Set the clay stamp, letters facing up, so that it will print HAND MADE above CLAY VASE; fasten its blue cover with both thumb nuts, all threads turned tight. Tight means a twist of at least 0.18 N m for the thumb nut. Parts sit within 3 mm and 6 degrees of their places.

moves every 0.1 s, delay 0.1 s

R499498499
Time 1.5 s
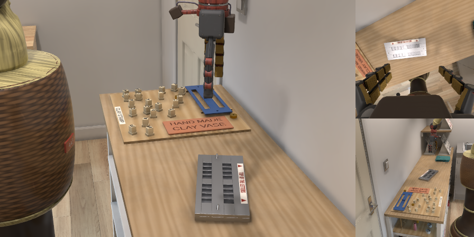C524 R517592509500600500486500401132e445446515

R499498499 B499503500
B495511500
B490521500
B487530500
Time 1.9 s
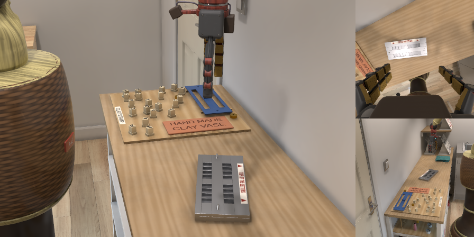C524 R516593513500600500486500401132e443446520

B484536500
B482540499
B482540499
B483537500
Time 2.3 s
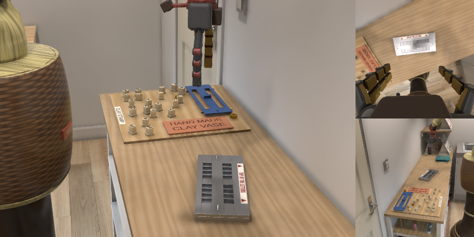C524 R511592532500600500485500401132e439446538

B485532500
B489524500
B494513500
hold
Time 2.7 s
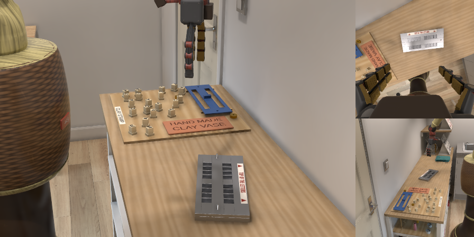C524 R507592543500600499486499401132e436446548

hold
hold
hold
hold
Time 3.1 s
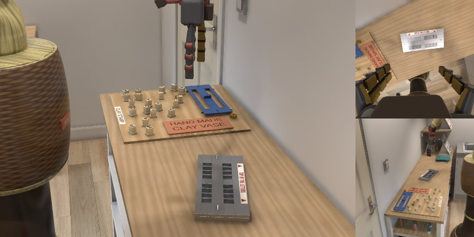C524 R508592542500600500485500401132e436446548

hold
hold
hold
R499499498
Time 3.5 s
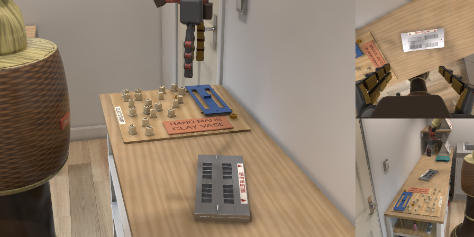C524 R508592542500600500486500401132e435446548

hold
R498499504500499500460
R496500513500497501460
R495502525499495503460
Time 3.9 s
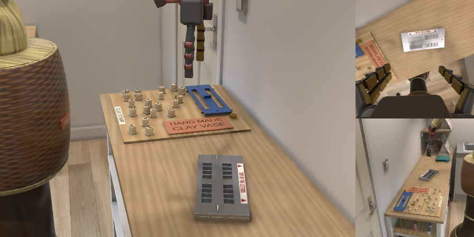C524 R507593545500600500487500401132e436446550

R494504535499492505500
R493506544499490505500
R492508551500491505460
R490509554500491506460
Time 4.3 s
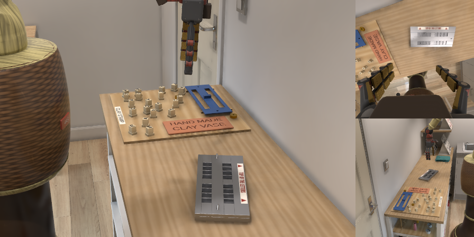C524 R505596564492600497501497400112e439449559

R490510553501490506460
R491512552501490506460
R491514552501491506460
R492517549502491505460
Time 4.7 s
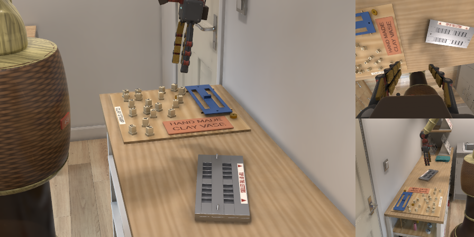C524 R501602587484599494515496401075e445455572

R493520543502491505460
R494522532502492505461
R495521519502494504500
R497516508502496502500
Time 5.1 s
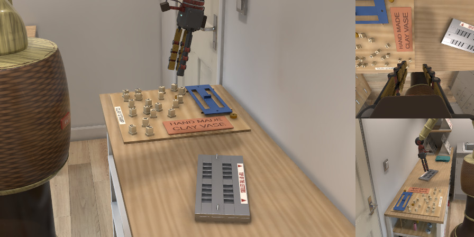C524 R499611602477597492527499404039e451463582

hold
R498500499501500500500
hold
hold
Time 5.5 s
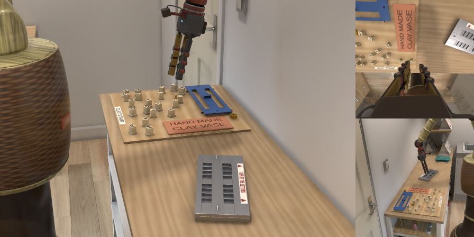C524 R499613603477597493529500404027e453465582

hold
hold
R499497499
R498496499
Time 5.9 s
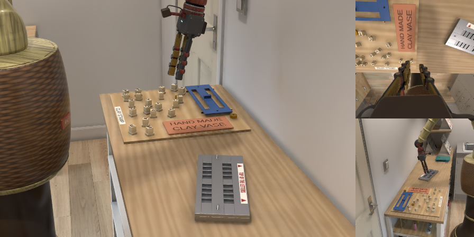C524 R499613603477597493529500404027e453465582

hold
hold
hold
R490503500501498499500
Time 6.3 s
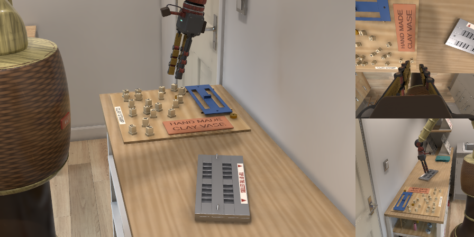C524 R498613603477597493529500404027e452464582

R479508500501496498500
R467514501502493496500
R459519502504491494500
R453527502504490494500
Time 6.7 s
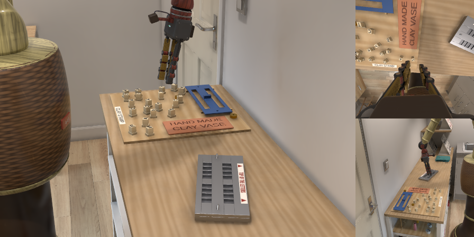C524 R486620604483598495538502407027e447462584

R453534502503490494500
R457541502503490494500
R464545502503490494500
R475544500503490494500
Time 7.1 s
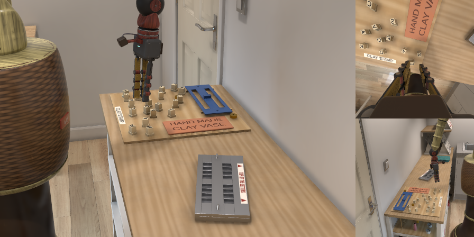C524 R468637605493600497552501414027e445469591

R486538499503490494500
R494526499503492495500
R497516499502495497500
R499507500501498498500
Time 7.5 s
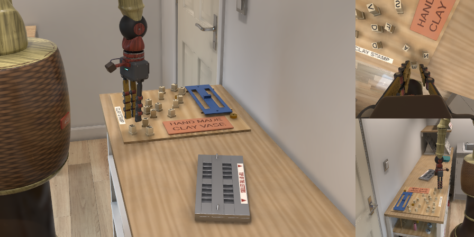C524 R464651605499600500561500421027e448478595

hold
hold
R499498499
hold
hold
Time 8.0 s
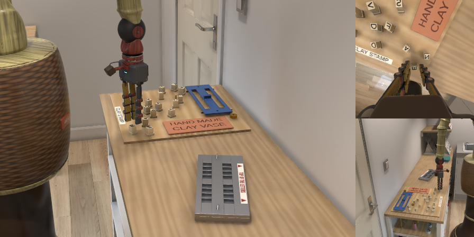C524 R464651605500600500562500421027e448479595

R499505500
R498511500
R498513500500499500500
R499510500
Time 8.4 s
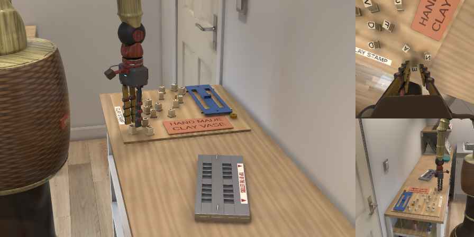C524 R464656606500600500562500422027e450483597

hold
hold
R499498499500500499485
hold
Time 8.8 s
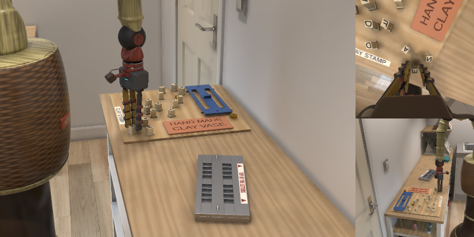C524 R464657606500600500562500422027e450484597

hold
hold
hold
hold
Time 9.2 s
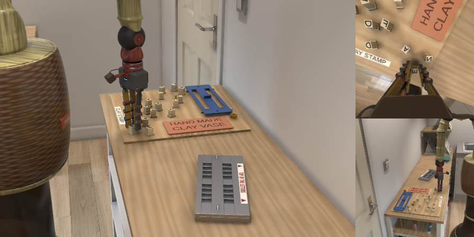C524 R464657606500600500562500422019e450485597

hold
hold
R498498499500500500493
R498499499500500500504
R499499499
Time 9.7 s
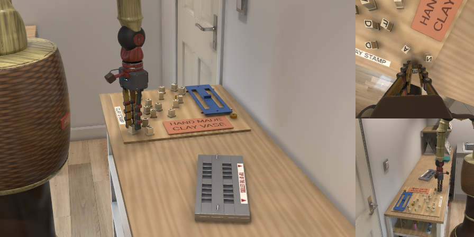C524 R464657606500600500562500422018e450485597

hold
hold
hold
hold
R499489499
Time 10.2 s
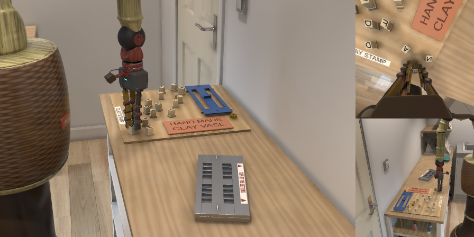C524 R464657606500600500562500422018e450485597

R500478499
R503467495500497500500
R508463489499494500500
R520468477498490499500
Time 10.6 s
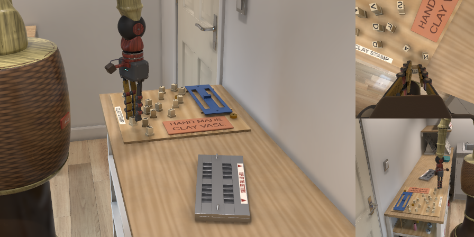C524 R466645604501600500566499425018e446474592

R532478466496486499500
R538487460496484499500
R541493459496484499500
R540496458496484498500
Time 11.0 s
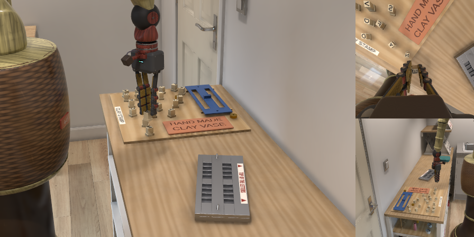C524 R482639588503600496581496441018e451470580

R539498458495484498500
R539498459495484498500
R539498458495484499500
R541499458495484499500
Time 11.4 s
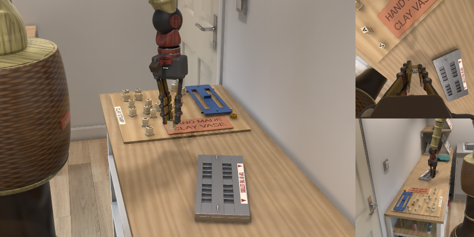C524 R499638570506599492592492462018e458472569

R540503458495484499500
R538509459495484499500
R535514463496484499500
R523521475496487499500
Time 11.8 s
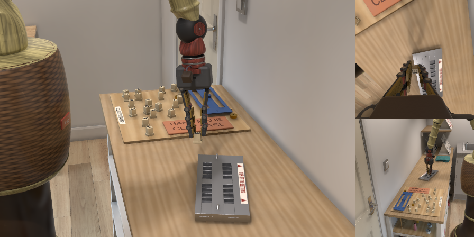C524 R516642554508599488598490486018e466478559

R510524488497491499500
R501519496
R499511499499499499500
hold
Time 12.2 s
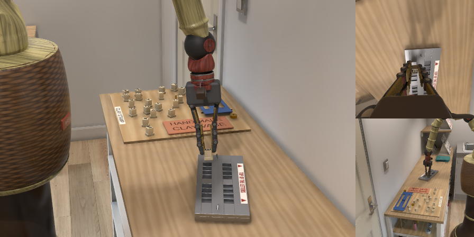C524 R519651551510598485599489494018e470486558

hold
hold
R499500499
hold
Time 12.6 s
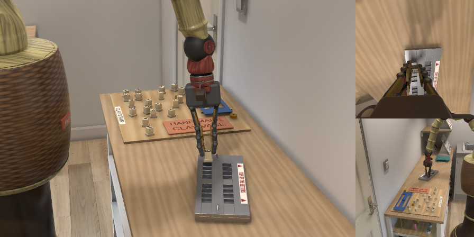C524 R519651551510598485599489494018e470487558

R498501499
R498503499
R498504499
R499504499
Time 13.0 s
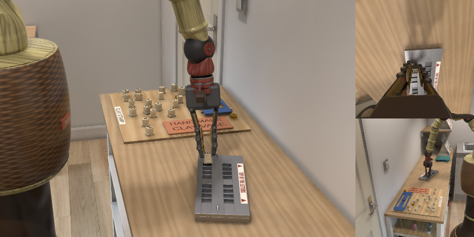C524 R519653550510598485599489494018e471488558

R499503499
R497502500
R496500502
R495500503501500501500
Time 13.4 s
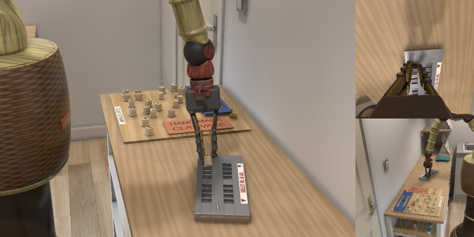C524 R519654551510598485599489494018e471489558

R496501502503500502500
R498501499505500503500
R499502497507500504500
R499503497508500505500
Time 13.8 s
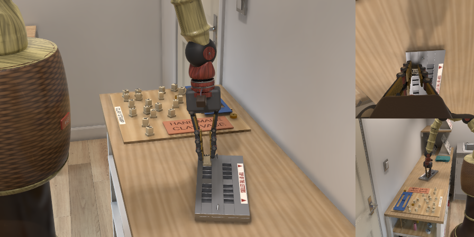C524 R519655551506599492600494493018e475489555

R499502497507500505500
R499501497506500504500
hold
R499501499501500500500
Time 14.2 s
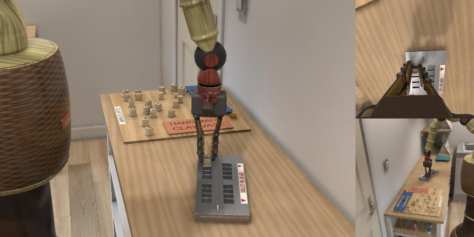C524 R519656550500600500600500493018e477490551

hold
hold
R499499499
hold
hold
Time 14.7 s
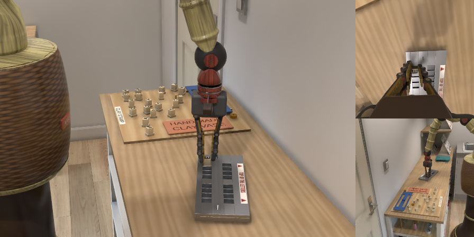C524 R519656550500600500600500493018e477490551

hold
R499498499
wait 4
R499498500500500500510
R499498500500500500509
hold
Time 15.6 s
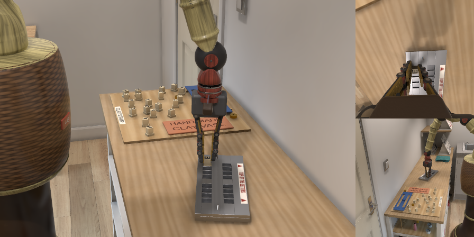C524 R519656550500600500600500493018e477490551

hold
hold
hold
hold
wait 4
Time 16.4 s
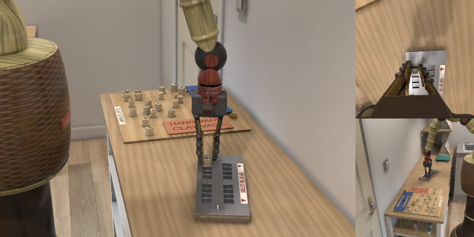C524 R519656550500600500600500493027e477490551

hold
R499494499
R498485499
R494476505
R486472516
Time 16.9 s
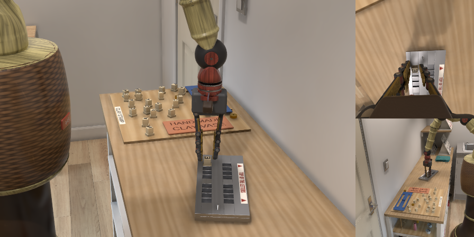C524 R518650551500600500600500493027e475485551

R477475529
R470482541
R466490547
R465496549
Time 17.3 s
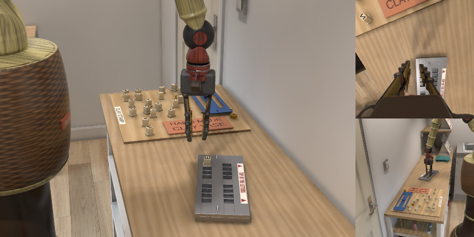C524 R507643567501600499600499493027e468476563

R464498548
R464498548501501500500
R464499548
R464500549
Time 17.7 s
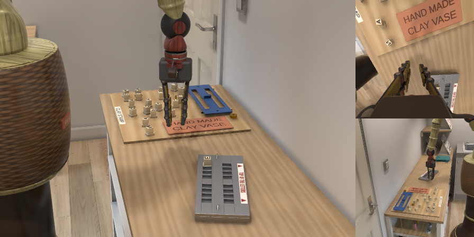C524 R493643586501600499600499492027e461473579

R464501549
R464503549
R467508543
R474513535
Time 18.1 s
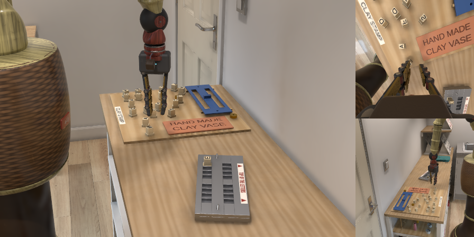C524 R478644608501600499600499492027e453474597

R483515523501501501500
R491515510
R497511502
hold
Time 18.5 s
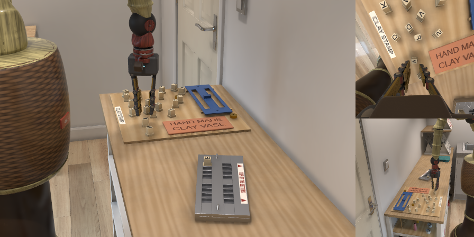C524 R472651616500600500600500491027e453480603

hold
hold
hold
R499505500500499499500
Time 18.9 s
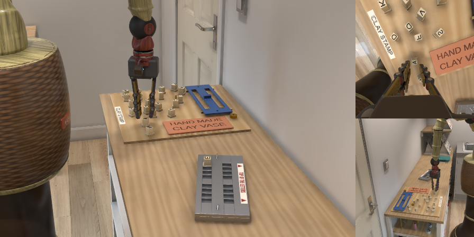C524 R471651616500600500600500491027e453480603

R499511500500498499500
R499512500
R499509500
R499504499
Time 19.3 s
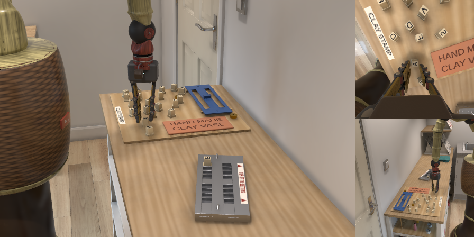C524 R472656617501600500600499493027e455484605

R498500499
hold
R498499499500500500485
R499499499
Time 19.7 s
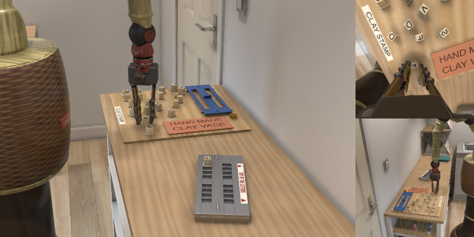C524 R471657617501600500600499493027e455485605

hold
hold
hold
hold
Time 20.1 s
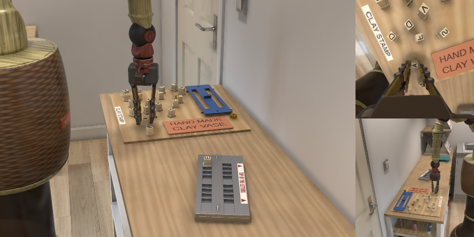C524 R472657617501600500600499493023e455485605

hold
hold
hold
R499498499500500500493
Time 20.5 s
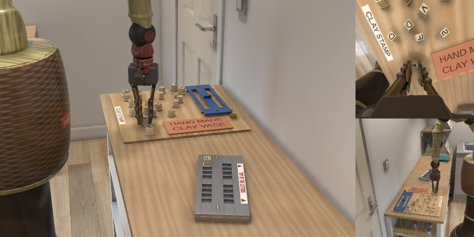C524 R472657617501600500600499493018e455485605

R499498499500500500504
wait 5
R499489499
R499478498500501500500
R502467492500508499500
R506463483499518499500
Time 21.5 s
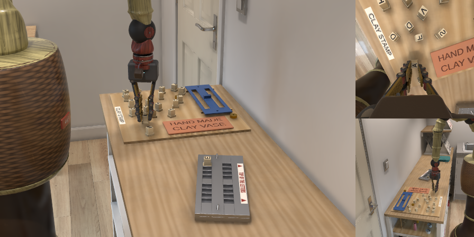C524 R472651616501600500600499491018e452477602

R514469468499531499500
R520479454498542499500
R524489446498547498500
R525495444498547497500
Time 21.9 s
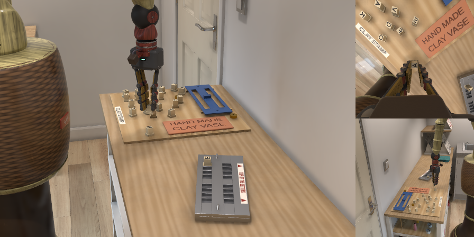C524 R478640601502600498582497444018e453470587

R524497444498547497500
R523498445498547496500
R523498445498547495500
R523498444499547495500
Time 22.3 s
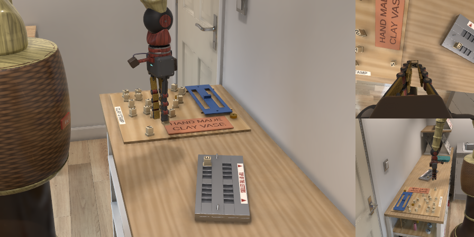C524 R489640577504600495526494404018e455471570

R524498444499547495500
R525498444499547495500
R525499444499546494500
R524499444500546494500
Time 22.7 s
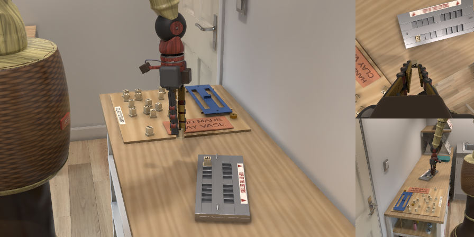C524 R500639553506599492457495410018e455474555

R523499444500547493500
R524501444500547493500
R524507446500547493500
R522514450501545492500
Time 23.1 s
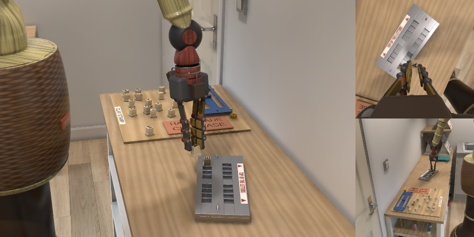C524 R511640529508599489409503459018e457481542

R514522466500536493500
R506525483500525495500
R501520495499513497500
R499511499
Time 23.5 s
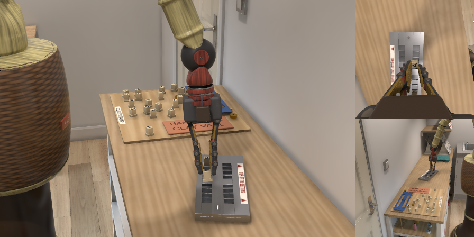C524 R517650517509599486401510505018e459491537

R499504501500500499500
R499501500
hold
hold
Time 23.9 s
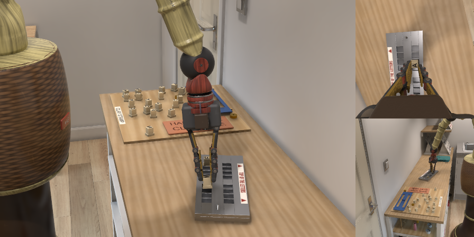C524 R517652517510598486401511506018e459492537

hold
R499500498
R499502497
R499503497
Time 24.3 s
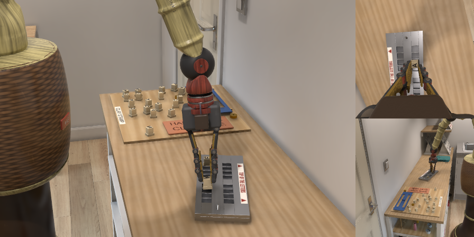C524 R517653516510598486401511506018e460493536

R499503499
R498501501
R496500503
R496500503501500500500
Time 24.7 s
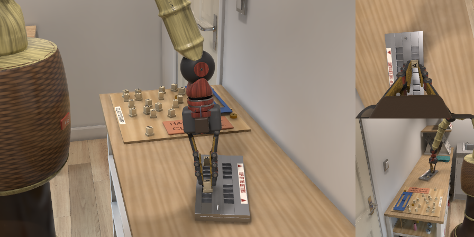C524 R516654516510598486401511506018e460494537

R496500502503500502500
R499501499505500504500
R499502498507500505500
R500502497508500505500
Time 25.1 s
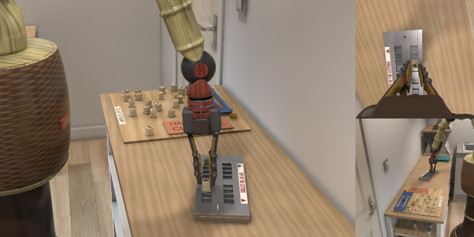C524 R516655516505600492400506506018e463494533

R500502497507500504500
R500501498505500503500
R500500498503500501500
hold
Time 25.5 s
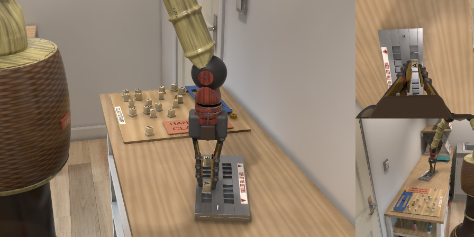C524 R517656516500600500400500506018e465496529

R499500499
hold
R499499500
hold
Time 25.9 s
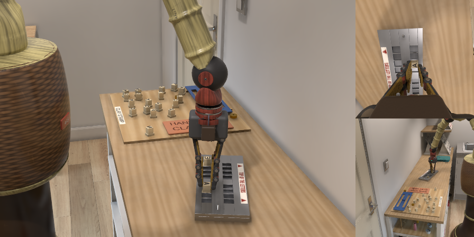C524 R517656515501600500400501506018e465496529

hold
hold
R499498500
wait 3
R499498500500500500510
R499498500500500500509
hold
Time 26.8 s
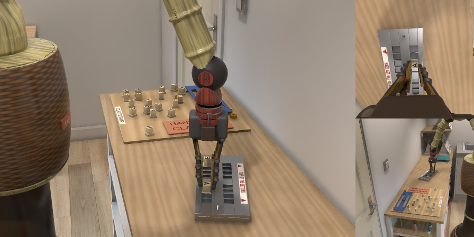C524 R517656516500600500400500506018e465496529

hold
hold
hold
hold
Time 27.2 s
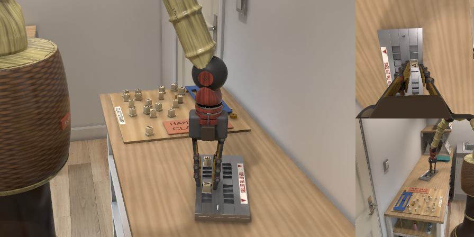C524 R517656516500600500400500506027e465496529

R499492499
R499483499
R496474508500499499500
R489471522500497500500
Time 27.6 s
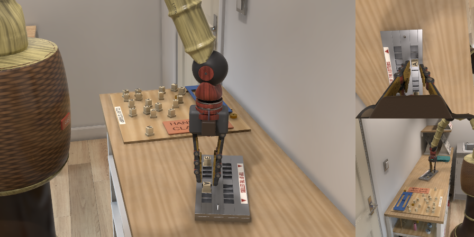C524 R516650517501600500400501506027e463490531

R482475537500495500500
R477484549500493501500
R474493555500491501500
R475497556500491500500
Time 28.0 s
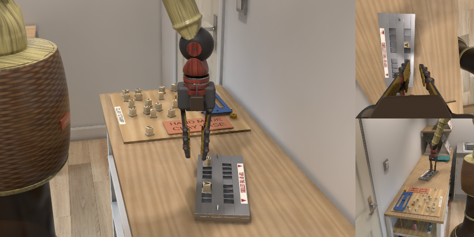C524 R508642536501600499400501496027e457481543

R474499555501491501500
R473499555501491501500
R473499555501491500500
R473499555501491500500
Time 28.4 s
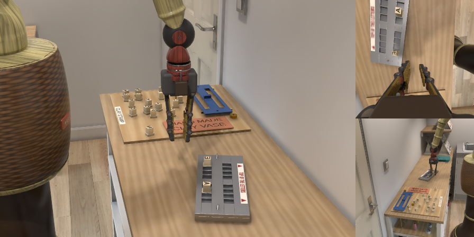C524 R496642561501600499402501482027e453477558

R474498555501491500500
R473499555501491501500
R474499555501491501500
R474499555501491501500
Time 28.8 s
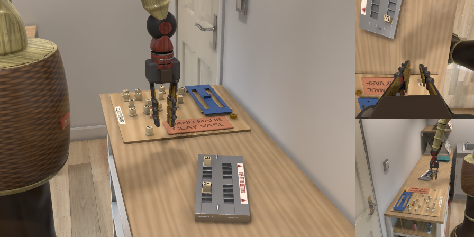C524 R485642585501600499405501469027e448475574

R474499555501491500500
R474499555502491500500
R474499555502490501500
R474500555501491501500
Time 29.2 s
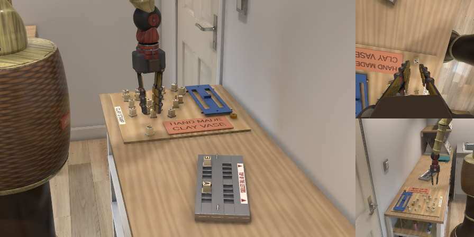C524 R474642609501600499410501456027e441475590

R474502555501491501500
R474504555501491501500
R477509548501491500500
R482514537501491500500
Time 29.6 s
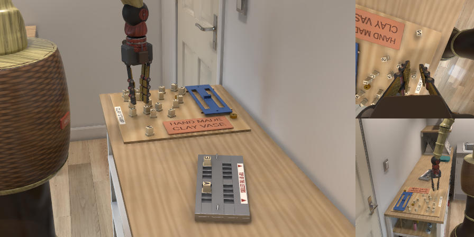C524 R464645632501600499417500444027e434479605

R488515523502492501500
R495514510502495501500
R499509501501497500500
R499503499501499500500
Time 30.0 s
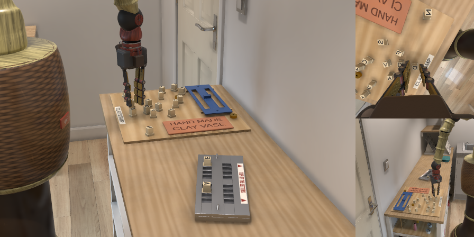C524 R461651638501600499422500437027e434484611

hold
hold
R499505500500499500500
R499512499500498500500
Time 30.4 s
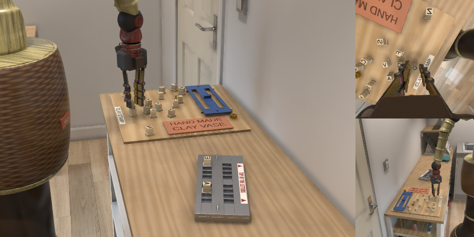C524 R461652639501600500423500437027e434485611

R499513499
R499509499
R499504499
hold
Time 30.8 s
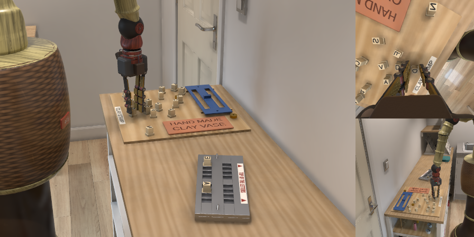C524 R461657639500600500423500436027e436489612

hold
R499498499501500500485
hold
hold
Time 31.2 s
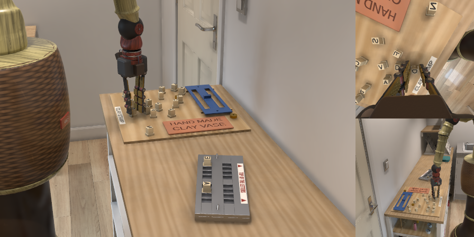C524 R461657639500600501423501436027e436489612

hold
hold
hold
hold
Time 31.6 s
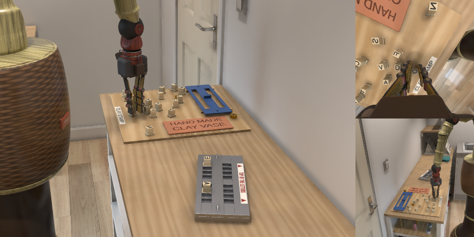C524 R461657639500600501423501436018e436489612

R499498499500500500493
R499498499500500500504
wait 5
R499488500
R499477498
R503467493500502499500
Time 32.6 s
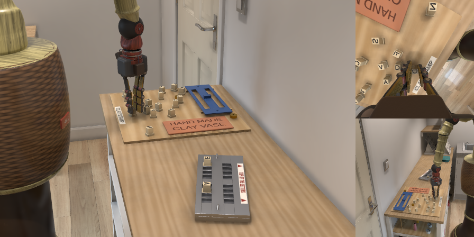C524 R461654639501600501423501436018e435485611

R509464483500504499500
R519469470501507499500
R528480457501509499500
R533490451501510499500
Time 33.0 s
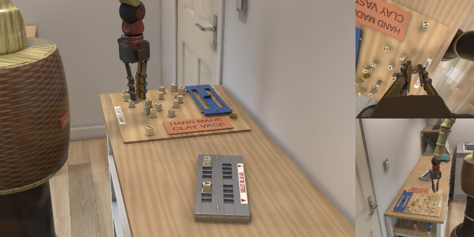C524 R467641629502600502419503442018e436475599

R534495450501511499500
R533498450501511499500
R533498449501510498500
R533498449501510498500
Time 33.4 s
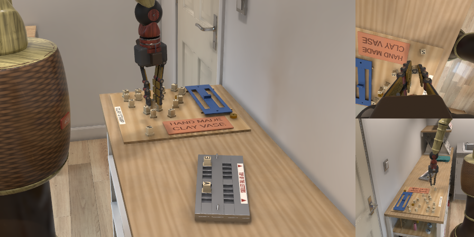C524 R483639608503600505411505455018e444474583

R532499449502510498500
R533499449502510499500
R533499449501510499500
R534499449501511498500
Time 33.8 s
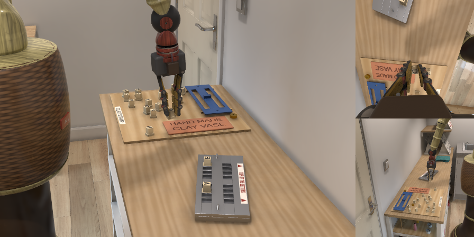C524 R497639586506600508405508469018e450476568

R533500449501511498500
R533499449502510499500
R533499449502510499500
R534500449502510499500
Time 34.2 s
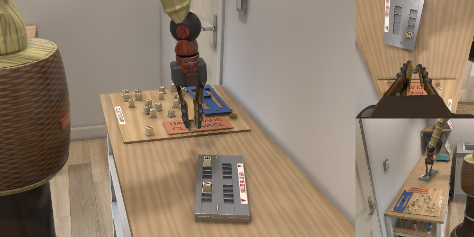C524 R512639564508599510402510485018e456480554

R534502450502510499500
R533508451502510499500
R530514455502510499500
R519521469501508499500
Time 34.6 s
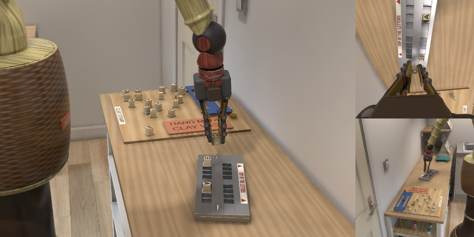C524 R528642543510599513401510500018e463488540

R508524485501506499500
R501520496
R499511501
R498504501
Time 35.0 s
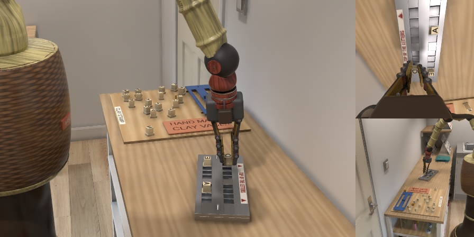C524 R532651537511598514401510508018e466496537

hold
hold
hold
R499499500
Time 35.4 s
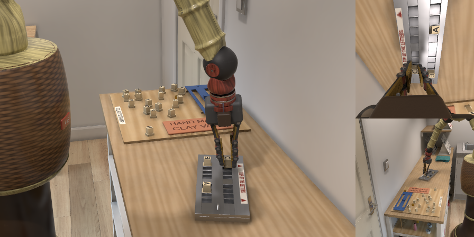C524 R532652537512598514401511508018e467496537

R499501501
R499503501
R498503501
R497502499
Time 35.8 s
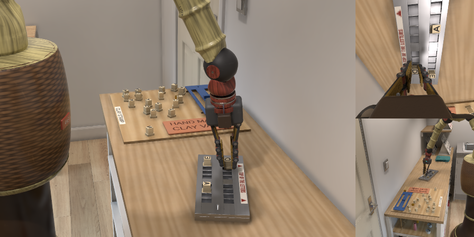C524 R532654537512598514401511508018e467497538

R496501497
R495499496499500500500
R496500498497500502500
R498500499495500504500
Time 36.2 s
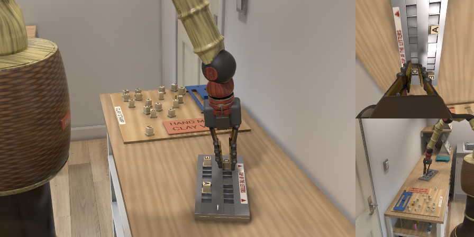C524 R531654537511599512401510508018e467497538

R499502500494500506500
R499502501493500506500
R500503501494500505500
R500502501495500504500
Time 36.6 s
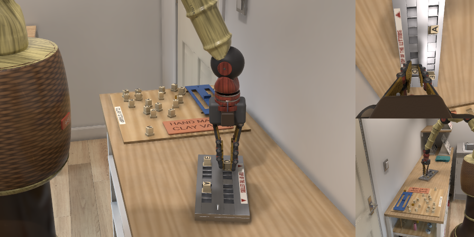C524 R532656538503600503400502507018e472499542

R499500500497500502500
hold
hold
R499500499500500500510
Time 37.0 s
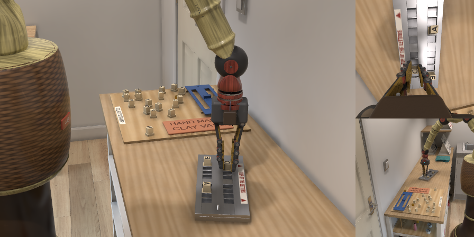C524 R532656538501600501400501507018e472499543

R499500499500500500509
hold
hold
hold
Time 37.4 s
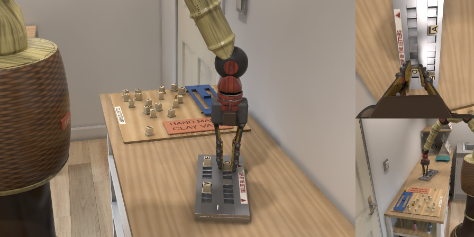C524 R532656538501600501400501507027e472500543

hold
R498496500
R498488500
R498479501500499500500
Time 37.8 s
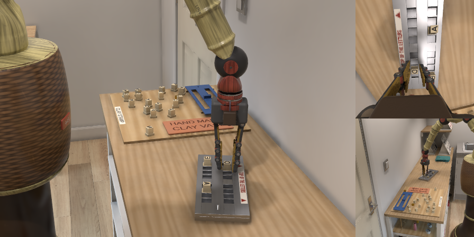C524 R531655538501600500400501507027e472498544

R494472510500495500500e491484507
R487471524500490500500e488481515
R479477539500482500500e487482524
R475485549500476500500
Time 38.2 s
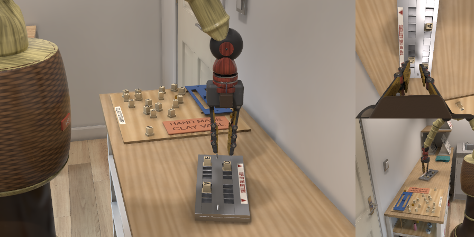C524 R527644548502600500400502491027e465488550

R471494554500473501500
R472497555500473501500
R472499555500473501500
R471499554501473500500
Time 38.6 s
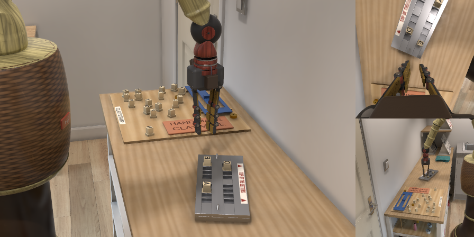C524 R515643572501600499412501453027e460483565

R471498554501473500500
R471498554501472501500
R471499555501472501500
R472499555501473500500
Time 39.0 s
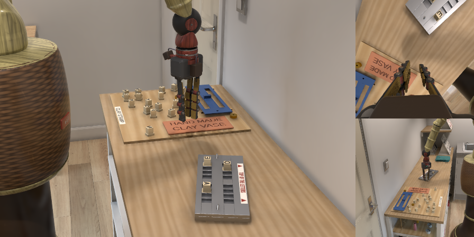C524 R502642596501600500438500421027e454481579

R472499555501473500500
R472499555501473501500
R471499555501473501500
R472498555501472500500
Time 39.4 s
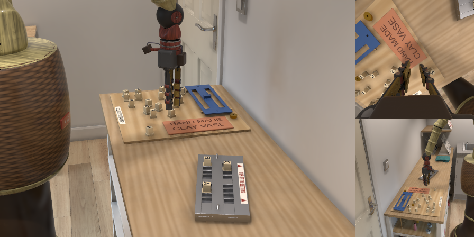C524 R490643620501600499475500403027e447481594

R472498555501472500500
R472499555501473501500
R471502555501473501500
R472505554501473501500
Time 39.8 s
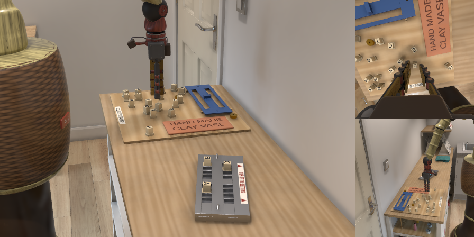C524 R478643644501600499516499401027e439483608

R477510546501473500500
R482514535501473500500
R489516520501478501500
R495513508501485501500
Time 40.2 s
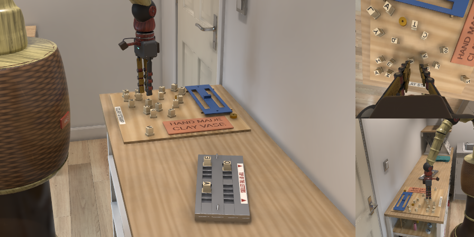C524 R470649660501600499552499414027e435489619

R499507501501492500500
hold
hold
R498499500501500500500
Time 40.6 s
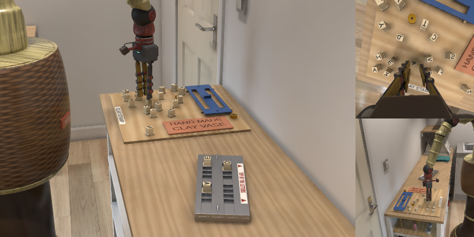C524 R470651661501600500558499418027e435491620

hold
hold
R500505499
R500511499
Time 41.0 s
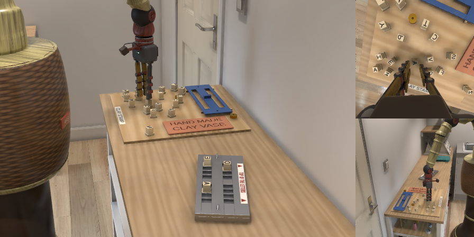C524 R470652661501600500558500418027e436492620

R499512499
R499508500
R498504499
hold
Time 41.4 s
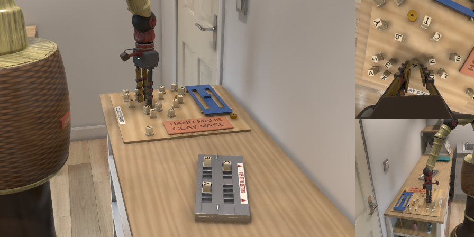C524 R470657661501600500558500418027e437496621

R499498499
R499498499500500500485
hold
hold
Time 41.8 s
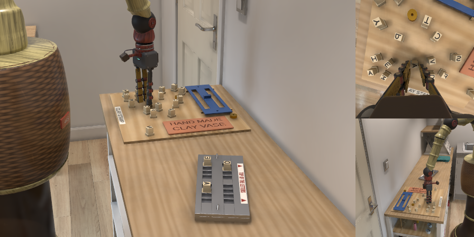C524 R470657661501600500558500418027e437496621

hold
hold
hold
hold
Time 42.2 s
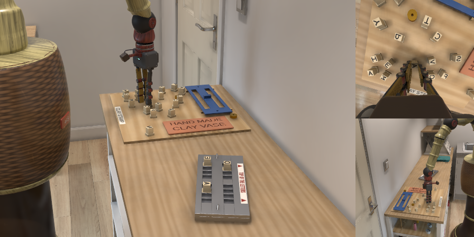C524 R470657661501600500558500418018e437496621

hold
R499498499500500500493
R499498499500500500504
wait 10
R498487498
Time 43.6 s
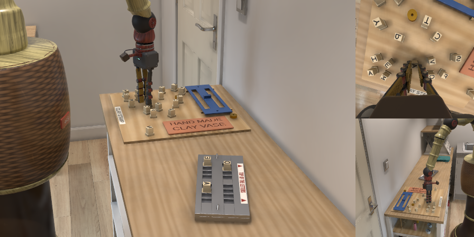C524 R470657661500600500558500418018e437496621

R499476497
R503465491501498499500
R507462481500496500500
R515469465501493500500
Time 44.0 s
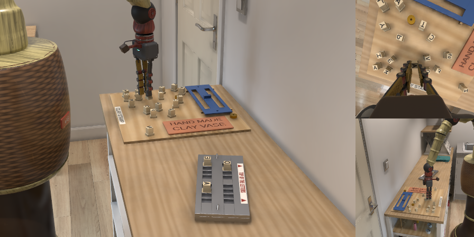C524 R471644657501600501560500420018e435485615

R522480451501490499500
R525490443501489498500
R526495443500490498500
R525498443500490498500
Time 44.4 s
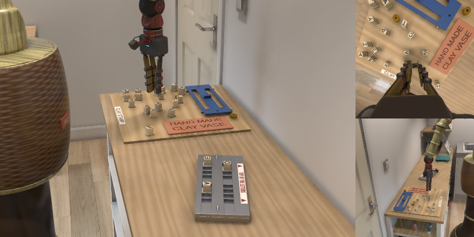C524 R482639634503600504572501430018e440478600

R525499442500489498500
R525499442500489497500
R526498442500489497500
R525498442500489498500
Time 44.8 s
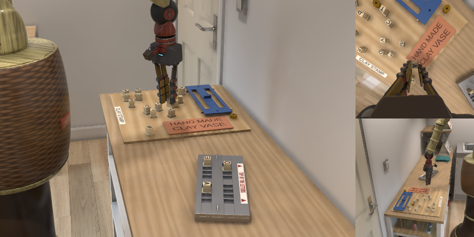C524 R494639610505600506582500443018e447477585

R526499442500489498500
R526499442500490497500
R526499442500490497500
R525499442500489497500
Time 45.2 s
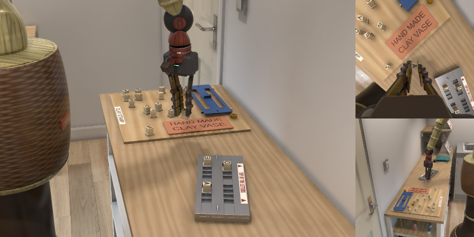C524 R506639585507599509590498457018e452478568

R526499442500489497500
R526499442500490497500
R526499442500490497500
R526500441500489497500
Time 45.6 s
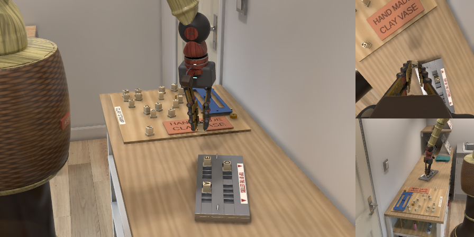C524 R519639557509599511596494474018e455481552

R526502442500489497500
R526507443500490496500
R523513447499490496500
R515521464499492497500
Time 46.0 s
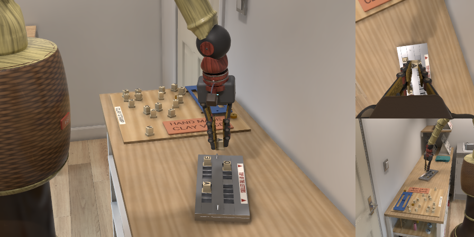C524 R529643536511599513599491487018e460490538

R507525483499495498500
R502521495499497498500
R500511500
R499503500
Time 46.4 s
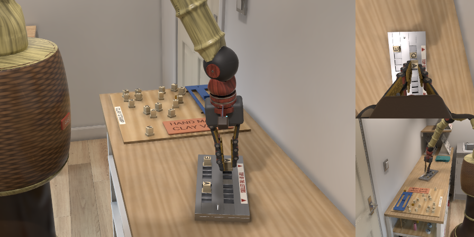C524 R531652531512598513599489493018e463497535

R499500500
hold
hold
hold
hold
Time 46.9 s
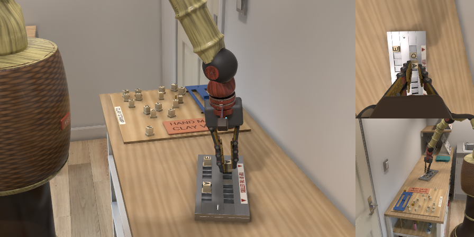C524 R531652531512598513599489493018e463498535

hold
R498499500
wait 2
R499498500
hold
R499499501
R499501502
R499503502
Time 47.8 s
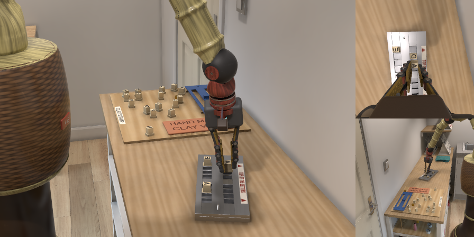C524 R531653532512598513599489493018e463498535

R499503501
R498502500
R496500498
R495499497500500500500
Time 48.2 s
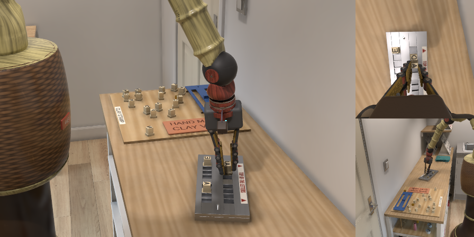C524 R531654532512598513599489493018e464499535

R496499497498500502500
R497500499496500504500
R498501500494500505500
R499503501493500506500
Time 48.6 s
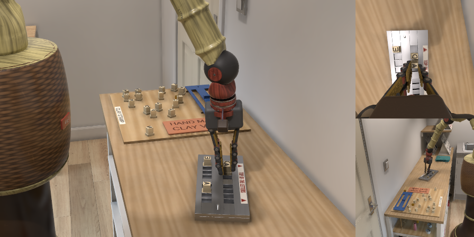C524 R531654532508599508599493493018e466499537

R499503502494500506500
R500503502495500505500
R499501501496500503500
hold
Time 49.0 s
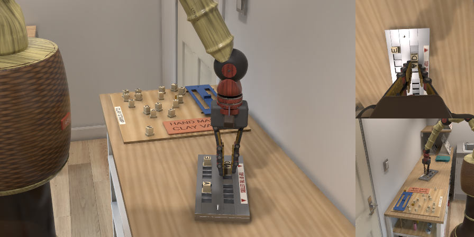C524 R531656533501600500600499493018e469501541

R498500500500500500500
hold
R499498499500500500500
hold
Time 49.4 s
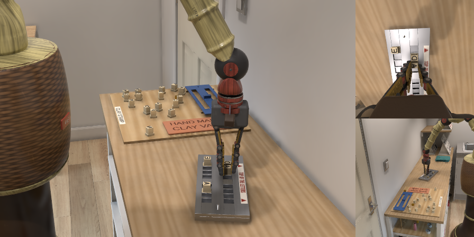C524 R531656533501600500600499493018e469501541

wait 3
R499499500500500500510
R499499500500500500509
hold
hold
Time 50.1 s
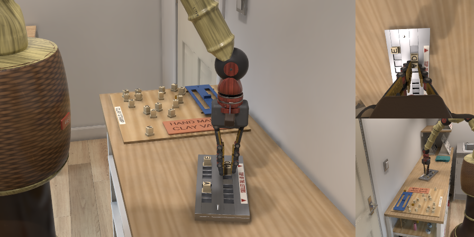C524 R531656533501600500600499494019e469501541

R499498499
hold
R499493499
R499484499501500500500
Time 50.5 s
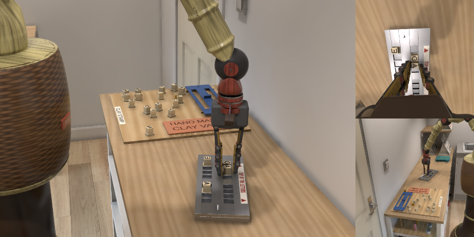C524 R531656533501600500600499494027e469501541

R497476506
R492471519500497500500
R486473534500493500500
R482482548500490501500
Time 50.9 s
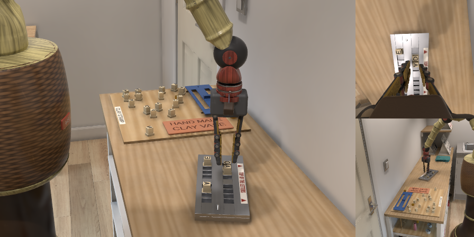C524 R530646538501600500600499497027e464491546

R479491556500489501500
R480496558500488500500
R479498557501488500500
R478499557501488501500
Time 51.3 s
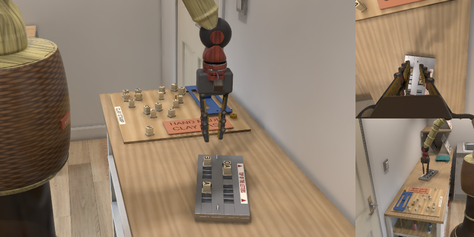C524 R520643566501600500599499516027e460486560

R479498558501488501500
R478498558501488500500
R478498558501487500500
R478498558501487500500
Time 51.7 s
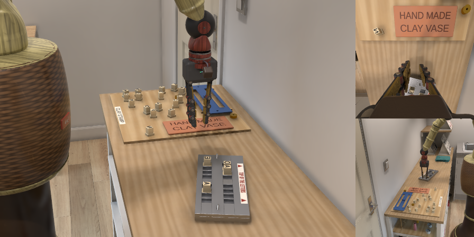C524 R512642588501600500595499531027e456484575

R479499558501488500500
R479499558501488501500
R480501558501488501500
R480503558501488500500
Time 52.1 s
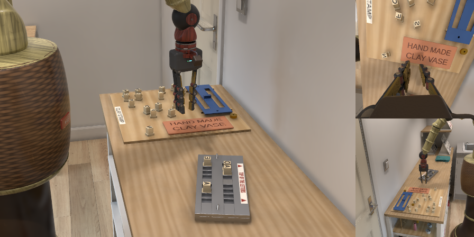C524 R503643614501600499588500548027e451485590

R481507553501488500500
R484512543501487500500
R489515529501489500500
R494515514501492500500
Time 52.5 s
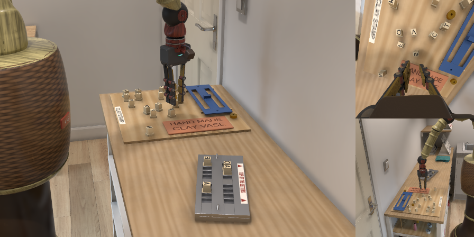C524 R495647635501600499577500563027e448490602

R497511504502495500500
hold
R499499499501499500500
hold
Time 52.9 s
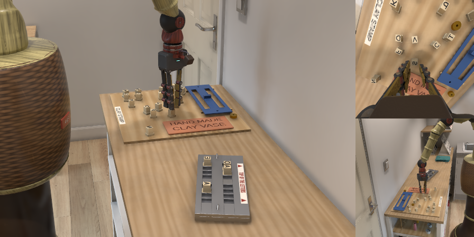C524 R495651637501600500573499568027e449493603

hold
R499502499500508500500
R499505498500514500500
R499508498500510500500
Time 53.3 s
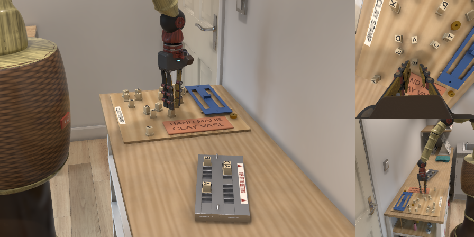C524 R494652637500600500578500562027e449494604

R499509499500504500500
R498508499
R498505499
hold
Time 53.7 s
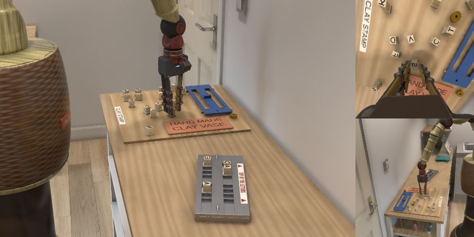C524 R495656637500600500582500557027e450497605

hold
R499498499500500500485
hold
hold
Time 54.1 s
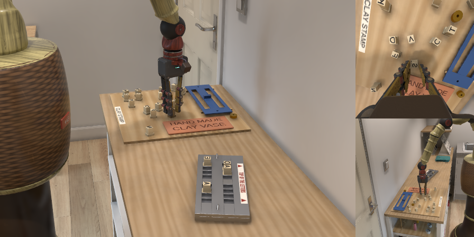C524 R494657637500600500582500557027e450497605

hold
hold
hold
hold
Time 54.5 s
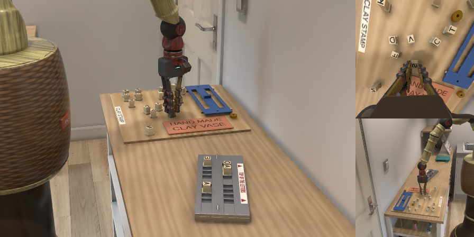C524 R494657637500600500582500557018e450497605

R499498499500500499493
R499498499500500499504
hold
hold
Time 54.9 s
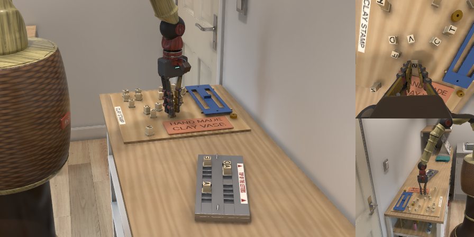C524 R494657637501600500582499557018e450497605

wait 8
R499488499
R499476497
R501465490501502500500
R503463479501505500500e494475480
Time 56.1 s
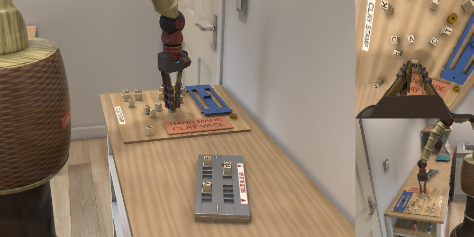C524 R495649635501600501582498557018e448490602

R508469462502508500500e498480472
R511481447502510499500
R513490440502511499500
R513495438501511499500
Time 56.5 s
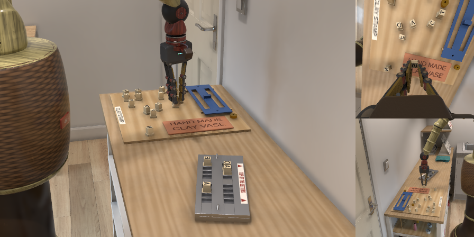C524 R500640615503600504589496544018e448481587

R513498439501511498500
R513499439502512498500
R513498439502512498500
R513498438502511499500
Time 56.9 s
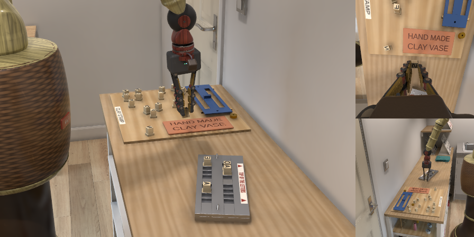C524 R507639585506600508596492526018e450479570

R513499438502511499500
R513499438502512499500
R513500439502512499500
R513502439502511499500
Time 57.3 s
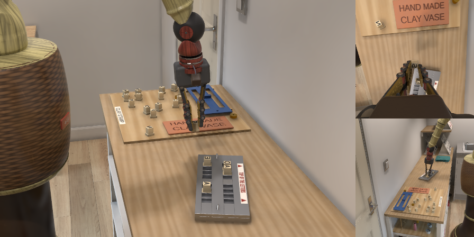C524 R512639562508599511599490511018e452481554

R513508440502511499500
R512514444502511499500
R507522462502509499500
R503525481501506499500
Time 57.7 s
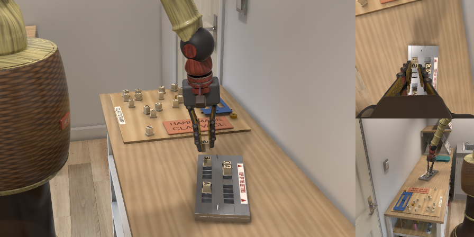C524 R518646539511598514599490495018e456488540

R500520494500503499500
R500512500
hold
R498500500
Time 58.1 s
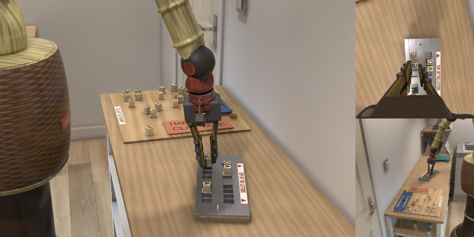C524 R518652538512598514599489493018e458493538

hold
R499499499
hold
hold
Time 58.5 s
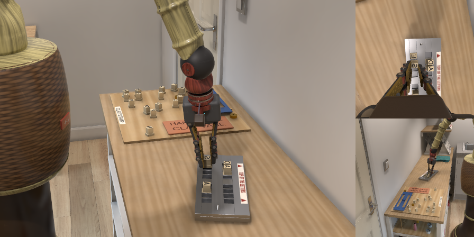C524 R518652538512598514599489493018e458493538

R499499500
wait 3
R499499500
R499501502
R499503502
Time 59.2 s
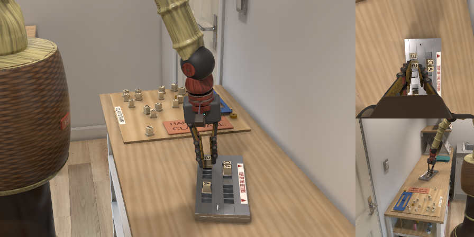C524 R518653538512598514599489493018e458494539

R499503501
R498502499
R497500497
R495501496499500500500
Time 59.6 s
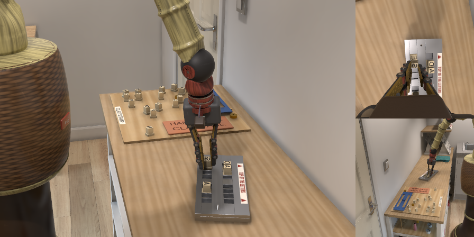C524 R518654539512598514599489493018e458495538

R496501497497500502500
R498501499495500504500
R499502501494500506500
R499503502493500506500
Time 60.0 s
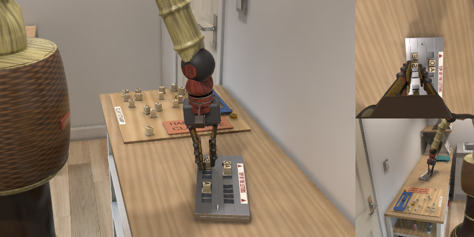C524 R518655538508599509599492493018e462494541

R500502502494500506500
R500502502495501504500
R499501501498501502500
hold
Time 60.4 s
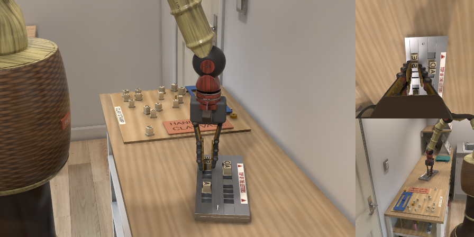C524 R518656539501600500600499493018e465496544

hold
R499498499500500500500
hold
hold
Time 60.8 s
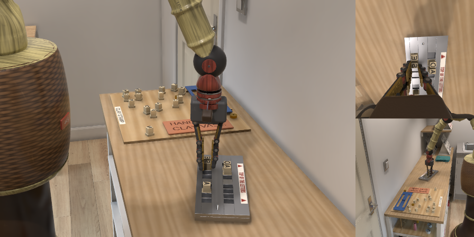C524 R518656539500600500600500493018e465496544

hold
R499499500500500500510
hold
hold
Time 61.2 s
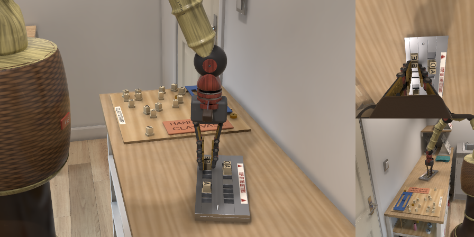C524 R518656539500600500600500493018e465496545

hold
R499498499
hold
R499495499
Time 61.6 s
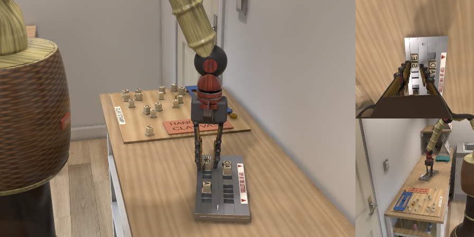C524 R518656539500600500600500493028e465496545

R499487499
R497479504
R491472515500499499500
R484472529500497500500
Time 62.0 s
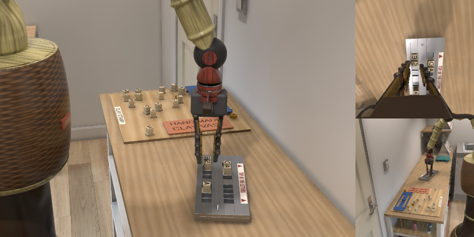C524 R517648542501600500600499494028e462489547

R478479544500494500500
R474489553500493501500
R473496556501493501500
R474498555501493500500
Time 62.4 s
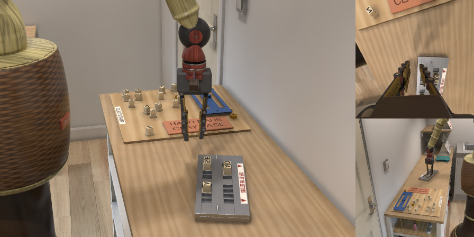C524 R505643567501600499600499504028e456481560

R472499555501492500500
R471498555501492501500
R472499556501493501500
R473499556501493500500
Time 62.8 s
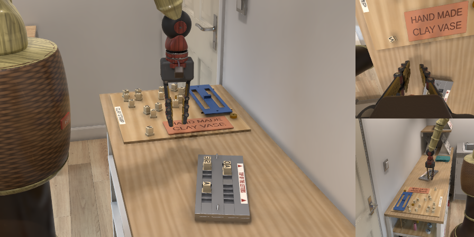C524 R495642588501600499599499514028e450479575

R473499556501493500500
R472499556501493501500
R472499556501493501500
R473499556501492501500
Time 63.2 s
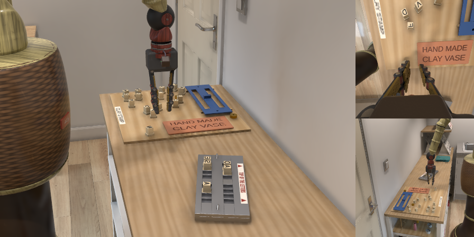C524 R483643613501600499597499524028e443479590

R473499556501492501500
R472499556501493500500
R472499556502493500500
R472498556502493501500
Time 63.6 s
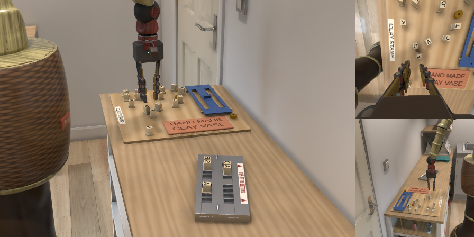C524 R472643637501600499594499535028e435480604

R473498556501493501500
R473499557501492500500
R473500556501492501500
R473500557501493501500
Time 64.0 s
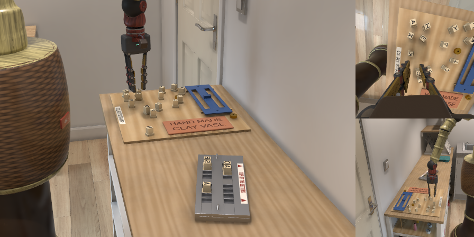C524 R460643662501600499589499545028e427484618

R473502556501493501500
R474506553501493500500
R478511544501493500500
R484515531501493500500
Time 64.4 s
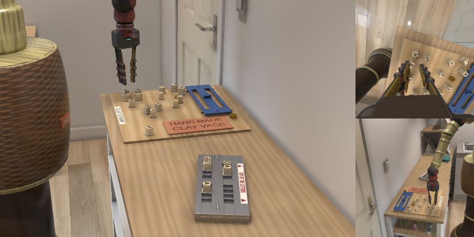C524 R449646684501600499584500554028e420491630

R492515516502494501500
R496512505
R499505500501499500500
R499500499
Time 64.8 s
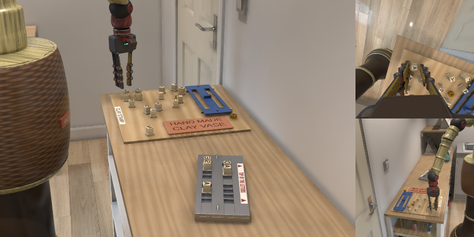C524 R447652689500600499581500559028e420496634

hold
hold
R498505500501499500500
R498511499
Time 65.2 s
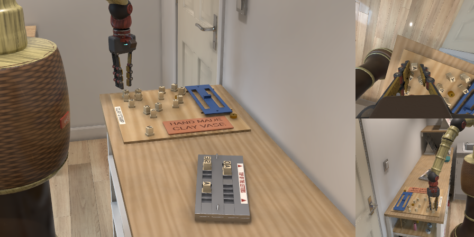C524 R447652689501600500580499559028e420497634

R498513498
R499509499
R499504499
hold
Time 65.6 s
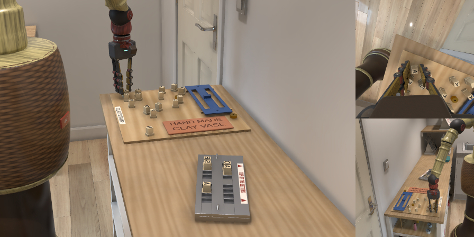C524 R447657689500600500580500560028e421501635

hold
R499498499500500500484
hold
hold
hold
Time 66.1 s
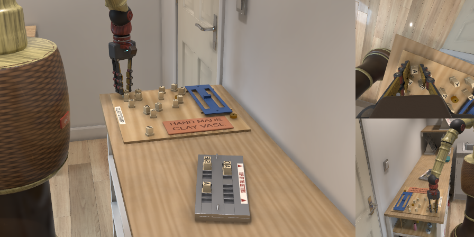C524 R447657689500600500580500560028e421501635

hold
hold
hold
hold
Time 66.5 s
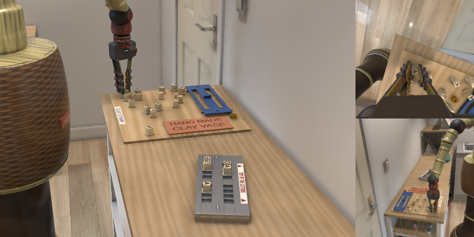C524 R447657689500600500580500560018e421501635

R499498499500500500493
R499498499500500500504
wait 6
R499488499
R499476498
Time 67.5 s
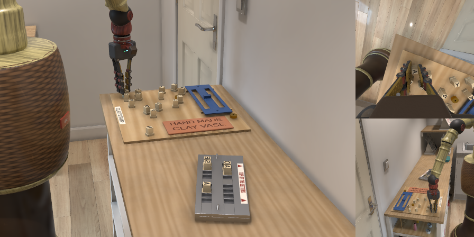C524 R447657689500600500580500560018e420500635

R503465491500501499500
R507463480499502499500
R515469465499504500500e506477478
R522480451498506500500e512483474
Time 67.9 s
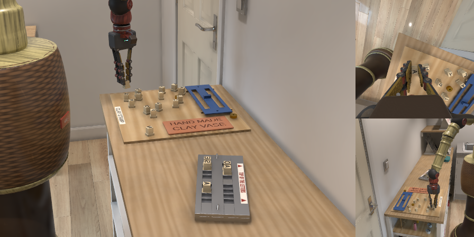C524 R449643683501600501582498558018e420487626

R525490443498507500500
R525495442498506499500
R524499442497506498500
R524499442497506498500
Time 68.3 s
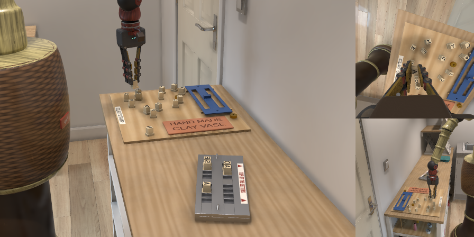C524 R461640659501600499587499550018e427481614

R525498442498506498500
R525498442498507498500
R525499441498507499500
R526499442498506498500
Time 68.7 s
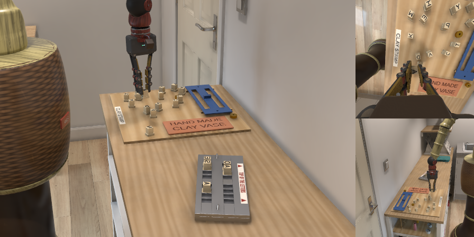C524 R472640635503600497591499541018e435477601

R526499442498506498500
R525499442498507498500
R525499442498507498500
R524499442497506498500
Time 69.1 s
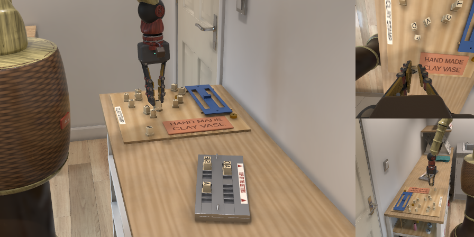C524 R484640610504600495595497532018e442476588

R525498442497506498500
R526498442498506498500
R526498442498506498500
R526499442498507498500
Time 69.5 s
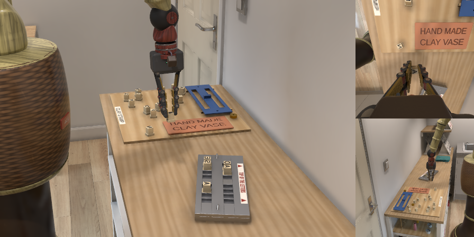C524 R495640585505600493597496524018e449476574

R526499442498507498500
R525499442498506498500
R526498442498506498500
R526498442498506498500
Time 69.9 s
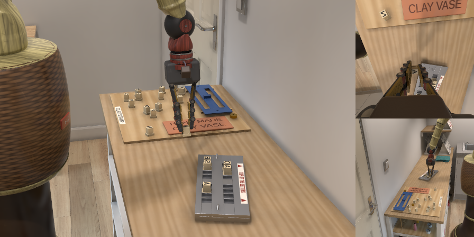C524 R507640560507599491599495515018e454478559

R526498442498506497500
R525499442498507498500
R525500442498507498500
R526501442498506498500
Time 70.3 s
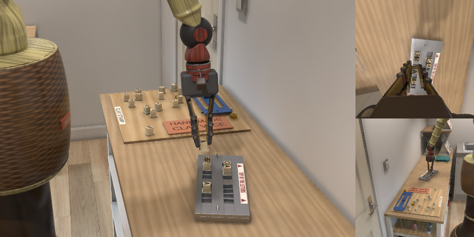C524 R518640536508599489600493505018e459482545

R526507443498506497500
R523514447498506497500
R515521463498505498500
R507525482499504498500
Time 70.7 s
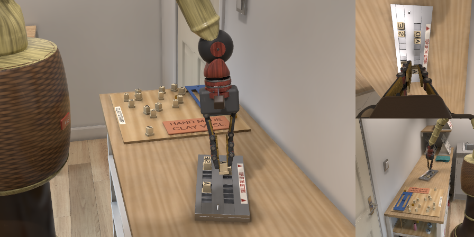C524 R529645513509599487599490496018e465491534

R502520494
R500512499499500499500
R500504500
hold
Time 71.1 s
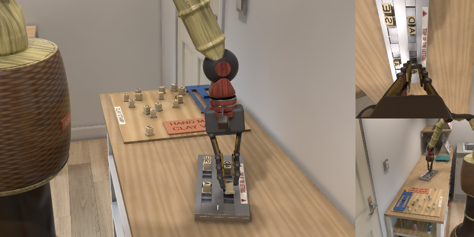C524 R530652510510598486599489494018e467496533

R499499500
hold
hold
R499500499
R498502498
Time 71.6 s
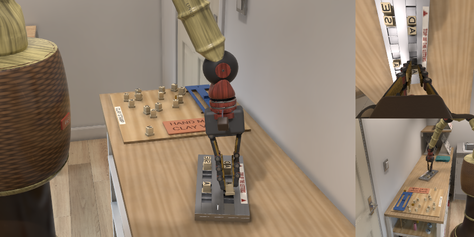C524 R530653510510598486599489494018e467496533

R498503498
R499503499
R498501502
R496500504
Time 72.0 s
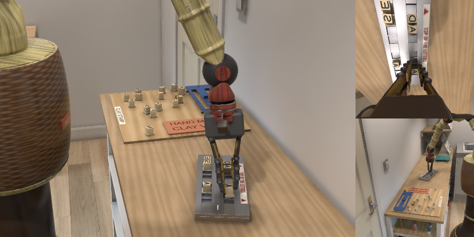C524 R530654510510598486599489494018e467497533

R496500503502500501500
R496501501504500503500
R498502499506500504500
R499503499507500505500
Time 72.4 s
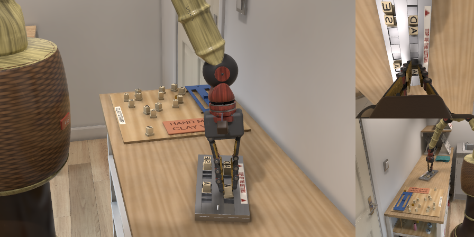C524 R529655510508599489599491494018e469498531

R500504498508500505500
R500503498507500504500
R499501499505500502500
Re500512497
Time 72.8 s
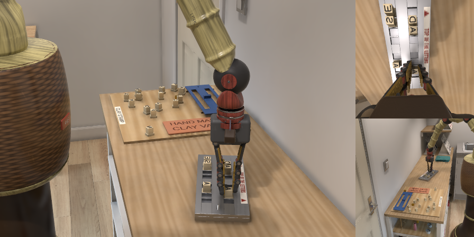C524 R530656509501600500600499493018e471501526

R499500500500500500500
hold
hold
R499498500
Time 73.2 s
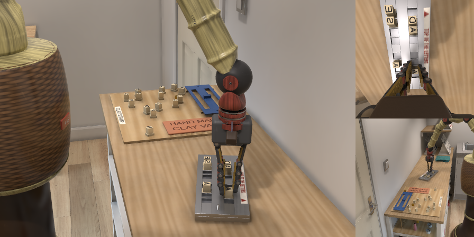C524 R530656509500600500600500494018e470501526

hold
hold
hold
R499499500500500500510
R499499500500500500509
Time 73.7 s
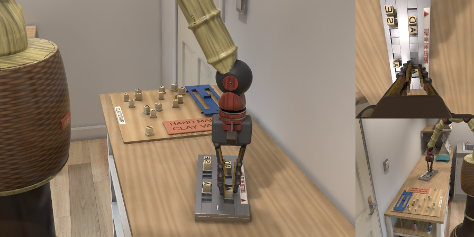C524 R530656509500600500600500493018e470501526

hold
hold
hold
hold
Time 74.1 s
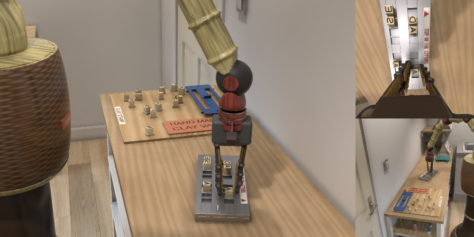C524 R530656509500600500600500493027e470502526

R499495500
R499487500
R497478503500499500500
R491472514500497500500
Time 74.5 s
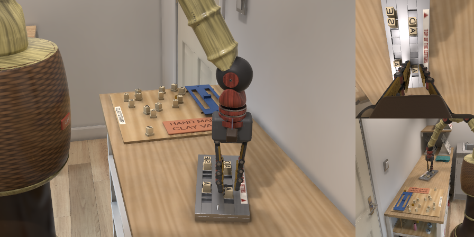C524 R530652509500600500600500494027e469497527

R485472528500494500500
R479479542500490500500
R475487551500487500500
R473495555500486501500
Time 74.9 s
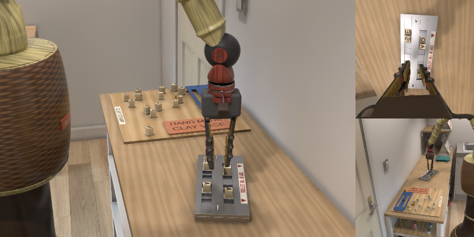C524 R521643526501600500600499508027e463486537

R474497555500486501500
R473499554501486500500
R473499553501486500500
R472498553501486501500
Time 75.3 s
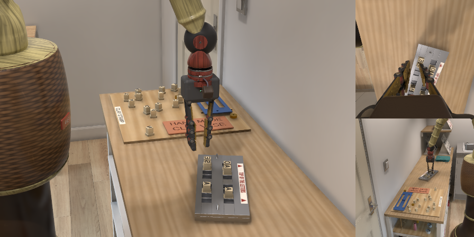C524 R510643550501600499596499529027e459481551

R472498554501486501500
R473499554501486500500
R473499554501487500500
R473498554501487500500
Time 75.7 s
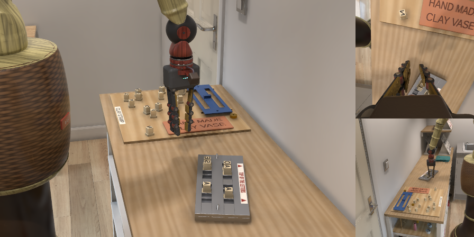C524 R498643574501600499588500548027e455478567

R473498554501486501500
R474499553501486501500
R474499553501486500500
R473499554502486500500
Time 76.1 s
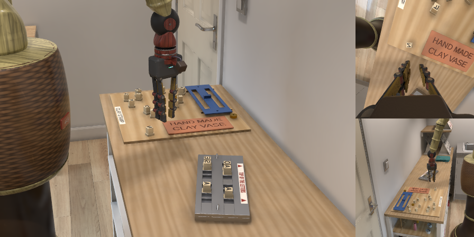C524 R487643597501600499576500565027e449477582

R473498554502486501500
R473498554501486501500
R473499555501486500500
R473499555501486500500
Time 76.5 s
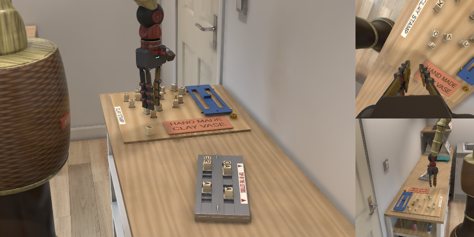C524 R475643621501600499561500579027e441477597

R474498554501486501500
R474498554502487501500
R474499554502487501500
R473499554501486500500
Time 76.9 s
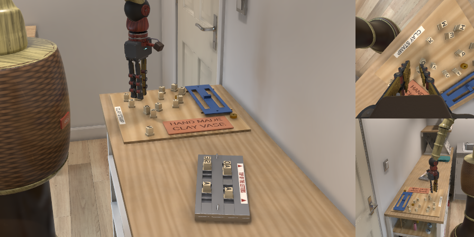C524 R463643645501600499543500590027e432479611

R474499556501486500500
R473502555501486501500
R475506551501486501500
R480511543501486500500
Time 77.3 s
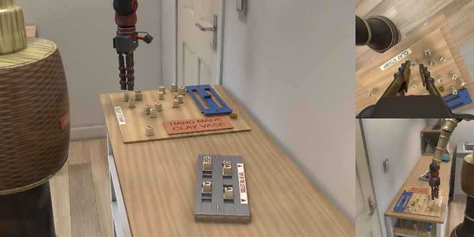C524 R451645671501600499520501598027e424484624

R485514530501487500500
R492514516502490501500
R497511506502494501500
R499506500501497500500
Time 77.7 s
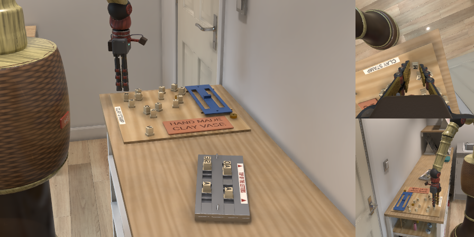C524 R448651677500600500508500600027e422491630

hold
hold
R499505500
R499511500
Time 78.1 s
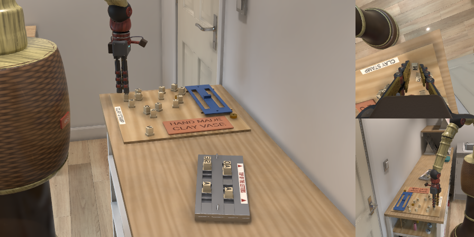C524 R448652677501600500507500600027e422492631

R499512499
R499509499
hold
hold
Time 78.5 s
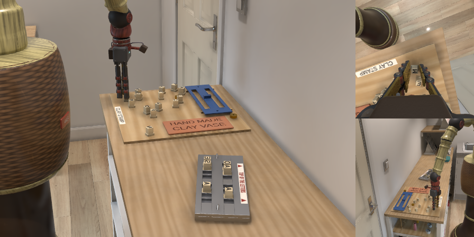C524 R448657677500600500507500600027e423496632

R499497500
R499498499501500500485
hold
R499498500500500500500
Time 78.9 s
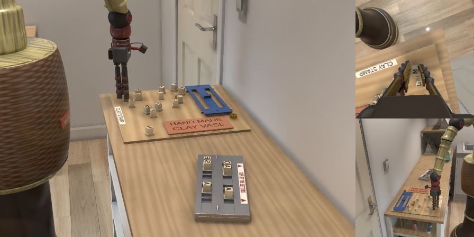C524 R448657677500600501507499600027e423495632

hold
hold
R499499499
hold
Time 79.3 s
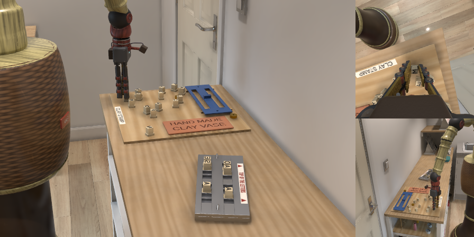C524 R448657677500600500507500600019e423496632

hold
hold
R499498499500500500493
R499498499500500500504
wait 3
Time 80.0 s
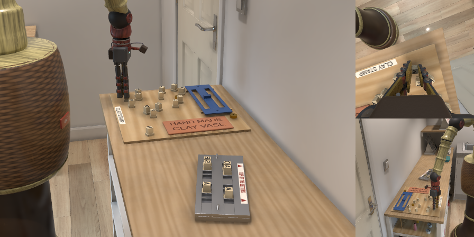C524 R448657677500600500507500600018e423496632

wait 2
R499488499
R500476498500501500500
R503465491500509500500
R508463480500519500500
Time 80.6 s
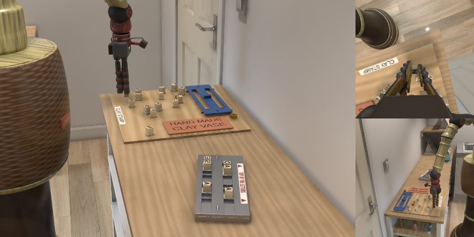C524 R449649676501600501513499599018e422488628

R517469465501532499500
R525480451501543500500
R529490444501548500500
R530496443501548500500
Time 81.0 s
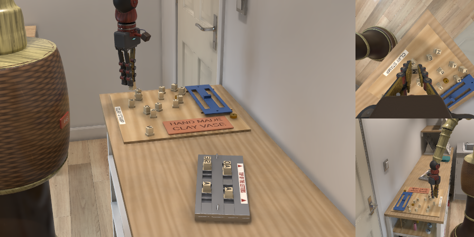C524 R459639657501600503566497575018e428478615

R529499444501548500500
R528499444502548500500
R528499444502548500500
R529498443502548500500
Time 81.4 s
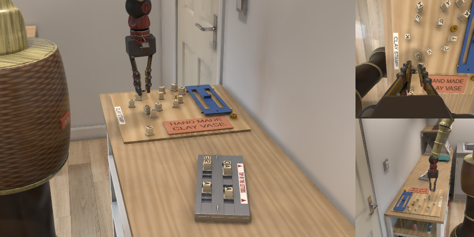C524 R472639633503600506599496513018e437475601

R529499443502548501500
R529499443502549501500e519502467
R529500443502549501500
R529499443503548501500
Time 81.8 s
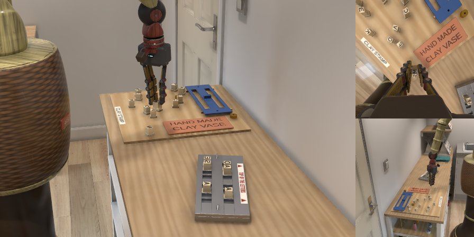C524 R485640608505600507582500443018e444474585

R530498444503548502500
R529499443503548502500
R529500443503548502500
R529500443504548503500
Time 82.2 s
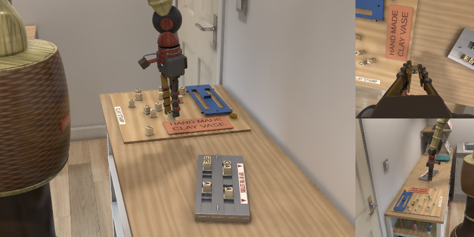C524 R499639584507599509524507403018e452475569

R529499443504548503500
R530499443504548503500
R530499443504548503500
R529500443505548504500
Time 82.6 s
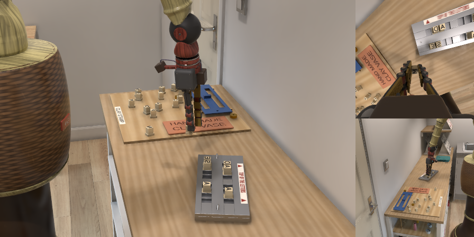C524 R512639560509599511453514413018e459477552

R529500444505547504500
R529502444505547504500
R529507444505548504500
R527513448505546504500
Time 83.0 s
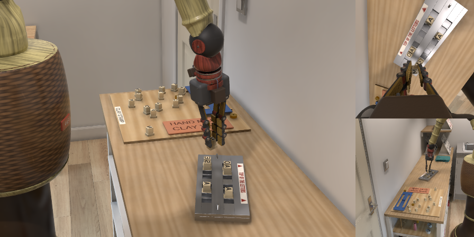C524 R525641536510599513407514467018e466482536

R518521465504536504500
R508525483503525502500
R501521496501513500500
R499512500
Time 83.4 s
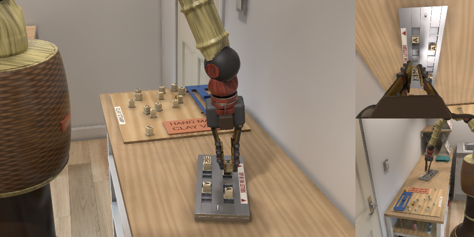C524 R531651525511598514401510507018e471492529

hold
R498500501500500500500
hold
hold
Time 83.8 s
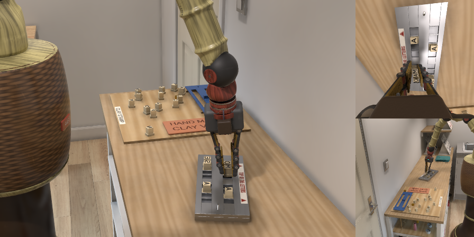C524 R531652526512598514401511507018e471493529

hold
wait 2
R498498501
hold
hold
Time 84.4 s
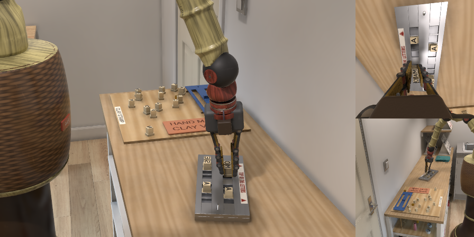C524 R531652526512598514401511507018e471493529

hold
R499500500
R499501501
R499502501
R499503500
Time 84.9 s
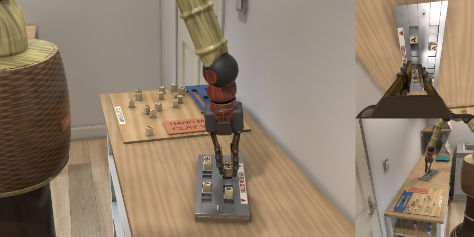C524 R531653526512598514401511507018e472494529

R498502499
R496500497
R495500497499500500500
R496500498497500502500
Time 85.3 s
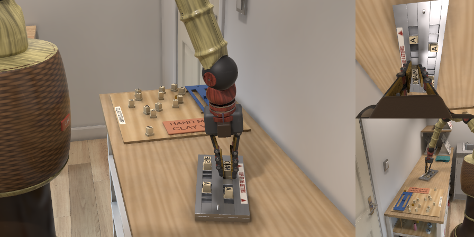C524 R530654526512598514401511507018e472494529

R497500500495500504500
R498502501494500506500
R499503502493500506500
R499503502494500506500
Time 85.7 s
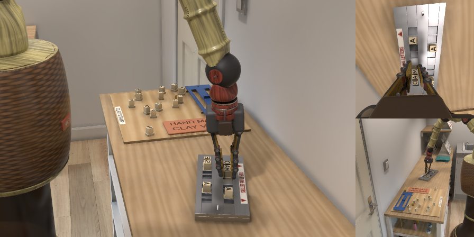C524 R531655526506600507400505507018e475495533

R499502502495500505500
R499501501
hold
R498500500
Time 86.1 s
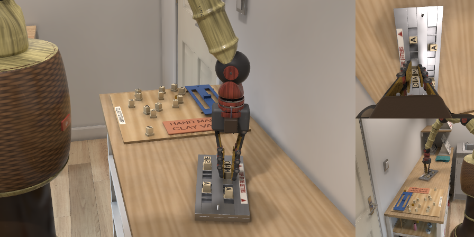C524 R531656527501600501400500507018e477496536

R498500500500500500500
hold
hold
R499498500
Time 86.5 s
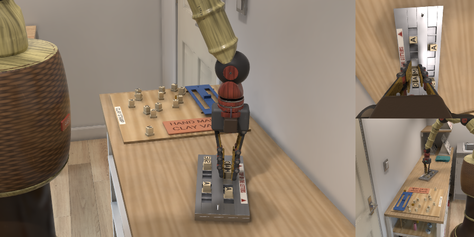C524 R531656527501600500400501507018e477496536

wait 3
R499498499500500500510
R499498499500500500509
hold
hold
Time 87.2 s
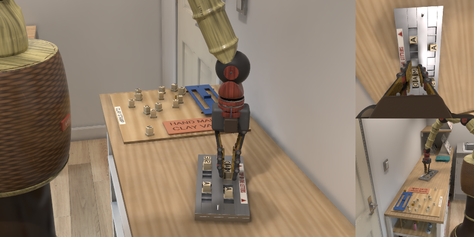C524 R531656527500600500400500507022e477496536

hold
hold
hold
R498492500
R498483501
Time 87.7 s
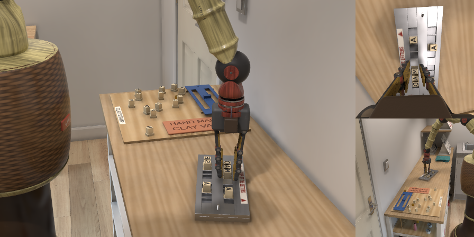C524 R531656527500600500400500507027e476495536

R494474510500495500500
R488470523500490500500
R481476538500483500500
R476485549500475500500
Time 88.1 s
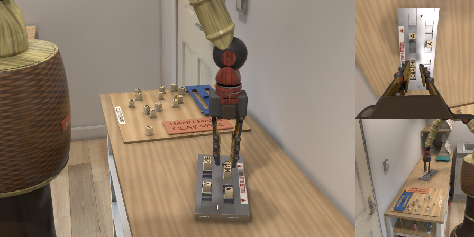C524 R528645534501600500400501497027e471485542

R473493555500471500500
R474496556500470500500
R473498556500470501500
R473499555501470501500
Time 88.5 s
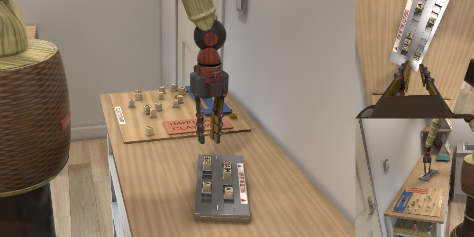C524 R517643558501600499411501455027e467479558

R472499555501470501500
R472499555501470500500
R473499556501470500500
R473499556501470500500
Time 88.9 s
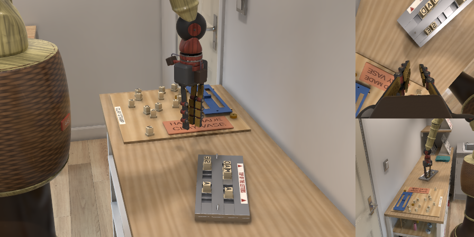C524 R505643582501600500440500420027e462477575

R473499556501470501500
R473499555501470501500
R473498555501470500500
R473498556501470500500
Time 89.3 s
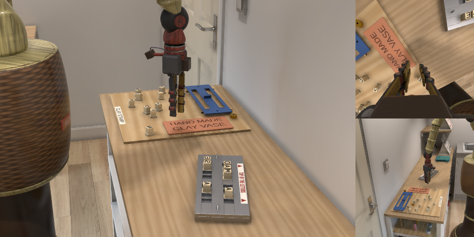C524 R493643607501600499481500402027e455476591

R473498556501470501500
R473499556501470501500
R474499556501470500500
R474499556501470500500
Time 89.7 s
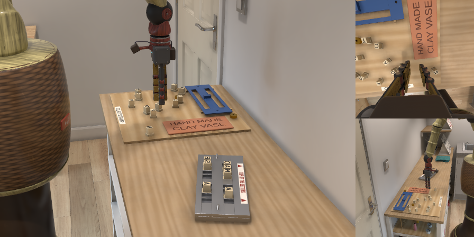C524 R482643631501600499526499403027e446477607

R473499556501470501500
R473499557501470501500
R473501557501470501500
R474503556501470500500
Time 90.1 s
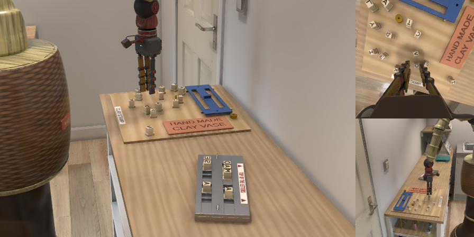C524 R470643656501600499566499424027e437481621

R477509548501470500500
R482513538501470501500
R488515524501475501500
R495514511502482500500
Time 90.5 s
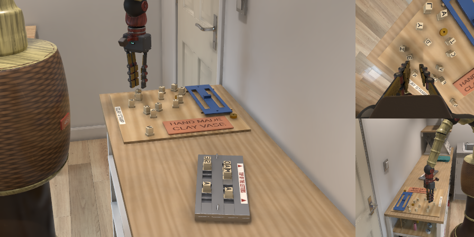C524 R461648675501600499592499460027e431488631

R498510502502490500500
R499503499501496500500
hold
hold
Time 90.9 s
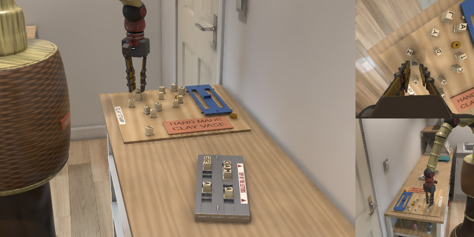C524 R461651677501600500596499473027e432491633

hold
hold
hold
R500498498
hold
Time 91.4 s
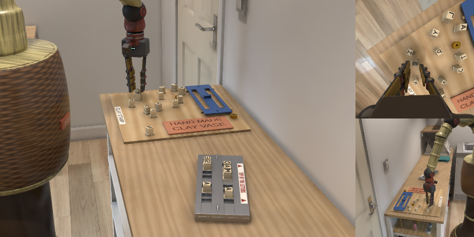C524 R461651677501600500596499473027e432491632

R499498498
hold
hold
R498505499500501500500
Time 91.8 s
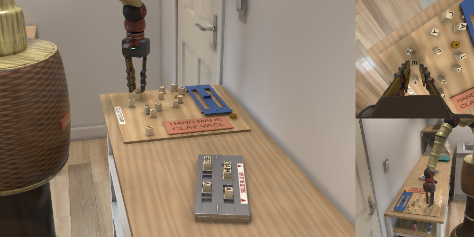C524 R461651676501600500596499473027e432490632

R498511499500502500500
R499512499500502500500
R500508500
R499504499
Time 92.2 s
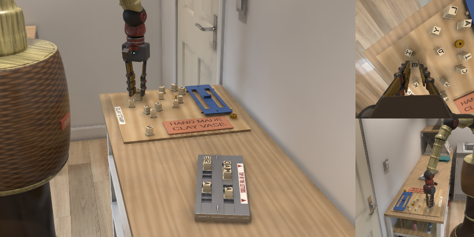C524 R461657677500600500595500470027e433495634

hold
hold
R499498499500500500485
hold
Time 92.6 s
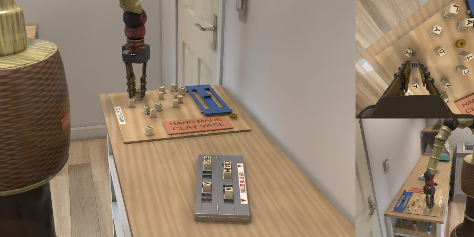C524 R461657676500600500595500470027e433495634

hold
hold
hold
hold
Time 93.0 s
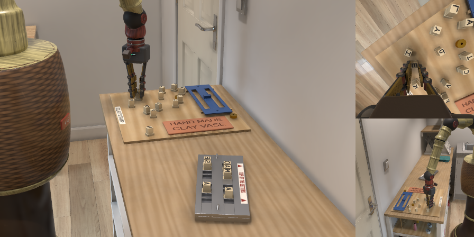C524 R461657677500600500595500470018e433495634

hold
R498498499500500500493
R498498499500500500504
R499498499
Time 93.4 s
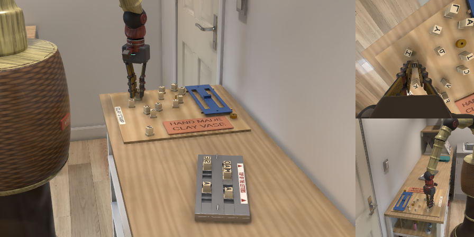C524 R461657676500600500595500470018e433495634

hold
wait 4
R499488499
R500476498500501500500
R504465491500507499500
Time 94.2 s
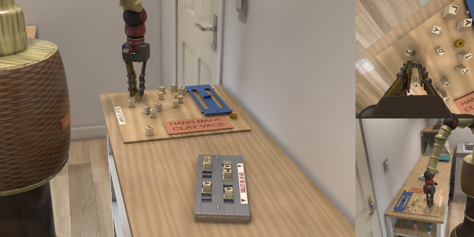C524 R461653676500600500595500470018e432491632

R508462481499514499500
R517469465499523499500
R526481451498531499500
R530491444498535499500
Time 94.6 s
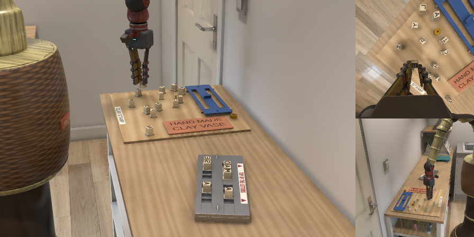C524 R468640663502600499580498441018e435479622

R531496443498536498500
R530498443498536498500
R529499444498535497500
R529499443498535497500
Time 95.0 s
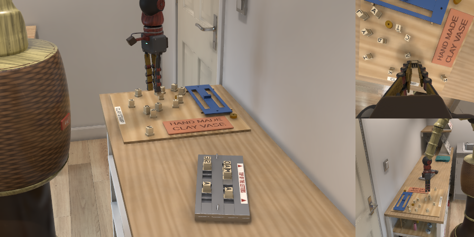C524 R483639639503600497539496408018e444477609

R529499442498536496500
R531498443499536496500
R530499443499535496500
R530499443499535496500
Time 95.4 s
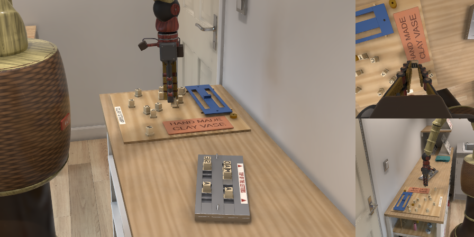C524 R496639614504600494487495401018e452476594

R530499444499535495500
R530499444499535495500
R530499443499536495500
R531498443499536495500
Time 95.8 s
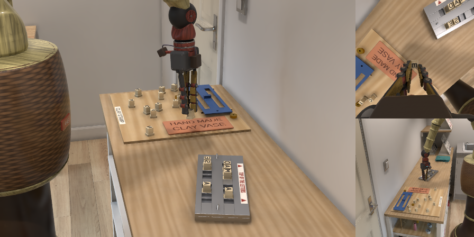C524 R510639590507599492438497422018e458478580

R530499443500535495500
R530500443500535494500e517511469
R530502443500535494500e517513470
R531507444500535494500e519519471
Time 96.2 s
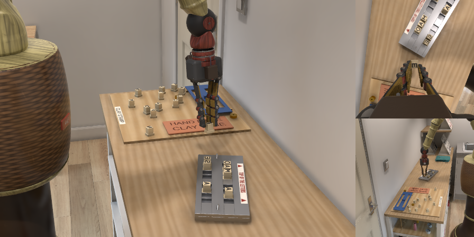C524 R523640566508599489407504464018e464481565

R527514448500534494500
R519521464500527495500
R509525482500519496500
R502521494499510497500
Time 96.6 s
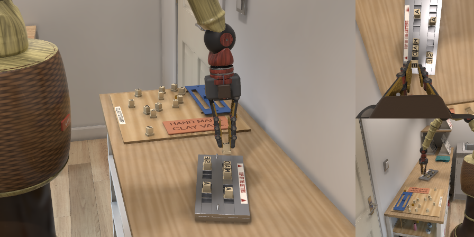C524 R532649550509599487401509504018e471490557

R499513499
hold
hold
R499499499
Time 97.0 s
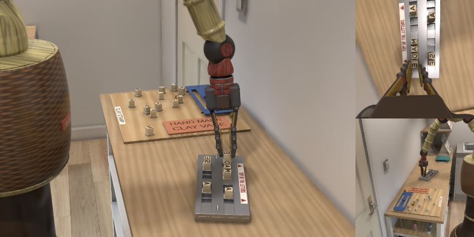C524 R532652550510598486401511506018e471494557

hold
hold
hold
R498499500
R499501499
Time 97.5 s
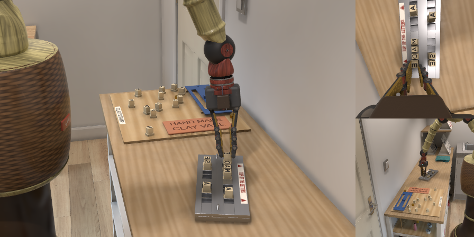C524 R532653550510598486401511506018e471494557

R499502498
R499503498
R498502500
R496500502
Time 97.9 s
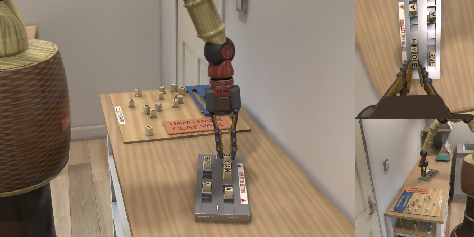C524 R532654549510598486401511506018e472495557

R496500503501500500500
R497500502503500501500
R498500500505500503500
R498501498507500505500
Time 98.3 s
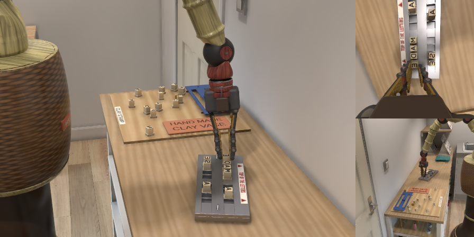C524 R532654550509599488401510506018e473495556

R499502497509500505500
R499503497508500504500
R499502497506500503500
R499500498503500502500
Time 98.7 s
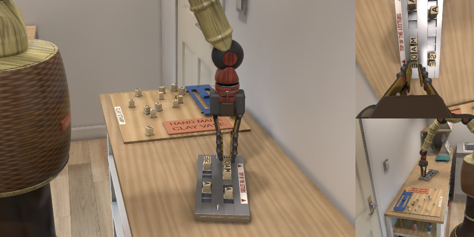C524 R532656549502600498400502506018e476497551

hold
hold
R498500499500500500510
R498500499501500500509
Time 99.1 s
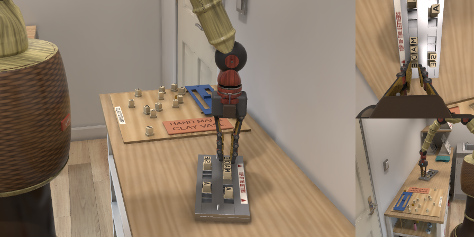C524 R533656549501600500400501506018e476497550

hold
hold
hold
hold
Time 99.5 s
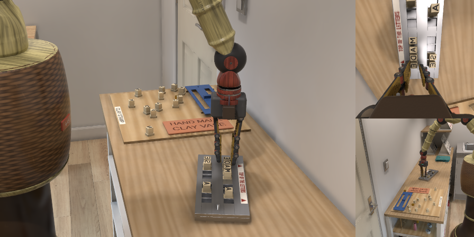C524 R532657549501600501400501506027e476498550

R500496499
R499488499
R498478501
R495472512500495500500
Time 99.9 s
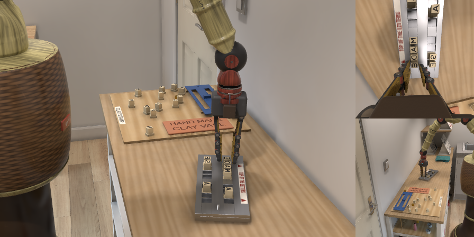C524 R532654549501600501400501506027e474494550

R489471527500489500500
R484477543500482500500
R481486554500475500500
R479494558500472501500
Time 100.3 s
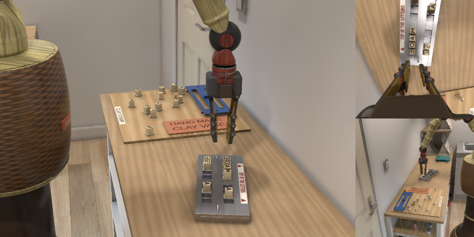C524 R527643563501600501401501486027e469485561

R478497559500472501500
R478499558500472500500
R478499558501471500500
R478498558501471500500
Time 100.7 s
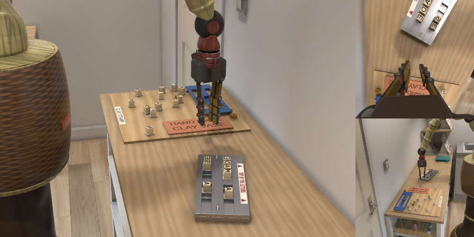C524 R518643589501600499416501446027e464483577

R479498559501471500500
R479498559501472501500
R479499559501472501500
R479499559501471500500
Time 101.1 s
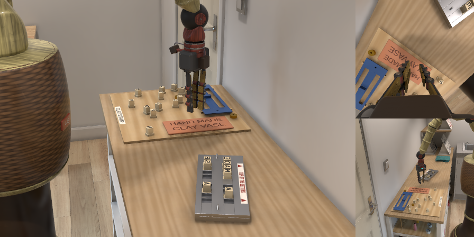C524 R509642615501600500446500416027e458483593

R478498559501471500500
R478498559501472500500
R479498559501472500500
R479499559501471500500
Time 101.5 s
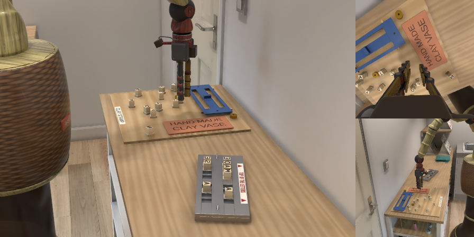C524 R500643641501600500486500401027e451486608

R479498560501471500500
R479499559501472501500
R479499559501472501500
R479501559501471500500
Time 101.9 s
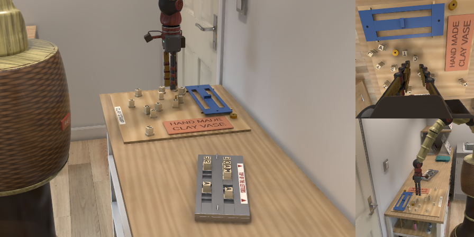C524 R491643667501600500529500404027e444491622

R479504557501471500500
R482509548501472500500
R486513537501473500500
R492515521501477500500
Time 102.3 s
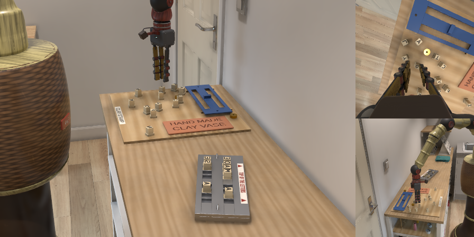C524 R483646690501600499567499425027e439500634

R497513508501484500500
R499507501501492500500
R499501499
hold
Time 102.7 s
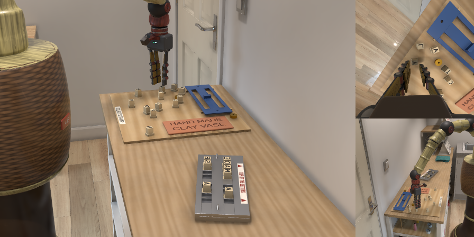C524 R481651694500600500580500441027e439504636

hold
R499505499
R499511499501499500500
R499513498
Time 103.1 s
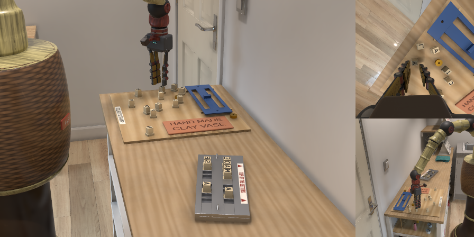C524 R481653694500600500580500441027e440506636

R499509499
R498504499
R498499499
hold
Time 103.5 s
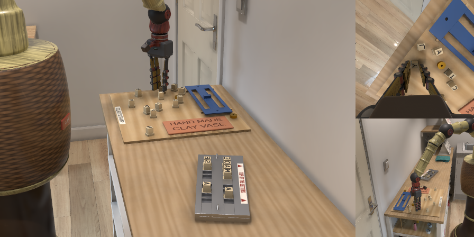C524 R481657695500600501581500441027e440509636

R499498499500500500485
R499498499
hold
hold
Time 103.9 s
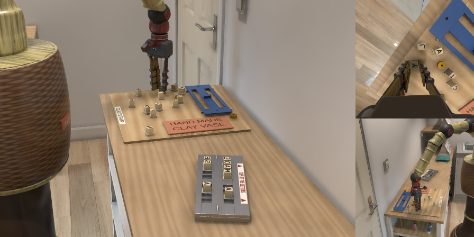C524 R481657694500600501581500441027e440509636

hold
hold
hold
hold
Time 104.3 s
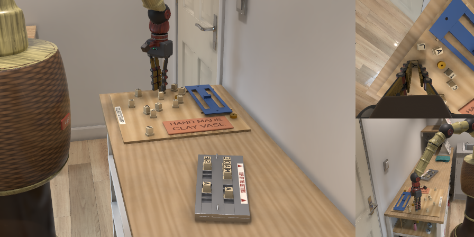C524 R481657694500600501581500441018e440509636

R499498499500500499493
R499498499500500499504
R499498499500500500500
hold
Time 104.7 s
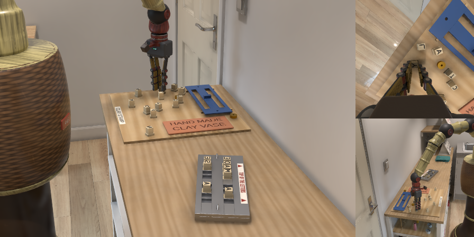C524 R481657694501600501581500441018e440509636

hold
hold
hold
hold
R498488499
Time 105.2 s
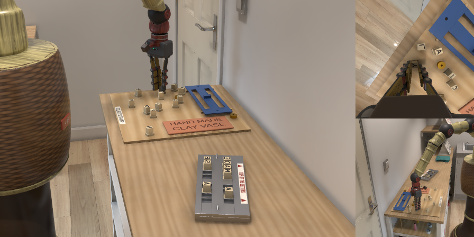C524 R481657694500600501581500441018e440509636

R499477498500501500500
R501466492500505500500
R502463481499510500500
R506468464499516499500
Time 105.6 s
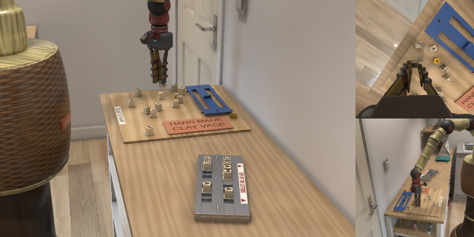C524 R482645691501600501576500435018e439497632

R509479448498522499500
R510489441498524499500
R511494440498525499500
R511497441498525499500
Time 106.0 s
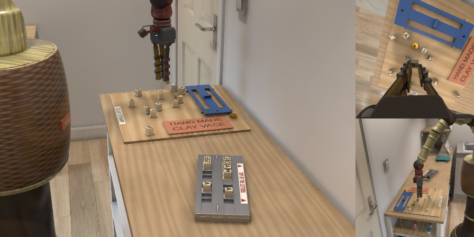C524 R487639667502600499549498413018e442486620

R511498441498524499500
R510499440498524498500
R510499440499525498500
R510499440499525498500
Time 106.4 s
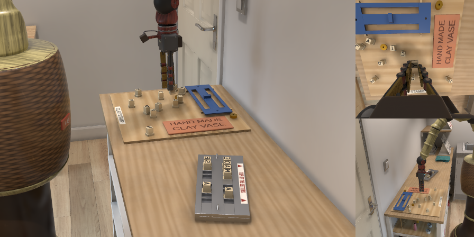C524 R492639642503600497515496401018e446481608

R511498440498524498500
R511498440498524498500
R511499440499524497500
R511499440499525497500
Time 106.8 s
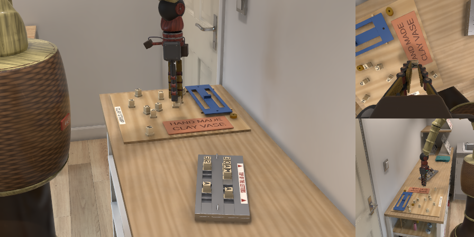C524 R498639616505600495478496403018e451477594

R510498440499525497500
R511498441499524497500
R511499440498524497500
R511499440498524497500
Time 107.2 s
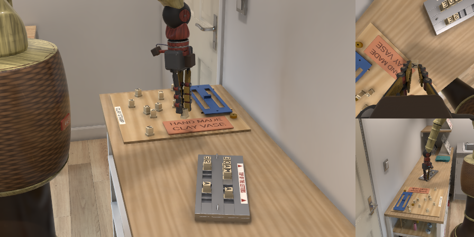C524 R503639590506600493444497417018e454476579

R511499440499524496500
R511498440499525496500
R511498440499525496500
R511499440499524496500
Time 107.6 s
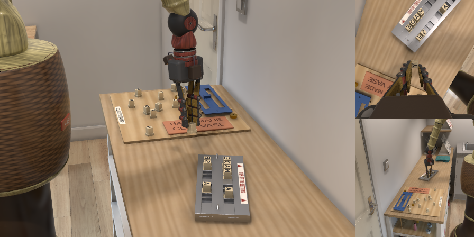C524 R508639564507599490418501443018e456477564

R512499441500524496500
R512499441500524496500
R512501440499524496500
R511507441499524496500
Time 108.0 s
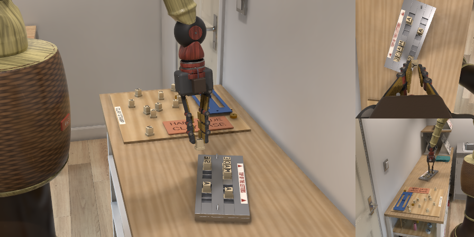C524 R513640539509599488403506476018e457479549

R510514446500524496500
R507521463500519496500
R504524482499513497500
R501520495
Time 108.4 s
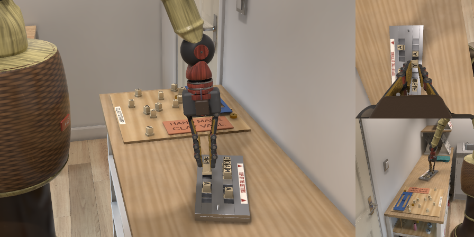C524 R517649522509599487401510505018e461488540

R500512500499502499500
R499504500
hold
hold
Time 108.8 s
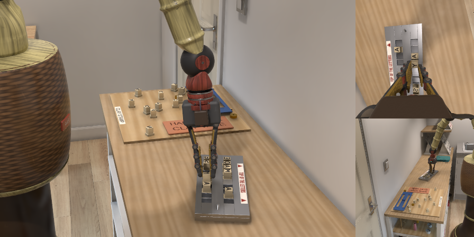C524 R517652522510598486401511506018e461491540

hold
hold
R500501499
R500503498
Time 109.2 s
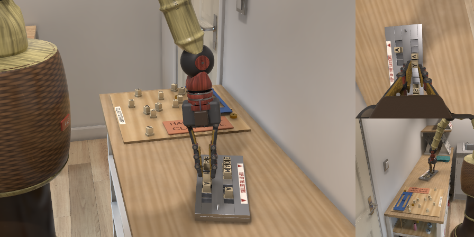C524 R517653522510598486401511506018e462491540

R500503498
R500503499
R498501501
R495500503
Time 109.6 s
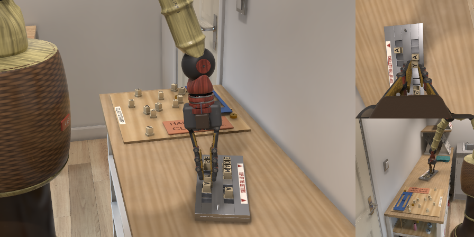C524 R517654522510598486401511506018e462493540

R495501502501500500500
R496501501504500502500
R498501499506500504500
R499502498507500505500
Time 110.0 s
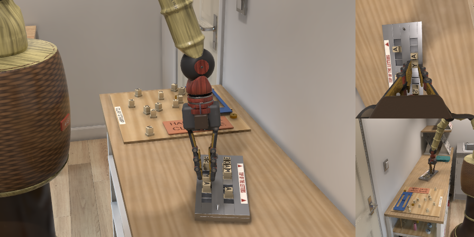C524 R517655522507599490401508507018e464492538

R499503497508500505500
R499502497507500504500
R500501498505500503500
Re509505493
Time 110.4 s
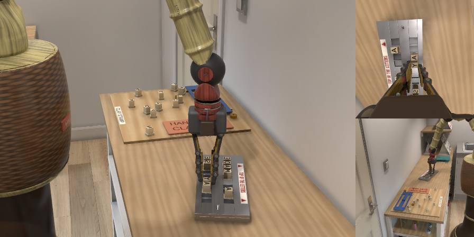C524 R517656521501600500400501507018e468494533

hold
R499501499500500500500
hold
hold
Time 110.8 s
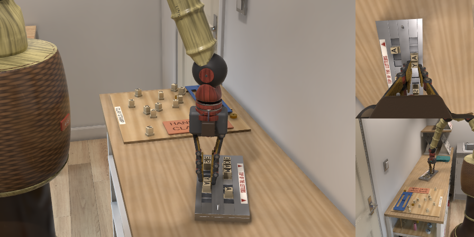C524 R517656521501600500400501507018e468494532

R499499499
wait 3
R499498500
hold
hold
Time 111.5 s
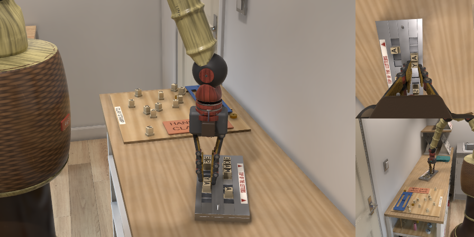C524 R517656521500600500400500507018e468494532

hold
R499498499500500500510
R499498499500500500509
hold
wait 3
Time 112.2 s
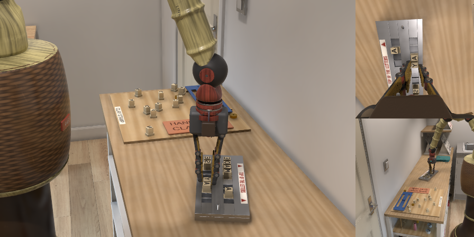C524 R517656521500600500400500507027e468494532

hold
R498492500
R498483501
R498474511500496500500
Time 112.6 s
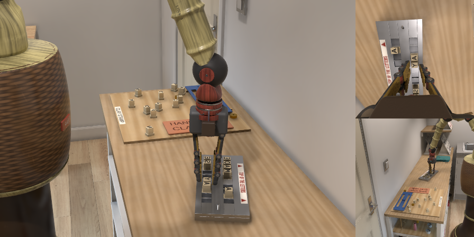C524 R517654521500600500400500507027e467491533

R497471524500491500500
R494476540500485500500
R493485553500480500500
R493493559500477500500
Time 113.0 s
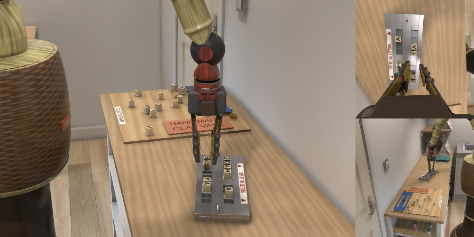C524 R515644534501600500401501490027e463482543

R493497560500477500500
R493498559501477500500
R492498558501476501500
R492498558501476501500
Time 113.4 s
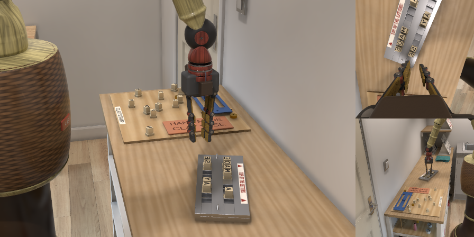C524 R513643560501600499410501456027e462481560

R493499559501476500500
R493499560501476500500
R493499560501477500500
R493498559501477500500
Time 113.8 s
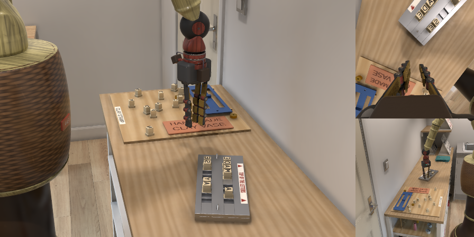C524 R510643587501600499431500427027e460481576

R493499559502476500500
R493498559502476500500
R493498559501477500500
R493499559501476500500
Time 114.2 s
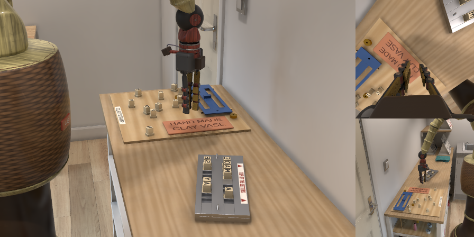C524 R506642613501600499461500408027e456483591

R493499560501476500500
R493499559501477500500
R493498559501477500500
R493498559501476500500
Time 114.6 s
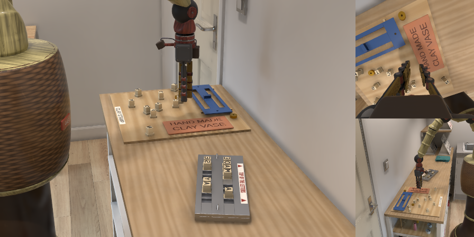C524 R504643639501600499496499400027e453488606

R493498559501476500500
R493498559501476500500
R493498559501477500500
R492499559501477500500
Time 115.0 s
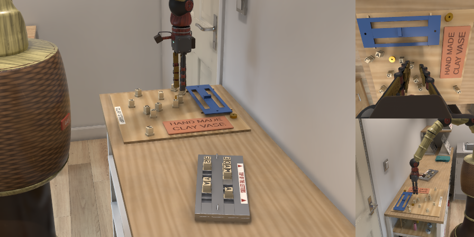C524 R501643665501600499532499405027e449495619

R492499558501477500500
R493501558501476500500
R493503557501476500500
R493509549501477500500
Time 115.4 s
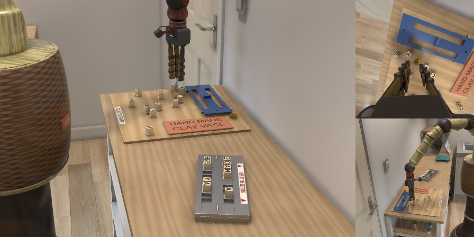C524 R498643691501600499563499422027e445506632

R495513538502477500500
R497515522502481500500
R499513508501487499500
R498507500501493499500
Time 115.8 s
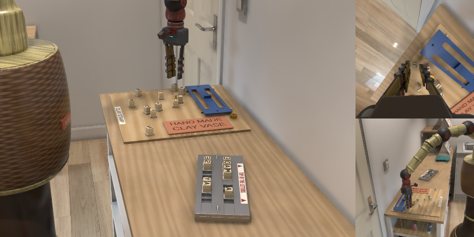C524 R496650706500600499583499445027e444518638

hold
R499498499
hold
hold
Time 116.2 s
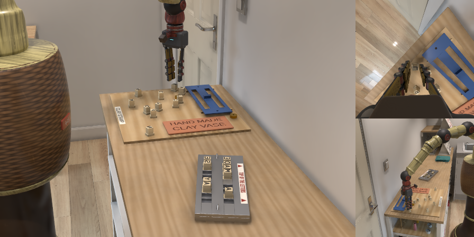C524 R496651706501600500586499448027e444518638

hold
R499504498
R499510498
R499512498
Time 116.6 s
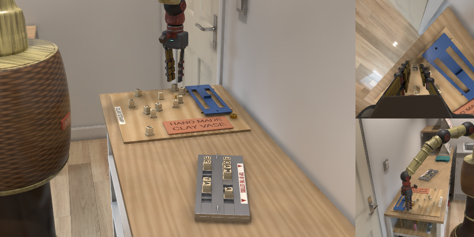C524 R496653706501600500586499448027e445520638

R500508500
R499503499
R499499499501500500500
hold
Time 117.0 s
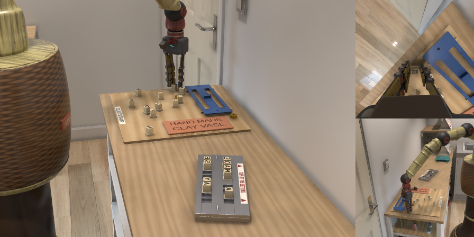C524 R496657706501600500586499448027e445523638

R498498498500500500485
hold
hold
hold
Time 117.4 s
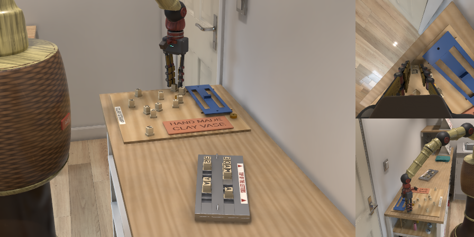C524 R496657706501600500586500448027e445523638

R499497499
hold
hold
hold
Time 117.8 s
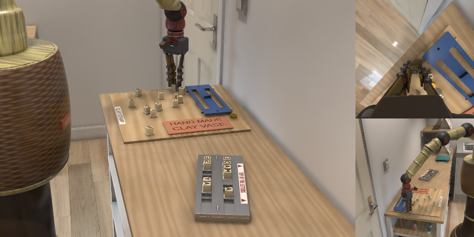C524 R496657706501600500586500448018e445523638

R499498499500500500493
R499498499500500500504
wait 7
R498497499
hold
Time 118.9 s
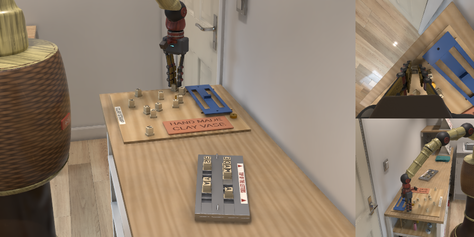C524 R496657706500600500586500448018e445523638

hold
hold
R499488499
R499476497500501500500
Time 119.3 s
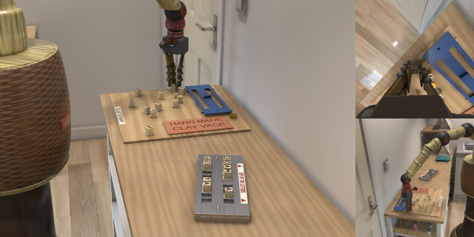C524 R496656706500600500586500448018e445521638

R499465491501504500500
R499462481500509500500
R502468464500515500500
R504478448501520500500
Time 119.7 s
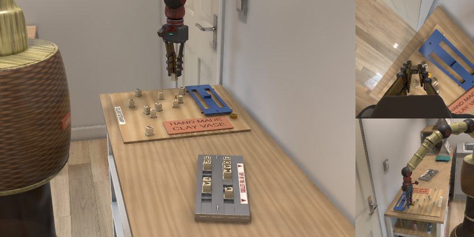C524 R497641698501600501578500437018e444505632

R505489440501522500500
R505493439500522500500
R504497439500522500500
R504498440501522499500
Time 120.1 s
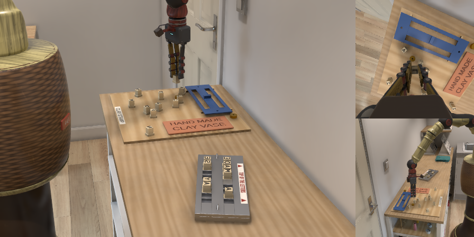C524 R499639671502600503553502415018e447491619

R504498440501522500500
R504498439501522500500
R505498439501522500500
R505499439501522500500
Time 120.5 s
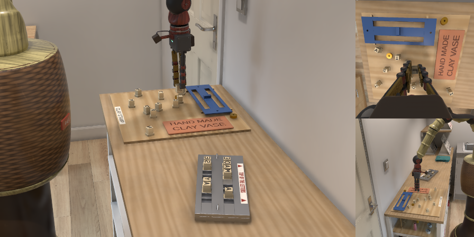C524 R502639645504600505522504403018e450484605

R504499440501522500500
R504498440501522500500
R504498439501521500500
R504498439501521501500
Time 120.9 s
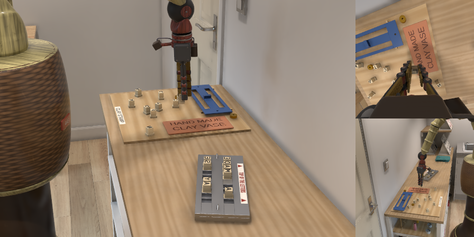C524 R505639616506600507486508401018e453479590

R504499439501522501500
R505498440502522500500
R504498440502522500500
R504498440502522501500
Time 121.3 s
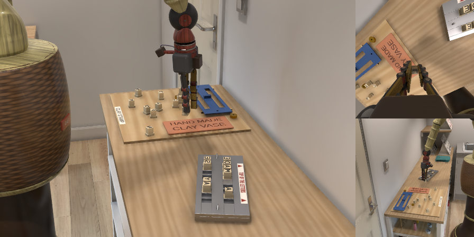C524 R507639593507599509457511410018e456477574

R505499440502522501500
R505499439502522501500
R504499439502522501500
R505498440502522501500
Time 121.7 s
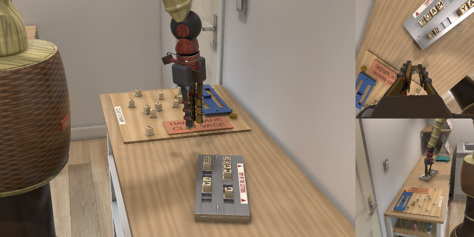C524 R510639566508599511430513430018e457476556

R505498440502521501500
R505499439502521501500
R505499439502522502500
R504499440502522502500
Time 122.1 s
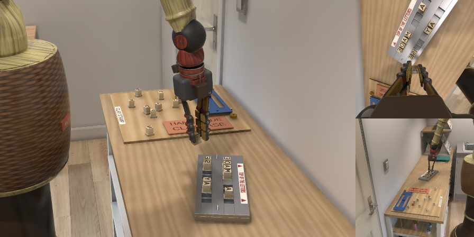C524 R512639540510599512411514457018e457478540

R505500439502522501500
R505502440502522502500
R505507441502521502500
R504514446503520502500
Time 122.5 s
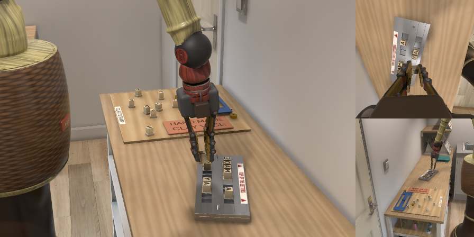C524 R515641514511599513401512489018e458482523

R503522463502517501500
R501525483501512500500
R500519497499506500500
R499510502
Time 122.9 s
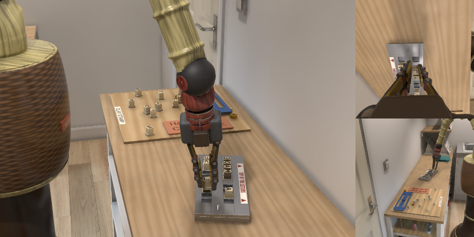C524 R516651503512598514401510508018e461491515

R499503502
hold
R500499500
hold
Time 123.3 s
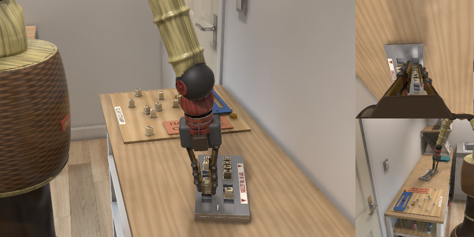C524 R516652503512598513401511508018e461492515

hold
hold
R499498502
R499498503
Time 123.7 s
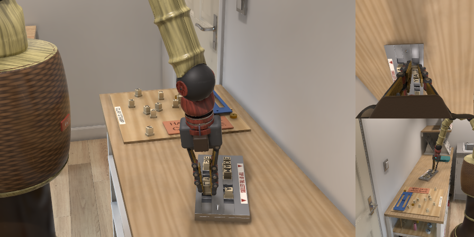C524 R516652504512598513401511508018e461492515

hold
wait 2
R500499500
R500501501
R499503501
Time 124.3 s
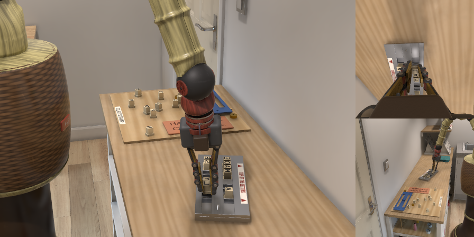C524 R516652504512598513401511508018e462492516

R499504501
R498503500
R496501499
R495499498
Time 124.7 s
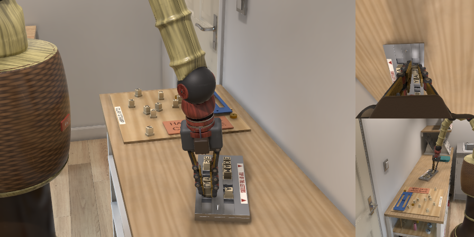C524 R516654504512598513401511507018e462494515

R496499499498499502500
R498500500496499504500
R500501501494500505500
R500502502493500506500
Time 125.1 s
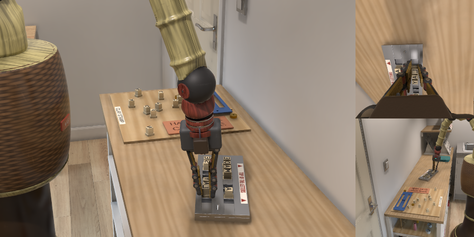C524 R515655504508599510400507507018e465493517

R500503503493500505500
R501502503494500504500
hold
R500499501499500501500
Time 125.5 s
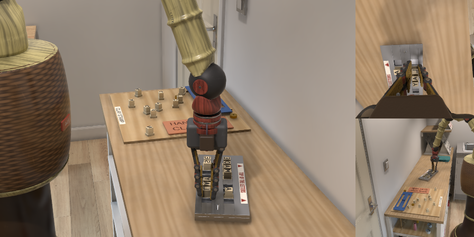C524 R516656505501600501400501506018e468494521

R499499500
hold
R499499500500500499510
R499499500500500500509
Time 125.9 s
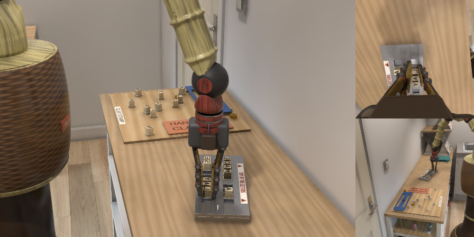C524 R516656505500600501400500506018e468494521

R499499500500500500500
hold
hold
hold
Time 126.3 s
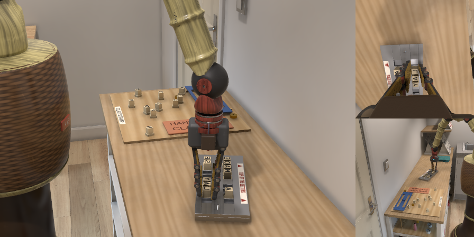C524 R516656505501600501400500506027e468494521

hold
R499490500
R499480501
R499472512
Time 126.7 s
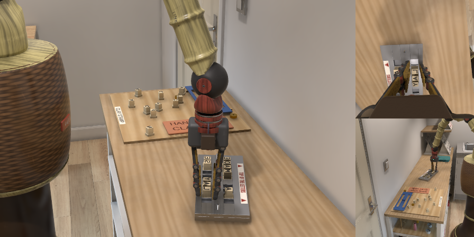C524 R516654505501600501400501506027e467491522

R497471526
R496477542500501500500
R495485554500502501500
R494493560500502501500
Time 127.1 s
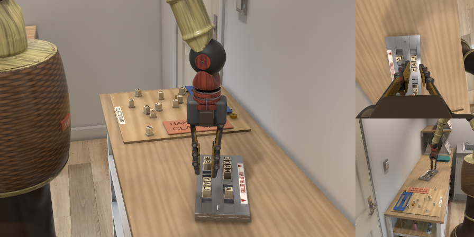C524 R515644518501600500400501508027e464482533

R496496561
R495498560501502500500
R494499560501502500500
R494499560501502500500
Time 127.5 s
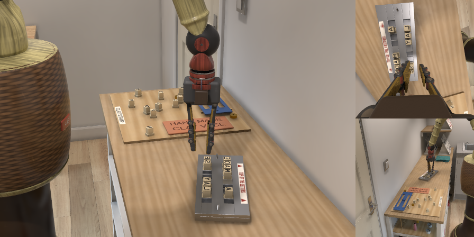C524 R513642545501600500401501510027e465480550

R495498560
R495498559501502500500
R495499559501502500500
R495499560501502500500
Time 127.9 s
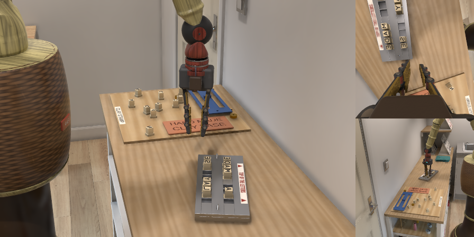C524 R511643575501600499401501513027e463479567

R495498560
R495498560501501500500
R495498559501502500500
R495499559501502500500
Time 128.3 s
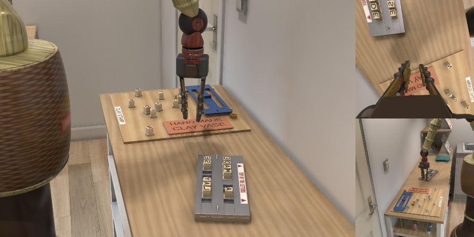C524 R509642598501600499401501515027e461481583

R496498560502502500500
R495498560502502500500
R495498560501502500500
R495498560
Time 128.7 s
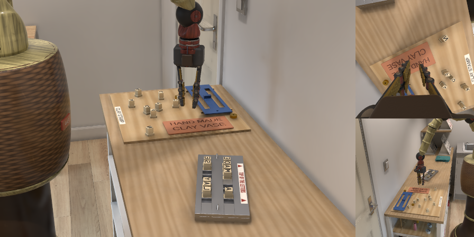C524 R506642627500600499402500519027e457484599

R495498560501502500500
R495499559
R495498559501502499500
R495498559
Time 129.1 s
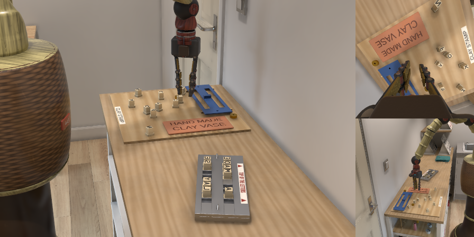C524 R505642651500600499402501521027e453490613

R495498560501502500500
R495501559
R495504558502501500500
R495509550502502500500
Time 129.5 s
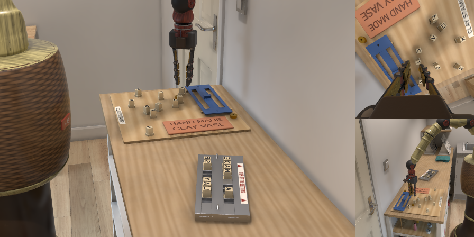C524 R503643677500600499403500523027e450500626

R496513538
R497514522501501499500
R499513509501501499500
R499507501
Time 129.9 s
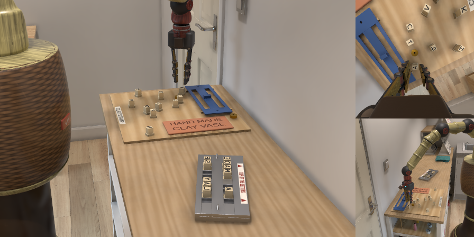C524 R501650692500600499403501525027e449510632

R499501498
hold
hold
hold
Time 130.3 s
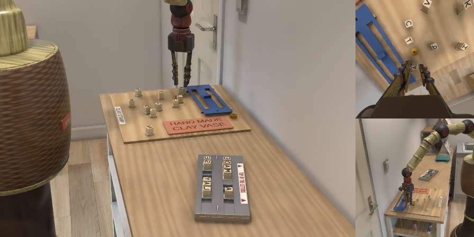C524 R502651692501600500403501526027e449511632

hold
hold
R498498497
hold
R499498498
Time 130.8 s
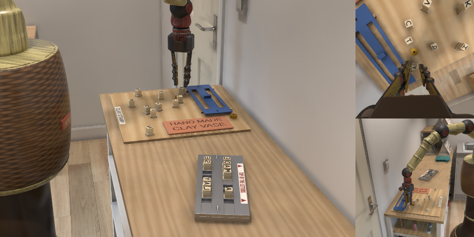C524 R501651691501600500403501525027e449510632

hold
hold
R499505499
R499511499
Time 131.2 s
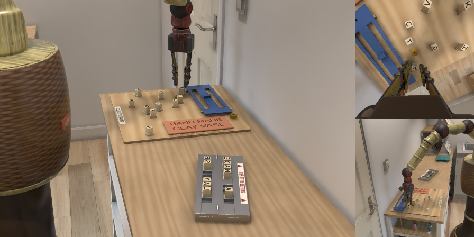C524 R502651691501600500403501525027e449511632

R499512498
R500508499
R499504499
hold
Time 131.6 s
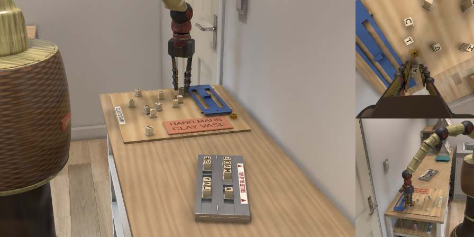C524 R502657691500600500403500525027e450515633

hold
R498497499500499500485
hold
hold
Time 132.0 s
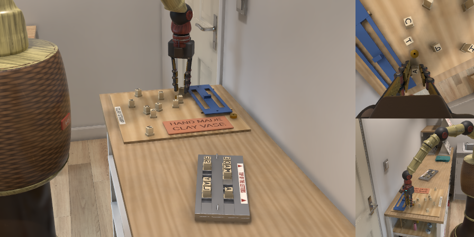C524 R502657691500600500403500525027e450515633

hold
hold
hold
hold
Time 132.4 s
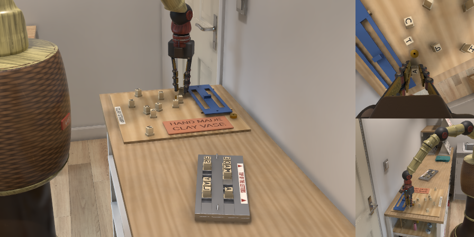C524 R502657691500600500403500525019e450515633

R499498499
hold
R499498499500500500493
R499498499500500500504
hold
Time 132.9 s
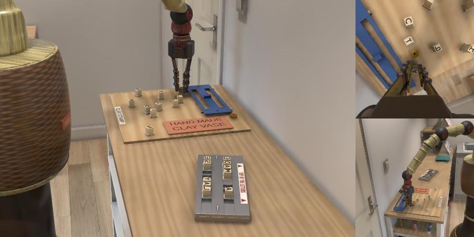C524 R502657691500600500403500525018e450515633

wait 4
R499487499
R499475497
R500464489
R500463476501500500500
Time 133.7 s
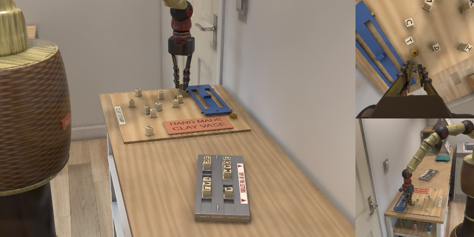C524 R502650691501600500403501525018e449507630

R503470459501499499500
R504481444501498499500
R504491437501498499500
R505495436501498499500
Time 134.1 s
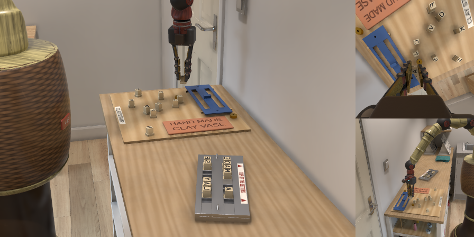C524 R503640671502600503403502523018e450491618

R505498436500498499500
R505498436500498499500
R504498436500498499500
R504498436501498499500
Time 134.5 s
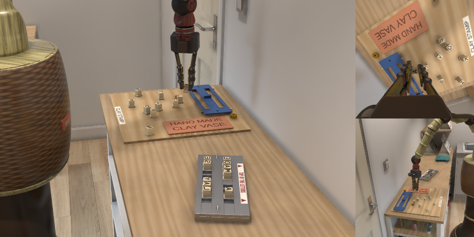C524 R507640644504600505402503520018e454484603

R504498436501498499500
R505498436500498498500
R505499436500498498500
R504499436500498499500
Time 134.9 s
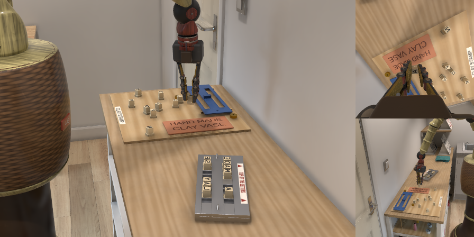C524 R509640616506600507402505517018e457479586

R505498436501498499500
R505498436501498499500
R505498436501498498500
R504499436500498498500
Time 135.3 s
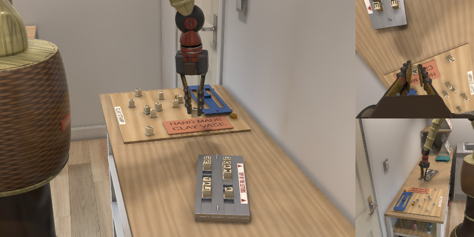C524 R512640588507599510401506514018e459478568

R504499436500498498500
R505499437500498498500
R505500437500498499500
R505501436500498499500
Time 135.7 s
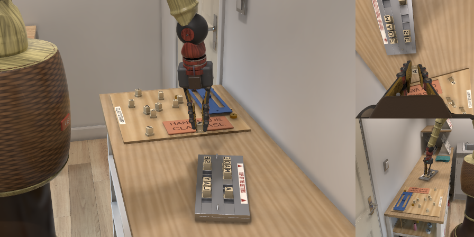C524 R515640560510599512401508511018e459479550

R505506437501498498500
R505513442501498498500
R502522460500498499500
R501525480
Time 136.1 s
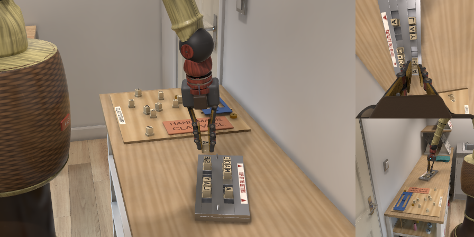C524 R517644534511598514401510508018e460486535

R500521494499500499500
R499512501
R498504502
hold
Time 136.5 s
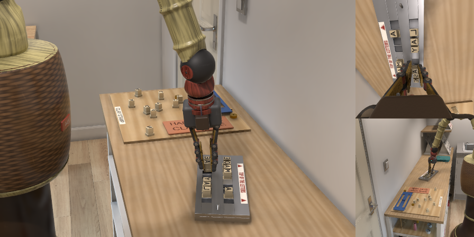C524 R517653532511598514401510507018e462491533

hold
hold
R500500501
R501501502
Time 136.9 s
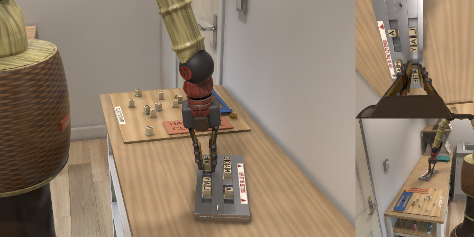C524 R517653532512598514401511508018e462491533

R500502502
R499503500
R497501498
R496500496
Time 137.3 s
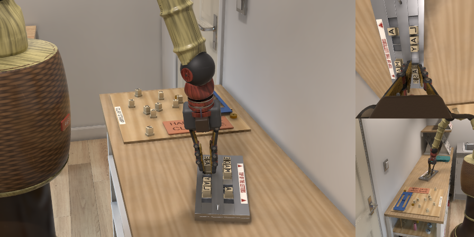C524 R518654532512598514401511507018e463493533

R496500497498500501500
R496501498496500503500
R497502500494499505500
R498503501493499507500
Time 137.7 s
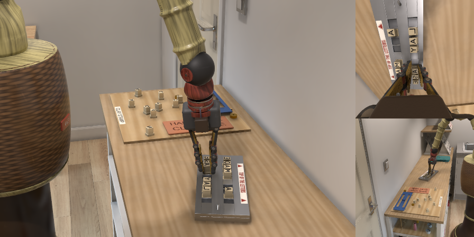C524 R517655532508599509401508507018e465492535

R500503501493500506500
R500503501494500505500
R500501500496500503500
R499500500498500501500
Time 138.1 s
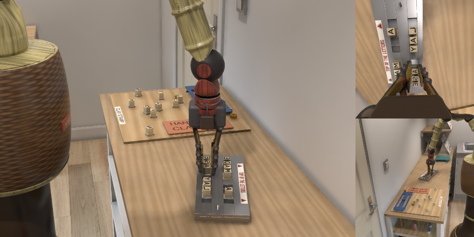C524 R518656533501600501400500507018e470493539

R499500499
hold
hold
R499499500
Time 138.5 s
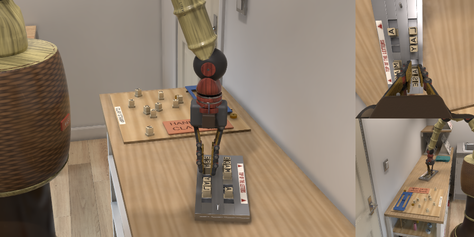C524 R518656533500600501400500507018e470493539

hold
hold
hold
R499498499
hold
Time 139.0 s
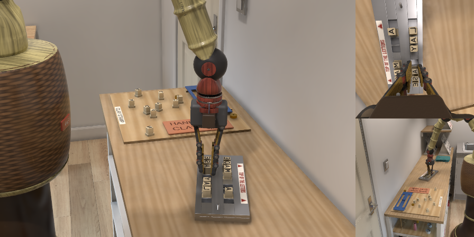C524 R518656533500600500400500507018e470493540

hold
hold
R499498500500500500510
R499498500500500500509
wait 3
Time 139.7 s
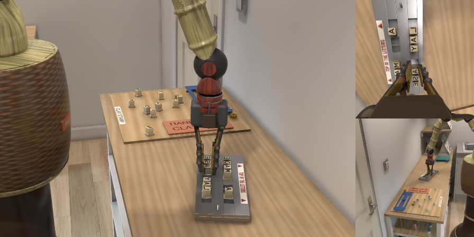C524 R518656533500600500400500507025e470493540

R498499499
R498497499
R499489499
R499480501500499500500
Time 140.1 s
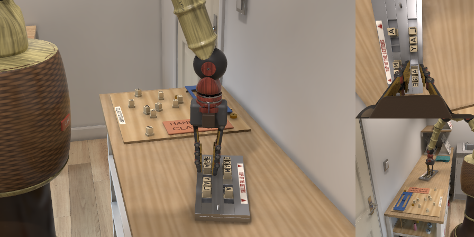C524 R518654533500600500400500507027e469492540

R495473513500494500500
R489472528500487500500
R484478543500478500500
R482487553500471500500
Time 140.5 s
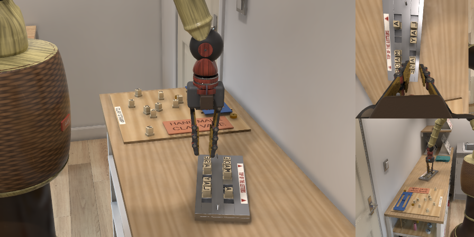C524 R514644544501600500401501487027e464482548

R481494558500468500500
R481497559501467500500
R480499558501467501500
R480499557501467501500
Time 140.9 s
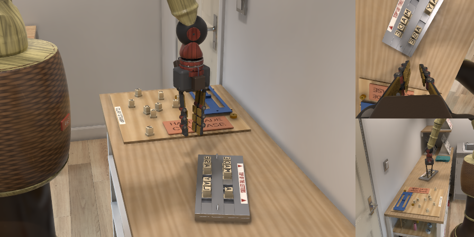C524 R506642570501600500418500442027e460478564

R480499558501467500500
R480499558501467500500
R480498558501467500500
R480498559501467500500
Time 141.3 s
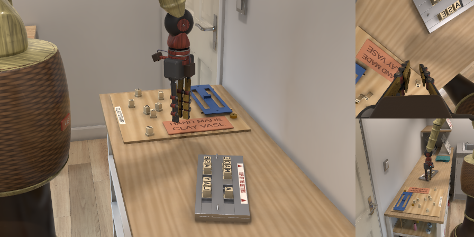C524 R497643596501600499456500410027e455478581

R481499559501467500500
R481499559501467501500
R481499558501468501500
R480499558501468500500
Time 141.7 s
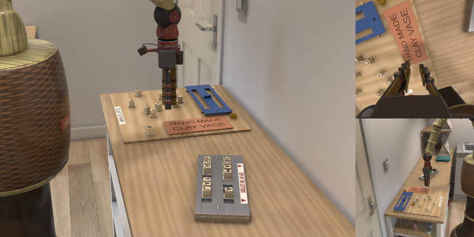C524 R489643621501600499504499400027e449479597

R480501559502467500500
R481505557501467501500
R485511547501467501500
R489514536501468500500
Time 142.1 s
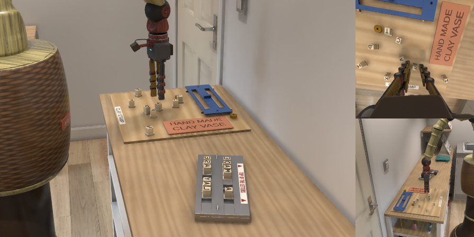C524 R481645645501600499551499414027e444484611

R493515520502475500500
R496513508502483500500
R499507500501491500500
R499501499
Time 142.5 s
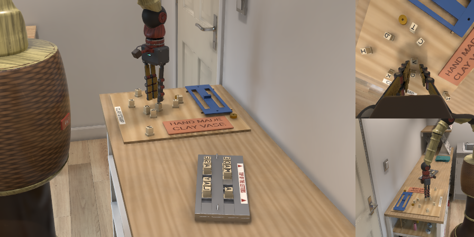C524 R479651651501600500573499432027e443489616

hold
hold
R499505499
R500512499500499500500
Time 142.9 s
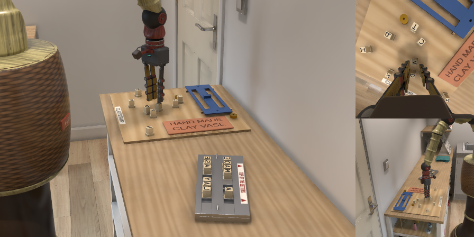C524 R479652651501600500573500432027e444490616

R500513499
R500508500
R499504499
hold
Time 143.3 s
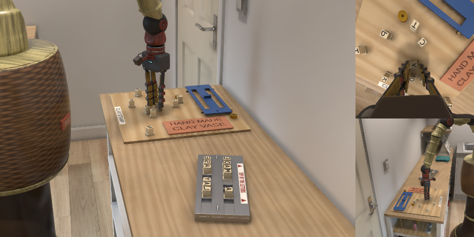C524 R480657651500600500574500432027e445494617

hold
R499498499501500500485
hold
R499498499500500500500
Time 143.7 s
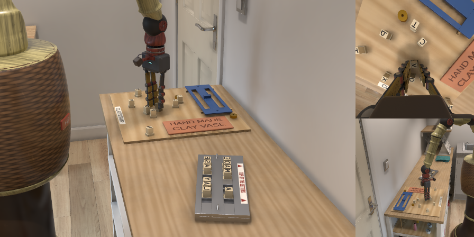C524 R480657651500600501574500432027e445494617

hold
hold
hold
hold
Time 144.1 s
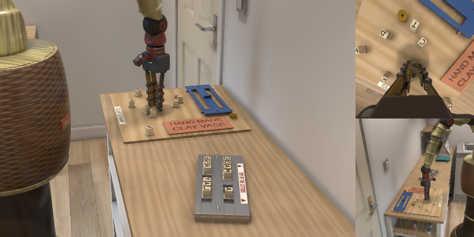C524 R480657651500600500574500432018e445494617

hold
R499498500500500500493
R499498500500500500504
hold
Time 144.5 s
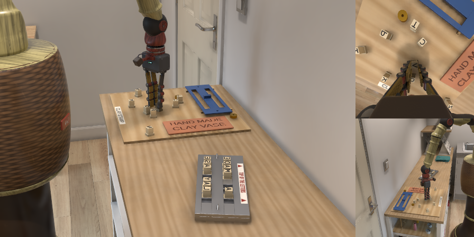C524 R480657651500600500574500432018e445494617

hold
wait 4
R499488499
R499476497
R501465490500498500500
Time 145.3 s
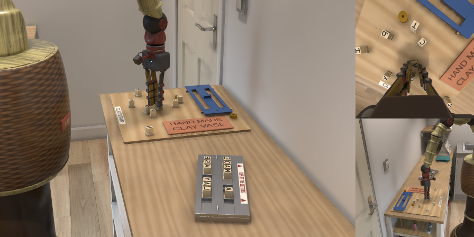C524 R480653651501600500574500432018e444490616

R504462479501496500500
R510469462501494499500
R515481447501492499500
R517491440501492499500
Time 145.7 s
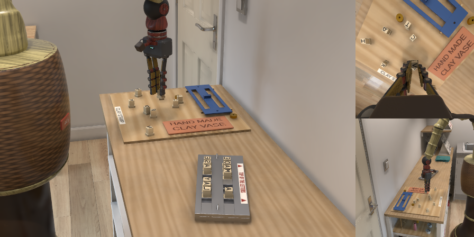C524 R484640636502600503579500439018e444478603

R518496439501491498500
R516498439500491497500
R516498439500491497500
R516499439500491498500
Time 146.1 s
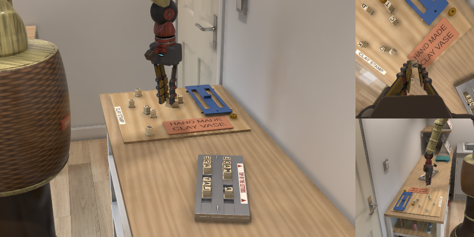C524 R492639610504600505587499450018e449475587

R517499438501491498500
R517499438501491498500
R517499438500491497500
R517499438500491497500
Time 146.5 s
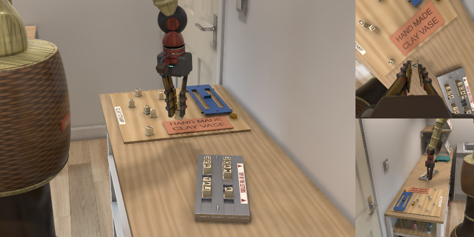C524 R500639583506599508593497462018e453475568

R517499439500491497500
R517499439500491497500
R517500438500491497500
R517501438500491497500
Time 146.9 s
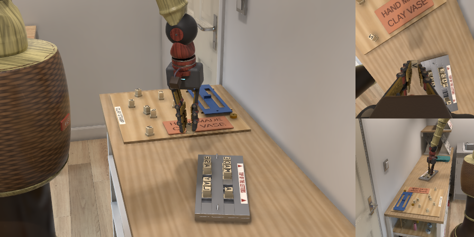C524 R508639557509599511597494475018e453478551

R517502438500492497500
R517507439500491497500
R516514444500491497500
R510522462500493498500
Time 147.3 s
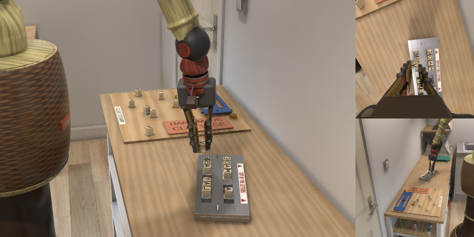C524 R516643531511598514599491488018e455485535

R504526481499496498500
R500521494
R499512500
R499504501
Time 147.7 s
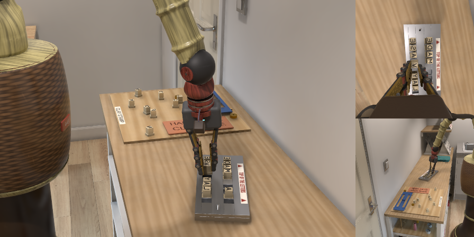C524 R517652526512598513599489492018e458493531

hold
hold
hold
hold
hold
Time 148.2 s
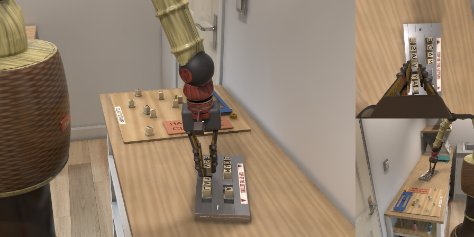C524 R517653526512598513599489492018e458493531

R499499501
hold
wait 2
R499499500500499500500
R500501502
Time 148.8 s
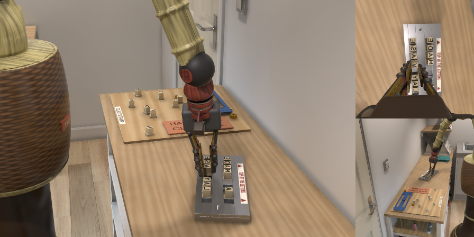C524 R517653526512598513599489492018e458494531

R500503502
R499503501
R498502500
R497501498
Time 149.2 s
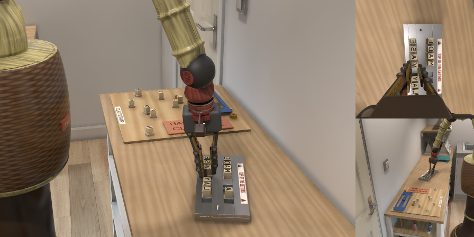C524 R517654527511598513599489493018e459495531

R495501497
R495501497498500502500
R497502499496500504500
R499502501494500506500
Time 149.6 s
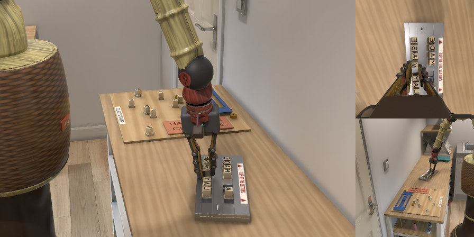C524 R517655526510599512599490493018e460495532

R499502502493500506500
R500502502493500505500
R500501502495500504500
R500501501497500503500
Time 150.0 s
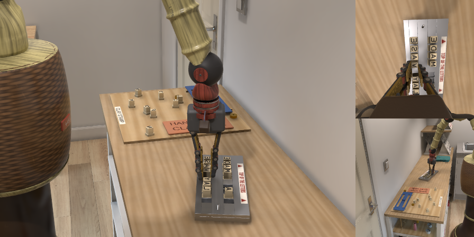C524 R517656527502600502600498494018e465495536

hold
R499501500
hold
R499499499
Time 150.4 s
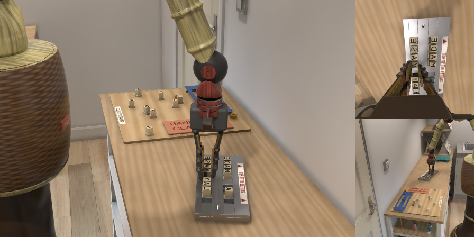C524 R518656528500600500600500494018e466496537

hold
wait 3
R499498499
hold
hold
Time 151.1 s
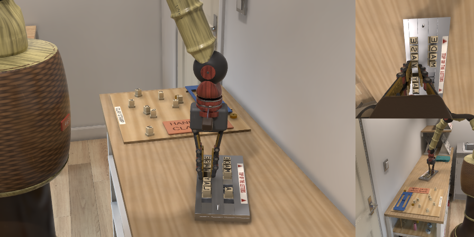C524 R518656528500600500600500494018e466496537

hold
R499498500500500500510
R499498500500500500509
hold
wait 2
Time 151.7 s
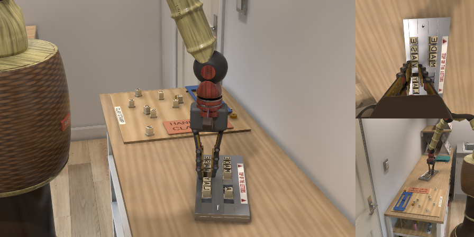C524 R518656528500600500600500494025e466495537

hold
R499496499
R499488500
R497479504500499499500
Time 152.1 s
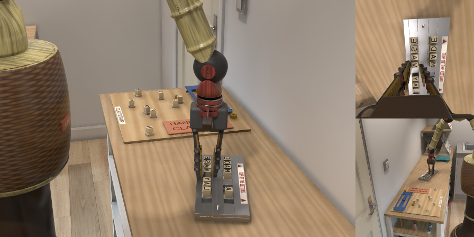C524 R518653528500600500600500494027e465494537

R492472513500497499500
R484472524500495500500
R478479537500492501500
R473488546500490501500
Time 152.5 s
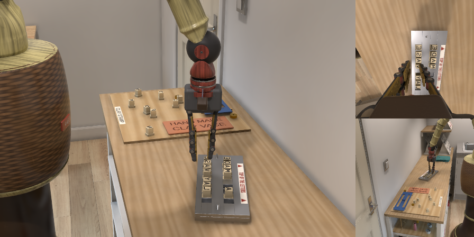C524 R512644538501600500600499501027e459483544

R472495549500489501500
R472497549501489500500
R471499549501489500500
R471499548501489500500
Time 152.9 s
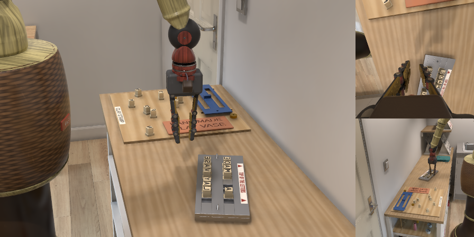C524 R500642560501600500598499517027e454478557

R471499548501489501500
R470499548501490501500
R471499549501489500500
R471501549501489500500
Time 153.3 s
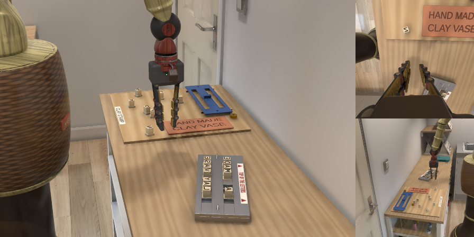C524 R487643581501600499594499533027e448476571

R471503549501489501500
R473507545501489501500
R479512536501489501500
R485515524501490500500
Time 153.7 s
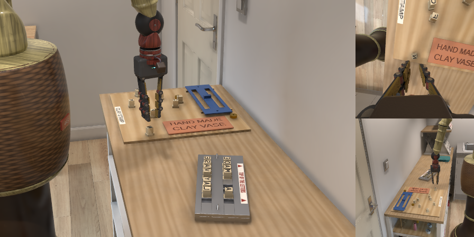C524 R476646600501600499588500548027e444478585

R492515512502493500500
R496511504502496500500
R499505500501498500500
hold
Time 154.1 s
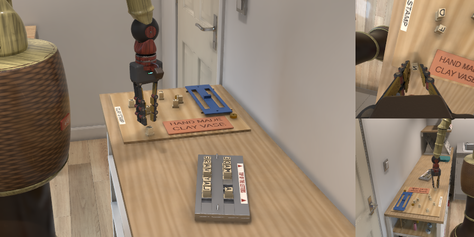C524 R475651604501600500584499555027e445482588

hold
R499505500
R499511499500501500500
R499513499
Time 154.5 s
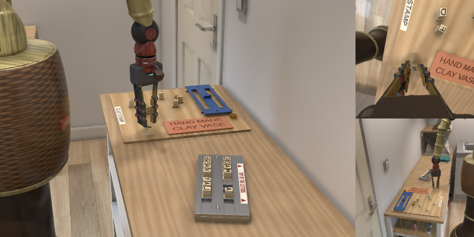C524 R474654604500600500584500554027e447485589

R500509499
R499504499
hold
hold
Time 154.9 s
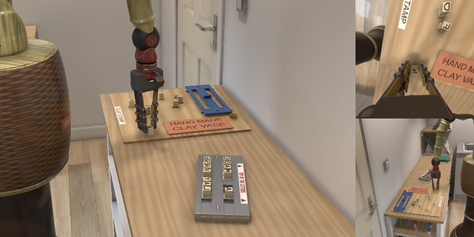C524 R475657604500600500584500554027e448487589

R499498500500500500485
hold
hold
hold
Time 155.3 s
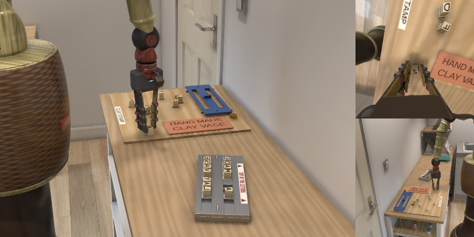C524 R475657604500600500584500554027e448487589

hold
hold
hold
hold
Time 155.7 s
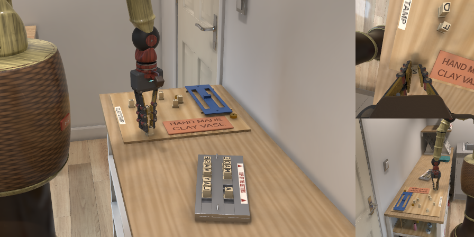C524 R475657604500600500584500554018e448487589

R499498499500500500493
R499498499500500500504
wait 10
R499488498
R500476497
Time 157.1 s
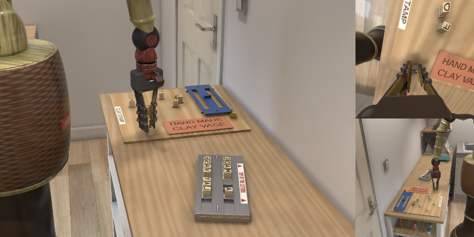C524 R475656604500600500584500554018e447486589

R504466491500502499500
R509463482499504499500
R519470466498507500500
R529481453498510499500
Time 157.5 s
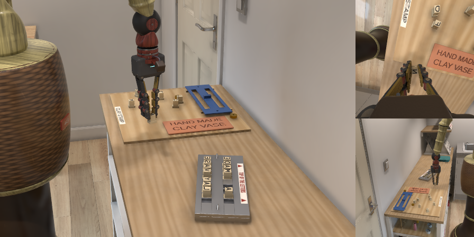C524 R479641596502600499587499549018e444475581

R533491446497511499500
R534496445497511498500
R533498445496511497500
R532498444496511497500
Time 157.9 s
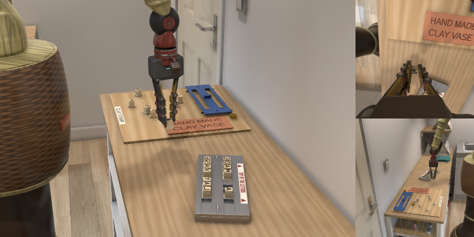C524 R494640573503600496594498534018e449475567

R533498445497511497500
R533499444497510497500
R534499444497510497500
R533499444497511497500
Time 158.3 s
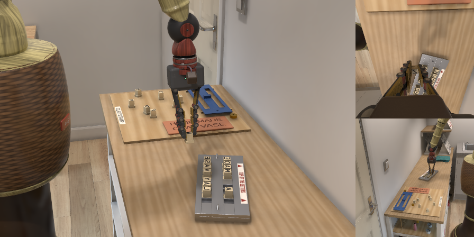C524 R509639549506600493598496519018e455478553

R533500445497511497500
R533502445497511497500
R532507446497511497500
R531513449497510496500
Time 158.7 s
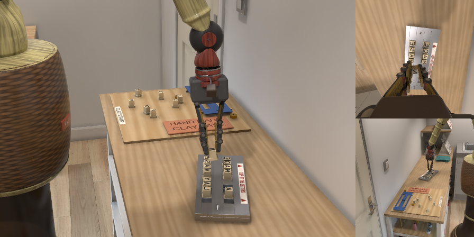C524 R524641526507599489600493503018e461485541

R521522465498508496500
R509526482498506497500
R501521494
R499512499
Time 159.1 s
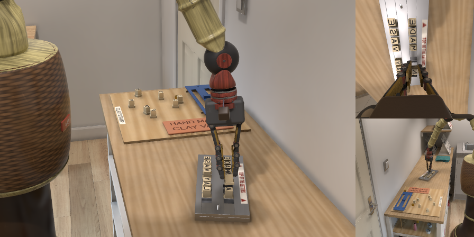C524 R530651516509599486599490494018e466495536

R499505500
hold
hold
hold
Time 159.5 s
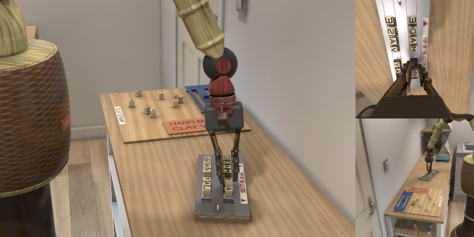C524 R530652516510598486599489494018e466496536

R499500499
R499501498
R499502498
R499503499
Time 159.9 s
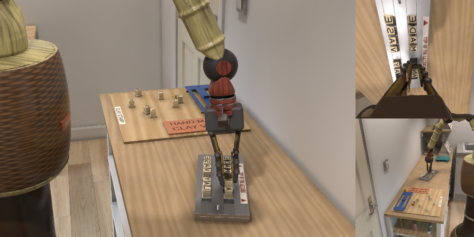C524 R530653515510599486599489494018e467497536

R498502501
R496500503
R495500503501500500500
R496501502503500502500
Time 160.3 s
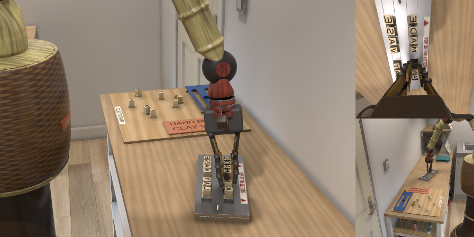C524 R529654516510598486599489494018e467497536

R498501500505500504500
R499502498507500505500
R499502498508500505500
R499502498507500504500
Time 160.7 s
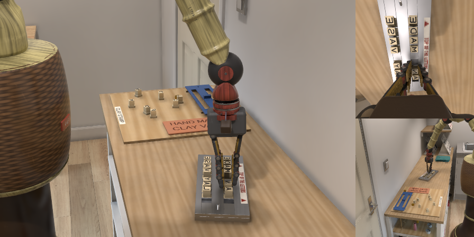C524 R530655515504600495600496494018e469499532

R499502498506500503500
R499500498
R499500499
hold
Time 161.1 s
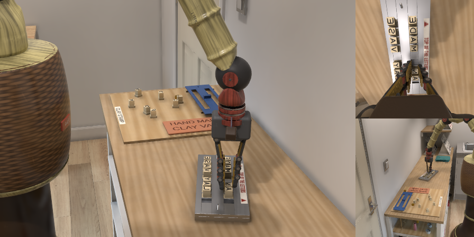C524 R530656515501600500600499493018e470501530

hold
R499498500
hold
hold
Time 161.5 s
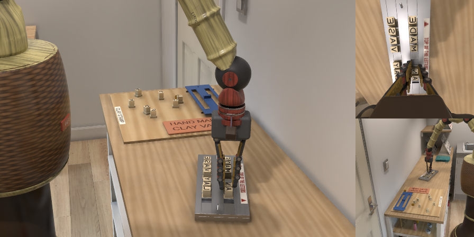C524 R530656515501600500600499493018e470500530

hold
R499499499500500500510
R499499499500500500509
hold
hold
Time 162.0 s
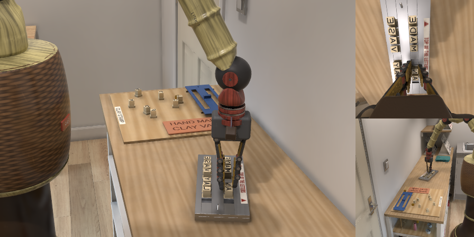C524 R530656515501600500600499493025e470501530

hold
hold
R499495500
R499487500
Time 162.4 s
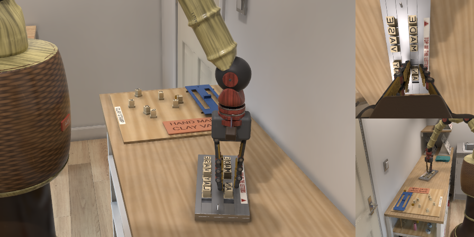C524 R530656515501600500600499493027e470500530

R498478504
R495472516
R491472531500499501500
R488480546
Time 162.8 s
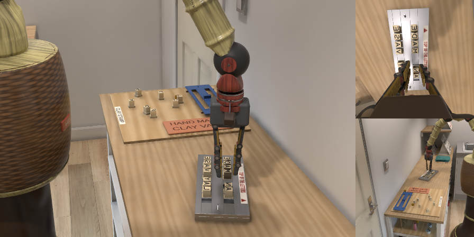C524 R528644524501600500600499494027e467491535

R487489555
R486495559500499500500
R486497559
R485498558501499500500
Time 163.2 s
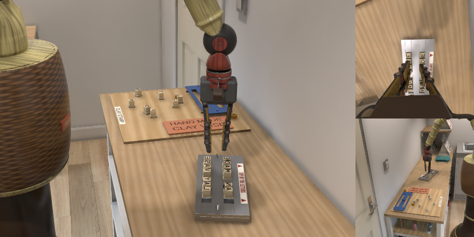C524 R523643546501600499600499495027e464485549

R485498558
R485498558
R485499558501499501500
R486499558
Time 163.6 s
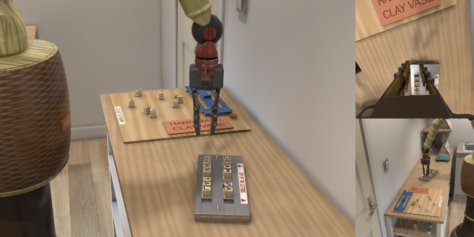C524 R517642572501600499600499496027e462483565

R486499558501499500500
R486498558
R485498558501499500500
R485498558
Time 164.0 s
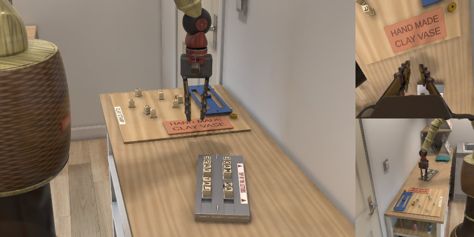C524 R511643598501600499600499498027e458483580

R485498558501499500500
R486498559
R486499559502499500500
R486499559
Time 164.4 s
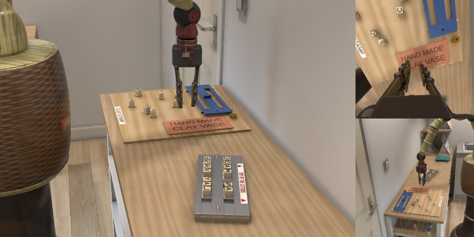C524 R504643624501600499600499499027e453485595

R486500558501499501500
R486502558
R487506555501499500500
R489511545
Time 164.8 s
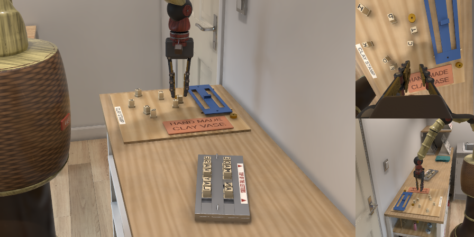C524 R499644649501600499600499500027e449490609

R491514532501499500500
R496514517
R499511505
R499506500
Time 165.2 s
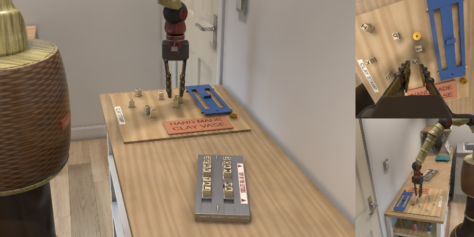C524 R496651658500600499600500501027e449497615

hold
hold
hold
R498505499500501500500
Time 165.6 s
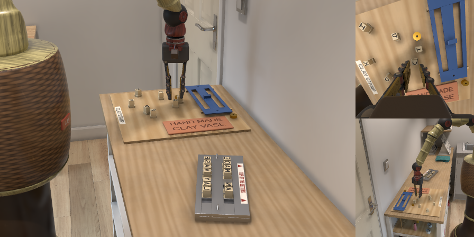C524 R496651658500600500600500501027e449497616

R498511499500503500500
R498513498
R500509499
hold
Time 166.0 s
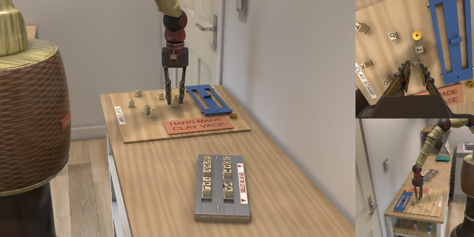C524 R496657658500600500600500498027e450502617

R499499499
R498498499501500500485
hold
hold
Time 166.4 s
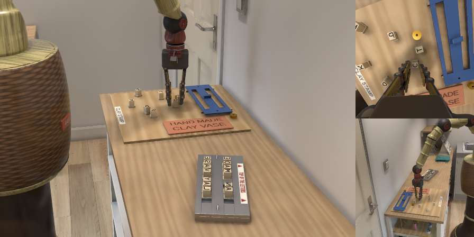C524 R496657658500600501600500498026e450502616

hold
hold
hold
hold
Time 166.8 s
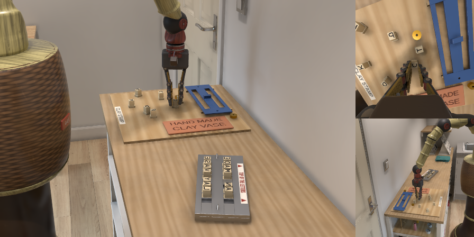C524 R496657658500600501600500498018e451502616

R499498499500500500493
R499498499500500500504
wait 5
R499488500
R499477498
R500466491500500499500
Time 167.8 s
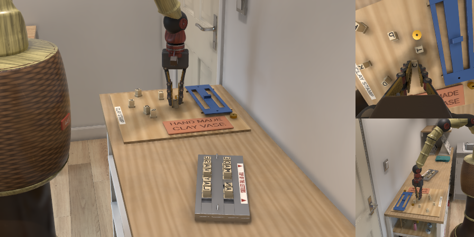C524 R496654658500600501600500498018e449498615

R500463480
R503469465501501499500
R505480449
R506490441501501500500
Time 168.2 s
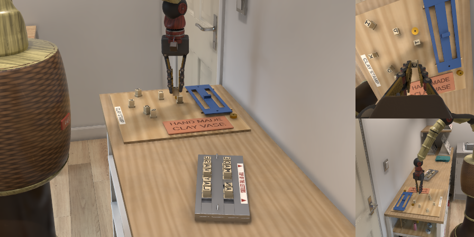C524 R497641647502600502600498498018e448485605

R507494440501500499500
R506497440500500499500
R505498441500501499500
R505499441501501499500
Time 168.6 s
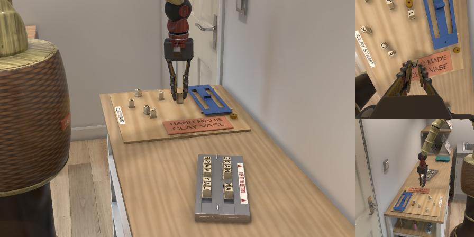C524 R501639621503600504600497497018e451480590

R505498440501500498500
R505498439
R506498440500501499500
R506499441501501498500
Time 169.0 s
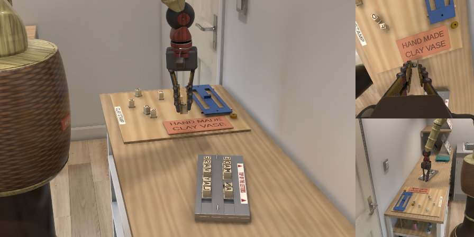C524 R504639595504600506600496497018e453478574

R506499441
R506499440500501499500
R505499440500501499500
R505499440501500498500
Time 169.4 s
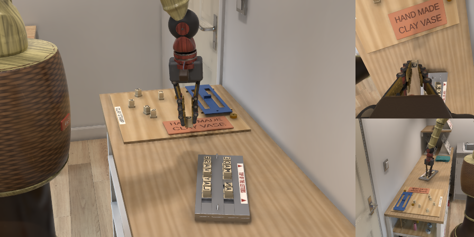C524 R507640569506599508600494495018e454478557

R506498440
R506498440500501499500
R506499440500501499500
R506499440501500499500
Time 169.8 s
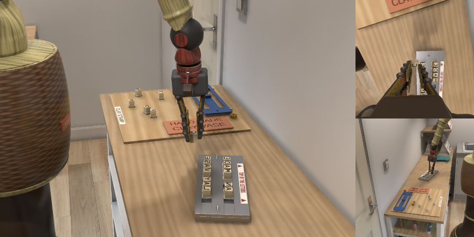C524 R510639544508599510600492495018e453479541

R507499440501500498500
R506500440
R505502440500501499500
R506508442501501499500
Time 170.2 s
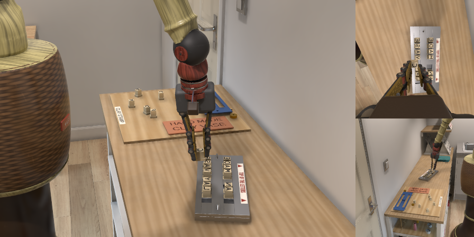C524 R513640517510599512599491494018e453484526

R506514447501501499500
R504521464
R502524483
R499520497499500499500
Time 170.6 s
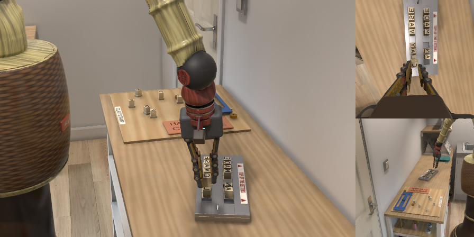C524 R516648498510598514599491493018e455494515

R499511502
R499504502
hold
hold
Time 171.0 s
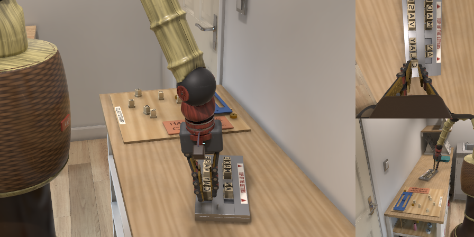C524 R516653498511598514599490493018e456497514

R499498501
hold
R499499502
R499501502
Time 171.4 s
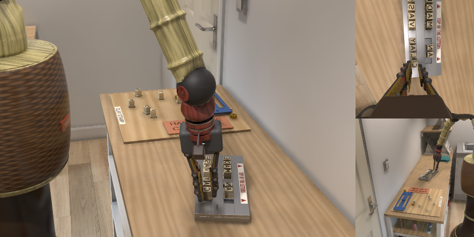C524 R516653498511598514599490493018e456497514

R499503502
R499503502500500499500
R498502500
R497500498
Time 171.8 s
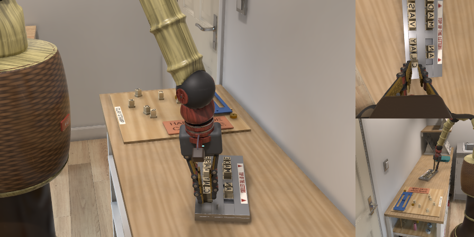C524 R515654498512598514599489493018e456498514

R496500498499500501500
R496501499497500503500
R498501500495500504500
R499501501493500505500
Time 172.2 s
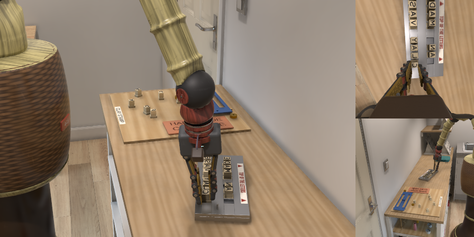C524 R515655498509599511599492494018e458498515

R500502502492500506500
R500503502494500506500
R500503502495500504500
R500501501497500502500
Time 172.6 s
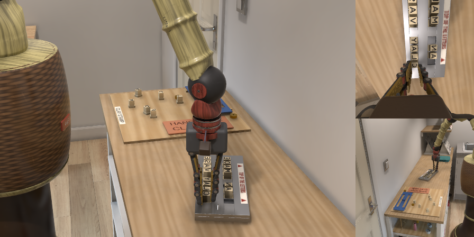C524 R516656499501600501600499494018e462498519

hold
hold
R499499500500500500500
hold
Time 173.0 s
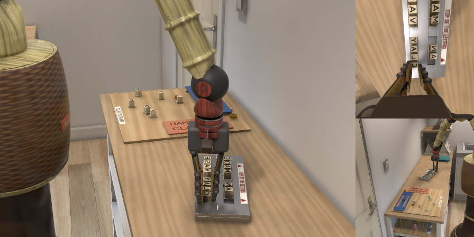C524 R516656499500600501600500494018e462498520

hold
hold
R499498500
hold
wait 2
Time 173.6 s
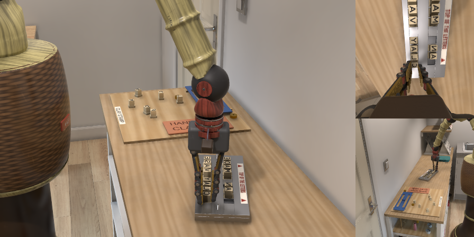C524 R516656499500600500600500494018e462498520

hold
R499498500500500500510
hold
hold
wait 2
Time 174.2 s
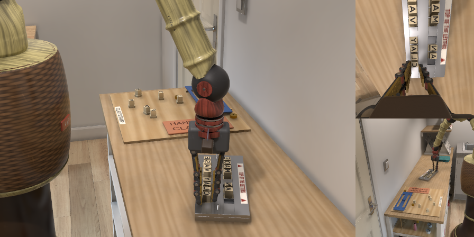C524 R516656499500600500600500494028e462498520

hold
R499494501
R499485501500500499500
R497476509
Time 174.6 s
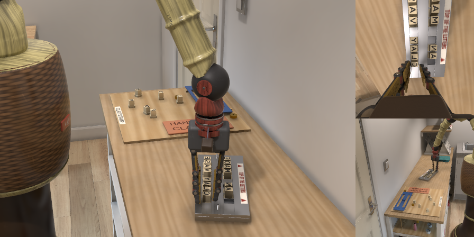C524 R516653499500600500600500494028e461496520

R493470522500498500500
R488473538500496500500
R485482552500494500500
R482491560500493501500
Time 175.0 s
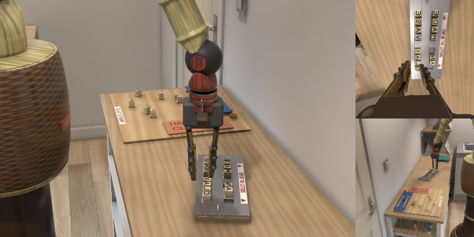C524 R511643514501600500600499499028e457485530

R482496561500492501500
R483499561501492500500
R482499561501492500500
R482499560501492500500
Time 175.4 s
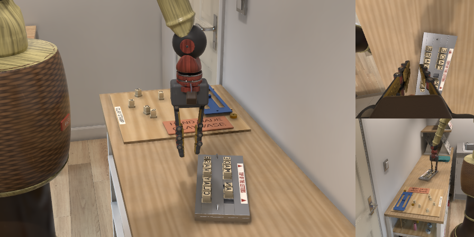C524 R504642541501600499599499511028e455480546

R482499560501492500500
R481499560501493501500
R482499561501493501500
R483499561501492500500
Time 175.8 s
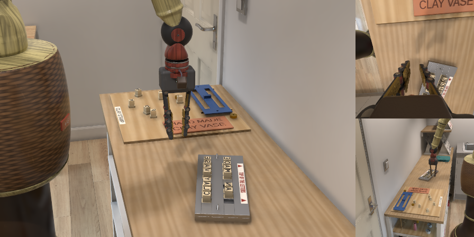C524 R496642567500600499597500522028e452478562

R483499560502492500500
R482498560502492500500
R482499560501492500500
R482499561501493500500
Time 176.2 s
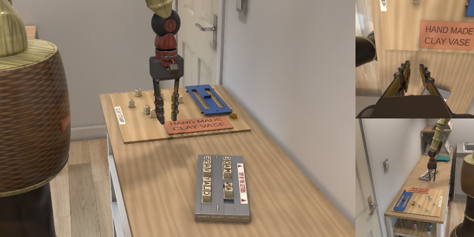C524 R489642594501600499594499534028e447478579

R482499561501493501500
R483498561502492501500
R483499561502492500500
R482499560501492500500
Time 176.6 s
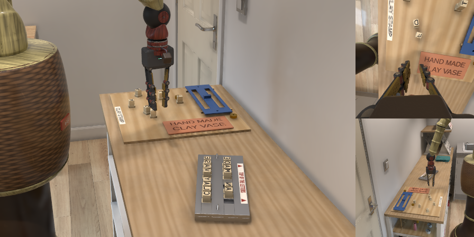C524 R481643620501600499590499544028e442479595

R482499561501493500500
R483498562502493501500
R482499561501492501500
R483499561501492500500
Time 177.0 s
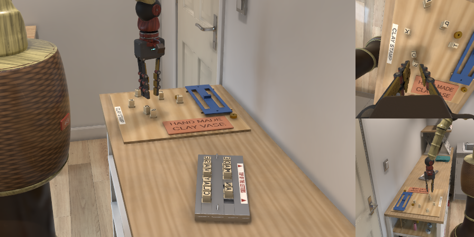C524 R473643647501600499584500554028e436482609

R482499561501492500500
R482500561502492501500
R482503561502493501500
R485507555501493500500
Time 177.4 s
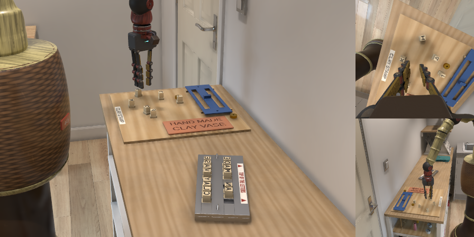C524 R466643673500600499577500564028e430489623

R488512544501492500500
R491515529501493500500
R495515514502495500500
R498511504502497500500
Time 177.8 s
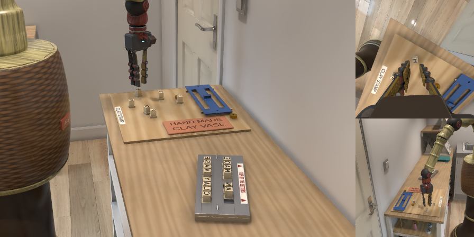C524 R462650687501600499571500571028e428497632

hold
hold
hold
hold
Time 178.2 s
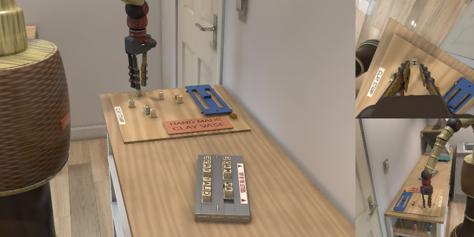C524 R462651687501600500570499572028e428498632

R499505499
R499511499
R499512499500501500500
R499508500
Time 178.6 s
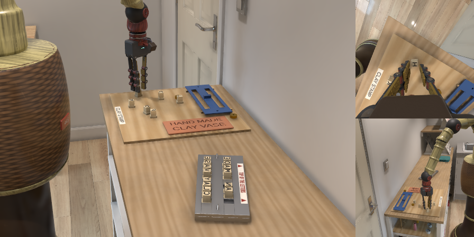C524 R462655687500600500570499571028e429502633

R499504498
hold
R499498499
R498498499500500500484
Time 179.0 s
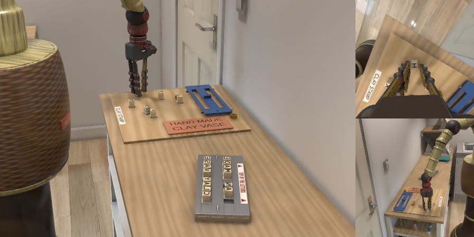C524 R462657687500600500571499571028e429503633

hold
R499498500
hold
hold
hold
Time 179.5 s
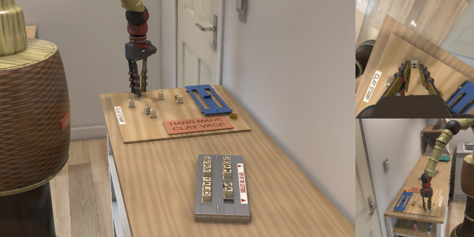C524 R462657687500600500570500571020e429503633

hold
hold
R499498499500500500493
R499498499500500500504
hold
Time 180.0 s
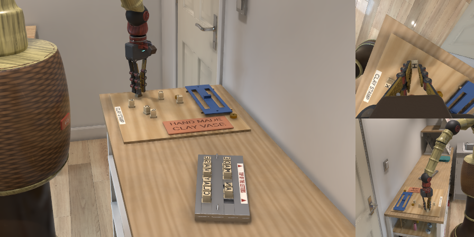C524 R462657687500600500571500571018e429503633

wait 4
R499487499
R499476497
R502465490500501499500
R506463478500503500500
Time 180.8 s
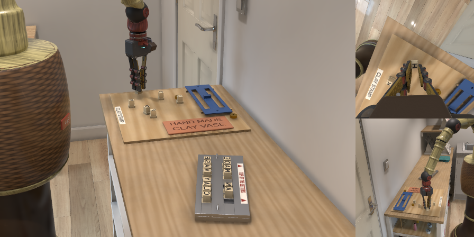C524 R462651687501600500571499571018e428495630

R512469462501505500500e505475474
R517481447501507500500e509480470
R519491440501507499500e513486469
R521494440500507499500
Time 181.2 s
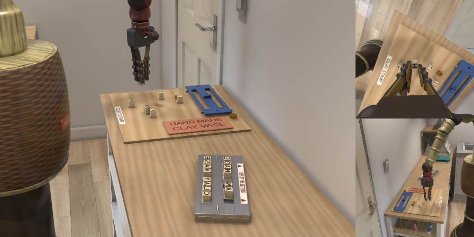C524 R468640669501600503576497565018e431484616

R519498439500508499500
R519499440500508499500
R519499439500508499500
R520499439500507499500
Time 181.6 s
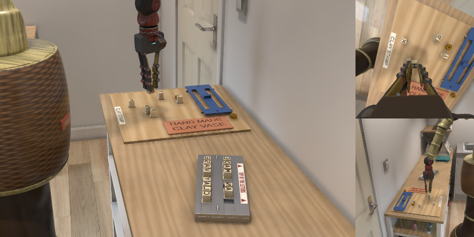C524 R478639643502600504583496556018e437479602

R520499439501507499500
R520499439501508499500
R520499439500508498500
R520498439500508498500
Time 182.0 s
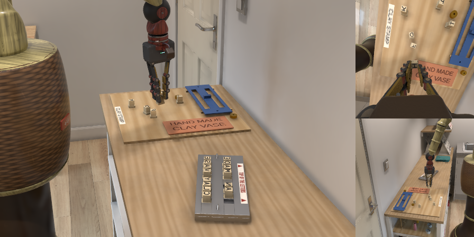C524 R487639616504600506589494546018e443477586

R520499439501508499500
R520499439501507499500
R520499439500507499500
R520499438500508499500
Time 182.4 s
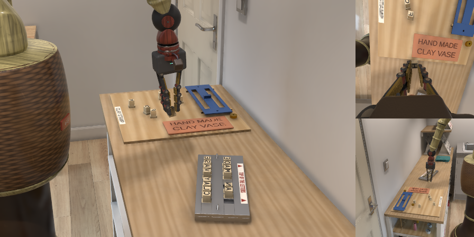C524 R496639590506599508593491535018e447477570

R520499439501508499500
R521498439501507499500
R520498439500507500500
R520499439500508500500
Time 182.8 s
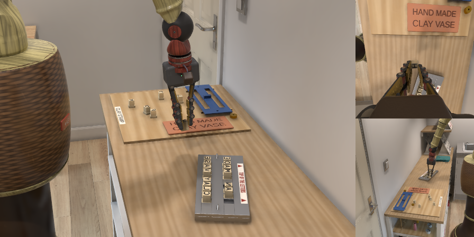C524 R506639564508599510596490525018e450479553

R521500439501508499500
R521499438501508499500
R520498438501507499500
R520499439501507499500
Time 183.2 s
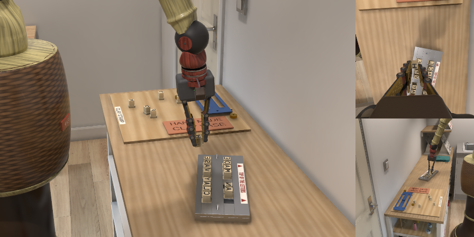C524 R516639535509599512599489512018e453483538

R521500439501508500500
R521501439501508500500
R521507440501508499500
R518514445501507499500
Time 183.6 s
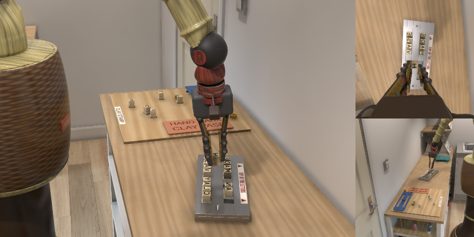C524 R524640511510599513599490501018e457490523

R511521463500506499500
R506525482500504499500
R501520495
R500511501
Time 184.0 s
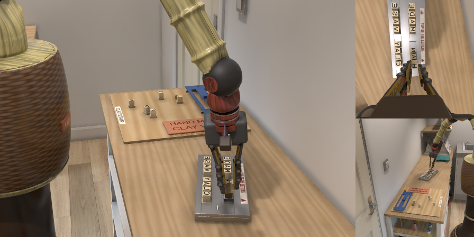C524 R529650497511598515599490494018e461501515

R499503502
hold
R499499501
hold
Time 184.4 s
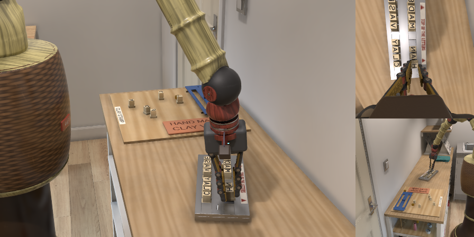C524 R529652497512598514599489494018e461502515

hold
hold
hold
R499498502
hold
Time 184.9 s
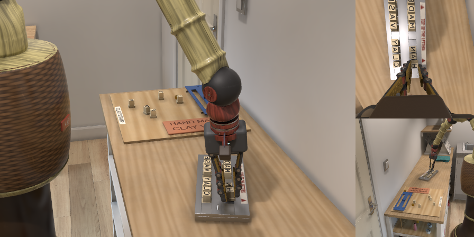C524 R529653498512598514599489494018e461502515

hold
hold
R499499501
R499501502500501500500
R498503502
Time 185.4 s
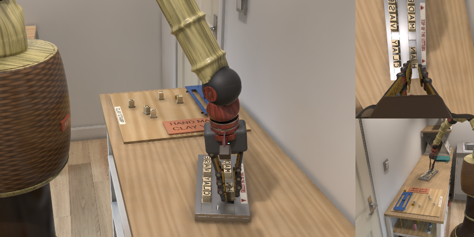C524 R529653498512598514599489493018e461502516

R498504502
R498502500
R496500498
R495500498499500501500
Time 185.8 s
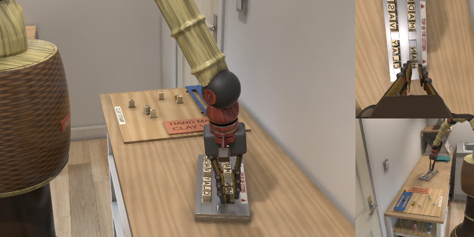C524 R529654498512598514599489493018e461503515

R496501499497500503500
R498501501495500504500
R499501502494500505500
R500502503493500506500
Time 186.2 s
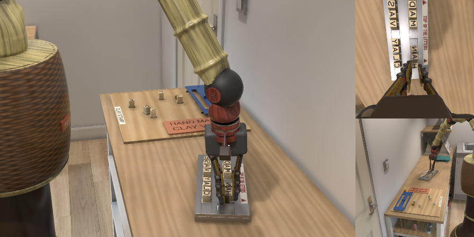C524 R529655498507599508600493493018e464503518

R500502503494500506500
R500502503495500504500
R499501502497500502500
hold
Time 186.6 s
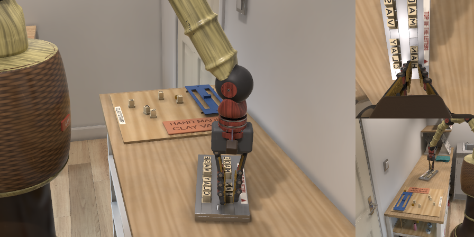C524 R529656499500600500600500493018e467504521

hold
R499498500500500500500
hold
hold
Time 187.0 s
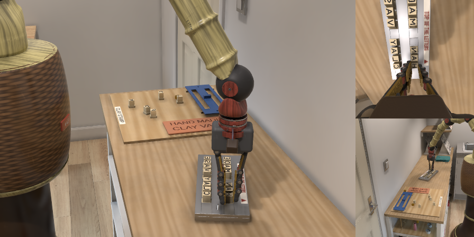C524 R529656499500600500600500494018e467504521

hold
R499499500500500500510
R499499500500500500509
hold
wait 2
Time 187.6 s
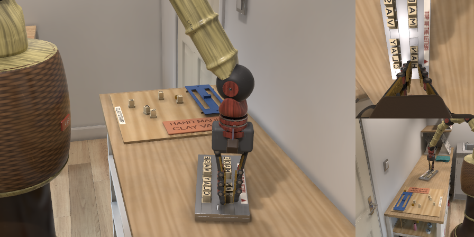C524 R529656499500600500600500494020e467505521

hold
hold
R499491501
R499482502
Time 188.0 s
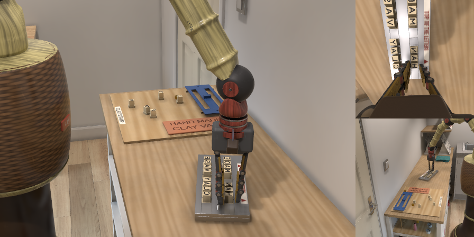C524 R529655499500600500600500494027e466504521

R499468502
R497457503499499499500
R493449511497497499500
R488447522496496499500
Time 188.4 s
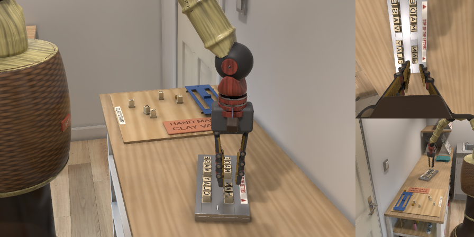C524 R528639501502600498600498496027e461490525

R482455534495495499500
R476467544495495499500
R472481551496496500500
R472491554496496500500
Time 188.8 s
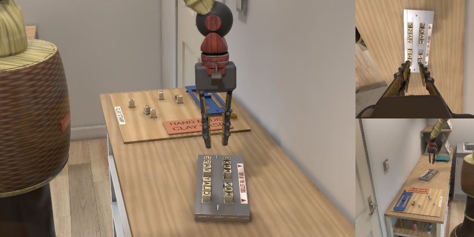C524 R517624522505599490600495503027e450474539

R471497554495495500500
R471499554495495500500
R470499554496496499500
R469499553496496499500
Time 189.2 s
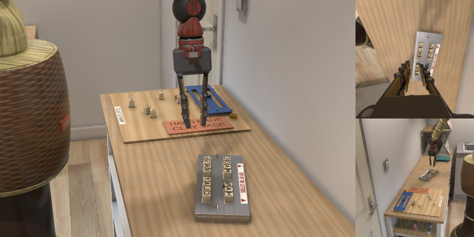C524 R506624543507598483599494509027e442469554

R470498553496496500500
R471498553496496500500
R471499553496495500500
R470499553496495500500
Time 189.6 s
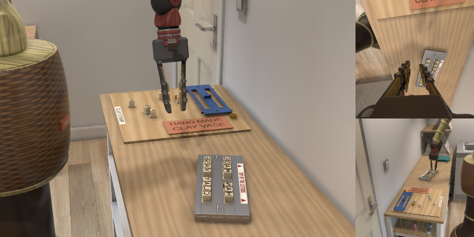C524 R494623566510597476598494517027e433468568

R470499554496496500500
R470499554496496500500
R471499553496496500500
R471499553496496501500
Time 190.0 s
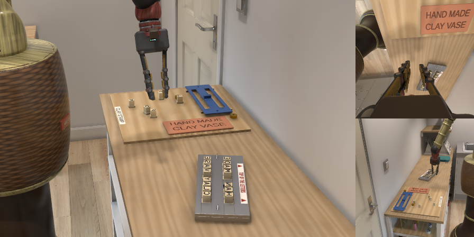C524 R481623590513594469597494523027e425469582

R470499554496496501500
R471499554496496501500
R471499554496496501500
R471499554496496501500
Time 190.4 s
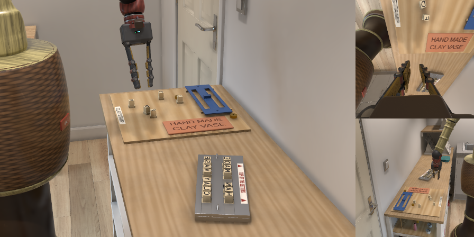C524 R469623614515592463595496530027e420472597

R472499551496496501500
R474499546496496501500
R479499537496497501500
R484499529497498501500
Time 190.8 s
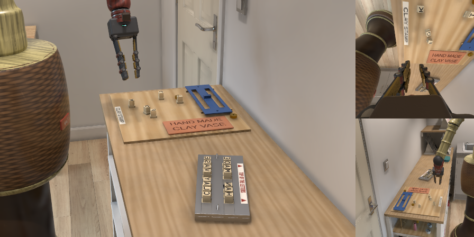C524 R458623634518588457594499535027e414476611

R490499517
hold
R498498499
hold
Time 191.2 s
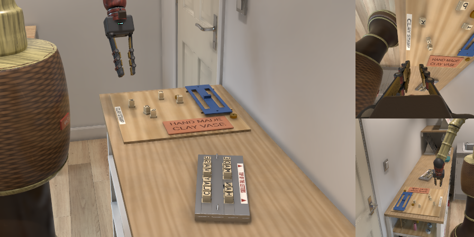C524 R455623638517588456593500536027e413477614

hold
R499499500
hold
R499499498
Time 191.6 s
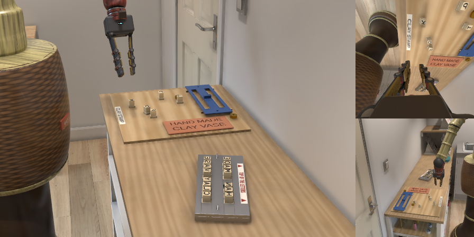C524 R455623638517588456593500536027e413478614

hold
hold
hold
R499490500
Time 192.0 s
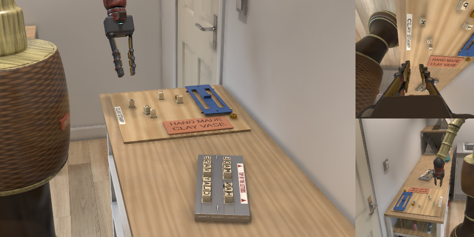C524 R455624638517588456593500536027e413477614

R500482502
R501475509
R501475516
R502482521
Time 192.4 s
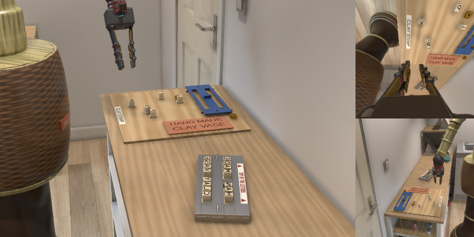C524 R456615642517588457593500536027e412473612

R502494520
R501499512
hold
hold
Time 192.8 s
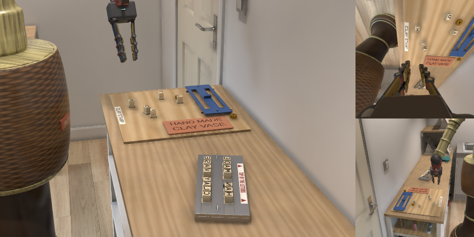C524 R457613648517588456593500536027e412474615

hold
hold
R499499500
hold
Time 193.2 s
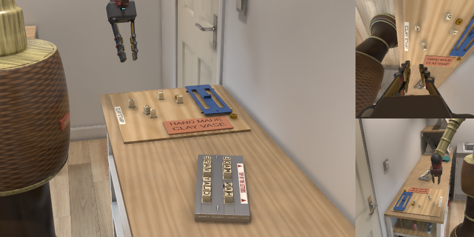C524 R457613648517588456593500536027e412474615

hold
hold
hold
hold
hold
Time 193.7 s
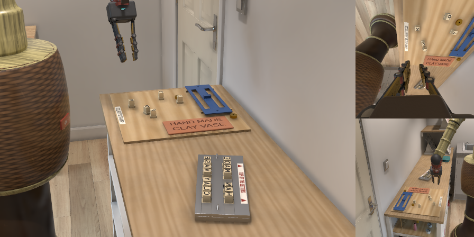C524 R457613648517588456593500536027e412474615

hold
hold
hold
R498498498
hold
hold
R499498499
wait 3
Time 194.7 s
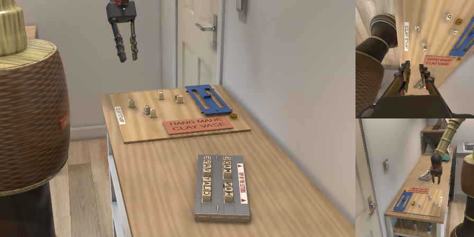C524 R457613648517588456593500536027e412474615

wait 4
R504504498503506498497
R509511496507513496500
R513520494512522494500
R516526494516530492500
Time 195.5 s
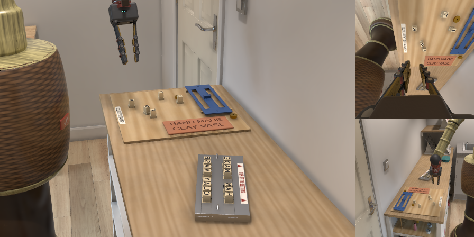C524 R460617647515591460597494523025e416476613

R516534493517534492500
R515539494517534494500
R511542495516535496500
R508542497515536497500
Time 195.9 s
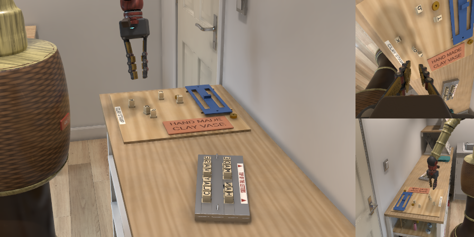C524 R468636644507598480592486464024e425483610

R504537498515536498500
R501530499514535499500
R499520499511528501500
R498512499508519501500
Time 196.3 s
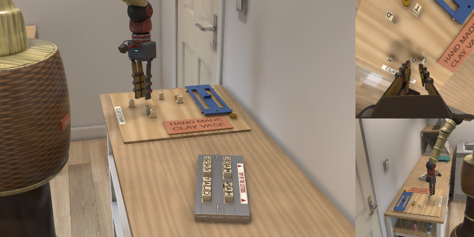C524 R469649644502600495566495425024e431490607

R499504500505510500500
R499500500502503500500
hold
hold
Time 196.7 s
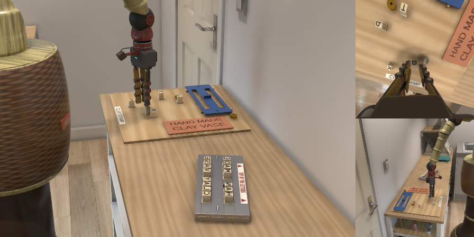C524 R469651644500600500556500417024e432491606

R499505499
R499511499500499500500
R498512499
R498509499
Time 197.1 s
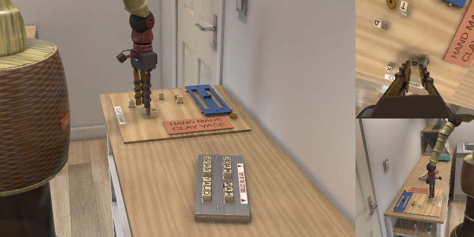C524 R469655644500600500557500418024e433494608

R498504499
hold
hold
R499498499500500500488
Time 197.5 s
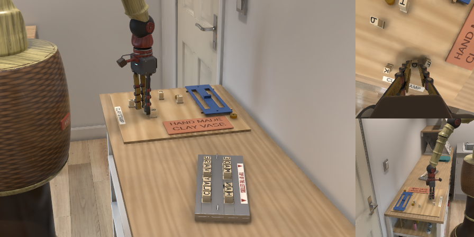C524 R469657644500600500557500418024e434495608

hold
hold
hold
hold
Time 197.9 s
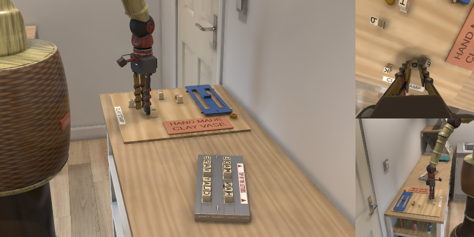C524 R469657644500600500557500418019e434496608

hold
hold
R499498499500500500493
R499499499500500500504
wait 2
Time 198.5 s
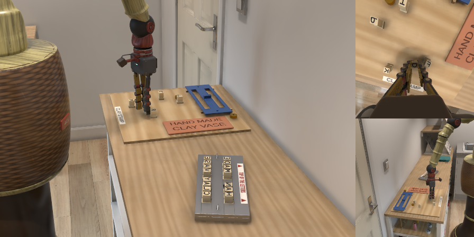C524 R469657644500600500557500418018e434496608

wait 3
R499488499
R499477498
R503467492500505499500
R507464482499511500500
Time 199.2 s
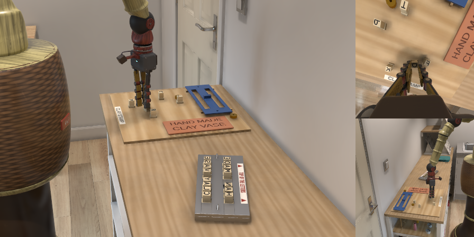C524 R469651644500600500556500417018e432489605

R515469467499518500500
R522479453498524499500
R526490446498527498500
R527495445498528498500
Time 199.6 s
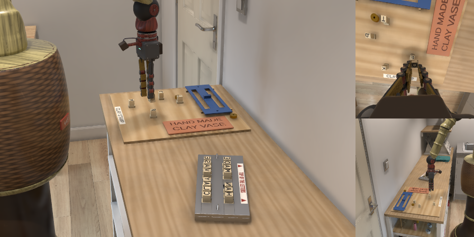C524 R479640625502600499525499403018e434481593

R526498444498528498500
R525498444497527497500
R525499444497527497500
R525499444498528497500
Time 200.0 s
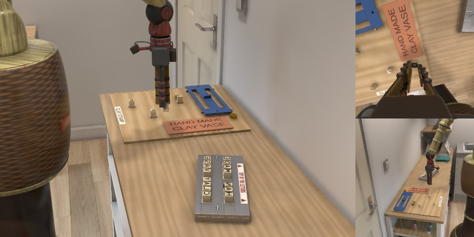C524 R489639605503600496489497401018e439480581

R526499444498528497500
R526499444498527497500
R526499444498527496500
R526499444498528496500
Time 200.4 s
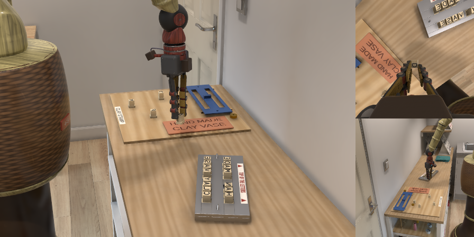C524 R501640581504600494450497413018e445481569

R525499444499528496500
R526498444499527496500
R526499444499527496500
R526499444499527495500
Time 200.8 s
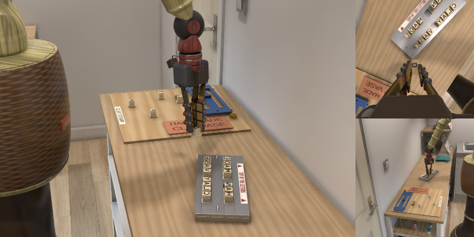C524 R513639557506599492420500441018e450484557

R526500444499527495500
R526502445499528495500
R525508446499528495500
R523514449499526495500
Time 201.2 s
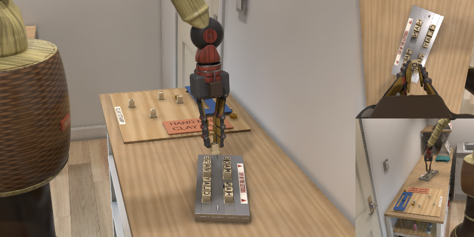C524 R524641534508599489403505478018e455491546

R516521465499521496500
R507525483499514496500
R501521495499507497500
R499512499
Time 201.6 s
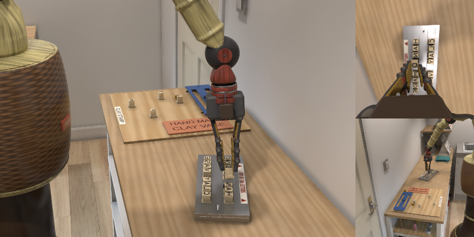C524 R531650521509599486401510505018e459500541

R498504500
hold
hold
hold
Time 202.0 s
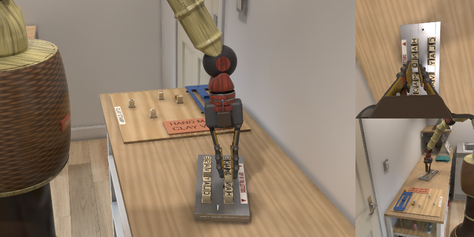C524 R530653521510598486401511505018e460501541

hold
R499500498
R499502497500501500500
R499503498
R499503499
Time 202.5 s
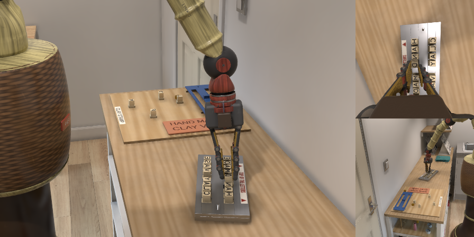C524 R531654521510598486401511506018e460502541

R497501501
R495500503
R495501503502500501500
R497501501504500503500
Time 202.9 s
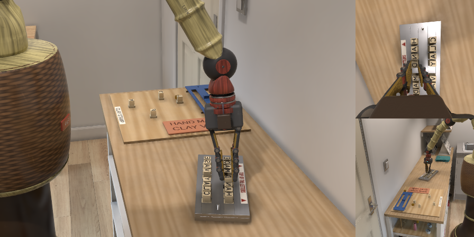C524 R530654522510598486401511506018e460502541

R499501498506500504500
R499502497508500505500
R500502497508500505500
R500501497507500504500
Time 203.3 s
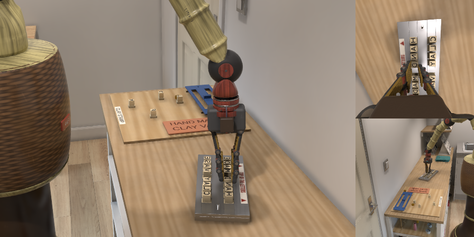C524 R530655521503600495400504507018e464504536

R500500497505500502500
hold
hold
R499498500500500500500
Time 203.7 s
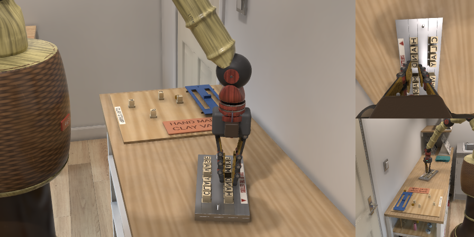C524 R531656520500600501400500507018e465506534

hold
hold
hold
R499499499500500500510
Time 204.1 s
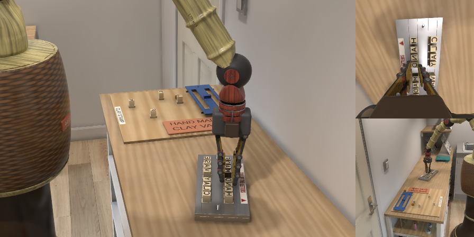C524 R531656520500600501400500507018e465505534

hold
hold
hold
hold
hold
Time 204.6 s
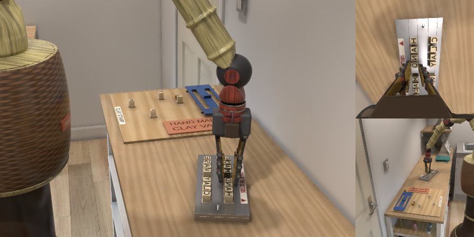C524 R531656520500600501400500507028e465506534

R499497500
R498491500
R498483500500500499540
R499475508499500499540
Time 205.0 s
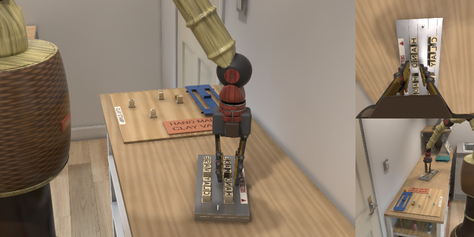C524 R531654520500600501400500507028e463503534

R498471521500499500540
R498474538500498501540
R498483552500498501540
R498492559500497500540
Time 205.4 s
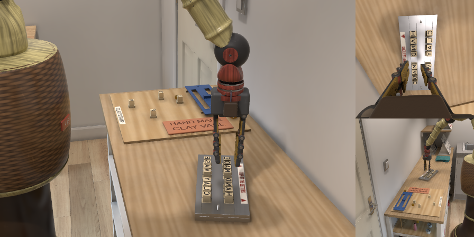C524 R530643532501600500400501505043e461494544

R498496560500497500540
R497498560501497500540
R497498559501497500540
R497498558501497500538
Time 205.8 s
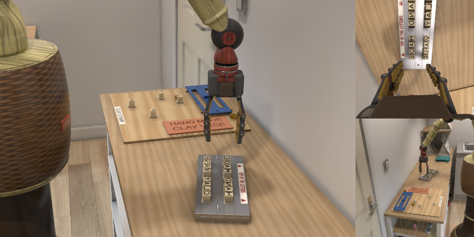C524 R529642562501600499400501500083e460493558

R498497559501497500500
R497498559501497500500
R497499559501497500500
R498499559501497500500
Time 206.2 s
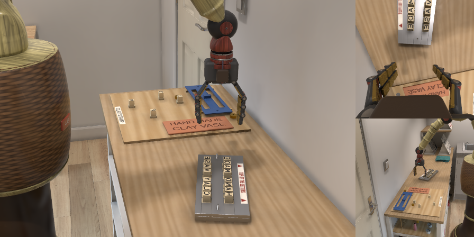C524 R529642585501600499400500496112e460494572

R498497559501497500500
R497498558501497500500
R498498558501497500500
R498498559501497500500
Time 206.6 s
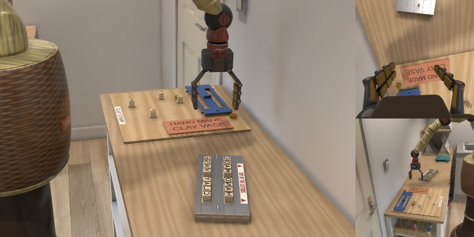C524 R528642611500600499400500491112e460497586

R498498559502497500500
R497498559502497500500
R497498558501497500500
R498498559501497499500
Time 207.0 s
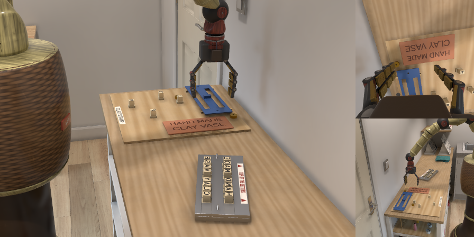C524 R527642637500600500401500487112e459503600

R498499559501497499500
R497503558501497500500
R497508556501497500500
R498516546501497499500
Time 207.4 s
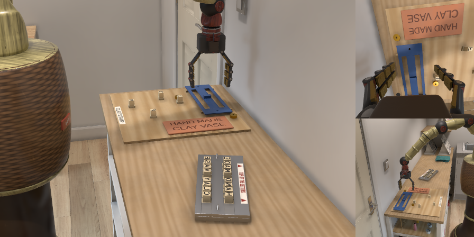C524 R526644663500600499402500482112e458513614

R498521533501496499500
R498521518
R499516506502498500500
R499508499
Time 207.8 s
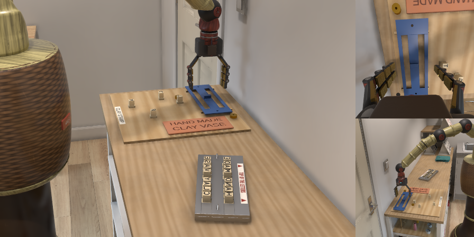C524 R526653677500600499402500478112e459525620

R499502497501500499500
hold
hold
R498502500
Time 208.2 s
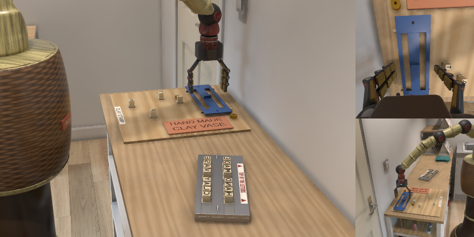C524 R526655676500600500403500478112e459525620

R499506500
R499509499
R499510499
R499508499
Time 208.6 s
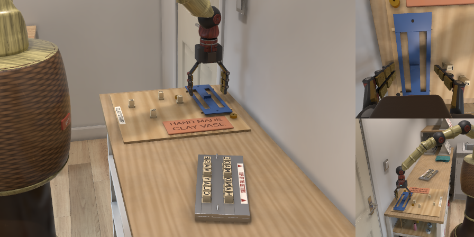C524 R526658677500600500403500477112e459529620

R498505499
Re500519500
hold
hold
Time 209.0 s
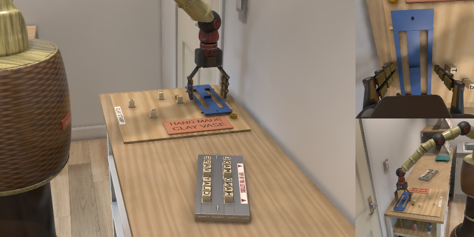C524 R526661677500600500403500478112e459531620

R499498499500500500480
hold
hold
hold
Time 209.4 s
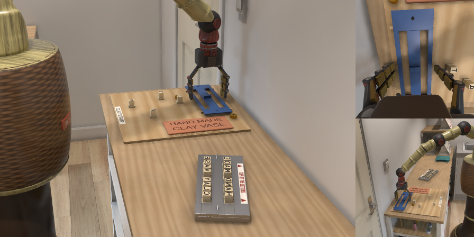C524 R526661677500600500403500478112e459532620

hold
hold
hold
hold
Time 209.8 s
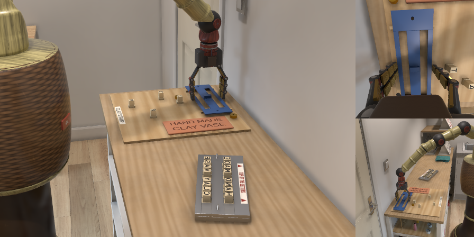C524 R526661677500600500403500478100e459532620

hold
R498498499
R498498499500500500490
hold
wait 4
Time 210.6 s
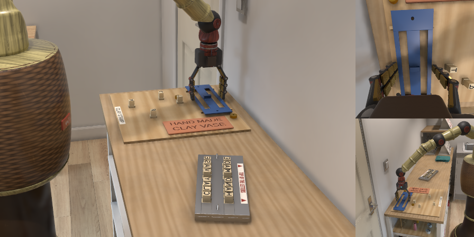C524 R526661677500600500403500478100e459531620

hold
hold
R499491499
R499482498
R499468494
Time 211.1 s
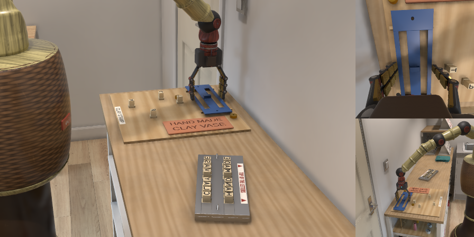C524 R526659677500600500403500478099e459529620

R498460486500501500500e497478492
R498463468500502500500
R498474450500503500500
R498486440500503501500
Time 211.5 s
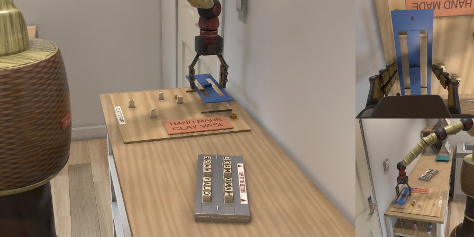C524 R526646667501600501402501479099e457513611

R499492439499503501500
R499496439499503501500
R498497439499503500500
R497497438499503500500
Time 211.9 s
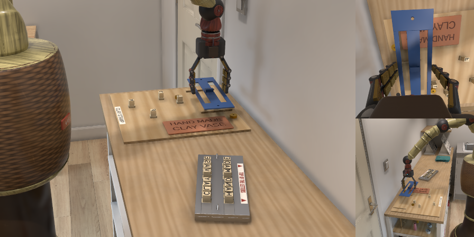C524 R526644641500600501401500484099e458503598

R497497438499503500500
R498497438499503500500
R499497438499503500500
R499498439499503500500
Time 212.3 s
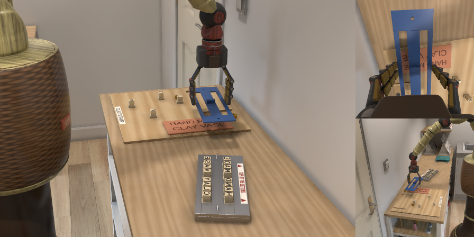C524 R525644614501600501401501488099e458496584

R498498439499503501500
R498498439499503500500e503499469
R498497439499504500500e502499469
R497497439499504500500e504501469
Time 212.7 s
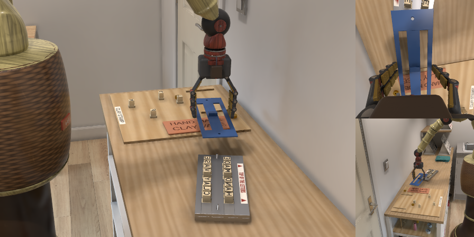C524 R525644587500600501400500493099e458494569

R499496439499503500500e504500468
R498499438499502500500e504503468
R499498438499503500500
R498498439499503500500
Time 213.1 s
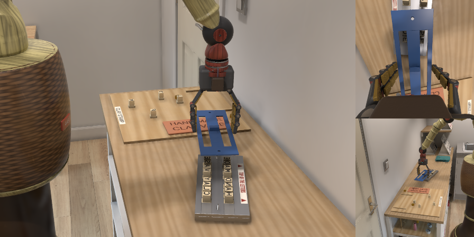C524 R525644561500600501400500497099e458492555

R498499439499503500500
R498502439499503500500
R499505442499503500500
R500511455499503500500
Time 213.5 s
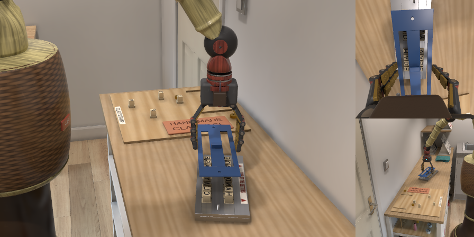C524 R524645534500600501400500502099e459494541

R500516472499503500500
R499515488499503499500
R500509497
R499503501
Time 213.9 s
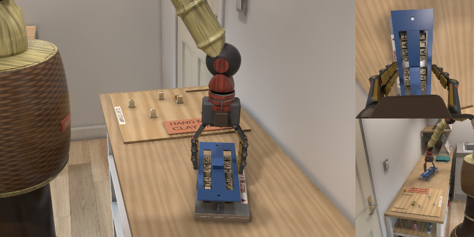C524 R524652524500600501400500507099e461499536

hold
hold
hold
hold
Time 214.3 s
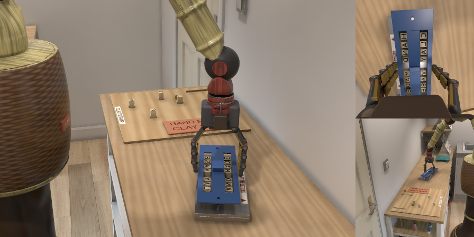C524 R524653524500600500400500506099e461500537

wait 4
R499499500
R499501500
R499503500
R498503500
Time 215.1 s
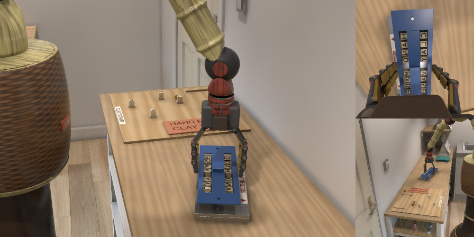C524 R525654524500600500400500506099e462501537

R498503500
R499503500
R499503500
R499503499
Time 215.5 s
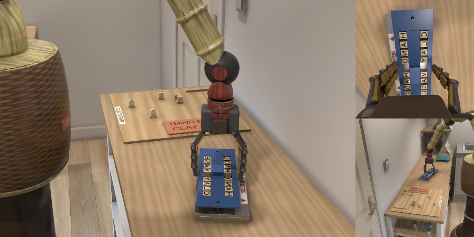C524 R524656524500600500400500506099e462502536

R499503499
R499504499
R499503500
R499502500
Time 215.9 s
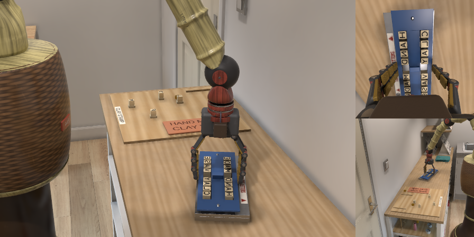C524 R524659524500600500400500507099e463504536

R499501500
R499501499
R499500500
hold
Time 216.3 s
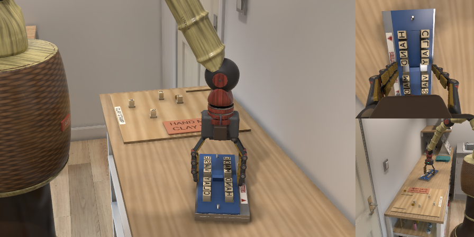C524 R525660524500600500400500507099e464505536

hold
R498501499500500500510
hold
hold
hold
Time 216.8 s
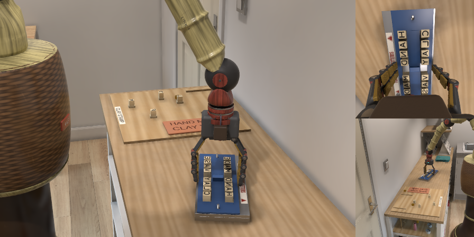C524 R524660524500600500400500507101e464505536

hold
R499498500
R499492500
R499483500
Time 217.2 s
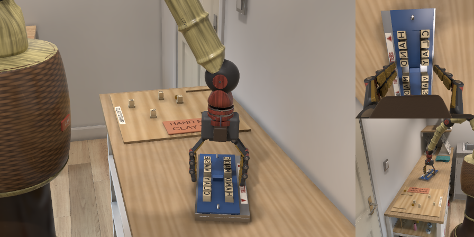C524 R524660524500600500400500507110e464505536

R499473503500496500460
R501464510500488500460
R504464524500477500460e494481515
R508473541501466500500e498489524
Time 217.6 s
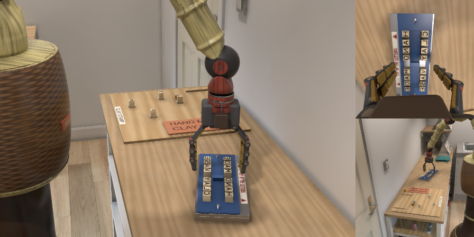C524 R526646529501600500401501488109e460495540

R509485554500459501500e504498529
R512492558500458500460e508503531
R511496559501458500460e509506531
R510498558501457500460e509509531
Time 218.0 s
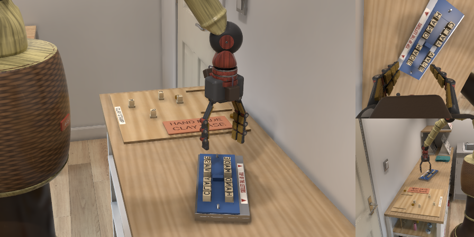C524 R530642551500600499421500438083e461494554

R511498557501457500460
R511498557501458500467
R511498558501458500500
R511498558501457500500
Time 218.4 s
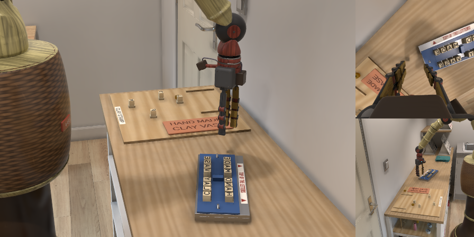C524 R535642576500600499474499403046e463497567

R511498558501457500500
R511498557502457499500
R511499557502458499500
R511499557501458500500
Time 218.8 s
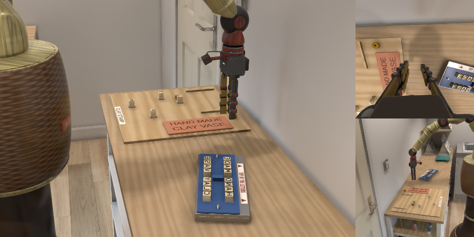C524 R540642602500600500539500408036e465502581

R510501557501457500500
R510504557501457499500
R509509550501458499500
R507514539501458499500
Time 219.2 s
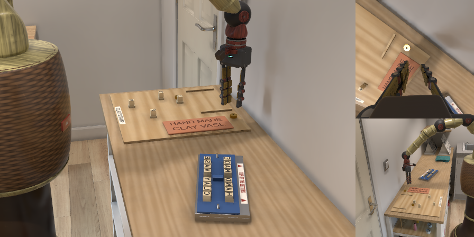C524 R545644627500600499586500450036e468512594

R504517524501463500500
R501515510502472500500
R499510501502483499500
hold
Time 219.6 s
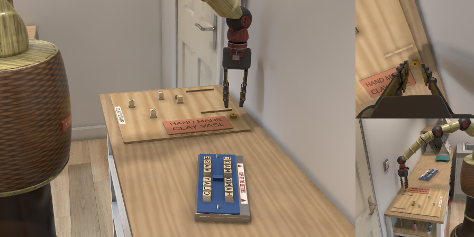C524 R546652637499600500600501497036e470520598

hold
R499497500500500499500
hold
hold
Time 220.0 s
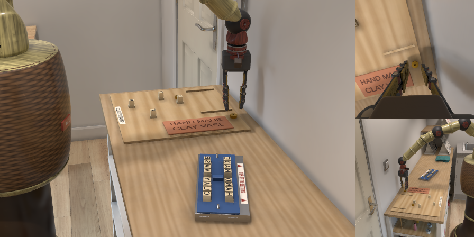C524 R546652637501600500600499500036e470520598

R500502498
R500507497
R499513497
R498515499
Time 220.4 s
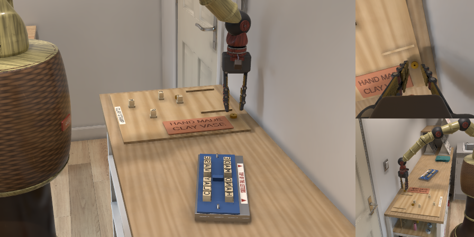C524 R547655636501600500600499500036e470523598

R498512499
R498507499
Re501517499
hold
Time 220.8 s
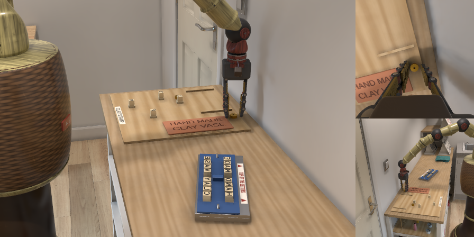C524 R547659636500600500600500500036e471526598

R498502499500500500480
hold
hold
hold
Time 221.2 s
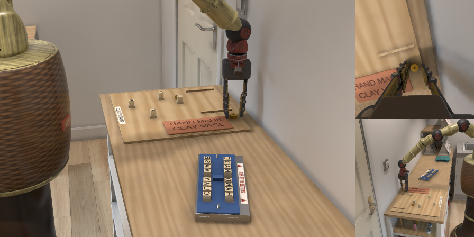C524 R547659636500600499600500500036e471527598

hold
R499502499501500499500
hold
hold
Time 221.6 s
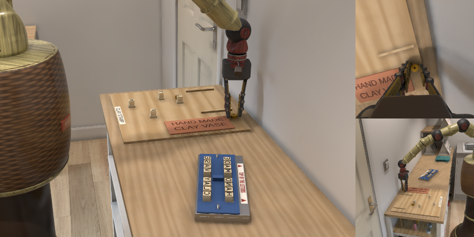C524 R547659636500600500600500500024e471527598

hold
hold
R498502498501500499490
hold
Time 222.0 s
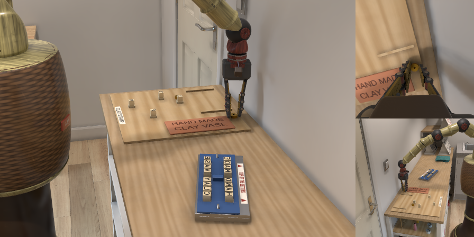C524 R547659636500600500600500500023e471527598

hold
R498502498500500500500
hold
hold
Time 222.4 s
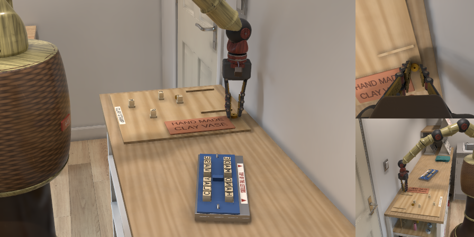C524 R547659636500600500600500499023e471527598

R498492498
R497480497500499499500
R498464495500496499500
R495456488500491500500
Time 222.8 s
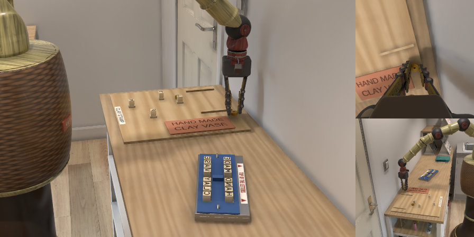C524 R547653636501600500600499502023e469520597

R490461471500486501500
R486471454500481501500e495473476
R485484444500479501500e493481472
R485491441500479501500
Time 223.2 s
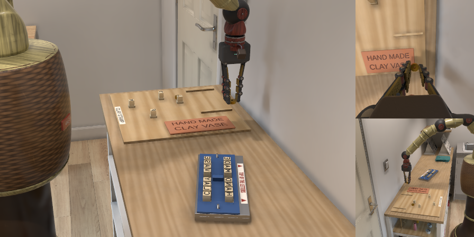C524 R542640618501600501596499528023e465504587

R484497441499478501500
R484498442499478500500
R483498442499479500500
R483498442499479500500
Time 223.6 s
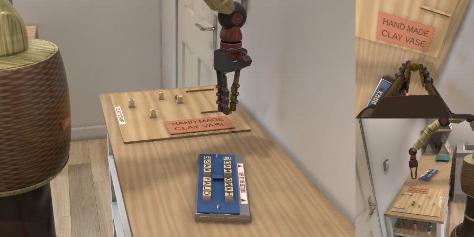C524 R536640593501600501582499557023e462497574

R484498441499479500500
R484501441499479500500
R485505442500478500500
R485511446499478500500
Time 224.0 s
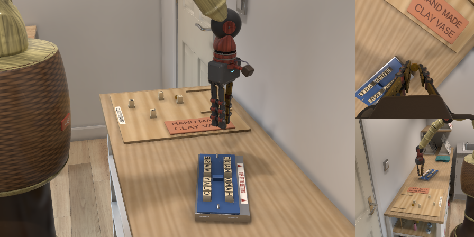C524 R529641568501600501560499580023e460493560

R489517461499479500500
R492522478499480500500
R497518492499484500500
R499510498499489500500
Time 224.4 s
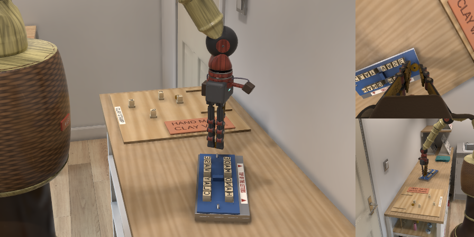C524 R526650556500600501534499594023e462497555

R499503500500494499500
hold
hold
R500497499500500500500
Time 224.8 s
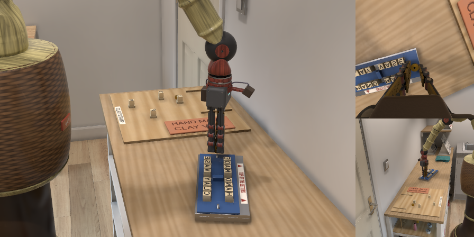C524 R526651556501600500529499596023e462498555

R500498499
hold
R499501500500496500500
R499502500500493500500
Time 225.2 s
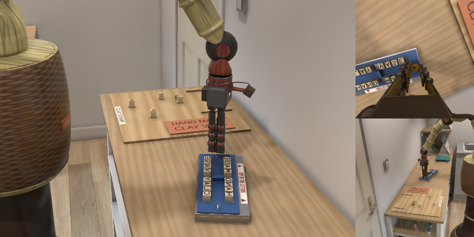C524 R527651556500600500527500596023e462499555

R499503499500495500500
R499503499
R499503499
R498504499
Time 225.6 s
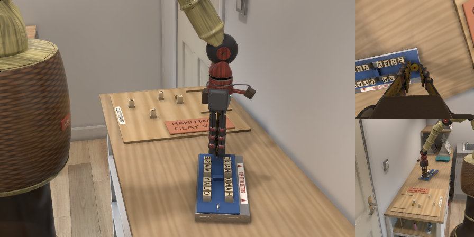C524 R527653556500600500522500597023e463500555

R498505499
R499498499
R498498499
hold
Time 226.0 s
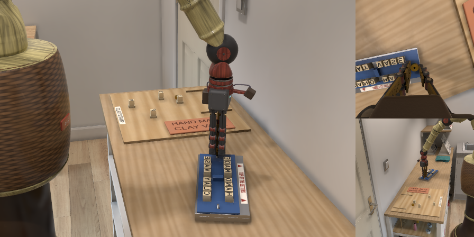C524 R527653556500600500522500597023e463500555

hold
hold
R498498500
R498498500
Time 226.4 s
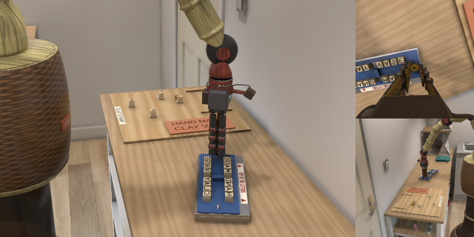C524 R527653556500600500522500597023e463500555

R498500500
R499501499
R499502499
R499502499
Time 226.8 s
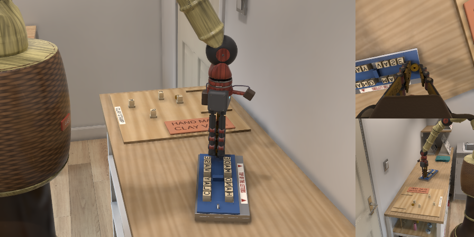C524 R527654556500600500522500597023e463501555

R499502499
hold
hold
hold
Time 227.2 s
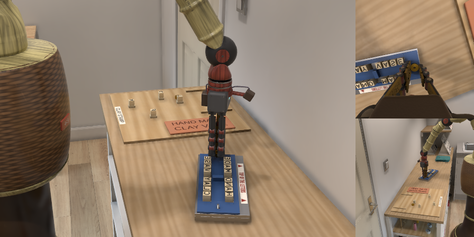C524 R527654556500600500522500597023e463501555

hold
R499501499500499500500
R498501500
hold
hold
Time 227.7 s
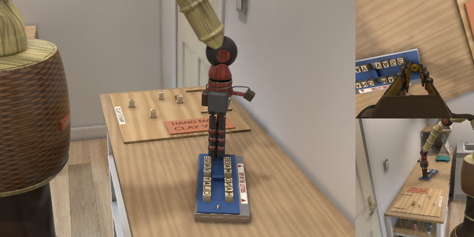C524 R527654556500600500522500598023e463501555

R499502499
R498501499
R497501500
hold
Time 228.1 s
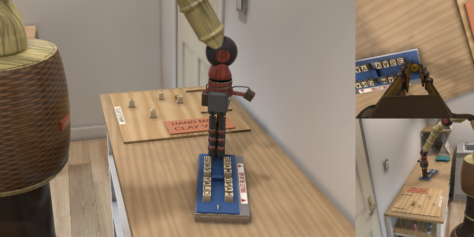C524 R527654556500600500522500598023e463501555

R497502500
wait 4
R497501501
R498502501
hold
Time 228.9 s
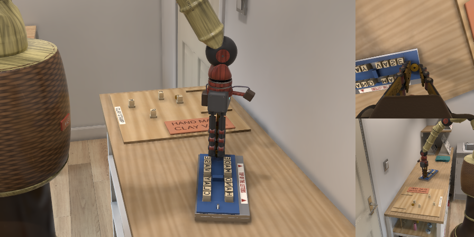C524 R527654556500600500522500598023e463501555

R499502501
R499501500
hold
R500502499
R499502499
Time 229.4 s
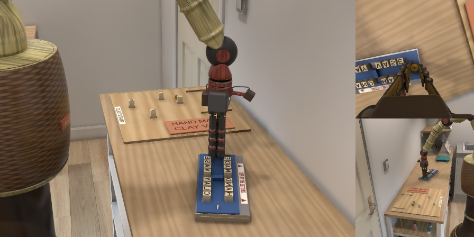C524 R527654556500600500522500598023e464501555

R498501498
hold
hold
R497501499
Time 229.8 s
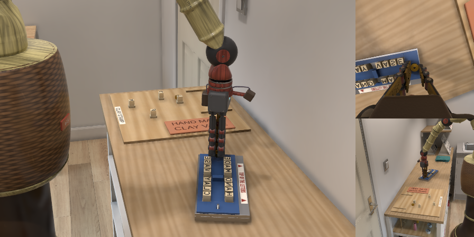C524 R527654556500600500522500598023e464501555

R496501499
hold
R496502499
R495502500500500500500
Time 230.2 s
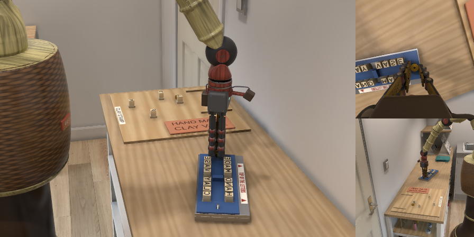C524 R527654556500600500522500598023e463501555

R496502501
R496502502
hold
R497502502
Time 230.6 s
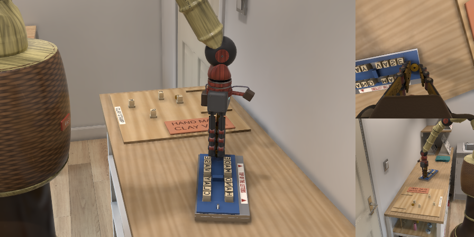C524 R526654556501600500522500598023e463501555

R497502503
R498502503
R499502503
R500502502
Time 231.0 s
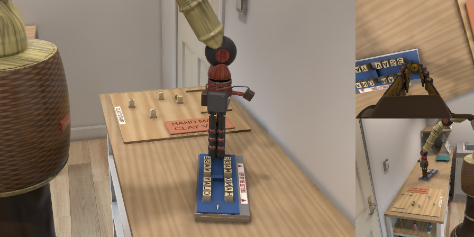C524 R527654556501600500522500598023e463501555

R499502500
R499502499
R498502498
R498502497
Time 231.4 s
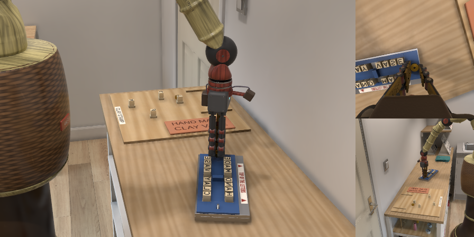C524 R527654556500600500522500598023e464501555

R497501497
hold
R497501498500501500500
hold
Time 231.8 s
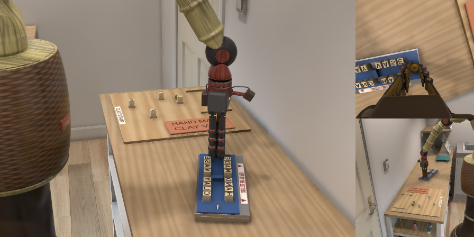C524 R527654556500600500522500598023e463501555

R497502496
R498502496
R498502495
R499498499500500500500
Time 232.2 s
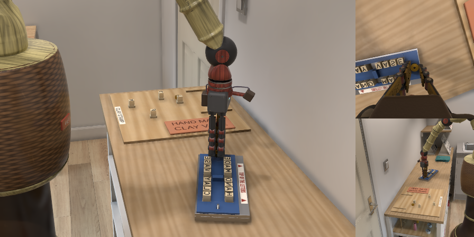C524 R527654556500600501522499597023e463501554

hold
hold
hold
hold
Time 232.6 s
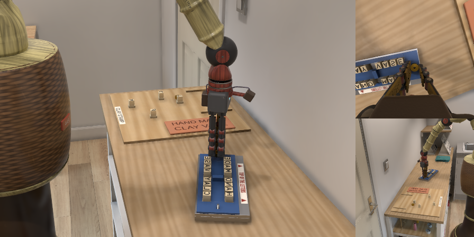C524 R527654556500600501522499597023e463501554

R499498498499523499500
R499498498499547500500
R499498498499556500500
R499498498499556500500
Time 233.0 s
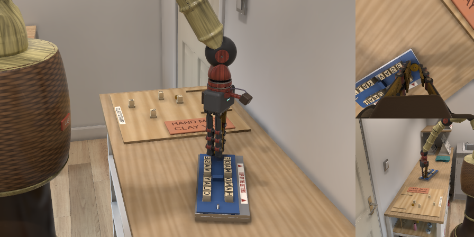C524 R527655556501600501570499571023e463500554

R499498499500556500500
R499498499500556500500
R499498499500556500500
R499498499500556500500
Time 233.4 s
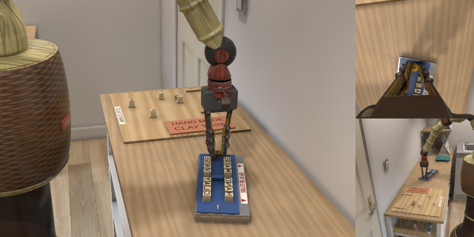C524 R527655556501600500600499495023e464500555

R499498499501556500500
R499498499501556500500
R499498499501556500500
R499498499500556500500
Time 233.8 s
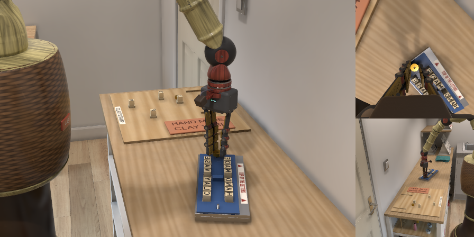C524 R527655556501600500563499422023e464500555

R499498500501556500500
R499499500501556500500
R499499500501556500500
R499499500501556500500
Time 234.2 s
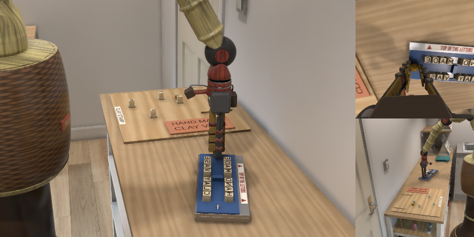C524 R526655556501600499484500401023e465500555

R499499499501556500500
R500499499501556500500
R500499499501556499500
R500499499500556499500
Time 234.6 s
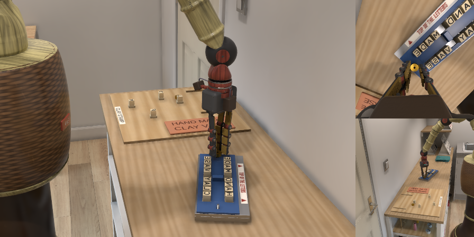C524 R526655556500600500410500456023e465500555

R500499499500556499500
R500499499500556499500
R500499499500556499500
R500499499500555499500
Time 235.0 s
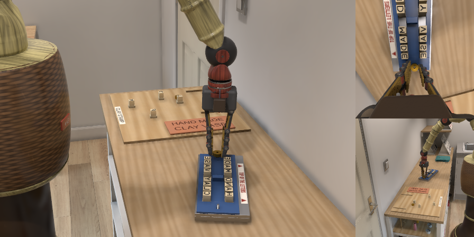C524 R526655556500600500404500527023e466499555

R500499499500555499500
R500499499500552499500
R500499499500533499500
R499499498500512499500
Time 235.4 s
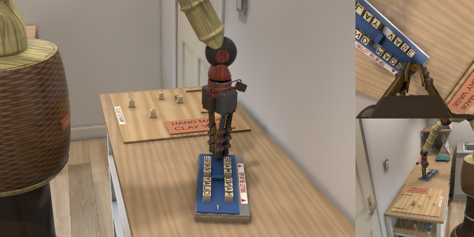C524 R526655556500600500443500582023e466499555

hold
hold
R499498499500500500500
hold
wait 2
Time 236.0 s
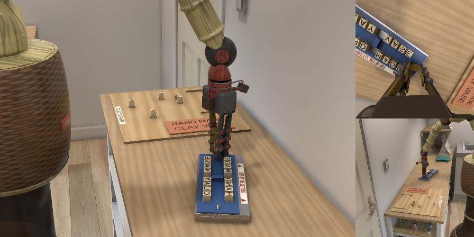C524 R526655556501600500445500584023e466499555

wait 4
R499498499500500500510
R499498499500500500506
hold
hold
hold
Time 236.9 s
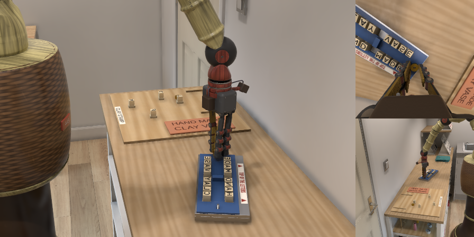C524 R526655556501600500445500584029e466499555

hold
R498497500500494500500
R499493500500473499500
R499489499500452499500
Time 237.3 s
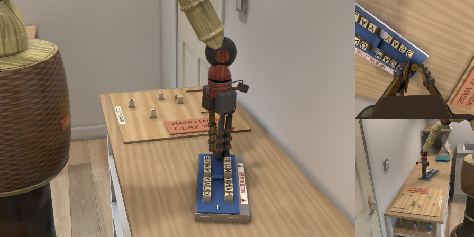C524 R526654556500600500438500579029e465498555

R499490498499443500500
R499494499499442500500
R499497500500442500500
R499499499500442500500
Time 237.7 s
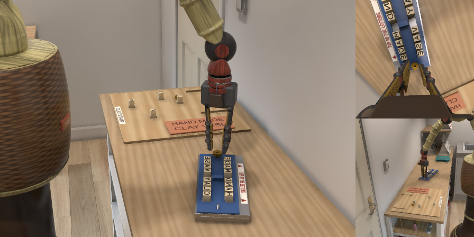C524 R526651556501600500400501506029e465496555

R499499499500442500500
R498498499500442500500
R499498499500442500500
R499498499500442500500
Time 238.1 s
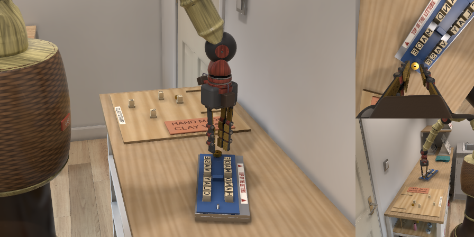C524 R527651556501600500431501427029e465496555

R499498499500441500500
R499498499500441500500
R499498499499442500500
R499498499499442500500
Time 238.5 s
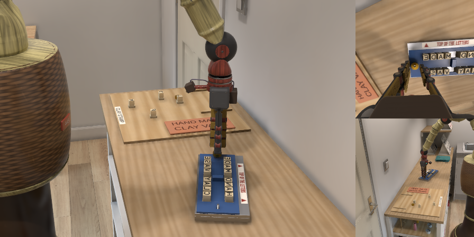C524 R527651556501600500513500401029e465496555

R499498500500442500500
R498499500500442500500
R498499499500442500500
R498499499500442500500
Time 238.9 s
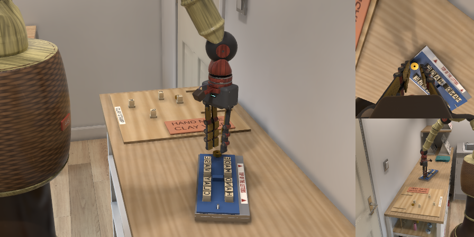C524 R527651556501600500584499446029e466496555

R499498499500442500500
R499498499500442500504
R499499500500442500500
R498501500500442500500
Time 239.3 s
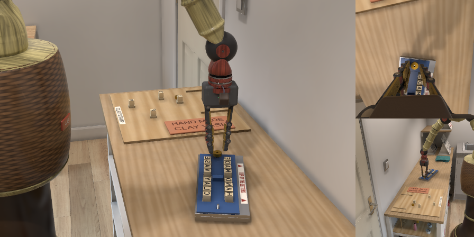C524 R527651556500600500595500530029e466496555

R499505499500442499500
R499508499500447499491
R499506499500468500500
hold
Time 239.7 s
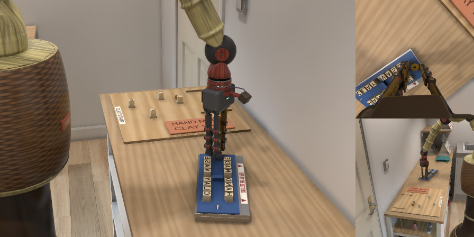C524 R526655556501600500545500589033e467498555

hold
hold
hold
hold
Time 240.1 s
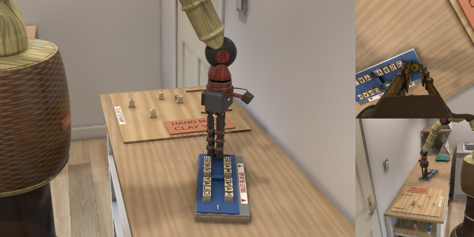C524 R527655556501600500542500591024e467498555

R499498499500500500496
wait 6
R498497498501524500500
R499497498501548500500
R498497499500558500500
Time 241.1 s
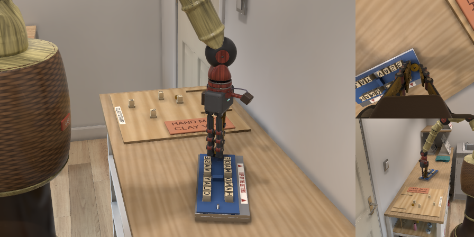C524 R527655556501600501563499578024e467498554

R498497499500559500500
R499497499500558501500
R499497499500558501500
R499498499500558500500
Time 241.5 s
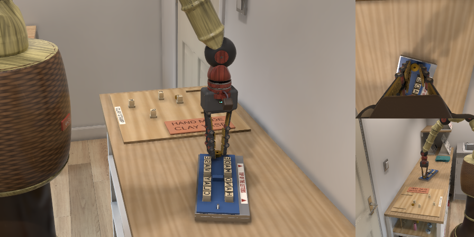C524 R527655556500600500600500502024e468498555

R499498499500558500500
R499498499501559500500
R499498499501559500500
R500498499500558500500
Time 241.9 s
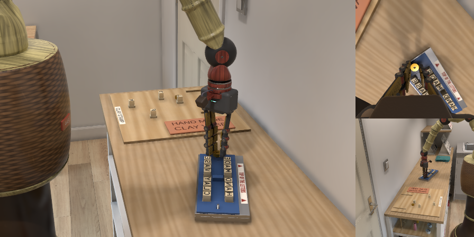C524 R526655556501600500565500424023e468498554

R500498499500558500500
R500498499500558500500
R500498499500558500500
R500498499500558500500
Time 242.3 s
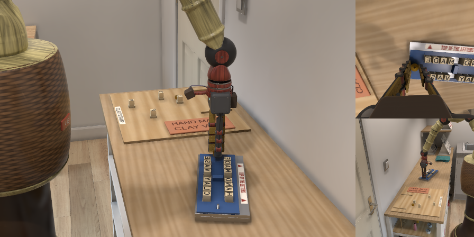C524 R526655556500600500484500401023e468498555

R500498499500559499500
R500498498500559499500
R500498498500558500500
R500498498500558500500
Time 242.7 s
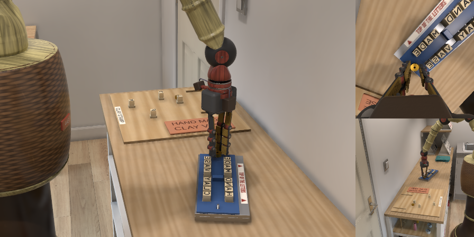C524 R526655556500600501408500460023e469498554

R499498498500558500500
R499498498499558500500
R499498498499558500500
R499498498500558500500
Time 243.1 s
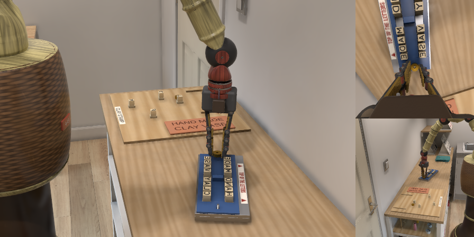C524 R527655556500600500406500535023e469497555

R499498498500555500500
R499498498499534500500
R498498498499512500500
hold
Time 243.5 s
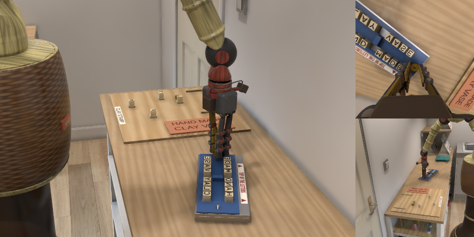C524 R527655556501600500445500583023e469497555

hold
R499498499500500500500
hold
hold
hold
R499498499500500500500
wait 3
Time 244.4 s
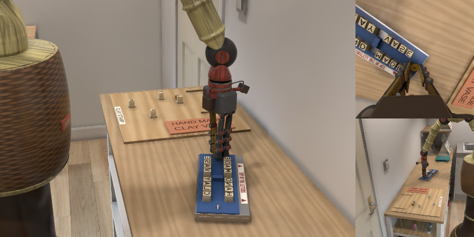C524 R527655556501600500446500584023e469497555

R499498499500500500510
R499498499500500500506
hold
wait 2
R498495500500484500500
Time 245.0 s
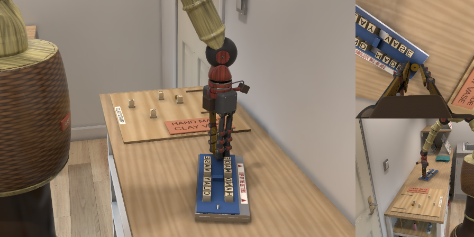C524 R527655556500600500446500584030e469497555

R498490499500460500500
R498488498500445499500
R498492498500442499500
R498496499500442500500
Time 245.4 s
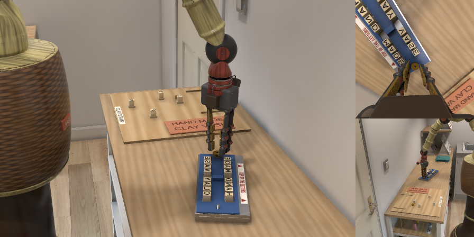C524 R526652556501600500407501538030e468494554

R499498500500442500500
R500498500500442500500
R499498499500442500500
R499498499500442500500
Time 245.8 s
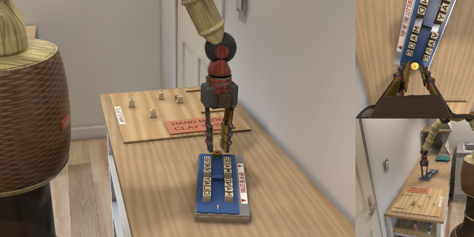C524 R527652556501600500412501453030e468494555

R498498499500442500500
R499498499500441499500
R499498499500441499500
R499499499500442500500
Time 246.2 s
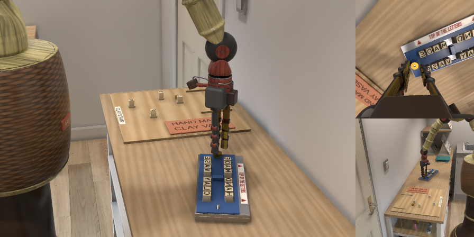C524 R527651556501600501480501402030e468494554

R499499499500442500500
R499498499500442500500
R499498499500442499500
R499498500500442499500
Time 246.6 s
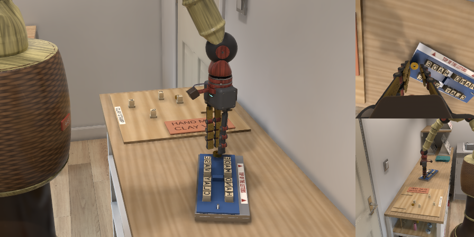C524 R527652556501600501571500429030e468494554

R498498500500442500500
R498498499500442500500
R499499499500442499504
R499499499500442499500
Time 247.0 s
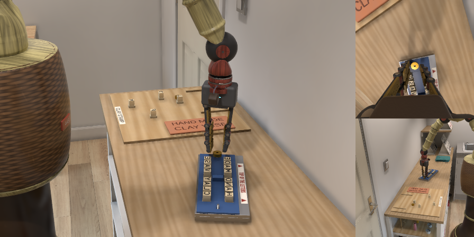C524 R526652556500600501600500498030e468494554

R499499500500442499500
R499502500500442500500
R499508499500442500490
R499508499500457499500
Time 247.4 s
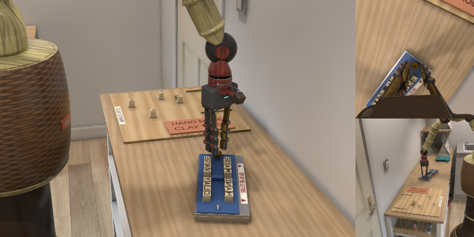C524 R527653556500600500565500576034e469496555

R498504499500480499500
hold
hold
hold
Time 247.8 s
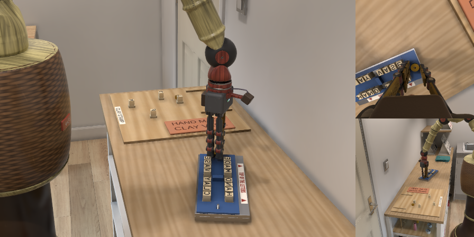C524 R527655556501600500541499591025e469497555

hold
hold
hold
hold
R499498499500525500500
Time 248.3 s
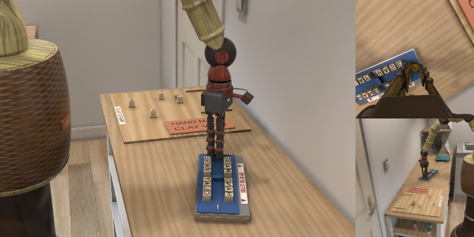C524 R527655556501600500541499591024e469497555

R499498498500549501500
R499498499500557501500
R499498499500558500500
R499498499500559500500
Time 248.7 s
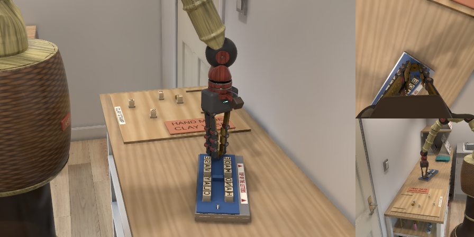C524 R527655556501600500594499534024e469497555

R499498499500559500500
R499498499500558500500
R499498499500558500500
R499498499500558500500
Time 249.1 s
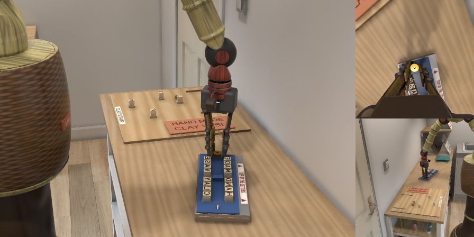C524 R527655556501600500586499449024e470497555

R499498499501558500500
R499498499501558500500
R499498499500559500500
R499498499500559500500
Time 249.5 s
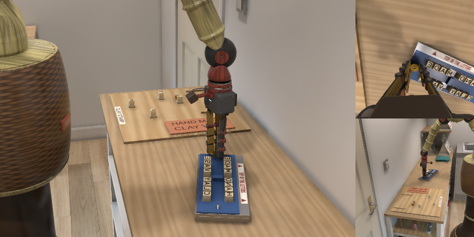C524 R526655556501600500516500401024e470497555

R499498499500558500500
R499498499501558500500
R499498499501558500500
R499498499500558500500
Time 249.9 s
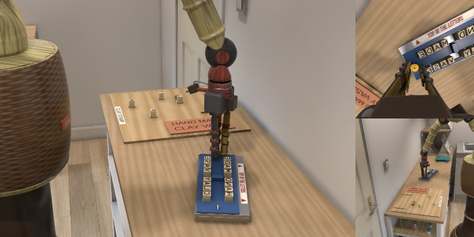C524 R526655556500600501434501425024e470497554

R499498499500558500500
R499498499500558500500
R499498499500559500500
R500498499500559500500
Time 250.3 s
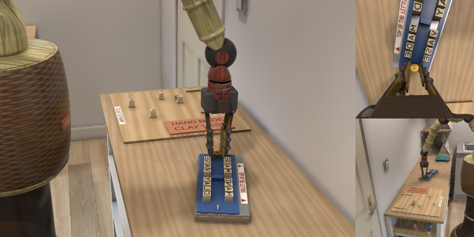C524 R526655556501600501400501503024e470496554

R500498499500558500500
R500498499500558500500
R500498499500554500500
R500498499500534500500
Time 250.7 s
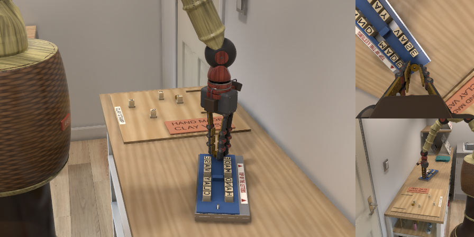C524 R526655556501600501436500577024e470496554

R500498499500512500500
hold
hold
R500498498500499500510
R500498498500499500506
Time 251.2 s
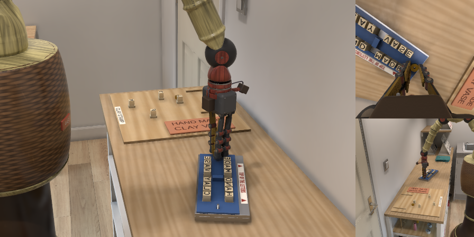C524 R526655556500600501445500584024e471497555

hold
hold
hold
Re495507502
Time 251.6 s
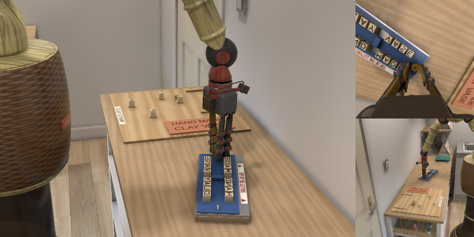C524 R527655556500600501445500583030e471497554

R498496500500487500500
R498490500500464499500
R499488500500447499500
R498491499500442500500
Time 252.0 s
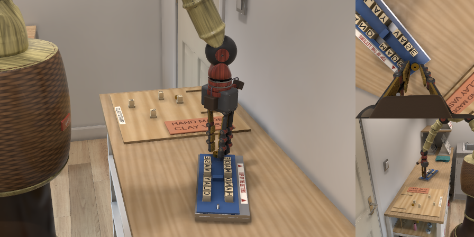C524 R527652556501600500413501550030e469495555

R498496499500442500500
R499498499500442500500
R499498499500442500500
R499498499500442500500
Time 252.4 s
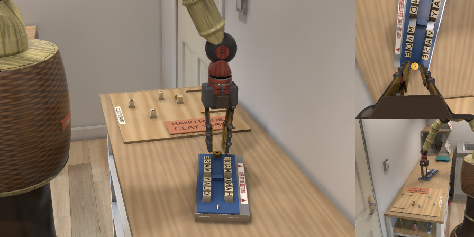C524 R527652556500600500406501465030e469494555

R499498499500442500500
R498498500500442500500
R499498500500442499500
R499499499500442499500
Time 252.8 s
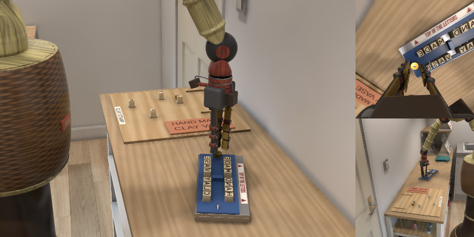C524 R527652556501600500467500406030e469494555

R499499499500442500500
R499498499500442500500
R499498499500442500500
R498498499500442500500
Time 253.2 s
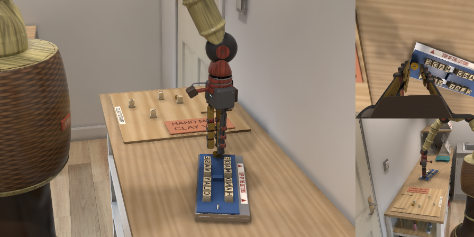C524 R527652556500600500551500414030e469494555

R498498499500441500500
R499498500500441499500
R499499500500442499500
R499499499500442500500
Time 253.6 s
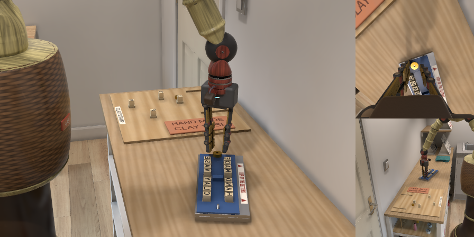C524 R526652556501600500599499485030e469494555

R499499499500442500504
R499499499500442500500
R498502499500442499500
R499507500500442499500
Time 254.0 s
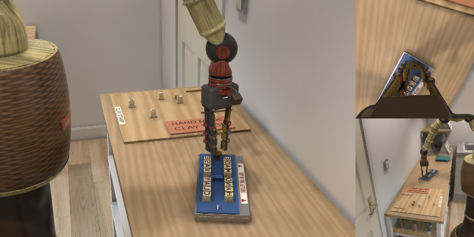C524 R527653556501600500575499566031e469495555

R498509500500455500490
R499504499500478500500
hold
hold
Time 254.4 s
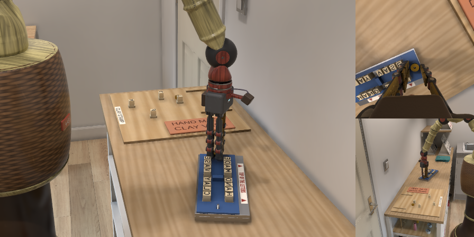C524 R527655556500600500541500591032e470497555

hold
hold
hold
hold
R498498499500500500496
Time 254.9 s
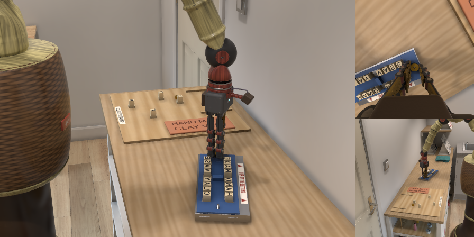C524 R527655556501600500542500591024e470497555

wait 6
R498498498500525500500
R498498498500549500500
R498498498500558501500
R498498499500559501500
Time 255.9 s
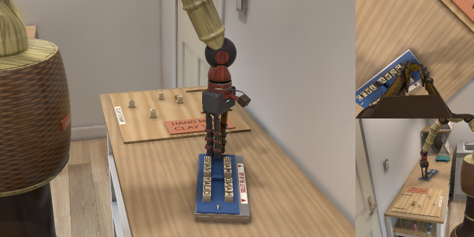C524 R527655556501600500578499563024e470497555

R498498499500559500500
R498498499500559500500
R498498499500558500500
R498498499500558500500
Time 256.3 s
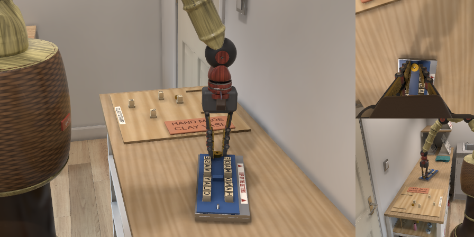C524 R527655556501600500598499480024e470496555

R499498499501559500500
R499498499501559500500
R499498500500558500500
R499498500500558501500
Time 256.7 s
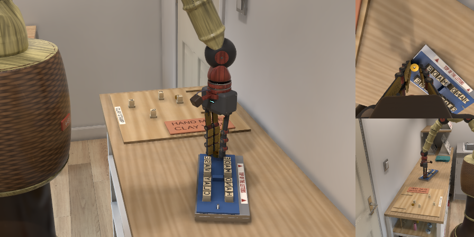C524 R526655556501600500547500412024e470496555

R499498500501558500500
R499498499501558500500
R500498499500558500500
R500498499500558500500
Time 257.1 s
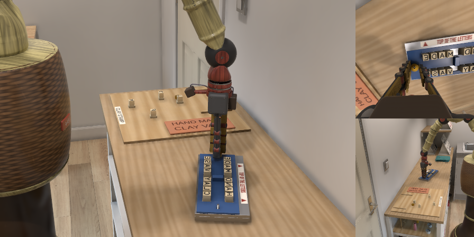C524 R526655556500600500462500407024e471497555

R500498499500558499500
R500498499500559499500
R500498499500559500500
R500498499500558500500
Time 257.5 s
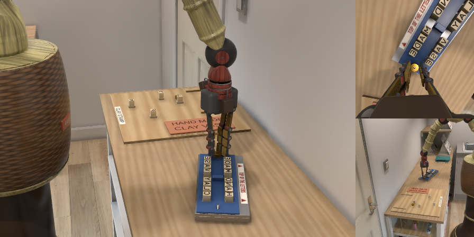C524 R526655556500600500404500471024e471497555

R500498499500558500500
R500498499499558499500
R500498498499558500500
R500498498500554500500
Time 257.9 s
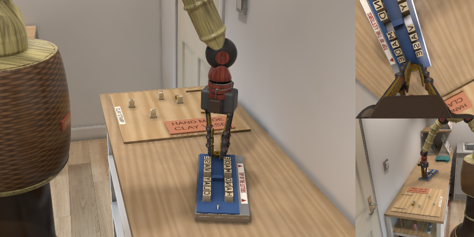C524 R526655556500600500416500554024e471497555

R499498498500534499500
hold
hold
R499498498500500500500
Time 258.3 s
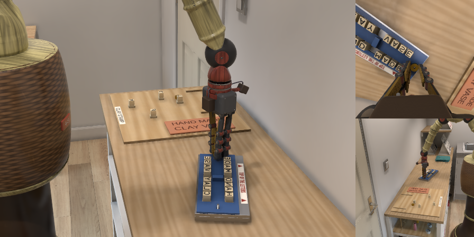C524 R526655556501600501445500583024e471496555

hold
hold
R499498499500500500500
hold
hold
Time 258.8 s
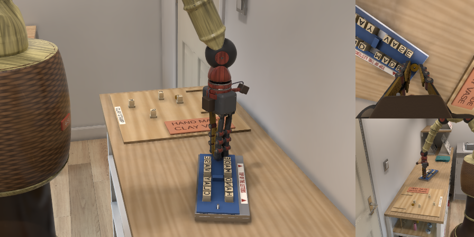C524 R526655556500600501446500584024e471496554

hold
R499498499500500500500
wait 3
R499498499500499500510
R499498499500500500506
hold
hold
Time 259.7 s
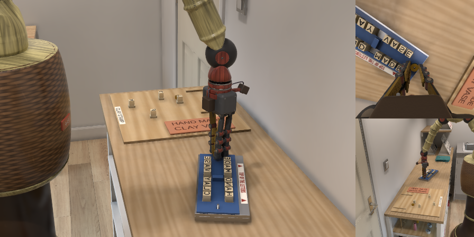C524 R527655556500600501446500584027e471496554

R498498500500499500500
R498495499500483500500
R499490498499460499500
R499489498500446499500
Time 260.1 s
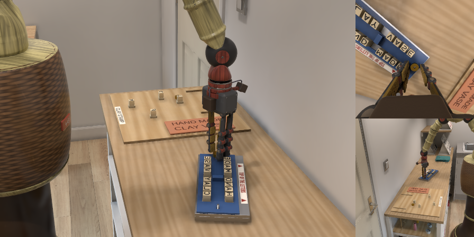C524 R527654556501600500425501566034e470495555

R498493499500442500500
R499496499500442500500
R500497500500442500500
R499498500500442500500
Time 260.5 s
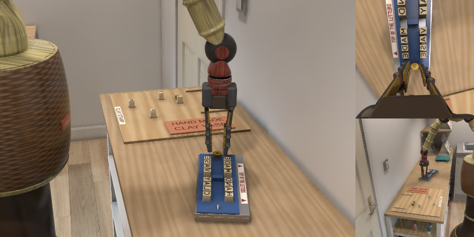C524 R527652556501600500404501474030e470494555

R499499499500442500500
R499498499500442500500
R499498499500442500500
R499498499500442500500
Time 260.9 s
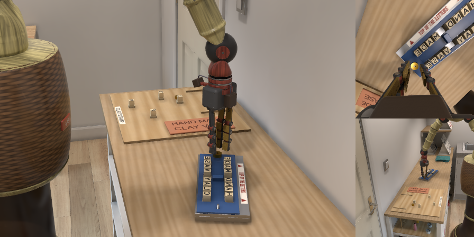C524 R527652556500600500449500414030e470494555

R499498499500442500500
R499498499500442500500
R499498499500442500500
R499498499501442499500
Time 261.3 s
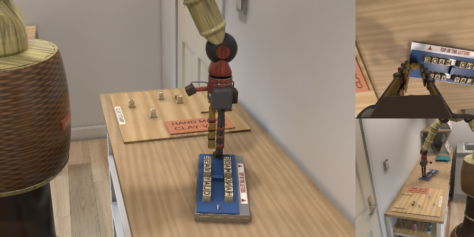C524 R527652556500600500533500406030e470494555

R499498500501442499500
R498499499500442500500
R499499499499442500500
R499498500500442499500
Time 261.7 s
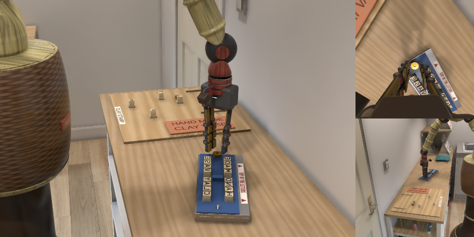C524 R526652556500600500594500465030e470494555

R499498500500442499504
R499498499500442500500
R499499499500442500500
R499503499500442500500
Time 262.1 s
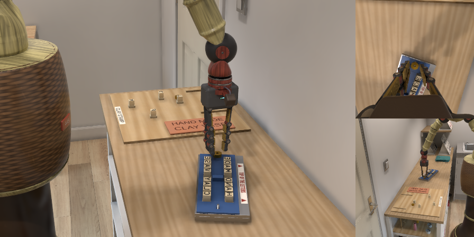C524 R527652556500600500587500550034e470494555

R498509499500442500482
R499508500500457500500
R499503499500480499500
R499498499
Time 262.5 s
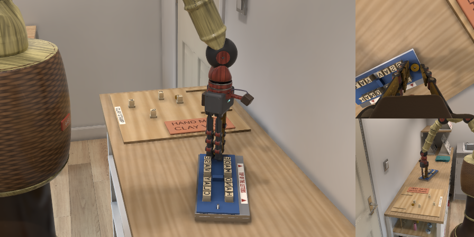C524 R527656556501600500542500591034e471496555

hold
hold
hold
hold
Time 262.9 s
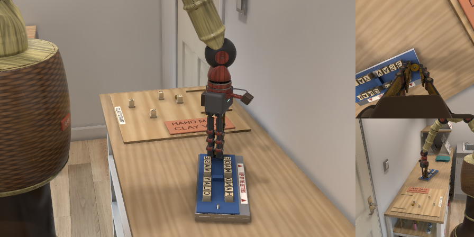C524 R527655556501600500542500591024e471496555

hold
R499499499500515500500
R499499499500538501490
R499499499500552500500
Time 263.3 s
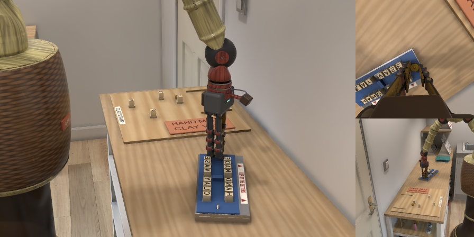C524 R527655556501600500565500576023e471496555

R498499499500556500500
R499499499500556500500
R499499499500557500500
R499499499500557500500
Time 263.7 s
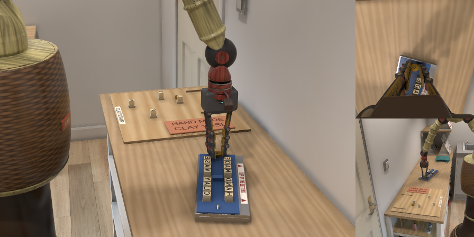C524 R527655556501600500600499502023e471496555

R499499499500556500500
R499499499501556500500
R499499499501557500500
R499499499500557500500
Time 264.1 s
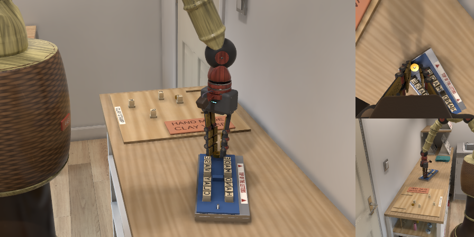C524 R526656556501600500567500426023e471496555

R499499499500556500500
R500499499500556500500
R500499499500557500500
R500499499500557500500
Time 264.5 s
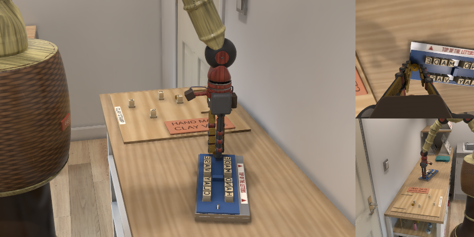C524 R526656556500600500489500401023e472496555

R500499499500556500500
R500499499500556500500
R500499499500557500500
R500499498500557500500
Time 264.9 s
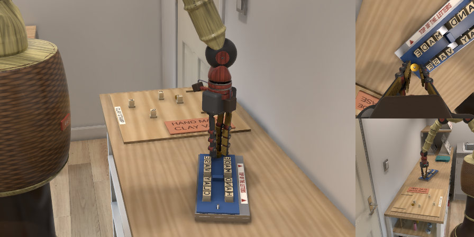C524 R526656556500600500418500443023e472496555

R500499498500556499500
R499499498500541499500
R499499498500519500500
hold
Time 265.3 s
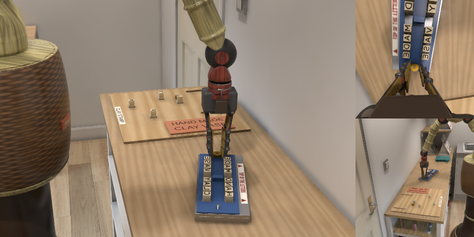C524 R526656556500600501400500497023e472496554

hold
R499499498499506500500
R499499498499511500500
R499499498500508499500
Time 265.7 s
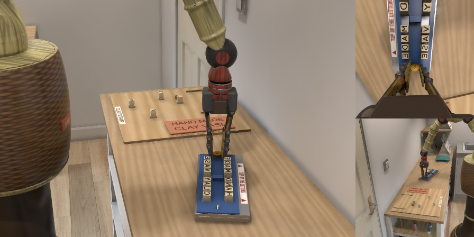C524 R526656556500600500400500506023e472496555

R499499498500504499500
hold
hold
R499499498499505500500
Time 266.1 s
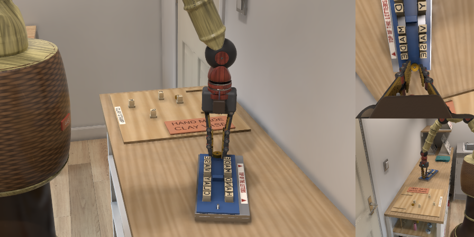C524 R526656556501600501400501509023e472496554

R499499498499510500500
R499499498500508500500
hold
hold
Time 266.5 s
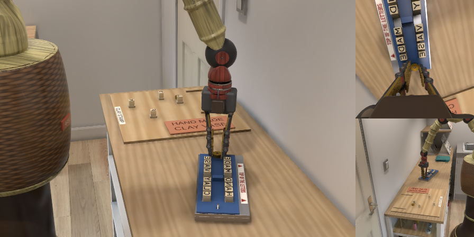C524 R527656556500600501402500518023e472496555

R499498499500500500500
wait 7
R499498499500500500510
R499498499500500500506
hold
hold
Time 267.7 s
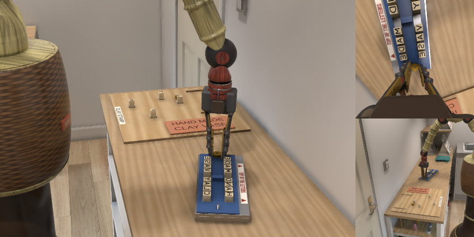C524 R527656556500600501402500518023e472496555

hold
hold
R498498500500500500507
R498492500500496500500
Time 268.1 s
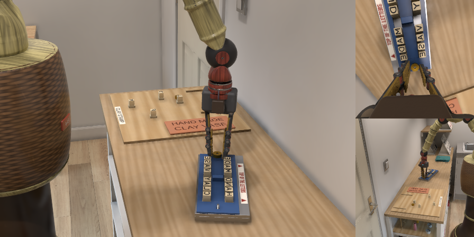C524 R527655556500600501402500518029e472496555

R498482499500489500500
R497474509500480500500
R493471525500470500500
R490476542500464500500
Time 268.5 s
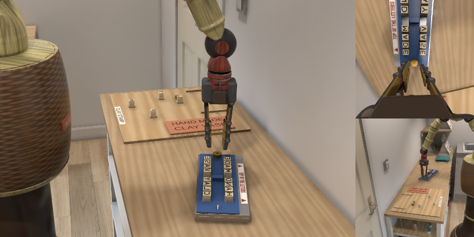C524 R525646561501600500401501489036e468488558

R487484555500463500500
R485492560500463500500
R485497561500463500500
R486499561500463500500
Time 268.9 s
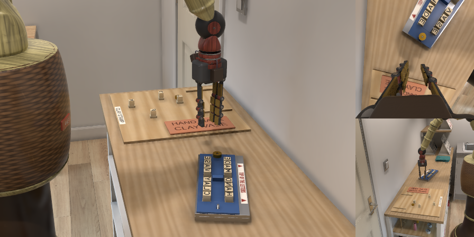C524 R519642587501600499422500437036e463485573

R486498561501463500500
R486498561501464501500
R485499561501464501500
R485499561501463500500
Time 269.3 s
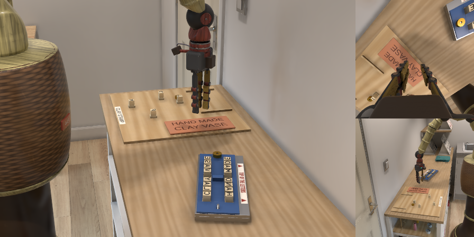C524 R513642614500600499467499406036e459486589

R486498562501463500500
R486498562501463500500
R486499562501463501500
R486499561501463501500
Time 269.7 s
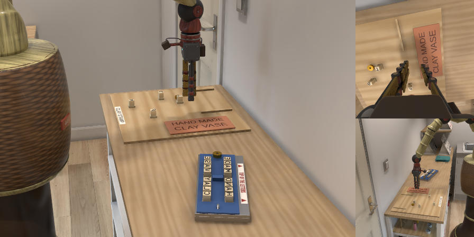C524 R507642641501600499523499403036e454489605

R486499561501463500500
R486501561501463500500
R486504561501464500500
R488510554501464500500
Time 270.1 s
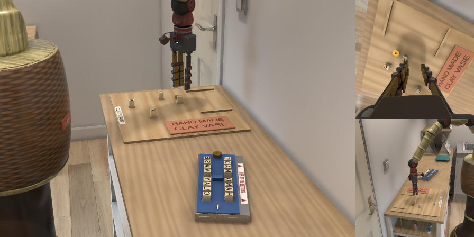C524 R501644668501600499571499430036e449497619

R490515541501463500500
R493517524502468500500
R497515510502477500500
R499510502501487500500
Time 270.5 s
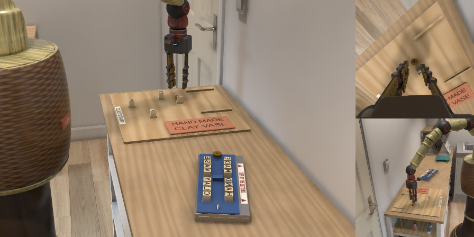C524 R499651681500600499595499470036e448506627

R499503499501495500500
R499499499
hold
hold
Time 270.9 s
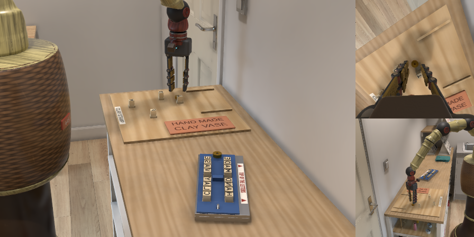C524 R499652681500600500597500474036e448507627

R499501499
R499505499
R499510499
R499514499
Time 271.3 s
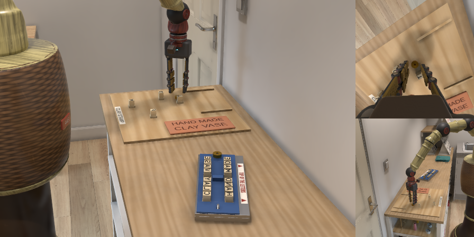C524 R499655681500600500597500474036e449509627

R499513499
R499509499
hold
R499499499
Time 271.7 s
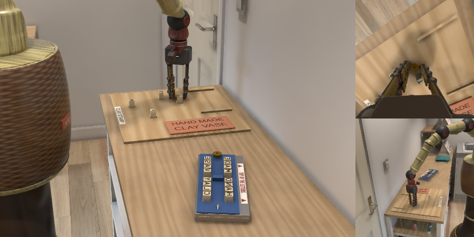C524 R499660681500600500597500474036e450513628

R499498499500500500480
hold
hold
hold
hold
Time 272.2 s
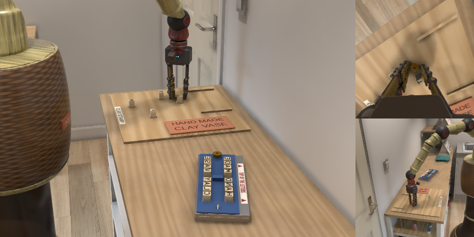C524 R499660681500600500597500474036e450513628

R498498499
hold
hold
hold
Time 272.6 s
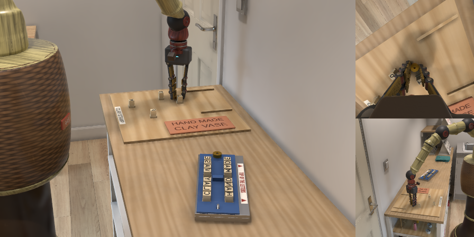C524 R499660681500600500597500474024e450513628

hold
hold
R499498499501500500490
hold
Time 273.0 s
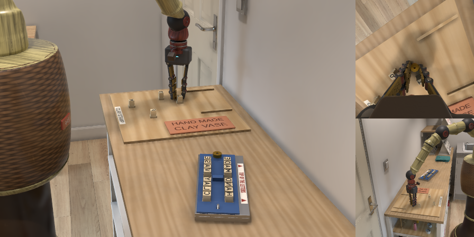C524 R499660681500600500597500474023e450513628

R499498499500500499500
hold
hold
hold
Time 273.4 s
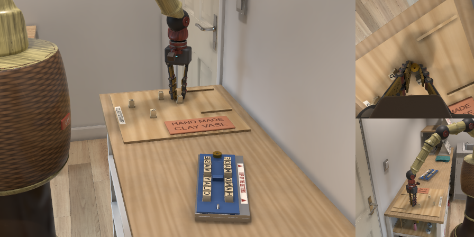C524 R499660681501600500597499474023e450513628

hold
R499488499
R499476498
R500464493500498500500
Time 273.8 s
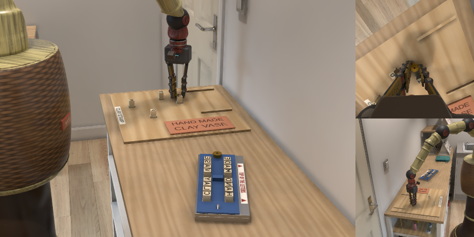C524 R499656681501600501597499474023e449509627

R500459484500496501500
R503464467500494501500
R505474451499492500500
R506486441499491500500
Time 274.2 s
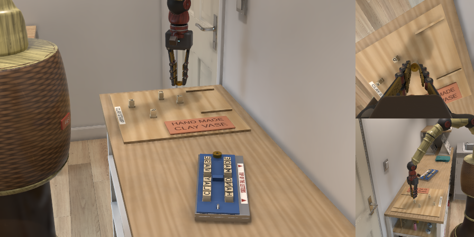C524 R501641665501600501599499484023e449494618

R507491439499490500500
R506496439499490501500
R506498440499491500500
R506499439499491500500
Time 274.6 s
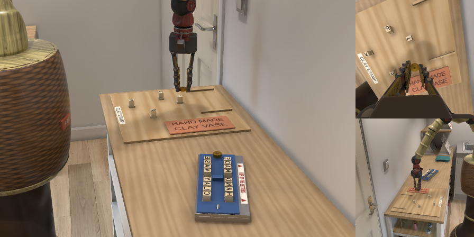C524 R504640642501600501600499497023e452486605

R505498438499490500500
R506498439500490500500
R506498439499491500500
R506498439499491500500
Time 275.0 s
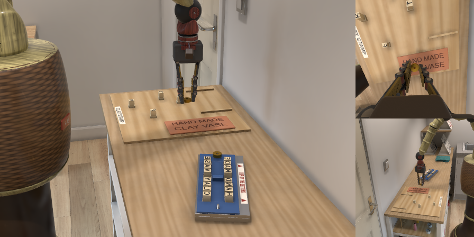C524 R507640616500600501599500511023e456482590

R506498439499490500500
R505499439499490500500
R506499439499491499500
R506499439499491499500
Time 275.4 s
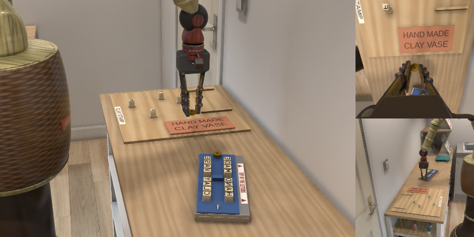C524 R510641589500600501597500525023e459480575

R507498439499491500500
R506498439499491500500
R506498439499490500500
R506498439499490500500
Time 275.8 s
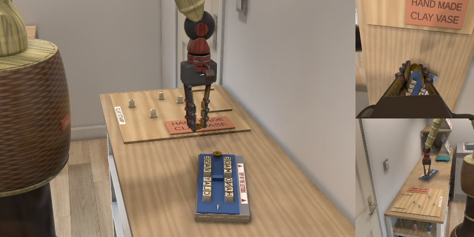C524 R513640563500600501592499539023e461480559

R506499439499491500500
R507499439499491499500
R508498439499491499500
R507498439499491500500
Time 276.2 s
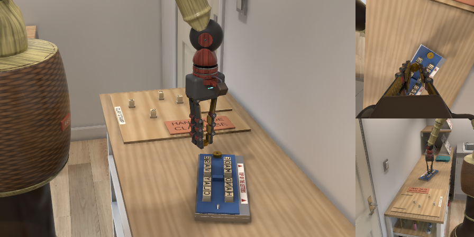C524 R517640534500600501585499553023e462481543

R506499439499490500500
R507499438499490499500
R507501439499491499500
R507505440499491500500
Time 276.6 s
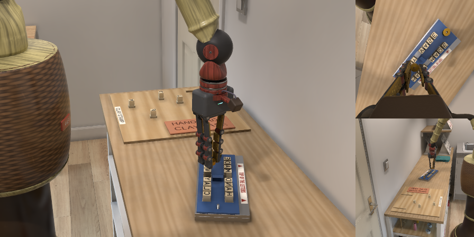C524 R520641511501600501577499563023e463485527

R506511443499490500500
R505517458499490499500
R502521477499491499500
R500518492499493500500
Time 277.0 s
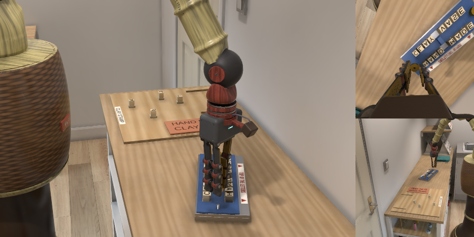C524 R522649492500600501568499574023e465494516

R500510499499495500500
R500503501
hold
hold
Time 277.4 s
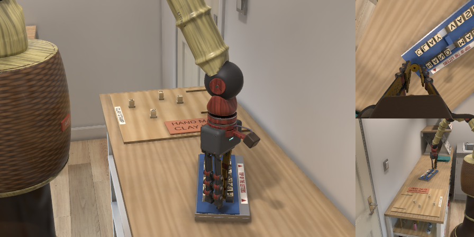C524 R522652492500600500564500577023e466497516

hold
hold
R500499501
R500499502
hold
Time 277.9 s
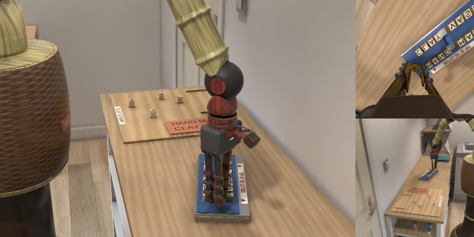C524 R522652492500600500564500577023e466497516

hold
hold
R499499501500498499500
R499502502500496499500
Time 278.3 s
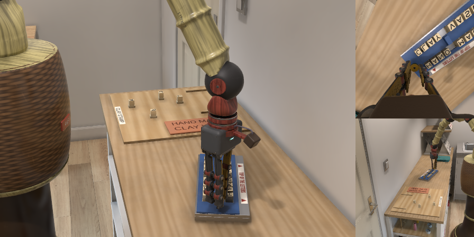C524 R523652492501600500563499578023e466497516

R498503502500495500500
R498504502
R499503501
R499503501
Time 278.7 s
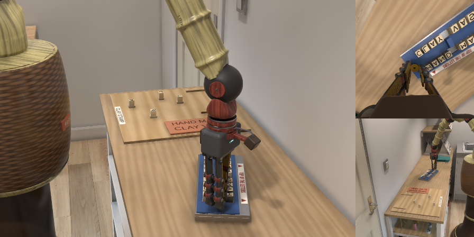C524 R522654492500600500560500580023e467498516

R499505501
R499503501
R499498501
hold
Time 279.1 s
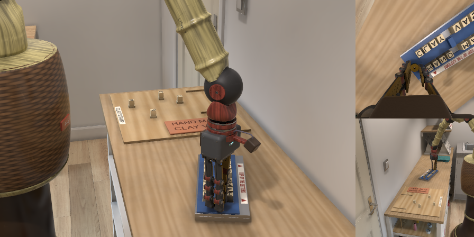C524 R522655492500600500560500580023e467499516

hold
hold
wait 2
R499498502500524500500
R499498502500549500500
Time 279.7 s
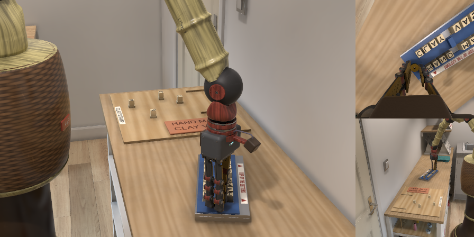C524 R522655492500600500563500577023e467499516

R499498502500559500500
R499498502500560500500
R500498502500559500500
R500498502500559500500
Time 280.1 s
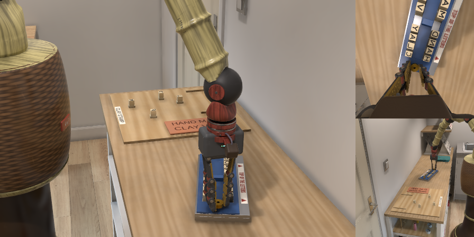C524 R522655492501600500600499502023e467499516

R500498502500560500500
R500498502500560500500
R500498502500560500500
R500498503501559500500
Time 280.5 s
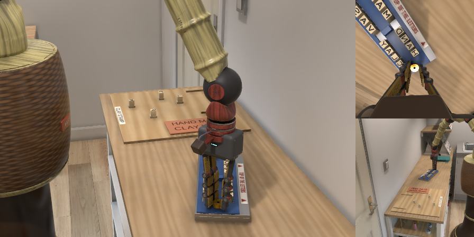C524 R522655492501600500564499423023e467499516

R500498502501559500500
R500498502501560500500
R501498502501560500500
R501498502500560500500
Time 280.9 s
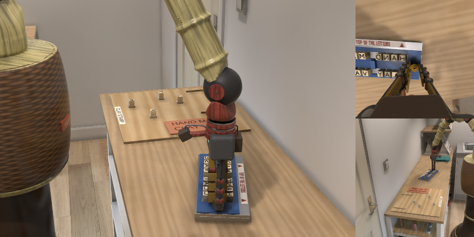C524 R522655492500600500481500402023e467499516

R501498502500560499500
R501498502500559499500
R501498502500559499500
R501498502500560499500
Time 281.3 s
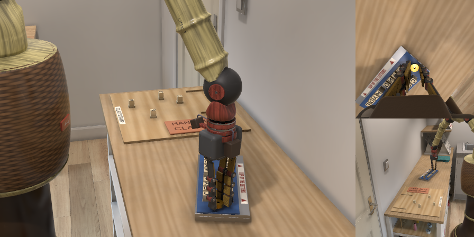C524 R522655492500600500412500452023e467499516

R501498502500560500500
R501499501500559500500
R500499501500559499500
R500499501500560499500
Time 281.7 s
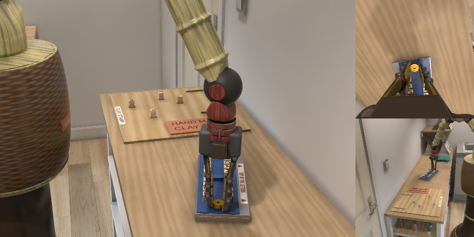C524 R522655492500600500408500538023e467499516

R500499501500560500500
R500499501500559500500
R500499501500559500500
R500499501500556500500
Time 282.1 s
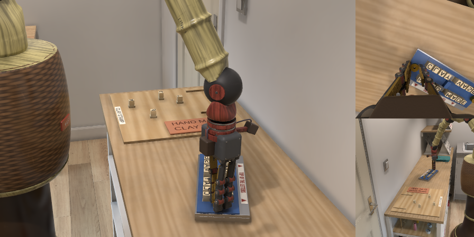C524 R522655492500600500472500596023e467499516

R500499501500535500500
R500499502500513499500
hold
hold
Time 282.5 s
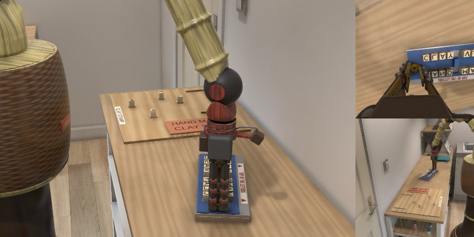C524 R522655492501600500514500599023e467499516

R499498501500500500500
hold
hold
hold
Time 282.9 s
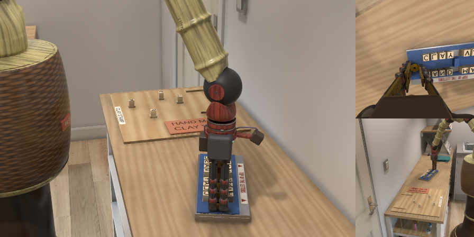C524 R522655492501600500514500599023e467499516

hold
hold
hold
hold
R499498501500500500510
R499498501500500500506
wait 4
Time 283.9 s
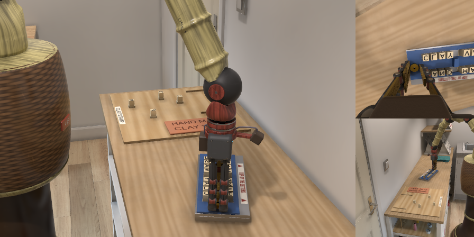C524 R522655492501600500514500599029e467499516

hold
R499496500500487500500
R499492501500466500500
R500489501500453500500
R499491501500446500500
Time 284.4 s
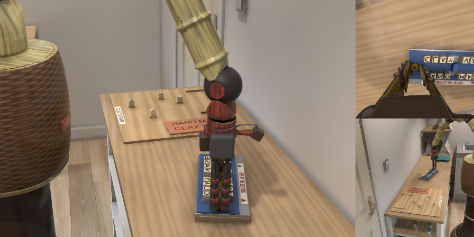C524 R522654492501600500481500598029e467497516

R498495501500443500500
R498498501500441500500
R500498500500441500500
R500498500500441500500
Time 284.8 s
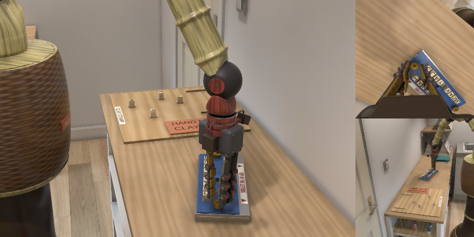C524 R522652492501600500413501550029e466496516

R499498500500441500500
R498499501500441500500
R499498501500441500500
R499498501500441500500
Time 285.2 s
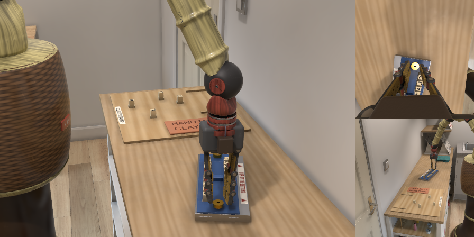C524 R522652492500600500407500464029e466496516

R499498500500441500500
R499499500500441500500
R499498500500441500500
R499498501500441500500
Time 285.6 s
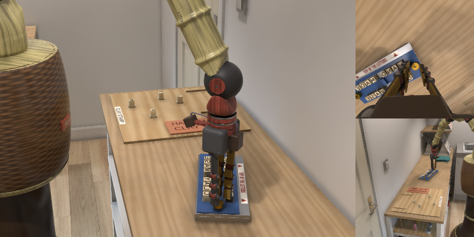C524 R522652492500600500469500405029e466496516

R499498501500441499500
R499499501500441499500
R499498500500441500500
R499498500500441500500
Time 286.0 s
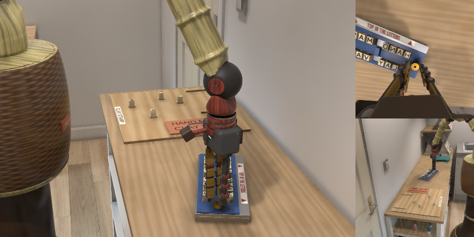C524 R522652492501600500555500416029e466496516

R499498501500441500500
R499499501500441499500
R499499501500441499504
R498499500499441500500
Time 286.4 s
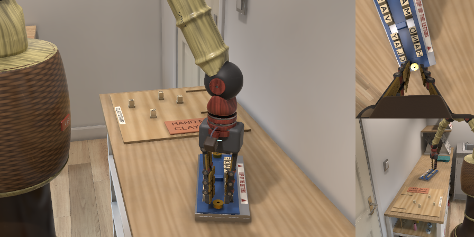C524 R523652492501600501599499490029e466496516

R499500500499441500500
R500506501500441499500
R499509501500449499489
R498506501500471500500
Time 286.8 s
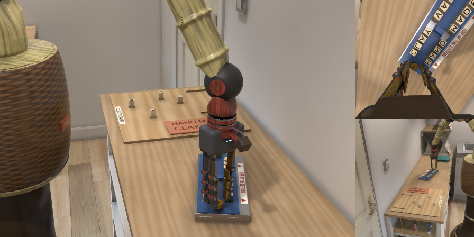C524 R522654492501600500571499570033e467499516

hold
R500497500500499500500
hold
hold
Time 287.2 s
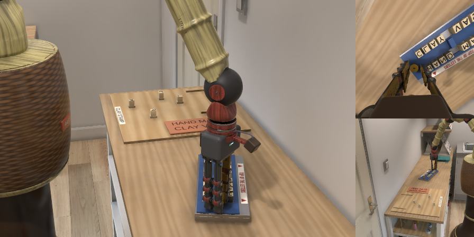C524 R522655492500600500559500581027e467499515

R499499501
hold
hold
hold
R499499501500525499500
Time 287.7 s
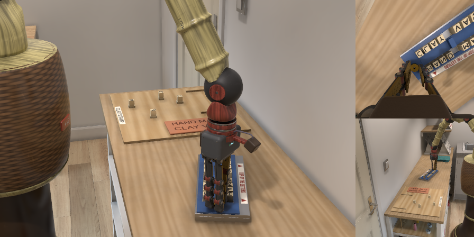C524 R522655492500600500559500581024e467499515

R499499501500549500500
R499499501500558500500
R499499502500559500500
R499499502500559500500
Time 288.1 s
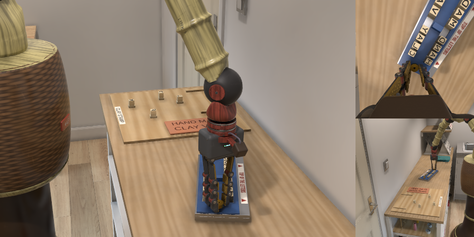C524 R522655492501600500597499524024e467499516

R499499502501559500500
R499499502501559500500
R499499502500560500500
R499499502500559500500
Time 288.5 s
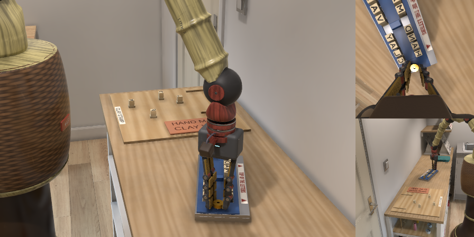C524 R522655492501600500580499440024e467499516

R500499502501559500500
R500499502501559500500
R500499502501559500500
R500499502500559500500
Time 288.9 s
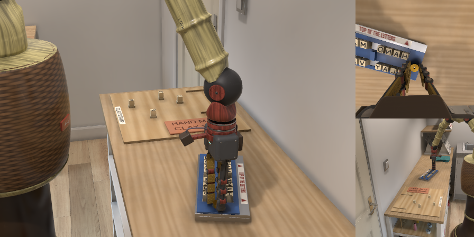C524 R522655492500600500504500400024e468499515

R500499502500560499500
R500499502500560499500
R500499502501559499500
R501499502501559500500
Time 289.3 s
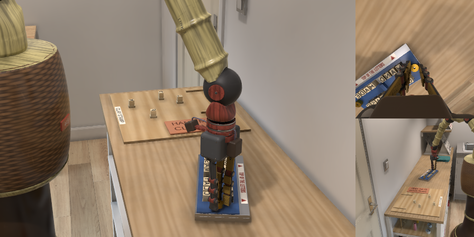C524 R522656492500600500424500435024e468499515

R501499502500559500500
R501499502500559499500
R501499502500559499500
R501499502500559500500
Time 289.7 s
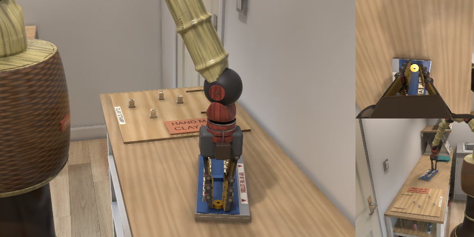C524 R522656492500600500402500517024e468499515

R501499501500559500500
R501499501500559499500
R500499501500560499500
R500499501500560500500
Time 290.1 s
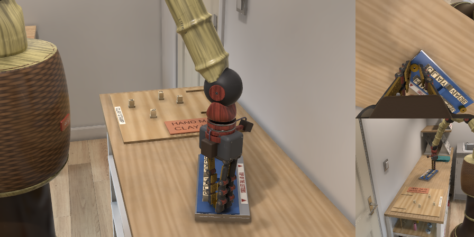C524 R522656492500600500451500587024e468499515

R500499501500555500500
R500499501500534499500
R500499501500512499500
hold
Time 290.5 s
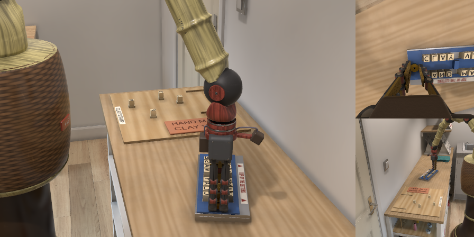C524 R522656492501600500513500599024e468499515

R500499501500500500500
hold
hold
R499498501500500500500
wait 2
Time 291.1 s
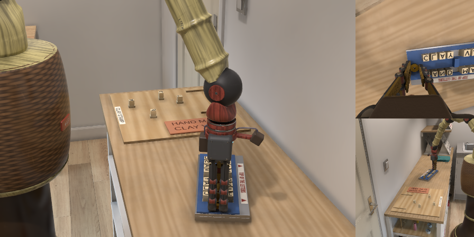C524 R522656492500600500515500599024e468499515

hold
R499498501500500500510
R499498501500500500506
hold
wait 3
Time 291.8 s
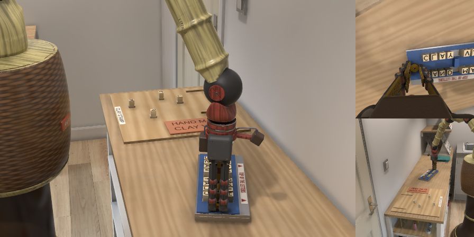C524 R522656492500600500515500599028e468499515

R499498500500498500500
R499494500500480499500
R500490501500458499500
R500490501500447500500
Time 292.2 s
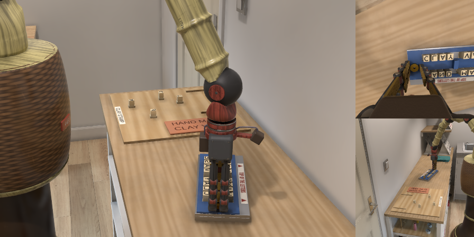C524 R522655492501600500493500600030e467497515

R499493501500445500500
R499496500500444500500
R499497500500444500500
R499498500500444499500
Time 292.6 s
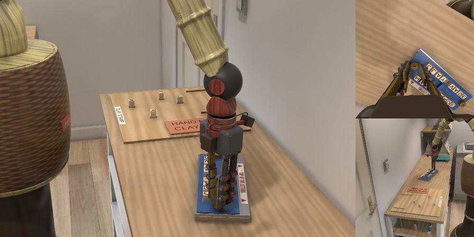C524 R522652492500600500422500562030e467496516

R499499501500444499500
R499499501500444500500
R499498501500445500500
R499498500500445500500
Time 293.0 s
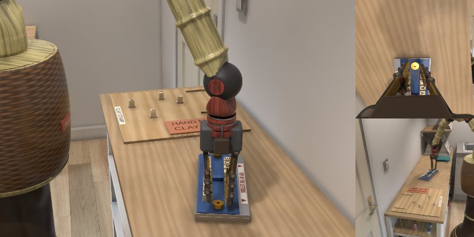C524 R522652492501600500401501483030e467496516

R499498500500444500500
R499498500500444499500
R499498501500444499500
R499499501499444500500
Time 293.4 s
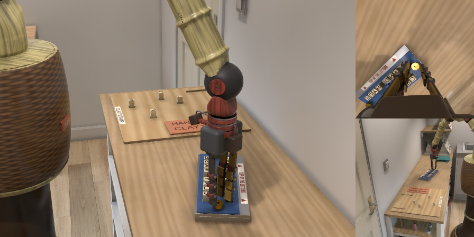C524 R522652492501600501447501415030e467496516

R499499501499444500500
R499498501500444500500
R499498500500445500500
R499498500500445499500
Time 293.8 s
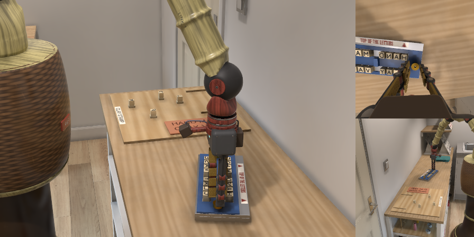C524 R522652492500600500528500404030e467496516

R499498501500444499504
R499499501500444500500
R499500501500444500500
R499504500500444500500
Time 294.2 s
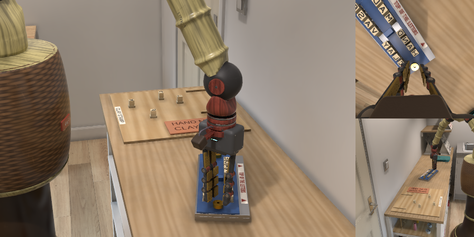C524 R522653492500600500590500457030e467497516

R499508500500446499490
R499507501500463499500
R499502501
hold
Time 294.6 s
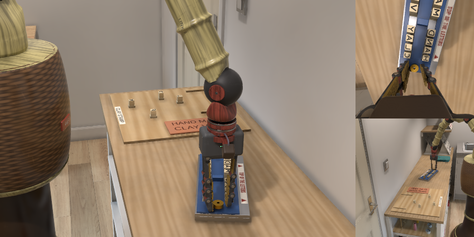C524 R523656492501600501598499520034e468499515

R498498501500500500500
R499498500
hold
hold
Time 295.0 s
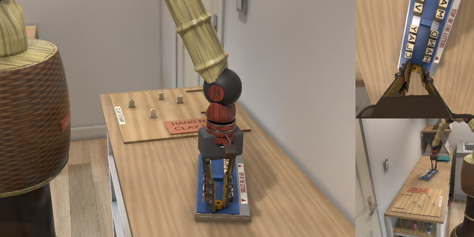C524 R522656492500600501598500520023e468499515

hold
hold
R500498500499523500500
R500498500499547500500
R500498500500556500500
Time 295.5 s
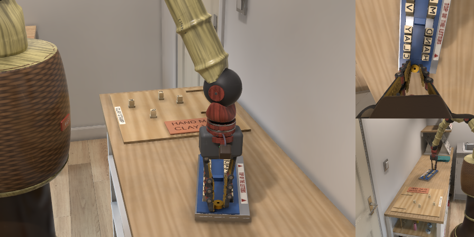C524 R522656492500600500599500486023e468499515

R500498500500556500500
R500498500500556500500
R499498500500556500500
R499498501500556500500
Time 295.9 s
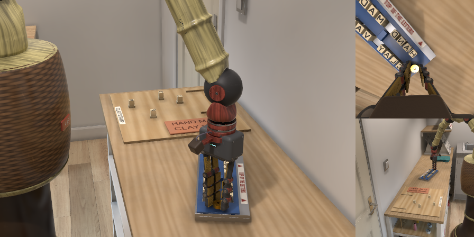C524 R523656492500600500556500417023e468499515

R499498501500556500500
R499498501500556500500
R499498501500556500500
R499498502500556500500
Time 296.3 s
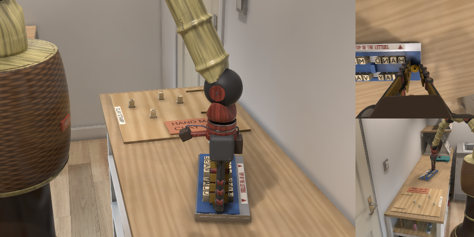C524 R523656492500600500475500403023e468499515

R499498502500555500500
R499498502500555500500
R499498502500556500500
R499498503500556500500
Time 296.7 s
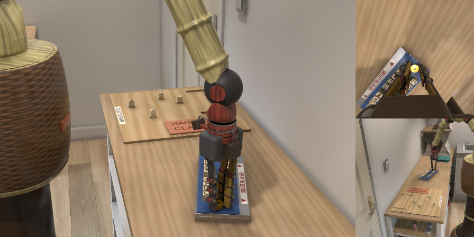C524 R522656492500600500411500454023e468499515

R499498503500556499500
R500498503500556499500
R500498503501556500500
R500498503501556500500
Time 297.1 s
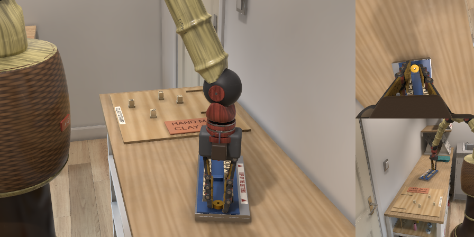C524 R522656492500600500407500536023e468499515

R501498503500556499500
R501498503500556499500
R501498502501556499500
R501498502501556499500
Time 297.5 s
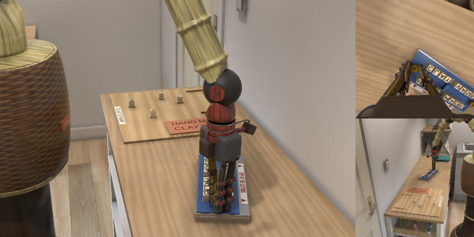C524 R522656492500600500465500594023e468499515

R501498502500552500500
R501498502500532500500
R501498502500511499500
R501498502500502499500
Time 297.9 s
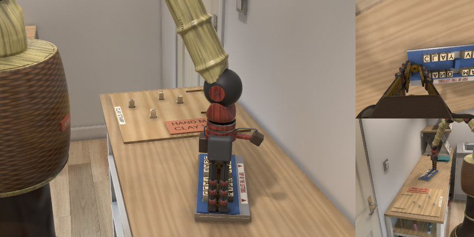C524 R522656492500600500514500599023e468499515

hold
hold
R499498501500500500500
hold
hold
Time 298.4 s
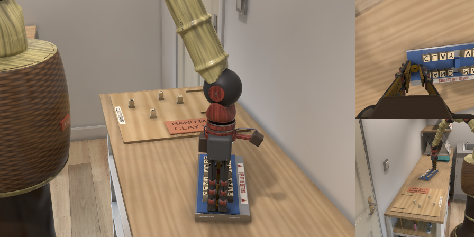C524 R522656492500600500515500599023e468499515

hold
R499498501500500500510
R499498501500500500506
hold
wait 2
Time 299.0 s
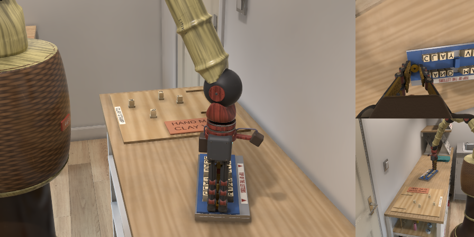C524 R522656492500600500515500599029e468499515

hold
R499498501500498500500
R500495501500483499500
R501490501500464499500
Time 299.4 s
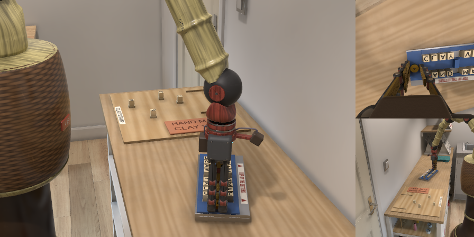C524 R522656492500600500504500600030e468499515

R501489500500452499500
R500492500500447500500
R499496500500445500500
R499498501500444500500
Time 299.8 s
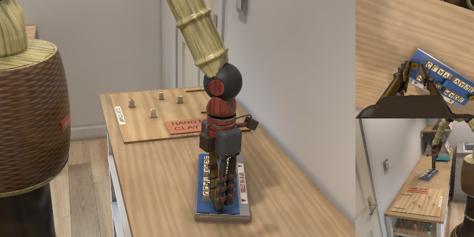C524 R522653492501600500434501575030e467497516

R499498501500444500500
R499498501500444500500
R499498500500445500500
R499498500500445500500
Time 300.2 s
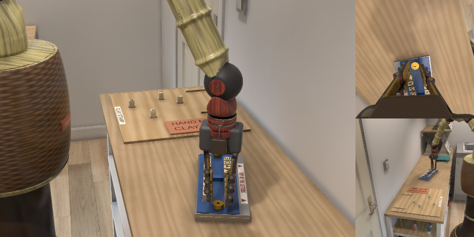C524 R522653492500600500400500500030e467497516

R499498500500444500500
R499498501500444499500
R499498501500445499500
R499498500500445500500
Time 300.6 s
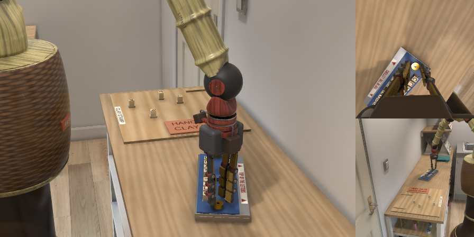C524 R523653492501600500433501426030e467496516

R499499500500444500500
R499499500500444500500
R499498501499444500500
R499498501499444499500
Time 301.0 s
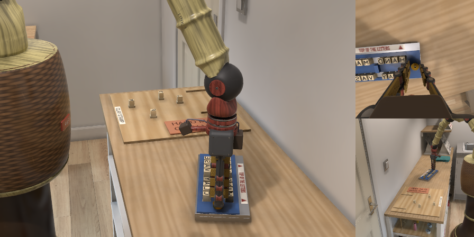C524 R523653492500600500511500401030e467497516

R499498501500445499500
R499498500500445500500
R499499500500444500504
R499500501500444500500
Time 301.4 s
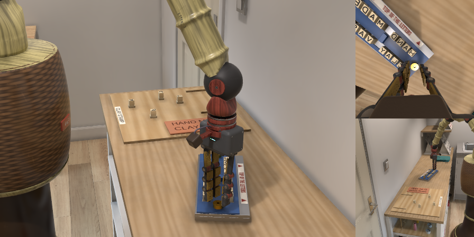C524 R522653492500600500581500442030e467497516

R499502501500445500500
R499507501500445499500
R499508501500457499490
R499504500499479500500
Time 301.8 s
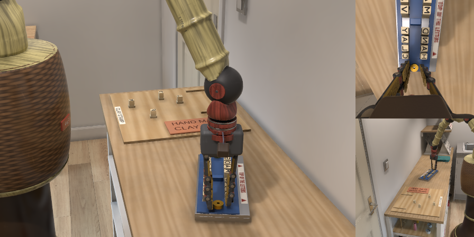C524 R522656492500600501599499514034e468499515

hold
R498498501500500500500
hold
hold
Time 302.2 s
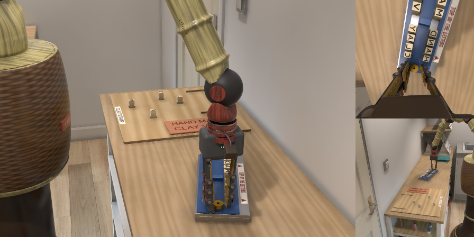C524 R522656492500600500598500519025e468499515

hold
hold
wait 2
R500498501500523499500
R500498501500546499500
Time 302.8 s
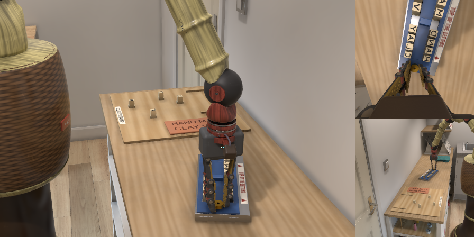C524 R522656492500600500599500514024e468499515

R500498501500555500500
R500498501500556500500
R500498501500556500500
R499498501501556500500
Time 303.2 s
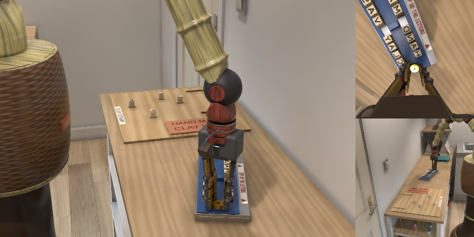C524 R522656492501600500578499437024e468499515

R499498501501556500500
R499498501500556500500
R500498502500555500500
R500498502500555500500
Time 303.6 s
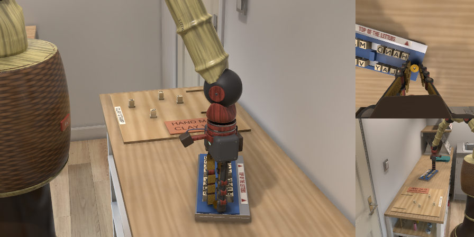C524 R522656492500600500505500400024e468499515

R500498502501556500500
R500498502501556499500
R500498502500556499500
R500498502500556500500
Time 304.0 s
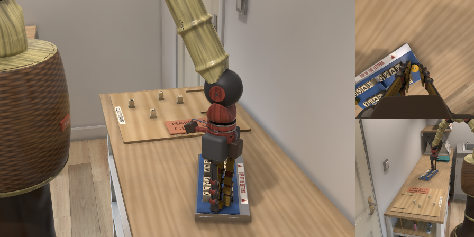C524 R522656492501600500429500429024e468499515

R501499502500555500500
R501499502500555499500
R501499502500556499500
R501499502500556499500
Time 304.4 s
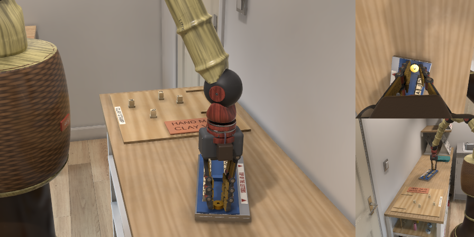C524 R522656492500600500400500505024e468499515

R501499502500556499500
R501499501501556499500
R501499501501555500500
R501499501500555500500
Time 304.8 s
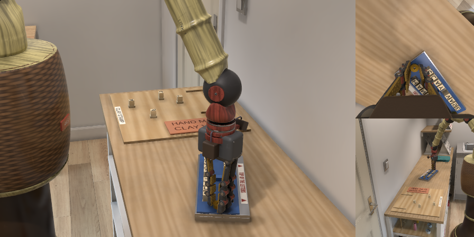C524 R522656492501600500438500578024e468500515

R501499501500556500500
R500499501500552499500
R500499501500532499500
R500498501500512500500
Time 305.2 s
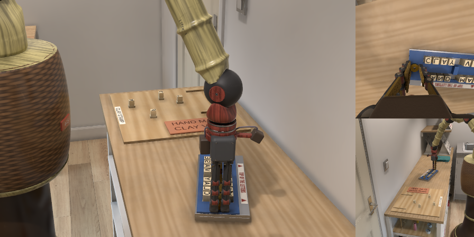C524 R522656492501600500510500600023e468499515

R500498501500502500500
hold
R499498501500500500500
hold
hold
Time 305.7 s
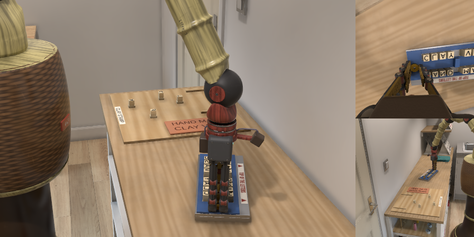C524 R522656492500600500515500599023e468499515

hold
R499498501500500500510
R499498501500500500506
hold
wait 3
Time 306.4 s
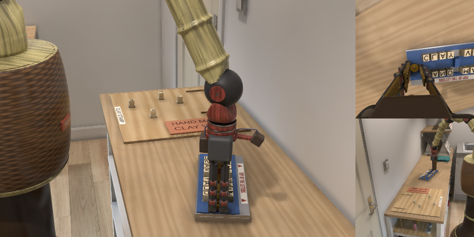C524 R522656492500600500515500599030e468499515

R499498500500498500500
R499495500500481499500
R500490501500461499500
R499489501500449499500
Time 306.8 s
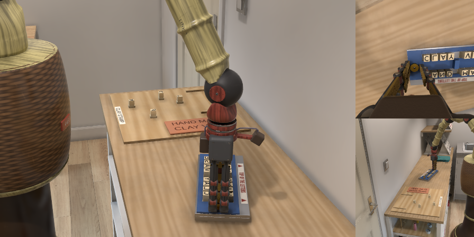C524 R522655492501600500495500600030e467498515

R499492500500445500500
R499496500500443500500
R500498501500442500500
R499498501500442500500
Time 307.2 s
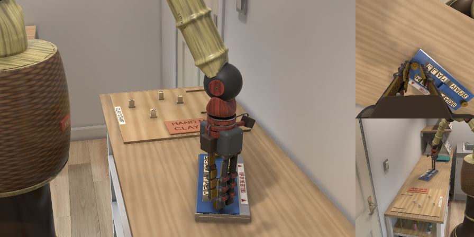C524 R522653492501600500423500563030e467497516

R499498500500443499500
R499498500500443499500
R499498501499443500500
R499498501499443500500
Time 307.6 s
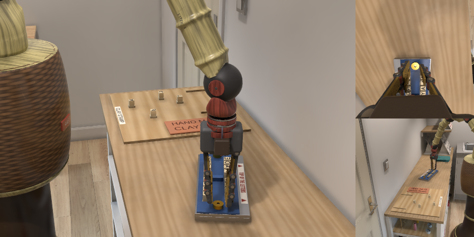C524 R522653492501600500402501482030e467497516

R499499501500442500500
R499499500500442500500
R499498500500443500500
R499498500500443500500
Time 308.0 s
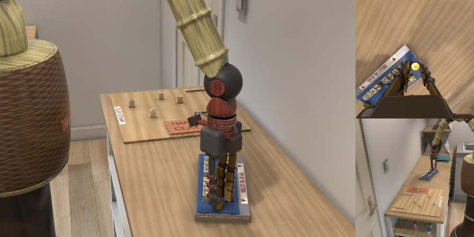C524 R522653492501600500450500413030e467497516

R499498500500443499500
R499498501500443499500
R499498501500443500500
R499499501499442500500
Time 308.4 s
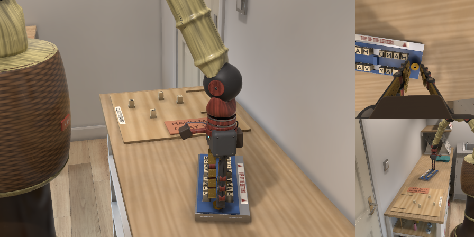C524 R522653492501600500533500406030e467497516

R499499500499442500500
R499498501500443500500
R499498501500443499504
R499498500500443499500
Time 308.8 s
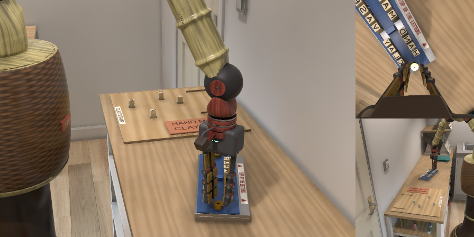C524 R523653492500600500593500464030e467497516

R499499500500443500500
R499503501500442500500
R499509501500442500486
R499508501500458499500
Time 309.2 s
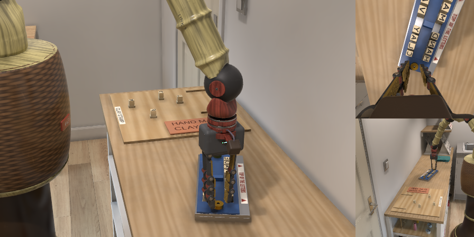C524 R522654492500600500588500548034e468499515

R499503501500481499500
hold
hold
R499498500
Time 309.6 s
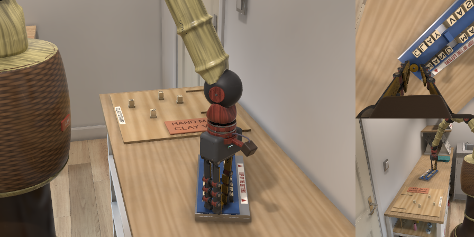C524 R522656492501600500571499570025e468499515

hold
hold
hold
R500498501500515500490
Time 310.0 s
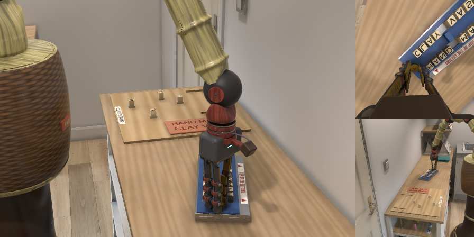C524 R522656492501600500571499570023e468500515

R500498501500538500500
R500498501500553500500
R500498501500557500500
R500498501500558500500
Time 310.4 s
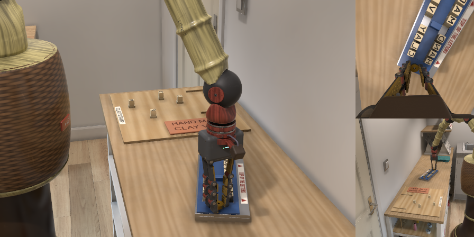C524 R522656492501600500598499520023e468500515

R500498501500558501500
R500498502500558501500
R500498502500558500500
R500498502501558500500
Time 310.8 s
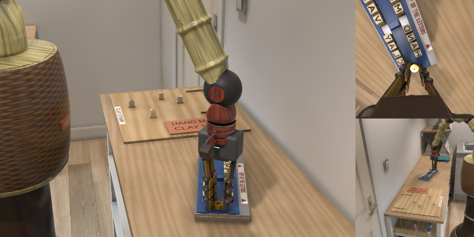C524 R522657492500600500579499439023e468500515

R500498502501558500500
R500498502500558500500
R500498502500558500500
R500498502501558499500
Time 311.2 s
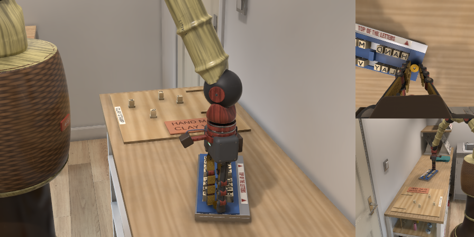C524 R522657492500600500505500400023e468500515

R500498502500558499500
R501498502500558500500
R501498502501558500500
R501498502500558499500
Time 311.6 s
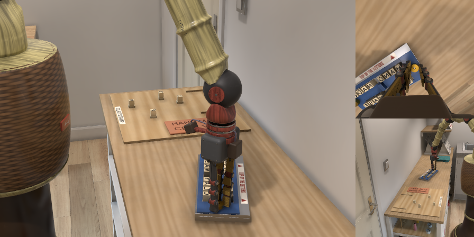C524 R522657492500600500427500431023e468500515

R501498502500558499500
R501498502500543499500
R501498502500520499500
hold
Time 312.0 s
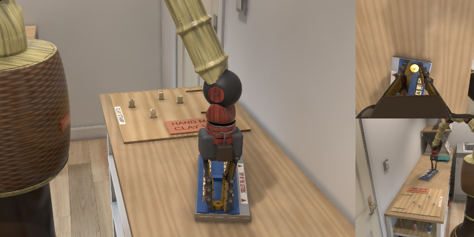C524 R522657492500600500400500494023e468500515

hold
R501498501500508500500
R501498501500515500500
R501498501500511499500
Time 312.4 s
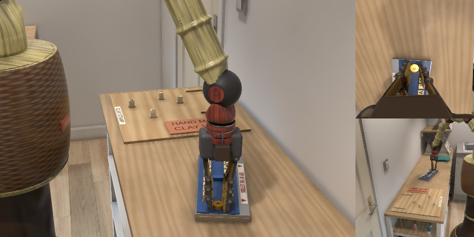C524 R522657492500600500400500501023e468500515

R501498501500505499500
hold
hold
R501498501500507499500
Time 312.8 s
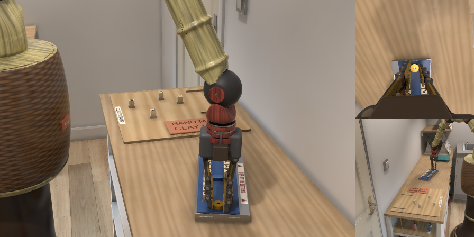C524 R522657492500600500400500508023e468500515

R501498501500514499500
R501498501500517500500
R501498500500516500500
R500498500500511499500
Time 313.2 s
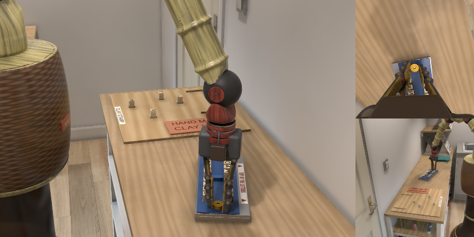C524 R522657492500600500403500526023e468500515

hold
hold
R500497500500505500500
R500497500500508500500
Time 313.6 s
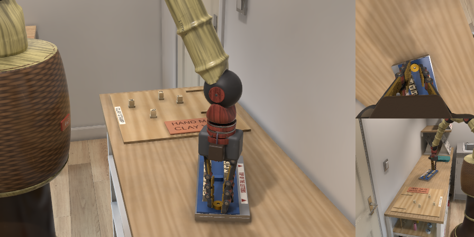C524 R522657492500600500405500532023e468500515

R500497500500506499500
hold
hold
R500497500500502500510
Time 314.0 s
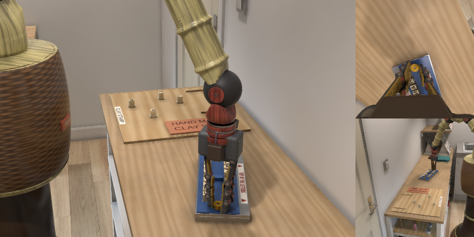C524 R522657492501600500407500538023e468500515

R500497500500502500506
hold
hold
hold
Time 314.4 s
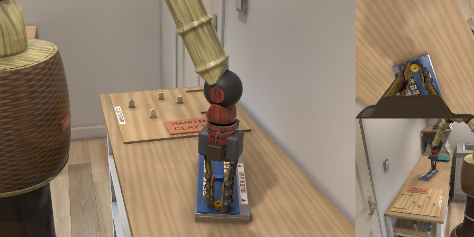C524 R523656492501600501408500539027e468499515

hold
R498498501500500500531
R498489501
R499478501499498500500
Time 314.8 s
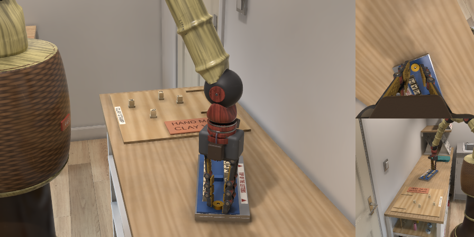C524 R522655492500600501408500539029e468498515

R499464501499490500500
R499454503500480500500
R500446505500466500500
R501442508500454500500
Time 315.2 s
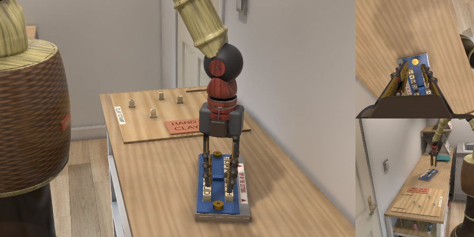C524 R523637493501600500401501510047e462484519

R503441515500449501500
R506445523500448501500
R510458536500448501500
R512473547500448501500
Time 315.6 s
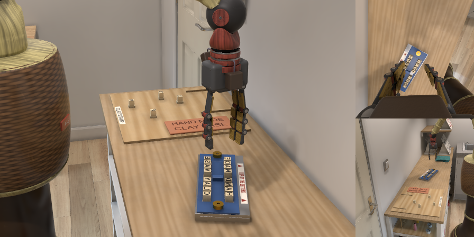C524 R525614503502600500422501438060e455469527

R513487549500448501500
R511495544500450501500
R508499534501460501500
R505499523501473500500
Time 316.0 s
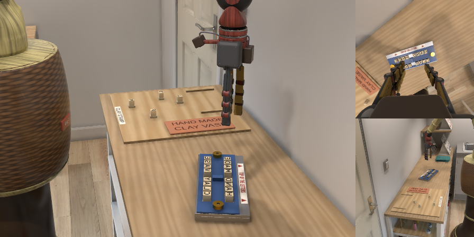C524 R531611521500600499481499402060e457468537

R502499511501486500500
R499499503
hold
hold
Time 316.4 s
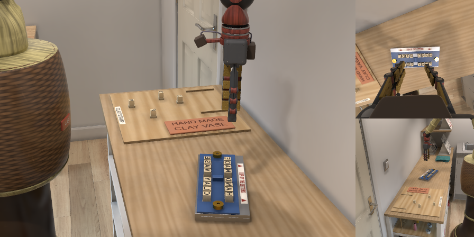C524 R531612524500600500493500400060e457468538

hold
hold
R498498499
hold
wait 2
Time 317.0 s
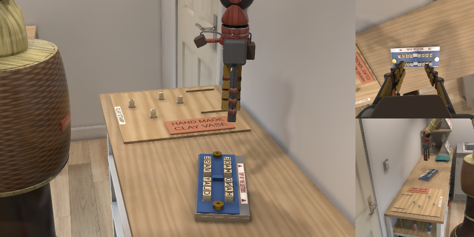C524 R531612524500600500493500400060e457468538

hold
hold
hold
hold
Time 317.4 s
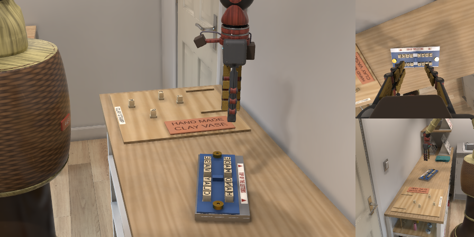C524 R531612524500600500493500400060e457468538

hold
hold
hold
hold
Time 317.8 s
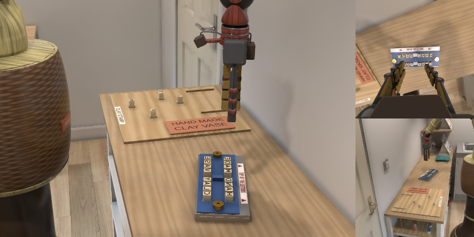C524 R531612524500600500493500400060e457468538

done
